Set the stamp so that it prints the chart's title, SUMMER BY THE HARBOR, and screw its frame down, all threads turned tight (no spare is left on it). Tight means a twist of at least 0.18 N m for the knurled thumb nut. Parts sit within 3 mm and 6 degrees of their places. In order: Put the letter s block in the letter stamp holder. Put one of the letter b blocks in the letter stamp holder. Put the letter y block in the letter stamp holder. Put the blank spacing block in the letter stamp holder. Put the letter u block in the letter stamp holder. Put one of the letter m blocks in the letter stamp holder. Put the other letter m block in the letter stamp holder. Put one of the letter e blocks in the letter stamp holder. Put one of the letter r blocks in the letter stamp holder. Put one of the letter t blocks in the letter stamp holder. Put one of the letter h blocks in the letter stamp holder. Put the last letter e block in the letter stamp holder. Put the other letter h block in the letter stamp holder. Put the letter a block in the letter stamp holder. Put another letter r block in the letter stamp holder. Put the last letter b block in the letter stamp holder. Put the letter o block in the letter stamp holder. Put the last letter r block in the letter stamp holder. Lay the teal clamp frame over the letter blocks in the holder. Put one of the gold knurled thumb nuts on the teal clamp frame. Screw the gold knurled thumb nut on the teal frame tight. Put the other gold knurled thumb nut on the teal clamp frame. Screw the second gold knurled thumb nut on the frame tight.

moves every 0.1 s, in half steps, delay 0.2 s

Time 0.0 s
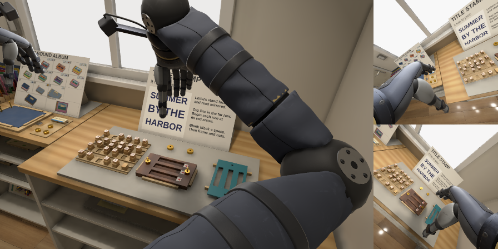C530 R491555373500600500511500599096t515488623i521606624m504606625r487607622l472604602e543546304 L391554405500600500488500401096t515512623i521394624m504394625r487393622l472396602e330552348

hold
R496492501506498499500
R489482506516496499500
R482474509524494501500
R478470510528492502500
R476468509531492500500
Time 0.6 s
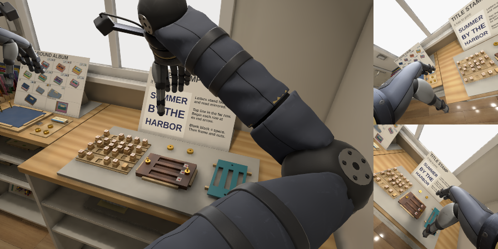C530 R489551375500599511509490599096t515488623i521606624m504606625r487607622l472604602e543546303 L391554405500600500488500401096t515512623i521394624m504394625r487393622l472396602e330552348

R478468510531492500500
R477468512531492500500
R477468512531492500500
R477468512531492500500
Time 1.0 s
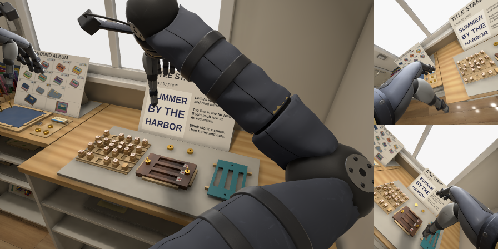C530 R484544378499594533503467594096t515488623i521606624m504606625r487607622l472604602e544546302 L391554405500600500488500401096t515512623i521394624m504394625r487393622l472396602e330552348

R477470512531492500500
R482474511526494501500
R486480507520496500500
R491488502512498500500
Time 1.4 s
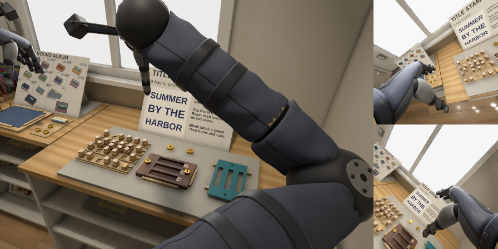C530 R479537381496585552498447585096t515488623i521606624m504606625r487607622l472604602e545548301 L391554405500600500488500401096t515512623i521394624m504394625r487393622l472396602e330552348

R496496501504498501500
hold
hold
hold
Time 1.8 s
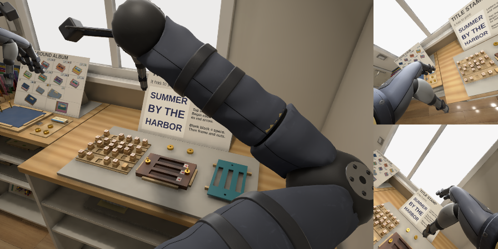C530 R478536382495582557497443582096t515488623i521606624m504606625r487607622l472604602e545548301 L391554405500600500488500401096t515512623i521394624m504394625r487393622l472396602e330552348

Re496512507
Re489536522
Re481550535
Re472558539
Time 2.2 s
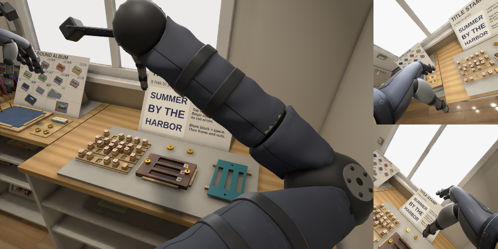C530 R478535382495582557497443582096t515488623i521606624m504606625r487607622l472604602e544552304 L391554404500600500488500401096t515512623i521394624m504394625r487393622l472396602e331552348

Re467558540
Re461558541
Re452558543
Re446558544
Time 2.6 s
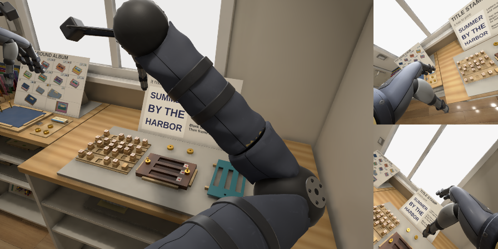C530 R478536382495582557497443582096t515488623i521606624m504606625r487607622l472604602e537564312 L391554405500600500488500401096t515512623i521394624m504394625r487393622l472396602e330552348

Re440556543
Re434552542
Re431546539
Re423542537
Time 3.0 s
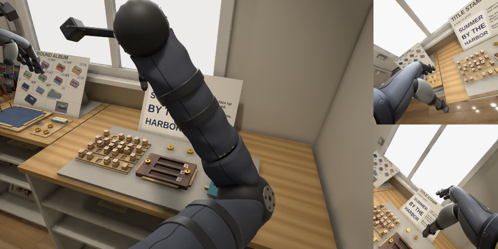C530 R478536382495582557497443582096t515488623i521606624m504606625r487607622l472604602e524577321 L391554405500600500488500401096t515512623i521394624m504394625r487393622l472396602e330552348

Re417538536
Re420530531
hold
hold
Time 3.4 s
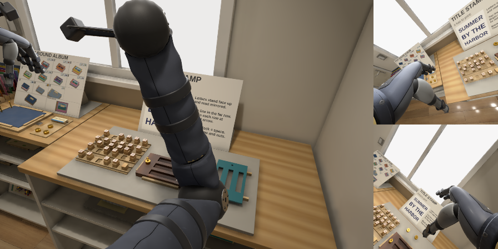C530 R478536382495582557497443582096t515488623i521606624m504606625r487607622l472604602e507585329 L391554405500600500488500401096t515512623i521394624m504394625r487393622l472396602e331552348

hold
hold
hold
B499500498
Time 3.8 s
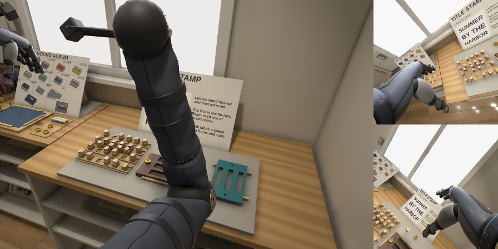C530 R478536382495582557497443582096t515488623i521606624m504606625r487607622l472604602e506585329 L391554405500600500488500401096t515512623i521394624m504394625r487393622l472396602e331552348

B497500488
B493500473
R505498497 L505498497 B488500458
R507498493 B484501446
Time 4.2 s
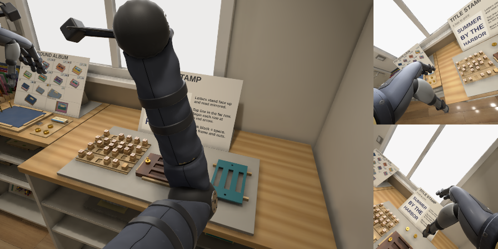C530 R482536379498582557500443582096t515488623i521606624m504606625r487607622l472604602e508585325 L396554404500600500485500401096t515512623i521394624m504394625r487393622l472396602e334552350

Re496502501 L505496495 B481501436
B480501431
B480501430
R500500500 B480501431
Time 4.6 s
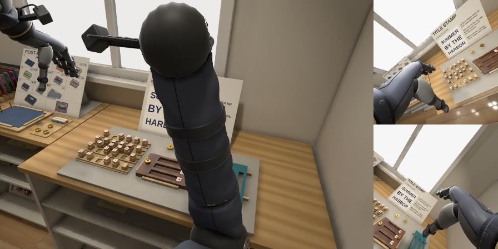C530 R504536356508582556515443581096t515488623i521606624m504606625r487607622l472604602e519585299 L424554397500600500467500406096t515512623i521394624m504394625r487393622l472396602e353552356

B481501436
B484501445
B488501457
R497500505 L497502504 B492500472
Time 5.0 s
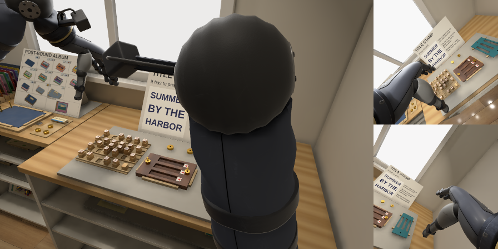C530 R522536329518582554530443576096t515488623i521606624m504606625r487607622l472604602e525585270 L451554385500600500449500414096t515512623i521394624m504394625r487393622l472396602e373552358

B496500487
R494500507 L495502505 B505500496
B518500495
B532500489
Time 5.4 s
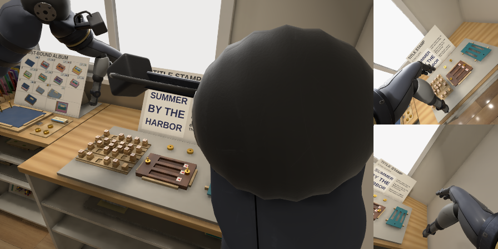C530 R525535321522582553534443575096t515488623i521606624m504606625r487607622l472604602e526585263 L458554381500600500445500417096t515512623i521394624m504394625r487393622l472396602e379552359

B545500484
B554499481
R505504503 B559499479
L502500500 B559499479
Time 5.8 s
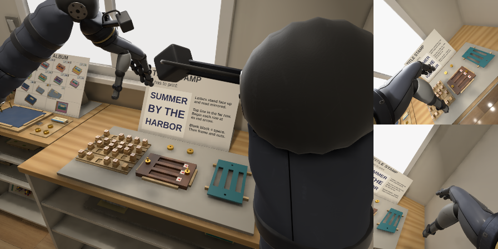C530 R539535332524582552537443573096t515488623i521606624m504606625r487607622l472604602e538585273 L475554394500600500441500419096t515512623i521394624m504394625r487393622l472396602e394552375

B556499481
B549499482
R498498498 L496498497 B538500487
B524500492
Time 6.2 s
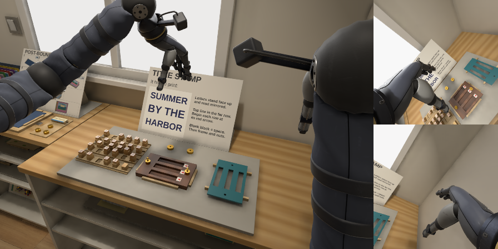C530 R560536344527582550542443571096t515488623i521606624m504606625r487607622l472604602e554585285 L499554410500600500436500423096t515512623i521394624m504394625r487393622l472396602e417552395

B510500496
hold
hold
hold
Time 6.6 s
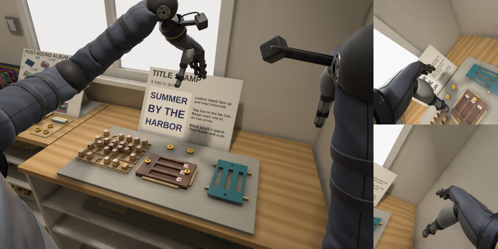C530 R565536347527582550543443570096t515488623i521606624m504606625r487607622l472604602e558585288 L505554414500600500435500424096t515512623i521394624m504394625r487393622l472396602e423552400

hold
hold
hold
hold
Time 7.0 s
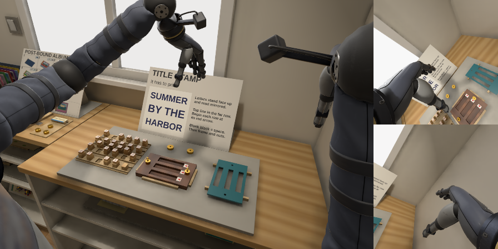C530 R565536347527582550543443570096t515488623i521606624m504606625r487607622l472604602e558585288 L505554414500600500435500424096t515512623i521394624m504394625r487393622l472396602e423552400

hold
hold
hold
Li499500500m500507500r500502500
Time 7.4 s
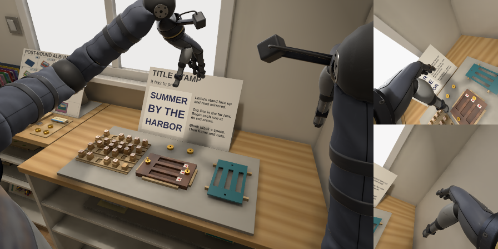C530 R565536347528582550543443570096t515488623i521606624m504606625r487607622l472604602e558585288 L505554414500600500435500424096t515512623i521394624m504394625r487393622l472396602e423552400

Li497500500m500533494r500520501l501508504
Li495500500m501556473r501552487l503537506
Li495500500m502552456r502563458l507561486
Lm502529460r502544447l507555457
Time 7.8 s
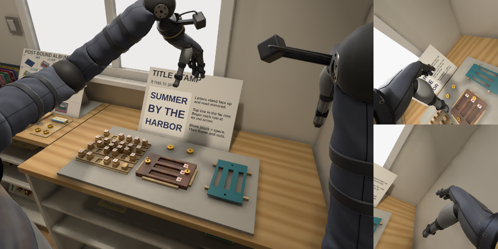C530 R565536347528582550543443570096t515488623i521606624m504606625r487607622l472604602e558585288 L504554414500600500435500424086t515512623i518395624m504427618r488416622l473407607e423552400

Lm501509477r502516459l505528452
Lm500503492r501502485l501504471
Lm500500494l500499493
Lm500500496r500500498l500500498
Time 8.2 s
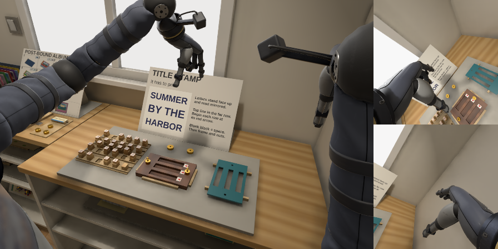C530 R565536347528582550543443570096t515488623i521606624m504606625r487607622l472604602e558585288 L505554414500600500435500424072t515512623i515395624m506457578r490460569l479461562e423552400

Lr500499497l500500498
Lr500499497l500500498
hold
hold
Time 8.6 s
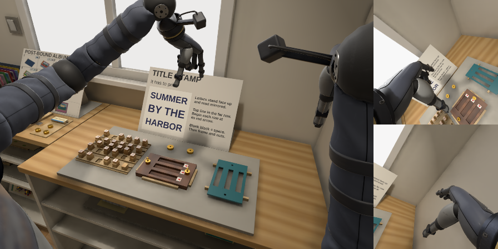C530 R565536347528582550543443570096t515488623i521606624m504606625r487607622l472604602e558585288 L505554414500600500435500424072t515512623i515395624m506457574r490460567l479461560e423552400

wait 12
L482510500500498500500t500496501i500509502
L461522502500496500500t500488502i500517502
L438534504500492500500t500489501i500516501
L420544504500490500500t500487500i500511500
L409550506500490500500t500490500i500511500
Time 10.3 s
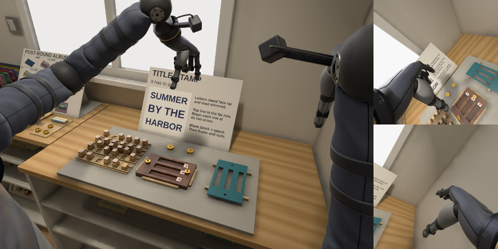C530 R565536347527582550543443570096t515488623i521606624m504606625r487607622l472604602e558585288 L499557414500600500437500422058t515505625i515407626m506457574r490460567l479461560e416556401

L407552505500490500500t500489500i500512500
L409552504498490502500t500488500i500511500
L409552504498490502500t500489500i500512500
L407552505500490500500t500490500i500512500
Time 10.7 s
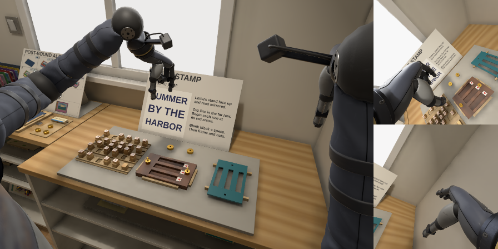C530 R565536347527582550543443570096t515488623i521606624m504606625r487607622l472604602e558585288 L479568415500600501443501418038t515492625i515421626m506457574r490460567l479461560e395564400

L407554505500490500500t500491500i500506500
L407552505500490500500t500490500i500505500
L407552504500490502500t500498499i500505499
L407552504498490502500t501487497i502518495m500500498r500500498l500499498
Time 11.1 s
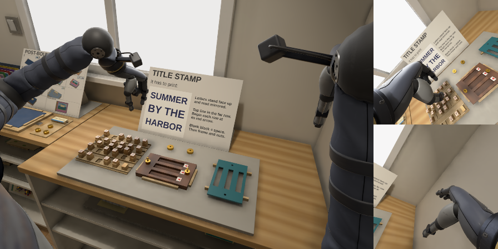C530 R565536347527582550543443570096t515488623i521606624m504606625r487607622l472604602e558585288 L459580416501600500450501414020t515479625i515432626m506457574r490460567l479461560e370566392

L409552504498488500500t500498500i500502500m500499500r500500499l500500499
L407552505500488500500t501486497i502510497m500500499r500500498l500500499
L407552505500490500500t499502501i498491502m500500501r500500501l500500501
L407552505500490500500t499502501e441426419
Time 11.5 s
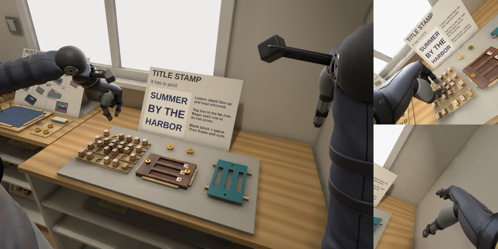C530 R565536347527582550543443570096t515488623i521606624m504606625r487607622l472604602e558585288 L439592417500600500457500410007t516471623i516442624m506456573r490460565l479461559e348555376

L409552504500490500500t499505502i498491502e452438423
L416554503500490500500
L425558505500490500500
L448560504
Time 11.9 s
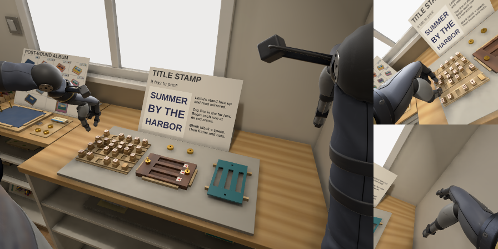C530 R565536347527582550543443570096t515488623i521606624m504606625r487607622l472604602e558585288 L419603418500600500464500407011t515472624i515436625m506457574r490460566l479461559e337540360

L471558502
L487546502
L496530499
L500514500
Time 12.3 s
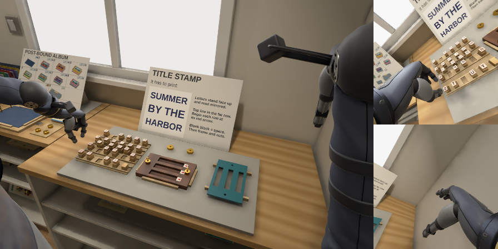C530 R565536347528582550543443570096t515488623i521606624m504606625r487607622l472604602e558585288 L409616419500600500467500405011t515472625i515435625m506457574r490460566l479461560e336538358

hold
hold
hold
hold
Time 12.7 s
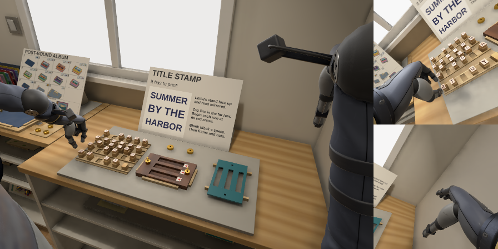C530 R565536347528582550543443570096t515488623i521606624m504606625r487607622l472604602e558585288 L409619419500600500467500405011t515472625i515435625m506457574r490460566l479461560e337539358

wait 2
L500512498
L500524498
L502530498
L502530500
L500528500
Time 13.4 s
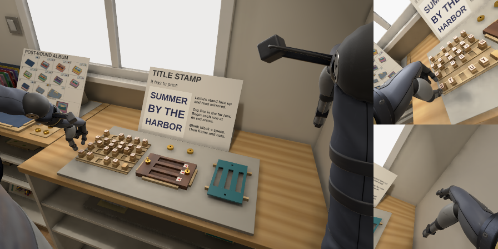C530 R565536347528582550543443570096t515488623i521606624m504606625r487607622l472604602e558585288 L409623419500600500467500406011t515472625i515435625m506457574r490460566l479461560e337540360

L500522500
L500514498
hold
hold
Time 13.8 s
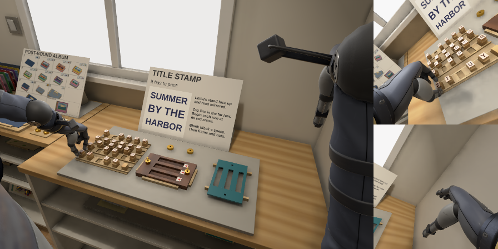C530 R565536347528582550543443570096t515488623i521606624m504606625r487607622l472604602e558585288 L410628419500600500467500405011t515472625i515435625m506457574r490460566l479461560e338542362

L500498500
Lt500494500i500504500
hold
Lt500494500i500505500
Lt500495500i501505500
Lt500498499i500502499
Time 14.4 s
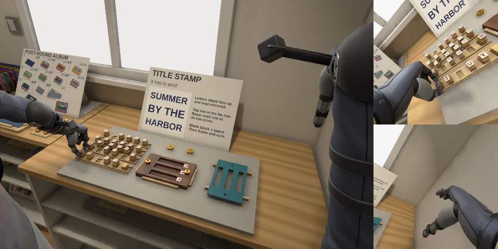C530 R565536347528582550543443570096t515488623i521606624m504606625r487607622l472604602e558585288 L410628419500600500467500405005t515467625i515438625m506457574r490460566l479461560e338542362

Lt501494498i501505498m500500498r500500498l500500499
L500496500m500500497r500500497l501500497
L500480500t501493498i501506499
L502460498m500500497r500500497
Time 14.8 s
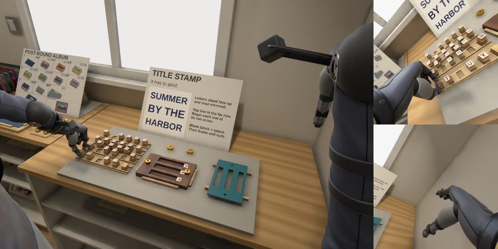C530 R565536347528582550543443570096t515488623i521606624m504606625r487607622l472604602e558585288 L410627419500600500467500405003t515466624i516439625m506456573r490460565l478461559e338542362

L515442497m500500497r500500497l500500498
L531436496m500500497l500500498
L565460493
L596486491m500500497r500499498l500499498
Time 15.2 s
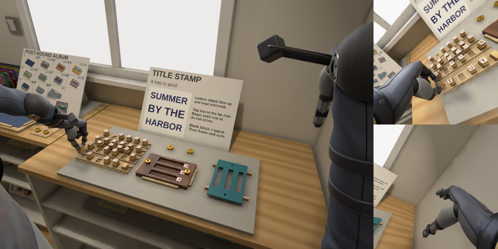C530 R564536347528582550543443570096t515488623i521606624m504606625r487607622l472604602e558585288 L412618418500600500467500405003t515465624i516439626m506456570r490460562l479460556e337540360

L610500492
L610502492
L610500490r499499499
L609498488
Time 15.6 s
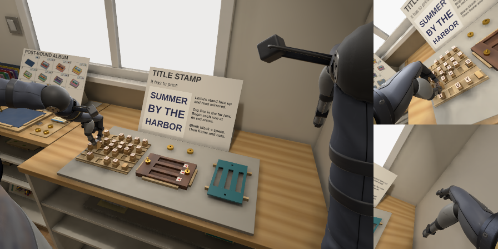C530 R565536347528582550543443570096t515488623i521606624m504606625r487607622l472604602e558585288 L432615417500600500467500406003t515465624i516439626m506456567r490459560l479460554e348556376

L609500488e601570566
L611500488e611560557
L611498488
L609500488
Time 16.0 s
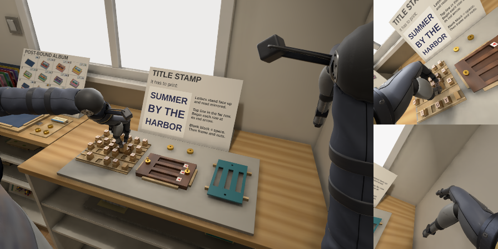C530 R564536347528582550543443570096t515488623i521606624m504606625r487607622l472604602e558585288 L456615414500600500467500405003t515465624i516439626m506456566r490459559l478459553e369572391

L609500488
L609500488
L606502489
L600506490e603510505
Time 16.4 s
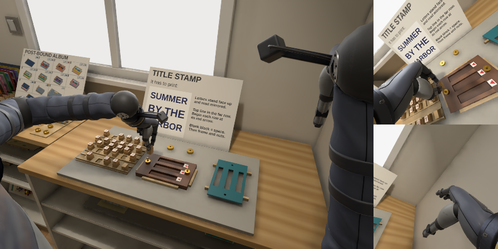C530 R565536347528582550543443570096t515488623i521606624m504606625r487607622l472604602e558585288 L480614412500600499467499405003t515465624i516439626m506456566r490459559l478459553e395581397

L573524492
L542540496
L515542497
L502530500
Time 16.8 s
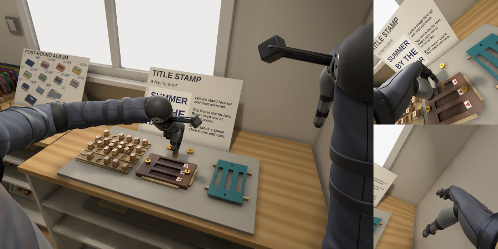C530 R565536347528582550543443570096t515488623i521606624m504606625r487607622l472604602e558585288 L498618410499600499467499405003t515465624i516439626m506456566r490459559l478459553e411584396

L498514500
hold
hold
L500500500
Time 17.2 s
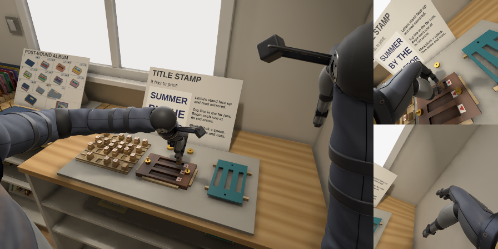C530 R565536347528582550543443570096t515488623i521606624m504606625r487607622l472604602e558585288 L499623410500600500467500405003t515465624i516439626m506456566r490459559l478459553e411586396

hold
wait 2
L505502497508498500500
L509504496513498497500
L507506497509500496500
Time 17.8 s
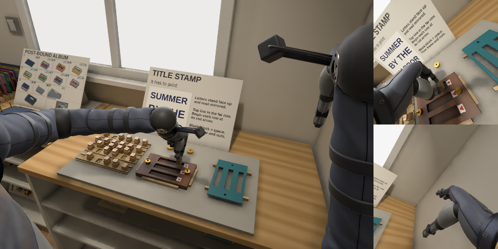C530 R565536347528582550543443570096t515488623i521606624m504606625r487607622l472604602e558585288 L500624410500600502468502405003t515465624i516439626m506456566r490459559l478459553e412586396

L502506500504500499500
L500508500
L500510500
L502510498
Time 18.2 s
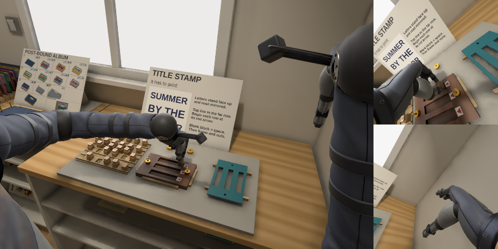C530 R565536347528582550543443570096t515488623i521606624m504606625r487607622l472604602e558585288 L501625409502600506468507405003t515465624i516439626m506456566r490459559l478459553e412588395

L504506499
L502504498
L500504500
L500502500
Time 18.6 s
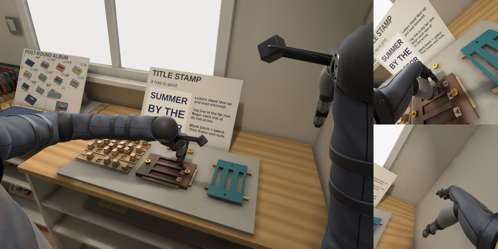C530 R565536347528582550543443570096t515488623i521606624m504606625r487607622l472604602e558585288 L501627409501600506468507405003t515465624i516439626m506456566r490459559l478459553e412588395

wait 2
Lt500498500i500503499
Lt500499500i500500501
Lt500501500i500498500
Lt500503500i500497500
Lt500504500i499496499
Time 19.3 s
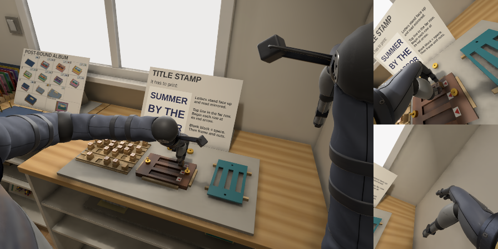C530 R565536347528582550543443570096t515488623i521606624m504606625r487607622l472604602e558585288 L501627409502600506468507405004t515466625i516438626m506456566r490459559l478459553e412588395

Lt500504500
Lt500503500m500500502r500500502l500500502
Li500499500m500500505l500500503
Ll500500503
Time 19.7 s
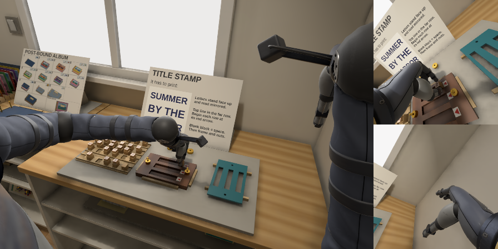C530 R565536347528582550543443570096t515488623i521606624m504606625r487607622l472604602e558585288 L501627409502600506468507405010t515470625i515435626m506456566r490459559l478459554e412588395

Lt500501500m500500505r500500502
L500490500i500501500r500500502l500500502
L500472500r500500502
L487462503500490500500m500500502r500500502
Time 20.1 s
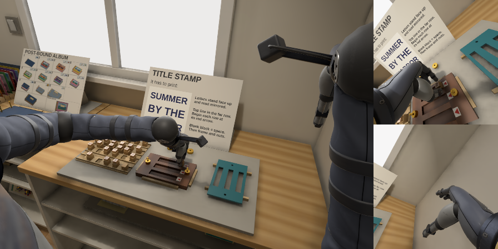C530 R565536347528582550543443570096t515488623i521606624m504606625r487607622l472604602e558585288 L501627409501600506468506405011t515471625i515434626m506457572r490459562l478459557e412588395

L465462509498474500500r500500502e494482507
L448470516498458498500r500500502l501501501
L435486519498444498500
L430500520496438499500r500501501
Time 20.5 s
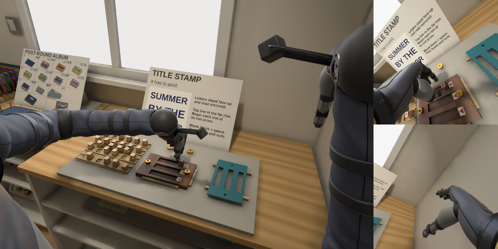C530 R565536347527582550543443570096t515488623i521606624m504606625r487607622l472604602e558585288 L496619411501600506481506402011t515472625i515435626m506457574r490459564l478460558e411585396

L430502522496436501500r500501501l501501501e489494504
L430502522498436500500e481444521
L428500522498436500500e476406530
L424498521496436499500e477406524
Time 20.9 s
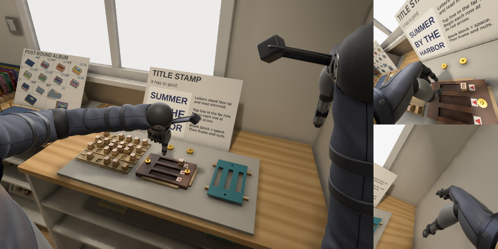C530 R565536347528582550543443570096t515488623i521606624m504606625r487607622l472604602e558585288 L482619415500600504526504404011t515472625i515435626m506457574r490460566l479461559e408582397

L426498522496434499500e479426514
L428500522496436499500e478440508
L430500522496436499500e479454504
L432504521498442500500e475466501
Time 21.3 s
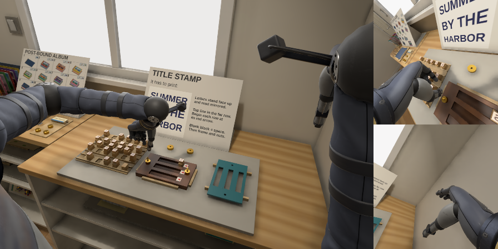C530 R565536347528582550543443570096t515488623i521606624m504606625r487607622l472604602e558585288 L466619420500600502569502427011t515472625i515435626m506457574r490460566l479461560e403565401

L437510520498454500500e476470499
L452516515498472500500e476474499
L474518507498488500500e488486500
L492516500e502498500
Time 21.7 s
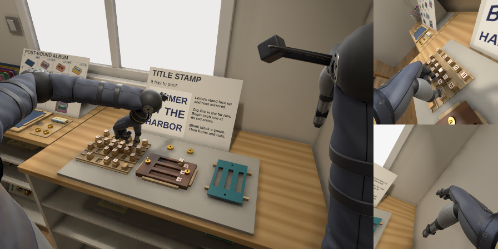C530 R565535347528582550543443570096t515488623i521606624m504606625r487607622l472604602e558585288 L451620424500600500591500459011t515472625i515435626m506457574r490460566l479461560e397558401

hold
L500502500
hold
hold
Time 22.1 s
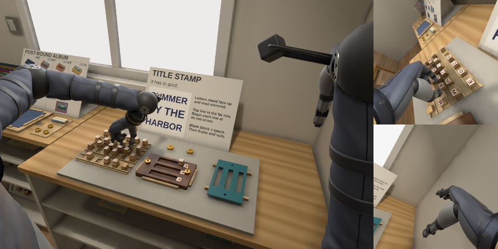C530 R565536347527582550543443570096t515488623i521606624m504606625r487607622l472604602e558585288 L449623424500600500592500461011t515472625i515435626m506457574r490460566l479461560e397557401

hold
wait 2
L504504501
L509510504
L507514504
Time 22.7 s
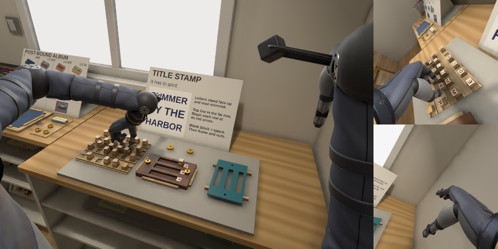C530 R565536347528582550543443570096t515488623i521606624m504606625r487607622l472604602e558585288 L450623425500600500592500461011t515472625i515435626m506457574r490460566l479461560e397557401

L502514500
L500512500
L500510500
L500508500
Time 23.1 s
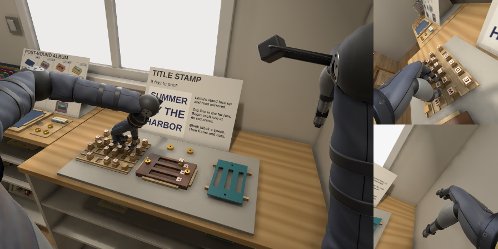C530 R565536347528582550543443570096t515488623i521606624m504606625r487607622l472604602e558585288 L451626425500600500592500461011t515472625i515435626m506457574r490460566l479461560e398559401

L500506500
L500504500
hold
hold
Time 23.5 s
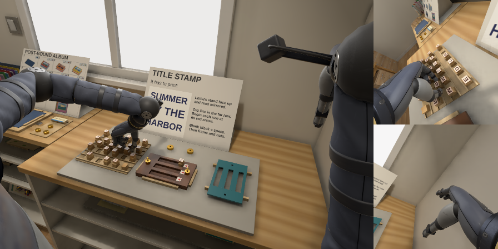C530 R565536347528582550543443570096t515488623i521606624m504606625r487607622l472604602e558585288 L451628425500600500592500461011t515472625i515435626m506457574r490460566l479461560e399559401

Lt500496500i500505500
Lt500494500i500506500
Li500506500
Lt500495500i500501500
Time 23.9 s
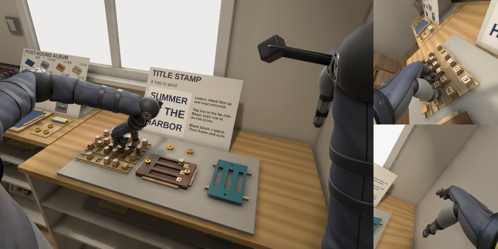C530 R565536347528582550543443570096t515488623i521606624m504606625r487607622l472604602e558585288 L451628425500600500592500461007t515469625i515438626m506457574r490460566l479461560e399559401

Lt500499499i500502499
Lt500496499i501508498m500500499r500500499l500500499
L500498500t501495498i502510497m500500497r500500497l500500497
L500482500i501508498
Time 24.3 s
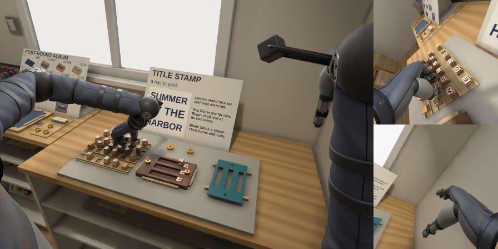C530 R565536347528582550543443570096t515488623i521606624m504606625r487607622l472604602e558585288 L451628425500600500592500461004t515467624i515439626m506457574r490460566l479461560e399559401

L500462498t501493498i501506498m500500497r500500497l501500497e498474502
L505446495500504500500t501494498m500500497r500500497l501499497e502454500
L516438493500512500500m500500497e506442499
L536454483500532500500e521438498
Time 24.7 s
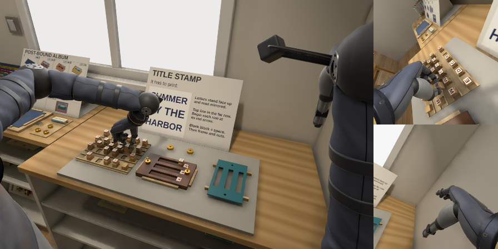C530 R565536347527582550543443570096t515488623i521606624m504606625r487607622l472604602e558585288 L451621425500600500592500460003t515467624i516441625m507456570r490460562l479461556e398554401

L553480472500552502500m500500497r500499498l500499499e527454497
L562494468500562502500
L564498466500564500500
L564498466500564498500
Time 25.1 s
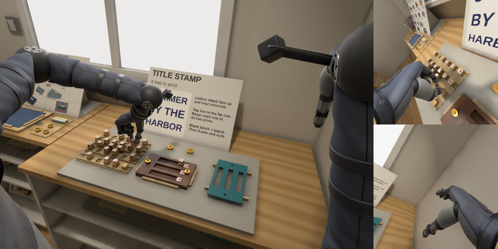C530 R565536347527582550543443570096t515488623i521606624m504606625r487607622l472604602e558585288 L461614420499600500573500432003t515467624i516441625m507456567r490459560l479459554e403545401

L564500466500566498500
L564500466500566500500
L564500466500564500500
L564500466500564500500
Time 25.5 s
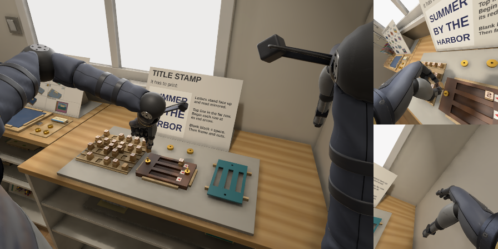C530 R565536347528582550543443570096t515488623i521606624m504606625r487607622l472604602e558585288 L475614412500600500532500405003t515467624i516441625m507456567r490459559l479459554e407544401

L564500468500564500500
L562502468498562498500
L562506468498558498500e512498500
L546522475500538498500
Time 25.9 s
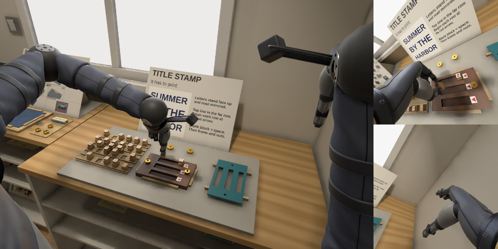C530 R565536347528582550543443570096t515488623i521606624m504606625r487607622l472604602e558585288 L489615405499600500484500401003t515467624i516441625m507456567r490459559l479459554e410544401

L528540485500514500500
L513542495
L504530499
L498516500500500498500
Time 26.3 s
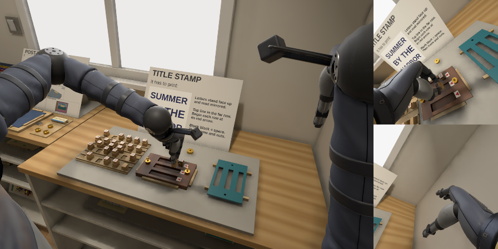C530 R565536347528582550543443570096t515488623i521606624m504606625r487607622l472604602e558585288 L497621401499600500467500405003t515467624i516441625m507456567r490459559l479459554e415547401

hold
hold
L500500500
hold
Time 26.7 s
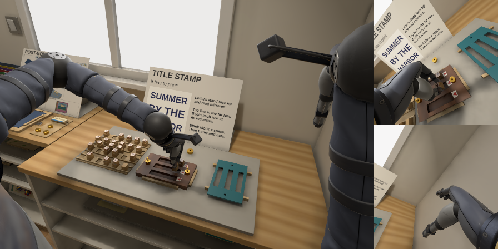C530 R565536347527582550543443570096t515488623i521606624m504606625r487607622l472604602e558585288 L496623401500600500467500406003t515467624i516441625m507456567r490459559l479459554e415548401

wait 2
L504500499500498502500
L511502498501498504500
L511502496
L509502498500500502500
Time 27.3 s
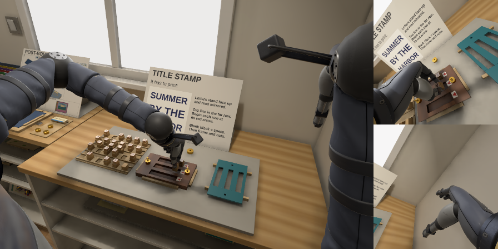C530 R564536347528582550543443570096t515488623i521606624m504606625r487607622l472604602e558585288 L497624401498600500468500405003t515467624i516441625m507456567r490459559l479459554e417548401

L504502499500500502500
L502506500
L500510500
L500510500
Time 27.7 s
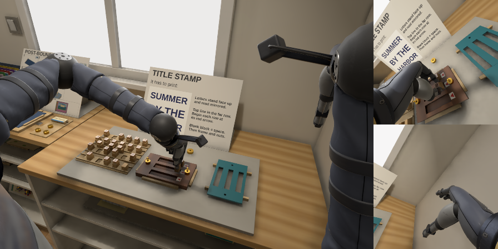C530 R565536347528582550543443570096t515488623i521606624m504606625r487607622l472604602e558585288 L499624401497600500468499405003t515467624i516441625m507456567r490459559l479459554e419549401

L502508498
L502506498
L502504498
L500504500
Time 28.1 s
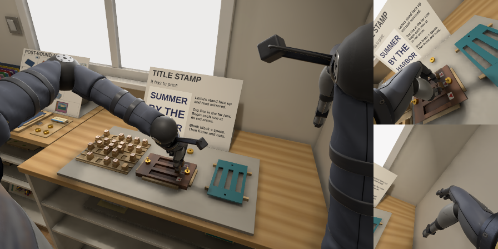C530 R565536347528582550543443570096t515488623i521606624m504606625r487607622l472604602e558585288 L499626401497600500468499405003t515467624i516441625m507456567r490459559l479459554e420550401

hold
hold
hold
Lt500497499i500503499
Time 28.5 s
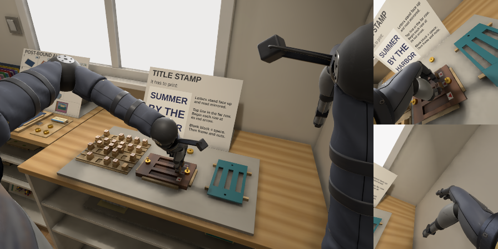C530 R565536347528582550543443570096t515488623i521606624m504606625r487607622l472604602e558585288 L499627401497600500468499405003t515467624i516441625m507456567r490459559l479459554e420550401

Lt501500500i500501500
Lt500502500i500498500
Lt500503500i500497500
Lt500504500i500496500
Li500496500
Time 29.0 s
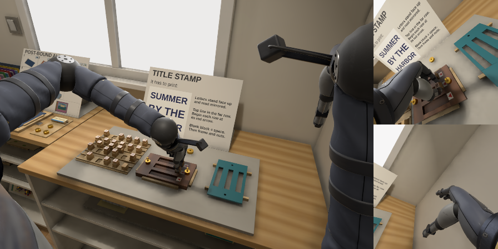C530 R565536347528582550543443570096t515488623i521606624m504606625r487607622l472604602e558585288 L499627401497600500468499405006t515469624i516440626m507456567r490459559l479459554e420550401

Lt500501500i499497500m500501503r500500502l500501502
Lm500502504r500502503l500501504
L500490500r500502503e502488498
L500474500m500500502r500501503l500501504
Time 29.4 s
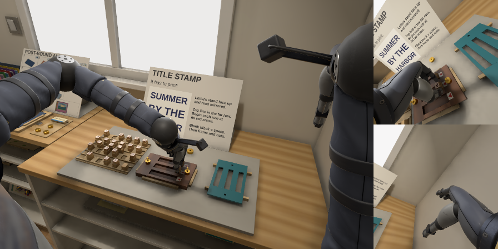C530 R565536347528582550543443570096t515488623i521606624m504606625r487607622l472604602e558585288 L499627401497600500468499405010t515472624i515435626m507457568r490459560l479460555e420550401

L486464499m500500502l500500502
L461462502
L433472509m500500502r500499501
L412486511500500498500r500499501
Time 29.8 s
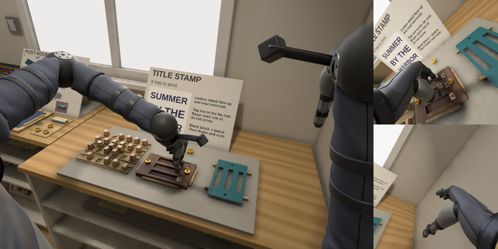C530 R565536347527582550543443570096t515488623i521606624m504606625r487607622l472604602e558585288 L497621401497600500468499405010t515471624i515435626m507458571r490461564l478461559e415546401

L402498511m499499501r500499501e397498495
L402500511m499499501r500499501e392500488
L404500511498500500500r500500501e390508480
L404502511498500498500m500499501e384516470
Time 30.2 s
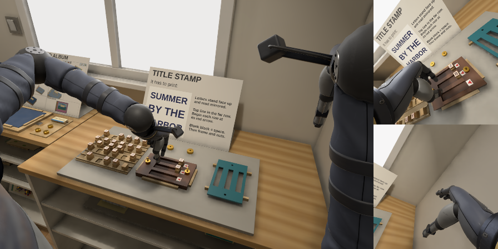C530 R564536347527582550543443570096t515488623i521606624m504606625r487607622l472604602e558585288 L478619403498600501468500405010t515471624i515435626m506458573r490460565l478460559e393546400

L402502511m500499501e388514461
L404500509m500499501
L416504509500502500500
L433512507
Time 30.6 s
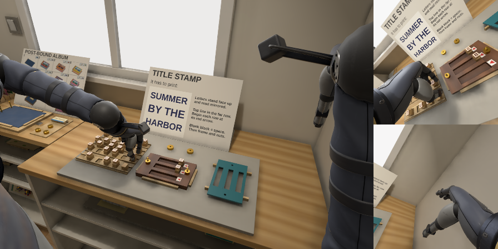C530 R564536347527582550543443570096t515488623i521606624m504606625r487607622l472604602e558585288 L457619406500600500468500405011t515471624i515435626m506457574r490460566l478460559e368549392

L454518505
L477520503
L494516501
hold
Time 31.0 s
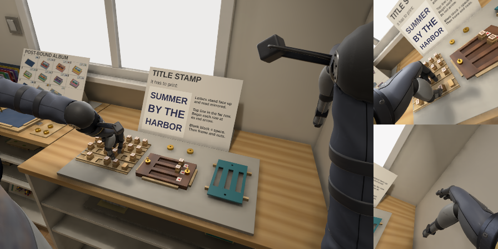C530 R564536347527582550543443570096t515488623i521606624m504606625r487607622l472604602e558585288 L444621407500600500467500406011t515471624i515435626m506457574r490460566l478460559e356554384

hold
hold
hold
hold
hold
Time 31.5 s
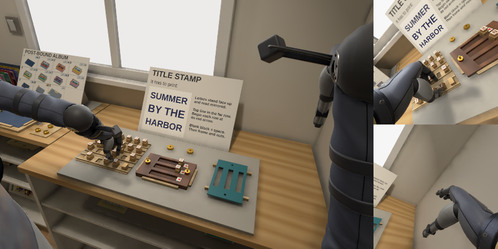C530 R565536347528582550543443570096t515488623i521606624m504606625r487607622l472604602e558585288 L444623407500600500467500406011t515471624i515435626m506457574r490460566l478460559e357554384

hold
L500510500
L500520500
L500522500
L502518500
L500510500
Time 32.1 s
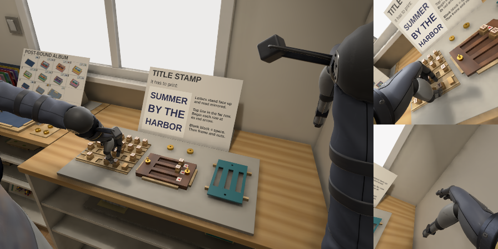C530 R565536347528582550543443570096t515488623i521606624m504606625r487607622l472604602e558585288 L444626407500600500467500405011t515471624i515435626m506457574r490460566l478460559e358554385

L500504500
hold
hold
Lt500497500i501505500
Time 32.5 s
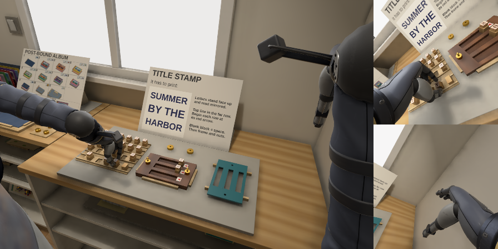C530 R565536347528582550543443570096t515488623i521606624m504606625r487607622l472604602e558585288 L444628407500600500467500406011t515471624i515435626m506457574r490460566l478460559e358554386

Lt500496500i501506500
Lt500496500
Lt499496500i500506500
Lt500496500i500501500
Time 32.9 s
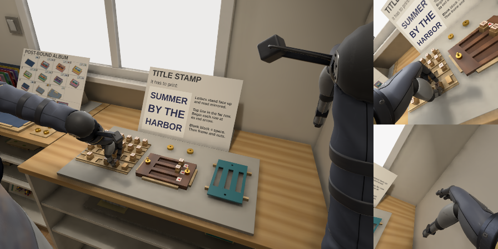C530 R565536347528582550543443570096t515488623i521606624m504606625r487607622l472604602e558585288 L444628407500600500467500406005t515468624i516439626m506457574r490460566l478460559e358554386

Lt500498499i500504498
L500496500t501496498i501507497m500500497r500500497l501500498
L500480500
L500462500t501494499m500500497r500500497l501500497
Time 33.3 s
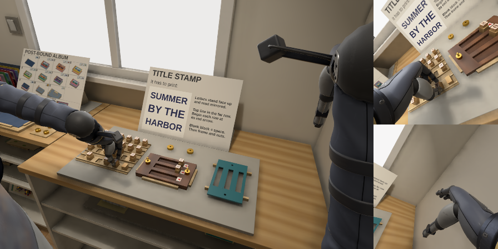C530 R565536347528582550543443570096t515488623i521606624m504606625r487607622l472604602e558585288 L444628407500600500467500406004t515468624i516441625m506456574r490460565l478460559e358554385

L509444498t500493499i501506499m500500497r500500497
L523436497m500500497l500500498
L558456496m500500497r500499498l500500498
L589482494
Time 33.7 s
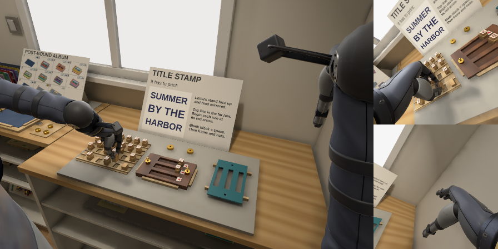C530 R564535347528582550543443570096t515488623i521606624m504606625r487607622l472604602e558585288 L446617407500600500467500405004t515467624i516441626m506456570r490460562l479460556e358552385

L604498493t501494498m500500498r499499498l500499498
L606500491e619474549
L604500489e617476538
L602498490e617486526
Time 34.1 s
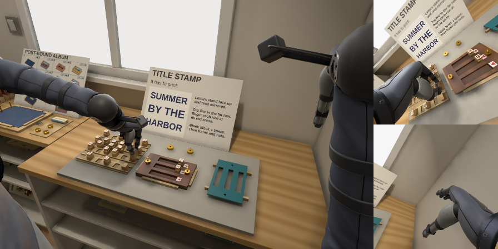C530 R565536347528582550543443570096t515488623i521606624m504606625r487607622l472604602e558585288 L467615405499600500467500406004t515467624i516441626m506456567r490459559l478460554e381547397

L600502490e611492517
L593508493e600496508
L564526495
L533540497
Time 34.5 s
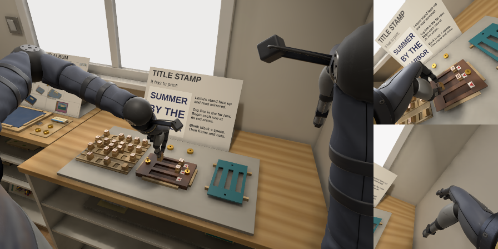C530 R565536347528582550543443570096t515488623i521606624m504606625r487607622l472604602e558585288 L488615403499600500467500405004t515467624i516441626m506456567r490459559l478459553e405544401

L511538498
L500528498
L498514500
hold
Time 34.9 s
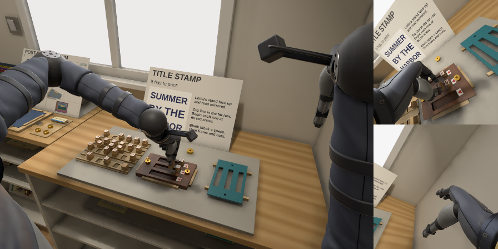C530 R564536347528582550543443570096t515488623i521606624m504606625r487607622l472604602e558585288 L493623403500600500467500406004t515467624i516441626m506456567r490459559l478459553e411549401

hold
hold
hold
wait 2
L504500499504498499500
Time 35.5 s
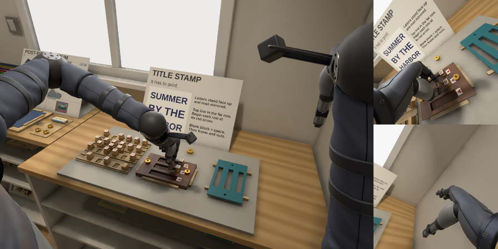C530 R565536347528582550543443570096t515488623i521606624m504606625r487607622l472604602e558585288 L493623403500600500467500406004t515467624i516441626m506456567r490459559l478459553e411549401

L511502498507496497500
L509506496
L504508499
L500510500
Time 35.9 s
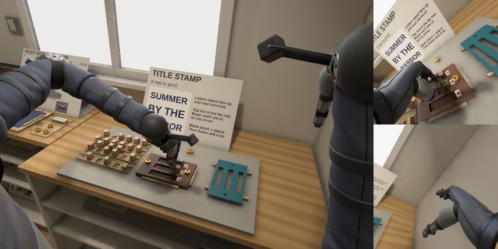C530 R565536347528582550543443570096t515488623i521606624m504606625r487607622l472604602e558585288 L494624402501600503469503405004t515467624i516441626m506456567r490459559l478459553e413550401

L498510500
L500508498
L504506499
L504504499
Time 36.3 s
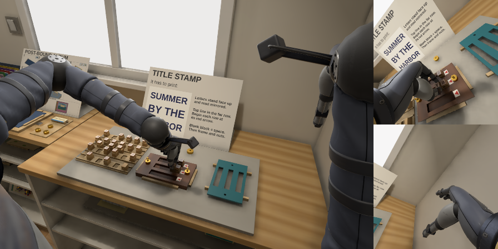C530 R565536347528582550543443570096t515488623i521606624m504606625r487607622l472604602e558585288 L494626402501600503469503405004t515467624i516441626m506456567r490459559l478459553e414551401

L500504498
hold
L500500500
hold
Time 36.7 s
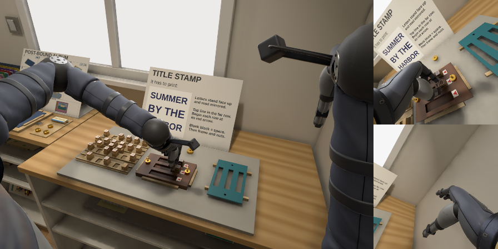C530 R565536347528582550543443570096t515488623i521606624m504606625r487607622l472604602e558585288 L495627402501600503469503405004t515467624i516441626m506456567r490459559l478459553e414551401

hold
Lt501496499i501505498r500499500
Lt500499500i500502500
Lt500501500i500499500r500501500
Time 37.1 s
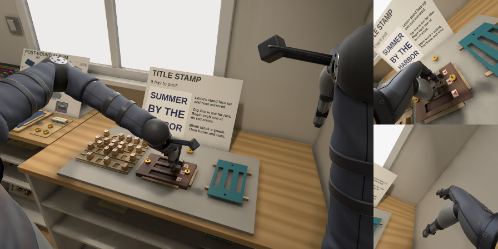C530 R565536347528582550543443570096t515488623i521606624m504606625r487607622l472604602e558585288 L495627402501600503469503405004t515467624i516441626m506456567r490459559l478459553e414551401

Lt500502500i500498500r500501500
Lt500503500i500497500
Lt500504500i499495500
Lt500506500i499492500m500500502r500500502l500501502
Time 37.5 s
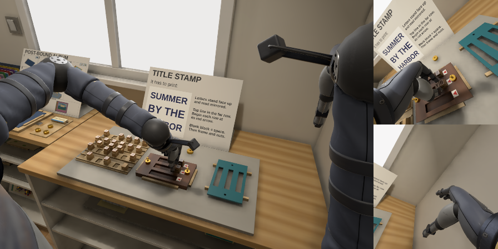C530 R565536347528582550543443570096t515488623i521606624m504606625r487607622l472604602e558585288 L495627402501600503469503405007t515469624i516439626m506456567r490460559l478459553e414551401

Lt500504500r500500504l501502503
Lm500500502l501502503
Lm500500502r500499504l501501503
L500496500m500500502r500500502
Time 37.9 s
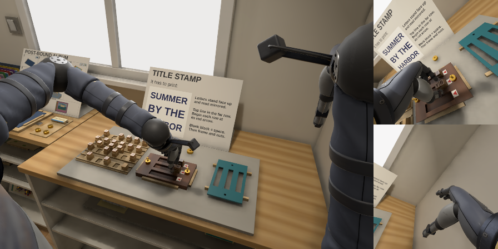C530 R565536347528582550543443570096t515488623i521606624m504606625r487607622l472604602e558585288 L495627402501600503469503405016t515474624i515432626m506456569r490460562l479461556e414551401

L498480500m500500502r500500502l500500502
L492462500m500500502r500500502e490474498
L461460502m500500502l500500501
L428468504m500500502r500500501l500499501
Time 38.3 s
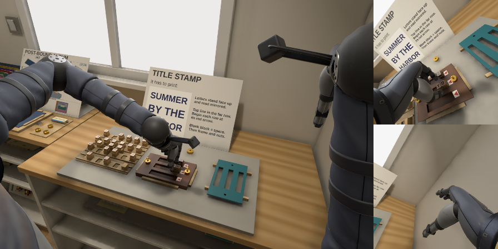C530 R565536347528582550543443570096t515488623i521606624m504606625r487607622l472604602e558585288 L494623402501600503469503405016t515475624i515431626m506456571r490460565l479462558e413549401

L401484504498502502500m500500502
L391496506496502501500m500500502
L389502506e379504475
L393504505498500502500
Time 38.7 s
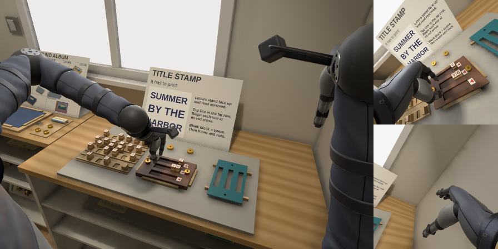C530 R564536347527582550543443570096t515488623i521606624m504606625r487607622l472604602e558585288 L475618403501600502468502405016t515475624i515431626m506456573r490460566l478461559e392548400

L407506504
L424512503498500502500
L455518501
L480520500
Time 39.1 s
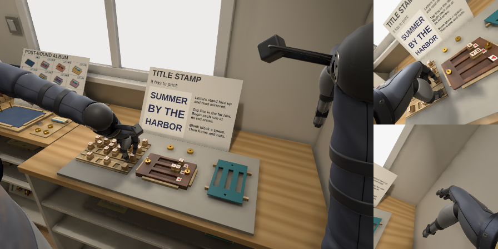C530 R564536347527582550543443570096t515488623i521606624m504606625r487607622l472604602e558585288 L455620404500600500468500405016t515475624i515431626m506456574r490460566l478461559e369551392

L496514499
hold
hold
hold
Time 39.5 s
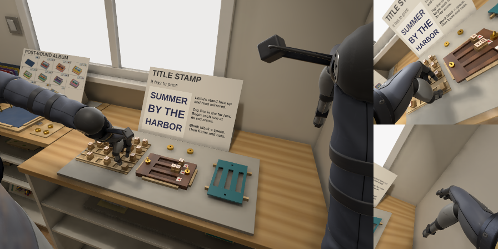C530 R565536347527582550543443570096t515488623i521606624m504606625r487607622l472604602e558585288 L452623404500600500468500405016t515475624i515431626m506456574r490460566l478461559e366552391

hold
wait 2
L500510500500502500500
L500520500
L500526500
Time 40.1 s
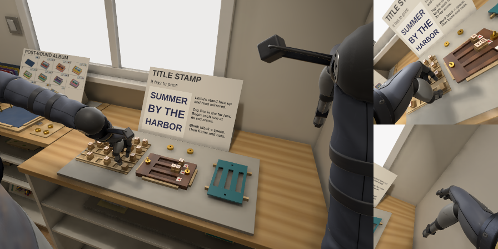C530 R565536347528582550543443570096t515488623i521606624m504606625r487607622l472604602e558585288 L452623404500600500468500405016t515475624i515431626m506456574r490460566l478461559e367552391

L500524500
L500522500
L500518500
hold
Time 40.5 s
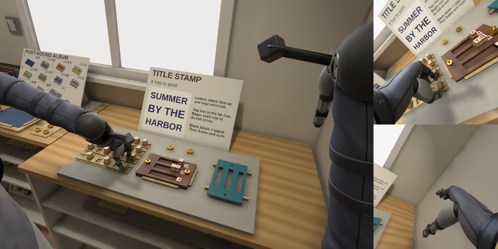C530 R565536347528582550543443570096t515488623i521606624m504606625r487607622l472604602e558585288 L452628404500600500467500406016t515475624i515431626m506456574r490460566l478461559e368554392

L500502500
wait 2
Lt500495500i500507499
hold
Li500507500
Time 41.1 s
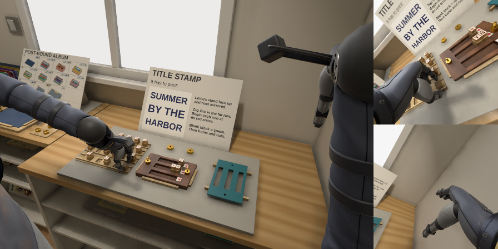C530 R565536347528582550543443570096t515488623i521606624m504606625r487607622l472604602e558585288 L452630404500600500467500406016t515475624i515431626m506456574r490460566l478461559e368554392

Lt500496500i500502500
Lt500501500
Lt500496499i501505498m500500499r500500499l501500499
L500490500i501506498m500500497r500500497l501500497
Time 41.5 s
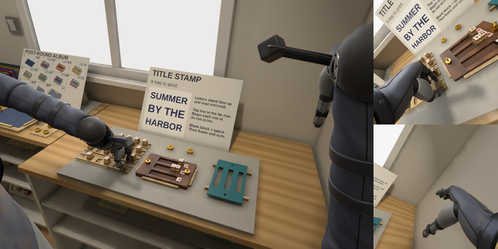C530 R565536347528582550543443570096t515488623i521606624m504606625r487607622l472604602e558585288 L452630404500600500467500406009t515470624i515436626m506456574r490460566l478461559e368554392

L500474500t501494498i501507498
L504454499i501505499m500500497r500500497e493480496
L513436498m500500497r500500497l500500498
L537444499t500494499m500500497l500500498
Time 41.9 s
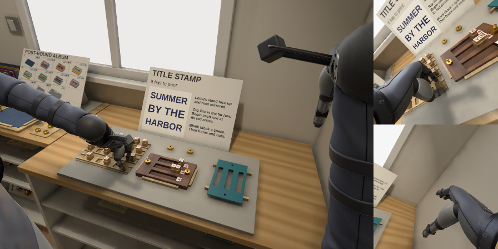C530 R565536347527582550543443570096t515488623i521606624m504606625r487607622l472604602e558585288 L452626404500600500467500406008t515470624i515438625m507456572r490460563l479461557e367552391

L572470498t500495499m500500497r500500497
L596490501i500506498m500500497r500499498l500499498
L604498501e615478536
L602502498e615482526
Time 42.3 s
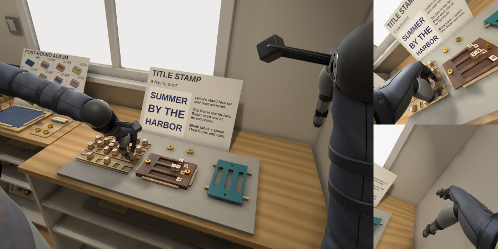C530 R564535347528582550543443570096t515488623i521606624m504606625r487607622l472604602e558585288 L463617404500600500467500406008t515470624i516437625m507456568r490460560l479461555e381548397

L598502498e605492517
L578514498e586504509
L545536499e554516505
L518544502e530522502
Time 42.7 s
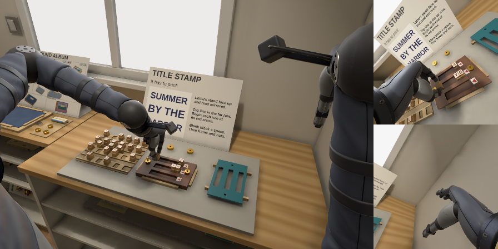C530 R565536347528582550543443570096t515488623i521606624m504606625r487607622l472604602e558585288 L485618404499600500467500406008t515470624i515438625m507456566r490459559l479460554e404546401

L504534501
L500518500
hold
L500502500
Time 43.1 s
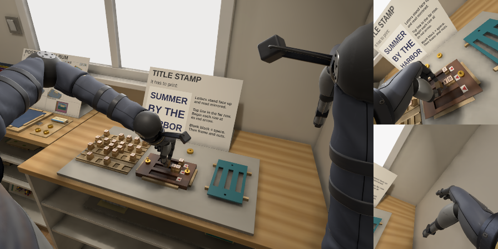C530 R565536347528582550543443570096t515488623i521606624m504606625r487607622l472604602e558585288 L489625404500600500467500406008t515470624i515438625m507456566r490459559l479460554e408549402

hold
hold
hold
hold
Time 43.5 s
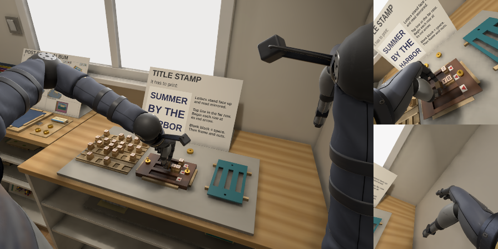C530 R565536347528582550543443570096t515488623i521606624m504606625r487607622l472604602e558585288 L489626404500600500467500406008t515470624i515438625m507456566r490459559l479460554e408549402

hold
L507500497504500503500
L511502496505500505500
L509506496
L502508498
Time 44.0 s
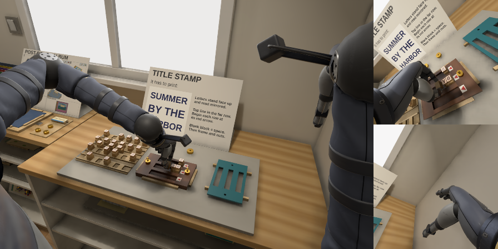C530 R564536347528582550543443570096t515488623i521606624m504606625r487607622l472604602e558585288 L490626404498600502467501406008t515470624i515438625m507456566r490459559l479460554e410549402

L500508500
L500510500
L502508498
L502506498
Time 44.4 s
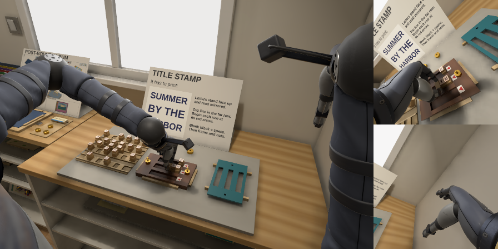C530 R564536347528582550543443570096t515488623i521606624m504606625r487607622l472604602e558585288 L491628403498600502467501406008t515470624i515438625m507456566r490459559l479460554e411550402

L502504498
L500504500
L500502500
hold
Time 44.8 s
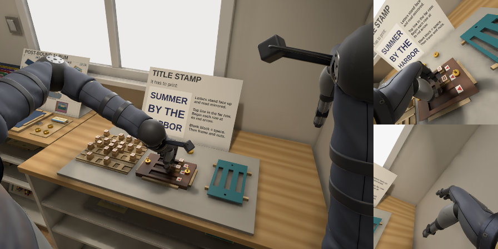C530 R565536347528582550543443570096t515488623i521606624m504606625r487607622l472604602e558585288 L491629403498600502467501406008t515470624i515438625m507456566r490459559l479460554e412551402

hold
Lt501497500i501503500
Lt501500500i500501500
Lt500502500i500499500
Lt500503500i500497500
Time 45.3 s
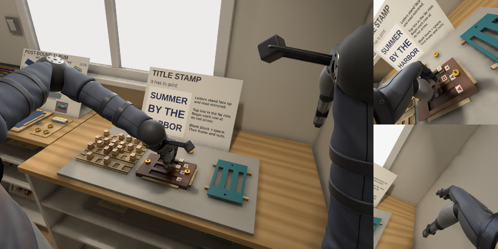C530 R565536347528582550543443570096t515488623i521606624m504606625r487607622l472604602e558585288 L491629403498600502467501406008t515470624i515437625m507456566r490459559l479460554e412551402

Lt500503500
hold
Lt500502500i500498500
Lt500502500
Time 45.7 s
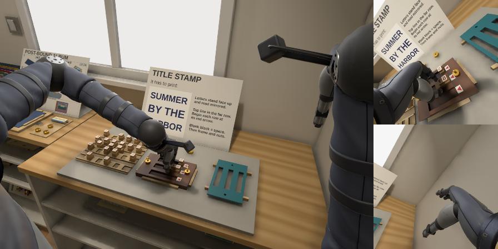C530 R565536347528582550543443570096t515488623i521606624m504606625r487607622l472604602e558585288 L491629403498600502467501406013t515473624i516435626m507456566r490459559l479460554e412551402

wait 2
L500490500t500499500
L500474500t500499500
L492456500m500500502r500500502l500500502
L475448503t500501500i499499500r500501504l500502503e464468499
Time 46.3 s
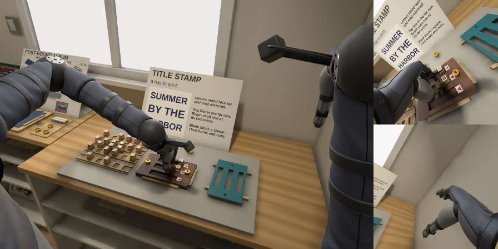C530 R565536347528582550543443570096t515488623i521606624m504606625r487607622l472604602e558585288 L491628403498600502467501406015t515474624i516433625m507456566r490459559l479460554e411550402

L450456506t500501500r500501505l501502503e437472497
L420480510m500500502l501501503e409490494
L400496512498500498500i500499500e389504485
L395502513m500500502r500500502
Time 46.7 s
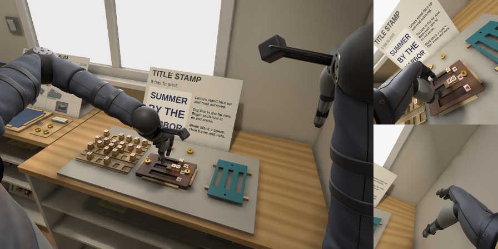C530 R565536347527582550543443570096t515488623i521606624m504606625r487607622l472604602e558585288 L483618404498600502467501406015t515475624i515432625m507456568r490460564l479461557e399546401

L396502511498500500500m500500502l500500502
L398502510498500500500
L400500512498498500500m499500502
L400500512m499500502
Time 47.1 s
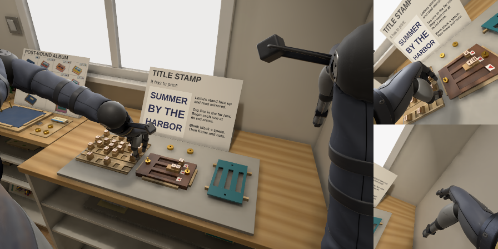C530 R564536347527582550543443570096t515488623i521606624m504606625r487607622l472604602e558585288 L461619407499600501467501406016t515475624i515431625m507456570r490460566l479461559e372549394

L408504510498500500500m500500502
L425510509m500500502
L450516506m500500502
L475520503
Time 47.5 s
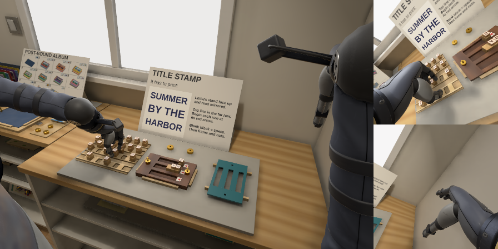C530 R564536347527582550543443570096t515488623i521606624m504606625r487607622l472604602e558585288 L440619409500600500468500405016t515475624i515431626m506457572r490460566l479461560e351555379

L494518501
hold
L500502500
hold
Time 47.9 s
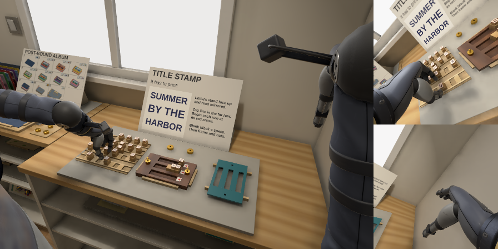C530 R565536347527582550543443570096t515488623i521606624m504606625r487607622l472604602e558585288 L435623410500600500467500405016t515475624i515431626m506457574r490460566l479461560e348556377

hold
hold
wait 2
L500508500
L502520500
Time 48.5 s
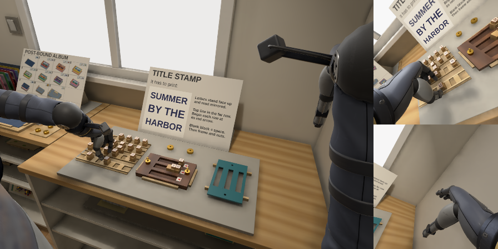C530 R565536347528582550543443570096t515488623i521606624m504606625r487607622l472604602e558585288 L435623410500600500468500405016t515475624i515431626m506457574r490460566l479461560e348556377

L502522500
L500518500
L500512500
L500504500
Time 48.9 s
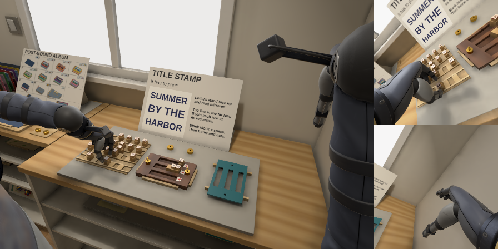C530 R565536347528582550543443570096t515488623i521606624m504606625r487607622l472604602e558585288 L435627410500600500468500405016t515475624i515431626m506457574r490460566l479461560e349556378

hold
hold
Lt500496500i500505500
hold
Li500506500
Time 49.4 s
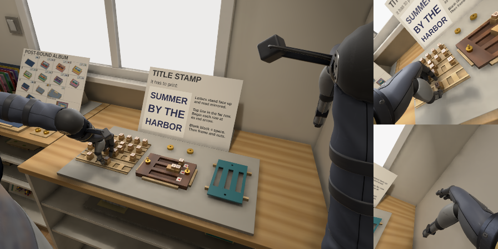C530 R565536347528582550543443570096t515488623i521606624m504606625r487607622l472604602e558585288 L435628410500600500467500405015t515474624i515432626m506457574r490460566l479461560e350556378

Lt500497500i500506500
Lt500497500i501506500
Lt500497500i501506500
Lt500497500i501506500
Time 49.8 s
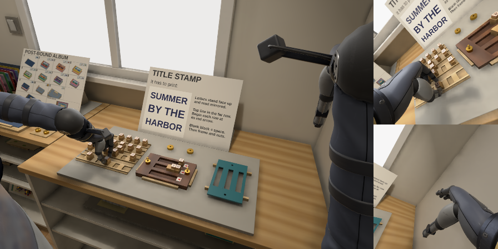C530 R565536347528582550543443570096t515488623i521606624m504606625r487607622l472604602e558585288 L435628410500600500468500405007t515470624i515439626m506457574r490460566l479461560e349556378

Lt500496500i500501499
Lt500497499i500505498r500500499
Lt500495498i501507497m500500497r500500497l500500498
L500490500
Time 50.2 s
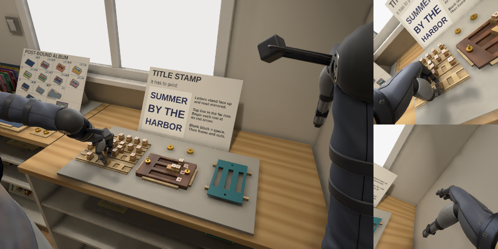C530 R565536347528582550543443570096t515488623i521606624m504606625r487607622l472604602e558585288 L435628410500600500468500405004t515468624i516441626m506457574r490460566l479461560e349556378

L500472500i501507498m500500497r500500497l501500497
L504452499m500500497r500500497
L515436499t501494499m500500497l501499497
L539444500
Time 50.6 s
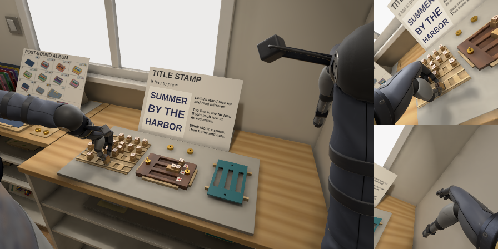C530 R565536347528582550543443570096t515488623i521606624m504606625r487607622l472604602e558585288 L435622410500600500468500405004t515469624i516442625m506456571r491460562l479461557e348556377

L573470501m500500497r499499498
L597492504e597464575
L605500503l500499499e608464571
L604500503e610470559
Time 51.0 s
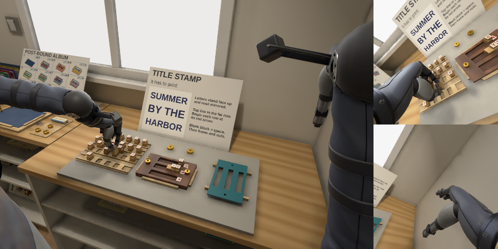C530 R564536347528582550543443570096t515488623i521606624m504606625r487607622l472604602e558585288 L449615410500600500467500405004t515468624i516442625m506456567r490459560l479460555e361551388

L604500501e615478548
L604500501e613482537
L604500501e611486527
L602500502
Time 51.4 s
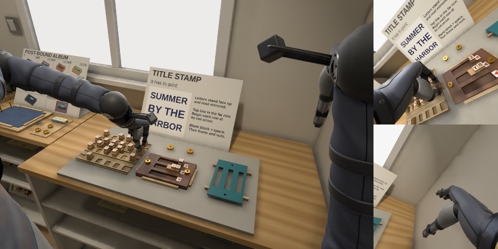C530 R564536347528582550543443570096t515488623i521606624m504606625r487607622l472604602e558585288 L472615411499600500468499405004t515468624i516442625m506456567r490459560l479459554e386546398

L598502502
L577514502
L547534499
L520542500
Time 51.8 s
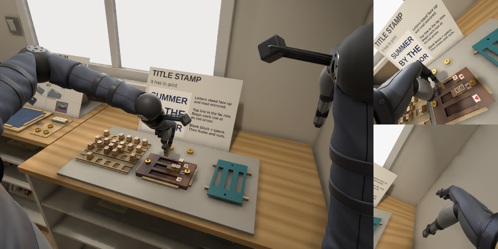C530 R565536347528582550543443570096t515488623i521606624m504606625r487607622l472604602e558585288 L493616411499600499468499405004t515468624i516442625m506456567r490459560l479459554e407546401

L504534501
L500520500
L498508500
hold
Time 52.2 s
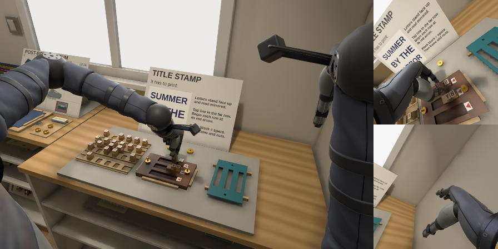C530 R565536347528582550543443570096t515488623i521606624m504606625r487607622l472604602e558585288 L495623411500600499468499405004t515468624i516442625m506456567r490459560l479459554e411550401

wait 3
L500500500
hold
hold
L504498499
L509498498e513490498
L511498498500500502500e515494499
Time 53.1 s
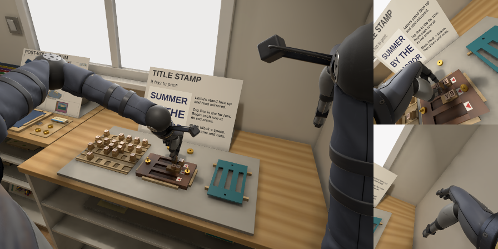C530 R565536347528582550543443570096t515488623i521606624m504606625r487607622l472604602e558585288 L495623411500600500468500405004t515468624i516442625m506456567r490459560l479459554e411550401

L509498498e513496498
L504502499e506498499
L500506500e502506500
L500510500e502506500
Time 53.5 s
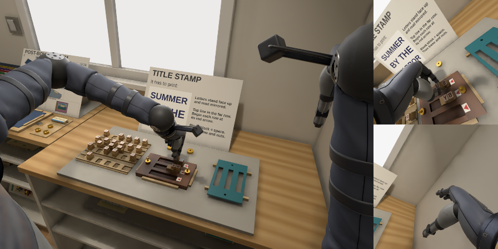C530 R565536347528582550543443570096t515488623i521606624m504606625r487607622l472604602e558585288 L497623411499600500467499405004t515468624i516442625m506456567r490459560l479459554e414548401

L500512500
L504508499
L505506497
hold
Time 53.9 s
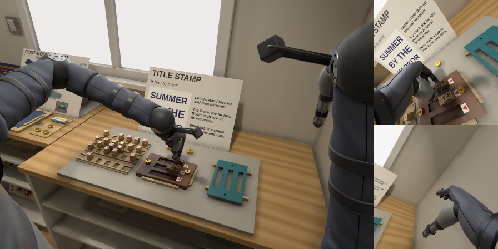C530 R565536347528582550543443570096t515488623i521606624m504606625r487607622l472604602e558585288 L497625411499600499468499405004t515468624i516442625m506456567r490459560l479459554e415550401

L500502498
hold
L500502500
hold
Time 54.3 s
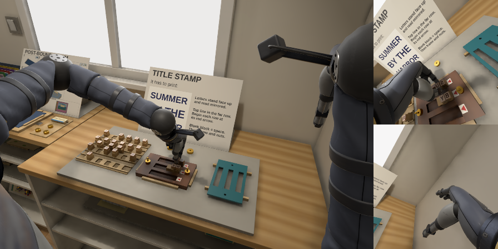C530 R565536347528582550543443570096t515488623i521606624m504606625r487607622l472604602e558585288 L498626411499600500468499405004t515468624i516442625m506456567r490459560l479459554e415550401

hold
Lt500495499i501504499r500499499
Lt500498500i500501500r500499500
Lt500501500i500499500r500501500
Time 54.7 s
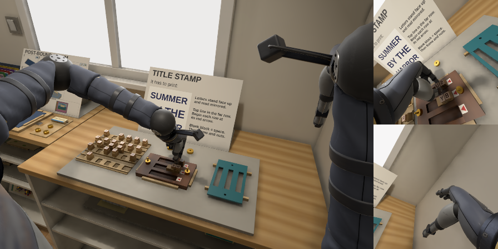C530 R565536347528582550543443570096t515488623i521606624m504606625r487607622l472604602e558585288 L498626411499600500468499405004t515468624i516442625m506456567r490459559l479459554e415550401

Lt500502500i500498500r500501500
Lt500504500i499497500
Lt500504500i499496500
Lt500502500i499495500m500500501r500500501l500500501
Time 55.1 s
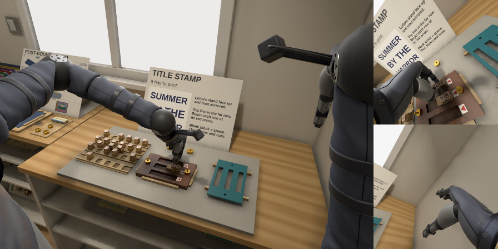C530 R565536347528582550543443570096t515488623i521606624m504606625r487607622l472604602e558585288 L498626411499600499467499405007t515470624i516440626m506456567r490460559l479459554e415550401

Lt500499500m500500502r500500503
Lt500499500r500500504l500500503
Lm500500502r500500504l500500503
L500496500m500500502l500500502
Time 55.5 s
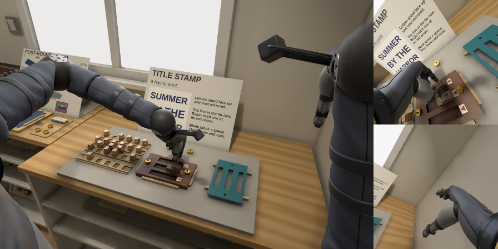C530 R565536347528582550543443570096t515488623i521606624m504606625r487607622l472604602e558585288 L498626411499600499467499405011t515472624i515435626m506456569r490460562l478459555e415550401

L500480500m500500502r500500502l500500502
L493466503m500500502r500500502
L467464514m500500502
L436470526m500500502l500501501
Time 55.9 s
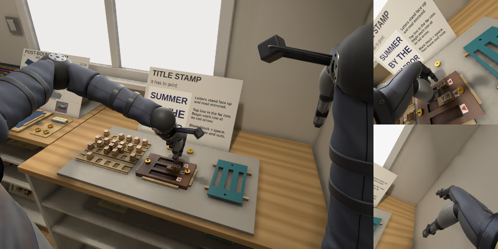C530 R565536347527582550543443570096t515488623i521606624m504606625r487607622l472604602e558585288 L498622411499600500467499405011t515472624i515435626m506456571r490460565l478459558e414548401

L415484536m500500502e411488496
L406496540m500500502
L404502542l501501501
L404502542500500500500
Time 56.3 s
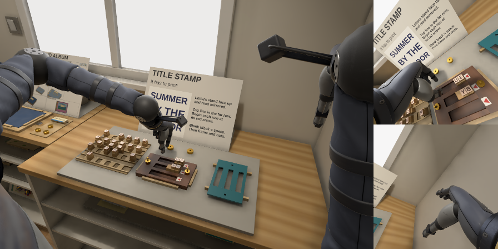C530 R564536347527582550543443570096t515488623i521606624m504606625r487607622l472604602e558585288 L481618418499600500468499405011t515472624i515435626m507457573r490460566l478460559e395547400

L406500540
L408502538500500498500e413508468
L422508533
L439512526
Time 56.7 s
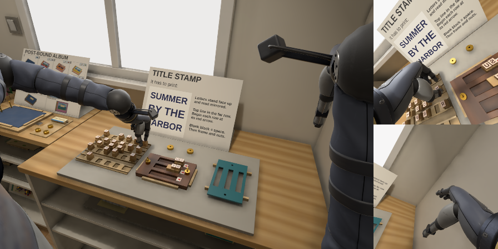C530 R565536347527582550543443570096t515488623i521606624m504606625r487607622l472604602e558585288 L460619427500600500467500405011t515472624i515435626m507457574r490460566l479461560e374549395

L464518515
L486520507
L498514502
hold
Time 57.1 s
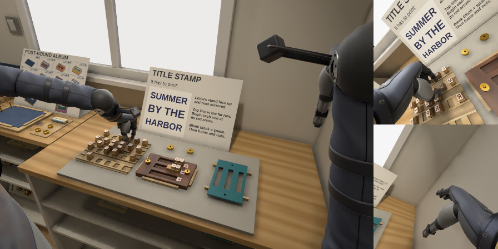C530 R565536347528582550543443570096t515488623i521606624m504606625r487607622l472604602e558585287 L452622431500600500467500405011t515472624i515435626m507457574r490460566l479461560e367551391

hold
hold
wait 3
L500510500
L500520500
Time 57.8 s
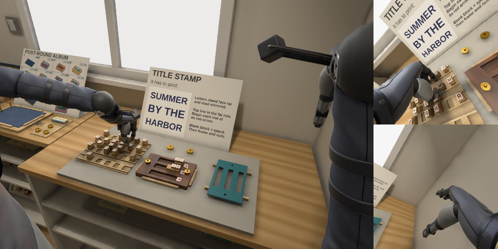C530 R565536347528582550543443570096t515488623i521606624m504606625r487607622l472604602e558585287 L452623431500600500467500405011t515472624i515435626m507457574r490460566l479461560e367551391

L500522500
L500518500
L500510500
L500504500
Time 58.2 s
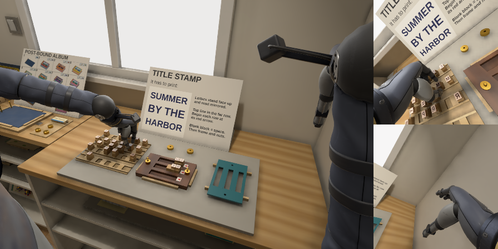C530 R565536347528582550543443570096t515488623i521606624m504606625r487607622l472604602e558585287 L452627431500600500467500405011t515472624i515435626m507457574r490460566l479461560e368552392

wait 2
Lt500495500i501506500
hold
Lt500495500i501507500
Lt500495500i501507500
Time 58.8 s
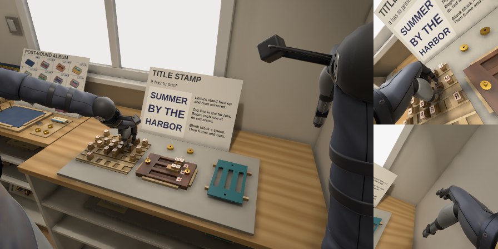C530 R565536347528582550543443570096t515488623i521606624m504606625r487607622l472604602e558585287 L452628431500600500467500405008t515470624i515437626m507457574r490460566l479461560e368553392

Lt500498499i500504499
Lt500494498i501507497m500500498r500500498l500500498
L500492500m500500497r500500497
L500476500t500491498i501508498l501500497
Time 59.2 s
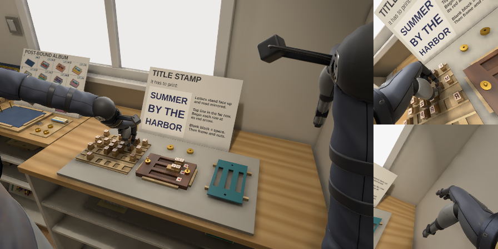C530 R565536347528582550543443570096t515488623i521606624m504606625r487607622l472604602e558585287 L452627431500600500467500405004t515468625i516441626m507457574r490460566l479461560e368553392

L502454498m500500497r500500497l501500497
L507438495t501492498m500500497r500500497
L527442487
L559466473m500500497r500499498l500499498e547476522
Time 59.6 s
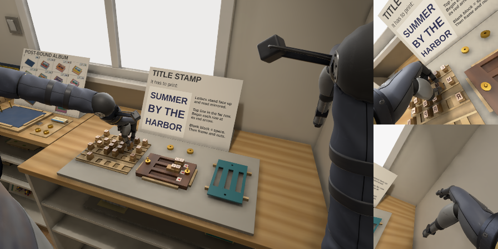C530 R565536347528582550543443570096t515488623i521606624m504606625r487607622l472604602e558585287 L452621431500600500468500405003t514467624i516441626m507456570r490460562l479461556e367551391

L581488463e573480533
L590496461e585486534
L592500460r499499499l500499499e590490531
L590500459e597492524
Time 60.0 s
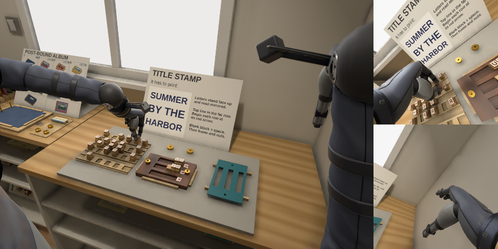C530 R565535347528582550543443570096t515488623i521606624m504606625r487607622l472604602e558585287 L465614425500600500467500405003t515467624i516441626m507456567r490459560l479460554e380547397

L586500458e594490517
L583506462
L565518470
L536536483
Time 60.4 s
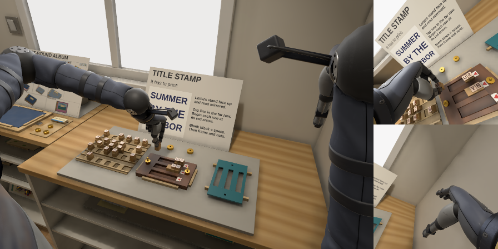C530 R565536347528582550543443570096t515488623i521606624m504606625r487607622l472604602e558585288 L485614416500600500468500405003t515467624i516441626m507456567r490459559l478459554e401545401

L514540493
L502532498
L498518500
hold
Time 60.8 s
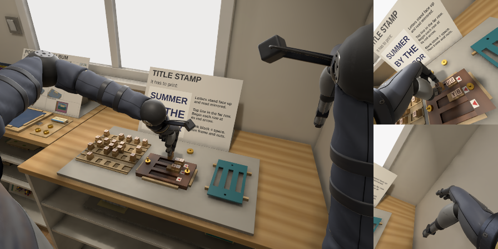C530 R565536347528582550543443570096t515488623i521606624m504606625r487607622l472604602e558585287 L492622412500600500467500405003t515467624i516441626m507456567r490459559l478459554e407549402

L500502500
hold
hold
hold
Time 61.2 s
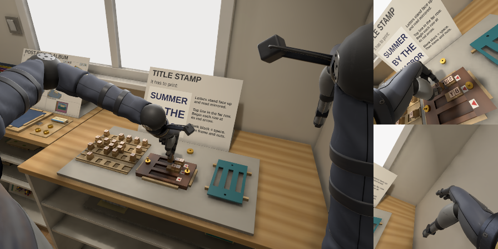C530 R565536347528582550543443570096t515488623i521606624m504606625r487607622l472604602e558585287 L492623413500600500468500405003t515467624i516441626m507456567r490459559l478459554e407550402

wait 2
L507500497502498498500
L511502496505498497500
L509504496
L502508498
L500510502
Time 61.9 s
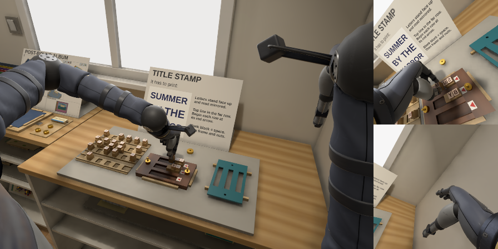C530 R565536347528582550543443570096t515488623i521606624m504606625r487607622l472604602e558585287 L493624412501600502468502405003t515467624i516441626m507456567r490459559l478459554e409551402

L500510500
L502508498
L502506498
L502504498
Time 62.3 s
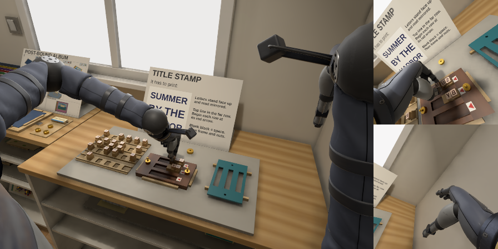C530 R565536347528582550543443570096t515488623i521606624m504606625r487607622l472604602e558585287 L494626412501600502468502405003t515467624i516441626m507456567r490459559l478459554e410552402

hold
L500502500
hold
hold
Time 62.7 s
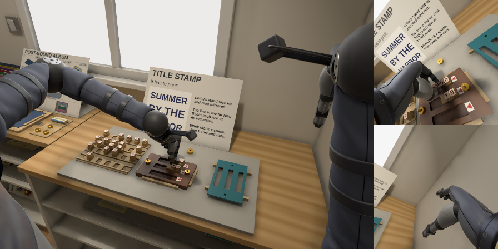C530 R565536347528582550543443570096t515488623i521606624m504606625r487607622l472604602e558585287 L494626412501600502468502405003t515467624i516441626m507456567r490459559l478459554e410552402

hold
Lt501497500i501504499
Lt500499500i500501500
Lt500501500i500498500
Lt500502500i500497500
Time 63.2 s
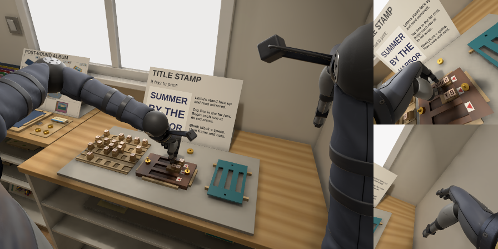C530 R565536347528582550543443570096t515488623i521606624m504606625r487607622l472604602e558585287 L494627412501600502468502405004t515468625i516441626m507456567r490459559l478459554e410552402

Lt500504499i499496499
Lt500506499i499493499m500500502r500500502l500500501
Lt500503500i499495500m500500504l500501504
Lt500501500i500497500m500500505
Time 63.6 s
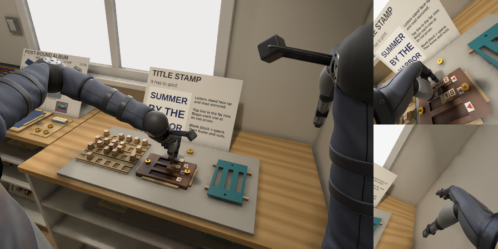C530 R565536347528582550543443570096t515488623i521606624m504606625r487607622l472604602e558585287 L494627412501600502468502405008t515470624i515438626m507456567r490459559l478459554e410552402

L500490498m499500505r500500502l501501503
L500472500i500501499r500500502l501501503e496478499
L484462507r500500502
L457464520i500501500m500500501r500500502
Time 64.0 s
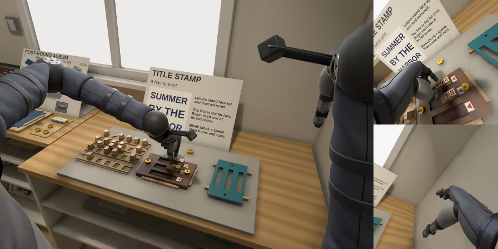C530 R565536347528582550543443570096t515488623i521606624m504606625r487607622l472604602e558585288 L494625412502600502468502405012t515472624i515434626m506457572r490459562l478460557e410550402

L430474533m500500501r500500502
L414488540498500502500
L410498543r500501501e405498485
L410502543498502502500r500501501e406500479
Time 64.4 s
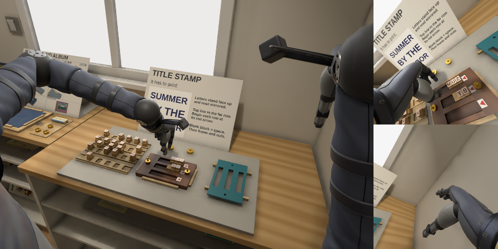C530 R565536347527582550543443570096t515488623i521606624m504606625r487607622l472604602e558585288 L483618417501600502468502405012t515472624i515434626m506457574r490459565l479461560e394548400

L419506538e419504475
L430514531
L455516521
L477518512500500502500
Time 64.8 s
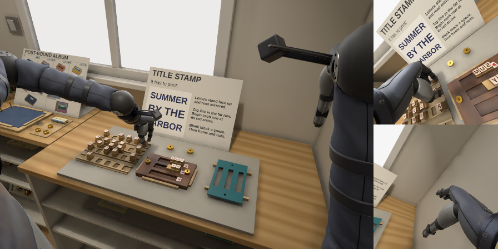C530 R564536346528582550543443570096t515488623i521606624m504606625r487607622l472604602e558586288 L465620426501600500468501405012t515472624i515434626m506457574r490460566l479461560e377549396

L491516502
hold
hold
hold
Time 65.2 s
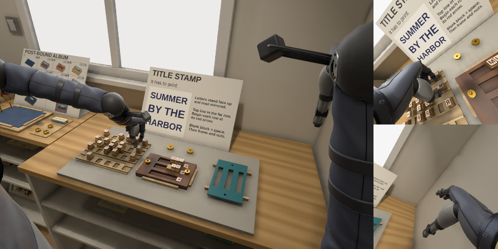C530 R565536347527582550543443570096t515488623i521606624m504606625r487607622l472604602e558585288 L460623428500600500467500405012t515472624i515434626m506457574r490460566l479461560e375551395

hold
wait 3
L500510500
L502522502
L502524502
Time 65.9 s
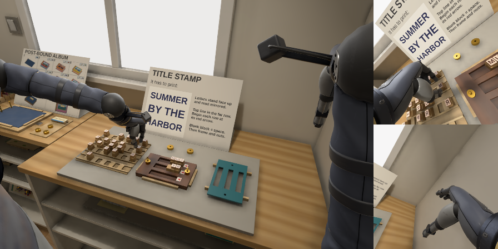C530 R565536347528582550543443570096t515488623i521606624m504606625r487607622l472604602e558585288 L460623428500600500467500405012t515472624i515434626m506457574r490460566l479461560e375551395

L500518502
L498510500
hold
hold
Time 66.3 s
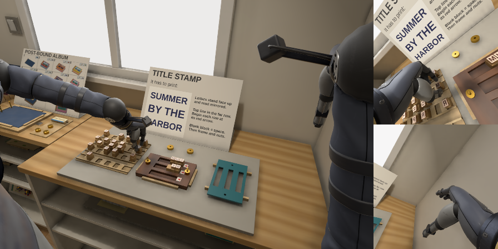C530 R565536347528582550543443570096t515488623i521606624m504606625r487607622l472604602e558585288 L460628428500600500467500405012t515472624i515434626m506457574r490460566l479461560e376552395

Lt500496500i500505500
Li500506500
Lt500496500i500506500
Lt500496500i501506500
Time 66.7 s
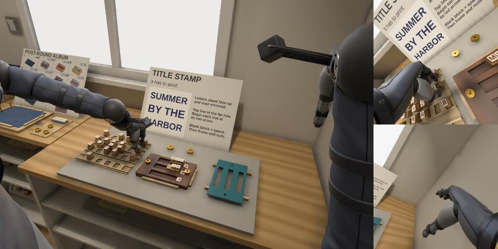C530 R565536347528582550543443570096t515488623i521606624m504606625r487607622l472604602e558585288 L460628428500600500467500405008t515470624i515438626m506457574r490460566l479461560e376552395

Lt500496500i501506500
Lt500499500i500503499
Lt501495498i501507497m500500498r500500498l500500498
Lm500500497r500500497
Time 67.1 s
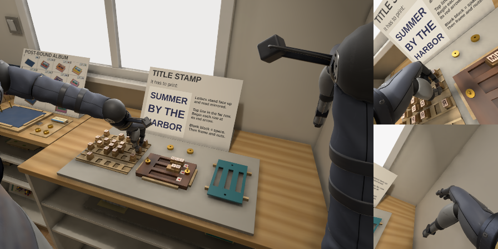C530 R565536347528582550543443570096t515488623i521606624m504606625r487607622l472604602e558585288 L460628428500600500467500405004t515468625i516441627m506457574r490460566l479461560e376552395

L500498498t501492498i501508498l501500497
L500480498m500500497r500500497
L502458498m500500497r500500497l501499497
L514440493t500493499m500500497
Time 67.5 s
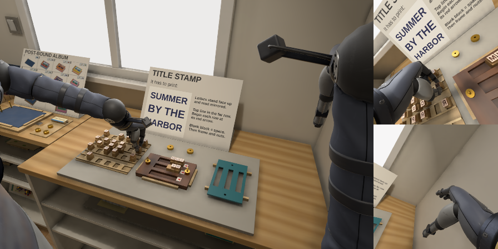C530 R565536347528582550543443570096t515488623i521606624m504606625r487607622l472604602e558585288 L460626428500600500467500405004t515468624i516442626m506456571r490460563l479461557e376552395

L530436484
L561458470m500500497r500499499l500499499e554472517
L586486456
L598498451
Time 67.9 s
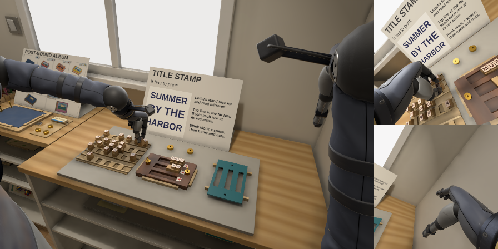C530 R564535347528582550543443570096t515488623i521606624m504606625r487607622l472604602e558585288 L467615424500600500467500405004t515468625i516442626m506456568r490460560l479460555e380547397

L593506454t501493498i501507498r500499499l500500499
L568524467
L539542479e554514507
L516540491e528514504
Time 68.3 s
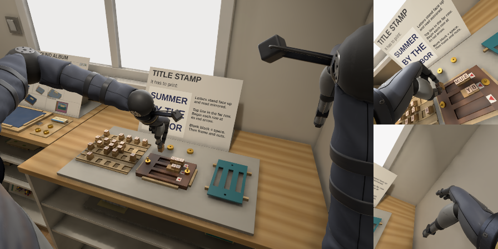C530 R565536347528582550543443570096t515488623i521606624m504606625r487607622l472604602e558585288 L486617415499600500467500405004t515468625i516442626m506456566r490459559l478459554e400547401

L503530496e508508502
L498518500
hold
hold
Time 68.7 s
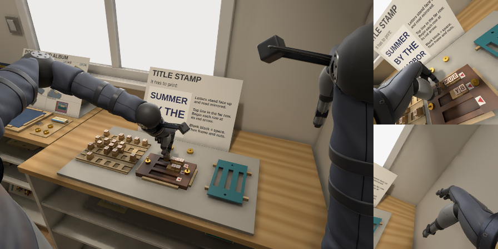C530 R565536347528582550543443570096t515488623i521606624m504606625r487607622l472604602e558585288 L488623414500600500467500405004t515468625i516442626m506456566r490458559l478459553e404549401

hold
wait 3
L505500497509500496500
L507502495516502491500
L505506495511502494500
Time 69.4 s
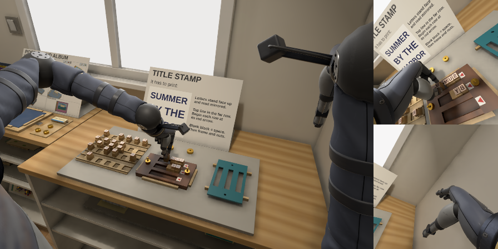C530 R565536347528582550543443570096t515488623i521606624m504606625r487607622l472604602e558585288 L489623414501600503468503405004t515468625i516442626m506456566r490458559l478459553e404549401

L502508498
L502510498
L500510498
L502508498
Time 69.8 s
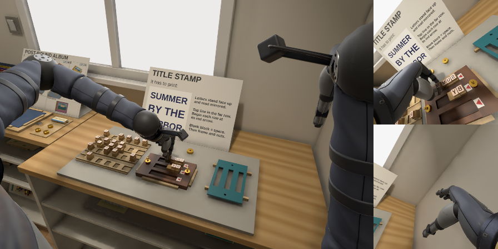C530 R565536347528582550543443570096t515488623i521606624m504606625r487607622l472604602e558585288 L489625413504600508467508406004t515468625i516442626m506456566r490458559l478459553e405551402

L502510498500500500500
L502510500
L502510500
hold
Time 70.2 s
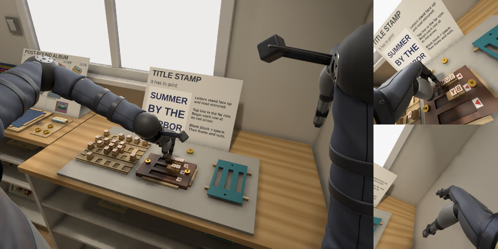C530 R564535346528582550543443570096t515488623i521606624m504606625r487607622l472604602e558585288 L490625413504600508467509406004t515469625i516443626m506456566r490458559l478459553e405551402

Lt502491498i501505499
L500510500
hold
hold
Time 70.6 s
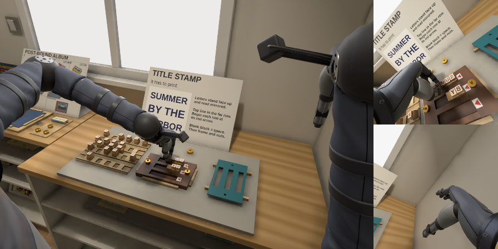C530 R564535346528582550543443570096t515488623i521606624m504606625r487607622l472604602e558585288 L490625413504600508467509406004t515469625i516443626m506456566r490458559l478459553e405551402

L500504502495500503500
L500496502493500505500
L500492502491500504500
L498488502491500502500
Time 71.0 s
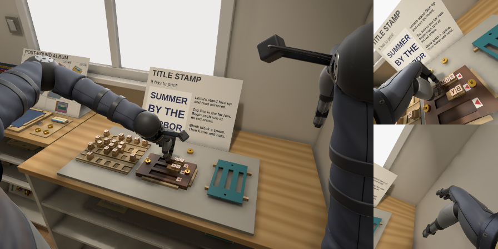C530 R565536347528582550543443570096t515488623i521606624m504606625r487607622l472604602e558585288 L490625413503600506467507406004t515468625i516442626m506456566r490458559l478459553e405551402

L493488503493498503500
L489494504493498503500
hold
hold
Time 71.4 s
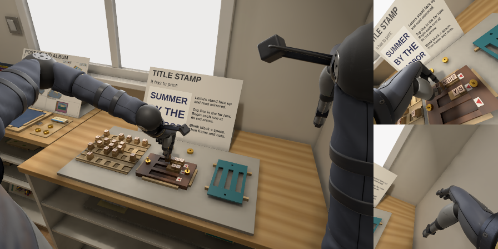C530 R565536347528582550543443570096t515488623i521606624m504606625r487607622l472604602e558585288 L489623413500600500468501405004t516468625i516442627m506456566r490458559l478459553e404549401

hold
L498500500
hold
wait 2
L506500499498502498500
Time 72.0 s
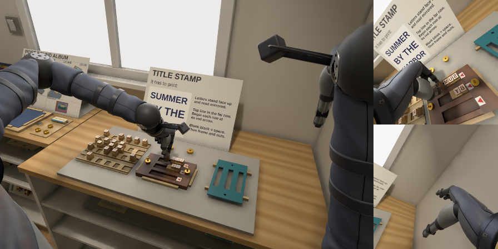C530 R565536347528582550543443570096t515488623i521606624m504606625r487607622l472604602e558585288 L488623414500600500468500405004t516468625i516442627m506456566r490458559l478459553e403549401

L511498498499502496500
L507502497
L502506498
L500510500
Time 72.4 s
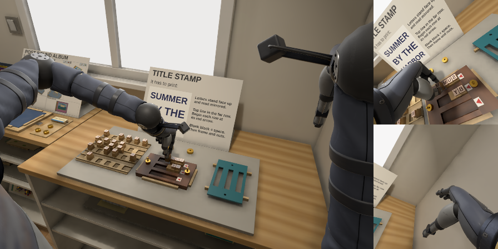C530 R565536347528582550543443570096t515488623i521606624m504606625r487607622l472604602e558585288 L489623413502600499467500406004t516468625i516442627m506456566r490458559l478459553e403550401

L500510500
L502508498
L504506499
L502504498
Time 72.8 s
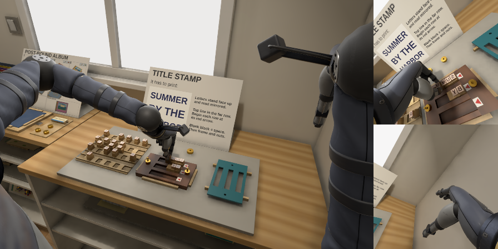C530 R565536347528582550543443570096t515488623i521606624m504606625r487607622l472604602e558585288 L490625413502600499467500406004t516468625i516442627m506456566r490458559l478459553e404551402

L500504498
hold
hold
hold
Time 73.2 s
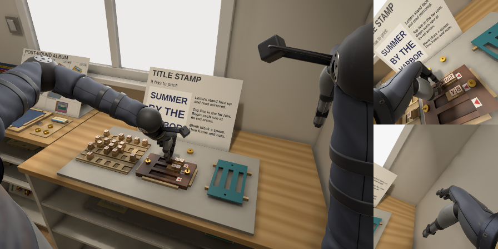C530 R565536347528582550543443570096t515488623i521606624m504606625r487607622l472604602e558585288 L490626413502600499467500406004t516468625i516442627m506456566r490458559l478459553e405551402

Lt500496499i500504499
Lt500501500i500501500
Lt500502500i500499500
Lt500503500i500497500
Lt500504500i500496500
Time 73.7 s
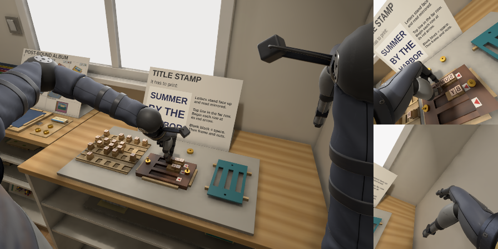C530 R565536347528582550543443570096t515488623i521606624m504606625r487607622l472604602e558585288 L490626413502600499467500406006t515469625i516441627m506456566r490458559l478459553e405551402

Lt500506500i499491499m500500502r500500502l500500501
Lt500503500i499494499r500501504l500500503
Lt500499500i499497499m500500502r500501505
Lm500500502r500501504l500500503
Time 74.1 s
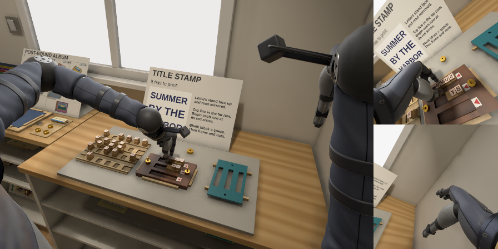C530 R565536347528582550543443570096t515488623i521606624m504606625r487607622l472604602e558585288 L490626413502600499467500406014t515474625i515434626m506456568r490459561l478460554e405551402

Lm500500502
L500488500m500500502r500500502l500500502e498488500
L500470500i500501500m500500502e494476499
L478462508m500500502
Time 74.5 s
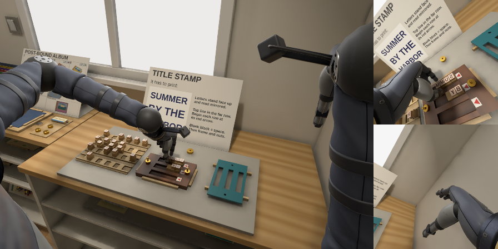C530 R565536347527582550543443570096t515488623i521606624m504606625r487607622l472604602e558585288 L490625413502600499467500406012t515472625i515434626m506456570r490460565l478460557e404551402

L445466521m500500502l501501502
L416478534m500500502
L400492539m500500502l500501501
L398500540500500502500m500500502e395506472
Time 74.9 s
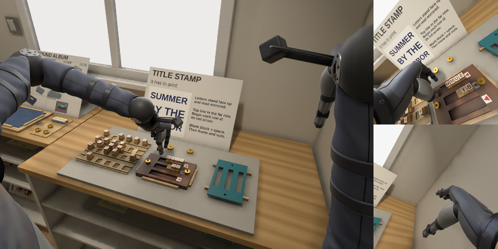C530 R565536347527582550543443570096t515488623i521606624m504606625r487607622l472604602e558585288 L480618417502600500467500406012t515472625i515434626m506457572r490460566l479460560e392548400

L398502540e401508465
L400500541e404510458
L398500540l501500500e408514453
L398500540500498502500
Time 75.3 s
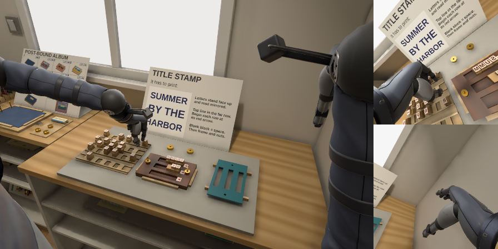C530 R565536347527582550543443570096t515488623i521606624m504606625r487607622l472604602e558585288 L457619426501600500467500406011t515472625i515434626m506457574r490460566l478461560e370550393

L397500542502498502500
L398502540
L400500539
L407504536
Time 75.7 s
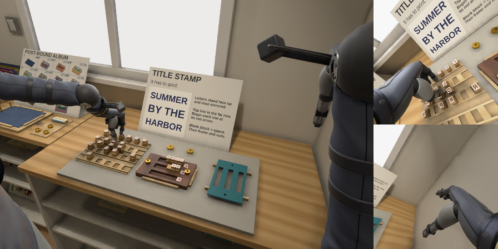C530 R565536347527582550543443570096t515488623i521606624m504606625r487607622l472604602e558585288 L435619435501600500467500405011t515472625i515434626m506457574r490460566l479461560e353555381

L422508531
L445516521
L471520510
L491518504
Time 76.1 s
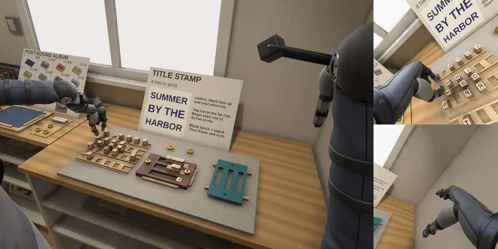C530 R564536347528582550543443570096t515488623i521606624m504606625r487607622l472604602e558585288 L418621442501600500467500405011t515472625i515434626m506457574r490460566l479461560e344558373

hold
L500502500500500502500
hold
hold
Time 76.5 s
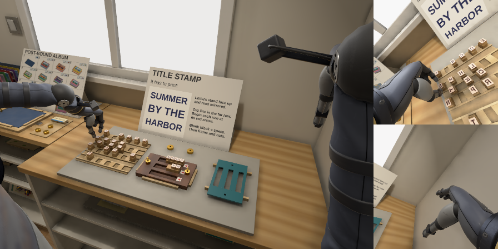C530 R565536347528582550543443570096t515488623i521606624m504606625r487607622l472604602e558585288 L417623443500600500467500405011t515472625i515434626m506457574r490460566l479461560e344558373

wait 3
L500510498
L500520498
L500522500
L500518502
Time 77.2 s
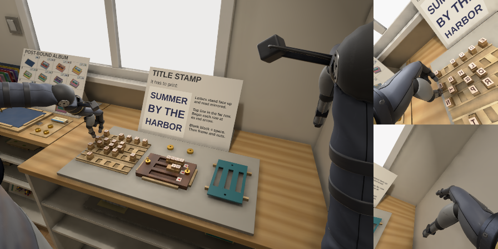C530 R565536347528582550543443570096t515488623i521606624m504606625r487607622l472604602e558585288 L417624442500600500467500405011t515472625i515434626m506457574r490460566l479461560e345558373

L500510500
hold
hold
L500500500t500493500i501506500
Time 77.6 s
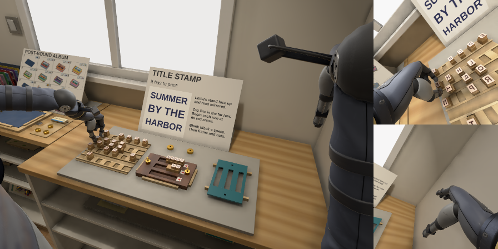C530 R565536347528582550543443570096t515488623i521606624m504606625r487607622l472604602e558585288 L417628442500600500467500405011t515472625i515434626m506457574r490460566l479461560e345558374

hold
Li501507500
Lt500494500i501507500
Lt500495498i500505498l500500499
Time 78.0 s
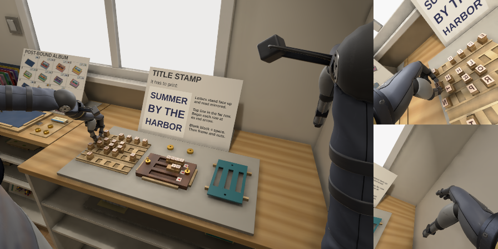C530 R565536347528582550543443570096t515488623i521606624m504606625r487607622l472604602e558585288 L417628443500600500467500405004t515467625i516439626m506457574r490460566l479461560e345558374

Lt500493497i500507497m500500497r500500497l500500497
L500490500i501507497
L500472500i501506498m500500497r500500497
L505450497m500500497r500500497l500500498
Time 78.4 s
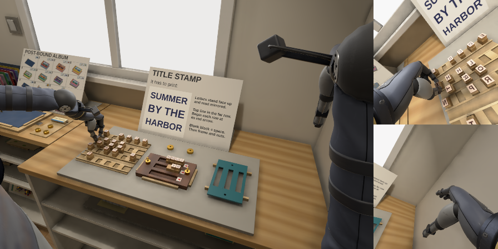C530 R565536347528582550543443570096t515488623i521606624m504606625r487607622l472604602e558585288 L417627443500600500467500405003t515466624i516440626m506456572r490460564l479461557e345558373

L514436493
L538444485m500500497r500500497l500499498
L569470473
L591490464
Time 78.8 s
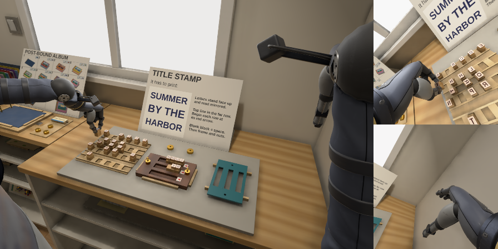C530 R564535347528582550543443570096t515488623i521606624m504606625r487607622l472604602e558585288 L420615441500600500468500405003t515466624i516440626m507456569r490460561l479460555e345558373

L598500461m500500498r499499499l500499499e555474550
L598500461e563468552
L598498461
L596500458
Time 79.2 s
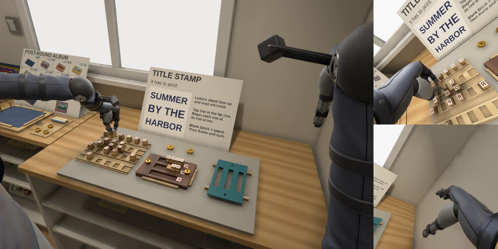C530 R565536347528582550543443570096t515488623i521606624m504606625r487607622l472604602e558585288 L441614433500600500467500405003t515466624i516440626m507456567r490459559l478459554e357552384

L598500459
L598500461
L598500461e596480538
L596502460
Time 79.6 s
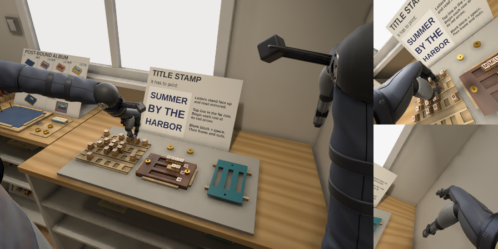C530 R565536347528582550543443570096t515488623i521606624m504606625r487607622l472604602e558585288 L462614424500600500468500405003t515466624i516440626m507456566r490459559l478459554e375548395

L594500462
L574514468
L544534483
L520544492500500498500
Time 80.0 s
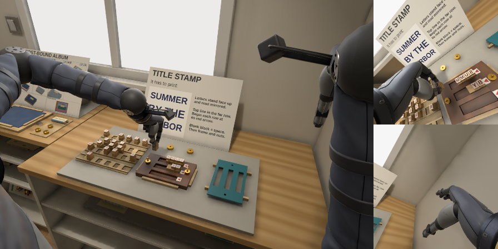C530 R565536347528582550543443570096t515488623i521606624m504606625r487607622l472604602e558585288 L481616416499600500468500405003t515466624i516440626m507456566r490459559l478459554e395546400

L505536497e514510503
L500520500
hold
L500502500
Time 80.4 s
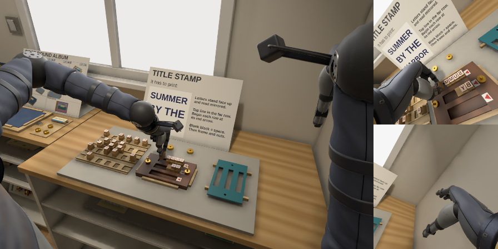C530 R564536347528582550543443570096t515488623i521606624m504606625r487607622l472604602e558585288 L484623415500600500468500405003t515466624i516440626m507456566r490459559l478459554e399549401

hold
hold
hold
Lt502494499r500499500
hold
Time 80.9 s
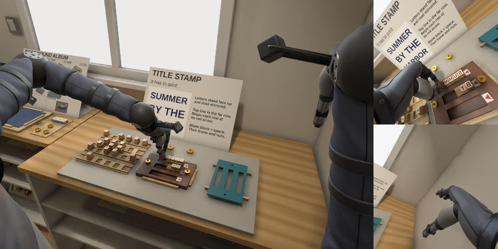C530 R565536347528582550543443570096t515488623i521606624m504606625r487607622l472604602e558585288 L484623415500600500468500405003t515466624i516440626m507456566r490459559l478459554e399549401

hold
L503500496502498500500
L507500495504498499500
L509500496
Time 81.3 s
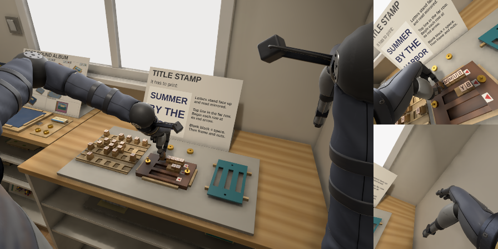C530 R565536347528582550543443570096t515488623i521606624m504606625r487607622l472604602e558585288 L484623415500600500468500405003t516466625i516440626m507456566r490458559l478459554e400549401

L507502497502498500500
L504504499502498500500t500494498
L502508498
L500510498
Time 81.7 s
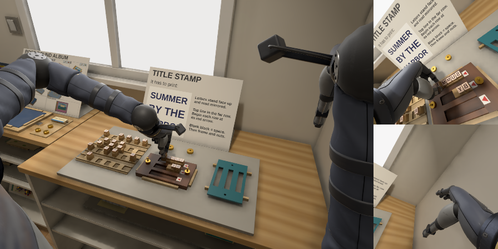C530 R565536347528582550543443570096t515488623i521606624m504606625r487607622l472604602e558585288 L486624414501600502469503405003t516466625i516440626m507456566r490458559l478459554e402549401

L500510498
L502508498
L504506499
L504504499
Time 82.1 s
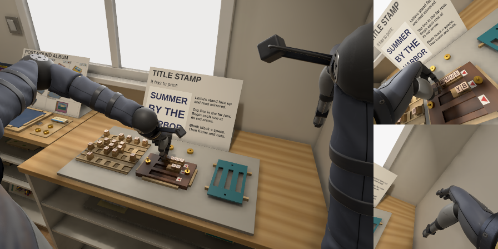C530 R565536347528582550543443570096t515488623i521606624m504606625r487607622l472604602e558585288 L486626414501600502469503405003t516466624i516440626m507456566r490458559l478459554e403551401

hold
L500502500
hold
hold
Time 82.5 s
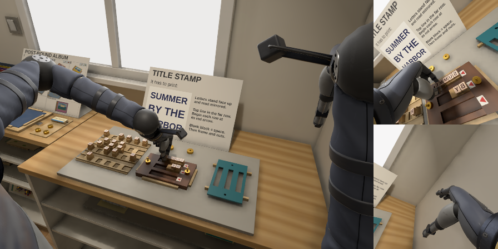C530 R565536347528582550543443570096t515488623i521606624m504606625r487607622l472604602e558585288 L487627414501600503469503405003t515466624i516440626m507456566r490458559l478459554e403551402

hold
Lt500497499i500503499
Lt501500500i500501500
Lt500502500i500498500
Lt500503500i500497500
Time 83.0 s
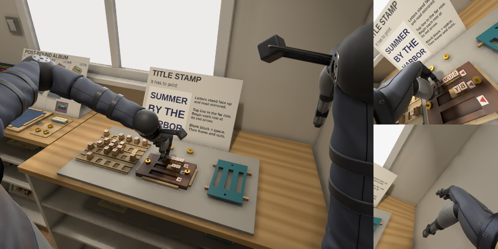C530 R565536347528582550543443570096t515488623i521606624m504606625r487607622l472604602e558585288 L487627414501600503469503405003t515466624i515440626m507456566r490458559l478459554e403551402

Lt500504500i500496500
Li499496500
Lm500500502r500500502l500501502
Lt500501500m500499504l501502503
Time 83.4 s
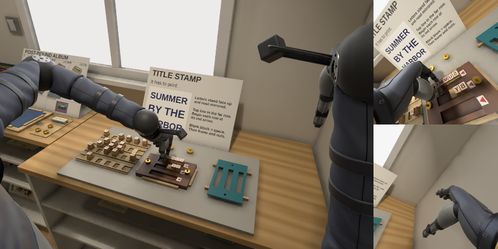C530 R565536347528582550543443570096t515488623i521606624m504606625r487607622l472604602e558585288 L487627414501600503469503405009t515470624i516436626m507456566r490458559l478459554e403551402

Lm500500504l500500503
Lm499499504r500500502l500500502
L498490500r500500502l500500502
L498472500m500500502
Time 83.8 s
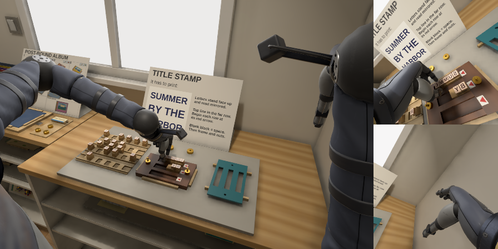C530 R565536347528582550543443570096t515488623i521606624m504606625r487607622l472604602e558585288 L487627414501600503469503405011t515471624i515434626m507456570r490458561l478460557e403551402

L487460503500510500500m500500502r500500502
L465462509500528500500r500500502l501500501
L443474517500544500500m500500502e400488482
L430490522500556502500r500501501e383496472
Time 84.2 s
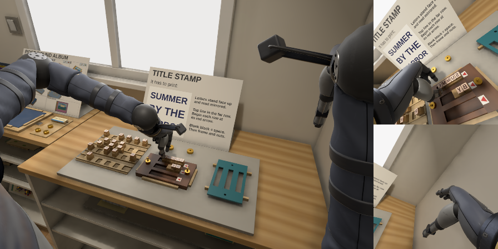C530 R565536347527582550543443570096t515488623i521606624m504606625r487607622l472604602e558585288 L485621415501600503464503407011t515471624i515434626m506456572r490458564l478460558e395548401

L428498522498562502500r500501501l500501501e385504464
L430502520498562502500
L435502519500560502500r500501501
L441500519500556500500
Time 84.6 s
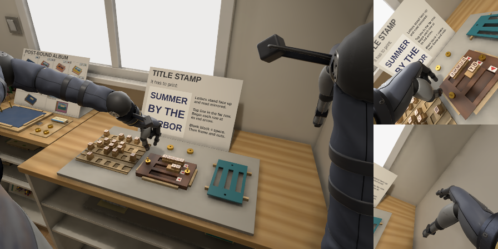C530 R564535347527582550543443570096t515488623i521606624m504606625r487607622l472604602e558585288 L470619419501600501429501430011t515471624i515434626m506456574r490459565l479461559e372549394

L443500517500552500500
L443500519500552502500
L443500519500552502500
L441500517500554502500
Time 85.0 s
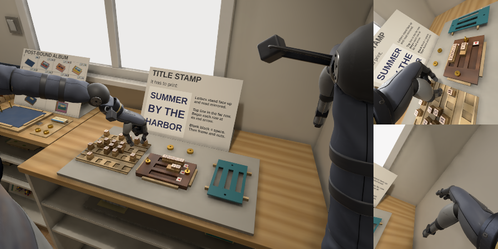C530 R565536347527582550543443570096t515488623i521606624m504606625r487607622l472604602e558585288 L457619423501600501407501463011t515471624i515434626m506456574r490460566l478461560e361551387

L435502517500560502500
L433502519498562500500
L437506520498554500500
L448512516500538500500
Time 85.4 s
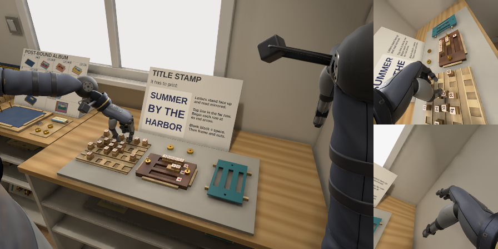C530 R565536347527582550543443570096t515488623i521606624m504606625r487607622l472604602e558585288 L443619427500600501400500504011t515471624i515434626m506456574r490460566l478461560e358553385

L469518510500520500500
L487518503
L496512501
L500504500
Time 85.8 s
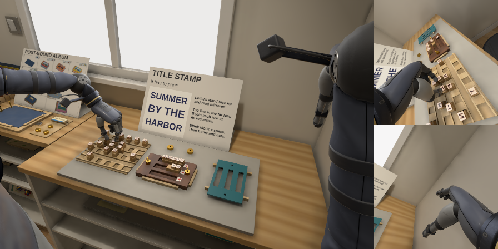C530 R565536347528582550543443570096t515488623i521606624m504606625r487607622l472604602e558585288 L434622430501600500404501527011t515471624i515434626m506456574r490460566l478461560e359554386

hold
hold
hold
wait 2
L498510502
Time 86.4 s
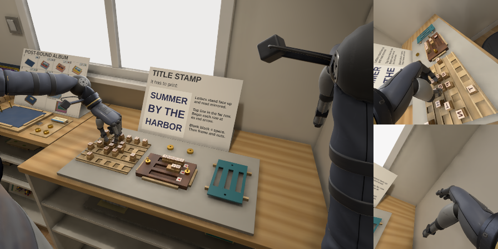C530 R565536347528582550543443570096t515488623i521606624m504606625r487607622l472604602e558585288 L434623430500600500404500527011t515471624i515434626m506456574r490460566l478461560e359554386

L496520501
L496522501
L498518502
L500512500
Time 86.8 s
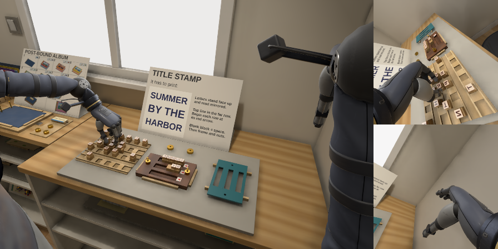C530 R565536347528582550543443570096t515488623i521606624m504606625r487607622l472604602e558585288 L433626431500600500404500527011t515471624i515434626m506456574r490460566l478461560e359555386

hold
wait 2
Lt500495500i501506500
hold
Lt500495500i501507500
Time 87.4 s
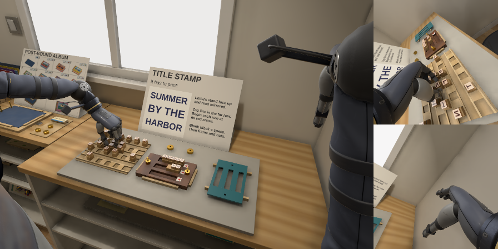C530 R565536347528582550543443570096t515488623i521606624m504606625r487607622l472604602e558585288 L433628431500600500404500527011t515471624i515434626m506456574r490460566l478461560e360555387

Lt500495500i501507500
Lt500498499i500503499
Lt500494498i501507497m500500498r500500498l501499498
L500490500i501506497m500500497r500500497
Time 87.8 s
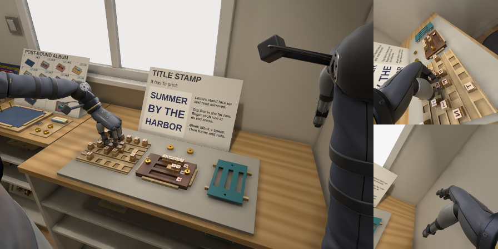C530 R565536347528582550543443570096t515488623i521606624m504606625r487607622l472604602e558585288 L433628431500600500404500527004t515467625i516440627m506456574r490460566l478461560e360555386

L500472500t500492498i501507498l501500497
L504452499500496500500t501492498m500500497r500500497l500500497
L511438494500490502500m500500497r500500497
L526446491500476502500
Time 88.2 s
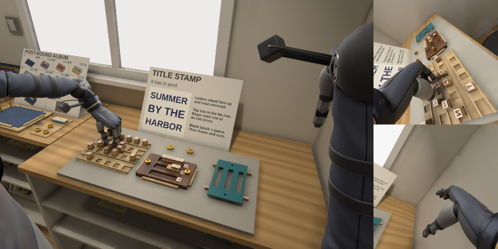C530 R565536347528582550543443570096t515488623i521606624m504606625r487607622l472604602e558585288 L433624431500600500404500527003t515467624i516441626m506456571r490460563l479461557e358554386

L548470485500454500500m500500497r500499498l500499498
L561490482500440500500
L563498480500438500500
L563500480500438500500
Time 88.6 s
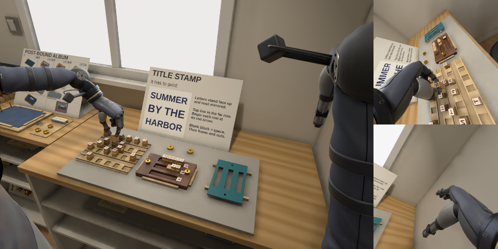C530 R565536347528582550543443570096t515488623i521606624m504606625r487607622l472604602e558585288 L441615428500600500400500502003t515466624i516441626m507456568r490460560l478460555e356554384

L561500480500440500500
L559498481500442498500m500500499r500499499
L559498481500442498500
L561500482500440500500
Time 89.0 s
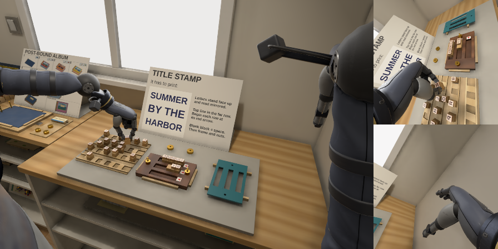C530 R565536347528582550543443570096t515488623i521606624m504606625r487607622l472604602e558585288 L454615424499600500409499459003t515466624i516441626m507456567r490459560l478460554e360552387

L563500482500438500500
L565500483502436498500e587484542
L567500481502434498500
L565504481500436500500
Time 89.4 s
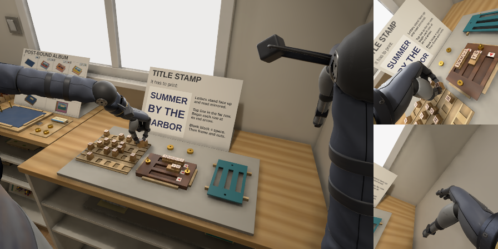C530 R565536347528582550543443570096t515488623i521606624m504606625r487607622l472604602e558585288 L467615420500600499436499424003t515466624i516441626m507456566r490458559l478460554e375550395

L550524486500458500500
L530540492
L511542496e522510504
L502530498
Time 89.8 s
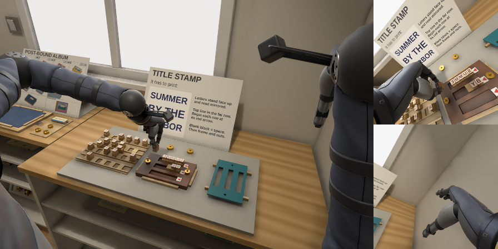C530 R565536347528582550543443570096t515488623i521606624m504606625r487607622l472604602e558585287 L480618417500600500467500405003t515466624i516441626m507456566r490458559l478460554e393551400

L500512500
L500504498
hold
hold
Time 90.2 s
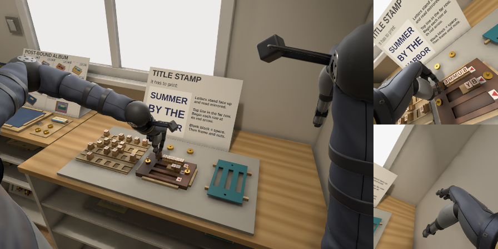C530 R565536347528582550543443570096t515488623i521606624m504606625r487607622l472604602e558585288 L481623416500600500467500405003t515466624i516441626m507456566r490458559l478460554e395552401

hold
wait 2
L504500499500498500500
L509500498502498500500
L511500496502498498500
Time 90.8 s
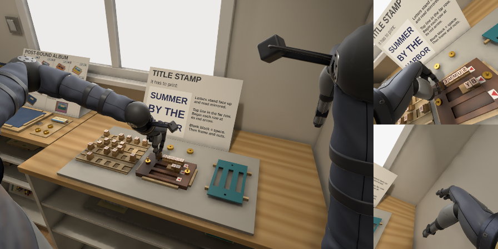C530 R565536347528582550543443570096t515488623i521606624m504606625r487607622l472604602e558585288 L481623416500600500467500405003t515466624i516441626m507456566r490458559l478460554e395552401

L509502498502498498500
L504504499
L502506498
L500510500
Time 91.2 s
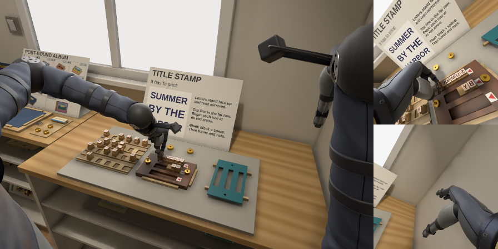C530 R565536347528582550543443570096t515488623i521606624m504606625r487607622l472604602e558585288 L483624416501600502469502405003t515466624i516441626m507456566r490458559l478460554e397552401

L500510500
L500510500
L500508500
hold
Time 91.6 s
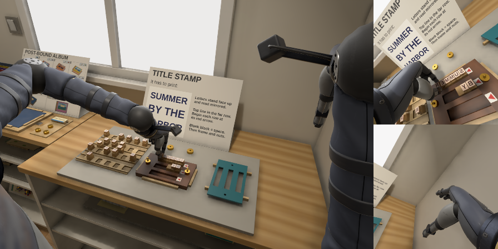C530 R565536347528582550543443570096t515488623i521606624m504606625r487607622l472604602e558585288 L483626416501600502469502405003t515466624i516441626m507456566r490458559l478460554e398554401

L500502500
hold
hold
Lt501495499i501505499
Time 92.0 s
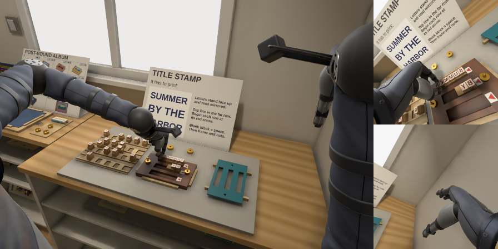C530 R565536347528582550543443570096t515488623i521606624m504606625r487607622l472604602e558585288 L483627416500600502469502405003t515466624i516441626m507456566r490458559l478460554e398554401

Lt500498500i500502500
Lt500501500i500499500
Lt500502500i500498500
Lt500503499i500497499
Lt500504500i499496500
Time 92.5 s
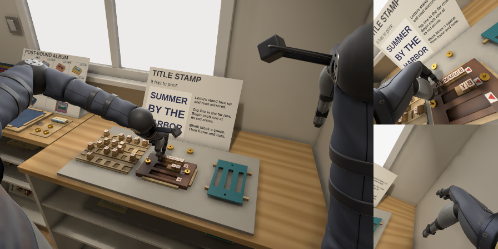C530 R565536347528582550543443570096t515488623i521606624m504606625r487607622l472604602e558585288 L483627416501600502469502405005t515468625i516439626m507456566r490458559l478460554e398554401

Li499496500m500500502r500500502l500500502
Lr500500503
Lr500500504
Lm500500502l500500502
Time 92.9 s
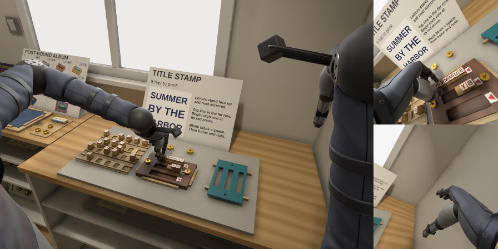C530 R565536347528582550543443570096t515488623i521606624m504606625r487607622l472604602e558585288 L483627416501600502469502405011t515471624i515435626m507456567r490458560l478460555e398554401

L500496500
L498480500m500500502r500500502l500500502
L494462501500496500500m500500502
L472460509500484500500
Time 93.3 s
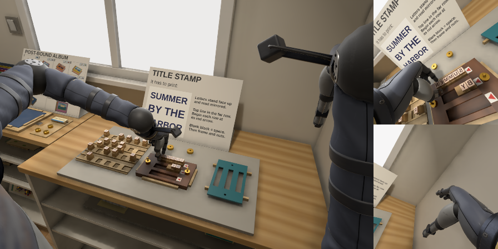C530 R565536347528582550543443570096t515488623i521606624m504606625r487607622l472604602e558585288 L483626416500600502469502405012t515472625i515434626m507456569r490458563l478460557e397553401

L444468515500466500500m499500502r500501501e471484494
L424484521500450500500m499500502l501501501e469490494
L418494524498438500500m500500502r500501501e473498494
L417500526498434500500m500500502
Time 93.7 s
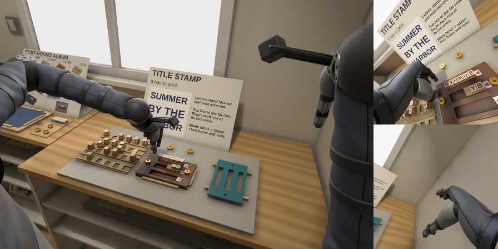C530 R565536347527582550543443570096t515488623i521606624m504606625r487607622l472604602e558585288 L474619418501600502486502401012t515472625i515434626m506456571r490459565l478460558e391550400

L415502526500432502500
L415502526500432502500m500500502l500500501
L417500526500434500500
L415500526500434500500e473502492
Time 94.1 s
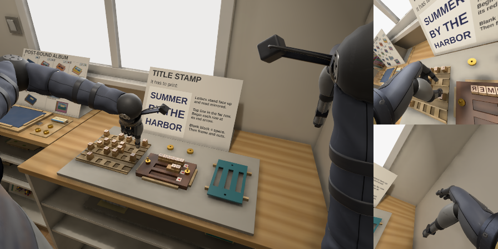C530 R565536347527582550543443570096t515488623i521606624m504606625r487607622l472604602e558585288 L456619424500600501535501406012t515472625i515434626m506456573r490460566l479461559e386552399

L415502526498434500500e475498491
L415500526498432500500
L418500524500436502500
L424504523500448502500
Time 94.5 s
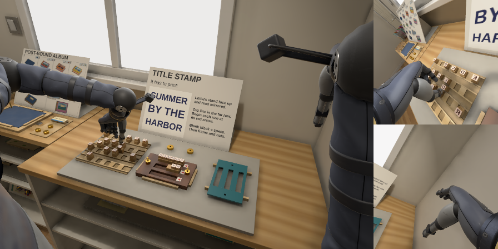C530 R565536347528582550543443570096t515488623i521606624m504606625r487607622l472604602e559586288 L438619429501600500576500435012t515472625i515434626m506456575r490460566l479461560e379553397

L435514519500462500500
L459518512500480500500
L483520505
L496514501
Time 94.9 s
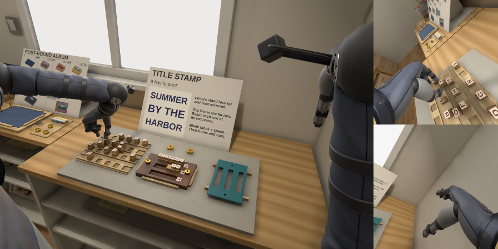C530 R564536347528582550543443570096t515488623i521606624m504606625r487607622l472604602e559585288 L422621434501600500594500466012t515472625i515434626m506456575r490460566l479461560e374555395

hold
hold
hold
hold
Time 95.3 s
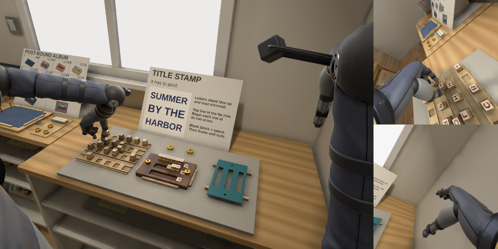C530 R565536347528582550543443570096t515488623i521606624m504606625r487607622l472604602e559585288 L421623434500600500594500466012t515472625i515434626m506456575r490460566l479461560e374555395

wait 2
L502510502
L503520505
L501522504
L502518502
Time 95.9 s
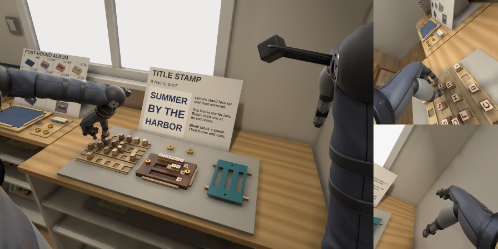C530 R565536347528582550543443570096t515488623i521606624m504606625r487607622l472604602e559585288 L421625435500600500594500466012t515472625i515434626m506456575r490460566l479461560e375556395

L500512500
hold
hold
hold
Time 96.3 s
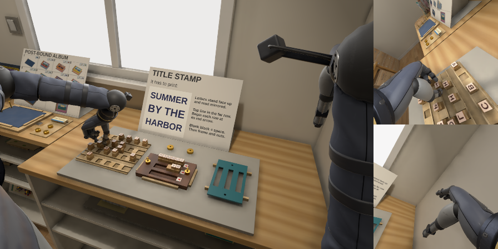C530 R565536347528582550543443570096t515488623i521606624m504606625r487607622l472604602e559585288 L421628435500600500594500466012t515472625i515434626m506456575r490460566l479461560e375557395

Lt500494500i501507500
hold
Lt500494500i501508500
Lt500494500i501508500
Lt501496499i501506498m500500499l500500499
Lt501494498i501508497m500500497r500500497l500500497
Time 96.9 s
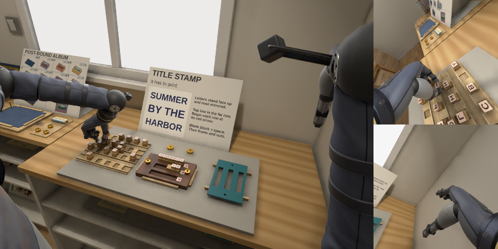C530 R565536347528582550543443570096t515488623i521606624m504606625r487607622l472604602e559585288 L421628435500600500594500466004t515467625i516440627m506456575r490460566l479461560e375557395

L500490498
L500472500i501506498m500500497r500500497
L505452497m500500497r500500497l501499498
L514438493
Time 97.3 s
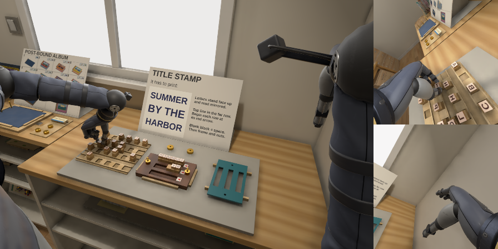C530 R565536347528582550543443570096t515488623i521606624m504606625r487607622l472604602e559585288 L421626435500600500594500466004t515468625i516442626m506456572r490460563l478461557e375556395

L532444484500512500500m500500497r500499497l500499498
L558470475500534500500
L574492466500550502500m500500497l500500498e525484509
L579500463500560502500
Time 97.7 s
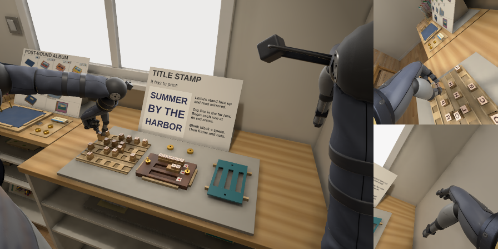C530 R564536347528582550543443570096t515488623i521606624m504606625r487607622l472604602e559585288 L426615433500600500592500460004t515467625i516441626m507456569r490459560l479459555e376553396

L579498463500562500500
L579498463498562498500
L577500465498564500500
L577500465500564500500
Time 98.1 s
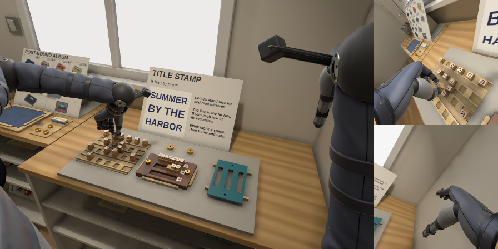C530 R565536347527582550543443570096t515488623i521606624m504606625r487607622l472604602e559585289 L444614425500600500565501424004t515467625i516441626m507456567r490459559l479460554e382551398

L577500463500562498500e523492507
L579500463500562498500e523490507
L577500463500564500500e527492506
L577502463500564500500
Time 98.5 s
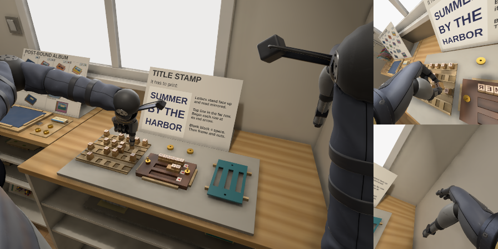C530 R565535347527582550543443570096t515488623i521606624m504606625r487607622l472604602e559585288 L461614417500600500523500403004t515467625i516441626m507456566r490459559l479460554e388550399

L577500465500558498500
L577502465498548498500
L563516470498534500500
L540536482e538510506
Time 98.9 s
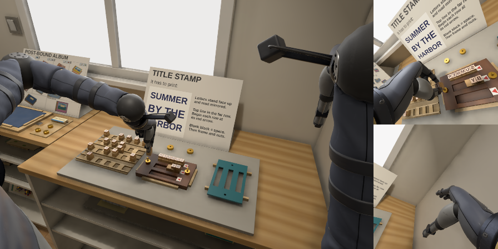C530 R565536347528582550543443570096t515488623i521606624m504606625r487607622l472604602e559585288 L477615409500600500478500402004t515467625i516441626m507456566r490459559l479460553e395550401

L518542491e526514503
L505534497500500498500e510514502
L500520500
L498508502
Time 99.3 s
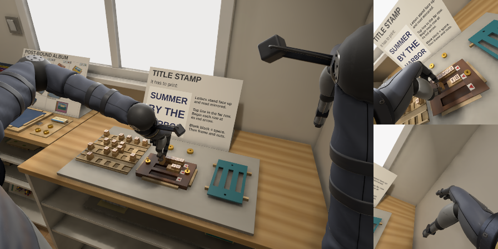C530 R565536347528582550543443570096t515488623i521606624m504606625r487607622l472604602e559585289 L485622405499600500467499405004t515467625i516441626m507456566r490459559l479460553e401553401

hold
hold
hold
hold
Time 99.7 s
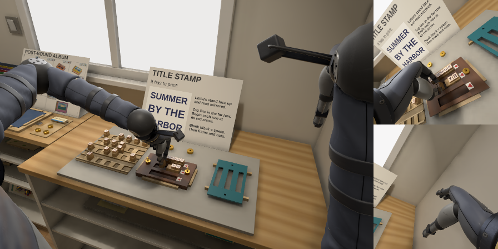C530 R565536347528582550543443570096t515488623i521606624m504606625r487607622l472604602e558585288 L485623405500600500467500405004t515467625i516441626m507456566r490459559l479460553e401553401

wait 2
L507500497506498499500
L513502497510498500500
L511506496508498500500
L504508499
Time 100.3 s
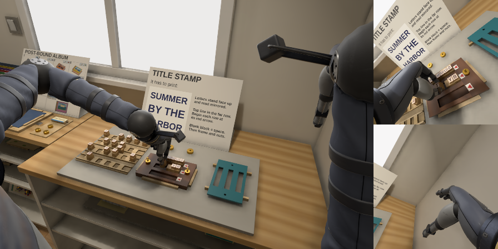C530 R564536347528582550543443570096t515488623i521606624m504606625r487607622l472604602e559585288 L486624405500600504468504405004t515467625i516441626m507456566r490459559l479460553e403553402

L498510500
L498510500
L502510498
L504510499
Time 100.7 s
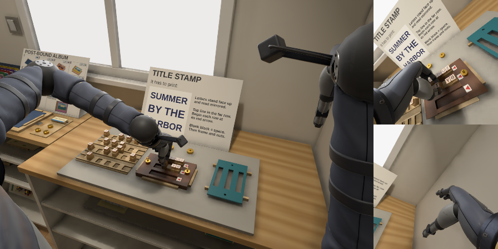C530 R564535347528582550543443570096t515488623i521606624m504606625r487607622l472604602e559585288 L487625405501600506469506405004t515468625i516442626m507456566r490459559l479460553e405555402

L504510501
L502512500
Li500504499
hold
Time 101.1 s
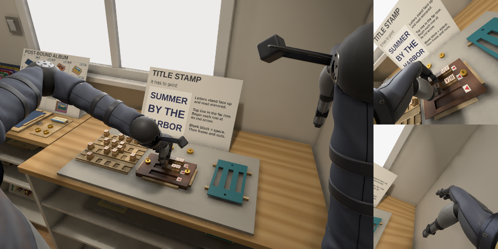C530 R564535346528582550543443570096t515488623i521606624m504606625r487607622l472604602e558585288 L487625405501600506469506405004t515469625i516443626m507456566r490459559l479460553e405555402

hold
L500502500496502501500
L500496500493502503500
L498492502494502501500t502492498
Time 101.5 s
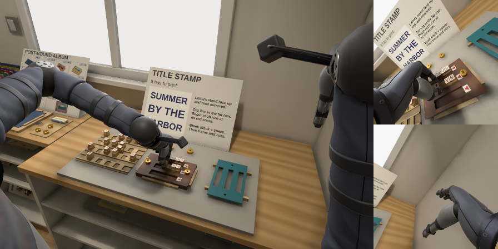C530 R564536346528582550543443570096t515488623i521606624m504606625r487607622l472604602e558585288 L487625405501600505468505405004t515468625i516442626m507456566r490459559l479460553e405555402

L493486503494500501500
L489488502
L489496502496500499500
L494500501
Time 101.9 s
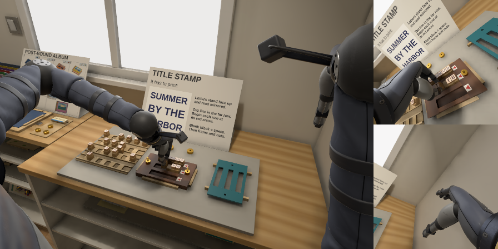C530 R565536347528582550543443570096t515488623i521606624m504606625r487607622l472604602e559585288 L486623405500600501468501405004t516467625i516441626m507456566r490459559l479460553e403554402

L498500502
Lt500494498i501506498
hold
hold
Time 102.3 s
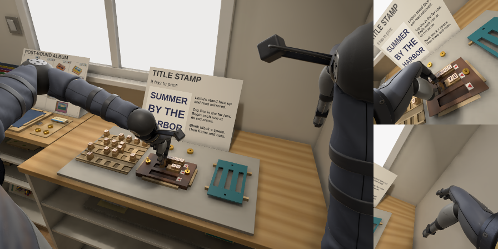C530 R565536347528582550543443570096t515488623i521606624m504606625r487607622l472604602e559585288 L485623405500600500468500405004t516467625i516441626m507456566r490459559l479460553e401554401

hold
hold
L507502497506504499500
L511504496511506498500
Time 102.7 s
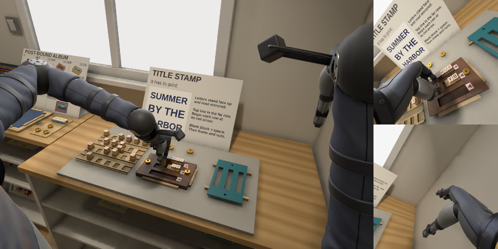C530 R565536347528582550543443570096t515488623i521606624m504606625r487607622l472604602e559585288 L485623405500600500468500405004t516467624i516441626m507456566r490459559l479460553e401554401

L509506496
L503508496502502500500
L500510500
L500512500e502500500
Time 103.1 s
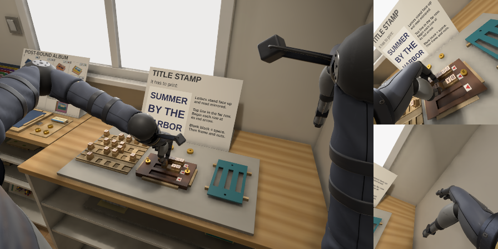C530 R565536347527582550543443570096t515488623i521606624m504606625r487607622l472604602e559585288 L487624405501600505465505406004t516467624i516441626m507456566r490459559l479460553e403555402

L502508498e504498501
L504504499e504500501
L502504498e508500500
hold
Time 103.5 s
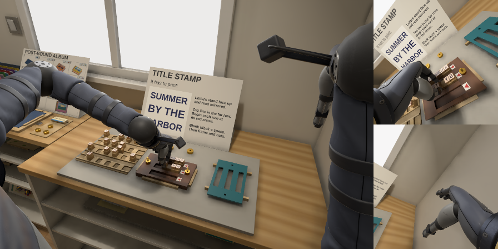C530 R565536347527582550543443570096t515488623i521606624m504606625r487607622l472604602e559585289 L488626405501600505465505407004t516467624i516441626m507456566r490459559l479460553e404555402

L500502500
hold
hold
hold
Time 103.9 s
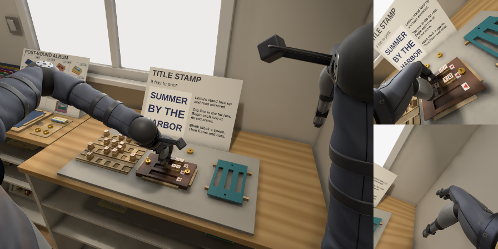C530 R565536347528582550543443570096t515488623i521606624m504606625r487607622l472604602e558585288 L488627405501600505465505406004t516467624i516441626m507456566r490459559l479460553e404555402

Lt500497499i501503499
Lt500499500i500501500
Lt500502500i500498500
Lt500503500i499497500
Lt500504500i499496500
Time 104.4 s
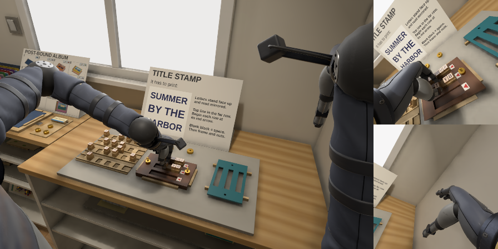C530 R565536347528582550543443570096t515488623i521606624m504606625r487607622l472604602e558585288 L488627405501600505465505406005t515468625i516440626m507456566r490459559l479460553e404555402

Lt500504500i499494500m500500502r500500502l500500501
Lt500501500m500499503l500502503
Li500497499m500499504
Lm500500502r500500502l501502503
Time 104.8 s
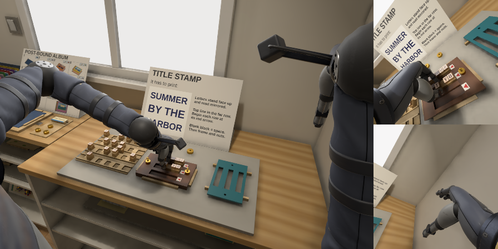C530 R565536347528582550543443570096t515488623i521606624m504606625r487607622l472604602e558585288 L488627405501600505465505406012t515472624i515435626m507456568r491459561l479460555e404555402

Lm500500502l500500502
L500490500m500500502r499500502l501500502
L500472500i500501500r499500502
L486460509i500501500m499500502l500500501
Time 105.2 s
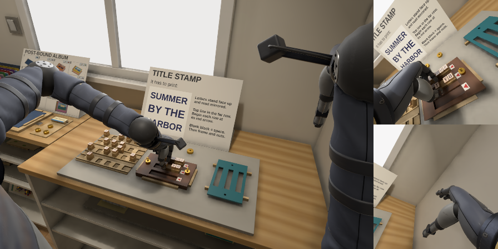C530 R565536347528582550543443570096t515488623i521606624m504606625r487607622l472604602e558585288 L488626405501600505465505406012t515472624i515434625m507455571r490459563l479462558e404555402

L458462524r500500502l500499501
L433472537498498500500
L417488548m500501501
L412498553498498502500r500501501e399500475
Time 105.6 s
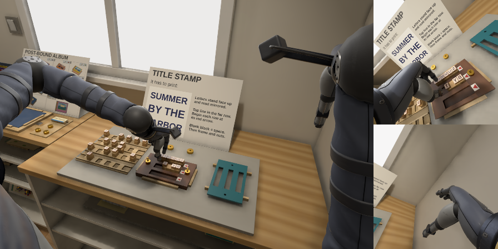C530 R565536347527582550543443570096t515488623i521606624m504606625r487607622l472604602e558585288 L480619409501600504466504406012t515472624i515435625m506455573r490459565l479461559e393552400

L409502555498498502500m500501501e402502468
L409502555e406506462
L409500555498500502500
L410500553496498501500
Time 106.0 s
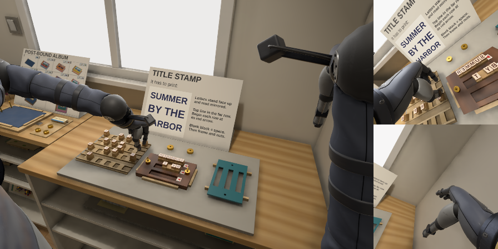C530 R565536347527582550543443570096t515488623i521606624m504606625r487607622l472604602e558585288 L460619421501600503466503406011t515472624i515435625m506457574r490460566l479461559e372553394

L412502553
L421504549
L435510540498500500500
L454516527
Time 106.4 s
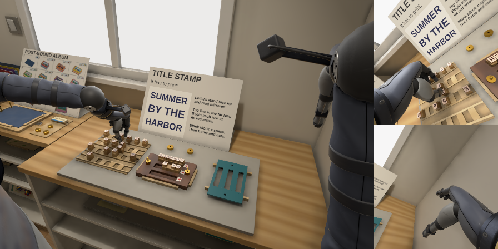C530 R565536347527582550543443570096t515488623i521606624m504606625r487607622l472604602e558585288 L441619433500600501467501406011t515472624i515435625m506457574r490460566l479461559e357555384

L477520514
L493516505
L498508502
hold
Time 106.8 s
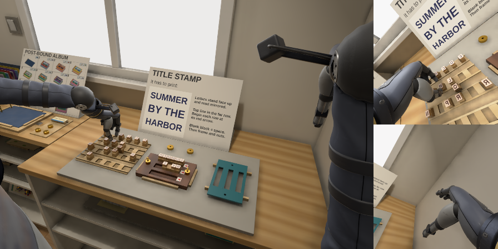C530 R565536347528582550543443570096t515488623i521606624m504606625r487607622l472604602e558585288 L435623437500600500467500406011t515472624i515435625m506457574r490460566l479461559e354556382

hold
hold
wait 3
L502510500
L502520500
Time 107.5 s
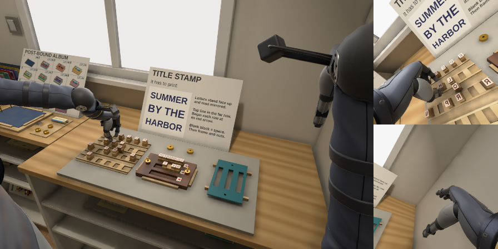C530 R565536347528582550543443570096t515488623i521606624m504606625r487607622l472604602e558585288 L434623437500600500467500406011t515472624i515435625m506457574r490460566l479461559e354556382

L500522500
L500518500
L500510500
hold
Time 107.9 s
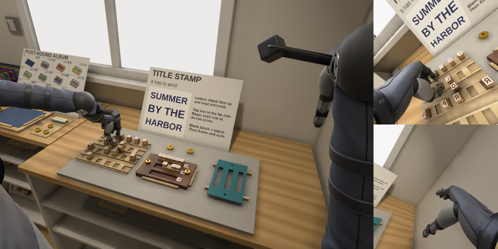C530 R565536347528582550543443570096t515488623i521606624m504606625r487607622l472604602e558585288 L435627437500600500467500406011t515472624i515435625m506457574r490460566l479461559e355557383

hold
Lt500496500i500503500
Lt500495500i500504500
hold
Lt499495500i500504500
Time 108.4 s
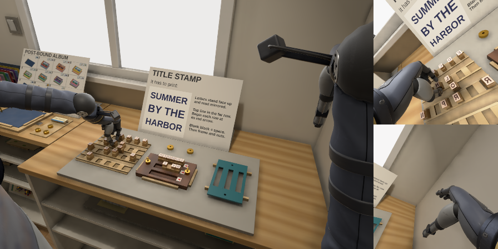C530 R565536347528582550543443570096t515488623i521606624m504606625r487607622l472604602e558585288 L435628437500600500467500406007t515469624i515437625m506457574r490460566l479461559e355557383

Lt499496500i500504500
Lt500499500i500501500
Lt501496498i501504498m500500499r500500499
Lt501495498i501505498m500500497r500500497l500500497
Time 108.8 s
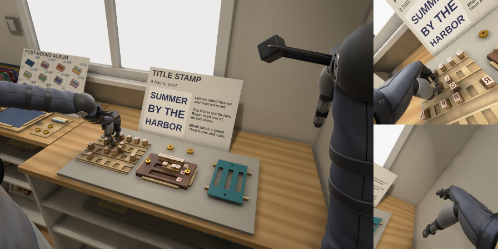C530 R565536347528582550543443570096t515488623i521606624m504606625r487607622l472604602e558585288 L435627437500600500467500406004t515466625i515439626m506457574r490460566l479461559e355557383

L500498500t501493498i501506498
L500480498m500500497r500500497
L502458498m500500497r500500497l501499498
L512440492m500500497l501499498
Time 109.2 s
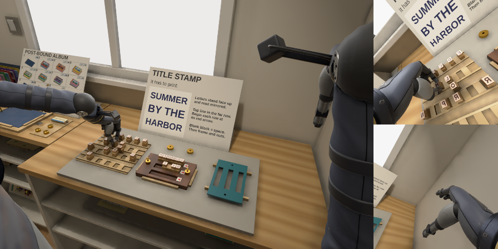C530 R565536347528582550543443570096t515488623i521606624m504606625r487607622l472604602e558585288 L435626437500600500467500406003t515466624i516440625m506456571r490460563l478461557e354557382

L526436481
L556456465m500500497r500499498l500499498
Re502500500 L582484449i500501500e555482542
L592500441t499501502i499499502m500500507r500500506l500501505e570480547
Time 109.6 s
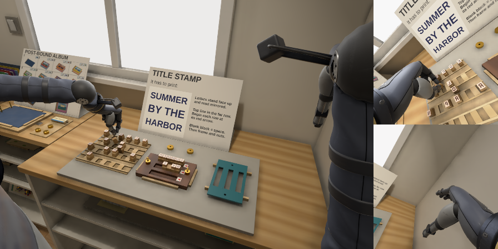C530 R564535347528582550543443570096t515488623i521606624m504606625r487607622l472604602e558585288 L441614433501600500467500405000t516460623i517445624m506456568r490460560l479460554e356555384

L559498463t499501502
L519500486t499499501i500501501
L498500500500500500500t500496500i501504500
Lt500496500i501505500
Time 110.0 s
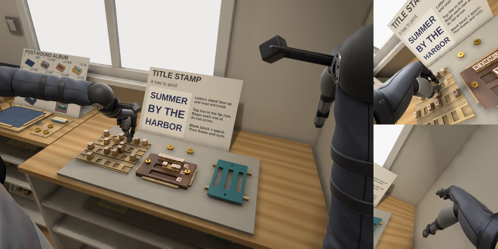C530 R565536347527582550543443570096t515488623i521606624m504606625r487607622l472604602e559585288 L454614424500600500467500405000t515461625i516444626m506457574r490460566l479461559e366552390

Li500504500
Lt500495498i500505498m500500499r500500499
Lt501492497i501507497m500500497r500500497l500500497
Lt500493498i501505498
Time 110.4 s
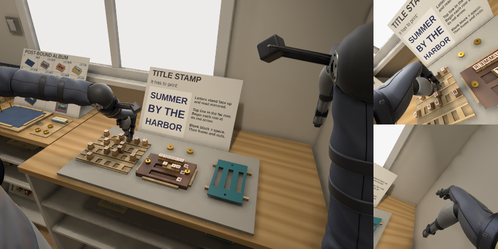C530 R565536347527582550543443570096t515488623i521606624m504606625r487607622l472604602e559585288 L453614425500600500467500406000t515459625i516447626m506456575r490460566l479461559e366552390

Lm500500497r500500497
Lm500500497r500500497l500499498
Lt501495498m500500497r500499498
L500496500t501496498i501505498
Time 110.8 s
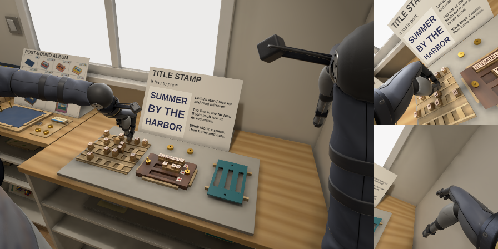C530 R565536347528582550543443570096t515488623i521606624m504606625r487607622l472604602e559585288 L453614425500600500467500406000t515457625i516446626m506456571r490460562l478460556e366553390

L495480505t500503500i500498500m500500501r500500501l501500501
L485466515498492502500t500515500i499487500m500500504r500500502l501501503
L461472541491470504500t500522500i499481500m500500505r500501503
L440488563485448505500i499483500r500501503l500501503
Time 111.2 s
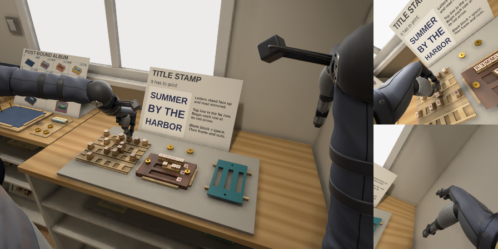C530 R565536347528582550543443570096t515488623i521606624m504606625r487607622l472604602e559585288 L452610426500600499469499405000t515461625i516444626m506456571r490459562l479460556e365552390

L432496574482438507500i499490500r500500502
L432502572484438507500r500500502
L443514560486442507500t500501500e526490513
L456528544486448507500
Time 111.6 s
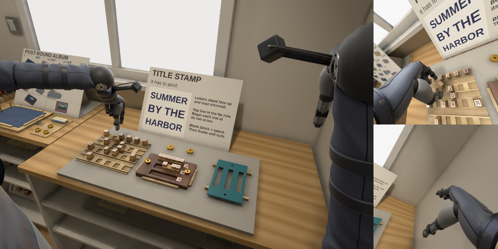C530 R565536347528582550543443570096t515488623i521606624m504606625r487607622l472604602e559585288 L438609440499599487512487402023t515480624i515427626m506456574r490460566l479461559e367551391

L480536520489458506500
L496544501491468504500
L503544495493472505500
L506542493493474503500
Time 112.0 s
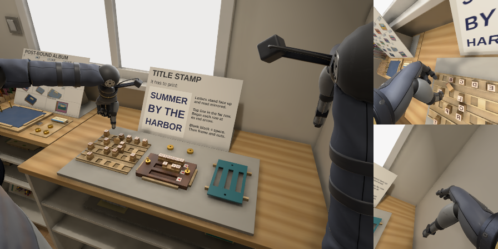C530 R565536347528582550543443570096t515488623i521606624m504606625r487607622l472604602e559585288 L433616446501597477543479412024t515480624i515427626m506456574r490460566l479461559e373551394

L506536493495482503500
L504526493498490502500
L501514496t500499500
hold
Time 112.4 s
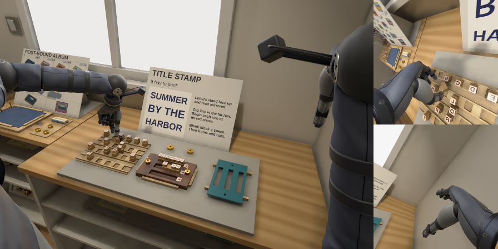C530 R565536347528582550543443570096t515488623i521606624m504606625r487607622l472604602e559585288 L434624444502596474556477420024t515480624i515427626m506456574r490460566l479461559e378553396

hold
hold
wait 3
L502506498500498502500
L503514496
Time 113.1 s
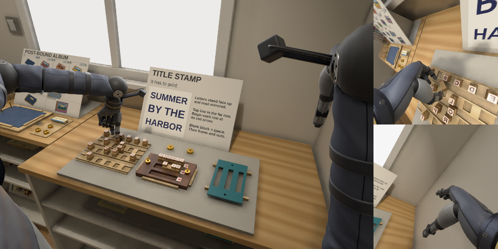C530 R565536347528582550543443570096t515488623i521606624m504606625r487607622l472604602e559585288 L434625444502596474556477420023t515479624i515427626m506456574r490460566l479461559e378553396

L503518496500498502500
L505518497
L503516496
L502514498
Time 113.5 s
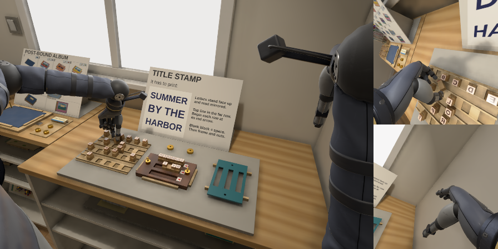C530 R565536347528582550543443570096t515488623i521606624m504606625r487607622l472604602e559585288 L434628443501596474557478421023t515479624i515427626m506456574r490460566l479461559e380554397

hold
L500504498
hold
hold
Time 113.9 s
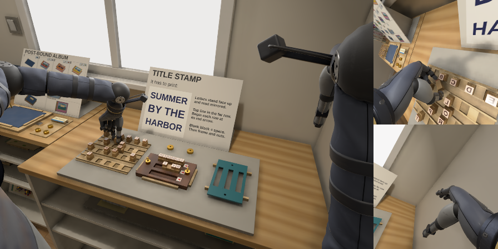C530 R565536346528582550543443570096t515488623i521606624m504606625r487607622l472604602e559585288 L434629443501597474557478421023t515479624i515427625m506456574r490460566l479461559e380555397

Lt500496500i500504500
Lt500495500i500505500
hold
Lt500496500i500506500
Lt500501500i500506500
Li501506500
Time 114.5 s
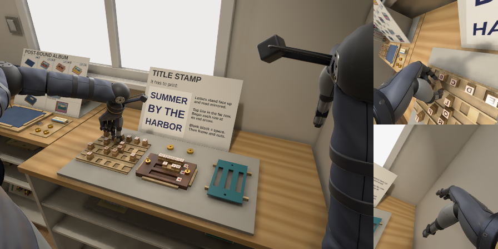C530 R565536347528582550543443570096t515488623i521606624m504606625r487607622l472604602e559585288 L434630443501597474557478421018t515475624i515429626m506456574r490460566l479461559e380555397

L500504498i501507500
Li501508499
Li501509499
Lt500494499i500505498r500500499
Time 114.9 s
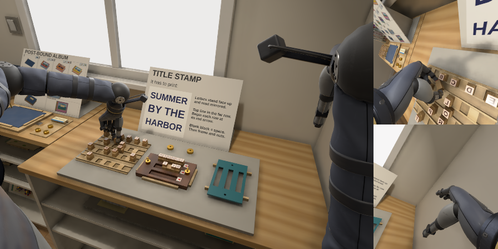C530 R564536347528582550543443570096t515488623i521606624m504606625r487607622l472604602e559585288 L434630443501597474557478421017t515477624i515434626m506456574r490460566l479461559e380555397

L500496500t501490498i501506498m500500497r500500497l500500498
L497482504l501500497
L496464507500504500500t501492499m500500497r500500497
L494452507502524498500m500500497r500500497l501499497e479482492
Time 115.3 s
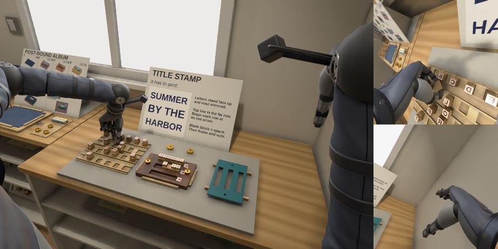C530 R565536347528582550543443570096t515488623i521606624m504606625r487607622l472604602e559585288 L434630443501596474557478421016t515477624i515436626m506456573r490460565l478461558e380555397

L496448507507544497500m500500497r500500497e462482484
L508452510509558496500e464488485
L523460509507564493500m500500497r500499498l500499498e470492486
L539476508507566493500
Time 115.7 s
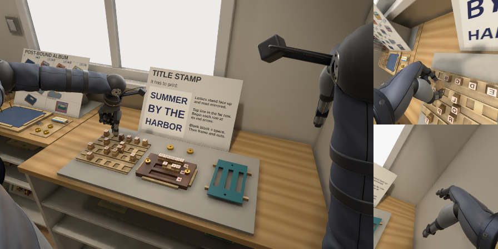C530 R565536347527582550543443570096t515488623i521606624m504606625r487607622l472604602e559585288 L434619445497597477538480410016t515476625i515435626m506456569r490460561l479460555e374551394

L549492508508566491500
L554500507506566491500
L554500507504566491500
L554500507502566488500
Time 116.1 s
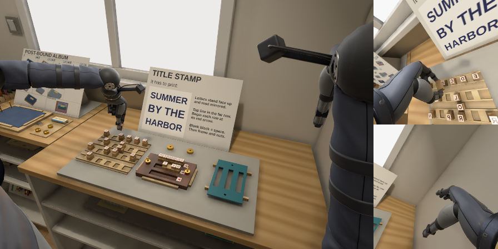C530 R565536347528582550543443570096t515488623i521606624m504606625r487607622l472604602e559585288 L442615447493599485488484402016t515476625i515435626m506456567r491459559l479459553e371552393

L554500507502566488500e509500504
L554500507500566488500
L554500507498566487500
L551502508498566489500
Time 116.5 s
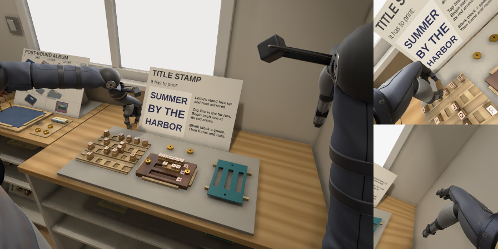C530 R564536347528582550543443570096t515488623i521606624m504606625r487607622l472604602e559585288 L454615449494599490442488420016t515476625i515435626m506456567r491459559l479459553e374552395

L551502508498566489500
L551506508496566489500
L547514508494566491500
L534528505494564491500
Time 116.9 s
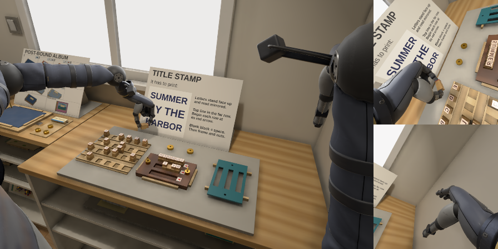C530 R565536347528582550543443570096t515488623i521606624m504606625r487607622l472604602e559585288 L466616451497599490410493457016t515476625i515435626m506456567r491459559l479459553e385557399

L518540504493562493500
L505546503495554495500
L502544500495546495500
L500536500496528497500
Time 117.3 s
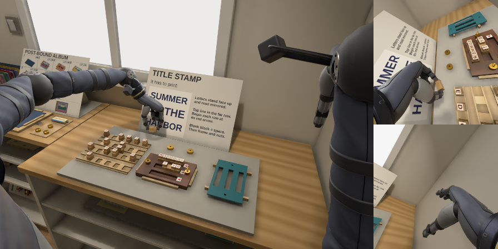C530 R565536347528582550543443570096t515488623i521606624m504606625r487607622l472604602e559585288 L472622452498599486400498503015t515476625i515435626m506456567r491459559l479459553e403565401

L500526500
L496514501
hold
hold
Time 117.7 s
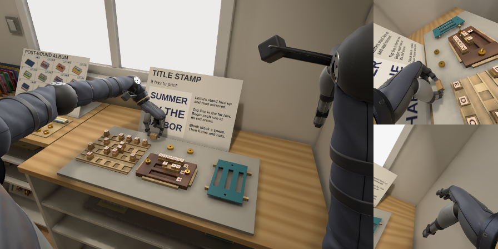C530 R565536347528582550543443570096t515488623i521606624m504606625r487607622l472604602e559585288 L472630451497599484402500519016t515476625i515435626m506456567r491459559l479459553e412569401

hold
hold
hold
hold
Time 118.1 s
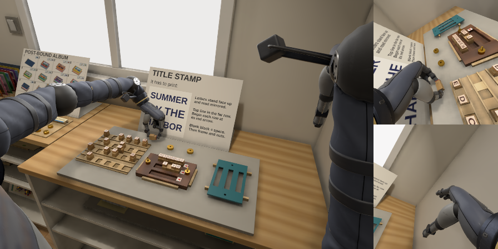C530 R565536347527582550543443570096t515488623i521606624m504606625r487607622l472604602e559585288 L472630452497599484402500519016t515476625i515435626m506456567r491459559l479459553e412569401

L500504500
L502510498
L502512498
L500508500
hold
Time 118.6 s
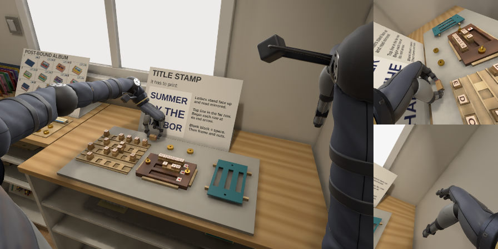C530 R565536347528582550543443570096t515488623i521606624m504606625r487607622l472604602e559585288 L472631452497599484402500519016t515476625i515435626m506456567r491459559l479459553e413570400

hold
hold
Lt501496499i500503499
Lt499500500i500501500
Lt500502500i500499500
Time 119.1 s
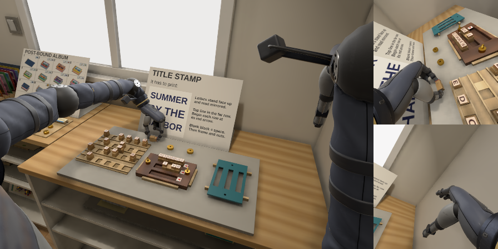C530 R565536347528582550543443570096t515488623i521606624m504606625r487607622l472604602e559585288 L472632452497599484402500519016t515476625i515435626m506456567r491459559l479459553e413570400

Lt500503500i500497500
Lt500504500i500496500
Lt500504500i500493500m500500502r500500502l500501501
Lt500501500m500500505r500501503l500501502
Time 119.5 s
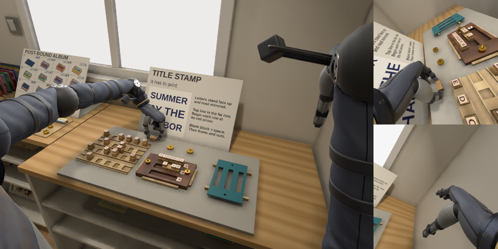C530 R565536347528582550543443570096t515488623i521606624m504606625r487607622l472604602e559585288 L472632452497599484402500519020t515479625i515432626m506456566r491459559l479459553e413570400

Lt500499500m500500506r500502503
Lm500500505r500501503l500500502
Ll500500502
L500492500m500500502r500500502
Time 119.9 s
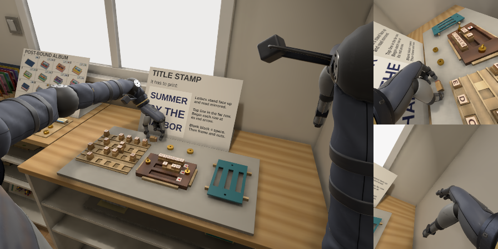C530 R565536347528582550543443570096t515488623i521606624m504606625r487607622l472604602e559585288 L472632452497599484402500519024t515480625i515427626m506456572r491461563l479460555e413570400

L500478500l500500502
L500472500504494503500r500500502e473474505
L500478498511484508500l500500502
L501486496520472514500r499499501l500501502
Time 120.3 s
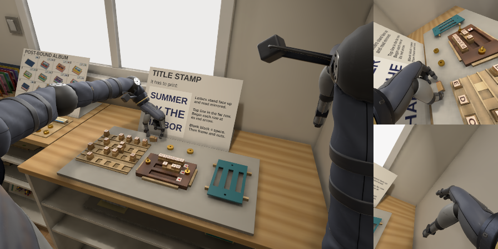C530 R565536347528582550543443570096t515488623i521606624m504606625r487607622l472604602e559585288 L472628452496599485402499517023t515480625i515427626m506456574r491461565l479460558e410568401

L503490495529460518500
L504490493534454521500
L506492491534452521500
L510494492534452521500
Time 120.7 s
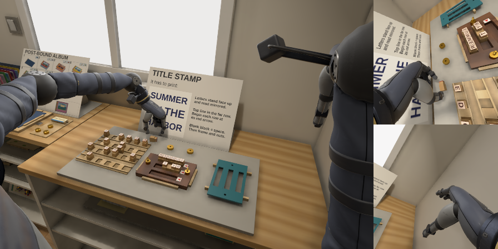C530 R564536347528582550543443570096t515488623i521606624m504606625r487607622l472604602e559585288 L472626452484599502402484489023t515480625i515427626m506456574r490460566l478461560e396559401

L511496494534452523500
L511498494534452523500
L511500496534450521500e560474504
L511500496536450522500e575478501
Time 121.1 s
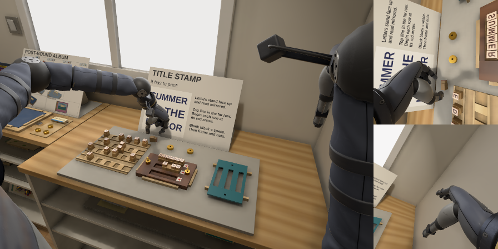C530 R565536347528582550543443570096t515488623i521606624m504606625r487607622l472604602e559585288 L473625451464592517416477451023t515480625i515427626m506456574r490460566l478461560e399551401

L513500497536450524500e588490498
L513506498536450524500
L510508500536452524500
L506512499534452523500
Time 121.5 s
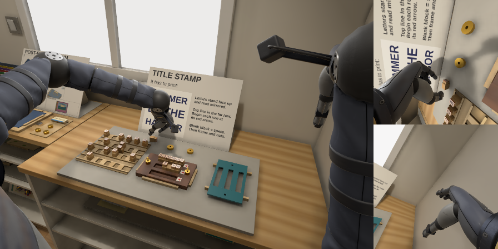C530 R565535347528582550543443570096t515488623i521606624m504606625r487607622l472604602e559585288 L475625450442579523444483419023t515480625i515427626m506456574r490460566l478461560e417549401

L506512499534450523500
L506512499529460520500
L505514497516478511500
L498514498
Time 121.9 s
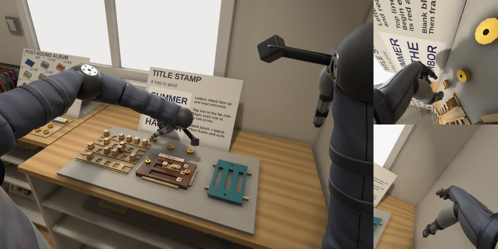C530 R565536347528582550543443570096t515488623i521606624m504606625r487607622l472604602e559585288 L476626450424563517476498403023t515480625i515427626m506456574r490460566l478461560e438557396

hold
L498502500
hold
hold
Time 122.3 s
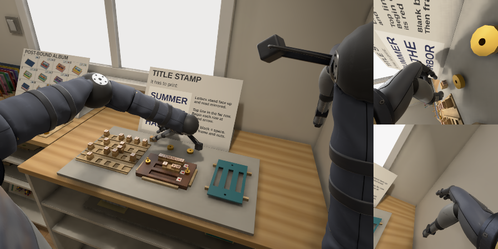C530 R564536347528582550543443570096t515488623i521606624m504606625r487607622l472604602e559585288 L475628450422561516480500402023t515480625i515427626m506456574r490460566l478461560e441559395

hold
hold
hold
hold
Lt500495500i500506500
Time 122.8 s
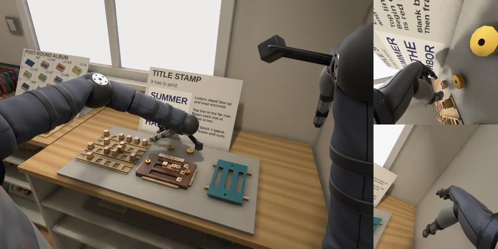C530 R565536347528582550543443570096t515488623i521606624m504606625r487607622l472604602e559585288 L475628450422561516479500402023t515480625i515427626m506456574r490460566l478461560e441559395

Lt500494500
Li500507500
Lt500499499i500503499
Lt500495499i500507499m500500499r500500499l501500499
Lt500497500i500502500m499500500r501500500l501500500
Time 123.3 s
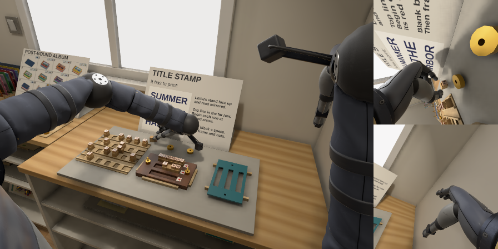C530 R565536347528582550543443570096t515488623i521606624m504606625r487607622l472604602e559585288 L475628450422561516479500402015t515474625i515433626m507456574r490460566l478461560e441559395

Lt500497500i500503500l500500499
Lt500496499i500504499m500500497r500499498l500500498
Lt500501500i500499500m500500501r499500500l500500501
L500508500500502500500t500501500m500500501l500500501
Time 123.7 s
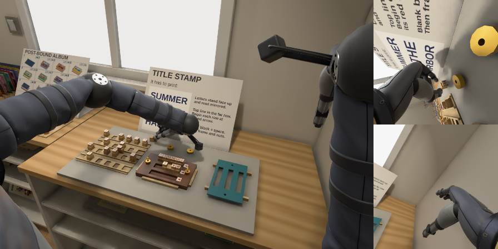C530 R565536347528582550543443570096t515488623i521606624m504606625r487607622l472604602e559585288 L475628450422561516479500402010t515471624i516437625m506456574r491460566l479461559e441559395

L500514500500504500500t500502501m500500502
L500518500r500500501
L500518500500502500500
L500516500
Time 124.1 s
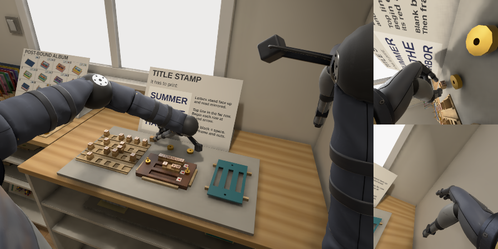C530 R565536347528582550543443570096t515488623i521606624m504606625r487607622l472604602e559585288 L475630450423561517478500402010t515471624i516436625m506456574r490460566l478461560e441560395

L500514500e498518500
hold
hold
hold
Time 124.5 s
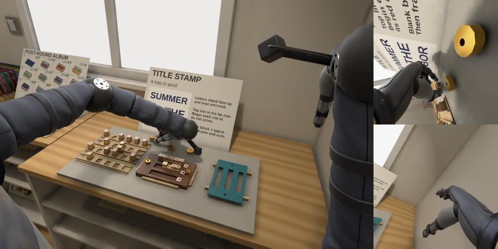C530 R565536347527582550543443570096t515488623i521606624m504606625r487607622l472604602e559585288 L476634450423561518477500403011t515471625i516436625m506456574r490460566l478461560e440563395

Lt500495500i500504500
Lt500494500i500505500
Li500505500
Lt500495500i500505500
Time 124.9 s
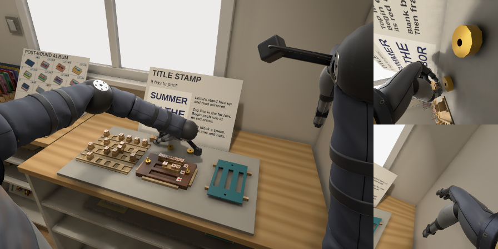C530 R565536347528582550543443570096t515488623i521606624m504606625r487607622l472604602e559585288 L476634450423561518477500403006t515468625i516438626m506456574r490460566l478461560e440563395

Lt500498499i500503499
Lt500494498i501506498m500500498r500500498l501500498
L500498500m500500497r500500497
L500484500t501492498i501506498l501500497
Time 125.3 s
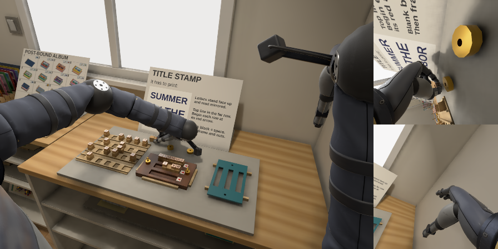C530 R565536347528582550543443570096t515488623i521606624m504606625r487607622l472604602e559585288 L476634450423561518477500403003t515467625i516441625m506456574r490460566l478461559e440563395

L498468500500500498500m500500497r500500497
L498464500497502487500m500500497r500500497l501500497
L496472499489504473500t501493498m500500497
L493480503483506456500
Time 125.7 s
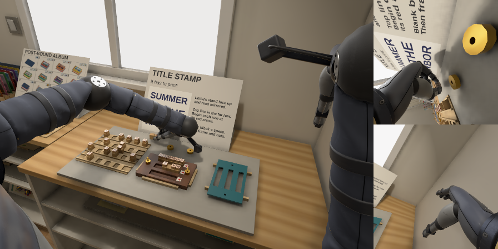C530 R565536347527582550543443570096t515488623i521606624m504606625r487607622l472604602e559585288 L476629450425564518476500403003t515466624i516441625m506456570r490460562l479461556e437559396

L491484502479506443500m500500497r500499498l500499499
L489484502478506438500
L489486502476508436500e380492510
L491486504476508436500e384498499
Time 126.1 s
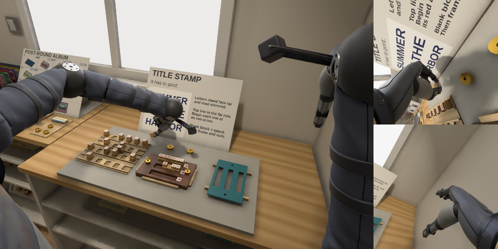C530 R565536347527582550543443570096t515488623i521606624m504606625r487607622l472604602e559585288 L475626450456589510471496404003t515466624i516440625m506456567r490460560l479460554e415555401

Re501502504 L489490502476508436500e391510492
L489494502476508436500e397522487
L491492504476508436500e410522482
L489498504476508436500e424526480
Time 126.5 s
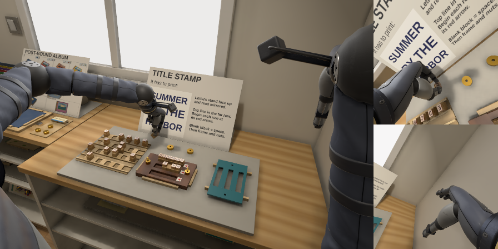C530 R565535347527582550543443570096t515488623i521606624m504606625r487607622l472604602e559585288 L475624450502600494463495407002t515466624i516440625m506456566r490459560l479460554e391556400

L489502504476508436500
L491510504479506443500
L493516507483504454500
L495522505491502474500
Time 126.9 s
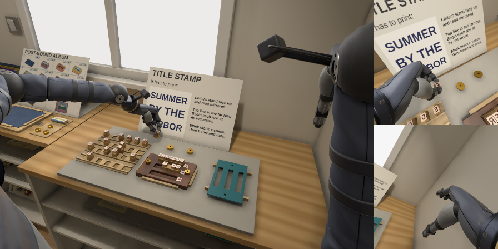C530 R565536347527582550543443570096t515488623i521606624m504606625r487607622l472604602e559585288 L475623450545586477456498410002t515466624i516440625m506456566r490459560l479460554e377562396

L498524502
L500516498
hold
hold
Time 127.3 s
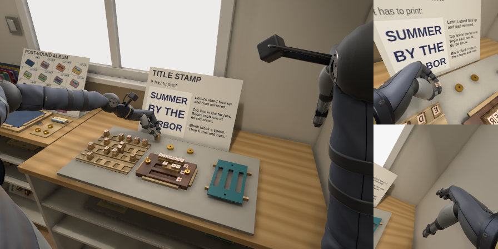C530 R565536347527582550543443570096t515488623i521606624m504606625r487607622l472604602e559585288 L474627450554580473455500411002t515466624i516440625m506456566r490459560l479460554e376567395

hold
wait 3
L500506498504500499500
L498510498507500497500
L498512498505500497500
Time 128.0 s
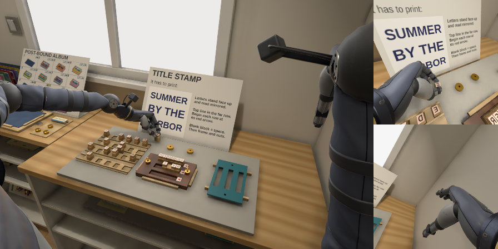C530 R565536347528582550543443570096t515488623i521606624m504606625r487607622l472604602e559585288 L475627450554580473455500411002t515466624i516440625m506456566r490459560l479460554e376567395

L500508500
L500506500
hold
hold
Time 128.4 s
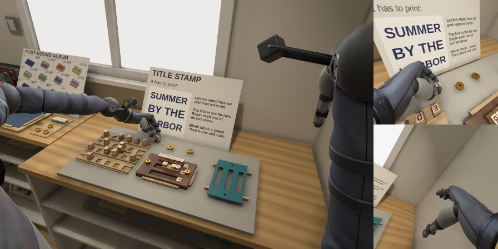C530 R565536347528582550543443570096t515488623i521606624m504606625r487607622l472604602e559585288 L474629450556579476455504411002t516465624i516440625m506456566r490459560l479460554e376568395

Lt500497499i500503499
Lt500501500i500501500
Lt500502500i500499500
Lt500503500i500497500
Lt500503500i500496500
Lt500503500i500496500
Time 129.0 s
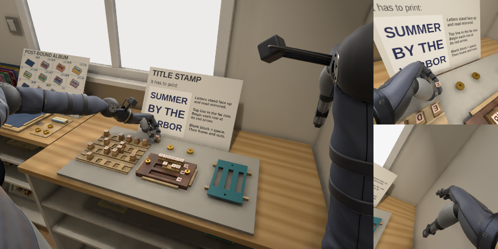C530 R565536347528582550543443570096t515488623i521606624m504606625r487607622l472604602e559585288 L474630450555580476455504411005t516468624i516439625m506456566r490459560l479460554e376568395

Lt500503500m500500502r500500502l500500502
Lm500502504r500500504l500501503
L500492500i499499500m500502504r500500504
L500478500m500501504r500500504l501501503
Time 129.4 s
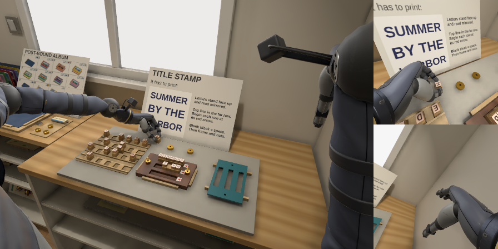C530 R565536347528582550543443570096t515488623i521606624m504606625r487607622l472604602e559585288 L474630450555580476455504411010t515471624i516435625m506457568r490460562l479460556e376568395

L500472500504508501500r500500502l500500502
L500478500509522504500m500500502r500500502
L502486500517538508500m500499502l500500501
L504490501521550508500
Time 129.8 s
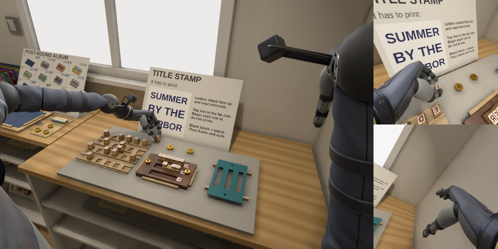C530 R565536347528582550543443570096t515488623i521606624m504606625r487607622l472604602e559585288 L474625450553581474449506414010t515471624i515434626m507458572r490460565l478461559e375568394

L504492501525558509500
L504494499527560510500m500499501e542510513
L506492499527560510500
L506492499527560510500
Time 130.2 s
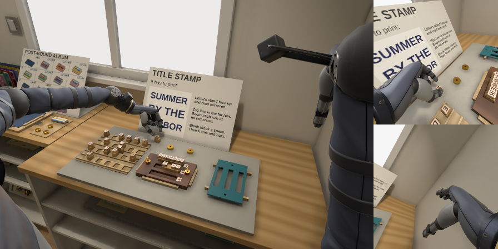C530 R565536347528582550543443570096t515488623i521606624m504606625r487607622l472604602e559585288 L474624450535589471419514444011t515471624i515434626m507457573r490460566l479461559e382572396

L505494497527560510500
L505494497527558510500
L505494497527558510500
L505496497527560510500
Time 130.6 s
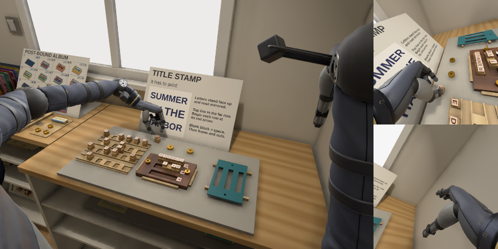C530 R565536347528582550543443570096t515488623i521606624m504606625r487607622l472604602e559585288 L475623450517596478402515487011t515472624i515434626m507456574r490460566l479461559e394572399

L505502495526560511500
L505504495526558511500e558482504
L503506496523550509500
L500506498515534505500
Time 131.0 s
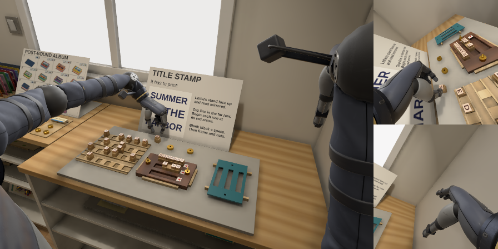C530 R565536347528582550543443570096t515488623i521606624m504606625r487607622l472604602e559585288 L475623450503600493406505533011t515472624i515434626m507456574r490460566l479461559e408570401

L500508498507518504500
hold
L500500500500502500500
hold
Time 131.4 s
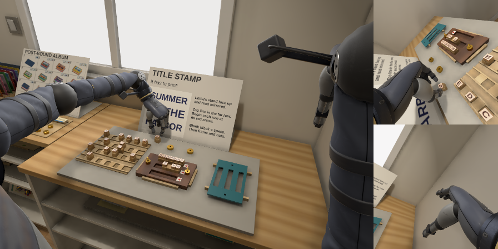C530 R565536347528582550543443570096t515488623i521606624m504606625r487607622l472604602e559585288 L475624450500600500413500549011t515471624i515434626m507456574r490460566l479461559e412569401

hold
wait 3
L500510500500496500500
L502520498
L500524498500496500500
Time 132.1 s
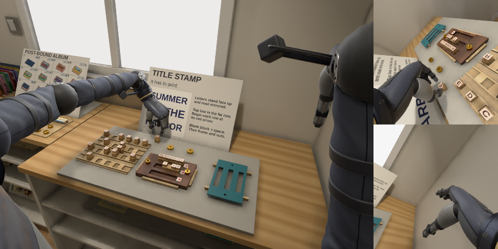C530 R565536347528582550543443570096t515488623i521606624m504606625r487607622l472604602e559585288 L476624450500600500413500549011t515471624i515434626m507456574r490460566l479461559e412569401

L500520500
L500510500
hold
hold
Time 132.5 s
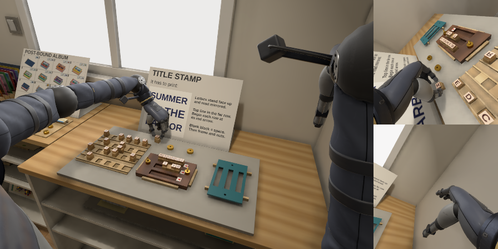C530 R565536347528582550543443570096t515488623i521606624m504606625r487607622l472604602e559585288 L476629450500600500411500547011t515471624i515434626m507456574r490460566l479461559e412571400

hold
Lt500496500i501505500
Lt500495500
Li501506500
L500500500t499496500i500506500
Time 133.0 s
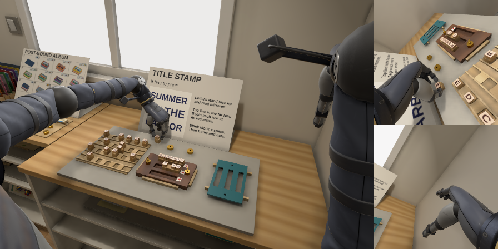C530 R565536347528582550543443570096t515488623i521606624m504606625r487607622l472604602e559585288 L476629449500600500412500547009t515470624i515436626m507456574r490460566l479461559e412571400

Lt499496500i500506500
Lt500497499i500504499
L500496500t501494498i501505498m500500497r500500497l501499498
L500482500
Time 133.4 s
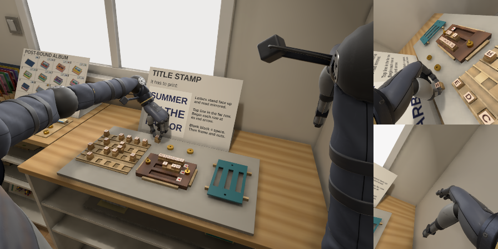C530 R565536347528582550543443570096t515488623i521606624m504606625r487607622l472604602e559585288 L476629449500600500412500547004t515468625i516441626m507456574r490460566l479461559e412571400

L500464500t501491498i501508498m500500497r500500497l501500497
L500446498500494500500m500500497r500500497l500500498
L501440494500486500500e462470505
L500454482502468500500m500500497r500500497l500499498
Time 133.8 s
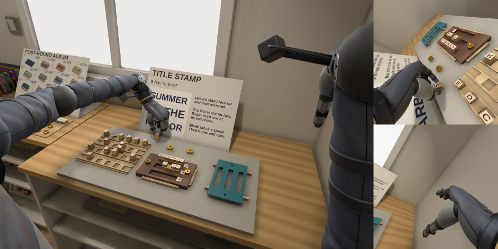C530 R565536347528582550543443570096t515488623i521606624m504606625r487607622l472604602e559585288 L476624449500600500411500546003t515467624i516441626m507456571r490460563l479461557e410569401

L503472466500450500500
L503486454500442500500
L507494446500438500500m500500498r500499499l500499499
L510498443498436500500
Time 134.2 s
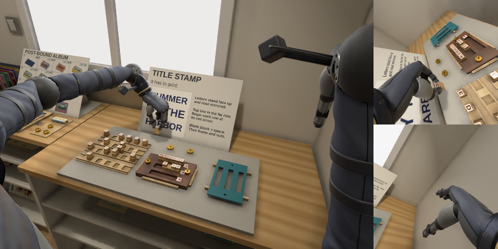C530 R565536347527582550543443570096t515488623i521606624m504606625r487607622l472604602e559585288 L476615445499600500402499520003t515467625i516441626m507456568r490460560l479460554e392565400

L510500443498436498500
L508500442498438498500e465476491
L508500442498438500500e479480494
L507500444500436500500
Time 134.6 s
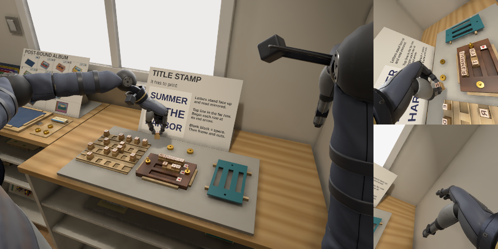C530 R565536347527582550543443570096t515488623i521606624m504606625r487607622l472604602e559585288 L478615433499600500404499473003t515467625i516441626m507456566r490459559l478459554e380561397

L509500447500436500500
L509498447500436500500
L509498447500434500500
L508502449500434498500
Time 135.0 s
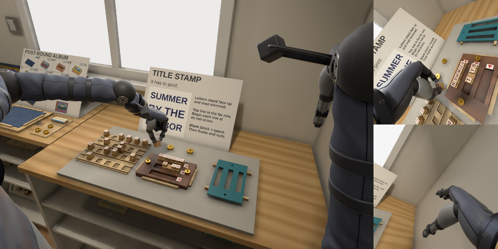C530 R565536347528582550543443570096t515488623i521606624m504606625r487607622l472604602e559585288 L479615421499600500426499433003t515467625i516441626m507456566r490459559l479459554e382560398

L508506449500438500500
L506522460500458500500
L503540474500482500500e530512504
L500544488
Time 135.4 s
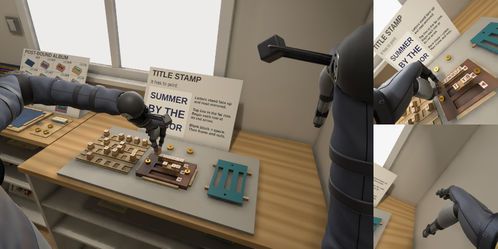C530 R565536347528582550543443570096t515488623i521606624m504606625r487607622l472604602e559585288 L481615409501600500463501407003t515467625i516441626m507456566r490459559l479459554e392563400

L501530496
L500516500
L500506500500500502500
hold
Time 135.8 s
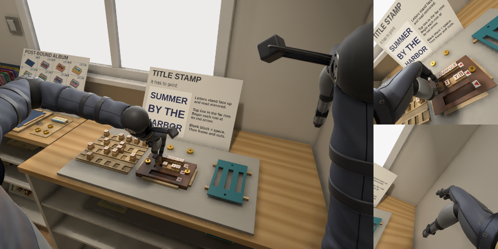C530 R564536347528582550543443570096t515488623i521606624m504606625r487607622l472604602e559585288 L481623407500600500467500405003t515467625i516441626m507456566r490459559l479459554e394565400

hold
hold
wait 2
L505500495505498497500
L510502492507496495500
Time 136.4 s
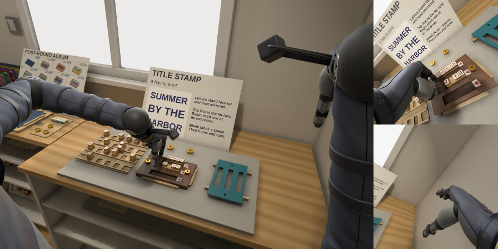C530 R565536347528582550543443570096t515488623i521606624m504606625r487607622l472604602e559585288 L481624407500600500467500405003t515467625i516441626m507456566r490459559l479459554e394565400

L507506495505498497500
L504508499
L500510500
L500510500
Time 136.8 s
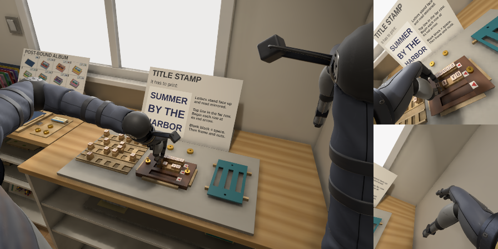C530 R565536347527582550543443570096t515488623i521606624m504606625r487607622l472604602e559585288 L483624406502600504469504405003t515467625i516441626m507456566r490459559l479459554e396566400

L502508500
L504506499
L502504498
L500504498
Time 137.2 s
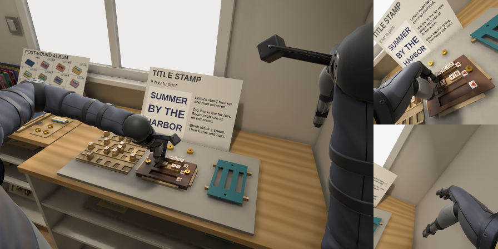C530 R565536347528582550543443570096t515488623i521606624m504606625r487607622l472604602e559585288 L483626406502600504469504405003t515467625i516441626m507456566r490459559l479459554e396567400

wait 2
Lt501494499i501506498
Lt500498500i500502500
Lt500501500i500499500
Lt500502500i500498500
Lt500504499i500497499
Lt500504500i499496500
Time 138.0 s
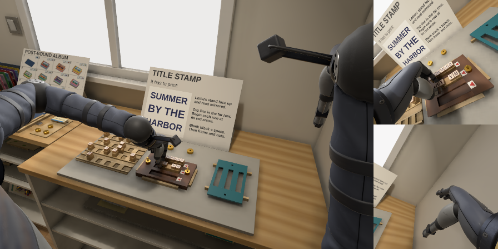C530 R565536347528582550543443570096t515488623i521606624m504606625r487607622l472604602e559585288 L483627406502600504469504405005t515467625i515439627m507456566r490459559l479459554e397568400

Lt500505500i499494500m500501503r500500502l500500502
Lt500502500i499496500m500500505r500501505
Li500499499l501502503
Lm499500505r500501504l501502503
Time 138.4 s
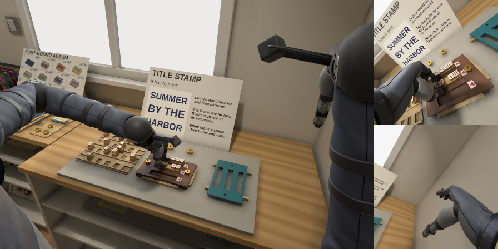C530 R565536347528582550543443570096t515488623i521606624m504606625r487607622l472604602e559585288 L483627406502600503469504405011t515472625i515435626m507457568r490459560l478459554e397568400

L500496500m499500502l500502503
L500480500m499500502r500500502l500500502
L497464505m500500502l500500502
L484460529
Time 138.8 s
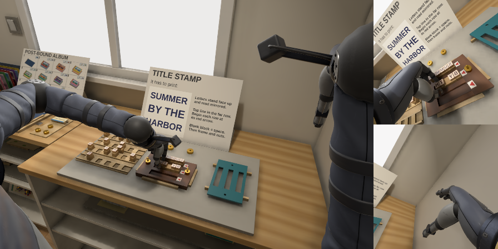C530 R565536347528582550543443570096t515488623i521606624m504606625r487607622l472604602e559585288 L483626406502600503469504405011t515472624i515434625m506457573r491460565l479461558e396567400

L468468557498500502500
L455482579e443478490
L449496588498502502500
L447500591498502502500
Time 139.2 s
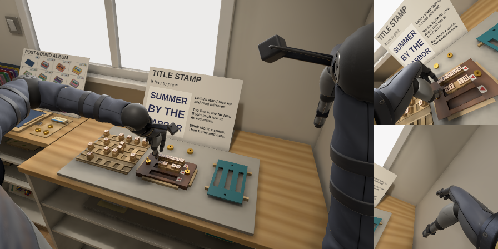C530 R565536347527582550543443570096t515488623i521606624m504606625r487607622l472604602e559585288 L479619414501600503469503405011t515472624i515434625m506457574r491460566l479461560e388563399

L449502588498500502500
L456506575498500502500
L466512558
L481518535
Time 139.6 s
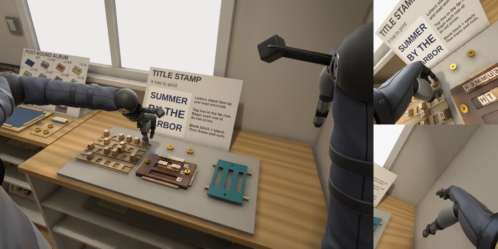C530 R565536347528582550543443570096t515488623i521606624m504606625r487607622l472604602e559585288 L468619434500600501468501405011t515472624i515434625m506457574r491460566l479461560e379562397

L493520515
L497514504
L500504500500500500500
hold
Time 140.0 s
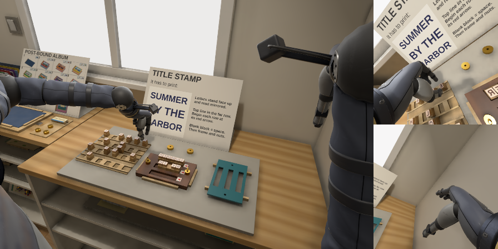C530 R565536347528582550543443570096t515488623i521606624m504606625r487607622l472604602e559585288 L464623440500600500468500405011t515472624i515434625m506457574r491460566l479461560e378563396

hold
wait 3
L500510500
L500520500
L500524500e502502500
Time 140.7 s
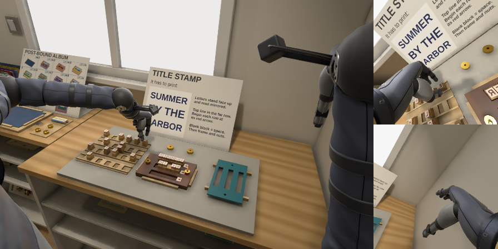C530 R565536347528582550543443570096t515488623i521606624m504606625r487607622l472604602e559585288 L464623440500600500468500405011t515472624i515434625m506457574r491460566l479461560e378563396

L500518500e502500500
L500510500e500502500
hold
hold
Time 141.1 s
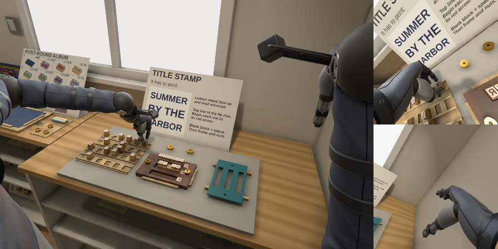C530 R565536347528582550543443570096t515488623i521606624m504606625r487607622l472604602e558585288 L464628440500600500468500405011t515472624i515434625m506457574r491460566l479461560e379564396

hold
Lt500496500i500504500
Lt500495500
Lt500495500i500505500
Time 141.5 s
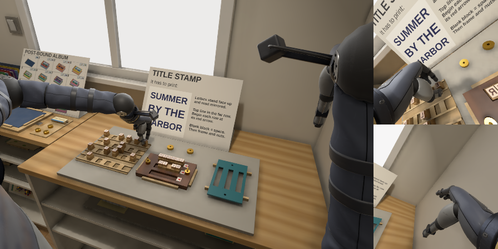C530 R565536347528582550543443570096t515488623i521606624m504606625r487607622l472604602e558585288 L464628440500600500468500405011t515471624i515435625m506457574r491460566l479461560e379564396

Lt500495500i501505500
Lt500496500i501505500
Lt500499499i500502499
Lt501495498i501506498m500500498r500500498l500500498
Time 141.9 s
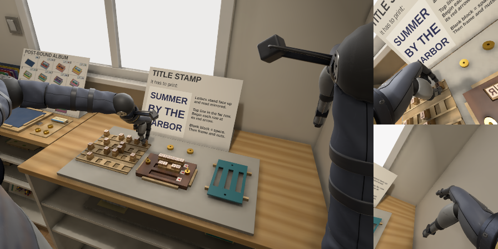C530 R565536347528582550543443570096t515488623i521606624m504606625r487607622l472604602e558585288 L464628440500600500468500405004t515467625i516439626m506457574r491460566l479461560e379564396

Lm500500497r500500497
L500498500t501493499l501500497
L500482500m500500497r500500497
L500464498m500500497r500500497l501500497
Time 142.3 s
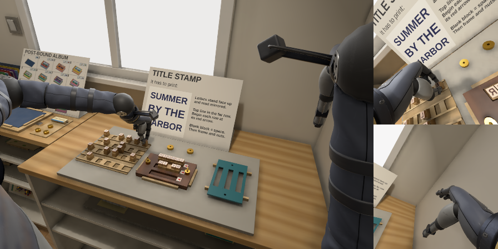C530 R565536347528582550543443570096t515488623i521606624m504606625r487607622l472604602e558585288 L464628440500600500468500405003t515467624i516440625m506457572r491460564l479461558e379564396

L502446492t500494498m500500497
L508438483
L519454455m500500497r499499498l500499499
L532478425e515488507
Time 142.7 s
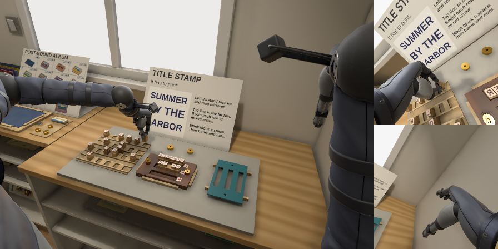C530 R565536347528582550543443570096t515488623i521606624m504606625r487607622l472604602e558585288 L465617439500600500468500405003t515466624i516440625m506456569r491460561l479461555e378561396

L539494410
L539500408
L536504412
L533510421
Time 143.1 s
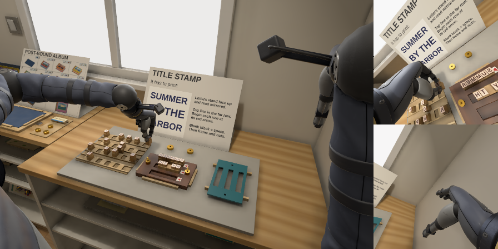C530 R565536347527582550543443570096t515488623i521606624m504606625r487607622l472604602e559585289 L472615421500600500468500405003t515466624i516440625m506456567r490459559l479460554e383560398

L523526446
L511542474
L502540492
L500526498
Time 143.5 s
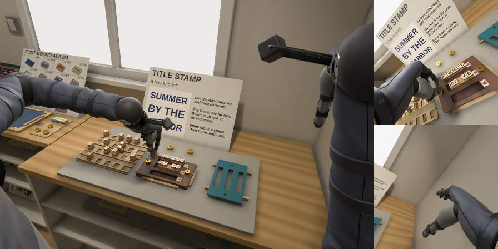C530 R565536347527582550543443570096t515488623i521606624m504606625r487607622l472604602e559585289 L477620408500600500468500405003t515466624i516440625m506456567r490459559l479460554e390564400

L500512500
hold
Lt502495499r500499499l500499499
L500500500
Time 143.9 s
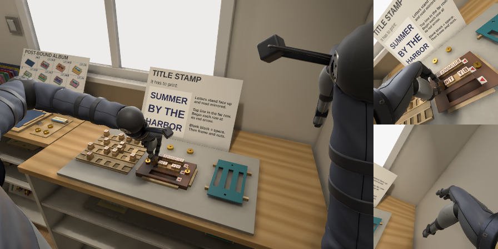C530 R565536347528582550543443570096t515488623i521606624m504606625r487607622l472604602e559585289 L477624408500600500468500405003t515466624i516440625m506456567r490459559l479460554e390565400

hold
hold
hold
L505500497502500500500
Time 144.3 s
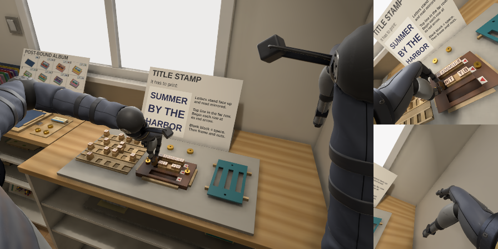C530 R565536347528582550543443570096t515488623i521606624m504606625r487607622l472604602e559585289 L477624408500600500468500405003t516466624i516440625m506456567r490459559l478459553e390565399

L509502494502498500500e516496503
L511502494502498500500
L509502496502498498500
L505504497
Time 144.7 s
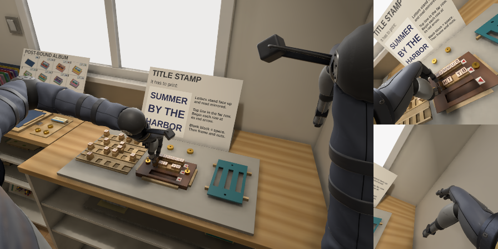C530 R565535347528582550543443570096t515488623i521606624m504606625r487607622l472604602e559585288 L479624408500600501469501405003t516466624i516440625m506456567r490459559l478459553e392565400

L500506500502500500500
L500510500
L500512500
L500510500
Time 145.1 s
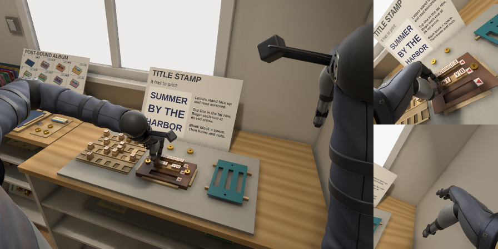C530 R565536347528582550543443570096t515488623i521606624m504606625r487607622l472604602e559585288 L480625407500600502469502405003t516466624i516440625m506456567r490459559l478459553e393566400

L500506500
L500504500
hold
hold
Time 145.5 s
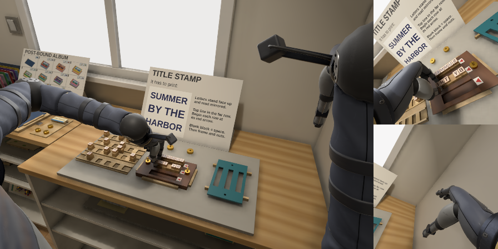C530 R565536347528582550543443570096t515488623i521606624m504606625r487607622l472604602e559585288 L480627407500600502469502405003t516466624i516440625m506456567r490459559l478459553e393566400

Lt500496499i500504499
Lt500499500i500501500
Lt500501500i500499500
Lt500502500i500498500
Lt501504500i500497500
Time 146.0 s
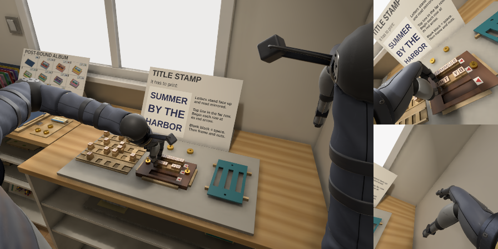C530 R565536347528582550543443570096t515488623i521606624m504606625r487607622l472604602e559585288 L480627407500600502469502405005t516467625i516439626m506456567r490459559l478459553e393566400

Lt501504500i500496500
Lt500503500m500500502r500500502l500501501
Lt499502500i499498500m500500504l500500502
L500496500m500500505l500500503
L500480500m500500505r500500502l500500503
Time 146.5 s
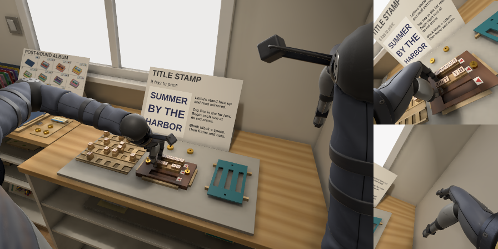C530 R565536347528582550543443570096t515488623i521606624m504606625r487607622l472604602e559585288 L480627407500600502469502405010t516471625i516435626m506457568r490459560l478459554e393567400

L495464503m500500502r500500502
L472460517m500500502l500500502
L445466532498500500500m500500502r500500502
L421480547r500500502l500500501e411478476
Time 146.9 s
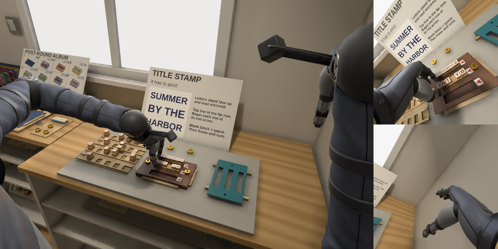C530 R565536347527582550543443570096t515488623i521606624m504606625r487607622l472604602e559585288 L479622408500600503469502405011t516472625i515435626m507457572r490459562l478460557e390564400

L412494553r500500502
L409502555r500500502
L409502555l501501501
L409500555498500500500r500501501
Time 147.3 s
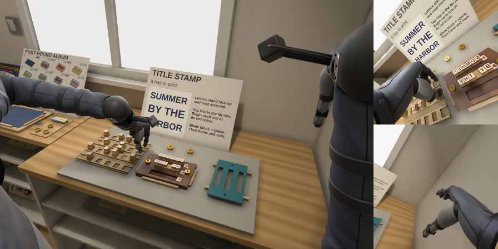C530 R564536347527582550543443570096t515488623i521606624m504606625r487607622l472604602e558585288 L462619418500600502469502405011t515472625i515435626m507457574r490459564l478459558e370561393

L409500555r500501501
L409500555l500501501
L413502554500502502500
L425506546
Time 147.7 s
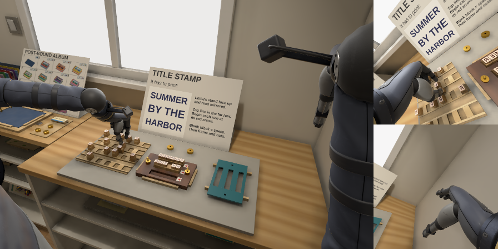C530 R565536347527582550543443570096t515488623i521606624m504606625r487607622l472604602e559585288 L442619430500600501469501405011t515472625i515435626m507457574r490460566l479460559e355559383

L442512535500500500500
L465518521
L484520509
L496512501
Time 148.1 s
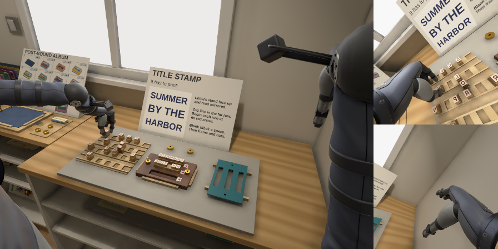C530 R565536347527582550543443570096t515488623i521606624m504606625r487607622l472604602e559585288 L427621440500600500468500405011t515472625i515435626m507457574r490460566l478461560e349558377

L500504500
hold
hold
hold
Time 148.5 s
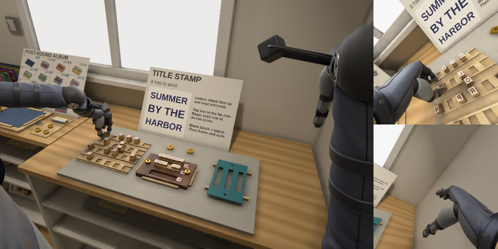C530 R565536347528582550543443570096t515488623i521606624m504606625r487607622l472604602e559585288 L426623440500600500468500405011t515472625i515435626m507457574r490460566l478461560e349558377

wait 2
L500510500
L500520500
L500522500
L500520498
hold
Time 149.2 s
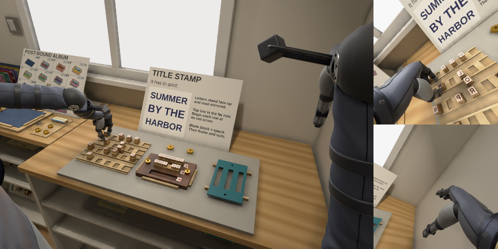C530 R565536347528582550543443570096t515488623i521606624m504606625r487607622l472604602e559585288 L426626440500600500468500405011t515472625i515435626m507457574r490460566l478461560e349558378

hold
L500500500
hold
Lt500495500i501505500
Lt500494500i501506500
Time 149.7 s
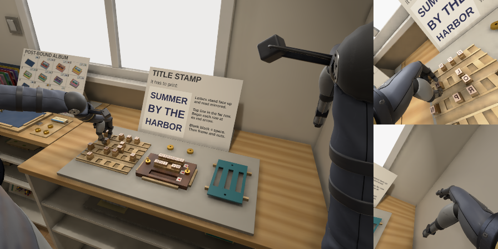C530 R565536347528582550543443570096t515488623i521606624m504606625r487607622l472604602e559585288 L426628440500600500468500405011t515472625i515435626m507457574r490460566l478461560e350559378

Li501506500
Lt499495500i500506500
Lt500498499i500503499
Lt500494498i500507498m500500498r500500498l501499498
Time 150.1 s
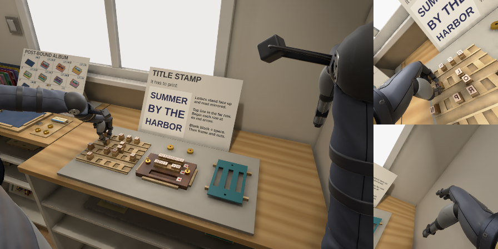C530 R565536347528582550543443570096t515488623i521606624m504606625r487607622l472604602e559585288 L426628440500600500468500405004t515467625i516440626m507457574r490460566l478461560e350559378

L500496500m500500497r500500497
L500482500t501492498i501507498l501500497
L500462498m500500497r500500497l500500498
L507444495m500500497r500500497l500500498
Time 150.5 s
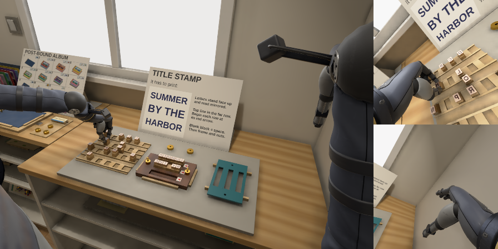C530 R565536347528582550543443570096t515488623i521606624m504606625r487607622l472604602e559585288 L426626440500600500468500405003t515467624i516441626m507457572r490460564l479460558e349558378

L519436488m500500497r500500497l500500498
L545456468
L571480451m500500497r500499498l500499498
L583496443e543504539
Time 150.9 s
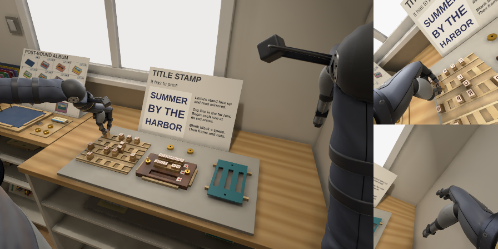C530 R564535347528582550543443570096t515488623i521606624m504606625r487607622l472604602e559585288 L431615437500600500468500405003t515467624i516441626m507456569r490460561l479461555e350558378

L585500442e552502543
L585500442e560500547
L586500440e568504547
L585498442
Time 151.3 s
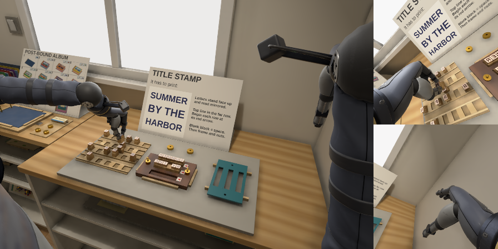C530 R565536347528582550543443570096t515488623i521606624m504606625r487607622l472604602e558585288 L449615424500600500468500405003t515467624i516441626m507456567r490459559l478459554e361558387

L585500442
L586502440
L586500440
L585500442
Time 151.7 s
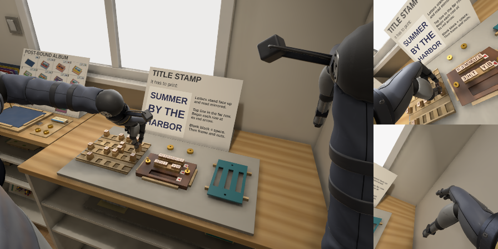C530 R565536347528582550543443570096t515488623i521606624m504606625r487607622l472604602e559585289 L468615411500600500468500405003t515467624i516441626m507456566r490459559l478459554e379560397

L583500443e602504521
L581502443e603504513
L576508448e594508507
L552526464e565518501
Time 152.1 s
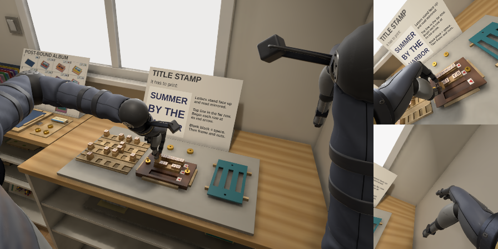C530 R565535347528582550543443570096t515488623i521606624m504606625r487607622l472604602e558585288 L486615399500600500468500405003t515467624i516441626m507456566r490459559l478459554e401562401

L526542481e533522499
L507540493
L500528498
hold
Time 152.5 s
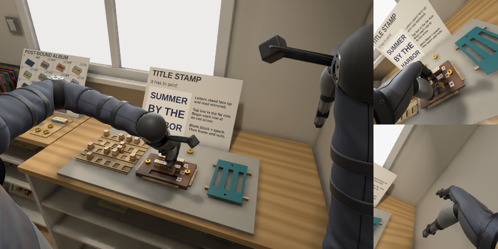C530 R565536347528582550543443570096t515488623i521606624m504606625r487607622l472604602e559585288 L494622393500600500468500405003t515467624i516441626m507456566r490459559l478459554e411566401

L500504500
L500500500
hold
hold
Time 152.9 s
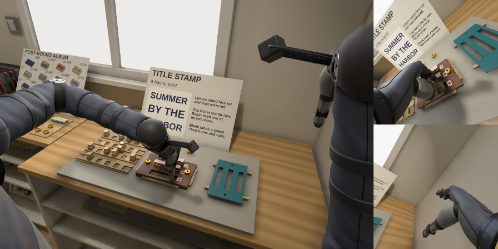C530 R565536347528582550543443570096t515488623i521606624m504606625r487607622l472604602e559585288 L494624393500600500468500405003t515467624i516441626m507456566r490459559l478459554e411567401

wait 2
L505500495502500498500
L510502492507500497500
L509506494
L504508499
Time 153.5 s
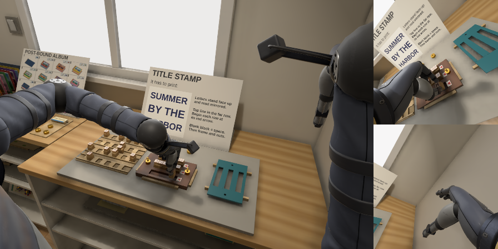C530 R565536347528582550543443570096t515488623i521606624m504606625r487607622l472604602e559585288 L494624393501600502468503405003t515467624i516441626m507456566r490459559l478459554e413567401

L500510502
L498510500
L502508498
L504506499
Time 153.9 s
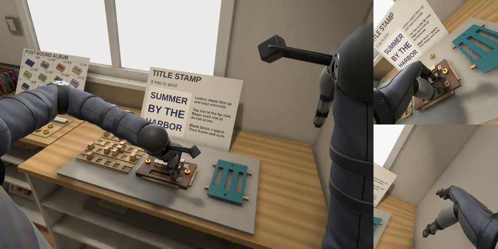C530 R565536347528582550543443570096t515488623i521606624m504606625r487607622l472604602e559585288 L495626392501600503468503405003t515467624i516441626m507456566r490459559l478459554e413568401

L502504498
L500504498
hold
hold
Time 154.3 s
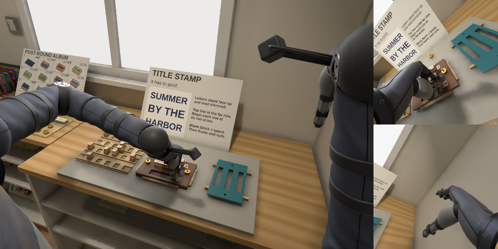C530 R565536347528582550543443570096t515488623i521606624m504606625r487607622l472604602e559585288 L496627392501600503468503405003t515467624i516441626m507456566r490459559l478459554e414569401

L500500500
hold
Lt500495499i501506499r500499500
Lt500498500i500502500r500499500
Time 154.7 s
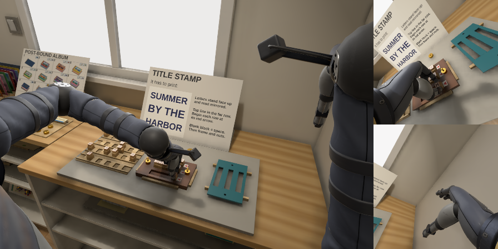C530 R565536347528582550543443570096t515488623i521606624m504606625r487607622l472604602e559585288 L496627392501600503468503405003t515466624i516441626m507456566r490459559l478459554e414569401

Lt500501500i500499500r500501500
Lt500502500i500498500r500501500
Lt500504499i500497499
Lt500505500i499496500
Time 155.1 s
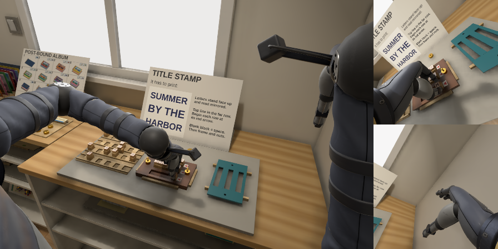C530 R565536347528582550543443570096t515488623i521606624m504606625r487607622l472604602e559585288 L496627392501600503468503405005t515468625i515439626m507456566r490459559l478459554e414569401

Lt500503500i499495499m500500502r500500502l500501502
Lr500500504l501502503
Li500499500l501502503
Lm500500502r499499503l501501503
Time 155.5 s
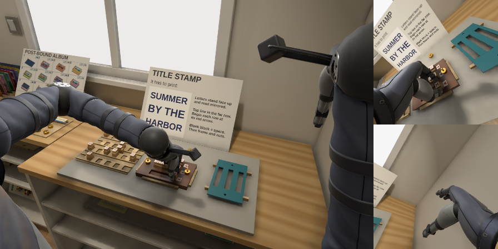C530 R565536347528582550543443570096t515488623i521606624m504606625r487607622l472604602e559585288 L496627392501600503468503405011t515472625i515435625m507457568r490460561l479461555e414569401

L500496500r500500502l500500502
L500480500m499500502r500500502
L495464503m499500502r500500502l500500501
L473460521m500500502r500500502l500500501e464472505
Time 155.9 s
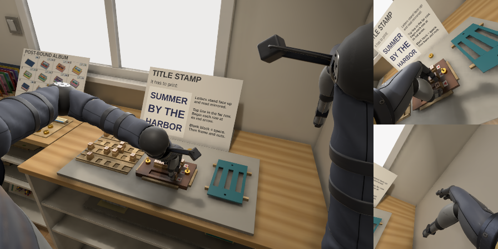C530 R565536347528582550543443570096t515488623i521606624m504606625r487607622l472604602e559585288 L496625392501600503468503405011t515472625i515434626m507457570r490459564l479461558e414568401

L451468541m500500502e434470505
L431482557m500500502
L421494566m500500502
L419500569m500500502
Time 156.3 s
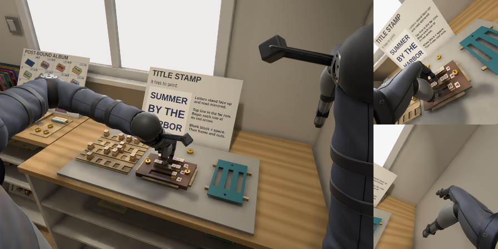C530 R565536347527582550543443570096t515488623i521606624m504606625r487607622l472604602e559585288 L486619400501600503468503405011t515472625i515434626m506457572r490459566l479461559e401563401

L419500567498500502500
L419500567
L419500567e414482470
L419500567
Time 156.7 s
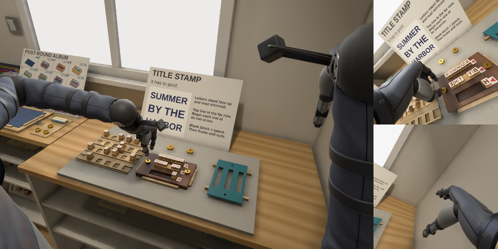C530 R565536347527582550543443570096t515488623i521606624m504606625r487607622l472604602e559585288 L469619415500600502468502405011t515472625i515434626m506457574r490459566l479461559e380562397

L419500567498500500500
L419500569
L419500569
L421500568500500502500
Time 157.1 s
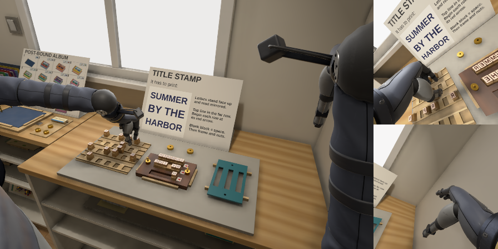C530 R565536347527582550543443570096t515488623i521606624m504606625r487607622l472604602e559585289 L451619430501600501468501405011t515472625i515435626m506457574r490459566l479461559e364560389

L421500568
L421500568
L424500564500500500500
L434506554
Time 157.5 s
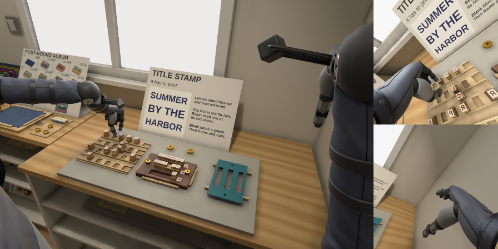C530 R565536347527582550543443570096t515488623i521606624m504606625r487607622l472604602e559585289 L433619445500600500468500405011t515472625i515435626m506457574r490459566l479461559e355559383

L446512542
L468518526500500500500
L487520512
L498514502
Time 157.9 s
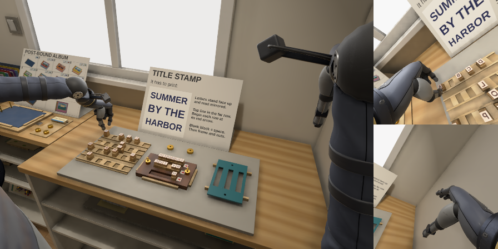C530 R564536347528582550543443570096t515488623i521606624m504606625r487607622l472604602e559585289 L422621454500600500468500405011t515472625i515435626m506457574r490459566l479461559e352559381

hold
hold
hold
hold
hold
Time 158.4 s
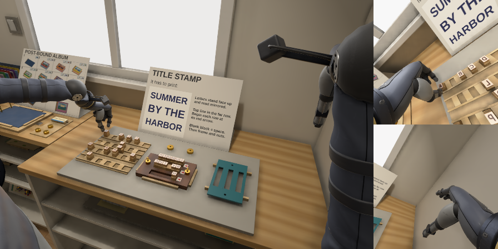C530 R565536347528582550543443570096t515488623i521606624m504606625r487607622l472604602e559585289 L421623455500600500468500405011t515472625i515435626m506457574r490459566l479461559e352559381

hold
L500510500
L500520500
L500522500
L500518500
hold
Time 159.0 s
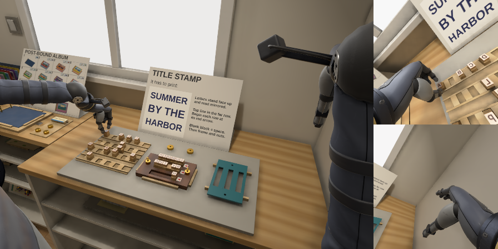C530 R565536347528582550543443570096t515488623i521606624m504606625r487607622l472604602e559585289 L421626455500600500468500405011t515472625i515435626m506457574r490459566l479461559e353560381

L500504500
hold
hold
Lt500495500i501506500
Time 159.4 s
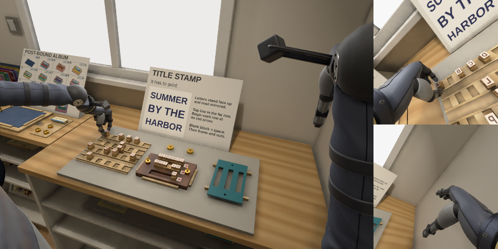C530 R565536347528582550543443570096t515488623i521606624m504606625r487607622l472604602e559585289 L421628455500600500468500405011t515472625i515435626m506457574r490459566l479461559e353560381

Li501507500
Lt500494500i501507500
Lt500495500i501507500
Lt500497499i500505498r500500499
Lt501494498i501508497m500500498r500500497l500499498
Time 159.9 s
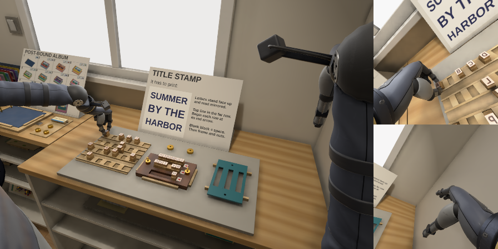C530 R565536347528582550543443570096t515488623i521606624m504606625r487607622l472604602e559585289 L421628455500600500468500405004t515468625i516440626m506457574r490459566l479461559e353560381

L500496500m500500497l501500497
L500478500t501490498i501508498m500500497r500500497l501499497
L502458498t500491498m500500497r500500497l501499498
L510442490m500500497l500499498
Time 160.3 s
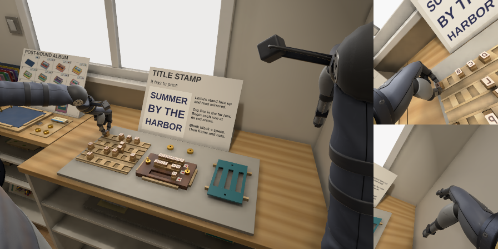C530 R565536347528582550543443570096t515488623i521606624m504606625r487607622l472604602e559585289 L421627455500600500468500405003t515468625i516442626m506457572r490459564l479461557e353560381

L523438476i502509498m500500497r500500497
L550456457e507490507
L572484437t501492498m500499498r499499498l500499499e519494518
L582498427e528500524
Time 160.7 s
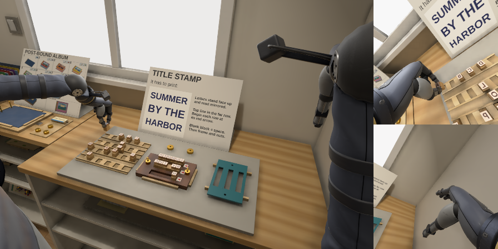C530 R564536347528582550543443570096t515488623i521606624m504606625r487607622l472604602e559585288 L425615451500600500468500405003t514467625i516441627m507457568r490459561l479460555e352558381

L584502427e535502530
L584500427
L582500427
L582500427
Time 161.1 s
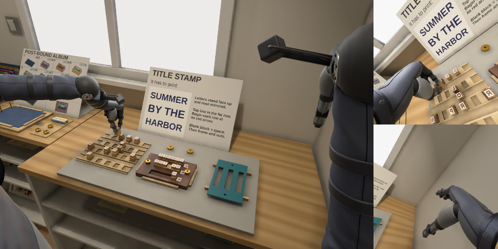C530 R565536347528582550543443570096t515488623i521606624m504606625r487607622l472604602e559585288 L443614436500600501468500405003t514467625i517441627m507456567r490459559l478459554e360558387

L584500427
L584502427e580504539
L584502427e582502537
L582500427t502492498e589502533
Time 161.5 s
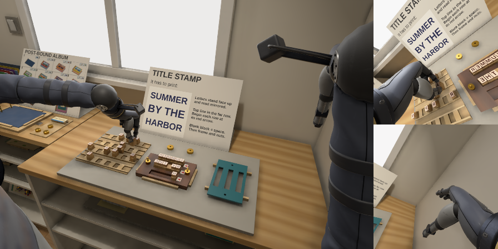C530 R565536347528582550543443570096t515488623i521606624m504606625r487607622l472604602e559585288 L461615420500600500468500405003t514467625i517441627m507456567r490459559l478459554e374560395

L582498427e596506528
L582500427e606504522
L577506432
L557522452
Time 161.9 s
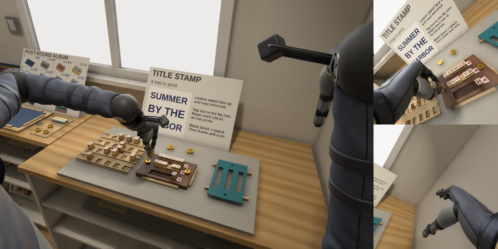C530 R565536347528582550543443570096t515488623i521606624m504606625r487607622l472604602e559585288 L479615404500600500468500405003t515467625i517441627m507456567r490459559l478459554e395560401

L532542472
L511542488
L501530496
L498516500
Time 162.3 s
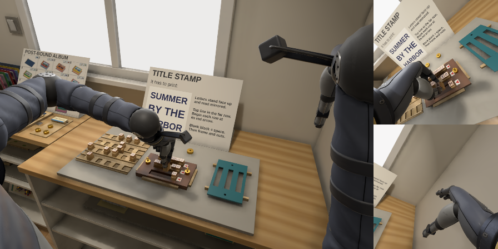C530 R565536347528582550543443570096t515488623i521606624m504606625r487607622l472604602e559585288 L490621394500600500468500405003t515467625i517441627m507456567r490459559l478459554e407565401

hold
hold
hold
hold
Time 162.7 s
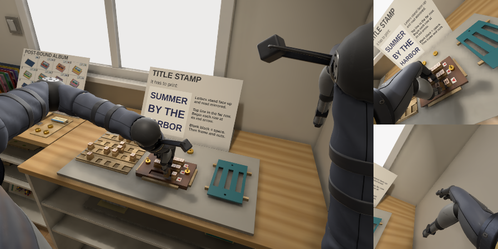C530 R565536347528582550543443570096t515488623i521606624m504606625r487607622l472604602e559585288 L490624394500600500468500405003t515467625i517441627m507456567r490459559l478459554e407566401

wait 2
L507500497505498497500
L511502496507496495500
L509504498507496497500
L502508500
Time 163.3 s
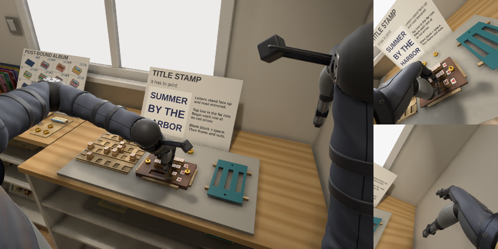C530 R565536347528582550543443570096t515488623i521606624m504606625r487607622l472604602e559585288 L491624394502600503469503405003t515467625i517441627m507456567r490459559l478459554e408567401

L500510500t502492498i500509497
L500510500
L502508498
L504506499
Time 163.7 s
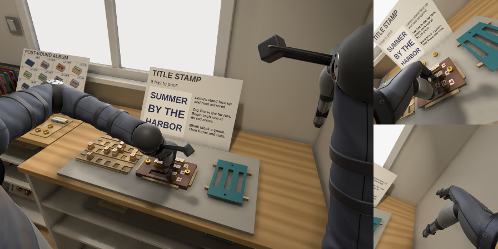C530 R565536347528582550543443570096t515488623i521606624m504606625r487607622l472604602e559585288 L491626394502600504470505405003t516467625i516442626m507456567r490459559l478459554e409568401

L502504498
L500504500
hold
hold
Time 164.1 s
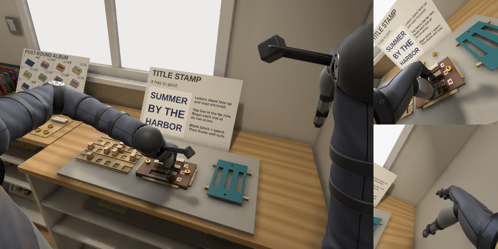C530 R565536347528582550543443570096t515488623i521606624m504606625r487607622l472604602e559585288 L492627394502600504470505405004t516467625i516442626m507456567r490459559l478459554e410568401

hold
Lt501496499i501504499
Lt499500500i500501500
Lt500502500i500498500
Lt500503500i499497500
Lt500504500i499496500
Lt500506499i499492499m500500502r500500502l500501501
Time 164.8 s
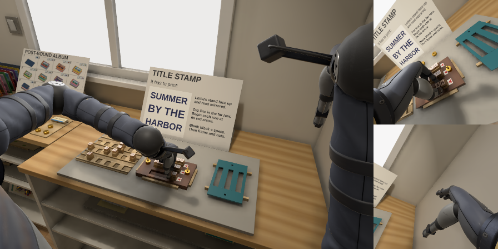C530 R565536347528582550543443570096t515488623i521606624m504606625r487607622l472604602e559585288 L492627394502600504470505405006t515469625i516441627m507456567r490459559l478459554e410569401

Lt500503499i500494499r500501504
Lt500500499i500497499m500500502r500501505l500500503
Lm500500502r500501504
Lm500500502r500500502l500500503
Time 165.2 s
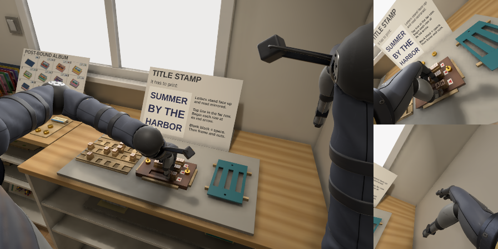C530 R565536347528582550543443570096t515488623i521606624m504606625r487607622l472604602e559585288 L492627394502600504470505405014t515474624i515434626m507456569r490459562l478460555e410569401

L500490500m500500502r500500502
L500470500m500500502e497480504
L483460511m500500502e479470504
L456462528498500502500m499500502
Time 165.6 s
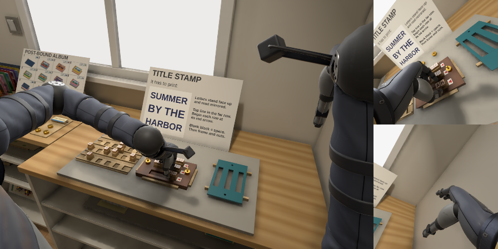C530 R565536347528582550543443570096t515488623i521606624m504606625r487607622l472604602e559585288 L492625394502600504470505405013t516472624i515434625m507456571r490460565l478460558e410567401

L430476545496502501500l501501501
L413490556m500500502
L408498561498502502500
L408502559498502502500
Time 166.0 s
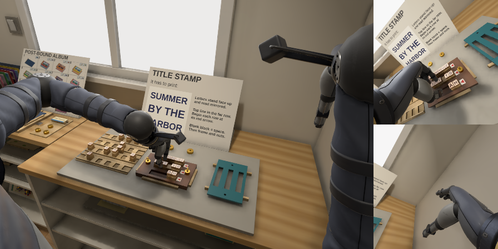C530 R565536347527582550543443570096t515488623i521606624m504606625r487607622l472604602e558585288 L481619401501600503469503405012t516472624i515434625m506456573r490460566l478460559e392563400

L416506552496502501500
L428510544
L450514533
L476520518
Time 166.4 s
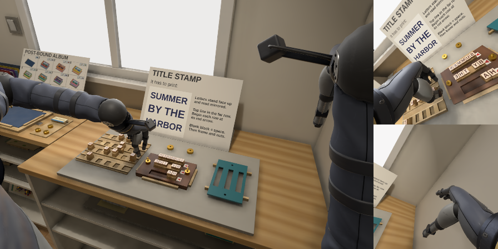C530 R565536347527582550543443570096t515488623i521606624m504606625r487607622l472604602e558585288 L462620413501600500468500405012t515472624i515434625m507456574r490460566l479461559e371561393

L493518507500500502500e494496499
hold
hold
hold
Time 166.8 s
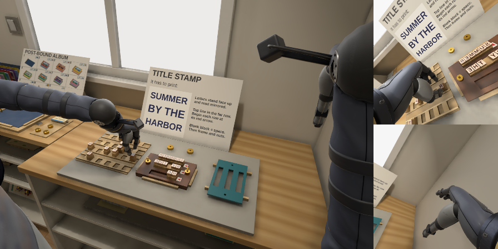C530 R565536347528582550543443570096t515488623i521606624m504606625r487607622l472604602e559585288 L457623417500600500468500405012t515472624i515434625m507456574r490460566l479461559e368561392

hold
hold
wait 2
L500510500
L500520500
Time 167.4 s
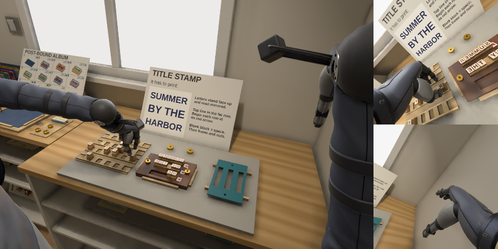C530 R565536347528582550543443570096t515488623i521606624m504606625r487607622l472604602e559585288 L457623417500600500468500405012t515472624i515434625m507456574r490460566l479461559e368561392

L500524500
L500520500
hold
hold
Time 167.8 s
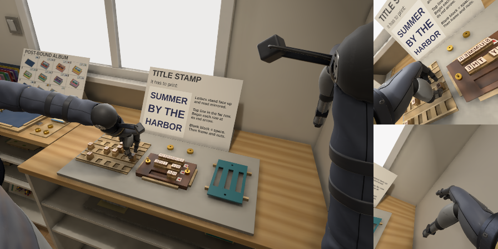C530 R565536347528582550543443570096t515488623i521606624m504606625r487607622l472604602e559585288 L457627417500600500468500405012t515472624i515434625m507456574r490460566l479461559e369562392

L500500500
hold
Lt499497500i500504500
Lt499496500i500505500
Li500505500
Lt500497500i500505500
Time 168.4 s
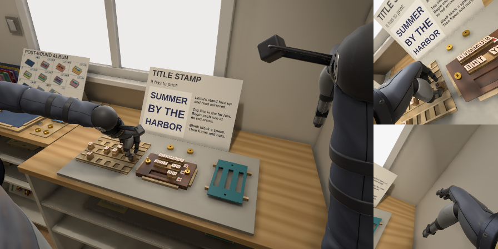C530 R565536347528582550543443570096t515488623i521606624m504606625r487607622l472604602e559585288 L457628417500600500468500405010t515471624i515436626m507456574r490460566l479461559e369562392

Lt500497500i500505500
Li501506500
Lt500499500i500503499
Lt501495499i501506498m500501498r500500498l500500499
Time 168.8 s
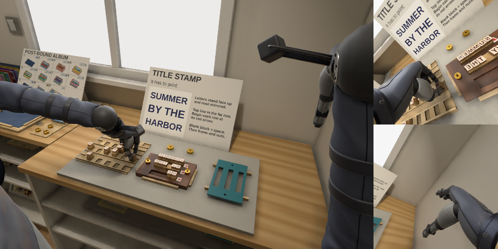C530 R565536347528582550543443570096t515488623i521606624m504606625r487607622l472604602e559585288 L457628417500600500468500405005t515468624i516440626m507456574r490460566l479461559e369562392

L500498498m500500497r500500497l501500497
L500482498t501492498i501507498
L502462500m500500497r500500497
L505444497m500500497r500500497l500500498
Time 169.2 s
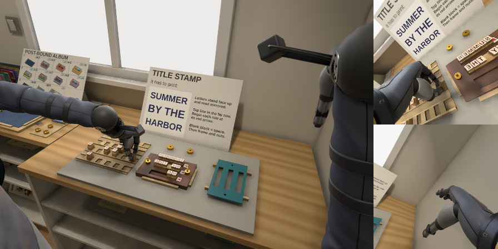C530 R565536347528582550543443570096t515488623i521606624m504606625r487607622l472604602e559585288 L457627416500600500468500405004t515468624i516442626m507456572r490460564l479461557e369562392

L515436489t501494498m500500497
L543454470
L569480451m500500497r500499498l500499499e573494533
L583496443e588498536
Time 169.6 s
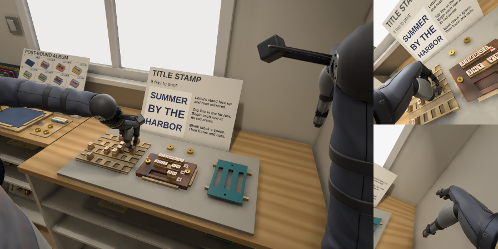C530 R564535347528582550543443570096t515488623i521606624m504606625r487607622l472604602e559585288 L459616415500600500468500405004t515468624i516442626m507456569r490460561l479461555e372560394

L585500442e598502532
L579504443
L572508447
L550526465
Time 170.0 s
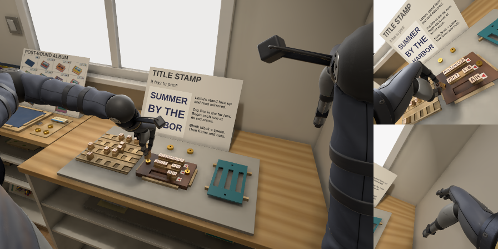C530 R565536347528582550543443570096t515488623i521606624m504606625r487607622l472604602e559585288 L477615403500600500468500405004t515468624i516442626m507456566r490459560l478460554e393560400

L526542483
L507540493
L500526498
L498512500
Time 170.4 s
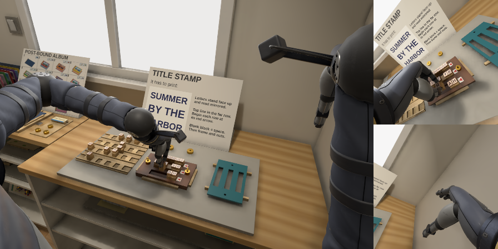C530 R565536347527582550543443570096t515488623i521606624m504606625r487607622l472604602e559585288 L486621396499600500468500405004t515468624i516442626m507456566r490459560l478460554e403564401

hold
hold
hold
hold
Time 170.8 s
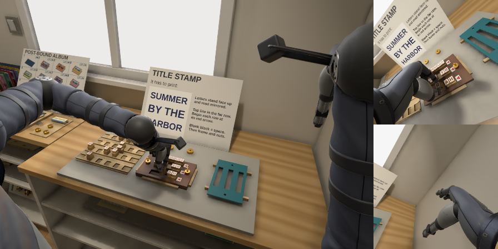C530 R565536347528582550543443570096t515488623i521606624m504606625r487607622l472604602e559585288 L486623396500600500468500405004t515468624i516442626m507456566r490459560l478460554e402565401

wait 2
L507502497504500499500
L511502496507498497500
L509506496
L502508498e504496501
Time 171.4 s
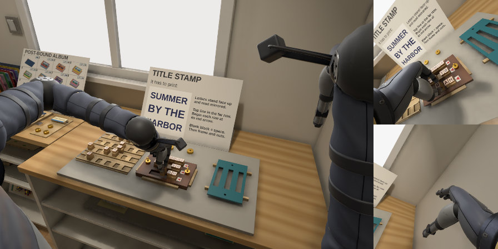C530 R565536347528582550543443570096t515488623i521606624m504606625r487607622l472604602e559585288 L487624396501600502468502405004t515468624i516442626m507456566r490459560l478460554e404566401

L500510500
L500510500
L502508498
L504506499
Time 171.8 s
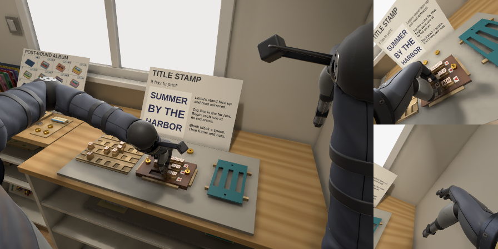C530 R565536347528582550543443570096t515488623i521606624m504606625r487607622l472604602e559585288 L488626396501600503469503405004t515468624i516442626m507456566r490459560l478460554e405566401

L504504499
L500504498
hold
hold
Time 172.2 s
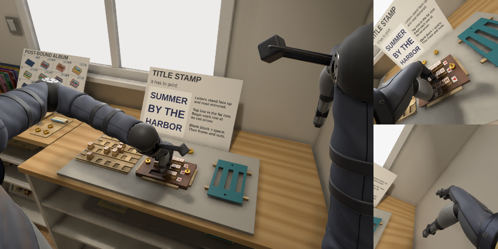C530 R565536347528582550543443570096t515488623i521606624m504606625r487607622l472604602e559585288 L488627395501600503469503405004t515468624i516442626m507456566r490459560l478460554e406567401

hold
Lt500497499i500503499
Lt501500500i500501500
Lt500501500i500498500
Lt500503500i500497500
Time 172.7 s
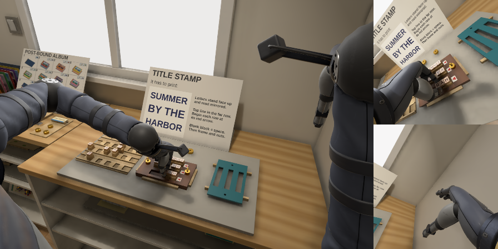C530 R565536347528582550543443570096t515488623i521606624m504606625r487607622l472604602e559585288 L488627395501600503469503405005t515468624i516442626m507456566r490459560l478460554e406567401

Lt500504500i500496500
Lt500504500i499496500
Lt500501500i499495500m500500502r500500502l500500502
Lt500499500r500501503l501502503
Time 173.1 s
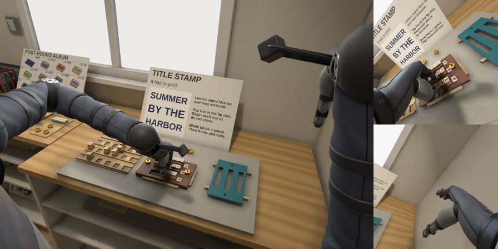C530 R565536347528582550543443570096t515488623i521606624m504606625r487607622l472604602e559585288 L488627395501600503469503405010t515472624i516439626m507456566r490459560l478460554e406567401

Lr500502503
Lm500500502r500501503l501501503
L500490500
L500472500m499500502
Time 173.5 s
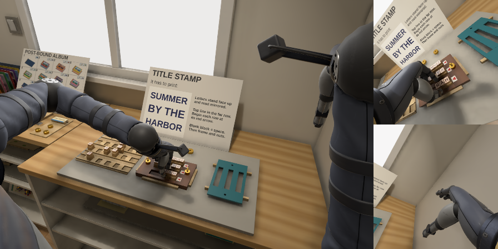C530 R565536347528582550543443570096t515488623i521606624m504606625r487607622l472604602e559585288 L488627395501600503469503405012t515472624i515435626m507456568r490461563l479461557e406567401

L487462514m499500502r500499502l500500501
L468462536l500500501
L448474557m500500502
L435488570m500500502e411482488
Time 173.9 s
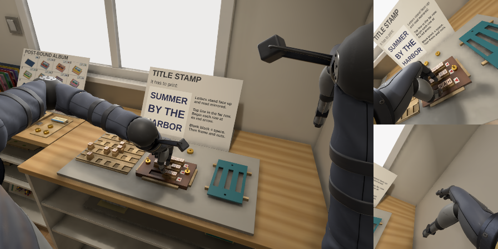C530 R565536347527582550543443570096t515488623i521606624m504606625r487607622l472604602e559585288 L486621397501600503469503405012t515472624i515434626m506456570r490460565l479461559e400563401

L429498575498500500500m500500502e410484482
L429500577m500500502
L427502577500502502500m500500502
L427502577
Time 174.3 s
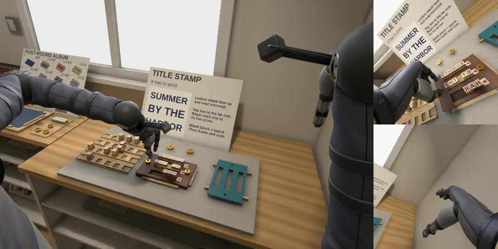C530 R564536347527582550543443570096t515488623i521606624m504606625r487607622l472604602e558585288 L472619413501600502469502405012t515472624i515434626m506456572r490460566l479461559e381561397

L427500575498500500500
L429500575
L429500575
L431500576500500502500
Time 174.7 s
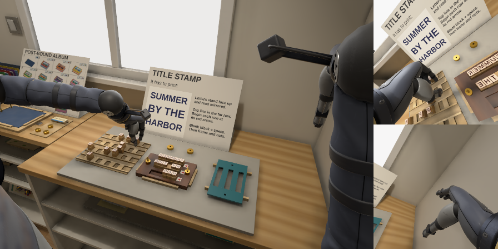C530 R565536347527582550543443570096t515488623i521606624m504606625r487607622l472604602e559585288 L456619429501600501468501405011t515472624i515434626m506456574r490460566l479461559e367560391

L437504569
L448510557500500500500
L463516539
L482518519
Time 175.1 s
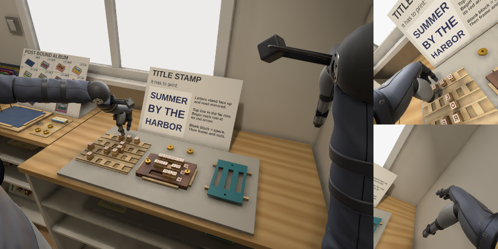C530 R565536347527582550543443570096t515488623i521606624m504606625r487607622l472604602e559585288 L442620445500600500468500405011t515472624i515434626m506456574r490460566l479461559e361560387

L495516505
hold
L500502500500500500500
hold
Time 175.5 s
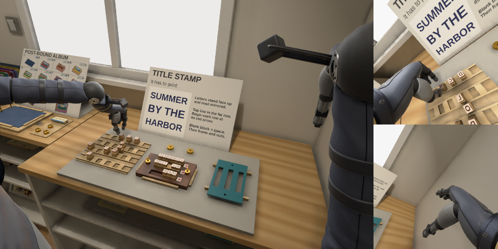C530 R565536347528582550543443570096t515488623i521606624m504606625r487607622l472604602e559585288 L439623449500600500468500405011t515472624i515434626m506456574r490460566l479461559e361560387

hold
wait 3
L500510498e502496502
L500520500e504496503
L502522500
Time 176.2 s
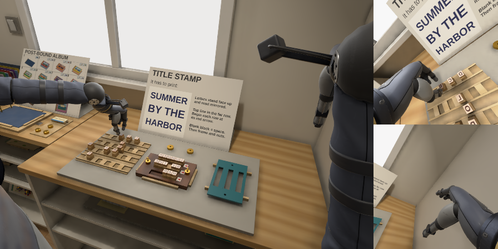C530 R565536347528582550543443570096t515488623i521606624m504606625r487607622l472604602e559585288 L438623449500600500468500405011t515472624i515434626m506456574r490460566l479461559e361560387

L502520500
hold
L498502500
hold
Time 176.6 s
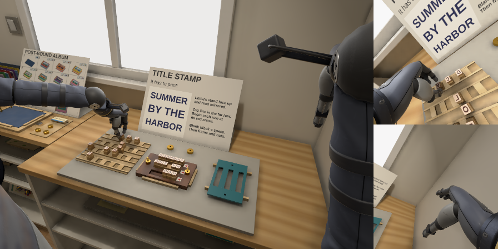C530 R565536347528582550543443570096t515488623i521606624m504606625r487607622l472604602e559585288 L439628449500600500468500405011t515472624i515434626m506456574r490460566l479461559e362560388

hold
Lt500497500i501506499
Lt500496500i501507499
Lt500496500i501506500
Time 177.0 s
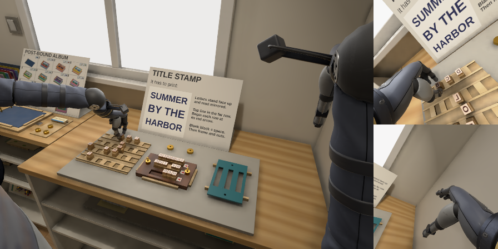C530 R565536347528582550543443570096t515488623i521606624m504606625r487607622l472604602e559585288 L438628449500600500468500405011t515471624i515435626m506456574r490460566l479461559e361560388

Lt500496500i500504500
Lt500499500i500502500
Lt500497499i500503499m500500499r500500499
L500496500t501495498i501505498m500500497r500500497l500500498
L500480500t501494498i501506498l501500497
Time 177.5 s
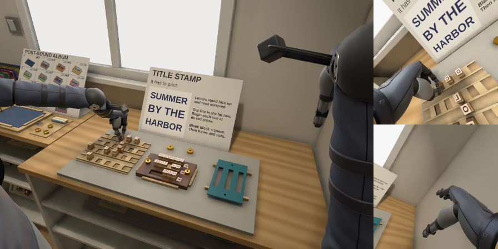C530 R565536347528582550543443570096t515488623i521606624m504606625r487607622l472604602e559585288 L438628449500600500468500405005t515468624i516440626m506456574r490460566l479461559e361560388

L502458498t500494499m500500497r500500497
L511440488m500500497r500500497l501499497
L522438472m500500497
L543458448m500500497r500499498
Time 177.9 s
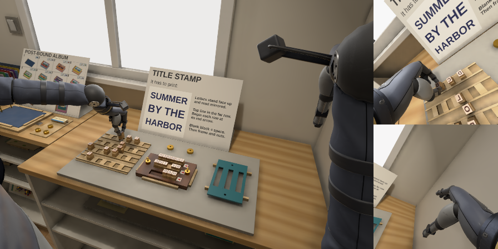C530 R565536347528582550543443570096t515488623i521606624m504606625r487607622l472604602e559585288 L439622449500600500468500405004t515467624i516441625m506456571r490460562l479461557e360559387

L562486427m500500497r500499498l500499499
L572498417
L575500415e545498528
L573500415e553496529
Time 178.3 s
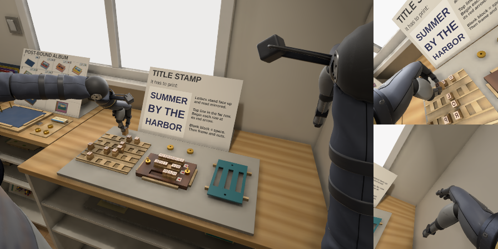C530 R565536347528582550543443570096t515488623i521606624m504606625r487607622l472604602e559585288 L449615436500600500468500405004t515467624i516441625m506456567r490459560l479460554e365559390

L573500415e559498530
L573502415
L573500415
L571500414
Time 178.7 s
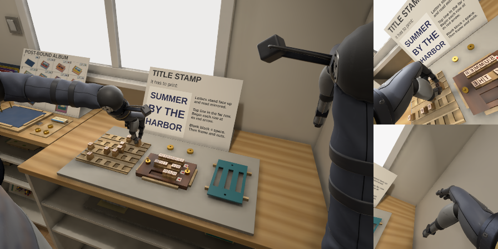C530 R565536347528582550543443570096t515488623i521606624m504606625r487607622l472604602e559585288 L465615418500600500468500405004t515467624i516441625m506456566r490459559l479459554e378559396

L567504422
L548524443e573508513
L527542467e546514505
L511540486
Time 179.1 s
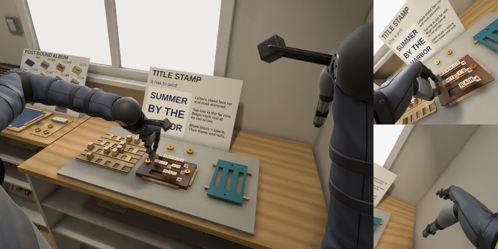C530 R565536347528582550543443570096t515488623i521606624m504606625r487607622l472604602e559585288 L480616400500600500468500405004t515467624i516441625m506456566r490459559l479459554e396561401

L503530496
L500516500
hold
hold
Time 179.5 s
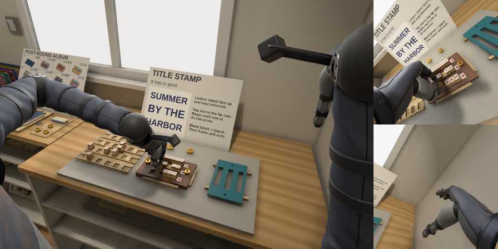C530 R564536347528582550543443570096t515488623i521606624m504606625r487607622l472604602e559585288 L482623397500600500468500405004t515467624i516441625m506456566r490459559l479459554e399564401

hold
hold
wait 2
L507502497500498500500
L511504496498494500500t502494499r499499499l500500499
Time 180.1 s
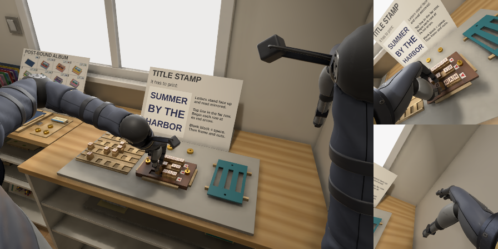C530 R565536347528582550543443570096t515488623i521606624m504606625r487607622l472604602e559585288 L482624397500600500468500405004t515467624i516441625m506456566r490459559l479459554e398564401

L509506498
L502506498
L500508500
L500510500
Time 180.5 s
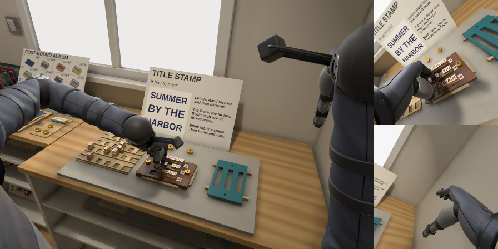C530 R565536347527582550543443570096t515488623i521606624m504606625r487607622l472604602e559585288 L484625397500600499470499405004t516467625i516441625m506456566r490458559l478459553e401565401

L502510498
L504506499
L502504498
L500504500
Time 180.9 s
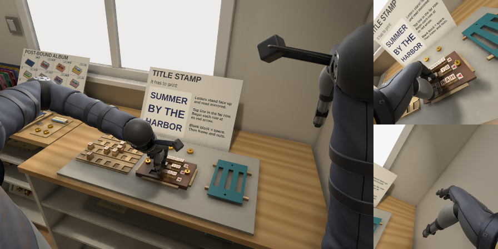C530 R565536347528582550543443570096t515488623i521606624m504606625r487607622l472604602e559585288 L484626396500600499470499405004t516467625i516441625m506456566r490458559l478459553e401566401

L500502500
hold
hold
Lt500497499i500503499
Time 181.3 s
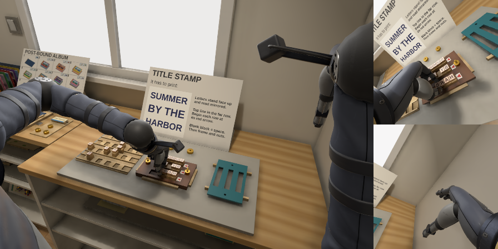C530 R565536347528582550543443570096t515488623i521606624m504606625r487607622l472604602e559585288 L484627396500600499470499405004t516467625i516441625m506456566r490458559l478459553e401566401

Lt501500500i500500501
Lt500502500i500498500
Lt500503500i500497500
Lt500504500i500496499
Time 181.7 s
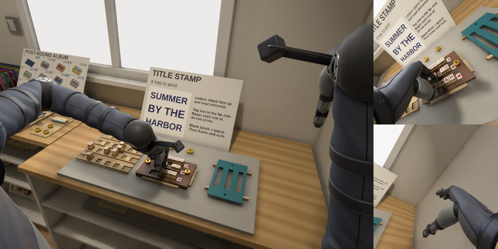C530 R565536347528582550543443570096t515488623i521606624m504606625r487607622l472604602e559585288 L484627397500600499470499405005t516468625i516440626m506456566r490458559l478459553e401566401

Lt500504500
Lt500502500i499497500m500500502r500500502l500500502
Lm500499504
L500490500
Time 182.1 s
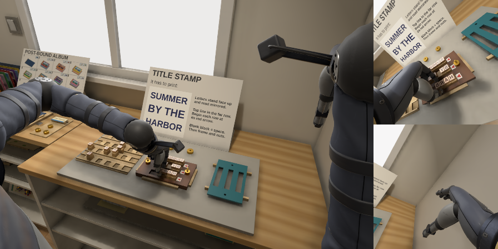C530 R565536347528582550543443570096t515488623i521606624m504606625r487607622l472604602e559585288 L484627397500600499470499405011t516473625i516436625m506456567r490458559l478459554e402566401

L500472500m500499503r500500502l500500502
L490460508500510500500m500500502
L471462521500528500500m500500502r500500502
L455474532500546500500r500500502l500500502
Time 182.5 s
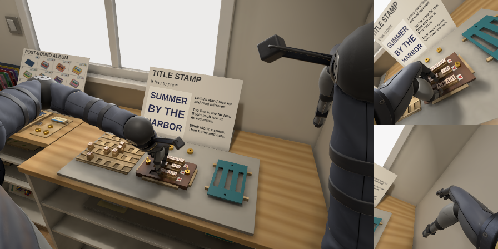C530 R565536347527582550543443570096t515488623i521606624m504606625r487607622l472604602e559585288 L484622397500600499467499405012t516472625i515435625m506455571r490458562l478459556e399564401

L445488540500558500500m500500502r500500502e383478472
L442498543500564500500r500500502e387482463
L443500541500564500500e396486458
L445500540500562500500m500501501r500501501l501501501
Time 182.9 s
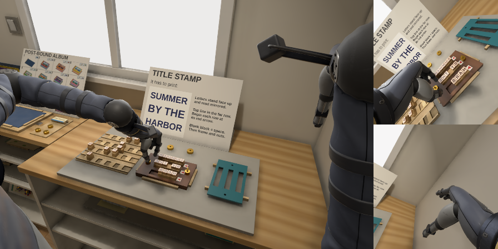C530 R564535347527582550543443570096t515488623i521606624m504606625r487607622l472604602e558585288 L473619405499600499433499426012t516472625i515435625m507455573r490458564l478459558e376559396

L447502538500560498500r500501501
L449500539500558498500
L449500539500558500500r500501501
L451500539500558500500
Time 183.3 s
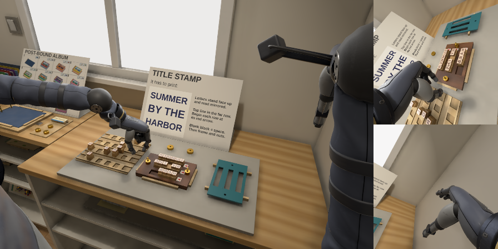C530 R565536347527582550543443570096t515488623i521606624m504606625r487607622l472604602e559585288 L461619414500600499407499462012t516472625i515435625m507456574r490459565l478460559e362558388

L449502539500560500500
L447502538500562500500
L450504537500556498500
L454510535500546498500
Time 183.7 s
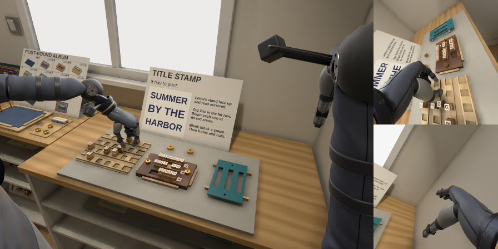C530 R565536347528582550543443570096t515488623i521606624m504606625r487607622l472604602e559585288 L450619423499600500400499505012t516472625i515435625m507456574r490460566l478460559e360558386

L467516524500528500500
L483520511
L496516501
hold
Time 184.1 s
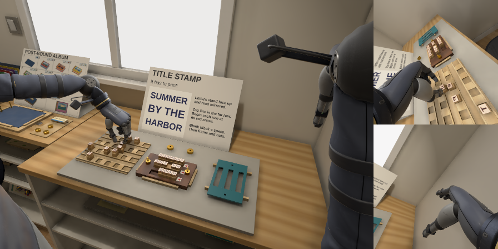C530 R565536347528582550543443570096t515488623i521606624m504606625r487607622l472604602e559585288 L442622428500600500404500527012t516472625i515435625m507456574r490460566l478460559e361560388

hold
hold
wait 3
L500510500
L502520500
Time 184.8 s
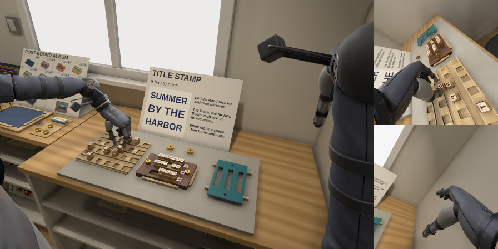C530 R565536347528582550543443570096t515488623i521606624m504606625r487607622l472604602e559585288 L443623428500600500404500527012t516472625i515435625m507456574r490460566l478460559e361560388

L502522500
L500518500
L498510500
hold
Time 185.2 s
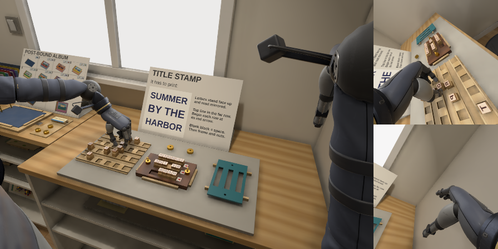C530 R565536347528582550543443570096t515488623i521606624m504606625r487607622l472604602e559585288 L443627428500600500404500527012t516472625i515435625m507456574r490460566l478460559e362561388

hold
Lt499494499i500504500
hold
L500500500t500494500i501505500
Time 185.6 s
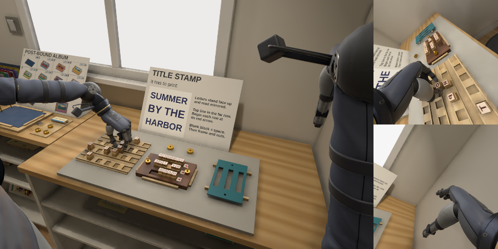C530 R565536347528582550543443570096t515488623i521606624m504606625r487607622l472604602e559585288 L443628428500600500404500527011t515472625i515436625m507456574r490460566l478460559e362561388

Lt500496500i500505500
Lt500499500i500503500
Lt500497499i500504499r500500499
L500498500t501495498i501505498m500500497r500500497l501500498
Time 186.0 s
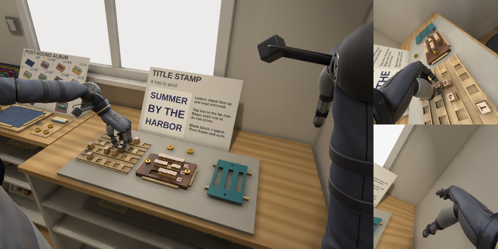C530 R565536347528582550543443570096t515488623i521606624m504606625r487607622l472604602e559585288 L443628428500600500404500527004t515467625i515440626m507456574r490460566l478460559e362561388

L500482500t501492498i501506498
L500462500m500500497r500500497l501500497
L505444495500494500500m500500497r500500497
L513438488500484500500t501494499m500500497l500500498
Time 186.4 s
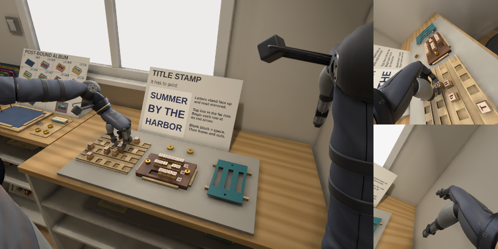C530 R565536347528582550543443570096t515488623i521606624m504606625r487607622l472604602e559585288 L443624428500600500404500527003t515466624i516441625m507456571r490460563l479460557e362560388

L527456477500464502500i501506498m500500497r500499498l500500498
L541480468500446502500
L547494461500440500500
L547498461500440498500t500494498m500500498r500499498l500499499e493492496
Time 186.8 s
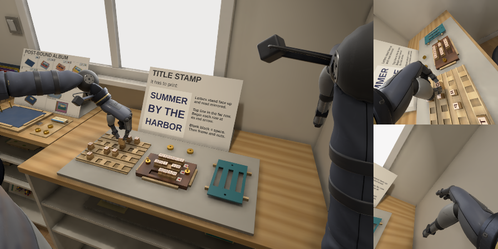C530 R565536347528582550543443570096t515488623i521606624m504606625r487607622l472604602e559585288 L448615424499600500400499502003t515467625i516441625m507456568r490460561l479460555e358558385

L547500461500440498500e505492507
L547500461500440500500e518496514
L549500461500440500500e534498523
L551498461500438500500
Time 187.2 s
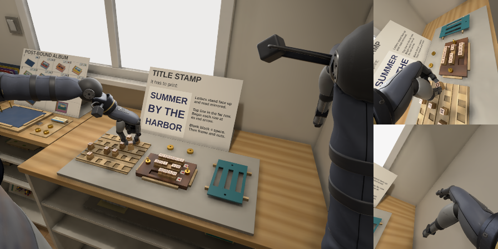C530 R564536347528582550543443570096t515488623i521606624m504606625r487607622l472604602e559585288 L458615415499600500409499459003t515467624i516441625m507456566r490459559l478459554e359557386

L551498459500434500500
L551498459500434498500
L551500461500434498500
L551504461500434500500
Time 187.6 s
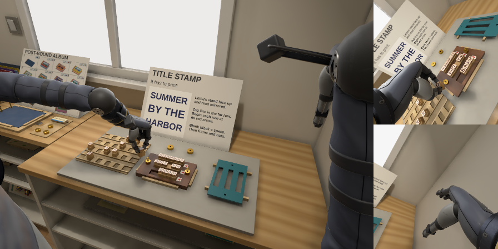C530 R565536347528582550543443570096t515488623i521606624m504606625r487607622l472604602e559585288 L469614406500600500438500422003t515467624i516441625m507456566r490459559l478459554e373557394

L542518466500452500500e600508529
L527538477500478500500e565510513
L513542488e530518504
L503532496e512514500
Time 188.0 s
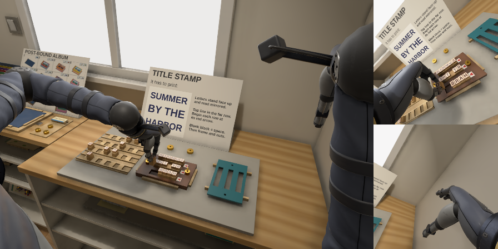C530 R565536347527582550543443570096t515488623i521606624m504606625r487607622l472604602e559585288 L478619399500600500467500405003t515467624i516441625m507456566r490459559l478459554e393560400

L500518500500500500500e502508500
L500508500
hold
hold
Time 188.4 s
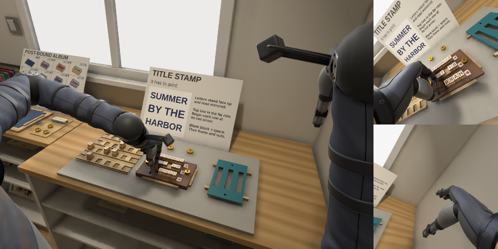C530 R565536347528582550543443570096t515488623i521606624m504606625r487607622l472604602e559585288 L479623398500600500468500405003t515467624i516441625m507456566r490459559l478459554e394562401

hold
hold
hold
L505502497502498498500
L509502494502496498500
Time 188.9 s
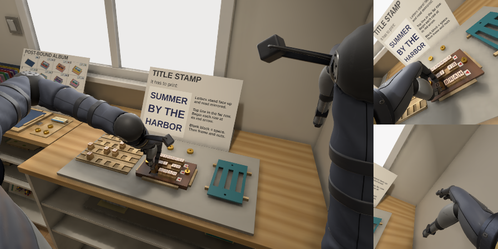C530 R565536347528582550543443570096t515488623i521606624m504606625r487607622l472604602e559585288 L479623398500600500468500405003t515467624i516441625m507456566r490459559l478459554e394562401

L507504495
L502506498
L500510500
L500512500t502493498i501505499
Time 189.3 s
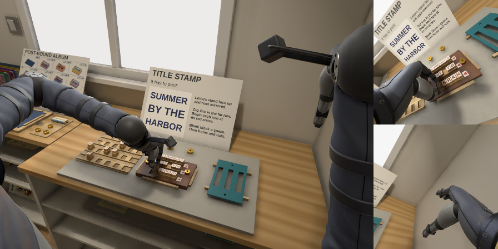C530 R565536347527582550543443570096t515488623i521606624m504606625r487607622l472604602e559585288 L480624398501600501469501405003t515467624i516441625m507456566r490459559l478459554e396563401

L502510498
L504506499
hold
L500502498
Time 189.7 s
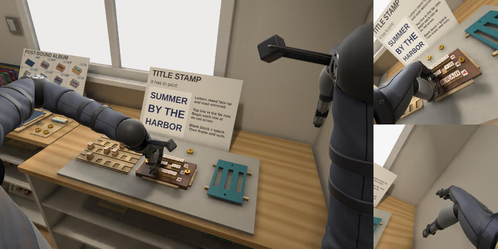C530 R565536347528582550543443570096t515488623i521606624m504606625r487607622l472604602e559585288 L480627398501600501469501405003t516466624i516440626m507456566r490459559l478459554e397564401

hold
L500502500
hold
L500500500
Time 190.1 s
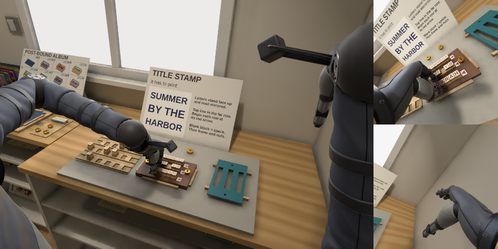C530 R565536347528582550543443570096t515488623i521606624m504606625r487607622l472604602e559585288 L480627398501600501469501405003t516466624i516440626m507456566r490459559l478459554e397564401

Lt500496499i500505499
Lt500499500i500502500
Lt500501500i500499500
Lt500502500i500498500
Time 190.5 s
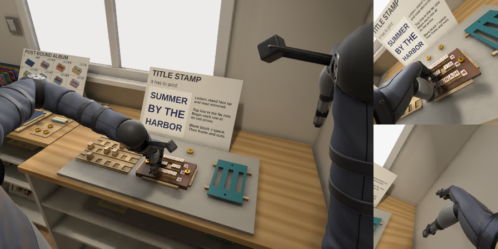C530 R565536347528582550543443570096t515488623i521606624m504606625r487607622l472604602e559585288 L480627398501600501469501405003t515466624i516440626m507456566r490459559l478459554e397564401

Lt500503500i500496500
Lt501504500i500496500
Lt500503500i499496500m500500502r500500501l500500501
Lm500500505r500500502l501502503
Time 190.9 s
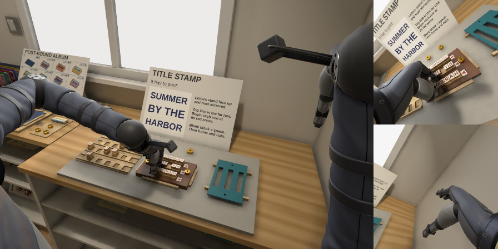C530 R565536347528582550543443570096t515488623i521606624m504606625r487607622l472604602e559585288 L480627398501600501469501405008t515469624i516436626m507456566r490459559l478459554e397564401

Li499499499
Lm499500505r500500502l501501503
L500496500m499501503r500500502l500500502
L500482500m500500502l500500502
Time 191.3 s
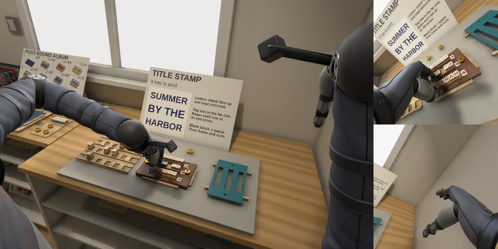C530 R565536347528582550543443570096t515488623i521606624m504606625r487607622l472604602e559585288 L480627398501600501469501405011t515471624i515434625m507456571r490459561l479461556e397564401

L496466501m500500502r500500502l500500502
L474462515i500501500r500500502
L449466530r500500502
L426480544r500500502l500500501e413480478
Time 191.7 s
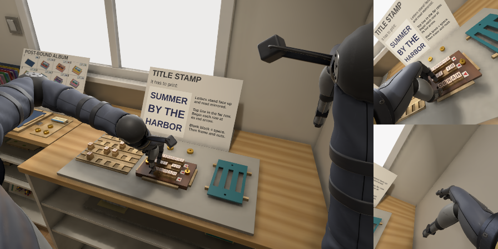C530 R565536347527582550543443570096t515488623i521606624m504606625r487607622l472604602e559585288 L478621399501600501469501405011t515471624i515434625m506457574r490459564l479461559e394562400

L414494550
L412500551r500501501
L412502551500502502500
L414502552
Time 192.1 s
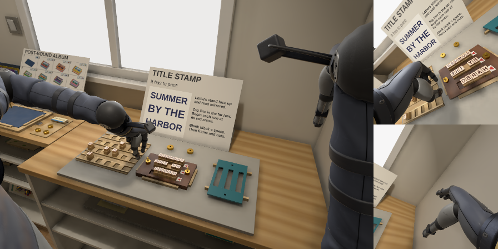C530 R564536347527582550543443570096t515488623i521606624m504606625r487607622l472604602e558585288 L461619409501600501469501405010t515471624i515435625m506457574r490459566l478461560e373559394

L418502551
L430508543498500500500
L446514534
L467518520
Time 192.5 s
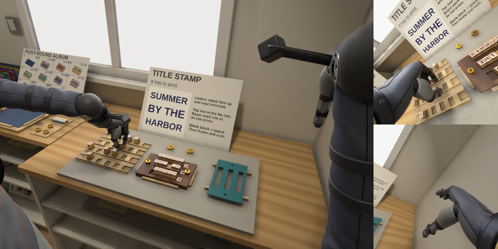C530 R564536347527582550543443570096t515488623i521606624m504606625r487607622l472604602e558585288 L443620420500600500468500405010t515471624i515435625m506457574r490460566l478461560e356558384

L486518507
L498512502
hold
hold
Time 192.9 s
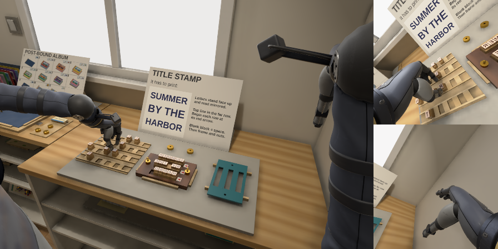C530 R565536347527582550543443570096t515488623i521606624m504606625r487607622l472604602e558585288 L439623423500600500468500405010t515471624i515435625m506457574r490460566l478461560e353558381

hold
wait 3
L500510498
L500520498500502500500
L500522500
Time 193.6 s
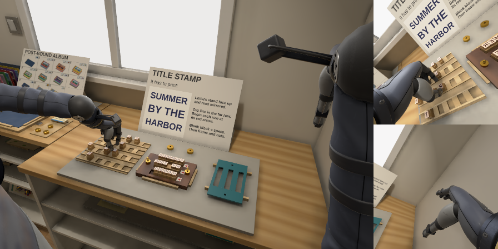C530 R565536347528582550543443570096t515488623i521606624m504606625r487607622l472604602e558585288 L439624422500600500468500405010t515471624i515435625m506457574r490460566l478461560e353559382

L500518502
hold
hold
L500500498
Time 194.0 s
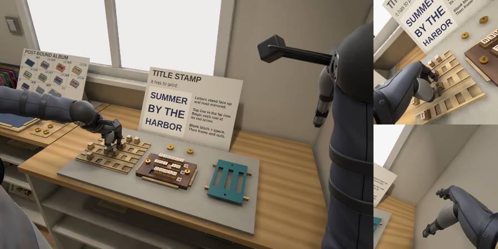C530 R565536347528582550543443570096t515488623i521606624m504606625r487607622l472604602e558585288 L439628422500600500467500405010t515471624i515435625m506457574r490460566l478461560e354559382

hold
L500500500t499496500i500503500
Li500504500
Lt500496500
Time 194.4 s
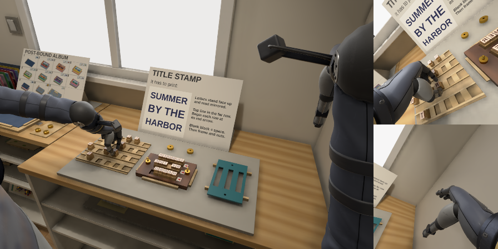C530 R565536347528582550543443570096t515488623i521606624m504606625r487607622l472604602e558585288 L439628422500600500467500405010t515471624i515435625m506457574r490460566l478461560e354559382

Lt500496500i500504500
Lt500496500i500504500
Lt500498500i500503500
Lt501497499i501504499m500500499l500500499
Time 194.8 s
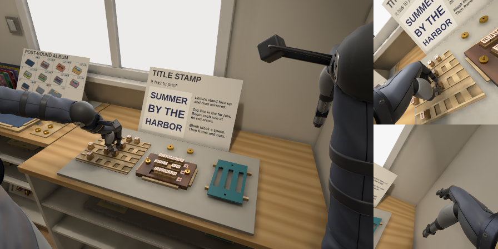C530 R565536347528582550543443570096t515488623i521606624m504606625r487607622l472604602e558585288 L439628422500600500467500405004t515467625i515439626m506457574r490460566l478461560e354559382

Lt501495498i501505498m500500497r500500497l501500497
L500496500t501492498i501507498
L500480500m500500497r500500497
L500460498m500500497r500500497l500500498
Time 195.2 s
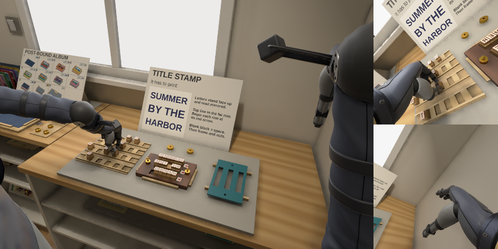C530 R565536347528582550543443570096t515488623i521606624m504606625r487607622l472604602e558585288 L439628422500600500467500405003t515466624i516440625m506457572r490460564l479461557e354559382

L510442492t500494498m500500497l500499498
L526436483
L556458465m500500497r500499498l500499498
L582484449e571496553
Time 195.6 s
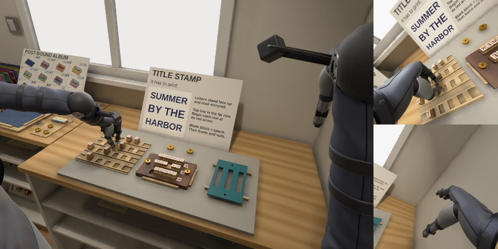C530 R564536347528582550543443570096t515488623i521606624m504606625r487607622l472604602e558585288 L442616421500600500468500405003t515466624i516440626m506456569r490460561l479460555e354558382

L593498444e588496559
L593500444e599496555
L592502441
L585504444
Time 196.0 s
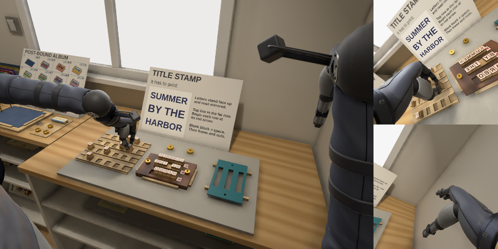C530 R565536347528582550543443570096t515488623i521606624m504606625r487607622l472604602e559585288 L460615409500600500468500405003t515466624i516440626m507456566r490459559l479460554e371557394

L561524459
L535542477
L514542491
L502530498
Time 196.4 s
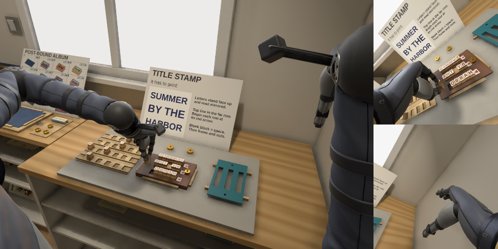C530 R565536347527582550543443570096t515488623i521606624m504606625r487607622l472604602e559585288 L474619400500600500468500405003t515466624i516440626m507456566r490459559l479460554e389560400

L500514500
hold
hold
hold
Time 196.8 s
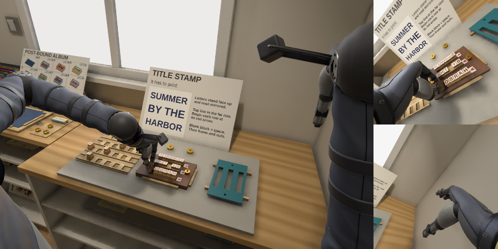C530 R565536347528582550543443570096t515488623i521606624m504606625r487607622l472604602e559585288 L475623400500600500468500405003t515466624i516440626m507456566r490459559l479460554e390562400

L498500500
hold
hold
hold
L505500497502498498500
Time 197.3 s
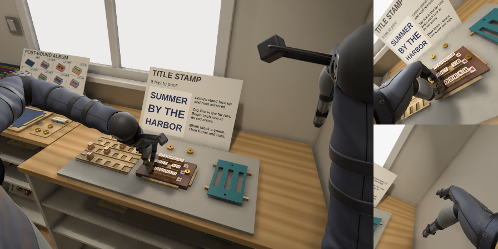C530 R565536347528582550543443570096t515488623i521606624m504606625r487607622l472604602e559585288 L475624400500600500467500405003t515466624i516440626m507456566r490459559l479460554e389562400

L509500494504498499500
L511502494504498499500
L509502496504498499500
L505504497502500498500
L500508498
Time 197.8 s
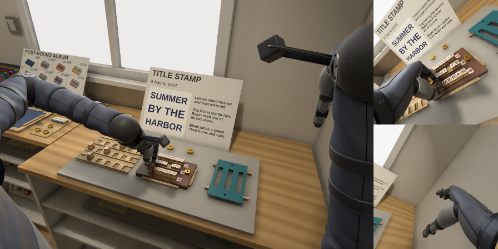C530 R565536347528582550543443570096t515488623i521606624m504606625r487607622l472604602e559585288 L476624399501600502469503405003t515466624i516440626m507456566r490459559l479460554e393563400

L498510500
L500510500
L500510500
L500508500
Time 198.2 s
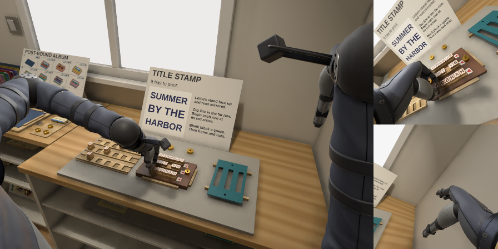C530 R565536347528582550543443570096t515488623i521606624m504606625r487607622l472604602e559585288 L477625399502600503469503405003t515466624i516440626m507456566r490459559l479460554e393564400

L500504500
hold
hold
Lt501497499i501503499
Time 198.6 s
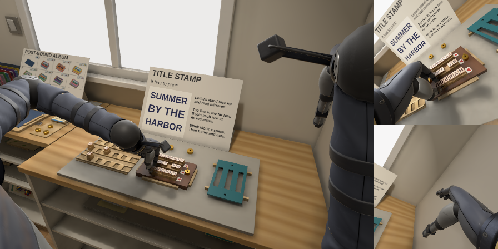C530 R565536347528582550543443570096t515488623i521606624m504606625r487607622l472604602e559585288 L477627399502600503469503405003t515466624i516440626m507456566r490459559l479460554e393565400

Lt500501500i500501500
Lt500501500i500498500
Lt500503500i499497500
Lt500503500i499496500
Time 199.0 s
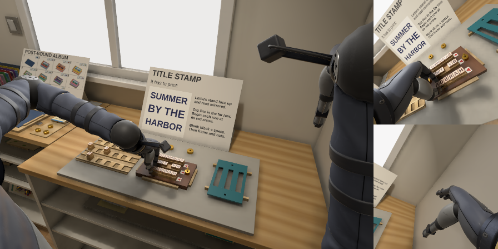C530 R565536347528582550543443570096t515488623i521606624m504606625r487607622l472604602e559585288 L477627399502600503469503405004t515467624i516440626m507456566r490459559l479460554e393565400

Lt500504500i499496500
Lm500500502r500500502l500500502
Lm500499504r500501504l500501504
Lr500501504
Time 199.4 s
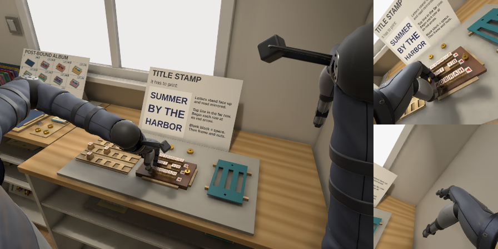C530 R565536347528582550543443570096t515488623i521606624m504606625r487607622l472604602e559585288 L477627399502600503469503405010t515471624i515435626m507456566r490459559l479460554e393565400

Lm500499504r500500504l500501504
L500492500r500500502l500500502e504488501
L500476500r500500502
L500466498m500500502l501500501
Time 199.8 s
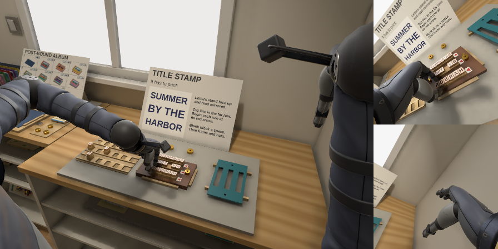C530 R565536347528582550543443570096t515488623i521606624m504606625r487607622l472604602e559585288 L477627399502600503469503405012t515472624i515434626m507456571r491460564l478461558e393564400

L498470498
L500480500
Lm499501501
L500498500
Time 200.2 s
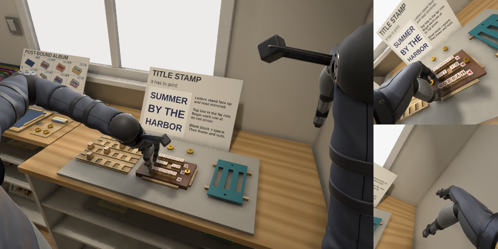C530 R565536347528582550543443570096t515488623i521606624m504606625r487607622l472604602e559585288 L477621398502600503469504405012t515472624i515434626m507456573r491460566l479461560e392561400

hold
hold
Lt500501500i500498500m500500501
Lt500509502i500488502m500499510
Lt500524502i503475502m499488533
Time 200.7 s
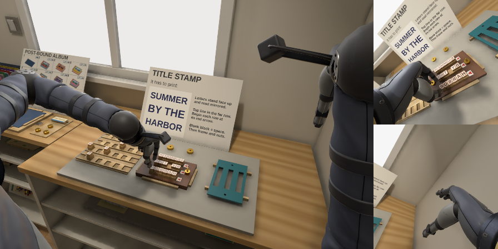C530 R565536347528582550543443570096t515488623i521606624m504606625r487607622l472604602e559585288 L477620398502600503469503405012t515472624i515434626m506457574r491460566l479461560e392561400

Lt500533500i507467499m498459547
Lt501532497i507473497m499446540
Li506483496m501451519
Li503493498m502472503
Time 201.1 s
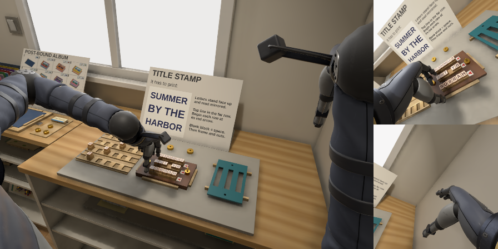C530 R565536347528582550543443570096t515488623i521606624m504606625r487607622l472604602e559585288 L477620398502600503469503405076t515503625i521401626m504423622r491460566l479461560e392561400

Lt500503499m502487499
hold
L511500498500504500500t500492501i501507500m500509500
L527500497500510500500t500484501i500511500m500512500
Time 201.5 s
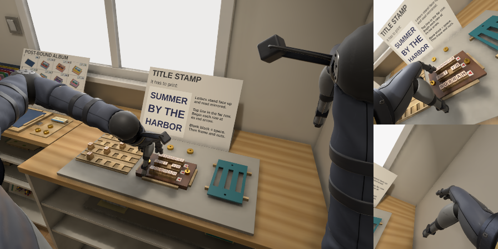C530 R565536347528582550543443570096t515488623i521606624m504606625r487607622l472604602e559585288 L477620398502600503469503405096t515512623i523397625m506394625r491460566l479461560e392561400

L550500494500524500500t500485501m500512500
L574498489500544500500t500487500i500510500m500512500
L590498488500558500500t500487500i500512500m500512500e542492504
L594498489500562500500t500493500i500512500m500512500e546492503
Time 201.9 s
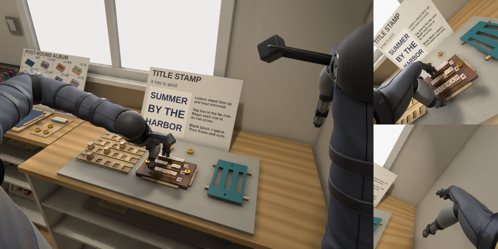C530 R565536347528582550543443570096t515488623i521606624m504606625r487607622l472604602e559585288 L487620397502600502451503413072t515496624i523409625m506408625r491460566l479461560e398561401

L595500487500564500500t500494500i500504500m500505500e551490502
L595500487500564500500t499500500m500501500
L595498487500564500500t500495500i500502500m500502500r499500499l500500499
L595500487500564500500t500498500i500503500r499500500l499500500
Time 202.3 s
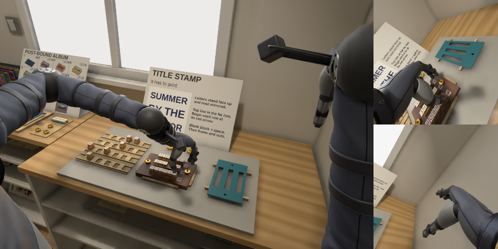C530 R565536347528582550543443570096t515488623i521606624m504606625r487607622l472604602e558585288 L508620394502600501417502444055t515488624i523418626m506418625r491460566l479461560e409559402

L595500487500564500500t500497500i500502500l500500499
L595500487500564500500t500501500r500500501l500500501
L596498489498564500500t500501500
L594500489498562500500
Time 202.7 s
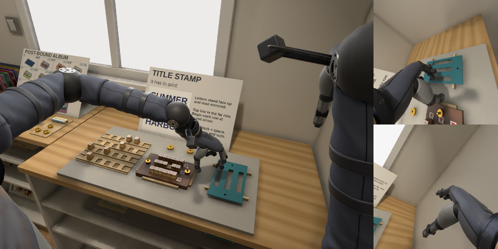C530 R565536347528582550543443570096t515488623i521606624m504606625r487607622l472604602e559585288 L528620391501600501401501489050t515485624i523420626m506420625r490460566l479461559e425559400

L584508489500554498500
L564524489500540498500
L538530493500524498500
L516528499
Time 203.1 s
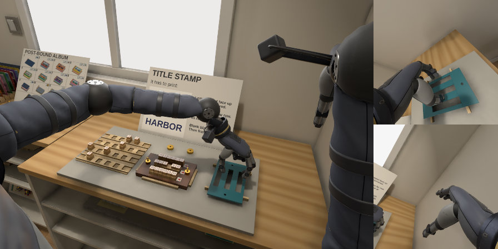C530 R565536347528582550543443570096t515488623i521606624m504606625r487607622l472604602e559585288 L546622389501600499404501528051t515486624i523420626m506420625r490460566l478461560e445566392

L504518503502502498500
hold
hold
L498500500500500500500
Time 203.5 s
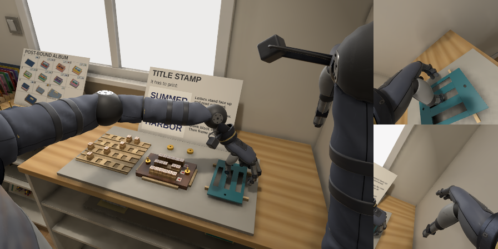C530 R565536347528582550543443570096t515488623i521606624m504606625r487607622l472604602e559585288 L548627389501600500405501532051t515486624i523420626m506420625r490460566l478461560e448569390

hold
L500500500
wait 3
L502506502
L504514503
L502520502
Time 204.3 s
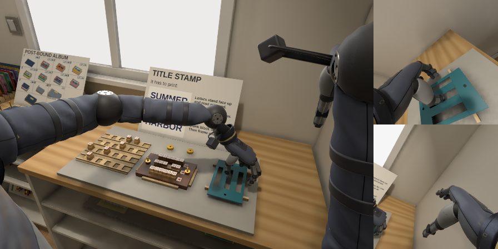C530 R565536347527582550543443570096t515488623i521606624m504606625r487607622l472604602e559585288 L548627389501600500405501532051t515486624i523420626m506420625r490460566l478461560e448570390

L502520500
L500518500
L500514500
hold
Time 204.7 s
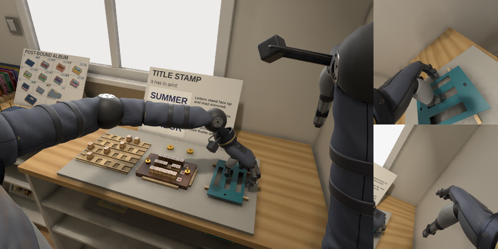C530 R565536347528582550543443570096t515488623i521606624m504606625r487607622l472604602e559585288 L549631389501600499405501532051t515486624i523420626m506420625r490460566l478461560e449572389

hold
Lt500499500
hold
Lt500496500i500504500m500505500
Lt500495500i500505500
Li500505500m500505500
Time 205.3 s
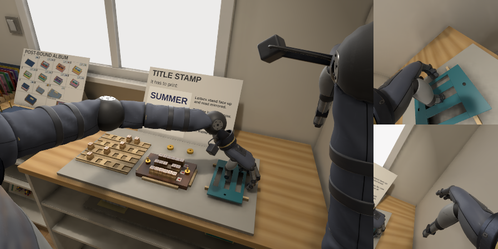C530 R565536347528582550543443570096t515488623i521606624m504606625r487607622l472604602e559585288 L549632389501600500405501532050t515486624i523420626m506420625r490460566l478461560e449573389

Li500502500m500501500l500500499
Lt501483497i499508499m500508498r500500498l500500498
Lt503468491i499515497m500515495r500500497l501500497
Lt503463487i498518495m499518493
Lt503468490i499516496m499516494r500500497l501499497
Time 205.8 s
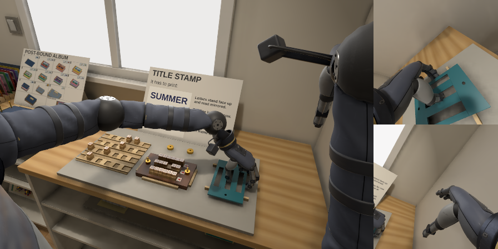C530 R565536347528582550543443570096t515488623i521606624m504606625r487607622l472604602e559585288 L549632389501600500405501532041t515481624i523425626m506425625r490460565l478461559e449573389

Lt502470491i499517496m499517495r500500497
L500486500t502473493i499515497m500515496l501499498
L500470500t501478495i499512498m500512497r500500497l500500498e499476506
L498454500500498500500t501483496i499510498m500510497l500500498
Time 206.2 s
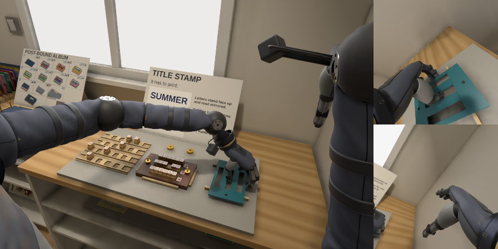C530 R565536347528582550543443570096t515488623i521606624m504606625r487607622l472604602e559585288 L549632389501600499405501532039t515480624i524426625m506426625r490460562l479460556e449572389

L494448501500494500500t500487498i499507499m500508498r500499497l500500498
L478456510500478500500t500490498i499506499m500506498r500499497l500499498
L460470518500460500500l500499498
L447484522500452500500t501486498m499507498r500499498
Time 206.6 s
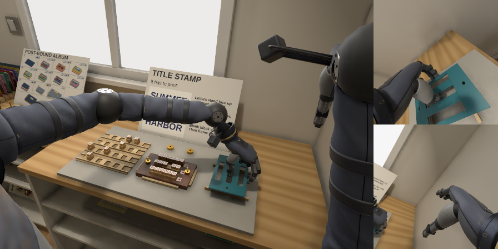C530 R565536347527582550543443570096t515488623i521606624m504606625r487607622l472604602e558585288 L548623389501600500404502528041t515482624i524426625m507426625r490460559l479460553e445565392

L443494521500450500500t501482497i499509499m499509498l500499499
L443498521498450500500t502478495i499510498m499511497r500498499e445464521
L443498521498450500500i499511498m500511497e448466516
L442498523500450502500t502479495i500510498m500510497
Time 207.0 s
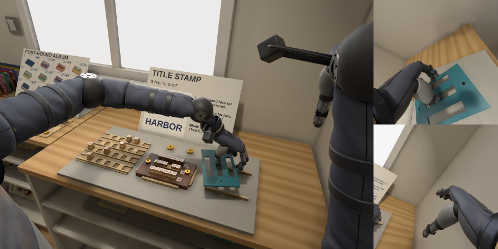C530 R564536347527582550543443570096t515488623i521606624m504606625r487607622l472604602e559585288 L536620394502600501400502493041t515482624i523426626m506426625r490459556l478459551e431557398

L442500525500450502500t501480496r499499500
L442500525500450500500t501481496i499509498
L440500522500450500500t501482496m500509497
L440498522500450502500i499508499m500509498
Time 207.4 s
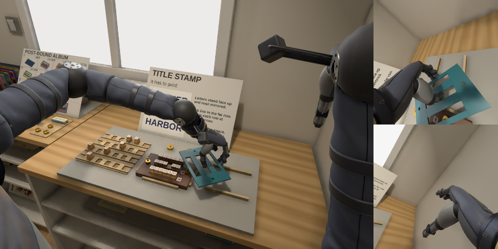C530 R565536347527582550543443570096t515488623i521606624m504606625r487607622l472604602e559585288 L524620399501600501410502457040t515481624i524426625m506426625r490457556l478458551e422554401

L442498523498450502500t501483497
L442500523500450500500t501481497e473494503
L442500523500450500500
L442498523500452502500t501483497
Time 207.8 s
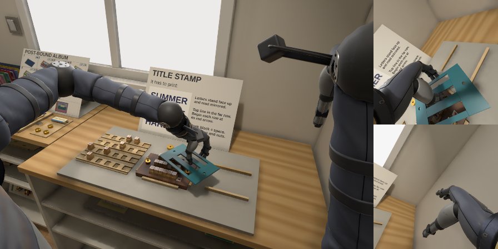C530 R565536347527582550543443570096t515488623i521606624m504606625r487607622l472604602e559585288 L511620404501600501432501427040t515482624i524426626m507426625r490457556l478458551e414554401

L443500521500454502500t501485497i499507499m499508498
L449506520500464502500t501487497m499507498
L458508516500478500500t501488498i499506499m499506498
L473512511500490500500t501489498
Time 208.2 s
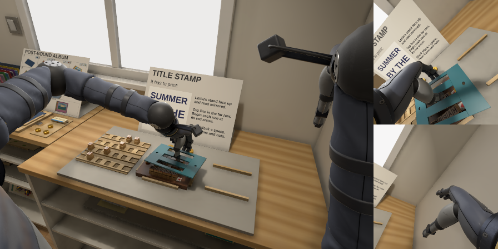C530 R565536347527582550543443570096t515488623i521606624m504606625r487607622l472604602e559585288 L498620409501600501461502408041t515482625i524426626m506426626r490457556l478458551e409555402

L489516504t501486497i500507498m500507498
L498510500500500502500t501483497i500508498m500508498
Lt501482497e502496500
Lt501479495i499510498m500510497
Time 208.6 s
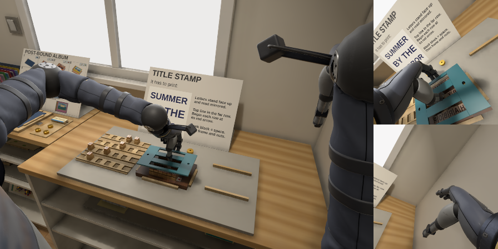C530 R564536347528582550543443570096t515488623i521606624m504606625r487607622l472604602e559585288 L493623411501600501468501405041t515482624i524426625m506426625r490457556l478458551e407556402

Lt501478495
hold
Lt501479495
hold
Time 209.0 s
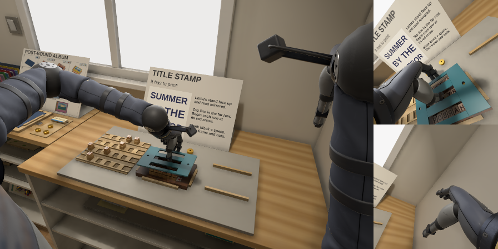C530 R565536347528582550543443570096t515488623i521606624m504606625r487607622l472604602e558585288 L493623411500600501468501405040t515481624i524426625m506426625r490457556l478458551e407556402

Lt502480496i499509499
hold
L500500500
Lt501481496m500509497
L500504498499500504500t501482496i499509498
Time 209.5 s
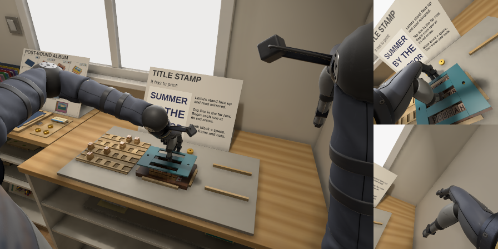C530 R565536347528582550543443570096t515488623i521606624m504606625r487607622l472604602e558585288 L494623411500600501468501405040t516481624i524426626m506426625r490457556l478458551e407556402

L500508498498500508500t501483497m500509498
L500508498498500508500i499508498m499508498
L500508500
L500508500
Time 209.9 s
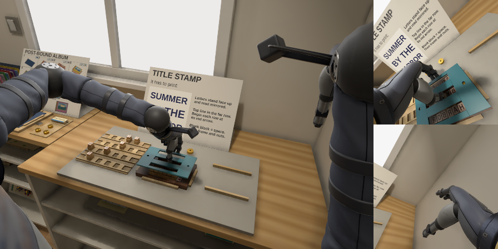C530 R565536347528582550543443570096t515488623i521606624m504606625r487607622l472604602e558585288 L494624411496600501468499405040t516482624i523426625m507426625r490457556l478458551e409556402

L500506500t501481496i500509499m500509498
L500506500
L500506500
hold
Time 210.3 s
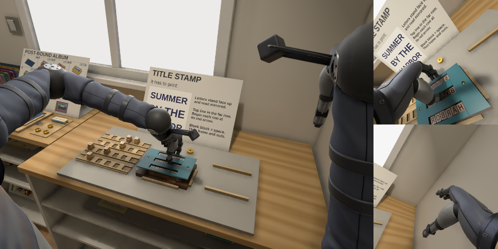C530 R565536347528582550543443570096t515488623i521606624m504606625r487607622l472604602e558585288 L493626411496600501468499405040t515482624i524426625m506426626r490457556l478458551e410557402

hold
Lt501483497i499508499m500508498
Lt501484497i499507499
hold
Lt501486498m499507498
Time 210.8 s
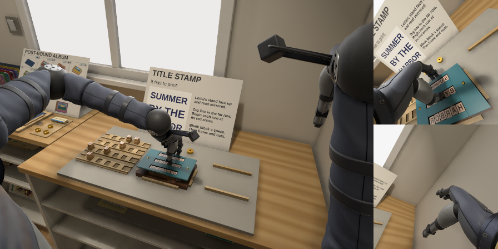C530 R565536347528582550543443570096t515488623i521606624m504606625r487607622l472604602e558585288 L493626411496600501468499405041t515482624i524426626m507426626r490457556l478458551e410557402

Li499506499
L498500498
L498500498500498500500
hold
hold
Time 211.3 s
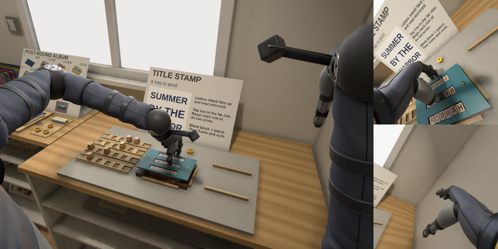C530 R565536347528582550543443570096t515488623i521606624m504606625r487607622l472604602e558585288 L493626411496600501468499405041t515482625i524426626m506426626r490457556l478458551e410557402

Lt500490498i500505499m500505498
Lt500497500i500502500m500502500
Lt500501500i500499500m500499500
Lt500502500i500497500m500498500
Lt500503500i500496500m500497500
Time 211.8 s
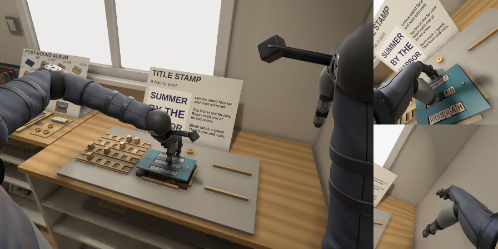C530 R565536347528582550543443570096t515488623i521606624m504606625r487607622l472604602e558585288 L493626411496600501468499405042t515483625i524426626m506426626r490457556l478458551e410557402

Lm500497500
L498500500t500501500r500501502l500501502
Lt500499500r500503504l501502503
Lr500501503l500501502
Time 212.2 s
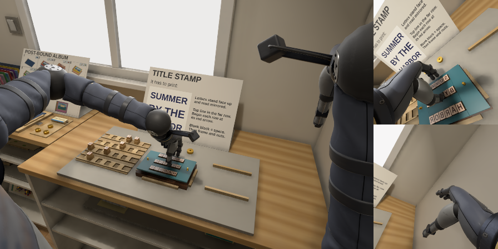C530 R565536347528582550543443570096t515488623i521606624m504606625r487607622l472604602e558585288 L493626411496600501468499405049t515486625i524422626m506423626r490457556l478458551e410557402

Ll500500502
Lr500500502l500500502
hold
Lr500500502
Lr500500502l501500501
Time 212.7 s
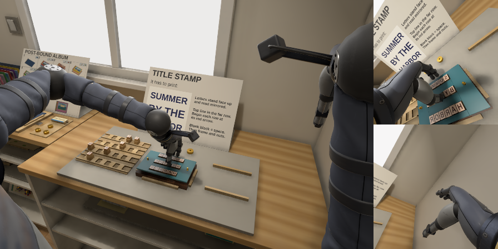C530 R565536347528582550543443570096t515488623i521606624m504606625r487607622l472604602e558585288 L493626411496600500468499405048t515485625i524422626m506422626r490459561l478460555e410557402

Ll501500501
L500498500t500495500i500505500m500505500r500501504l501501504
L500484500i500506500m500506500r500501504
L499470504t500498500i500502500m500502500e496480499
L497466524500490498500t500490498i499505499m500505498r501500500l501500500
L494472548500480498500t500498500i500501500m500501500r501500500
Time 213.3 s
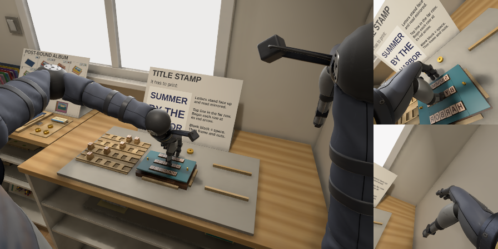C530 R565536347528582550543443570096t515488623i521606624m504606625r487607622l472604602e559585288 L493624411496600500468499405039t515481625i524426626m506426626r490460566l479461559e409555402

L490484569500472498500t500494499i500505499m500505499r500500499l500500499
L488496579500470498500t500503501i500499500m500499501r499500501l500500501
L489502582501468496500t500502500i500499500m500499500l500500501
L491508576501468496500e518504500
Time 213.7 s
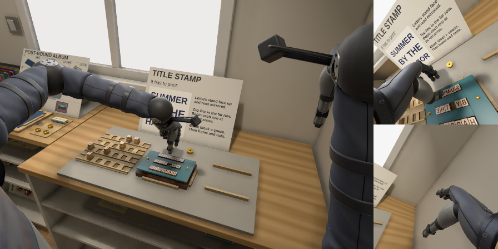C530 R565536347528582550543443570096t515488623i521606624m504606625r487607622l472604602e559585289 L492619423497600500484500401032t515476624i524430625m506430625r490460565l479461559e409555402

L493522556501474496500
L496536532500480498500
L497536514
L499524504502496500500
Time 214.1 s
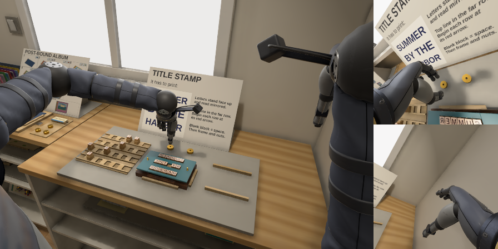C530 R565536347528582550543443570096t515488623i521606624m504606625r487607622l472604602e559585288 L490623437500600499505499400036t515478624i524428625m506428625r490460566l479461560e413557402

L500512500
hold
hold
hold
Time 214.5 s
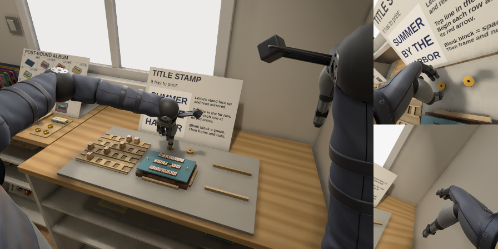C530 R565536347528582550543443570096t515488623i521606624m504606625r487607622l472604602e559585288 L490628438500600500509500400036t515479624i524428625m506428625r490460566l479461560e414559401

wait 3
L500512500
L500524500
L500528500
L500522500
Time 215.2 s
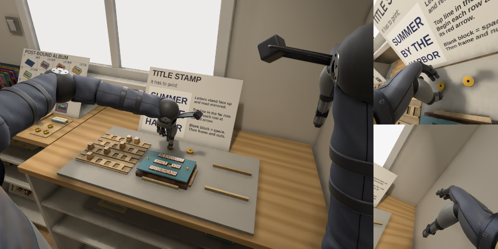C530 R565536347528582550543443570096t515488623i521606624m504606625r487607622l472604602e559585288 L490630438500600500508500400036t515479624i524428625m506428625r490460566l479461560e414560401

L500512500
hold
hold
hold
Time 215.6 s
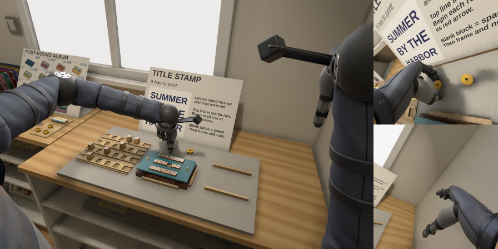C530 R565536347528582550543443570096t515488623i521606624m504606625r487607622l472604602e559585288 L490633438500600500509500400036t515479624i524428625m506428625r490460566l479461560e415562401

Lt500495500i500505500m500505500
hold
Li500505500m500505500
Lt500496500i500505500m500505500
Lt500497500i500505500m500505500
Lt500497500i500505500m500505500
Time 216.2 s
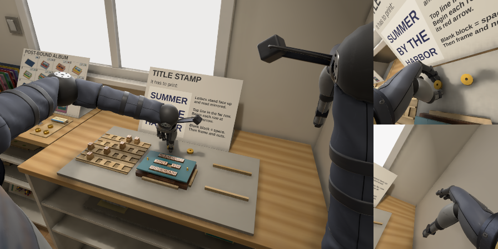C530 R565536347528582550543443570096t515488623i521606624m504606625r487607622l472604602e559585288 L490633438500600500509500400026t515474624i524433625m506433625r490460566l479461560e415562401

Lt500501500i500501500m500501500
Lt500496499i500502499m500501499r500500499l500500499
Lt501491498i499503499m500503499r500500497l500500497
Lt501489497i499504498m500504498l501500497
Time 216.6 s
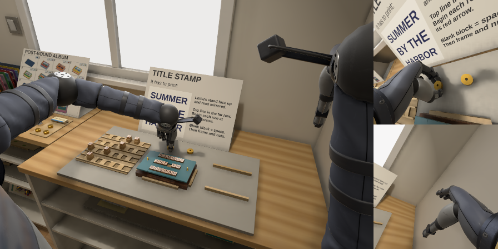C530 R565536347528582550543443570096t515488623i521606624m504606625r487607622l472604602e559585288 L490633438500600500509500400022t515474624i524436626m506436626r490460566l479461560e415562401

L500490500i499505499r500500497
L500474500m500505498r500500497l501499497
L500456500500490498500t500491498e504476501
L498442500500472500500r500500497e516472499
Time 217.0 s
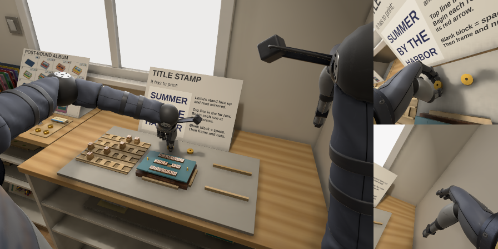C530 R565536347528582550543443570096t515488623i521606624m504606625r487607622l472604602e559585288 L490632438500600500508500400020t515471624i524436625m506436625r490460563l479461557e414561401

L491442484500456500500r500499497l500500498e523476499
Re502500500 L475460460500448500500e515486499
L463476443500442500500r500499497l500500498e504494499
L454490434500440500500e504506501
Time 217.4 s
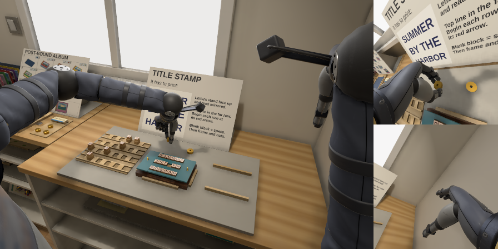C530 R565536347528582550543443570096t515488623i521606624m504606625r487607622l472604602e559585288 L488621435500600500532500405020t515471624i524437626m506437625r490460560l479460554e417556401

Re500500502 L451498431500440502500e504496499
Re500498502 L451502429498438502500t501491498r500499498l500499499e504478499
L454502434498442502500e502468498
L459502441500450502500e507466497
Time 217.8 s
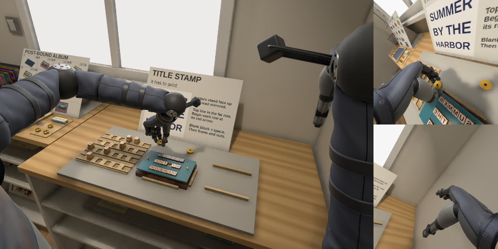C530 R564536347528582550543443570096t515488623i521606624m504606625r487607622l472604602e559585288 L478619421500600501570500428020t515471624i524437626m506437625r490459557l479460552e418554401

L469502453500462502500e500472498
L478500469498476500500m500504499r500499499l500499499e500480498
L487500483498488500500e496488499
Le498494500
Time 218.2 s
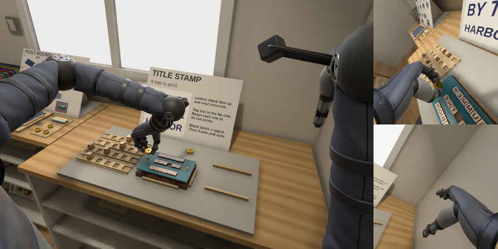C530 R565536347528582550543443570096t515488623i521606624m504606625r487607622l472604602e559585288 L471619410500600501589500455020t515471624i524437626m506437625r490458556l478459552e418548401

hold
hold
hold
hold
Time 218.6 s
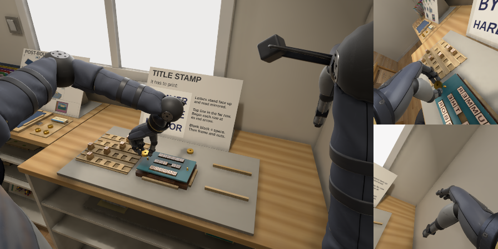C530 R565536347528582550543443570096t515488623i521606624m504606625r487607622l472604602e559585288 L470619409500600500591500458020t515471624i524437626m506437625r490457555l478458551e418547401

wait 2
L504506501
L507514506e511496498
L507514507e515490497
L505510505e513488497
L504508503e511498498
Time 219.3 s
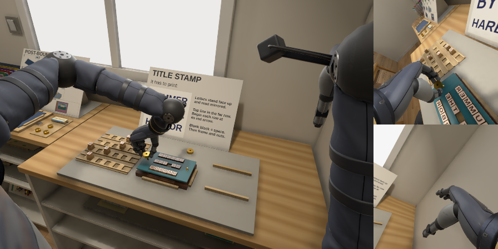C530 R565536347528582550543443570096t515488623i521606624m504606625r487607622l472604602e559585288 L471621410500600500591500458020t515471624i524437626m506437625r490457555l478458551e420547400

L500506500
L500506500
L500506500
L500506500
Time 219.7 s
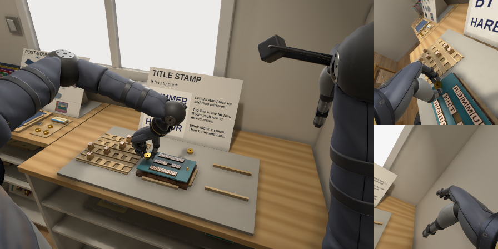C530 R565536347528582550543443570096t515488623i521606624m504606625r487607622l472604602e559585288 L471623410500600500591500458020t515471624i524437626m506437625r490457555l478458551e421547400

L500506500
hold
hold
hold
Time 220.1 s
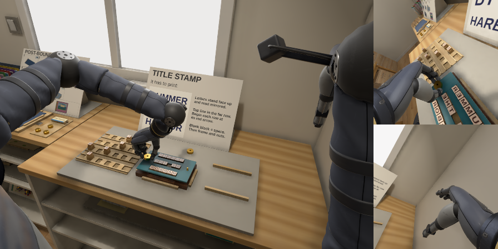C530 R565536347528582550543443570096t515488623i521606624m504606625r487607622l472604602e559585288 L471624410500600500591500458019t515471624i524437626m506436625r490457555l478458551e421547400

L500502498500516500500
L500502498500536500500
L500500500500566500500
L500502500500594500500e451476502
L500502500500606500500
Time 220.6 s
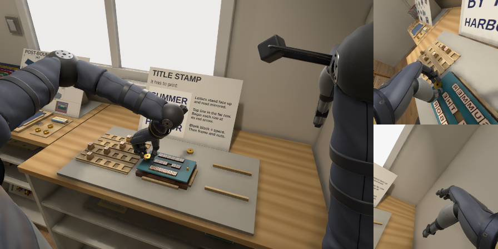C530 R565536347527582550543443570096t515488623i521606624m504606625r487607622l472604602e559585288 L471624410500600500581500441019t516471624i524437626m506436625r490457555l478458551e417546400

L500500500500608500500
L500502500498608500500
L500502500500608500500e394514491
L500502498500608500500e383532484
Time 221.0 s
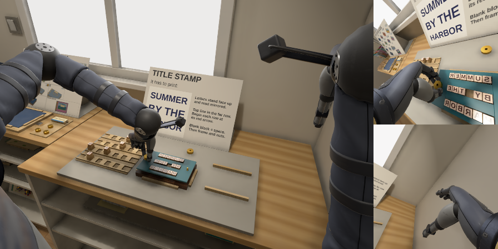C530 R565536347527582550543443570096t515488623i521606624m504606625r487607622l472604602e559585288 L471624410500600500515500401019t516471624i524437626m506437625r490457555l478458551e400543400

L500502498500606500500
L500502500500598500500
L500502500498588500500
L500502498498578500500
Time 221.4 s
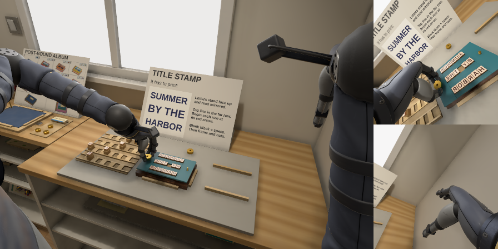C530 R564536347527582550543443570096t515488623i521606624m504606625r487607622l472604602e559585288 L471624410499600500440500420019t516471624i524437626m506436625r490457555l478458551e379548396

L500502498500566498500e484488491
L500502500500558498500
L500502500500556500500e500498500
L500502500500556502500e499524504
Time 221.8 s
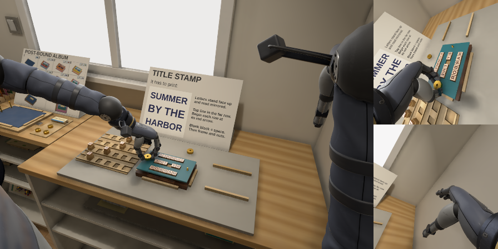C530 R564536347528582550543443570096t515488623i521606624m504606625r487607622l472604602e559585288 L471624410500600500407500463019t516471624i523437626m506436625r490457555l478458551e374546394

L500502500500558500500
L500502500500560500500
L500502500500564500500t499491498m500505498
L500502500500576500500
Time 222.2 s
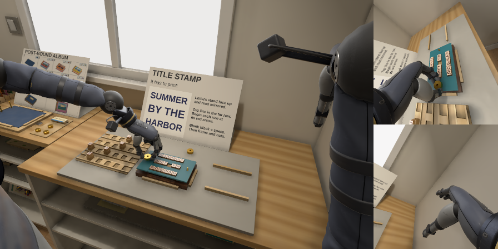C530 R564536347528582550543443570096t515488623i521606624m504606625r487607622l472604602e559585288 L471624410500600500400500504019t516471624i524437626m506437625r490457555l478458551e375550395

L500502500500590500500
L500502500500600502500e579514524
L500502500500606502500
L500500500500610500500e600506518
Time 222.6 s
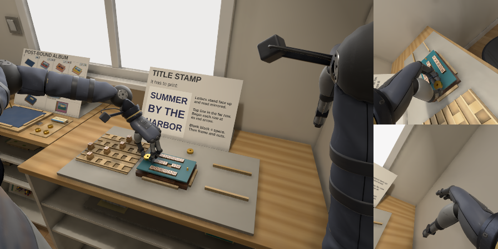C530 R564536347528582550543443570096t515488623i521606624m504606625r487607622l472604602e559585288 L471624410500600500420500559019t516471624i524437626m506437625r490457555l478458551e386555399

L500500500500610500500
L500502500502610502500e603504507
L500502500502610502500t498491498m500504499
L500500500502610502500e587492495
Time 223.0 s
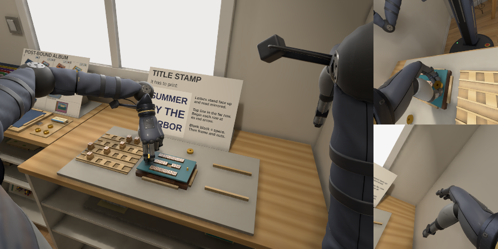C530 R565536347528582550543443570096t515488623i521606624m504606625r487607622l472604602e559585288 L471624410502600500487501599019t516471624i524437626m506437625r490457555l478458551e407557402

L502500500502610502500
L502500500504592503500
L500500500504564503500e534486495
L500500500502536502500
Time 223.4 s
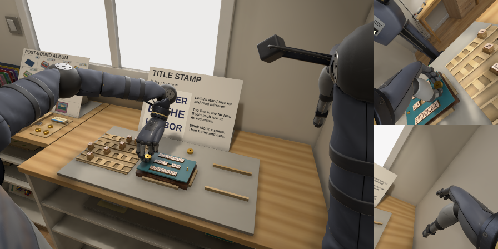C530 R565536347528582550543443570096t515488623i521606624m504606625r487607622l472604602e559585288 L471624410501600499562500579019t516471624i524437626m506437625r490457555l478458551e421555401

hold
Lt497491497
hold
hold
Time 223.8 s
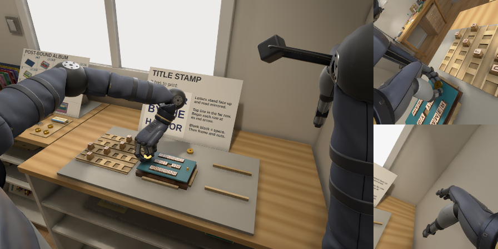C530 R565536347528582550543443570096t515488623i521606624m504606625r487607622l472604602e559585289 L471624410501600499578500563019t516471624i524437626m506437625r490457555l478458551e423554400

L502498500502492502500t499496499i500502499m500502499
L502494500502476502500t501500500i500499500m500499500
L500494500504448501500t500502500i500498500m500498500
L500494500504416501500t501503500i499497500m500498500e458502506
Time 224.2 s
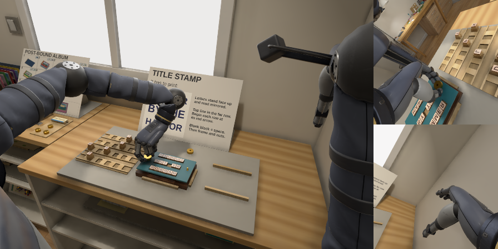C530 R565536347528582550543443570096t515488623i521606624m504606625r487607622l472604602e559585289 L471624410500600499574501567020t515471624i524437625m506436625r490457555l478458551e423554400

L498496500502398500500t500504500i500497500m500496500
L498498502500394500500t500504500i500495500m500495500r500501502l500501502e425502505
L498500502500394500500t500502500r500501504l500501503
L500500502500392500500t500501500i500498500r500502507l501502506e407498497
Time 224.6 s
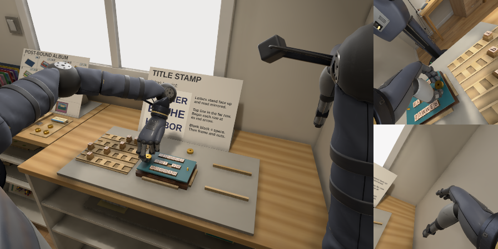C530 R565536347527582550543443570096t515488623i521606624m504606625r487607622l472604602e559585289 L472623410500600500521500598027t516475624i524433626m506433625r490457555l478458551e411555402

L498500500500392500500r500500505l501501503
L498498500500392498500r500501503e397488483
L498500500502394498500t499500500r500500502l500500502
L500500500502396500500
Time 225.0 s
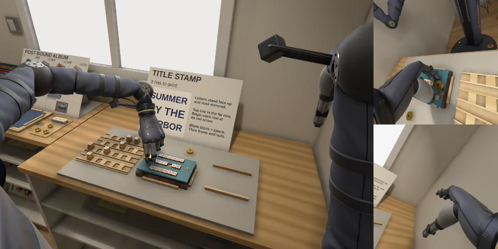C530 R565536347527582550543443570096t515488623i521606624m504606625r487607622l472604602e559585289 L471624410499600500444500583032t516476624i524430626m506430625r490459562l478460556e390554400

L500498498500408498500r500500502e435478477
L500498498500424498500r500500502l500500502
L500500498500434500500e474466487
L500500500500438500500r500500502
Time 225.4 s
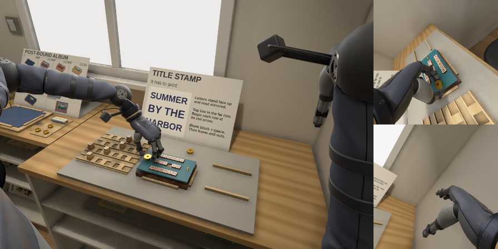C530 R564536347528582550543443570096t515488623i521606624m504606625r487607622l472604602e559585289 L471623410500600500403500525032t515477624i524430626m506430625r490459564l478460558e377550395

L500498498500442500500l501501501e487488493
L500500498500444500500e487508495
L500500500500444500500e490520498
L500500500500440500500e496534501
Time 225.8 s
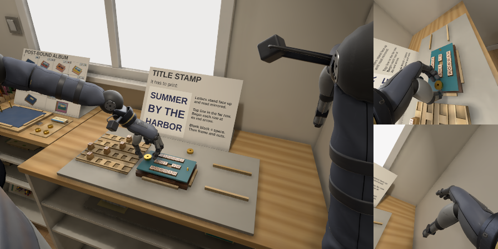C530 R565536347527582550543443570096t515488623i521606624m504606625r487607622l472604602e559585289 L471623410499600500402499480032t515477624i524430626m506430625r490459566l479461559e374547394

L500500502500428500500e505532507
L500500502502418500500
L502498502502408498500
L504500501500398500500
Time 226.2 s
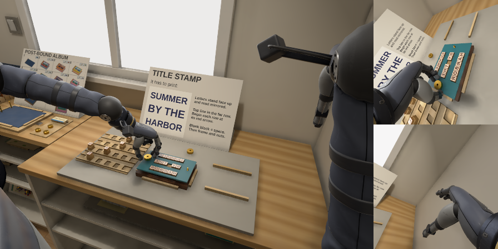C530 R564535347528582550543443570096t515488623i521606624m504606625r487607622l472604602e559585288 L471623410499600499423499436032t515477624i524430626m506430625r490459566l479461560e376553395

L502500500500392500500e596498528
L502500500502394500500
L500502500502414502500
L500506500500442502500
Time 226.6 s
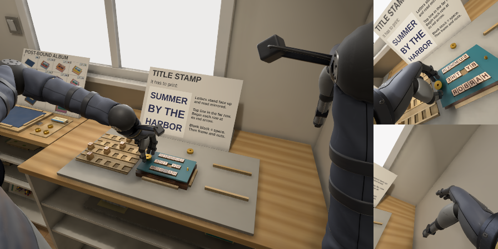C530 R565536347528582550543443570096t515488623i521606624m504606625r487607622l472604602e559585288 L471624410501600500488500401032t515477624i524430626m506430625r490459566l479461560e394554401

L498506500500468502500
hold
L500500500
hold
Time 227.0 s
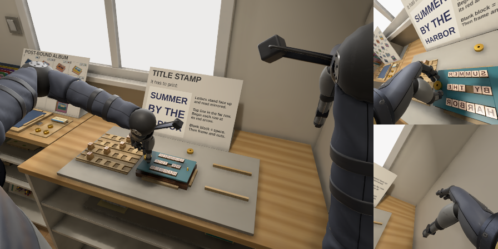C530 R565536347528582550543443570096t515488623i521606624m504606625r487607622l472604602e559585288 L471624410500600500526500403032t515477624i524430626m506430625r490459566l479461560e401556402

Lt500499500i500503500m500502500
Lt500496500i500506500m500505500
Li500506500m500505500
Lt500496501i500506500m500505500
Lt500499501i500506500m500505500
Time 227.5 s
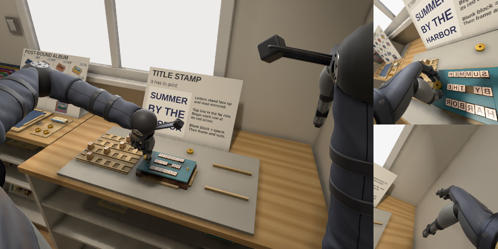C530 R565536347528582550543443570096t515488623i521606624m504606625r487607622l472604602e559585288 L471624410500600500525500403026t515475624i524434626m506433625r490459566l479461560e402555402

Lt500501500i500506500m500505500
Li500501499m500506499
Lt501493499i499504499m500501499r500500499
Lt501487497i499505498m500502498r500500497l500500498
Lt501486497i499506498m500502498
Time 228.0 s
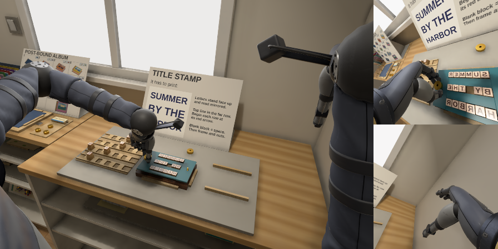C530 R565536347528582550543443570096t515488623i521606624m504606625r487607622l472604602e559585288 L471624410500600500525500403021t515474625i524438626m506439626r490459566l479461560e402555402

Lt501491498i499505498r500500497l501500497
L500500500500510500500i499506498r500500497e494494499
L500500500500526500500l501500497e478492498
L500500500500556500500r499500497
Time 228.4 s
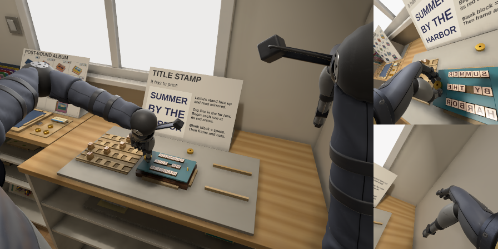C530 R565536347528582550543443570096t515488623i521606624m504606625r487607622l472604602e559585289 L471624410500600500523500403020t515472624i524438626m506438625r491460562l479461557e401555401

L500500500498586500500e415492487
L500500500498602500500r500499497l500499498
L500500498500606498500t501491498r500499498
L500500498500600498500t501490497i499507498m500503499r500499498l500499498e420494473
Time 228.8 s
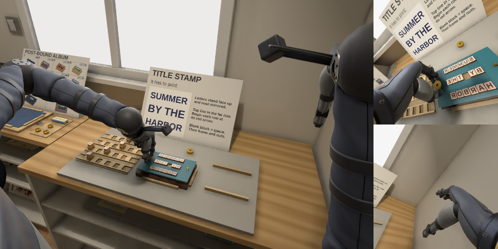C530 R564535347527582550543443570096t515488623i521606624m504606625r487607622l472604602e559585289 L471624410499600499467499406020t515472625i524438626m506438625r490460560l479461554e386554399

L498500498500588500500t501489497m500504499r500499498
L498500498500580500500l500499499e466484485
L500500500498572500500i498508498l500499499
L500500500498564500500r499499499
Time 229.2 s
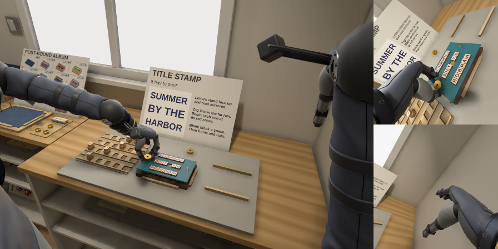C530 R565536347527582550543443570096t515488623i521606624m504606625r487607622l472604602e559585288 L471624410499600500414499448019t515472624i524437626m506438625r490458557l479460552e374552394

L498500500500562498500t500491498i499507498l500499499
L498500500500562500500t500493499m500503499
L500500500500562500500t500492499e519506508
L500500500500564500500t500491498
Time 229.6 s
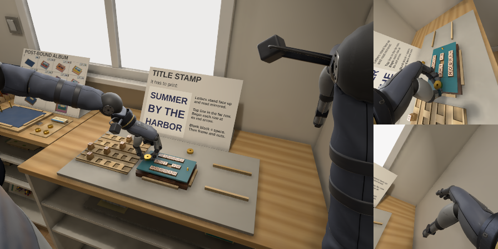C530 R565536347528582550543443570096t515488623i521606624m504606625r487607622l472604602e559585288 L471624410500600500400500493019t515472624i524437626m506438625r490458556l478458551e374551394

L498500500500568500500t500489497i498507498m500504498
L498500500500580500500i498508498
L500500500500592500500e563512521
L500500500500602500500
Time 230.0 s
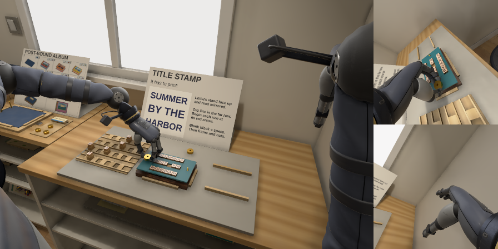C530 R565536347528582550543443570096t515488623i521606624m504606625r487607622l472604602e559585289 L471624410500600500410500543019t515471624i524437626m506438625r490458556l478458551e380555397

L500500500500606502500r500499499
L500500500500608502500e601508517
L500500500500608500500
L500500500502608500500e597498504
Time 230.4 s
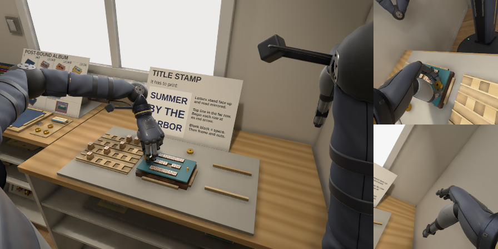C530 R565536347528582550543443570096t515488623i521606624m504606625r487607622l472604602e559585289 L471624410500600500465500594019t515472624i524437626m506438625r490457556l478458551e399557401

L500500500502608502500
L500500500502608502500e579490494
L500500500502606502500
L500500500502582502500
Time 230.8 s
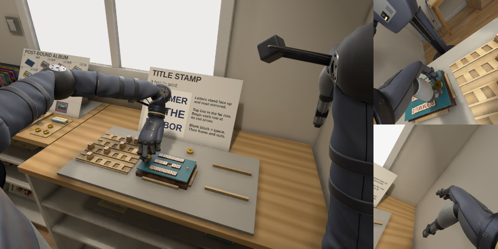C530 R565536347528582550543443570096t515488623i521606624m504606625r487607622l472604602e559585289 L471625410501600499543500590019t515472624i524438626m506438625r490457556l478458551e417556401

L500500500502554502500
L500500500502528500500
hold
Lt500492499i499507498m500502500
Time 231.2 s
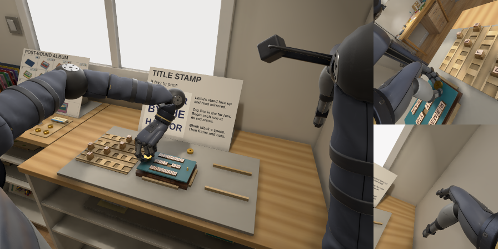C530 R565536347528582550543443570096t515488623i521606624m504606625r487607622l472604602e559585289 L471625410500600499578500563019t515472624i524438626m506438625r490457556l478458551e423556400

Lr500500501
Lt500494499i499505499l500500501
L500496500500486500500t500497499i500502499m500501499r500501500l500500501
L500492500500468500500t500500499i500499500m500500499r500500499l500500499e491498502
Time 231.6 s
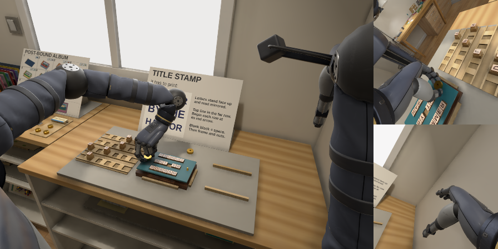C530 R565536347528582550543443570096t515488623i521606624m504606625r487607622l472604602e559585289 L471625410500600500578500563020t515472625i524438626m506438625r490457556l478458551e423556400

L500494500500438500500t500502500i500498500m500498500l500500499e477498503
L500496500500410500500t501503500i499497500m500497500
L500498500500396500500t501504500i499496500m500496500
Re500498500 L498500502500394500500i500493500m500495500r500501504l501501503e422504504
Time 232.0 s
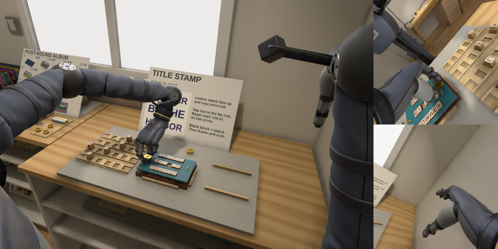C530 R565536347527582550543443570096t515488623i521606624m504606625r487607622l472604602e559585289 L472624410500600500543500590024t515474625i524435626m506435625r490457556l478458551e417556401

L498500500500394500500t500501500i500495499
L498500498500394498500i500498499r500502507l501501504e401496494
L498500498500394498500r500500504l501503504
L498500500500394498500r500500504e404488482
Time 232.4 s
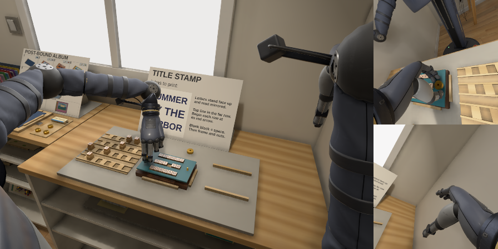C530 R565536347527582550543443570096t515488623i521606624m504606625r487607622l472604602e559585289 L472624410500600500466500594032t515477625i524430625m506431625r490459560l478459554e399556401

L500500500500396498500r500500502l500501503
L500500498500398498500r500500502l500500502
L498500498500412500500r500500502e439476477
L498500498500428500500l501500502
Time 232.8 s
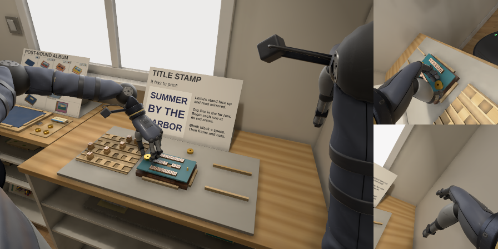C530 R565536347527582550543443570096t515488623i521606624m504606625r487607622l472604602e559585289 L471624410499600500409499542032t515477625i524430625m506430625r490459564l478461558e380554397

L500500498500434500500r500501501
L500500498500438500500r500501501
L500500498500440500500e485494493
L500500498500440500500e489514496
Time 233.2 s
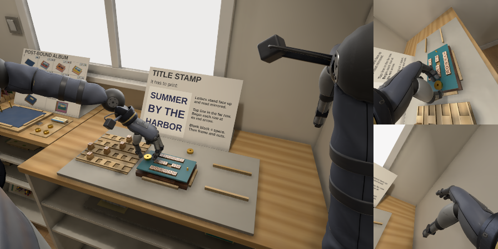C530 R565536347527582550543443570096t515488623i521606624m504606625r487607622l472604602e559585289 L471624410499600500400499492031t515477625i524430625m506430625r490459566l479461560e374549394

L500500500500440500500e494528499
L500500502500434500500
L500498502500424500500
L502498500502418498500
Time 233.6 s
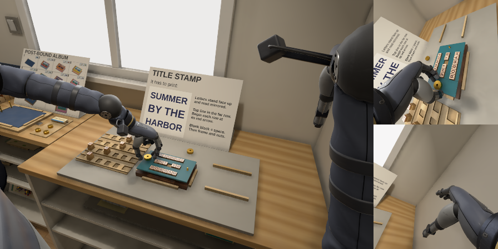C530 R565536347528582550543443570096t515488623i521606624m504606625r487607622l472604602e559585289 L471624410499600499414499449031t515477625i524430625m506430625r490460566l479461560e373553394

L504498501502408498500
L502500500500398500500
L502500502500394500500
L500502500500398502500e604500521
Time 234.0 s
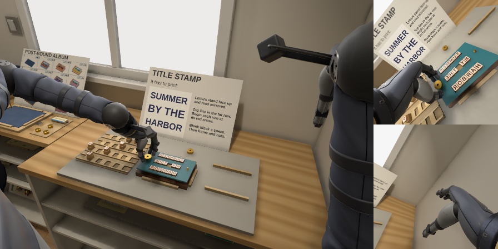C530 R564536347528582550543443570096t515488623i521606624m504606625r487607622l472604602e559585289 L471623410501600500465500406031t515477625i524430625m506430625r490460566l479461560e385554398

L500506498500424502500
L500508498500452502500
L498506500500478502500
hold
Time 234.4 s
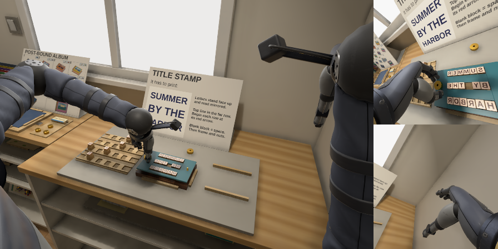C530 R565536347527582550543443570096t515488623i521606624m504606625r487607622l472604602e559585289 L472624410501600500522500402031t515477625i524430625m506430625r490460566l479461560e400555401

hold
hold
Lt500494500i500505500m500505500
hold
Lt500494500m500505500
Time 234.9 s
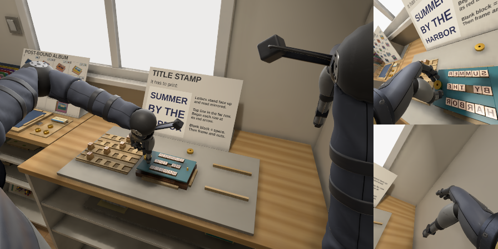C530 R565536347528582550543443570096t515488623i521606624m504606625r487607622l472604602e559585289 L471624410500600500524500403030t515476625i524431625m506431625r490460566l479461560e401555402

Lt500495500i500505500m500505500
Lt500500499m500501500
Li500505500
Lt500494498i500501499m500503498
Lt500489498i499502499m500505498r500500498l500499498
L500500498500502500500r500500497l500500497
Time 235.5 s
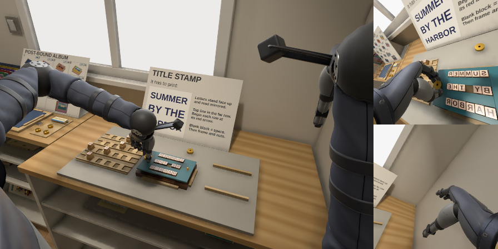C530 R565536347528582550543443570096t515488623i521606624m504606625r487607622l472604602e559585289 L471624410500600500524500403021t515472624i524437626m506436626r490460566l479461560e401555402

L500500498500516500500
L500500500500536500500i500503499r500500497l501500497
L500500500500568500500r500500497
L500500500498594500500m499505498l501499498e408490483
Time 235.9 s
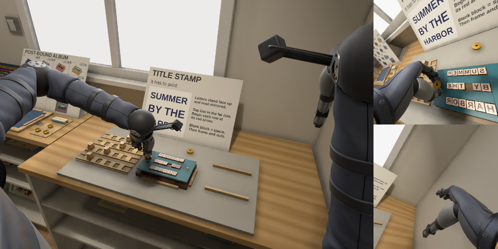C530 R565536347527582550543443570096t515488623i521606624m504606625r487607622l472604602e559585289 L472624410500600500511500401019t515470625i523436625m507436625r490460563l479461557e398555401

L498500500498604500500r500500497l500500498
L500502500500604500500t501490497i499504499m500506498l500500498
L500502500500596498500t500489497r500499497l500500498e436494475
L500502500500584498500l500499498
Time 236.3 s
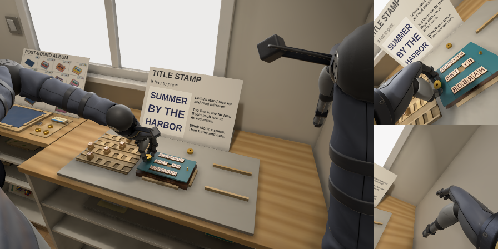C530 R564536347527582550543443570096t515488623i521606624m504606625r487607622l472604602e559585289 L471625410499600500442499419019t516470625i524436625m506436625r490460559l479461554e379554397

L500500500500576500500
L500500500500570500500r499499498l500499499e489486494
L500502500498564498500
L500500500500562500500
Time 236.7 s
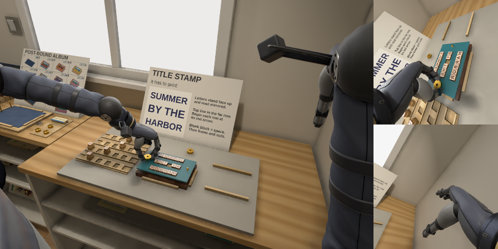C530 R565536347528582550543443570096t515488623i521606624m504606625r487607622l472604602e559585289 L471625410499600500407499464019t516470624i523437625m506436625r490459557l479460552e373552394

L500500500500562500500r500498499l500499499
L502502500500562500500e520510510
L502500500500564500500
L500500498500572500500
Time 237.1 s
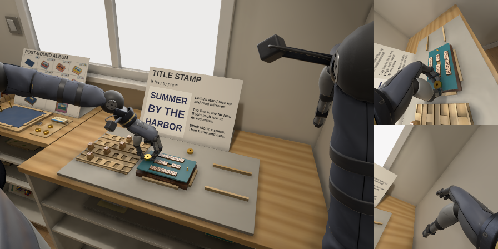C530 R565536347527582550543443570096t515488623i521606624m504606625r487607622l472604602e559585289 L471625410499600500400499509019t516470624i524437625m506436625r490457556l478459551e375552395

L500502498500584500500e551516519
L502500498500596500500
L502500498500604500500
L500500498498608500500e600510520
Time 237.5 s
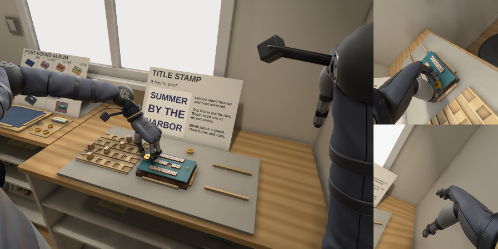C530 R565536347528582550543443570096t515488623i521606624m504606625r487607622l472604602e559585289 L471625410500600501424499565019t516470624i523437625m506436625r490457556l478458551e386556399

L500500498500608500500t498489497
L500500498502608502500e599498506
L500500498502608502500
L500500498502608502500
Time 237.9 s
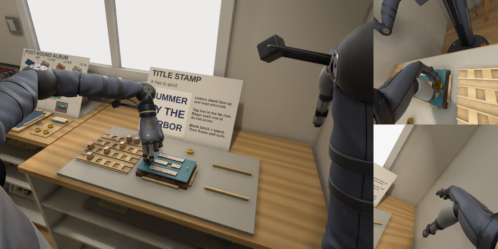C530 R565536347528582550543443570096t515488623i521606624m504606625r487607622l472604602e559585289 L471625410501600500493500600019t516470624i523437625m506436625r490457556l478458551e406557402

L500500498502608502500e573494494
L500500498502598502500
Re500500498 L500500498502570502500e536486493
L500500500502542502500
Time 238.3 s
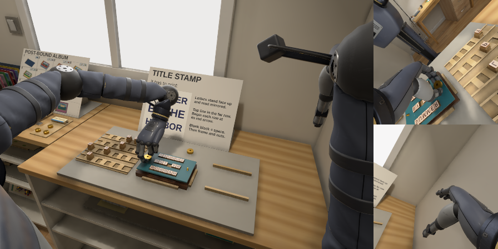C530 R565536347528582550543443570096t515488623i521606624m504606625r487607622l472604602e559585288 L471625410501600500564500576019t516470624i524437625m506436625r490457556l478458551e420556401

L500500500502520502500
hold
hold
L500496500500484500500t498493498i500503499m500503499
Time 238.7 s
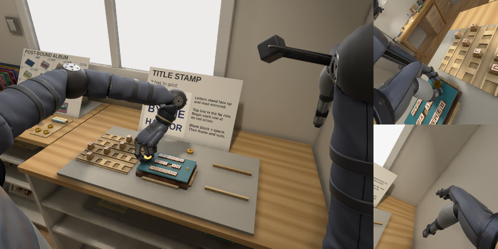C530 R565536347528582550543443570096t515488623i521606624m504606625r487607622l472604602e559585288 L472625410500600499578500563019t516470624i524437625m507436625r490457556l478458551e423555400

L500492500500464500500t500499500i500501500m500501500
L498494500500434500500t500501500i500499500m500499500
Re502500500 L498496500502408498500t501503500i500497500m500498499e452504506
L500498500502396498500t501504500i500496500m500497499
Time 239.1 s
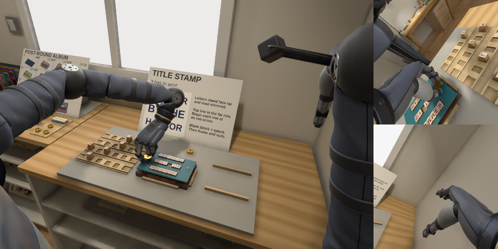C530 R565536347527582550543443570096t515488623i521606624m504606625r487607622l472604602e559585288 L471624410500600500558501581021t515471625i524436625m507435626r490457556l478458551e420557401

L500498500500396500500t501504500i500495500m500496500r500501501l500501501
Re500498500 L498500500498394500500t500503500r500501502e412500500
L498500500500394498500m500498500r500502506l500501504
L498500500500394498500t499501500r500501504l501501503e400492488
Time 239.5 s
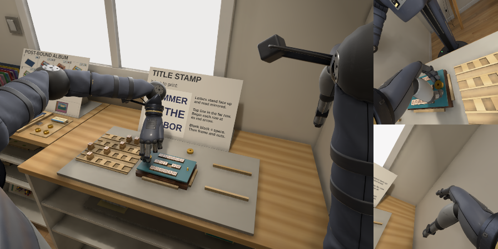C530 R565536347527582550543443570096t515488623i521606624m504606625r487607622l472604602e559585288 L472624410499600500483500599030t516475625i524431625m507431626r490458557l478459551e404557402

L498500498500394498500r500502507l501501506
L498500500500396500500r500501505
L498500500500400500500l500501504e425484477
L500500498500414498500r500500502l500500502e443470478
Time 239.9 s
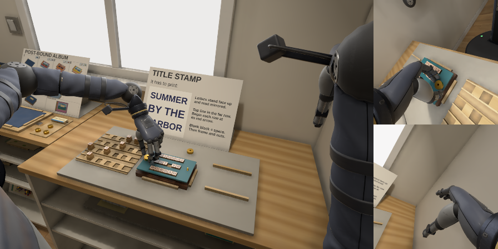C530 R564536347527582550543443570096t515488623i521606624m504606625r487607622l472604602e559585288 L471624410499600500418499557031t515476625i524430625m507430625r490460564l479461557e384555398

L500500498500428498500
L500500500500434500500
L500500498500436500500
L500500498500440500500e485498493
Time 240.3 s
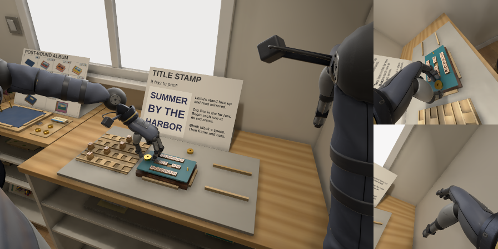C530 R565536347528582550543443570096t515488623i521606624m504606625r487607622l472604602e559585288 L471624410500600500400500503031t515476625i524430625m507430625r490460566l478461559e375550395

L500498498500440500500e487520495
L500500500500438500500e490530500
L500500502500432500500
L500500502500424500500
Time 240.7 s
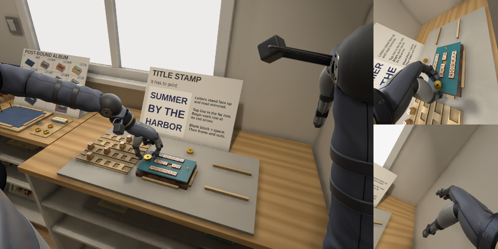C530 R565535347527582550543443570096t515488623i521606624m504606625r487607622l472604602e559585288 L471624410500600499409499459031t515476625i524430625m507430625r490460566l478461559e372553394

L502500500502416500500
L504498503502406500500e567504524
L502500502500398500500
L502498500500394500500e597500526
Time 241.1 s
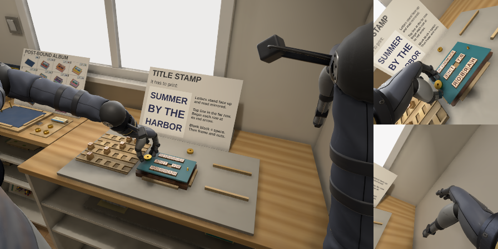C530 R565536347528582550543443570096t515488623i521606624m504606625r487607622l472604602e559585288 L471624410500600499450500413031t515476625i524430625m507430625r490460566l478461559e381555397

L500500500502404502500
L500504498502430502500
L500508498500458502500
L498504500500480502500
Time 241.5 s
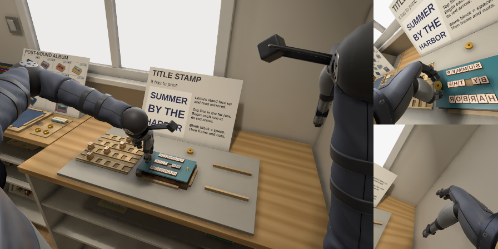C530 R565536347528582550543443570096t515488623i521606624m504606625r487607622l472604602e559585288 L472624410501600500515500401031t515476625i524430625m507430625r490460566l478461559e398556401

hold
L500500500
hold
Lt500494500i500505500m500505500
hold
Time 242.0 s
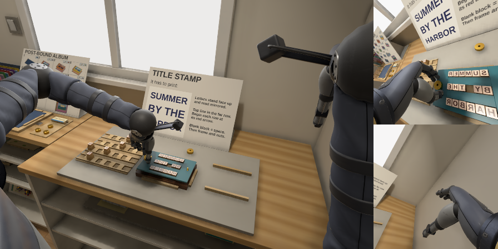C530 R565536347528582550543443570096t515488623i521606624m504606625r487607622l472604602e559585288 L471625410500600500524500403031t515476625i524430625m507430625r490460566l478461559e401557402

Lt500494500i500505500m500505500
Lt500499500i500505500m500505500
Li500505500m500505500
Li500505500m499500500
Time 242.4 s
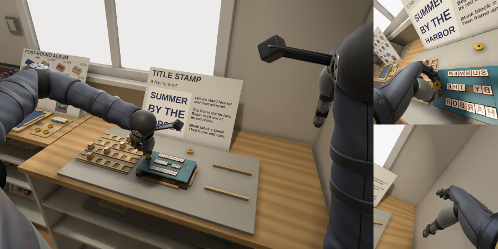C530 R565536347528582550543443570096t515488623i521606624m504606625r487607622l472604602e559585288 L471625410500600500523500403022t515472625i524435625m507435625r490460566l478461559e401557402

Lt500495499i499501500m499502499
Lt501489497i499502499m500503498r500500498l501500499
Lr500500497l501500497
Li499504499m500504499
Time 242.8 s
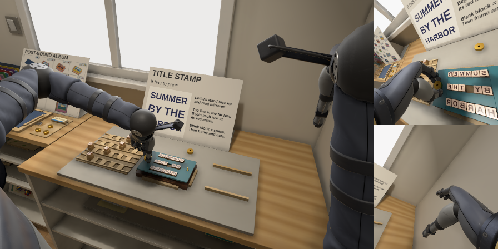C530 R565536347528582550543443570096t515488623i521606624m504606625r487607622l472604602e559585288 L471625410500600500523500403020t515472625i524437626m506436625r490460566l479461559e401557402

L500500500500506500500t500492498m500505499r500500497e492492500
L500498500500520500500r500500497l500500498e484490499
L500500500500544500500l500500498
L500500500498574500500r500500497l500500498
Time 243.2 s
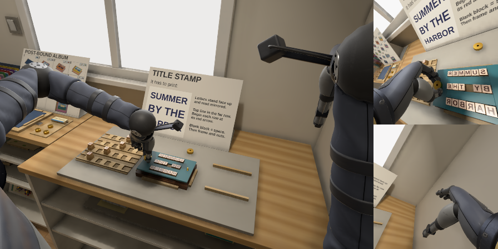C530 R565536347527582550543443570096t515488623i521606624m504606625r487607622l472604602e559585288 L471625410500600500517500401020t516471624i523437626m506436626r490460562l479461556e400555401

L498500500498596500500e404496480
L498500500500606498500t499490498r500499498l500499498
L498500500500602498500t499489497i500505498m500505498r500499498
Re500502500 L498500500500592500500t499488497l500499498e441486478
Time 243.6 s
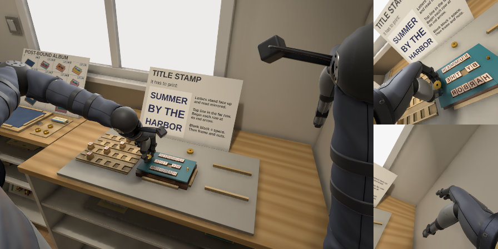C530 R565536347527582550543443570096t515488623i521606624m504606625r487607622l472604602e559585288 L472625410500600500453500412019t516471624i523438626m507437626r490460559l479460554e382555398

L498500500498582500500r500499498
L500500500498574500500t498489497l500499499
L500500500498566500500m499506497l500499499
L500500500500562498500r499499499
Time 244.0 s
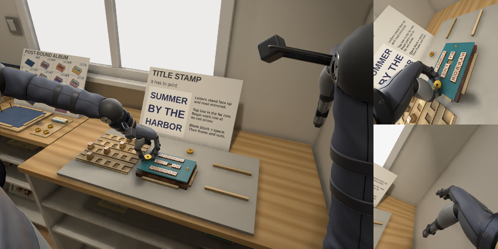C530 R565536347527582550543443570096t515488623i521606624m504606625r487607622l472604602e559585288 L471625410499600500410499456019t516471624i524438625m507436626r490459557l478459552e373553394

L500500500500562498500t499493498i499503499m500505498e509496504
L500500502500562500500
L500500502500562500500t499492498i499504499r500499500
L500500500500564500500t498492498e528514512
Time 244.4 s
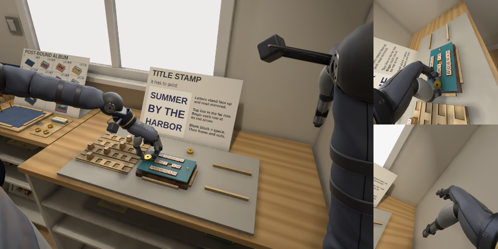C530 R565535347528582550543443570096t515488623i521606624m504606625r487607622l472604602e559585288 L471625410500600500400500501019t516471624i524437625m506436625r490458556l478458551e374552395

L500500500500574500500t498491498
L500500500500588500500t498490498i499505499
L500500500500598500500t498489497m499506498e575510522
L500500500500604500500
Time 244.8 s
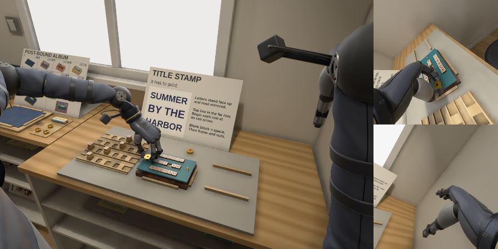C530 R565536347528582550543443570096t515488623i521606624m504606625r487607622l472604602e559585288 L471625410500600500415500553019t516471624i524437625m507436625r490457556l478458551e382556398

L500500500500608502500
L500500498500608502500e600506512
L500500498500608502500
L500498498502608502500e594496499
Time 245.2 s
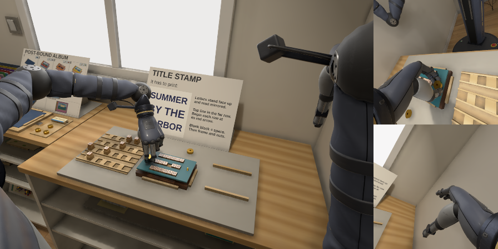C530 R565536347528582550543443570096t515488623i521606624m504606625r487607622l472604602e559585288 L471625410501600500477500597019t515471624i524438626m506436625r490457556l478458551e402558402

L500498498502608502500
L500498498502608502500e571492494
L500498498502592502500
L500498498502566502500
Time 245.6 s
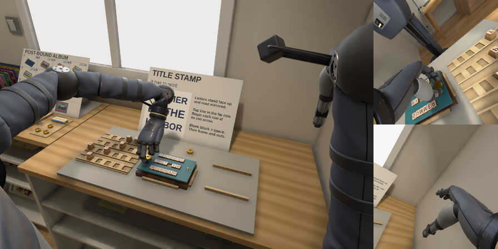C530 R565536347528582550543443570096t515488623i521606624m504606625r487607622l472604602e559585288 L471625410501600499553500585019t515471624i524438626m506437625r490457556l478458551e418557401

Re502500500 L500498500502538502500e519490496
L500498500502516502500
hold
Lt498493499i499504499m501504499
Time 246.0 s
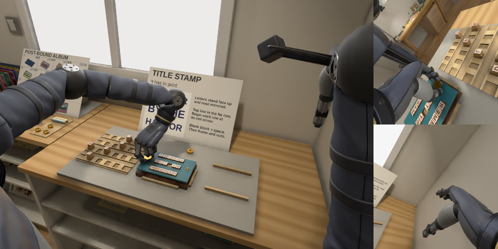C530 R565536347528582550543443570096t515488623i521606624m504606625r487607622l472604602e559585288 L471625410500600499578500563019t515471624i524438626m506436625r490457556l478458551e423556400

hold
L500496500500492500500t499496499i500502499m500502499
L502494500500478500500t500499500i501500500m499500500
L500494500500452500500t500501500i500498500m499499500
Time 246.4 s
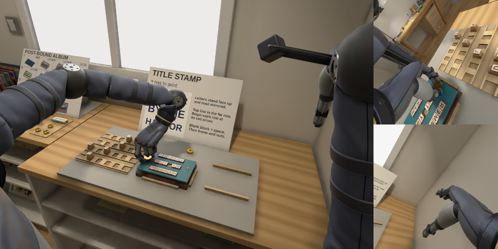C530 R565536347528582550543443570096t515488623i521606624m504606625r487607622l472604602e559585288 L471625410500600500576500565020t515471625i524438626m507436626r490457556l478458551e423556400

L500494498500420500500t501503500i500497500m500498500e460506504
L498498500500400500500t501504499i499497499m500496499
L498500500500394500500t501505499i499494499m500495499r500501502l500501501e425506507
L498500500500392500500t500503500i500495500r500502504l500500503
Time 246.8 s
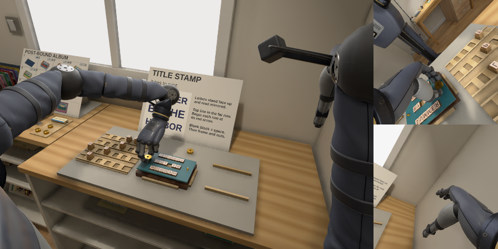C530 R565536347527582550543443570096t515488623i521606624m504606625r487607622l472604602e559585288 L472624410500600500533500595025t515474625i524434625m506433626r490457556l478458551e415557401

Re500500500 L498500500500392498500t500501500i500497500r500501503l500501503e405496497
L498500500500392498500r500503504l501502506
L500500500500392500500m501500500r500501505
L498500500500394500500l500500503e406488479
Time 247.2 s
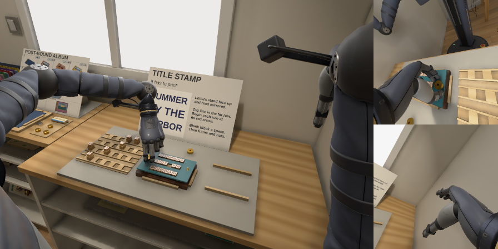C530 R565536347527582550543443570096t515488623i521606624m504606625r487607622l472604602e559585288 L472624410500600500454500589032t515477624i524430625m506430625r490459560l478460555e396557401

L498500498500396498500r500499503l500500502
L500500498502404498500r500500502e433474476
L500500498502420498500
L500498498500432498500r500500501l501500501e472476486
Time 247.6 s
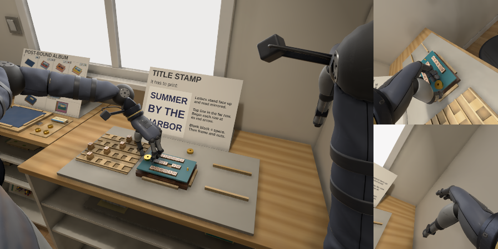C530 R564536347528582550543443570096t515488623i521606624m504606625r487607622l472604602e559585288 L471624410499600500405499532031t515476624i524430625m507430625r490460565l478461559e378553396

L498500498500438500500
L498500498500440500500e485492493
L500500498500440500500e487514495
L500502500500440500500e494526499
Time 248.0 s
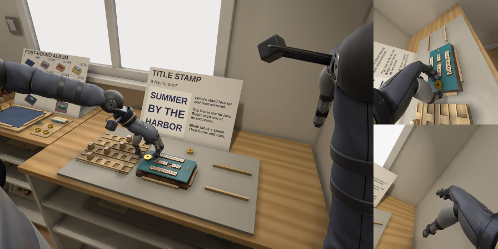C530 R565536347527582550543443570096t515488623i521606624m504606625r487607622l472604602e559585288 L471624410499600500401500484031t515476624i524430625m507430625r490460566l479461560e373549394

L500500502500436500500
L502498502500428500500
L502498500500420498500
L502500500500410498500
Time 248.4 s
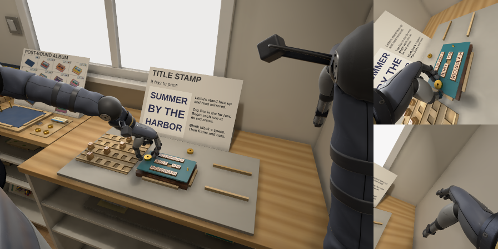C530 R564536347528582550543443570096t515488623i521606624m504606625r487607622l472604602e559585288 L471624410499600499420499440031t515476624i524430625m507430625r490460566l479461560e374553395

L502500500500400500500
L502500500500394502500
L502500500502394502500
L500504500502414502500e585506515
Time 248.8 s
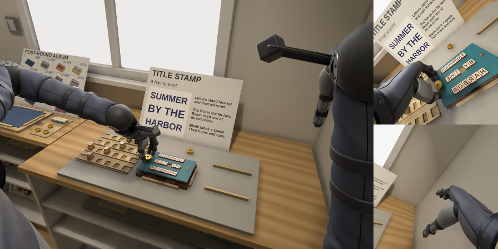C530 R564536347528582550543443570096t515488623i521606624m504606625r487607622l472604602e559585288 L471624410501600499479500402031t515476624i524430625m507430625r490460566l479461560e388555399

L500506500500440502500
L498506500500468502500
hold
L500500500500498500500
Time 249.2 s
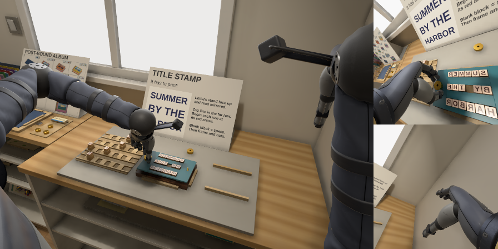C530 R565536347528582550543443570096t515488623i521606624m504606625r487607622l472604602e559585288 L471625410500600500526500404031t515476624i524430625m507430625r490460566l479461560e401557402

hold
Lt500499500i500501500m500501500
Lt500495500i500504500m500504500
hold
Li500504500m500504500
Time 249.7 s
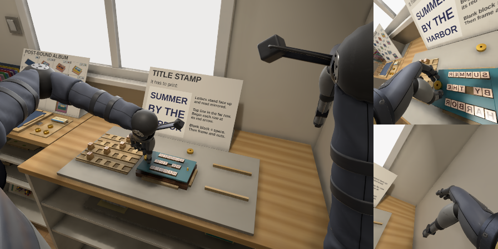C530 R565536347528582550543443570096t515488623i521606624m504606625r487607622l472604602e559585288 L472625410500600500527500404029t515475624i524431625m507431625r490460566l479461560e402557402

Lt500501500i500504500m500504500
Li500504500m500504500
Li500504500m500504500
Li500502500m499500500
Lt500495499m500501499
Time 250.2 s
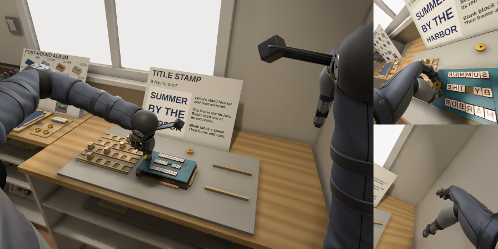C530 R565536347528582550543443570096t515488623i521606624m504606625r487607622l472604602e559585288 L471625410500600500527500404023t515475624i524437625m507437625r490460566l479461560e402557402

Lt500490498i499502499m500503499r500500497l500500497
Li499503499
L500500500500512500500i499504499m500504499r500500497l501500497
L500500500500528500500i499505499r500500497l501499498
L498500500500556500500r500500497l501499498e448490493
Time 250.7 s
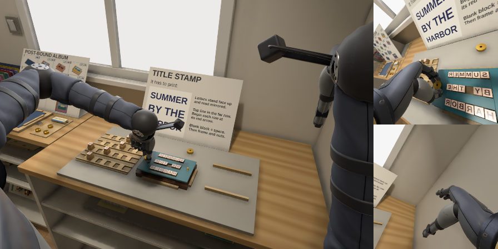C530 R565536347527582550543443570096t515488623i521606624m504606625r487607622l472604602e559585288 L472625410500600500524500403020t515472624i524437625m507437625r490460563l479461557e401557402

L500500500500586500500t501494499i500504499l500500498
L498500500498602500500t501493499r500500497l500500498
L498500498498606500500t501492498l500500498e408494473
L500500498500600500500t500491498i499505499r500499498l500499498
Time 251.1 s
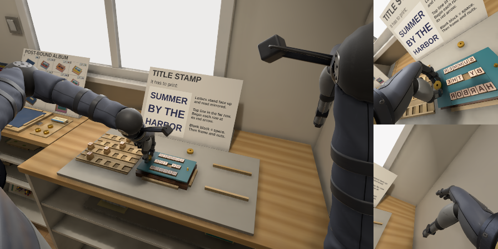C530 R565536347527582550543443570096t515488623i521606624m504606625r487607622l472604602e559585288 L471625410500600499468499405020t516473624i524437625m507438625r490460560l479460554e386556399

L500502498500588498500i499506498m499504498r500499498l500499498e443486478
L498502498498580498500t499491498
L498500500500572500500r499499498
L498500500500566500500m500504499l500499499
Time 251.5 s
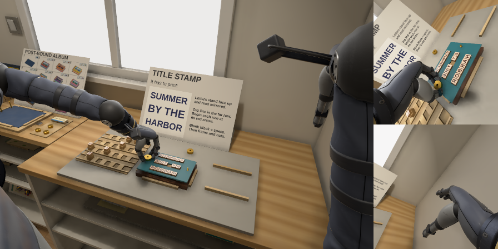C530 R565536347527582550543443570096t515488623i521606624m504606625r487607622l472604602e559585288 L471625410500600500415500447019t516472624i524437625m506438625r490459557l479459552e374553394

L498500500500562500500
L500500500500562500500r500498499e509496504
L500502500500562500500
L500500502500564500500
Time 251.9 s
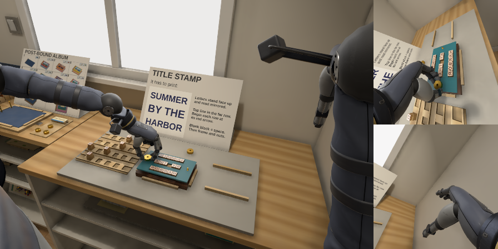C530 R565536347528582550543443570096t515488623i521606624m504606625r487607622l472604602e559585288 L471625410500600500400500492019t516472624i524437625m506438625r490458556l478458551e373552394

L500500500500568500500
L500500500500580500500e545512517
L500500500500592500500
L500500500500602500500
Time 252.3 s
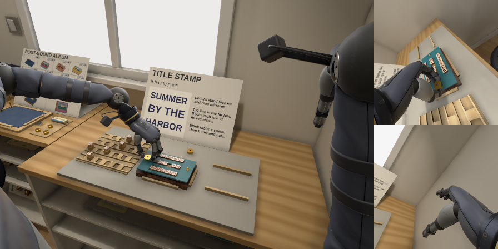C530 R564536347528582550543443570096t515488623i521606624m504606625r487607622l472604602e559585288 L471625410500600500409500542019t516472624i524437625m506438625r490457556l478458551e380555397

L500500500500606502500e594512521
L500500500500608502500
L500500500500610502500e602504511
L500500498500610502500
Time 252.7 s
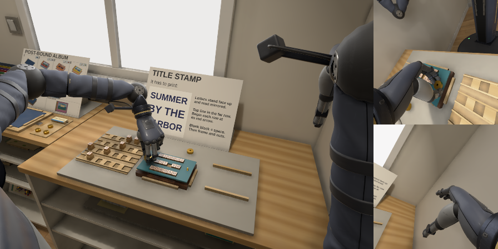C530 R565536347528582550543443570096t515488623i521606624m504606625r487607622l472604602e559585288 L471625410501600500464500593019t516472624i524437625m506438625r490457556l478458551e398558401

L500500500502610502500e590496498
L500500500502608502500
L500500500502606502500e563490492
L500498500502582502500
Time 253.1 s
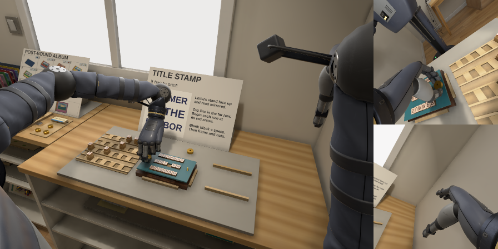C530 R565536347528582550543443570096t515488623i521606624m504606625r487607622l472604602e559585288 L471625410501600500543500590019t516472624i524437625m506438625r490457556l478458551e417558401

L500498500502554502500
L500500500502528502500
hold
hold
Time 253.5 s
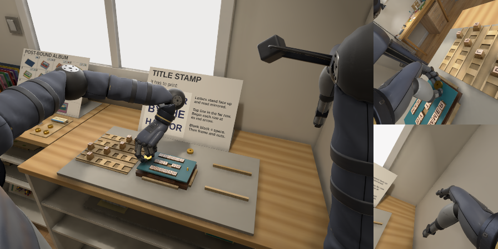C530 R565536347528582550543443570096t515488623i521606624m504606625r487607622l472604602e559585288 L471625410500600500577500563019t516472624i524437625m506438625r490457556l478458551e423556400

L500496500500484500500t498493498i499504499m500503499
Re500500502 L500492500500464500500t499497500i500502500m500501500e487496502
L500492500500434500500t500501500i500499500m500499500e473500505
Re500500498 L500494500500408500500t502502500i500498500m500499500e452504506
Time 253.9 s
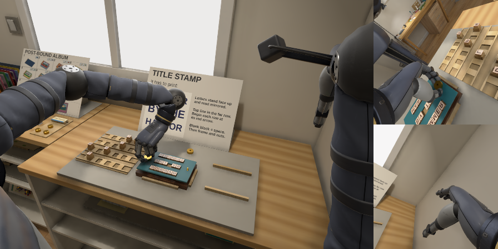C530 R565536347528582550543443570096t515488623i521606624m504606625r487607622l472604602e559585288 L471625410500600500569500572020t514472624i524437625m506437625r490457556l478458551e422556401

L498498500500396500500t502503500i500497500m500497500
L498500500500394500500t501505500i500495500m500496500
L500500500500394498500t500503500m500495500r500501501l500500501e408500502
L500502500500394498500r500502504l501502503
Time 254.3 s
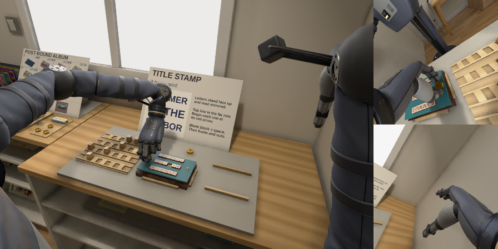C530 R565536347528582550543443570096t515488623i521606624m504606625r487607622l472604602e559585288 L472624410500600500503500600026t516475625i524434625m506434626r490457556l478458551e409558402

Re502500500 L498500498500394500500l501503504e400492488
Re496502507 L498500498500394500500t499500500r500501507l500501503
L498498500500394498500i499499500r500501505l500501502
L498498500500398498500r500500504l500500502e423484476
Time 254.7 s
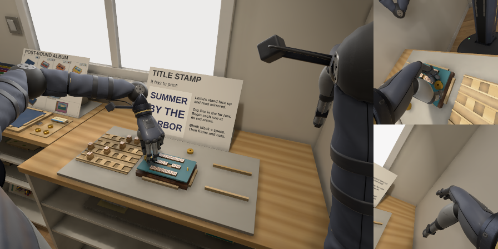C530 R565536347527582550543443570096t515488623i521606624m504606625r487607622l472604602e559585288 L471624410499600500430499572031t516477624i524431625m506430626r490459560l478460555e388556400

L500500498500414498500r500500502e443470478
L500500498502430498500r500500502l500500502
L500500498502436500500
L500500498500438500500l500500502
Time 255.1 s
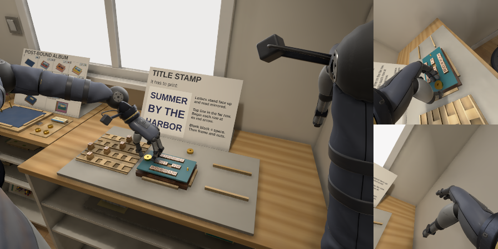C530 R565536347528582550543443570096t515488623i521606624m504606625r487607622l472604602e559585289 L471624410500600500401500514032t515477624i523430625m506430626r490460565l478460557e376551395

L500500498498440500500r500500501e487504495
L500500498500440500500e486524497
L500502500500438500500l501500501e494530499
L500500502500432500500
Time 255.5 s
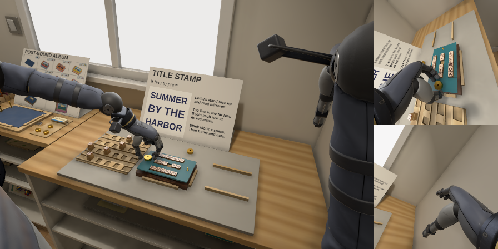C530 R564535347528582550543443570096t515488623i521606624m504606625r487607622l472604602e559585288 L471624410499600500405499470032t515477624i523430625m506430626r490460566l478460559e373552394

L502498502500424500500
L502496502502418498500
L502500500502406500500
L502500500500396500500e590502529
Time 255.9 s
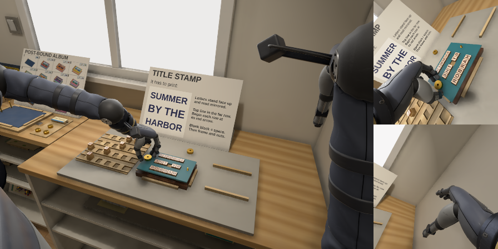C530 R565536347528582550543443570096t515488623i521606624m504606625r487607622l472604602e559585289 L471624410500600500435500424032t515477624i523430625m506430626r490460566l479461559e376555396

L502500500500394500500
L500502500500402502500
L500506498500426502500e577502512
L498508500500454502500
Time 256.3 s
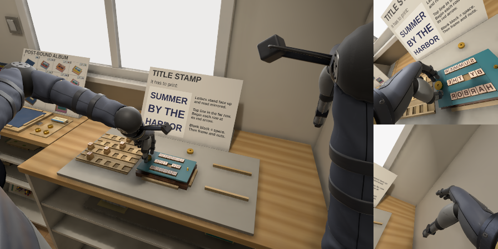C530 R565536347528582550543443570096t515488623i521606624m504606625r487607622l472604602e559585289 L472624410501600500505500400032t515477624i523430625m506430626r490460566l479461559e395557401

L498504500500480502500
hold
hold
hold
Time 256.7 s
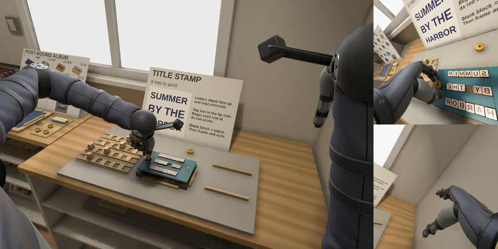C530 R565536347528582550543443570096t515488623i521606624m504606625r487607622l472604602e559585289 L471625410500600500525500403032t515477624i523430625m506430626r490460566l479461559e401557402

Lt500494500i500505500m500506500
hold
Li500505500m500506500
Li500505500m500506500
Lt500501500i500505500m500501499
Lt500499500i500501500m500502499
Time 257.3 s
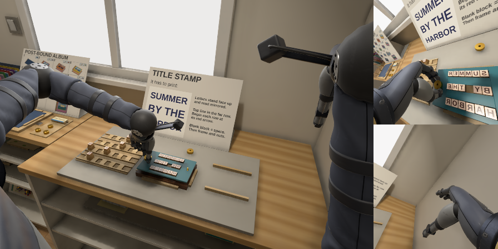C530 R565536347528582550543443570096t515488623i521606624m504606625r487607622l472604602e559585289 L471625410500600500525500403022t515473625i523436626m506436626r490460566l479461559e401556402

Lt500494498i500501499m500503498r500500499
Lt501490498i500502499m500505499r500500497l500500497
L500500498500504500500t501491498
L500500500500518500500t500493498i499503499m500505498r500500497
L500500500500540500500i499504499r500500497l501500498
L500500500500570500500r500500497l501499498
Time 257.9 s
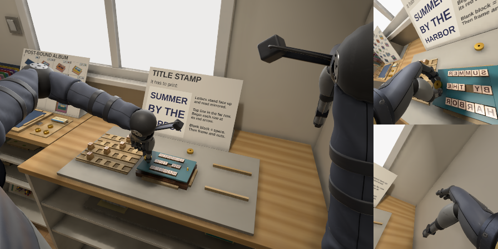C530 R565536347527582550543443570096t515488623i521606624m504606625r487607622l472604602e559585289 L471625410500600500519500402020t516471624i524436625m506437626r490460563l479460557e400556401

L500500500500596500500i500503499r500500497l500499498
L500500500500606498500e403492474
L498500500500604498500t500492498r500499498l500500498
L500500498500594500500t500490498i499503499r500499498l500499498
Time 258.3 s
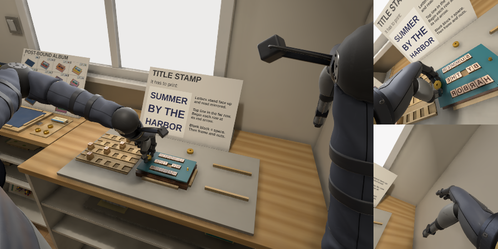C530 R564536347527582550543443570096t515488623i521606624m504606625r487607622l472604602e559585289 L471625410500600500457500410020t516472624i524437625m506437625r490460560l479459554e383555398

L500500498498584500500t500490498i499504499m500505498r500499498e461488482
L500500500498576500500i499505499m500506498r500499498l500499498
L500500500500568500500
L500500500500564500500r499499498
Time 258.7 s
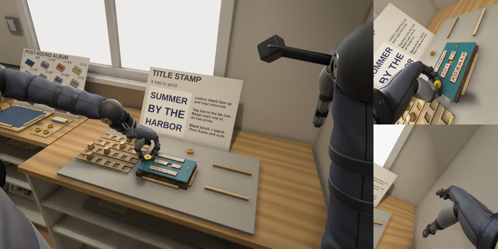C530 R565536347528582550543443570096t515488623i521606624m504606625r487607622l472604602e559585289 L471625410499600500411499454019t516471624i523437625m506437625r490459558l478458552e373553394

L498500500500564500500t499493499i500503500m500504499r499499499e507496504
L500500500500564498500i500503499
L500500500500562498500t499493498l500500501
L500500498500564500500r500500501
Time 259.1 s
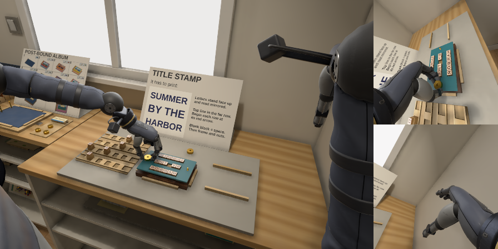C530 R565535347528582550543443570096t515488623i521606624m504606625r487607622l472604602e559585288 L471625410500600500400500500020t516472625i524437626m506437626r490458556l478458551e374553395

L500500498500574500500t499492498m500505498e540512514
L500500500500588500500
L500498500500598500500
L500500498498604500500i499504499r500499499e589508522
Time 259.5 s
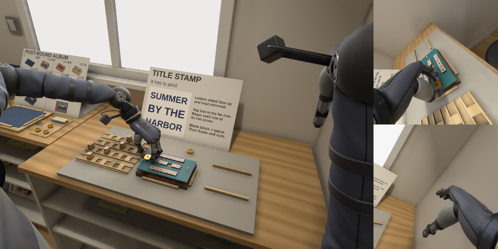C530 R565536347528582550543443570096t515488623i521606624m504606625r487607622l472604602e559586289 L471625410500600501415500552020t515471624i524436625m506437626r490458557l478458552e382556398

L500500498500608500500t499491498l501500499
L500500498500608500500t499490497m500506498
L500500498500608502500r500500499l500500499e597502506
L500500500502608502500
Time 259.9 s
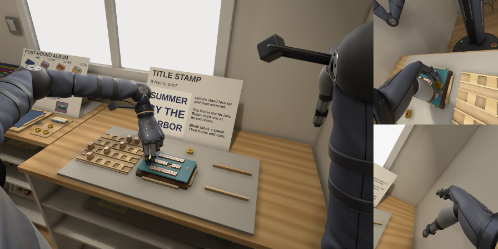C530 R565536347528582550543443570096t515488623i521606624m504606625r487607622l472604602e559585289 L471625410501600500477500597020t515472625i524437625m506437626r490457557l478458551e402559402

L500498500502608500500m500505498e580492496
L500498500502606500500
L500498500502592500500
L498498500502564502500e527490495
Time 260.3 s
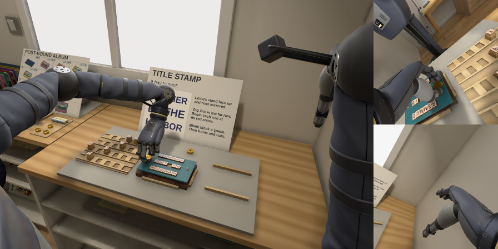C530 R565536347528582550543443570096t515488623i521606624m504606625r487607622l472604602e559585289 L472625410501600499554500584020t516471624i524436625m506437626r490457556l478458551e419558401

L498498502502536502500
L498498502502516500500t499492498i500506498m500502499
Lt499491498
hold
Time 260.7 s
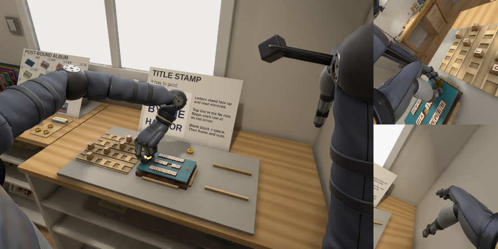C530 R565536347528582550543443570096t515488623i521606624m504606625r487607622l472604602e559585288 L472625410500600499578500563019t516471624i524436625m506439625r490457556l478458551e423556400

hold
L498496502500484500500t499495499i499503500m500501500
L498492502500464500500t500500499i499500500m500501500
Re502500500 L498494502500436500500t500501500i500498500m500499500e474500505
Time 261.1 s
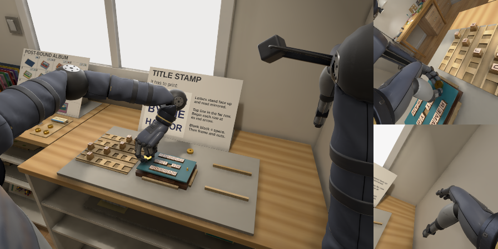C530 R565536347527582550543443570096t515488623i521606624m504606625r487607622l472604602e559585288 L472625410500600500575500566019t515471624i524436625m506438625r490457556l478458551e422557400

L500496500502412500500t501503500i500497500m500498500
L500498500502400500500t501503500i501496500m500496499
Re500500502 L498500500500396498500t501504500i500496500m500497499e423504505
L498500500498396498500t500502500m500496500
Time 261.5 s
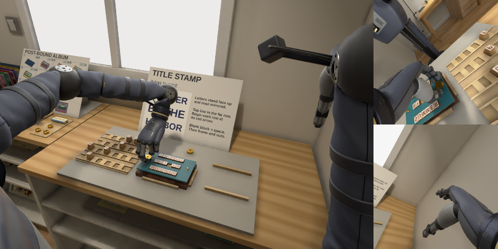C530 R565536347527582550543443570096t515488623i521606624m504606625r487607622l472604602e559585288 L472624410499600501526499597025t515474624i524433625m506436626r490457556l478458551e414558402

L500498500498398498500m500496500r500502503l500501501
Re500502500 L500498498500398498500r500502507l501502505e406494489
L500500498500398500500r500501505l501501504
L500500500500398498500r500500503l501501506
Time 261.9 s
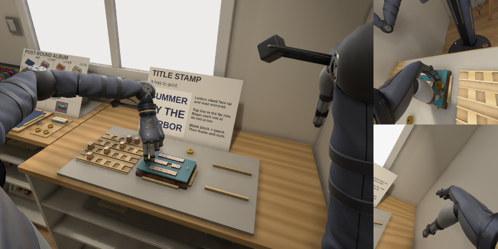C530 R565536347527582550543443570096t515488623i521606624m504606625r487607622l472604602e559585289 L471624410499600500452499588031t515476624i524430625m506431625r490459559l478459552e395557401

L500500500500398498500r500500502e417484475
L500498498500408498500l500501504
L500498498500422498500r500500502l500500502e458474483
L500500498500428498500r500500502
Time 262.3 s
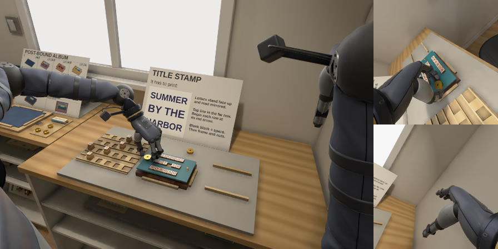C530 R564536347528582550543443570096t515488623i521606624m504606625r487607622l472604602e559585289 L471624410499600500406499533031t515476624i524430625m506430625r490459563l478461558e378554396

L500500498500434500500r500500502l501500501
L498502498498438500500e485494493
L500500500500440500500e487514495
L500500500500436500500e488532498
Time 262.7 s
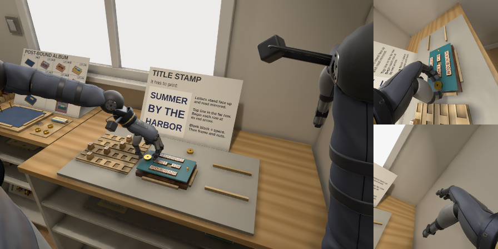C530 R565536347528582550543443570096t515488623i521606624m504606625r487607622l472604602e559585288 L471624410499600500401499484031t515476624i524430625m506430625r490459565l479461560e373550394

L500500500500430500500e500540502
Re502500502 L502498502500424498500e513538507
L502498502502414500500
L502498500502404500500
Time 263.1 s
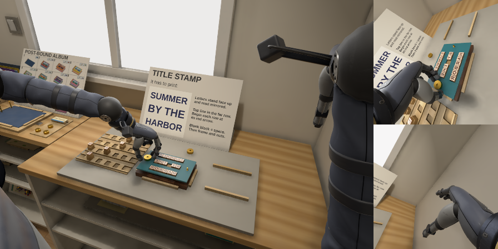C530 R564536347528582550543443570096t515488623i521606624m504606625r487607622l472604602e559585289 L471624410500600499422499437031t515476624i524430625m506430625r490459565l479461560e373558394

L502500500500400500500
L502500500500402500500
L500506500502424500500
L500510500502452502500e553506511
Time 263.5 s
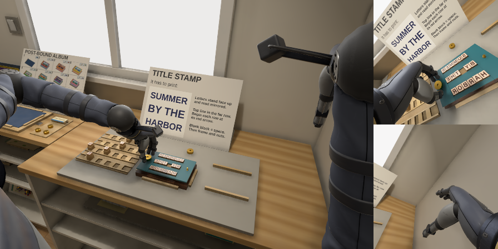C530 R565536347528582550543443570096t515488623i521606624m504606625r487607622l472604602e559585289 L471624410501600500483500401031t515476624i524430625m506430625r490459565l479461560e388561399

L500508500500476502500e527500506
L500502500
hold
hold
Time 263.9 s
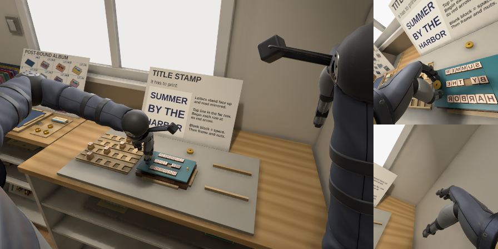C530 R565536347528582550543443570096t515488623i521606624m504606625r487607622l472604602e559585289 L471625410500600500506500400031t515476624i524430625m506430625r490459565l479461560e395562401

Lt500496500i500504500m500504500
Lt500492500i500508500m500507500
Lt500490498i499505499m500504499l500500499
Lt502477493i498511497m500510496r500500497l500500497
Lt504465484i497516493m499516492
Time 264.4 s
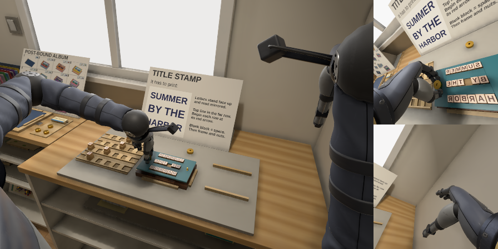C530 R565536347528582550543443570096t515488623i521606624m504606625r487607622l472604602e559585289 L471625410500600500505500400021t515472624i524435625m506435625r490459565l479461560e395562401

Lt505464483i498518493m499517492r500500497
L500498500500502500500t505464483i498519493m499517493r500500497l501499497
L500498502500514500500
L502498502500526500500r500500497
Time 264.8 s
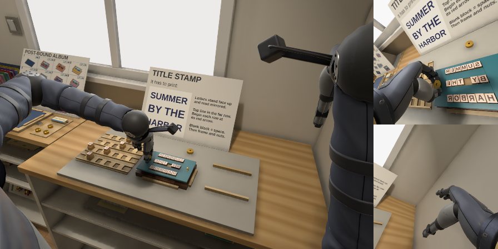C530 R565536347528582550543443570096t515488623i521606624m504606625r487607622l472604602e559585289 L471625410500600500505500400017t514469623i524436625m506437624r490459562l479461557e394562401

L500498500500534500500t505468485i497517494m500514494r500499497l500500498
L502500500500536500500t504464483i497519493m500515493l500500498
L502500500500536500500r500499497l500500498
L502500500500536498500l500499498
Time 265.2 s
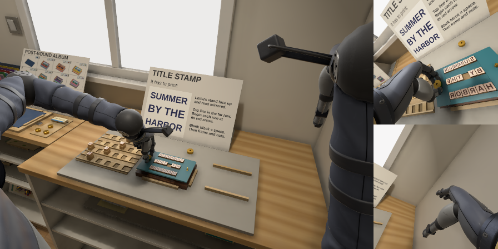C530 R564536347528582550543443570096t515488623i521606624m504606625r487607622l472604602e559585289 L471625410500600500482500402017t518469624i524436625m506438624r490459558l479460554e388562399

L502500500500536498500t500465483
L504500501500536500500i496518493m500514493r499499499e469492492
L504500501500536500500
L504498499500536500500t498466484m500513494l500499499
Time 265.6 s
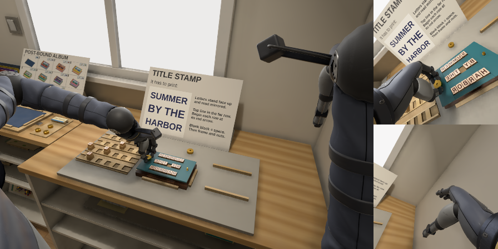C530 R564535347528582550543443570096t515488623i521606624m504606625r487607622l472604602e559585289 L471625410500600500457500410016t520468624i525437625m506439624r490458556l478459552e381561397

L504498499500536500500
L504498499498536498500t494466484m500511495
L505498497498536498500
L505498495500538500500t490467484m500509495r500499500
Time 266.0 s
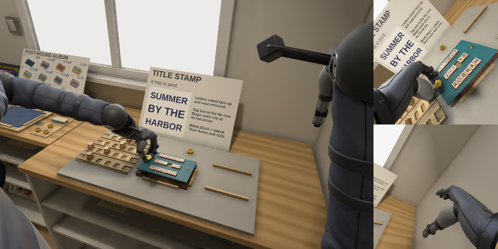C530 R564536347528582550543443570096t515488623i521606624m504606625r487607622l472604602e559585289 L471625411500600500436500423014t524468623i524436625m506441623r490458556l478458551e375560395

L505498495500538500500
L505500495500538500500t486469485m501508496e491490496
L506500493500540500500
L507500493500538500500t483470485
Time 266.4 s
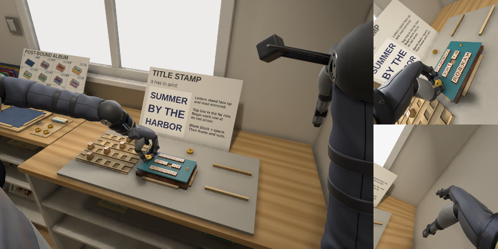C530 R564536347528582550543443570096t515488623i521606624m504606625r487607622l472604602e559585289 L471625411500600500419500442012t527466623i523435625m505443623r490457556l478458551e372559394

L507500493498524500500
Lt483471486i498517494
Lt486470486i498514495m500513494
L497500504500502500500i499511496m500515493
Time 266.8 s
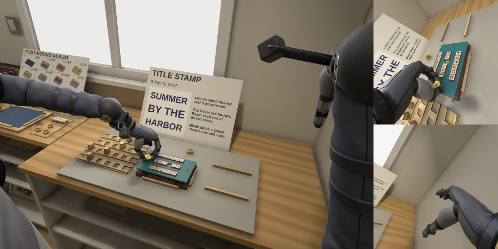C530 R565536346528582550543443570096t515488623i521606624m504606625r487607622l472604602e559585288 L472625409500600500410500457014t521467623i523440624m506437625r490457556l478458551e371559393

hold
R500500502
L500500500500500500500t487471486i498509497
hold
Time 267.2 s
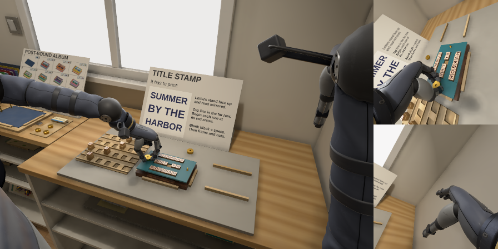C530 R565536346528582550543443570096t515488623i521606624m504606625r487607622l472604602e559585289 L472625409500600500410500457013t520467623i525441624m506436625r490457556l478458551e371559393

hold
hold
L500500500500500500500
hold
hold
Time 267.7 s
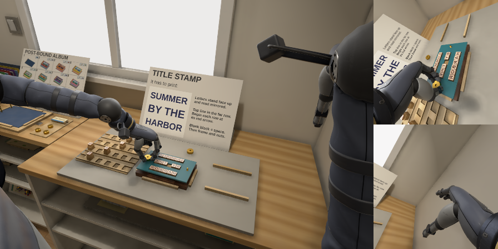C530 R565536347528582550543443570096t515488623i521606624m504606625r487607622l472604602e559585289 L472625409501600500410501456013t520467623i524441624m506436625r490457556l478458551e371559393

hold
Lt490473488i498507497
Lt495487496i499504499m500508497
Lt500501500i501500500m500500501
Lt500502500i500499500m500498500
Lt499503500i500497500m500497500
Lt498503500i500496500m500496500
Lt497509500i500490500m500492499r500502502l500501502
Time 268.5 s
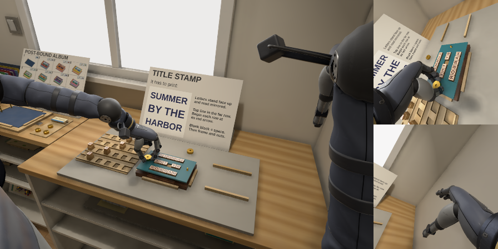C530 R565536347528582550543443570096t515488623i521606624m504606625r487607622l472604602e559585289 L472625409501600500410501456017t521469624i525439624m506434626r490457556l478458551e371559393

Lt495510501i499491501m501493500r500502504l500501503
Lt496507501i500492501m501496500r500502507l501502506
Li499492501m501500500l501501503
Li500492501
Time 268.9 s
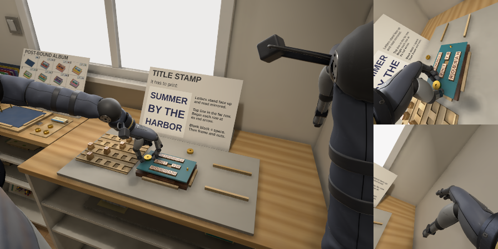C530 R564536347528582550543443570096t515488623i521606624m504606625r487607622l472604602e559585289 L471625409501600500410501456033t517478624i524433624m506426625r490459559l478459553e371559393

L502490500500502502500i500491502m500501500r500500502l500500502
L503474505i500491502r500500502
L523470517500494500500i501493501r500500502
L550478533500482500500i500501500r500500502l500500502
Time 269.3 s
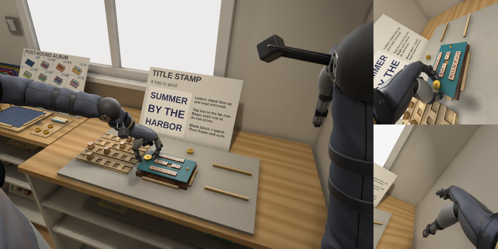C530 R564536347528582550543443570096t515488623i521606624m504606625r487607622l472604602e559585289 L471624410500600500410500457037t516479625i523427626m507427625r490459564l478460557e371558393

L573488543500470500500i500504499
L582496547500462500500i500505499
L586498550502458500500l501501501e603498527
L586498550502456500500t499500500e608496520
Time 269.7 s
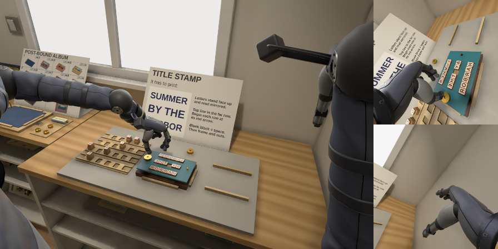C530 R564536347528582550543443570096t515488623i521606624m504606625r487607622l472604602e559585289 L483620417500600499418500443038t516479625i523426626m507427625r490459566l478460559e386558399

L584500550502456500500e612500513
L580504549502456500500e609504504
L566516538502462500500e592506498
L542534525502472500500
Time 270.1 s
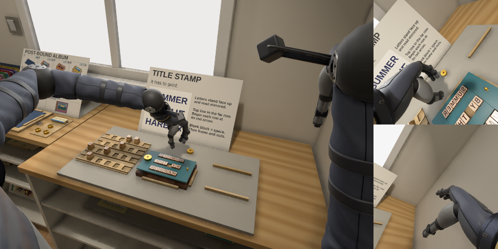C530 R564536347528582550543443570096t515488623i521606624m504606625r487607622l472604602e559585289 L501620428500600499440499420037t515479625i524428625m507427625r490459566l479461560e410557402

L520538512502484498500
L505530505500494498500
L500516502
hold
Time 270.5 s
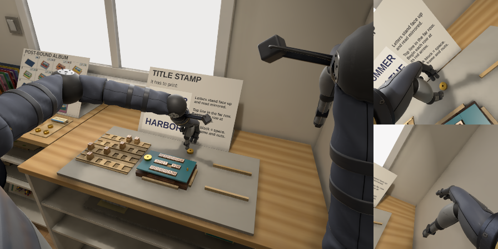C530 R565536347528582550543443570096t515488623i521606624m504606625r487607622l472604602e559585289 L510626432500600500456500410037t515479625i524428625m507427625r490459566l479461560e420561401

hold
hold
hold
hold
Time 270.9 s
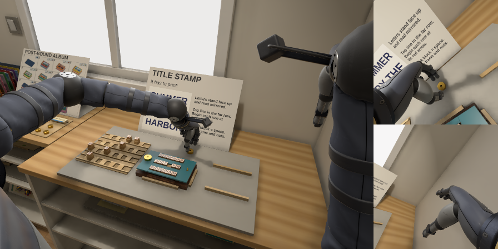C530 R565536347528582550543443570096t515488623i521606624m504606625r487607622l472604602e559585289 L510628433500600500456500410037t515479625i524428625m507427625r490459566l479461560e420561401

hold
L500512500
L500524502
L500526502
L500522500
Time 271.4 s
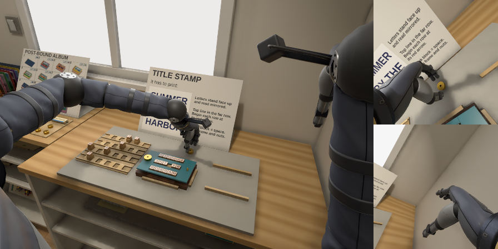C530 R565536347528582550543443570096t515488623i521606624m504606625r487607622l472604602e559585289 L510630433500600500456500410037t515479625i524428625m507427625r490459566l479461560e420563401

hold
L500504498
hold
hold
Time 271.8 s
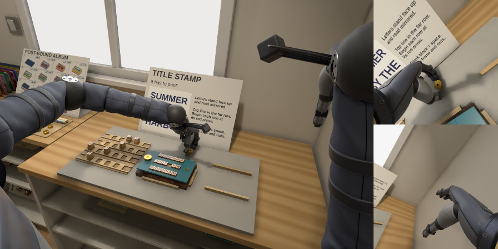C530 R565536347528582550543443570096t515488623i521606624m504606625r487607622l472604602e559585289 L510633433500600500456500410037t515479625i524428625m507427625r490459566l479461560e420564401

Lt500494500i500504500m500505500
hold
Lt500494500i500504500m500505500
Lt500495500i500504500m500505500
Lt500495500i500504500m500505500
Lt500495500i500504500m500505500
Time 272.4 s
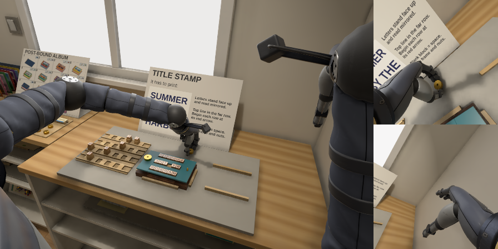C530 R565536347528582550543443570096t515488623i521606624m504606625r487607622l472604602e559585289 L510633433500600500456500410026t515473625i524432625m507432625r490459566l479461560e420564401

Lt500500499i500504500m499500500
Lt500496499i500501500m500501499
Lt501491497i499502499m500503498r500500498l500500498
Lt501489497m500504498r500500497
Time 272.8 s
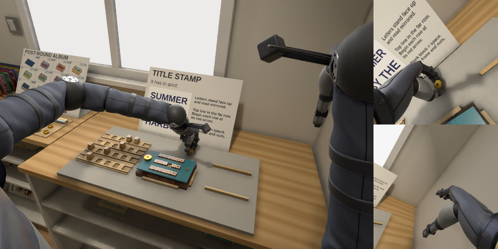C530 R565536347528582550543443570096t515488623i521606624m504606625r487607622l472604602e559585289 L510633433500600500456500410022t515472625i524435625m506435626r490459566l479461560e420564401

L500488500t501492498m500503499l501500497
L500470500500498500500i500504499r500500497
L500448498500484500500t500494499m500504499r500500497l501499497
L499434496500458500500e527466497
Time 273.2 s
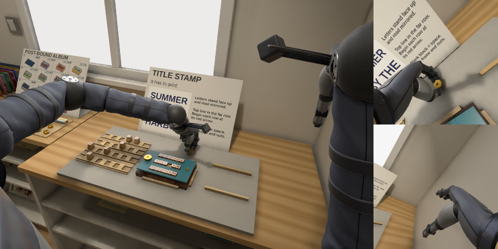C530 R565536347527582550543443570096t515488623i521606624m504606625r487607622l472604602e559585289 L510632433500600500456500410020t515469624i523434625m506435625r490459564l479461557e420563401

L497442477500440500500t500493498r500500497l500500498e542468494
L494464450500434500500t500491498l500500498e546482493
L492486431500432502500i499504499m500504499r500499497l500500498e551496488
L491496425500432502500t501490498l500499498e556502485
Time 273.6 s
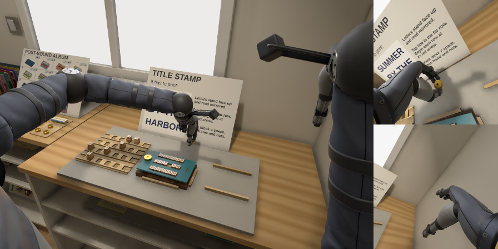C530 R564536347528582550543443570096t515488623i521606624m504606625r487607622l472604602e559585289 L509620429501600500487500401020t515470624i524435625m506436625r490460560l479460554e426558400

L489502422500432502500m500505498r500499498l500499498e559510481
L489504422500432502500i499505499r500499498e559502479
Re500498500 L489502424500432502500e558484477
Re500498500 L489500426500436502500e554470474
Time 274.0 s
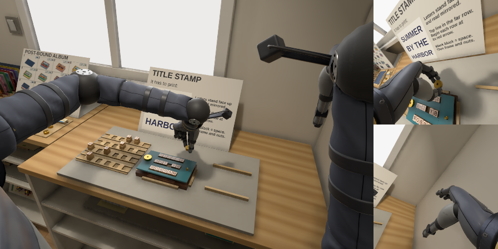C530 R565536347528582550543443570096t515488623i521606624m504606625r487607622l472604602e559585289 L507619413501600500537500407019t515469625i524434625m507436625r490459558l478459552e438558396

L490500439500448502500r499499499l500499499e543472478
L492502458500466500500e528478485
L495502476500482500500
hold
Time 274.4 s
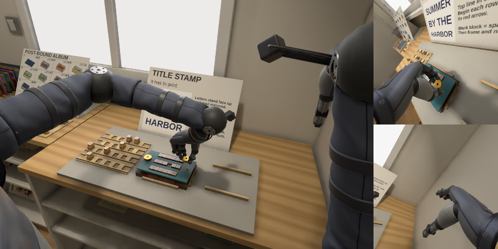C530 R565536347527582550543443570096t515488623i521606624m504606625r487607622l472604602e559585289 L505619399500600501572500430019t515469625i523435625m507436625r490458556l478459551e447553392

L500500498
hold
hold
hold
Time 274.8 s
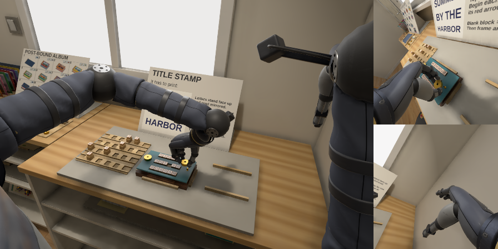C530 R565536347528582550543443570096t515488623i521606624m504606625r487607622l472604602e559585288 L504619397500600500575500434019t515469625i523435625m507436625r489457556l478458551e447552391

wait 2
L504506499
L508512500e509496494
L510514500e514490491
L508512500e512492492
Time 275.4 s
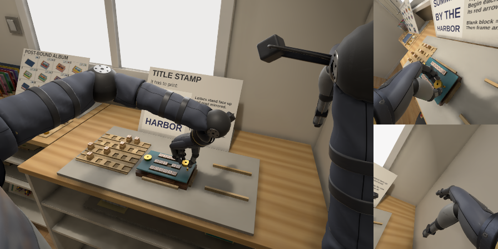C530 R564536347528582550543443570096t515488623i521606624m504606625r487607622l472604602e559585289 L505620397500600500575500434019t515469625i523435625m507436625r489457556l478458551e448552391

L504508501
L502506500
L500506500
L500506500
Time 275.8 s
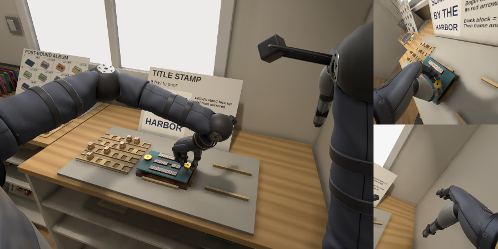C530 R565536347528582550543443570096t515488623i521606624m504606625r487607622l472604602e559585289 L507623397500600500575500434019t515469625i523435625m507436625r489457556l478458551e450552390

L500506500
L500506500
hold
hold
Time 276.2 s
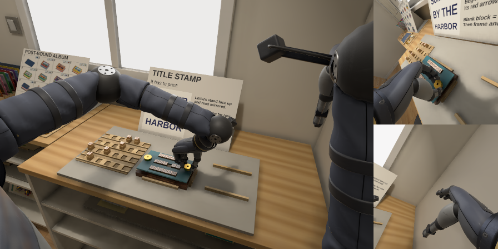C530 R565536347528582550543443570096t515488623i521606624m504606625r487607622l472604602e559585289 L507624397500600500575500434019t515469625i523434625m507436625r489457556l478458551e450553390

hold
L500500500498514500500
L500500502498536500500
L500500502500566500500e468476516
L500500502500594500500
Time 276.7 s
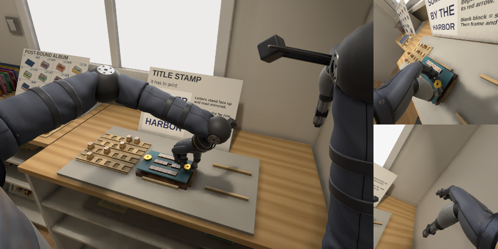C530 R565536347527582550543443570096t515488623i521606624m504606625r487607622l472604602e559585289 L507624398500600500566500425019t515469625i523434625m506436625r489457556l478458551e448552391

L500500502500606500500e429466528
L500500500500608500500
L502500500500608500500e415480526
L502500500500608500500
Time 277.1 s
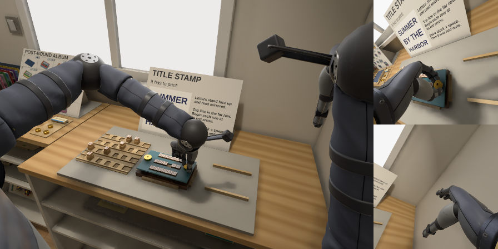C530 R564536347527582550543443570096t515488623i521606624m504606625r487607622l472604602e559585289 L506624398500600500497500400019t515470625i523435625m506436625r489457556l478458551e435545396

L502502500500608500500e410494518
L502502498498606498500
L502502498498592498500e442488504
L502502498498578500500e472472496
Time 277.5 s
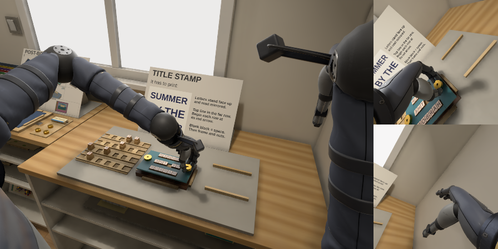C530 R564535347528582550543443570096t515488623i521606624m504606625r487607622l472604602e559585289 L506624398499600500426500433019t515470625i523435625m506436625r489457556l478458551e416544400

L503502496500572500500
L503502496500562500500i500504499m499503499
L502500498498554500500
L502500498500550500500e488532508
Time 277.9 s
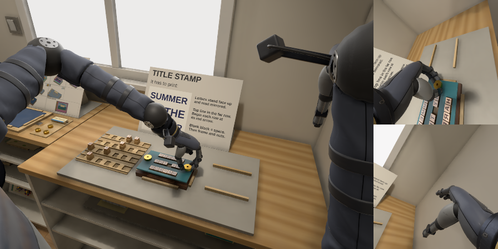C530 R564536347528582550543443570096t515488623i521606624m504606625r487607622l472604602e559585289 L506624398499600500402500480019t515470625i523435625m506436625r489457556l478458551e412538399

L503502496500548500500
L502502498500552500500
L502502498498562500500
L503500496498570500500
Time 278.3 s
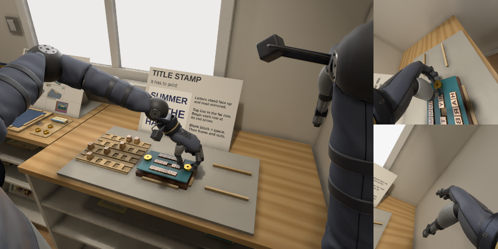C530 R564535347528582550543443570096t515488623i521606624m504606625r487607622l472604602e559585289 L506624398500600501401500517019t515470625i524435625m505437625r489457556l478458551e409547401

L501500496498578500500
L501502496500592500500e562540496
L501502496500604502500t499489497m501502500
L501500494500610502500
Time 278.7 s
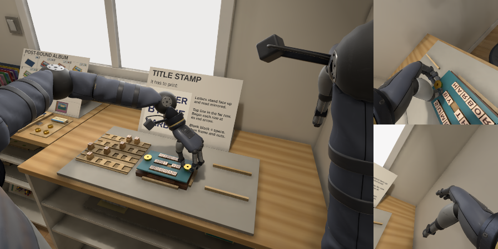C530 R564536347528582550543443570096t515488623i521606624m504606625r487607622l472604602e559585289 L506624398500600501427500568019t516470625i524435625m505437625r489457556l478458551e416559401

L501500494500612502500e614514470
L501502496500612502500
L501500496500610502500
L499500496499610504500e605500446
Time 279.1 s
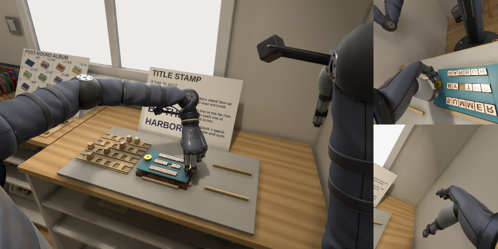C530 R564536347528582550543443570096t515488623i521606624m504606625r487607622l472604602e559585289 L507624398501600501500499600019t515470625i524435625m506437625r489457556l478458551e439562396

L499502496501610504500
L499500496502610502500
L499500496502600502500e538486473
L498500498501572504500
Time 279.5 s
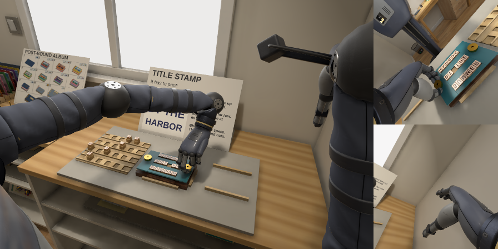C530 R565536347528582550543443570096t515488623i521606624m504606625r487607622l472604602e559585288 L507624398502600500572499569019t515470625i524435625m506437625r489457556l478458551e456562386

L498500498501542504500
L498500498502520502500
hold
hold
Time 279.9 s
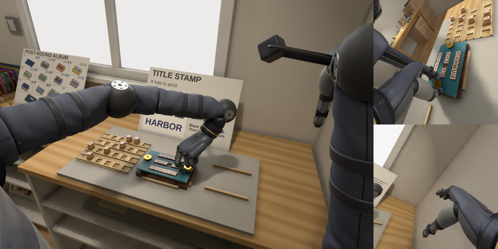C530 R565536347527582550543443570096t515488623i521606624m504606625r487607622l472604602e559585289 L507624398500600500592500538019t516470625i524435625m506437625r489457556l478458551e459560384

L498496498500484502500t499494498i500503499m500502499
L498492498500464500500t500499500i500501500m500501500
L498494498500434500500t500501500i500499500m500499500e483508511
L498496500500408500500t501502500i500497500m500497500
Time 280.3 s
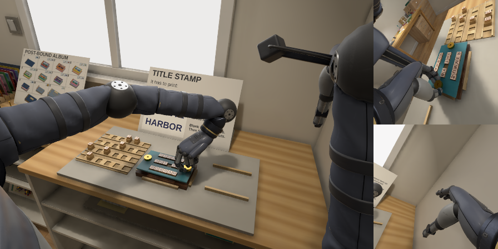C530 R565536347527582550543443570096t515488623i521606624m504606625r487607622l472604602e559585289 L507624398500600500587500549020t515471625i524435625m506437625r489457556l478458551e458560384

L498498502500394500500t501503500i500495500m500496500e448506536
L498500502500392500500t501505500i500495500m500494500r500501501l500501501
L498500502500392500500i500498500m500496500r501503503
L498500500498392500500t500502499r500502506l500501504e394500548
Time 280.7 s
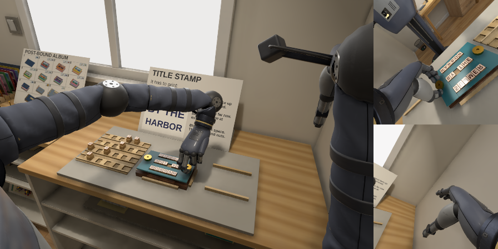C530 R565536347527582550543443570096t515488623i521606624m504606625r487607622l472604602e559585289 L507623398500600501532499595028t515474625i524430625m506432625r490458556l478458551e448562391

L498498500498392500500r500501504l501503505
L498498500500392500500r500500503l501501506e389484532
L498500500500392498500r500500502
L498500500500394498500r500500502l500499503
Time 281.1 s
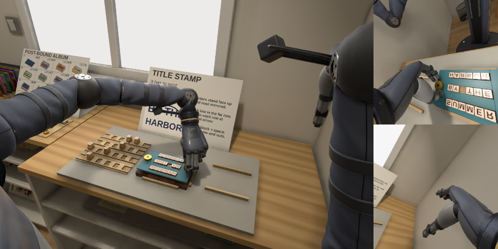C530 R565536347527582550543443570096t515488623i521606624m504606625r487607622l472604602e559585288 L507623398499600500454499589031t515476624i524430625m506430625r490460561l478461556e425560400

Re502500500 L498500498498404498500r500500502e427462508
L500498498500414498500r500500502
L500500498500424500500r500500502e483426494
L500498498500438498500r500500502l501501501
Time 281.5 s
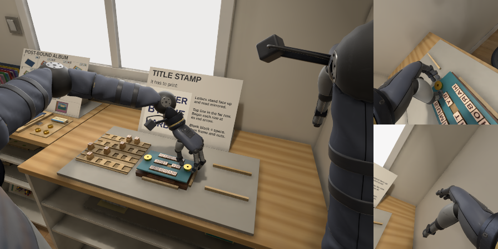C530 R564536347528582550543443570096t515488623i521606624m504606625r487607622l472604602e559585288 L506623398499600500407499536031t515476624i524430625m506430625r490460564l478460559e410552402

L500498500500448498500
L500500500500452500500e512456490
L498500498498450502500e505486497
L500500498498444500500e495522505
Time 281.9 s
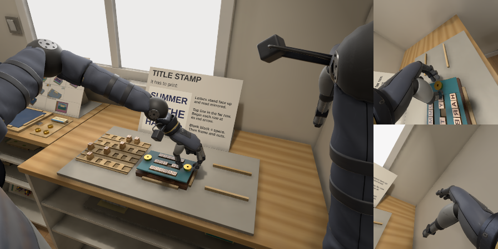C530 R565536347528582550543443570096t515488623i521606624m504606625r487607622l472604602e559585288 L506623398500600500400500495031t515476624i524430625m506430625r490460566l479461560e411539399

L502500500500436500500e492548511
L502500502502432498500e500560510
L502498502502420498500
L502498502500404500500
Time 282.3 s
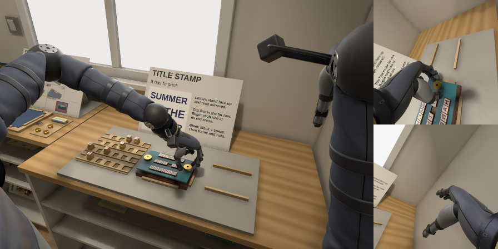C530 R564536347528582550543443570096t515488623i521606624m504606625r487607622l472604602e559585288 L506623397500600500413500452031t515476624i524430625m506430625r490460566l479461560e411547401

L502498500500396500500
L502500498500394500500
L500504498500414500500e579510483
L498508498502442502500
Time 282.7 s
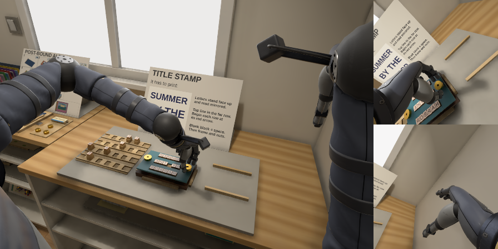C530 R565536347528582550543443570096t515488623i521606624m504606625r487607622l472604602e559585288 L507623398501600500469500405031t515476624i524430625m506430625r490460566l479461560e425552400

L498506500502468502500
hold
hold
Lt500499500i500501500m500502500
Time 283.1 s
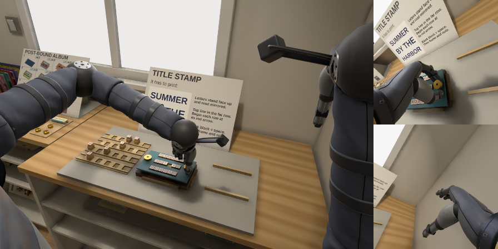C530 R565536347528582550543443570096t515488623i521606624m504606625r487607622l472604602e559585288 L506624398500600500497500400031t515476624i524430625m506430625r490460566l479461560e432553398

Lt500496500i500505500m500505500
Lm500505500
Lt500496500i499505500m500505500
Lt500497500i499505500m500505500
Lt500497500i500505500m500500499
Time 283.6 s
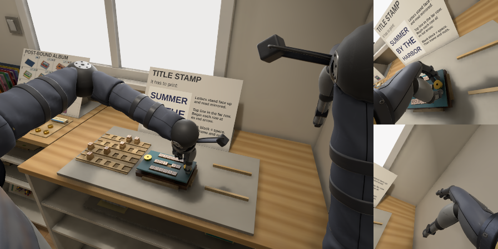C530 R565536347528582550543443570096t515488623i521606624m504606625r487607622l472604602e559585288 L506624398500600500496500400024t515473624i524434625m506434626r490460566l479461560e432553398

Lt500501500i500501500m500502499
Lt500497499i500502499m500503498l500500499
Lt500494499i499503499m500505499r500500497l500500497
L500500498500512500500l501500497
L500500498500528500500r500500497
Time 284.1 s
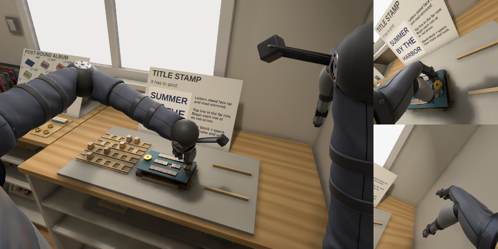C530 R565536347527582550543443570096t515488623i521606624m504606625r487607622l472604602e559585288 L506624398500600500496500400021t515471624i524436625m507435625r490460565l479461559e432553398

L500500500498556500500m499505499r500500497l501499497
L500500500498584500500e430486514
L500500500500602500500r500500497
L498502498500606500500t500494498m500504498r500499497l500500498e416488509
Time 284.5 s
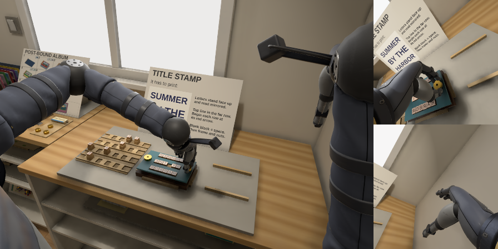C530 R565536347527582550543443570096t515488623i521606624m504606625r487607622l472604602e559585288 L507624398500600500458500409020t515471624i524437626m506436626r490460561l479460555e423551400

L498502498500596500500t500493498i500504499
L500502498498580500500t500492498m500505498r500499498l500499498e461480500
L500502500498572500500r500499498
L500500500500566500500l500499498
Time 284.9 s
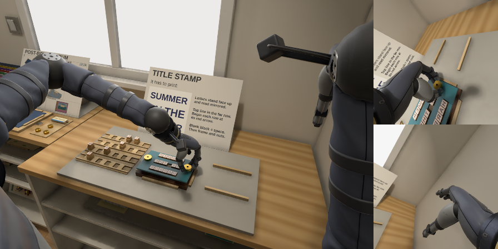C530 R564536347527582550543443570096t515488623i521606624m504606625r487607622l472604602e559585288 L506624398499600500409499459019t516471624i524437625m506436625r490459558l479460553e410548401

L500500500500560500500t499495499i499502499m501504499r499499499l500499499
L500500500500556500500r499499499e502506500
L500500500500556500500
L500500500500564500500r500499500
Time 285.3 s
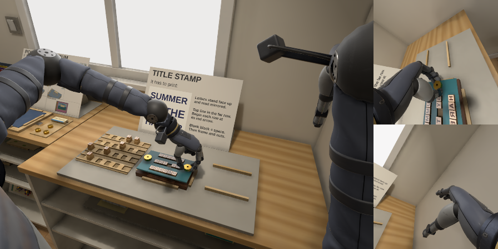C530 R564536347528582550543443570096t515488623i521606624m504606625r487607622l472604602e559585288 L506624398499600500400499503020t515472624i524437625m506437625r490458557l478459552e409547401

L500500500498570500500
L500500498498576498500e531546500
L500500498500588498500t499492498i500503499
L502500498500600500500t499491497m499504498
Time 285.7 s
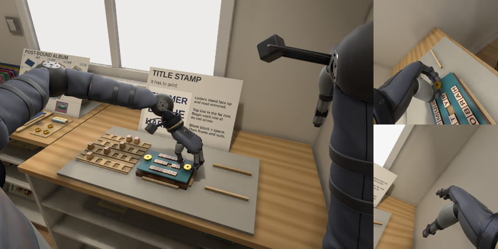C530 R564536347528582550543443570096t515488623i521606624m504606625r487607622l472604602e559585288 L506624398500600500414500551020t516472624i524437625m507437625r490458557l478458552e412557402

L502502498500606500500m499505498r500499499e600524482
L502500498500608500500
L502500498502608500500t499491498l500500499
L502500498502608500500
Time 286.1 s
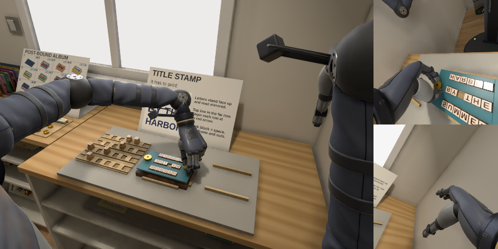C530 R564535347528582550543443570096t515488623i521606624m504606625r487607622l472604602e559585288 L506624398500600499474501596019t516472624i524438625m506437625r490457556l478458552e431563398

L502500498502608500500e604492452
L502500498502608502500
L502498498504608503500
L502498498504606501500
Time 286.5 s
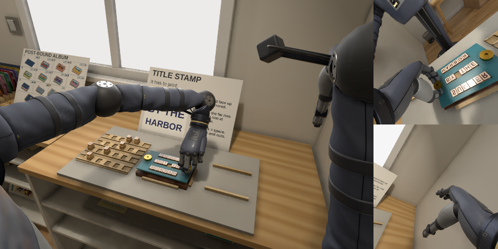C530 R564536347528582550543443570096t515488623i521606624m504606625r487607622l472604602e559585288 L506625398501600499551501586019t516472624i524438625m506438625r490457556l478458551e452563388

L502498498502582500500e526482481
L502498498502554500500
L502500498504528501500t496490498
hold
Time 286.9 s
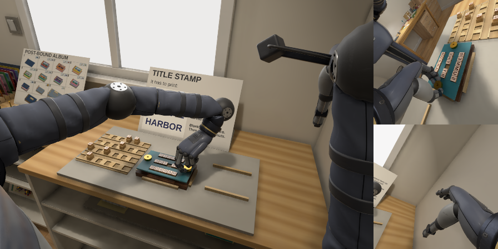C530 R564536347528582550543443570096t515488623i521606624m504606625r487607622l472604602e559585288 L506624398500600499591500542019t517472624i524437625m506438625r490457556l478458551e459561384

hold
L500498498502502500500
L500498498502500500500t497493498m500503499
L500496498502486500500t499497499i500501500m500501500
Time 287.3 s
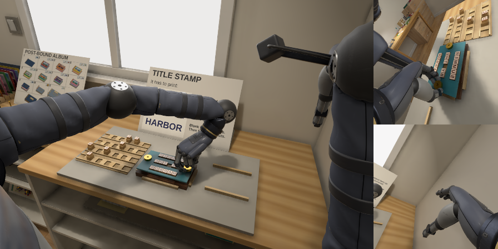C530 R564536347528582550543443570096t515488623i521606624m504606625r487607622l472604602e559585288 L506624398500600499592500538019t516472624i524437625m506437625r490457556l478458551e459560384

L501492496502468500500t500501500i500499500m500499500
L500494498502438498500t500502500i500498500m500498500
L500496500502410498500t500503500i500496500m500497500e469506524
L500498502502396500500t500504500i500496500m500495500
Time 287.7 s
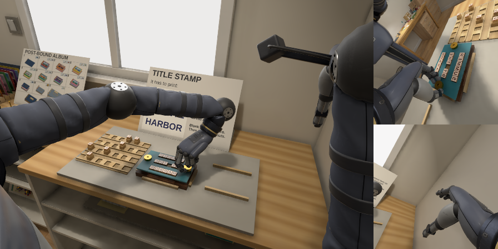C530 R565536347527582550543443570096t515488623i521606624m504606625r487607622l472604602e559585288 L507624397500600499580500560023t516474625i525435625m506436625r490457556l478458551e457562385

L499500504502394500500
L499500504500394500500t500501500m500497500r500501502l500501501e409500547
L498500502500392500500t499500500i499499500m500498500r500502506l501502505
L498500500500392498500i499499500r500501504l500501504
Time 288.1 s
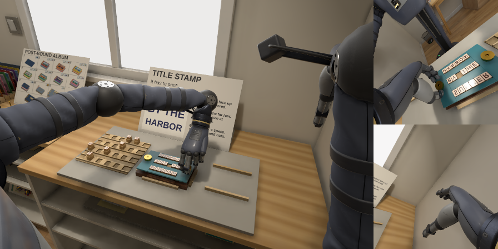C530 R565536347527582550543443570096t515488623i521606624m504606625r487607622l472604602e559585288 L507624398500600500514500599030t516477625i525432625m506432625r490457556l478459551e443563393

L498500500500392498500r500502506l501502504e383492535
L500498502500392498500r500501505l501501504
Re500500500 L500500500500394498500l501501504e403468515
L500498500500404498500l500499503
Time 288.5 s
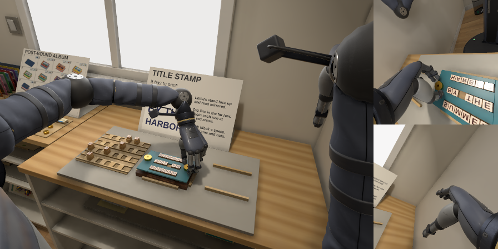C530 R564536347527582550543443570096t515488623i521606624m504606625r487607622l472604602e559585289 L507624398499600500439500579031t515477625i524431625m506430625r490459563l479461556e420561401

L498498500502418498500r500500501l500500501e451448502
L500500498502426500500l500500501e476436497
L500500498500436498500
L498500498500444498500
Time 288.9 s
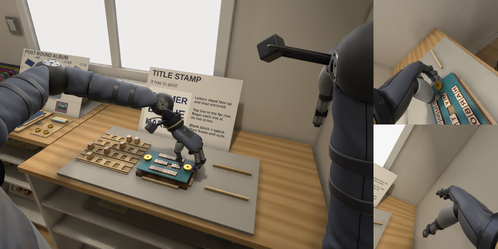C530 R564535347528582550543443570096t515488623i521606624m504606625r487607622l472604602e559585288 L507623398499600500403499526031t515477625i524431625m506430625r490459566l479461559e409550401

L498498500500448500500
L498500498498450502500e505482497
L500500498498442500500e495530505
L502502500500434500500e494556509
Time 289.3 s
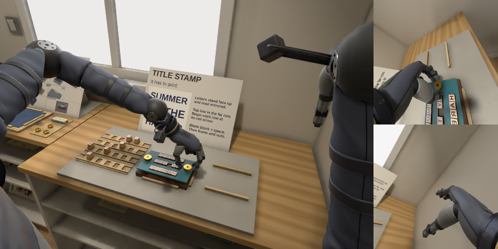C530 R565536347528582550543443570096t515488623i521606624m504606625r487607622l472604602e559585288 L506623397499600500401499487031t515477625i524431625m506430625r490459566l479461560e410541400

L501500504502428498500e505560507
L502498502502416498500
L502498500500402500500
L502498498500394500500
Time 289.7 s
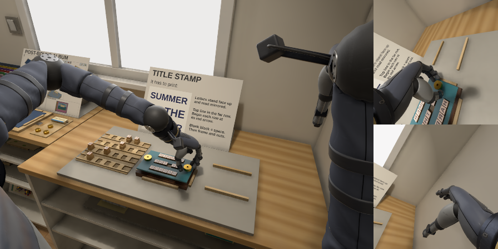C530 R564536347528582550543443570096t515488623i521606624m504606625r487607622l472604602e559585289 L506624398500600500422500437031t515477625i524431625m506430625r490459566l479461560e412552401

L502500500500394500500
L500504500502416500500e579510483
L498508498502444502500
L500504500500472502500
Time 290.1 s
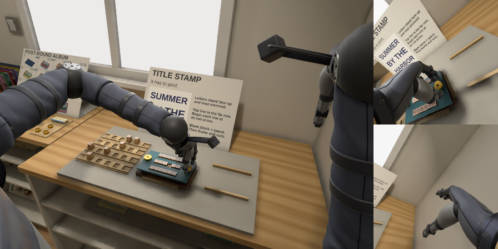C530 R565536347528582550543443570096t515488623i521606624m504606625r487607622l472604602e559585289 L507624398501600500484500401031t515477625i524431625m506430625r490459566l479461560e428555399

L500502500500490502500
hold
hold
Lt500497500i500502500m500503500
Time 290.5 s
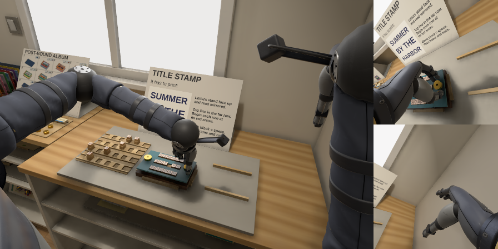C530 R564536347528582550543443570096t515488623i521606624m504606625r487607622l472604602e559585289 L507624398500600500497500400031t515477625i524431625m506430625r490459566l479461560e432556398

Lt500494500i500504500m500505500
Li500504500
Lt500495500i500505500m500505500
Lt500495500i500505500m501500500
Lt499500500i500502500
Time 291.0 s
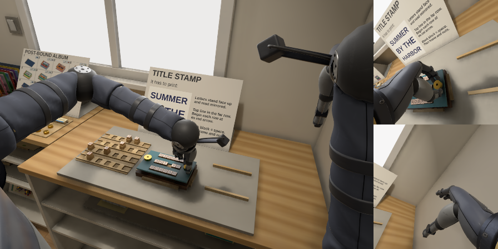C530 R564536347528582550543443570096t515488623i521606624m504606625r487607622l472604602e559585289 L507624398500600500497500400022t515472625i524435625m506434626r490459566l479461560e432556398

Lt500496498m500503498
Lt500493498i499502499m500506498r500500497l501499498
Lt501493498
L500500500500512500500i499503499r500500497l501500497
L500500498500530500500i500503499r500500497l500500498
L500500500498560500500l500500498
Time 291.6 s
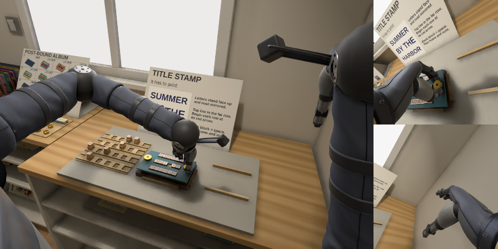C530 R565536347527582550543443570096t515488623i521606624m504606625r487607622l472604602e559585289 L507624398500600500496500400020t515470624i523436625m507435625r490459563l479460558e431556398

L500500500498588500500r500500497l500500498e421486517
L498500500500602500500
L498500500500606498500t498492498r500500497l500499498e419488508
L500500500500596498500t498491497i499503499m499505498l500499498e436480503
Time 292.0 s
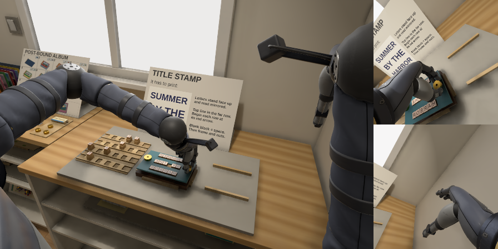C530 R564535347527582550543443570096t515488623i521606624m504606625r487607622l472604602e559585288 L507624398499600500447499415019t517470624i524437625m507435625r490460560l479461555e417554401

L500500500498582500500t498490497r500499498l500499498
L500500500498572500500r500499498l500499498e482480498
L500500500500566500500t498492499i500502500
L500498502500562500500t498494499i500501500m501504499r499499499l500499499
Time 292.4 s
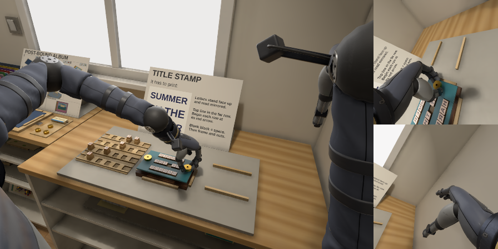C530 R564536347528582550543443570096t515488623i521606624m504606625r487607622l472604602e559585288 L506625397499600500406499467018t516470624i523437625m506436625r490459558l478459553e408550401

L500500502500560500500r499498500
L502500500500562498500t498492498e502532502
L502500500500568500500t498491497i500502499m500505498r500499500
L502500500500574500500t498490497r500500499
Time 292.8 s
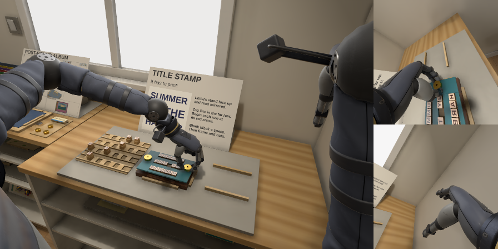C530 R564536347528582550543443570096t515488623i521606624m504606625r487607622l472604602e559585288 L506625398499600500401499512019t516470625i523437625m506436625r490458557l478458551e408553402

L502500500498580500500e539540498
L502500500500592500500
L502500498500604500500
L502500498500608500500e604518478
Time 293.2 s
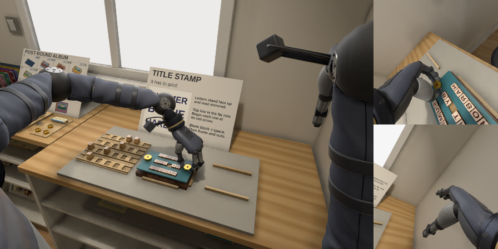C530 R564536347528582550543443570096t515488623i521606624m504606625r487607622l472604602e559585289 L506625398500600500423500563019t517470624i524437625m506436625r490457556l478458551e416561401

L503500496500610502500
L503500496500610502500
L503498496500608502500e612500453
L503498496502608502500
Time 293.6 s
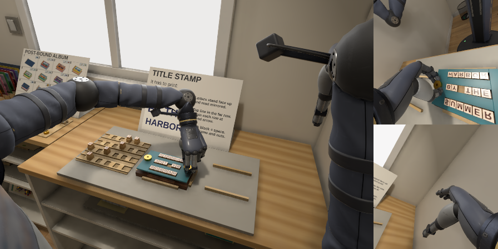C530 R564536347528582550543443570096t515488623i521606624m504606625r487607622l472604602e559585288 L506625398501600500491500600019t517470624i524437625m506436625r490457556l478458551e439565395

L503498496502610502500e588490449
L501498494502610502500
L501498494502598502500t496491498
L501498494502572502500
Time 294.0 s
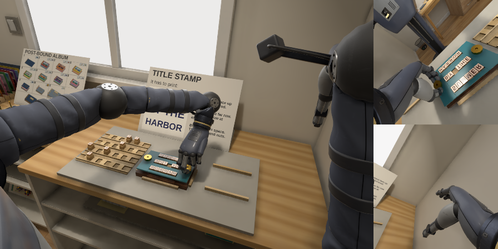C530 R564535347528582550543443570096t515488623i521606624m504606625r487607622l472604602e559585288 L506625398502600499565500576019t517470624i524436625m506435625r490457556l478458551e456563386

L501498496502544502500
hold
L501498494502506502500
hold
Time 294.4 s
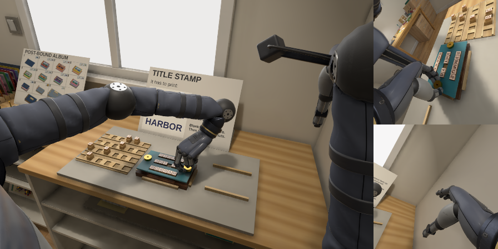C530 R564536347528582550543443570096t515488623i521606624m504606625r487607622l472604602e559585288 L507625398501600499592499539019t517470624i524436625m506435625r490457556l478458551e458561384

Lt495491497
L499496496502494502500t497495498i500502500m500503499e502494498
L499494496502480502500t500499500i500501500m500501500e504494499
L501492494502458502500t500501500i500499500m500499500
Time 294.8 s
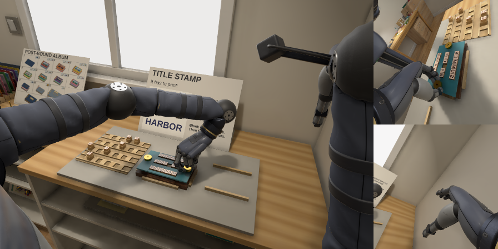C530 R564536347528582550543443570096t515488623i521606624m504606625r487607622l472604602e559585288 L507625398501600499592499539019t517470624i524436625m507435625r490457556l478458551e458561384

L501492496500426500500t501502500i500497500m500498500
L498496498500402500500t500503500i500496500m500496500
L498500502500394500500t500503500i500497500m500496500e441508541
L496502501500392502500i500499500
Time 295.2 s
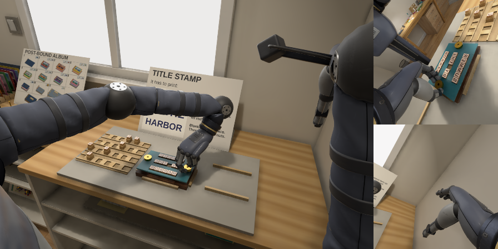C530 R565536347527582550543443570096t515488623i521606624m504606625r487607622l472604602e559585288 L507623398501600500569499573023t517472625i524434625m507434625r490457556l478458551e454563387

L496500501500392502500
L498498500500392500500t500502500i499500500r500501502l501502502e390498547
L498498500500392498500t499502500i499499500r500502506l501502503
L496500499500392500500l501502506
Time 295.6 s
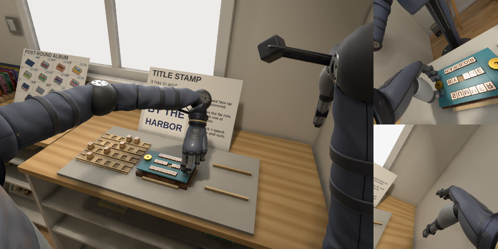C530 R565536347527582550543443570096t515488623i521606624m504606625r487607622l472604602e559585288 L507624398500600500495500600028t517475625i524432625m507430625r490457556l478458551e435563397

L496500499500392500500i500499500e396480520
L498500498500398498500t499500500r500500502
Re500500498 L499500496500412498500r500500502l500500502e438454506
L498502498500422500500r500500502l500500502
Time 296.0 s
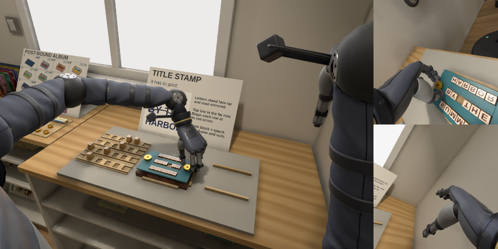C530 R564535347527582550543443570096t515488623i521606624m504606625r487607622l472604602e559585288 L507623398499600500425499566031t516476625i523431625m507430625r490459562l479461557e413559402

L500500500500430500500r500500502e482438496
L500500498500438498500r500500502
L498498498500444498500e506450493
L498498498500446500500e498480498
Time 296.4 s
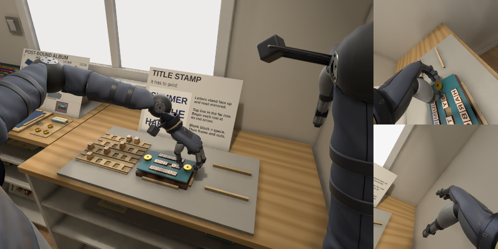C530 R565536347528582550543443570096t515488623i521606624m504606625r487607622l472604602e559585288 L507624398499600500401499515031t515476625i524431625m507430625r490459565l478461559e409547401

L498502498500444502500e495516503
L500502500500434500500e499548506
L502500502500426498500e501564506
L502498502500414498500e526558503
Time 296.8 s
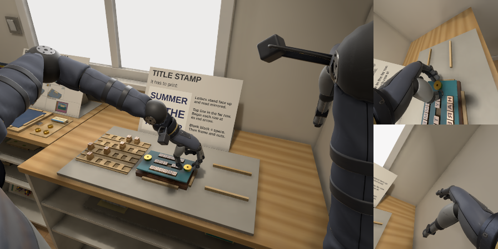C530 R564536347527582550543443570096t515488623i521606624m504606625r487607622l472604602e559585288 L506624397499600500404499473031t515476625i524431625m507430625r490459566l479461559e408549401

L502498502500402500500
L502498500500396500500
L502500498502392500500e592508488
L502502498502408500500
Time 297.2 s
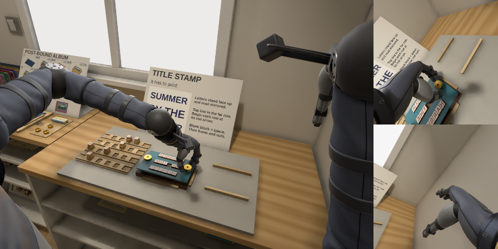C530 R564535347528582550543443570096t515488623i521606624m504606625r487607622l472604602e559585288 L506623398500600499441500419031t515476625i524431625m507430625r490459566l479461559e418558401

L500506500502436502500e566496485
L498508500500464502500
L500502500500486502500
hold
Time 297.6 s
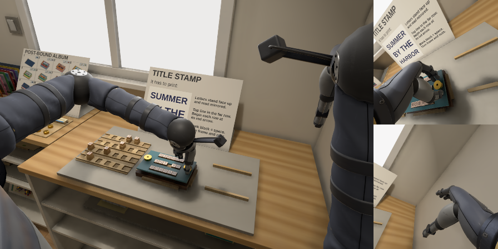C530 R565536347527582550543443570096t515488623i521606624m504606625r487607622l472604602e559585288 L507624398500600500496500400031t515476625i524431625m507430625r490459566l479461559e431558398

L500500500500500500500
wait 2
Lt500494500i500504500m500505500
hold
Lt500494500i500504500m500505500
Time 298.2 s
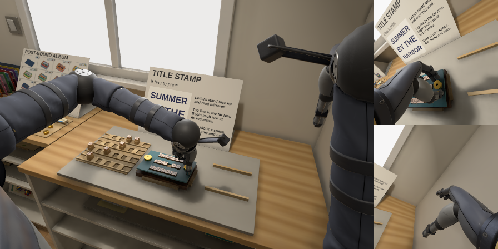C530 R565536347528582550543443570096t515488623i521606624m504606625r487607622l472604602e559585288 L507625398500600500499500400031t515476625i524431625m507430625r490459566l479461559e432558398

Lt500495500i500504500
Lt500499499i500499500m500501499
Lt500495499i500501500m500503499
Lt500491497i499504499m499505498r500500497l500500498
Lt501489497m499506498l501500497
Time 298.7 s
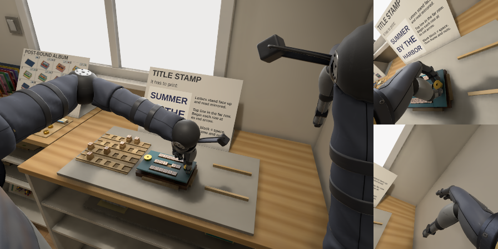C530 R565536347528582550543443570096t515488623i521606624m504606625r487607622l472604602e559585288 L507625398500600500499500400022t515471625i524434625m507434625r490459566l479461559e432558398

L500500500500508500500i499505499r500500497
L500500500500522500500m500506498r500500497l501499497
L500498500500550500500
L500500500500582500500r500500497l500500498e429488516
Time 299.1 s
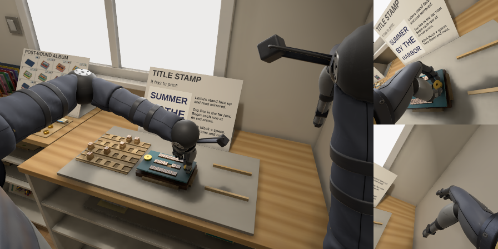C530 R565536347527582550543443570096t515488623i521606624m504606625r487607622l472604602e559585288 L507625398500600500492500400019t516470624i523435625m506436625r490459562l479461556e430558399

L500500500500600500500t500490498r500499497l500500498
L500500500500606500500e416484509
L500500500498600500500m500504499r500499497l500499498
L500500498498588500500e453478501
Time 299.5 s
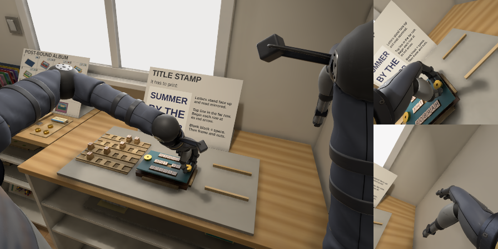C530 R564536347528582550543443570096t515488623i521606624m504606625r487607622l472604602e559585288 L506625398499600500430500428019t516470625i523435625m506436625r490459559l479460553e414555401

L500500498498578500500
L500500498500572500500t499490497r500499499l500499499
L502500498500566498500
L502500500500562498500
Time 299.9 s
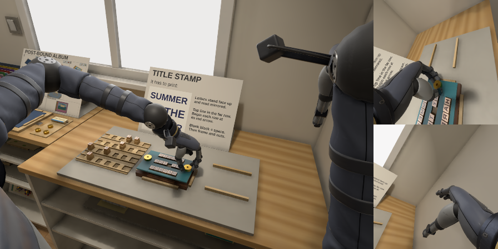C530 R564536347528582550543443570096t515488623i521606624m504606625r487607622l472604602e559585288 L506625398499600500402499481019t516470625i523435625m506436625r490458557l478459552e407552402

L502500500500562500500e506518501
L502500500500566500500
L502500498500572500500
L500500498500578500500e539538500
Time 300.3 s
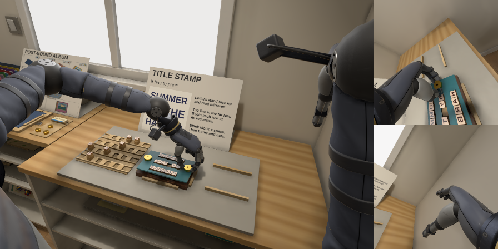C530 R564535347528582550543443570096t515488623i521606624m504606625r487607622l472604602e559585288 L506625398500600500404500527019t516471625i523436625m506437625r490458556l478458551e408556402

L500500498500590500500
L502500498500602502500e586528487
L502500498500608502500
L501500496500610502500
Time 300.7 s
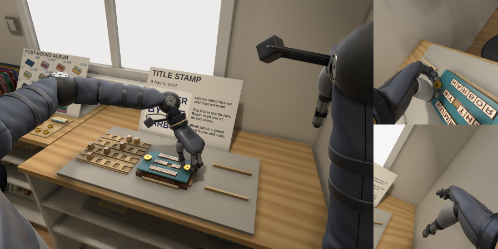C530 R564535347528582550543443570096t515488623i521606624m504606625r487607622l472604602e559585289 L506625398500600501440500580019t516470625i523436625m506437625r490458556l478458551e420563401

L501500496500610502500t497489497r499499499e618504463
L503500496500610502500
L501498496502610502500
L501498496502610502500e590490449
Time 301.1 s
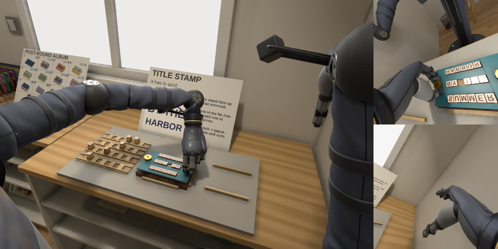C530 R564536347528582550543443570096t515488623i521606624m504606625r487607622l472604602e559585288 L507625398501600500516500599019t516470624i523435625m506437625r490457556l478458551e443565393

L501498496502610502500
L501498496502602502500
L501498496501578504500
L501498496502550502500t496490497e516486491
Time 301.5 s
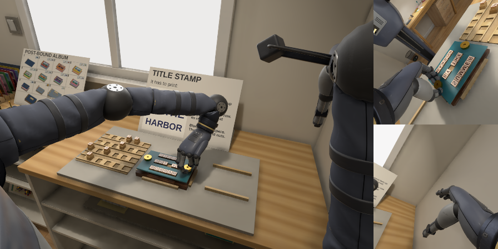C530 R565536347528582550543443570096t515488623i521606624m504606625r487607622l472604602e559585288 L507625398502600499581499558019t516470624i523435626m506437625r490457556l478458551e457563385

L501498496502524502500
hold
hold
L498494498502486502500t498493498i500504499m500503499
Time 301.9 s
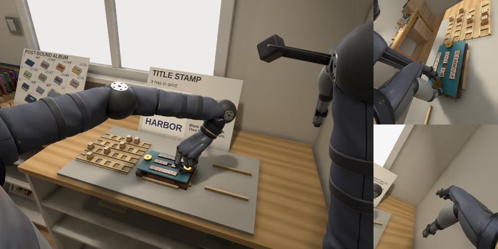C530 R564536347528582550543443570096t515488623i521606624m504606625r487607622l472604602e559585288 L507625398501600499592500538019t515470624i523435626m506436625r490457556l478458551e459561384

L499492496502466500500t500498500i500501500m500501500
L499492496502434500500t501501500i500499500m500499500
L498494498502408502500t501502500i499497500m500497500
L498498502500396502500t501503500i500496500m500495500e448508532
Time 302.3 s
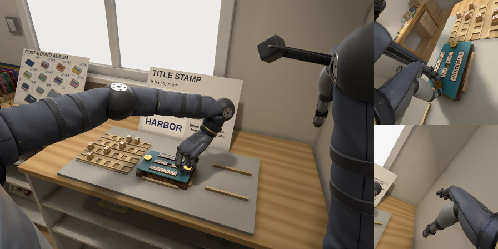C530 R565536347527582550543443570096t515488623i521606624m504606625r487607622l472604602e559585288 L507624397501600500579499561021t514471625i524434626m506437625r490457556l478458551e457562385

L496500501500394500500t501504500i500495500m500495500r500500501
L495500503500394500500t501504500i500498500m500496500r500501502l500500503
L496500501500394500500t500502500r500502506l500501504e397504546
L498498500500394500500r500501504l500501503
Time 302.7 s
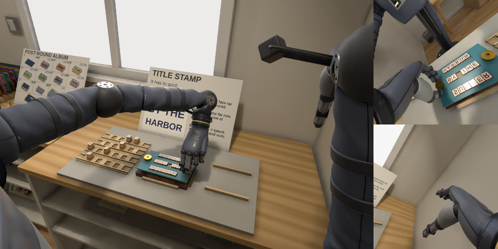C530 R565536347527582550543443570096t515488623i521606624m504606625r487607622l472604602e559585288 L507624398500600500513500599030t515475625i524430626m506431625r490457557l478458552e443564394

L498498498500392500500r500502506l501502505e385490534
L498502500500392500500r500501505
L498500500498396500500l501500502e401476514
L498498500500408498500l501500502
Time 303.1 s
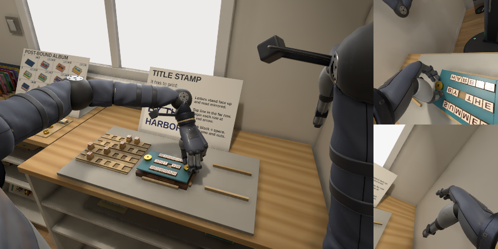C530 R565536347527582550543443570096t515488623i521606624m504606625r487607622l472604602e559585289 L507624398499600501438499578031t515476625i523430626m506430626r490460564l478461558e420563401

Re498504498 L498500498500418498500r500500501e451448502
L498502498500426500500
L500500500500434500500
L500500500500440500500
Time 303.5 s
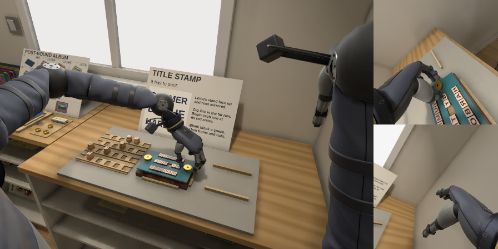C530 R564536347528582550543443570096t515488623i521606624m504606625r487607622l472604602e559585288 L507624398499600500403499526031t515476625i523430626m506430626r490460566l479461559e409553402

L498498498500444500500e501466496
L499498496500442500500e500502500
L500500498500436500500e497532504
L502500502500430498500e503558505
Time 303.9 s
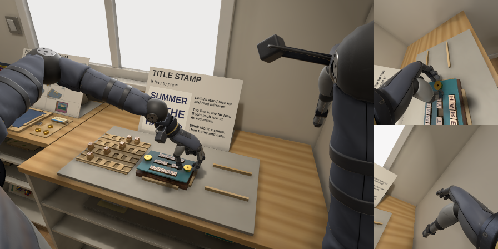C530 R565536347528582550543443570096t515488623i521606624m504606625r487607622l472604602e559585288 L506624397499600500401499483031t515476625i523430626m506430626r490460566l479461559e408547401

L501500504500422498500e516556503
L500500502500408500500
L502500500502398500500
L504498499502394500500e592510488
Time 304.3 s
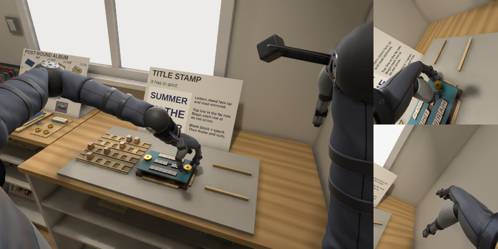C530 R564536347528582550543443570096t515488623i521606624m504606625r487607622l472604602e559585289 L506624398500600499428499431031t515476625i523430626m506430626r490460566l479461559e412557402

L502500498500406500500
L500504500500434502500
L498508500502462502500
L498504500502484502500
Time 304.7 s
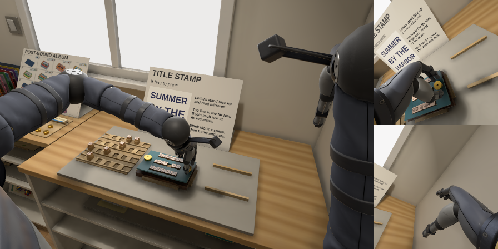C530 R565536347527582550543443570096t515488623i521606624m504606625r487607622l472604602e559585288 L507624398501600500485500401031t515476625i523430626m506430626r490460566l479461559e427560399

L500502500500496500500
L500500500
hold
Lt500494500i500506500m500505500
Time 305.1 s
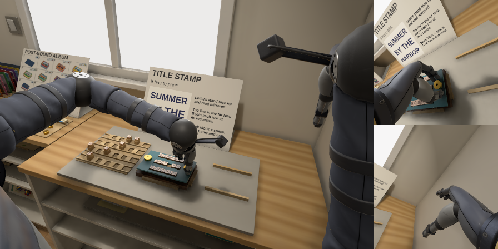C530 R565536347528582550543443570096t515488623i521606624m504606625r487607622l472604602e559585288 L507625398500600500493500400031t515476625i523430626m506430626r490460566l479461559e430561399

hold
Lt500494500i500506500m500505500
Lt500495500i500506500m500506500
Lt500499499i500502499m500501499
Lt500495498i500504498m500502498
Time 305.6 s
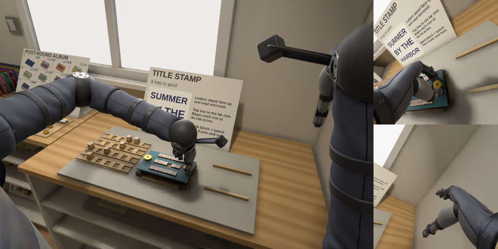C530 R565536347528582550543443570096t515488623i521606624m504606625r487607622l472604602e559585288 L507625398500600500492500400021t515471625i524436626m506435626r490460566l479461559e430561399

Lt501490497i499505498m500503498r500500497l500500497
Lt501488497m500505498
L500498500500506500500r500500497l501500497
L500498500500522500500t500490498i499506499r500500497l501499498
L500500500500546500500l501499498e463488509
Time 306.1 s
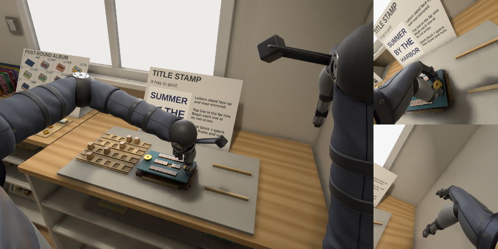C530 R565536347527582550543443570096t515488623i521606624m504606625r487607622l472604602e559585288 L507625398500600500492500400020t515470624i524436626m506435625r490460563l479461557e429561399

L500500500500576500500t500490497m500504499r500500497l500500498
L500500500500598500500r500500497l500500498
L498500500500606500500e416486509
L500500500500600500500r500499497l500499498
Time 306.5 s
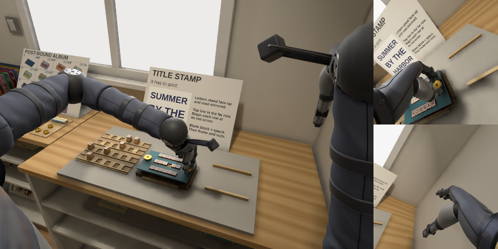C530 R565536347527582550543443570096t515488623i521606624m504606625r487607622l472604602e559585288 L507625398500600500451500413020t515471624i524437626m506436625r490460560l479460554e417559401

Re502500500 L500500500498586500500e457474499
L500500500498574500500
L500500500498568500500r500499499l500499499
L500500500500566500500
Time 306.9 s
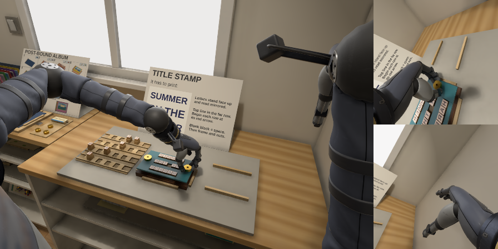C530 R564536347528582550543443570096t515488623i521606624m504606625r487607622l472604602e559585288 L506625398499600500406499465020t515471624i524437626m506436625r490459557l478459552e407554402

L500500500500564498500
L502500500500564500500r500499499l500500499e508520500
L502500500500568500500
L502500498500574500500
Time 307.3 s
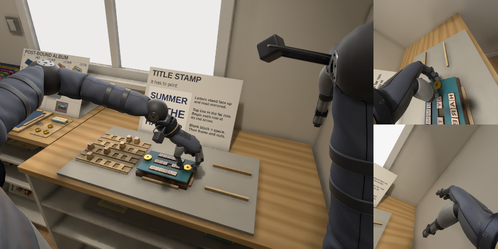C530 R564536347528582550543443570096t515488623i521606624m504606625r487607622l472604602e559585288 L506625398500600500401500512020t515471624i524437626m506436625r490458557l478458551e407556402

L502500498500580500500e547536497
L502500498500592500500
L502500498500602500500e590520488
L502500498500608500500
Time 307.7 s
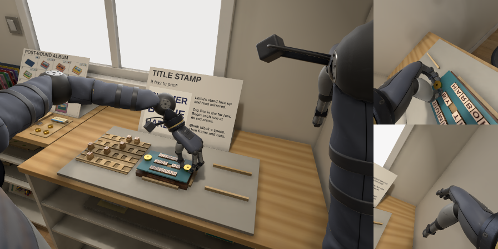C530 R564536347528582550543443570096t515488623i521606624m504606625r487607622l472604602e559585288 L506625398500600500423500563020t516471624i524437626m506437625r490458556l478458551e416564401

L502500498500608502500
L501500496500608502500e616500461
L501498496502608502500
L501498496502608502500
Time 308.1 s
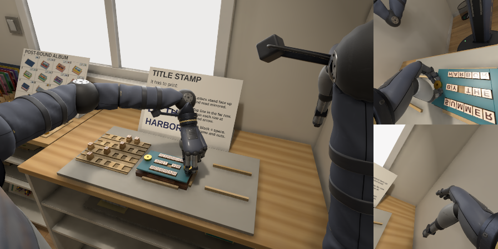C530 R564536347528582550543443570096t515488623i521606624m504606625r487607622l472604602e559585288 L506625398501600499490501600020t516471624i524437626m506437625r490458556l478458551e439565395

L501498496502608502500
L501498496502608502500e566484458
L501498496502598502500t498489497i499505498m500501499r499499500
L501498496504574503500
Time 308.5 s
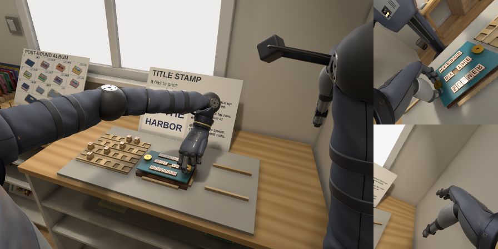C530 R565536347528582550543443570096t515488623i521606624m504606625r487607622l472604602e559585288 L506625398501600499564500577020t517471624i524437626m506437625r490458556l478458551e456564386

L500498498502546502500
L500498498502522502500
hold
hold
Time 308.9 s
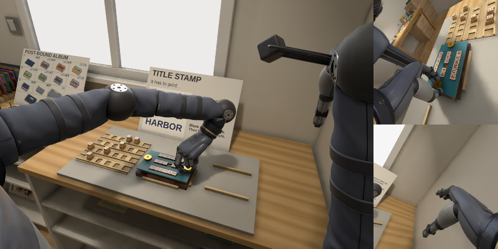C530 R565536347528582550543443570096t515488623i521606624m504606625r487607622l472604602e559585288 L507625398500600499592500539019t515471624i524436626m506436624r489457556l478458551e459562384

L498494498502486500500t499494499i500505499m500501500
L498490498502466500500t500499500i500501500
L498492498502436500500t500501500i500499500m500499500e490500510
L498494500502412500500t501502500i499497500m500497500
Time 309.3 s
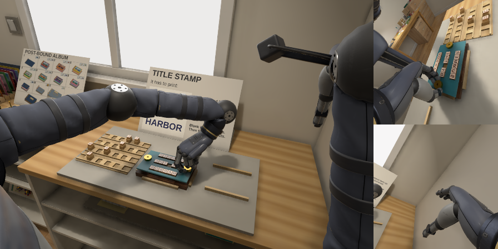C530 R565536347527582550543443570096t515488623i521606624m504606625r487607622l472604602e559585288 L507625398500600499589500545020t515471624i524436626m506436625r489457556l478458551e458562384

L498498502500402500500t501503500i499496500m500495500
L498502502500400500500t501503500i500496500
L498500502500400500500m500498500e417506546
L498500500500400500500m500499500r500501502l500501501
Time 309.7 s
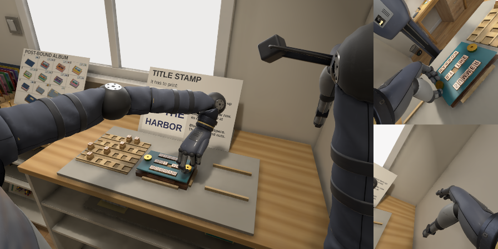C530 R565536347527582550543443570096t515488623i521606624m504606625r487607622l472604602e559585288 L507624397500600500544500590026t515474624i523432626m506433625r489457556l478458551e449565390

L498500500500400500500r500500504l501502505e396502540
L498500500500400500500t500501500m500499501r500501505l501501504
L498498500500398498500r500501503l501501506e396492528
L498500500500400498500r501503504
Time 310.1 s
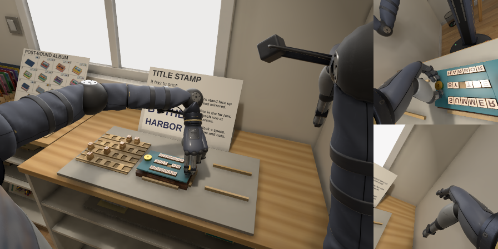C530 R565536347527582550543443570096t515488623i521606624m504606625r487607622l472604602e559585288 L507624398499600500471500596030t515475624i524430626m506431625r490458559l478460553e428565399

L498500500500402498500r501502504l501501504e418472512
L500500498500406498500l500500502e437450508
L500498498500418498500r500500502
L498500498500432500500r500500502l500500501
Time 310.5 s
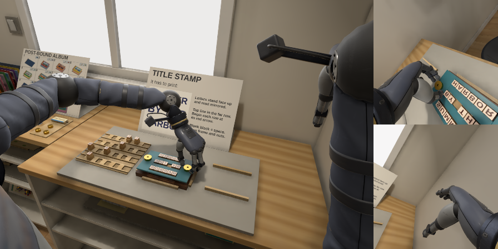C530 R564535347527582550543443570096t515488623i521606624m504606625r487607622l472604602e559585288 L507624398499600500414499550031t515476624i524430626m506431626r490460564l479461559e410558402

L500500500500440500500
L500500498500442500500e498472498
L500500498500440500500e492504500
L500498498500440500500
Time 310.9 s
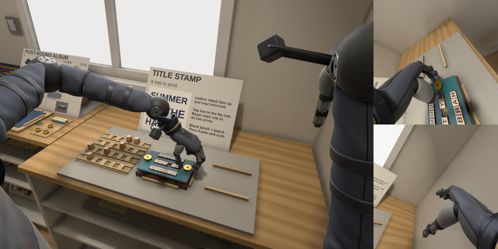C530 R565536347528582550543443570096t515488623i521606624m504606625r487607622l472604602e559585288 L506624398499600500400499502031t515476624i524430626m506431626r491460566l479461560e407550401

L500498502500436500500
L502500502500426498500
L502500500500414498500
L502500498500406500500e562512496
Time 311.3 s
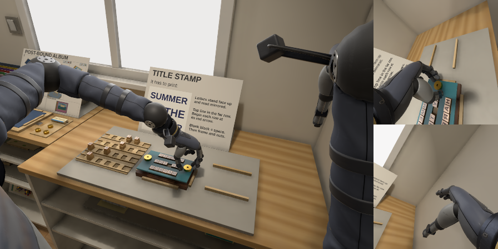C530 R564536347528582550543443570096t515488623i521606624m504606625r487607622l472604602e559585288 L506624398499600500410499457031t515476624i524430626m506431626r491460566l479461560e409553402

L502498500500400500500
L502500500502398502500e591506486
L500500500502402502500
L498504498500424502500
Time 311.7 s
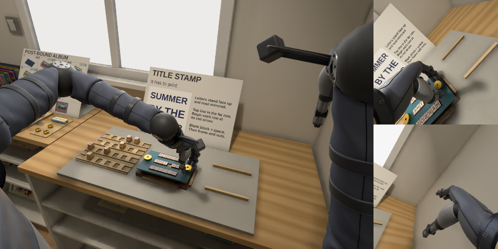C530 R565536347528582550543443570096t515488623i521606624m504606625r487607622l472604602e559585288 L507624398501600499459500409031t515476624i524430626m506431626r491460566l479461560e424555400

L498506498500448502500
L498506500500472502500
hold
hold
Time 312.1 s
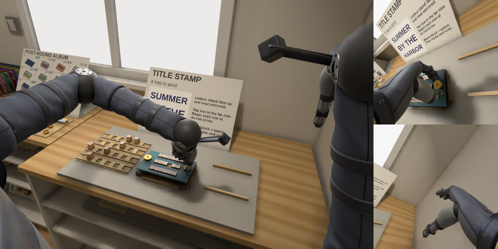C530 R565536347528582550543443570096t515488623i521606624m504606625r487607622l472604602e559585288 L507625398500600500509500400031t515476624i524430626m506431626r491460566l479461560e434558397

L500500500t500497500i500505500m500504500
Lt500495500i500507500m500506500
hold
Lt500496500i500507499m500501499
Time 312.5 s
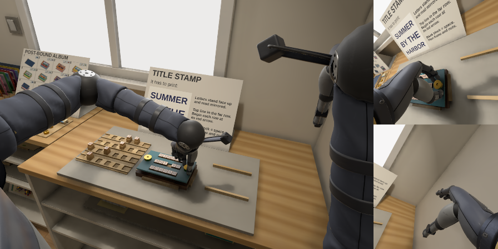C530 R565536347528582550543443570096t515488623i521606624m504606625r487607622l472604602e559585288 L507625398500600500510500401025t515474624i524434626m506433626r491460566l479461560e434558397

Lt500496500i500502499
Lt500499500i499503499m500503499
Lt500495499i499504499m500505499r499499498l500500499
Lt500494498i499506499m500506499r500500497l501500497
L500500498500502500500
L500500498500514500500t500493498i499506498r500500497
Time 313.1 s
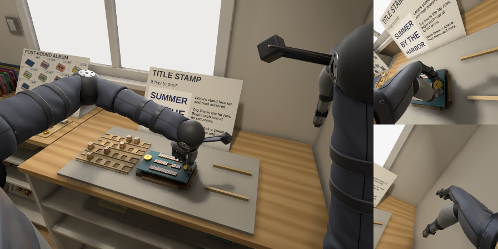C530 R565536347528582550543443570096t515488623i521606624m504606625r487607622l472604602e559585288 L507625398500600500510500401020t515471624i524437626m506435626r490460565l479461559e434558397

L500500498500532500500t501492498i499506498m500506498r500500497l501500497e474488509
L500500498500560498500
L500500498500586500500r500500497e427484518
L498500500500598500500r500500497l500500498
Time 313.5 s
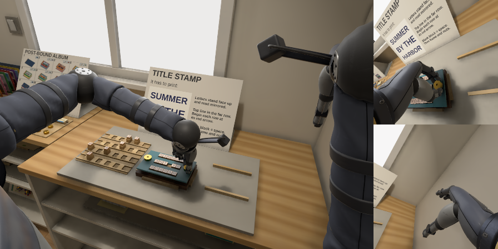C530 R565536347527582550543443570096t515488623i521606624m504606625r487607622l472604602e559585288 L507625398500600500485500401019t516470624i524438625m506436626r490460561l479461555e429557399

L498500498498600500500l500500498e416486511
L500500498498600500500
L500500498500598500500t499491498r499499498l500499498e442478502
L498500498500584498500
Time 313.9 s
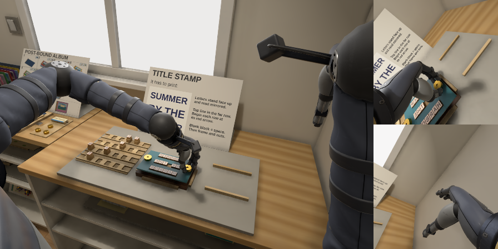C530 R564535347527582550543443570096t515488623i521606624m504606625r487607622l472604602e559585288 L507625398499600500422499437019t516471624i524438625m506436625r491460559l479461553e412554402

L500500498498570500500
L500500500498562500500e494488499
L500500500500558500500r500498499l500499499
L500500500500558500500
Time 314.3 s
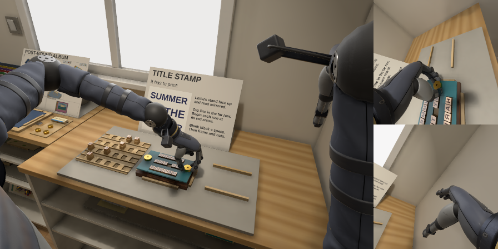C530 R564536347528582550543443570096t515488623i521606624m504606625r487607622l472604602e559585288 L506625398499600500401499488018t515471624i524438625m506436626r490460557l479460552e407550401

L500500500500560500500e508528502
L500500500500564498500
L500500500500574500500
L500500500500582500500
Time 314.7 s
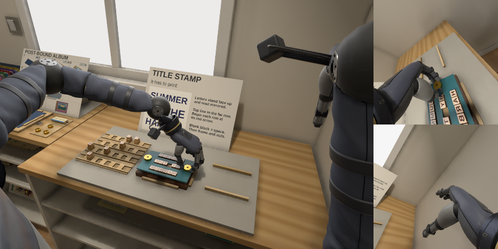C530 R564536347528582550543443570096t515488623i521606624m504606625r487607622l472604602e559585289 L506625398500600500405500532019t516471624i524439625m506437625r490458556l478459551e409556402

L502500500500592500500e565532493
L502500500500598500500
L502500498500600500500e598514481
L502500498500602500500
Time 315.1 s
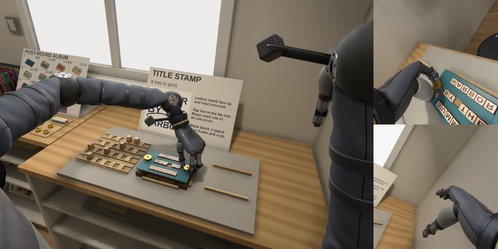C530 R564535347528582550543443570096t515488623i521606624m504606625r487607622l472604602e559585288 L506625398500600500445500583019t517471625i524438625m506437625r490458556l478459551e422563400

L502498498500602502500e612502462
L502498498502602502500t497490497i499504499m500503499r500499500l500499500
L502500498502602502500
L502498498502602502500e586492450
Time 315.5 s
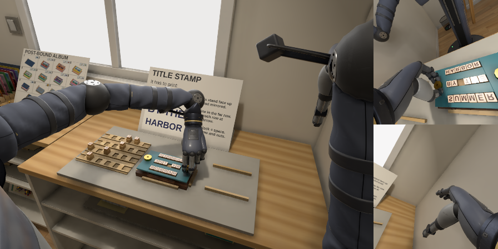C530 R564535347528582550543443570096t515488623i521606624m504606625r487607622l472604602e559585288 L506625398501600500517500599019t517471625i524438625m506437625r490458556l478459551e443564393

L503498496502602500500
L501498496502600500500
L500498498502582502500t494491497
L502498498504556503500e515486489
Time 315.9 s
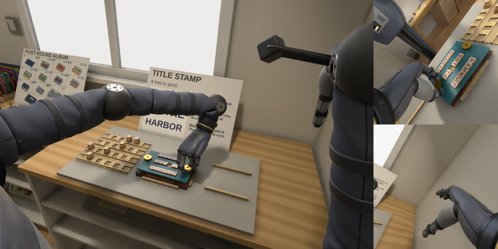C530 R565536347528582550543443570096t515488623i521606624m504606625r487607622l472604602e559585288 L506625398501600499579500561019t519471624i524437626m506437625r490457556l478458551e457563385

L503498496504530503500
L501498496502512500500
L501498496
hold
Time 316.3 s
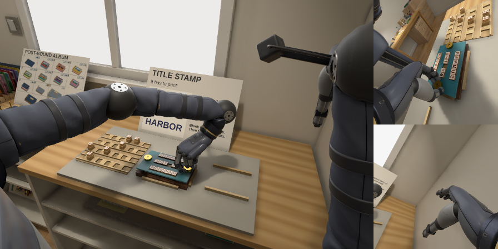C530 R565536347528582550543443570096t515488623i521606624m504606625r487607622l472604602e559585289 L506625398500600499592500539019t518471624i524436626m506437625r490457556l478458551e458561384

Lt497492498m500502499
L500496498502488500500t499497499i500502499m500501499
L500492498502472500500t501501500i500499500m500499500
L500492500500440500500t501502500i500498500m500498500
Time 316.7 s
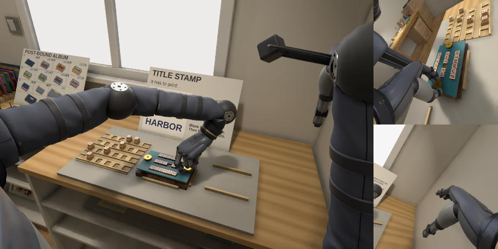C530 R565536347528582550543443570096t515488623i521606624m504606625r487607622l472604602e559585288 L507625398500600500591500542019t514471624i524436626m506438625r490457556l478458551e458561384

L500496502500410500500t501503500i500497500m500496500e476506518
L498500502500394500500t501505500i500496500m500495500
L498500502500392500500t501505500i500495500m500495500r500501502l501502502
L498500502500390500500t500502500r500502506l500501503e408508551
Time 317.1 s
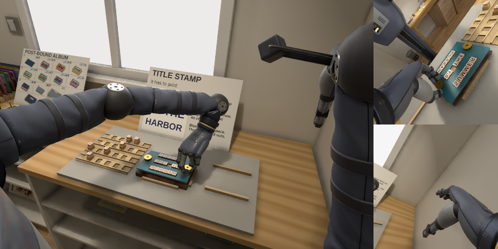C530 R565536347527582550543443570096t515488623i521606624m504606625r487607622l472604602e559585288 L507624397500600500552500585026t515474624i524433626m506434625r490457556l478458551e453563388

L498500502500390500500i499499499m500498500r500501505l501502506
L498500500500390500500r500501503l500501503e385496544
L498500500500390500500r500500502
L498498500500390498500r500500502l501501503
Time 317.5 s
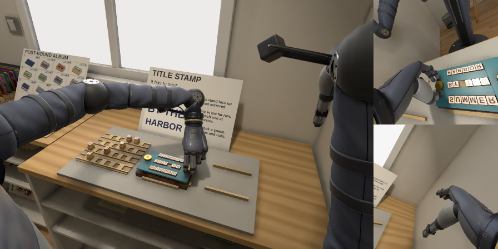C530 R565536347528582550543443570096t515488623i521606624m504606625r487607622l472604602e559585288 L507624398499600500473500596031t515476624i524430625m506431625r490459561l479460556e431564398

L498498500500392498500r500500502l501501503e403470515
L498500498500404498500r500500502
L500498498502420498500r500500502l500500502e457446501
L500502498500430498500
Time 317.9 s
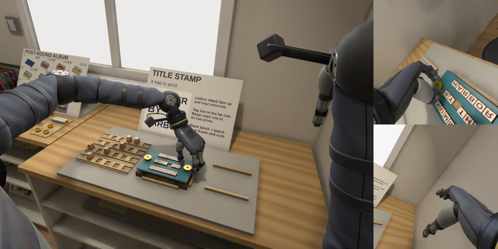C530 R564535347528582550543443570096t515488623i521606624m504606625r487607622l472604602e559585288 L506624398499600500413499549031t515476624i523430625m506430625r490459564l479461558e411558402

L500500500500436498500r500501501
L498498500500442500500r500501501
L498498498500444500500e503468496
L500500498500444500500e498506502
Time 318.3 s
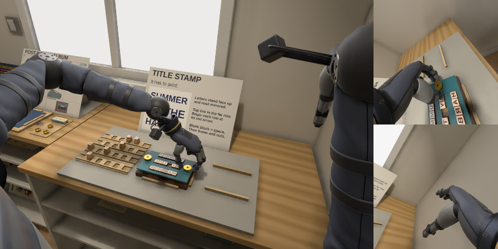C530 R564536347528582550543443570096t515488623i521606624m504606625r487607622l472604602e559585288 L506624398500600500400500503031t515476624i523430625m506430625r490460566l479461560e408547401

L500502498500438500500e495538505
L500500502500426500500
L501498504500414498500
L504498501500404498500
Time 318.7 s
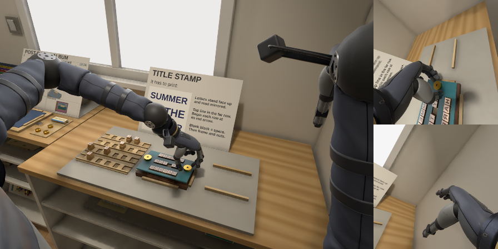C530 R564536347528582550543443570096t515488623i521606624m504606625r487607622l472604602e559585288 L506624397499600500410499457031t515476624i523430625m506430625r490460566l479461560e409551402

L502500498500396500500
L502500500502392502500e595512487
L502500500502394502500
L500504498502420500500e573512482
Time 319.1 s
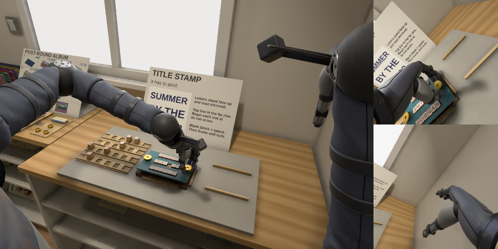C530 R564536347528582550543443570096t515488623i521606624m504606625r487607622l472604602e559585288 L507624398500600500463500407031t515476624i523430625m506430625r490460566l479461560e423554400

L498510498500450502500
L498508500500474502500
hold
hold
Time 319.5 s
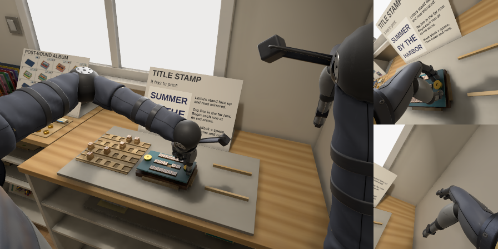C530 R565536347528582550543443570096t515488623i521606624m504606625r487607622l472604602e559585288 L507625398500600500506500400031t515476624i523430625m506430625r490460566l479461560e434557398

hold
Lt500493500i500507500m500508500
Lt500497500i500501500m500501500
Lt501485497i499506499m500507498r500500498l500500498
Lt500497500i500504500m500499500r499500500l500500499
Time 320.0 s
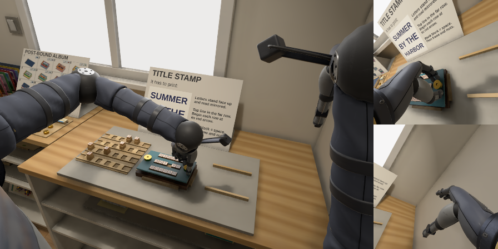C530 R565536347528582550543443570096t515488623i521606624m504606625r487607622l472604602e559585288 L507625398500600500506500400023t515472624i524434625m506434625r490460566l479461560e434557397

Lt500503501i500503501r500500501
Lt500495499i500501500m500503499r500500501
Lt502478493i499508497m500511496r500499498l500499498
Lt503473490i498511496m500513495r500500497l501500497
L500500500500508500500i499511496r500500497l501499497
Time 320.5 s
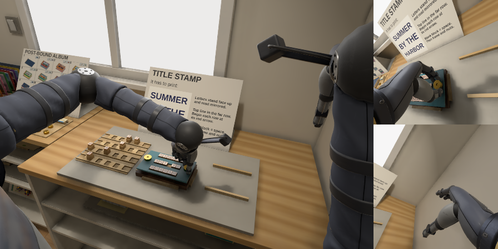C530 R565536347528582550543443570096t515488623i521606624m504606625r487607622l472604602e559585288 L507625398500600500506500400021t515470624i523435625m506434625r490460566l479461559e434557397

L500500500500522500500t502474490i498513496m499515495r500500497l501499498
L500500502500532500500t502474489m499515494r500500497l501499498
L500500502500536500500t501471488i498514495m499515494r500500497l500500498e470486508
L500500500500536500500t501467485i498516494m500516493r500500497l500500498
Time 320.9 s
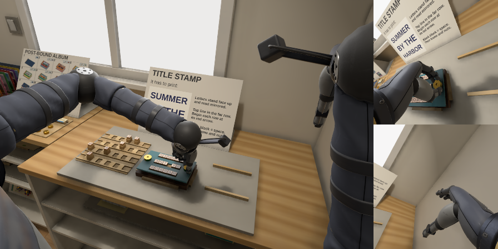C530 R565536347528582550543443570096t515488623i521606624m504606625r487607622l472604602e559585288 L507625398500600500495500400017t517468624i523436625m506436625r490460562l479460555e431557398

L500500500500534500500t500464482i498518493m500517492l500500498
L502500500498534500500t498464482r500499497l500499498
L502500498498536500500m499515493
L502500498500536498500t495465483l500499499
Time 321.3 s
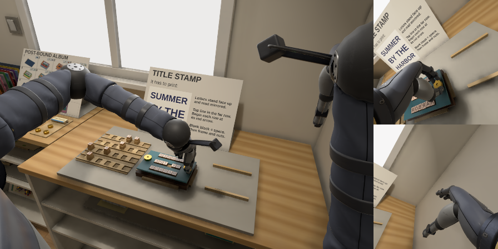C530 R564535347528582550543443570096t515488623i521606624m504606625r487607622l472604602e559585289 L506625398500600500470500405015t522468624i523436625m506438624r490460559l479460553e424555400

L502500498500536498500
L502500498500536500500t493466483m501514493r499499499l500499499e471492504
L500500500500536500500t492467484
L500500500500536500500t491469485i497516494r500499499
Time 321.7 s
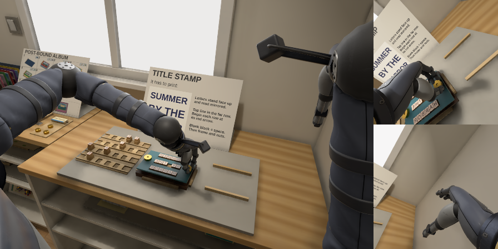C530 R564536347527582550543443570096t515488623i521606624m504606625r487607622l472604602e559585289 L506625398500600500446500416013t523466623i524437625m504439624r490459557l478459552e418554401

L502500500500536500500
L502500500500536500500t488469485i498515494r500499499
L500498500498538500500e475490501
L500498500498538500500t486469485
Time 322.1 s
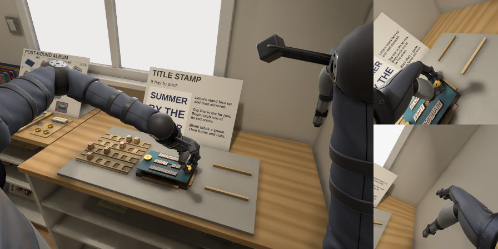C530 R564536347528582550543443570096t515488623i521606624m504606625r487607622l472604602e559585288 L506625398500600500426500433013t524466623i523438625m504438624r490458556l478458551e412554402

L502500500500536498500i497513495
L502498500500528498500t485470485
L502498500500516500500
hold
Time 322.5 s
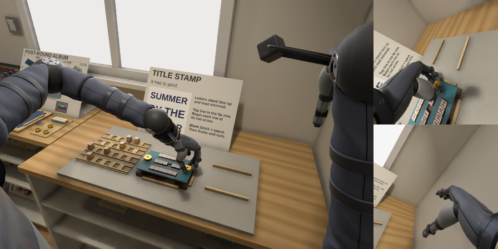C530 R564536347528582550543443570096t515488623i521606624m504606625r487607622l472604602e559585288 L506625398500600500412500453013t524466623i524438624m504438624r490457556l478458551e409553402

hold
Lt488471485i499508497m500518491
Lt490472486i500500501m500520490
L499502504500500500500
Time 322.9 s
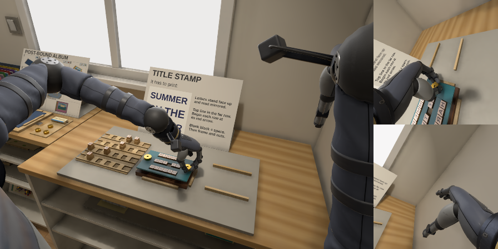C530 R565536346527582550543443570096t515488623i521606624m504606625r487607622l472604602e559585288 L507625396500600500409500458007t518464622i522448621m505435625r490457556l478458551e409552402

hold
hold
hold
hold
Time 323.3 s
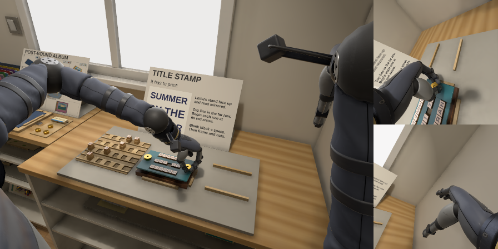C530 R565536347528582550543443570096t515488623i521606624m504606625r487607622l472604602e559585288 L507625396501600500409501458007t517463622i522447622m506435625r490457556l478458551e409553402

L500500500500500500500
hold
Lt491476488i499505497
Lt494479490i499509496m498520491
L495502515t496480490
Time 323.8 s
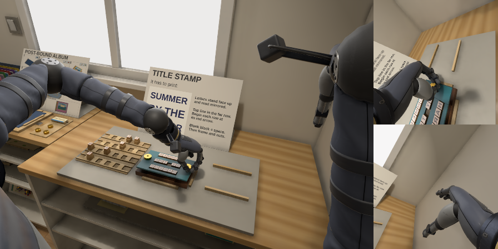C530 R565536346527582550543443570096t515488623i521606624m504606625r487607622l472604602e559585288 L508625394501600500409501459000t513458620i522447622m507438624r490457556l478458551e409553402

Lm499521490
Lt498478489m502523488
Lt498479490i499503499
R497500505 Lt498491496i500501499m497508496
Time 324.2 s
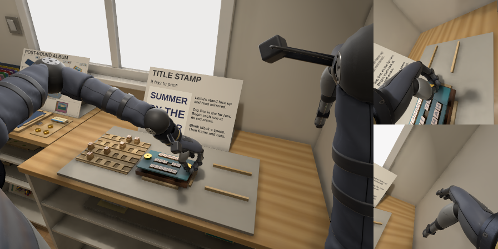C530 R565536346527582550543443570096t515488623i521606624m504606625r487607622l472604602e559585288 L509625394501600500408501460000t511458621i522453620m507441624r490457556l478458551e409553402

Lt500502501i500500499m496495502
R499500504 Lt500504501i500499500m496493502
Lt500504500i500497500m497493501
Lt499504500i500496501m497495500
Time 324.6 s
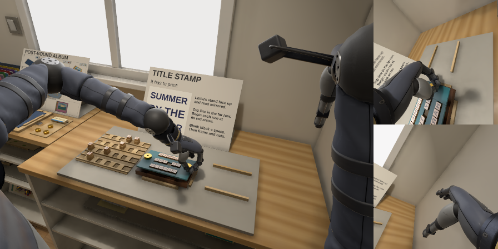C530 R565536346527582550543443570096t515488623i521606624m504606625r487607622l472604602e559585288 L509624394502600499408501460000t510458621i522452620m507442624r490457556l478458551e409553402

Lt498514501i501486503m498491500r500502502l500501501
Lt498528502i502478505m500480500r500502506l501502505
Lt498534501i502474505m502478500r500501505l500502504
Lt500526500i501481502m503489500r500501503l501502506
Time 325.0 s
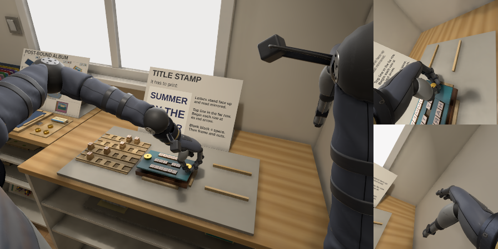C530 R565536347527582550543443570096t515488623i521606624m504606625r487607622l472604602e559585288 L508625395501600500409501459016t515467622i522443622m503431625r490459557l478458551e409553402

Lt502507500i500489500m502499500r500500505
R500500498 Lm501504500l501501504
Lt502500501i500498500r500500504
hold
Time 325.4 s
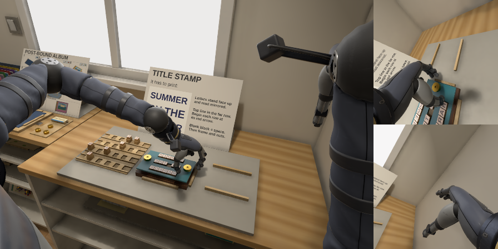C530 R565536347527582550543443570096t515488623i521606624m504606625r487607622l472604602e559585288 L508625397501600500409501458057t514490624i523419625m506416625r490460563l479461558e409552402

hold
L497490504500498502500
L494474509
L495454503
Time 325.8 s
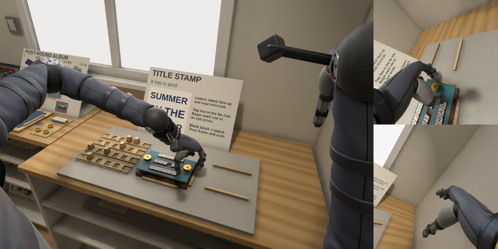C530 R565536347528582550543443570096t515488623i521606624m504606625r487607622l472604602e559585288 L507625396501600500409501458056t516489624i523418625m506418625r490460566l479461559e409552402

L498438489t499499500
L503438466500498500500
R500500500 L504446440e513464495
L506452422
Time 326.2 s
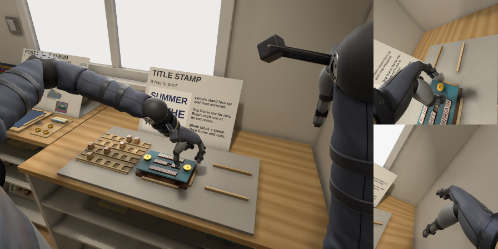C530 R564536347528582550543443570096t515488623i521606624m504606625r487607622l472604602e559585288 L507614396500600500410500457057t515490624i523418625m506418625r490460566l479461559e407547401

L505458415
L505462413
L505464415500498500500
L503466425
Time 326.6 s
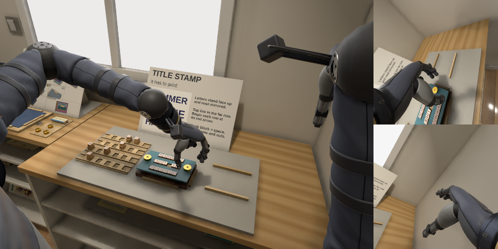C530 R564536347528582550543443570096t515488623i521606624m504606625r487607622l472604602e559585288 L508604379500600500410500457056t515489624i523418625m506418625r490460566l479461559e413540400

L503472437e535474489
L503480456e527476489
L502488472
L501494486
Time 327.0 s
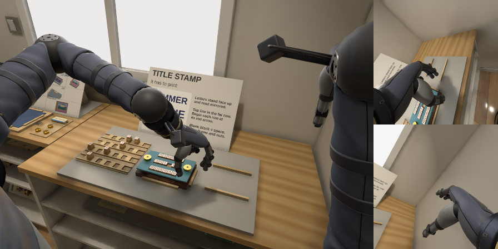C530 R565536347528582550543443570096t515488623i521606624m504606625r487607622l472604602e559585288 L508598363501600500410501456056t515489624i524418625m506418625r490460566l479461559e420535398

hold
hold
hold
hold
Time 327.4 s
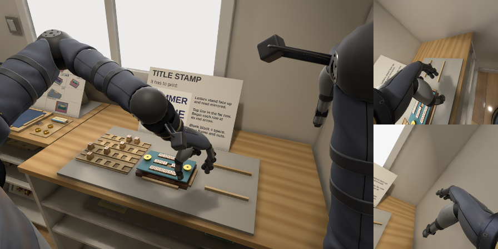C530 R564536347528582550543443570096t515488623i521606624m504606625r487607622l472604602e559585288 L509596361500600500410500456056t515489624i524418625m506418625r490460566l479461559e421534397

hold
hold
hold
hold
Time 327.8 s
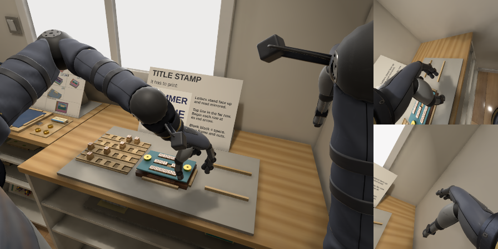C530 R564536347528582550543443570096t515488623i521606624m504606625r487607622l472604602e559585288 L509596361500600500410500456056t515489624i524418625m506418625r490460566l479461559e421534397

hold
hold
hold
hold
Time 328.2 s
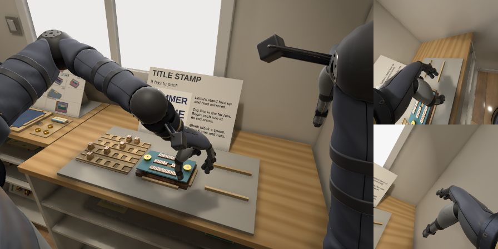C530 R564536347528582550543443570096t515488623i521606624m504606625r487607622l472604602e559585288 L509596361500600500410500456056t515489624i524418625m506418625r490460566l479461559e421534397

done
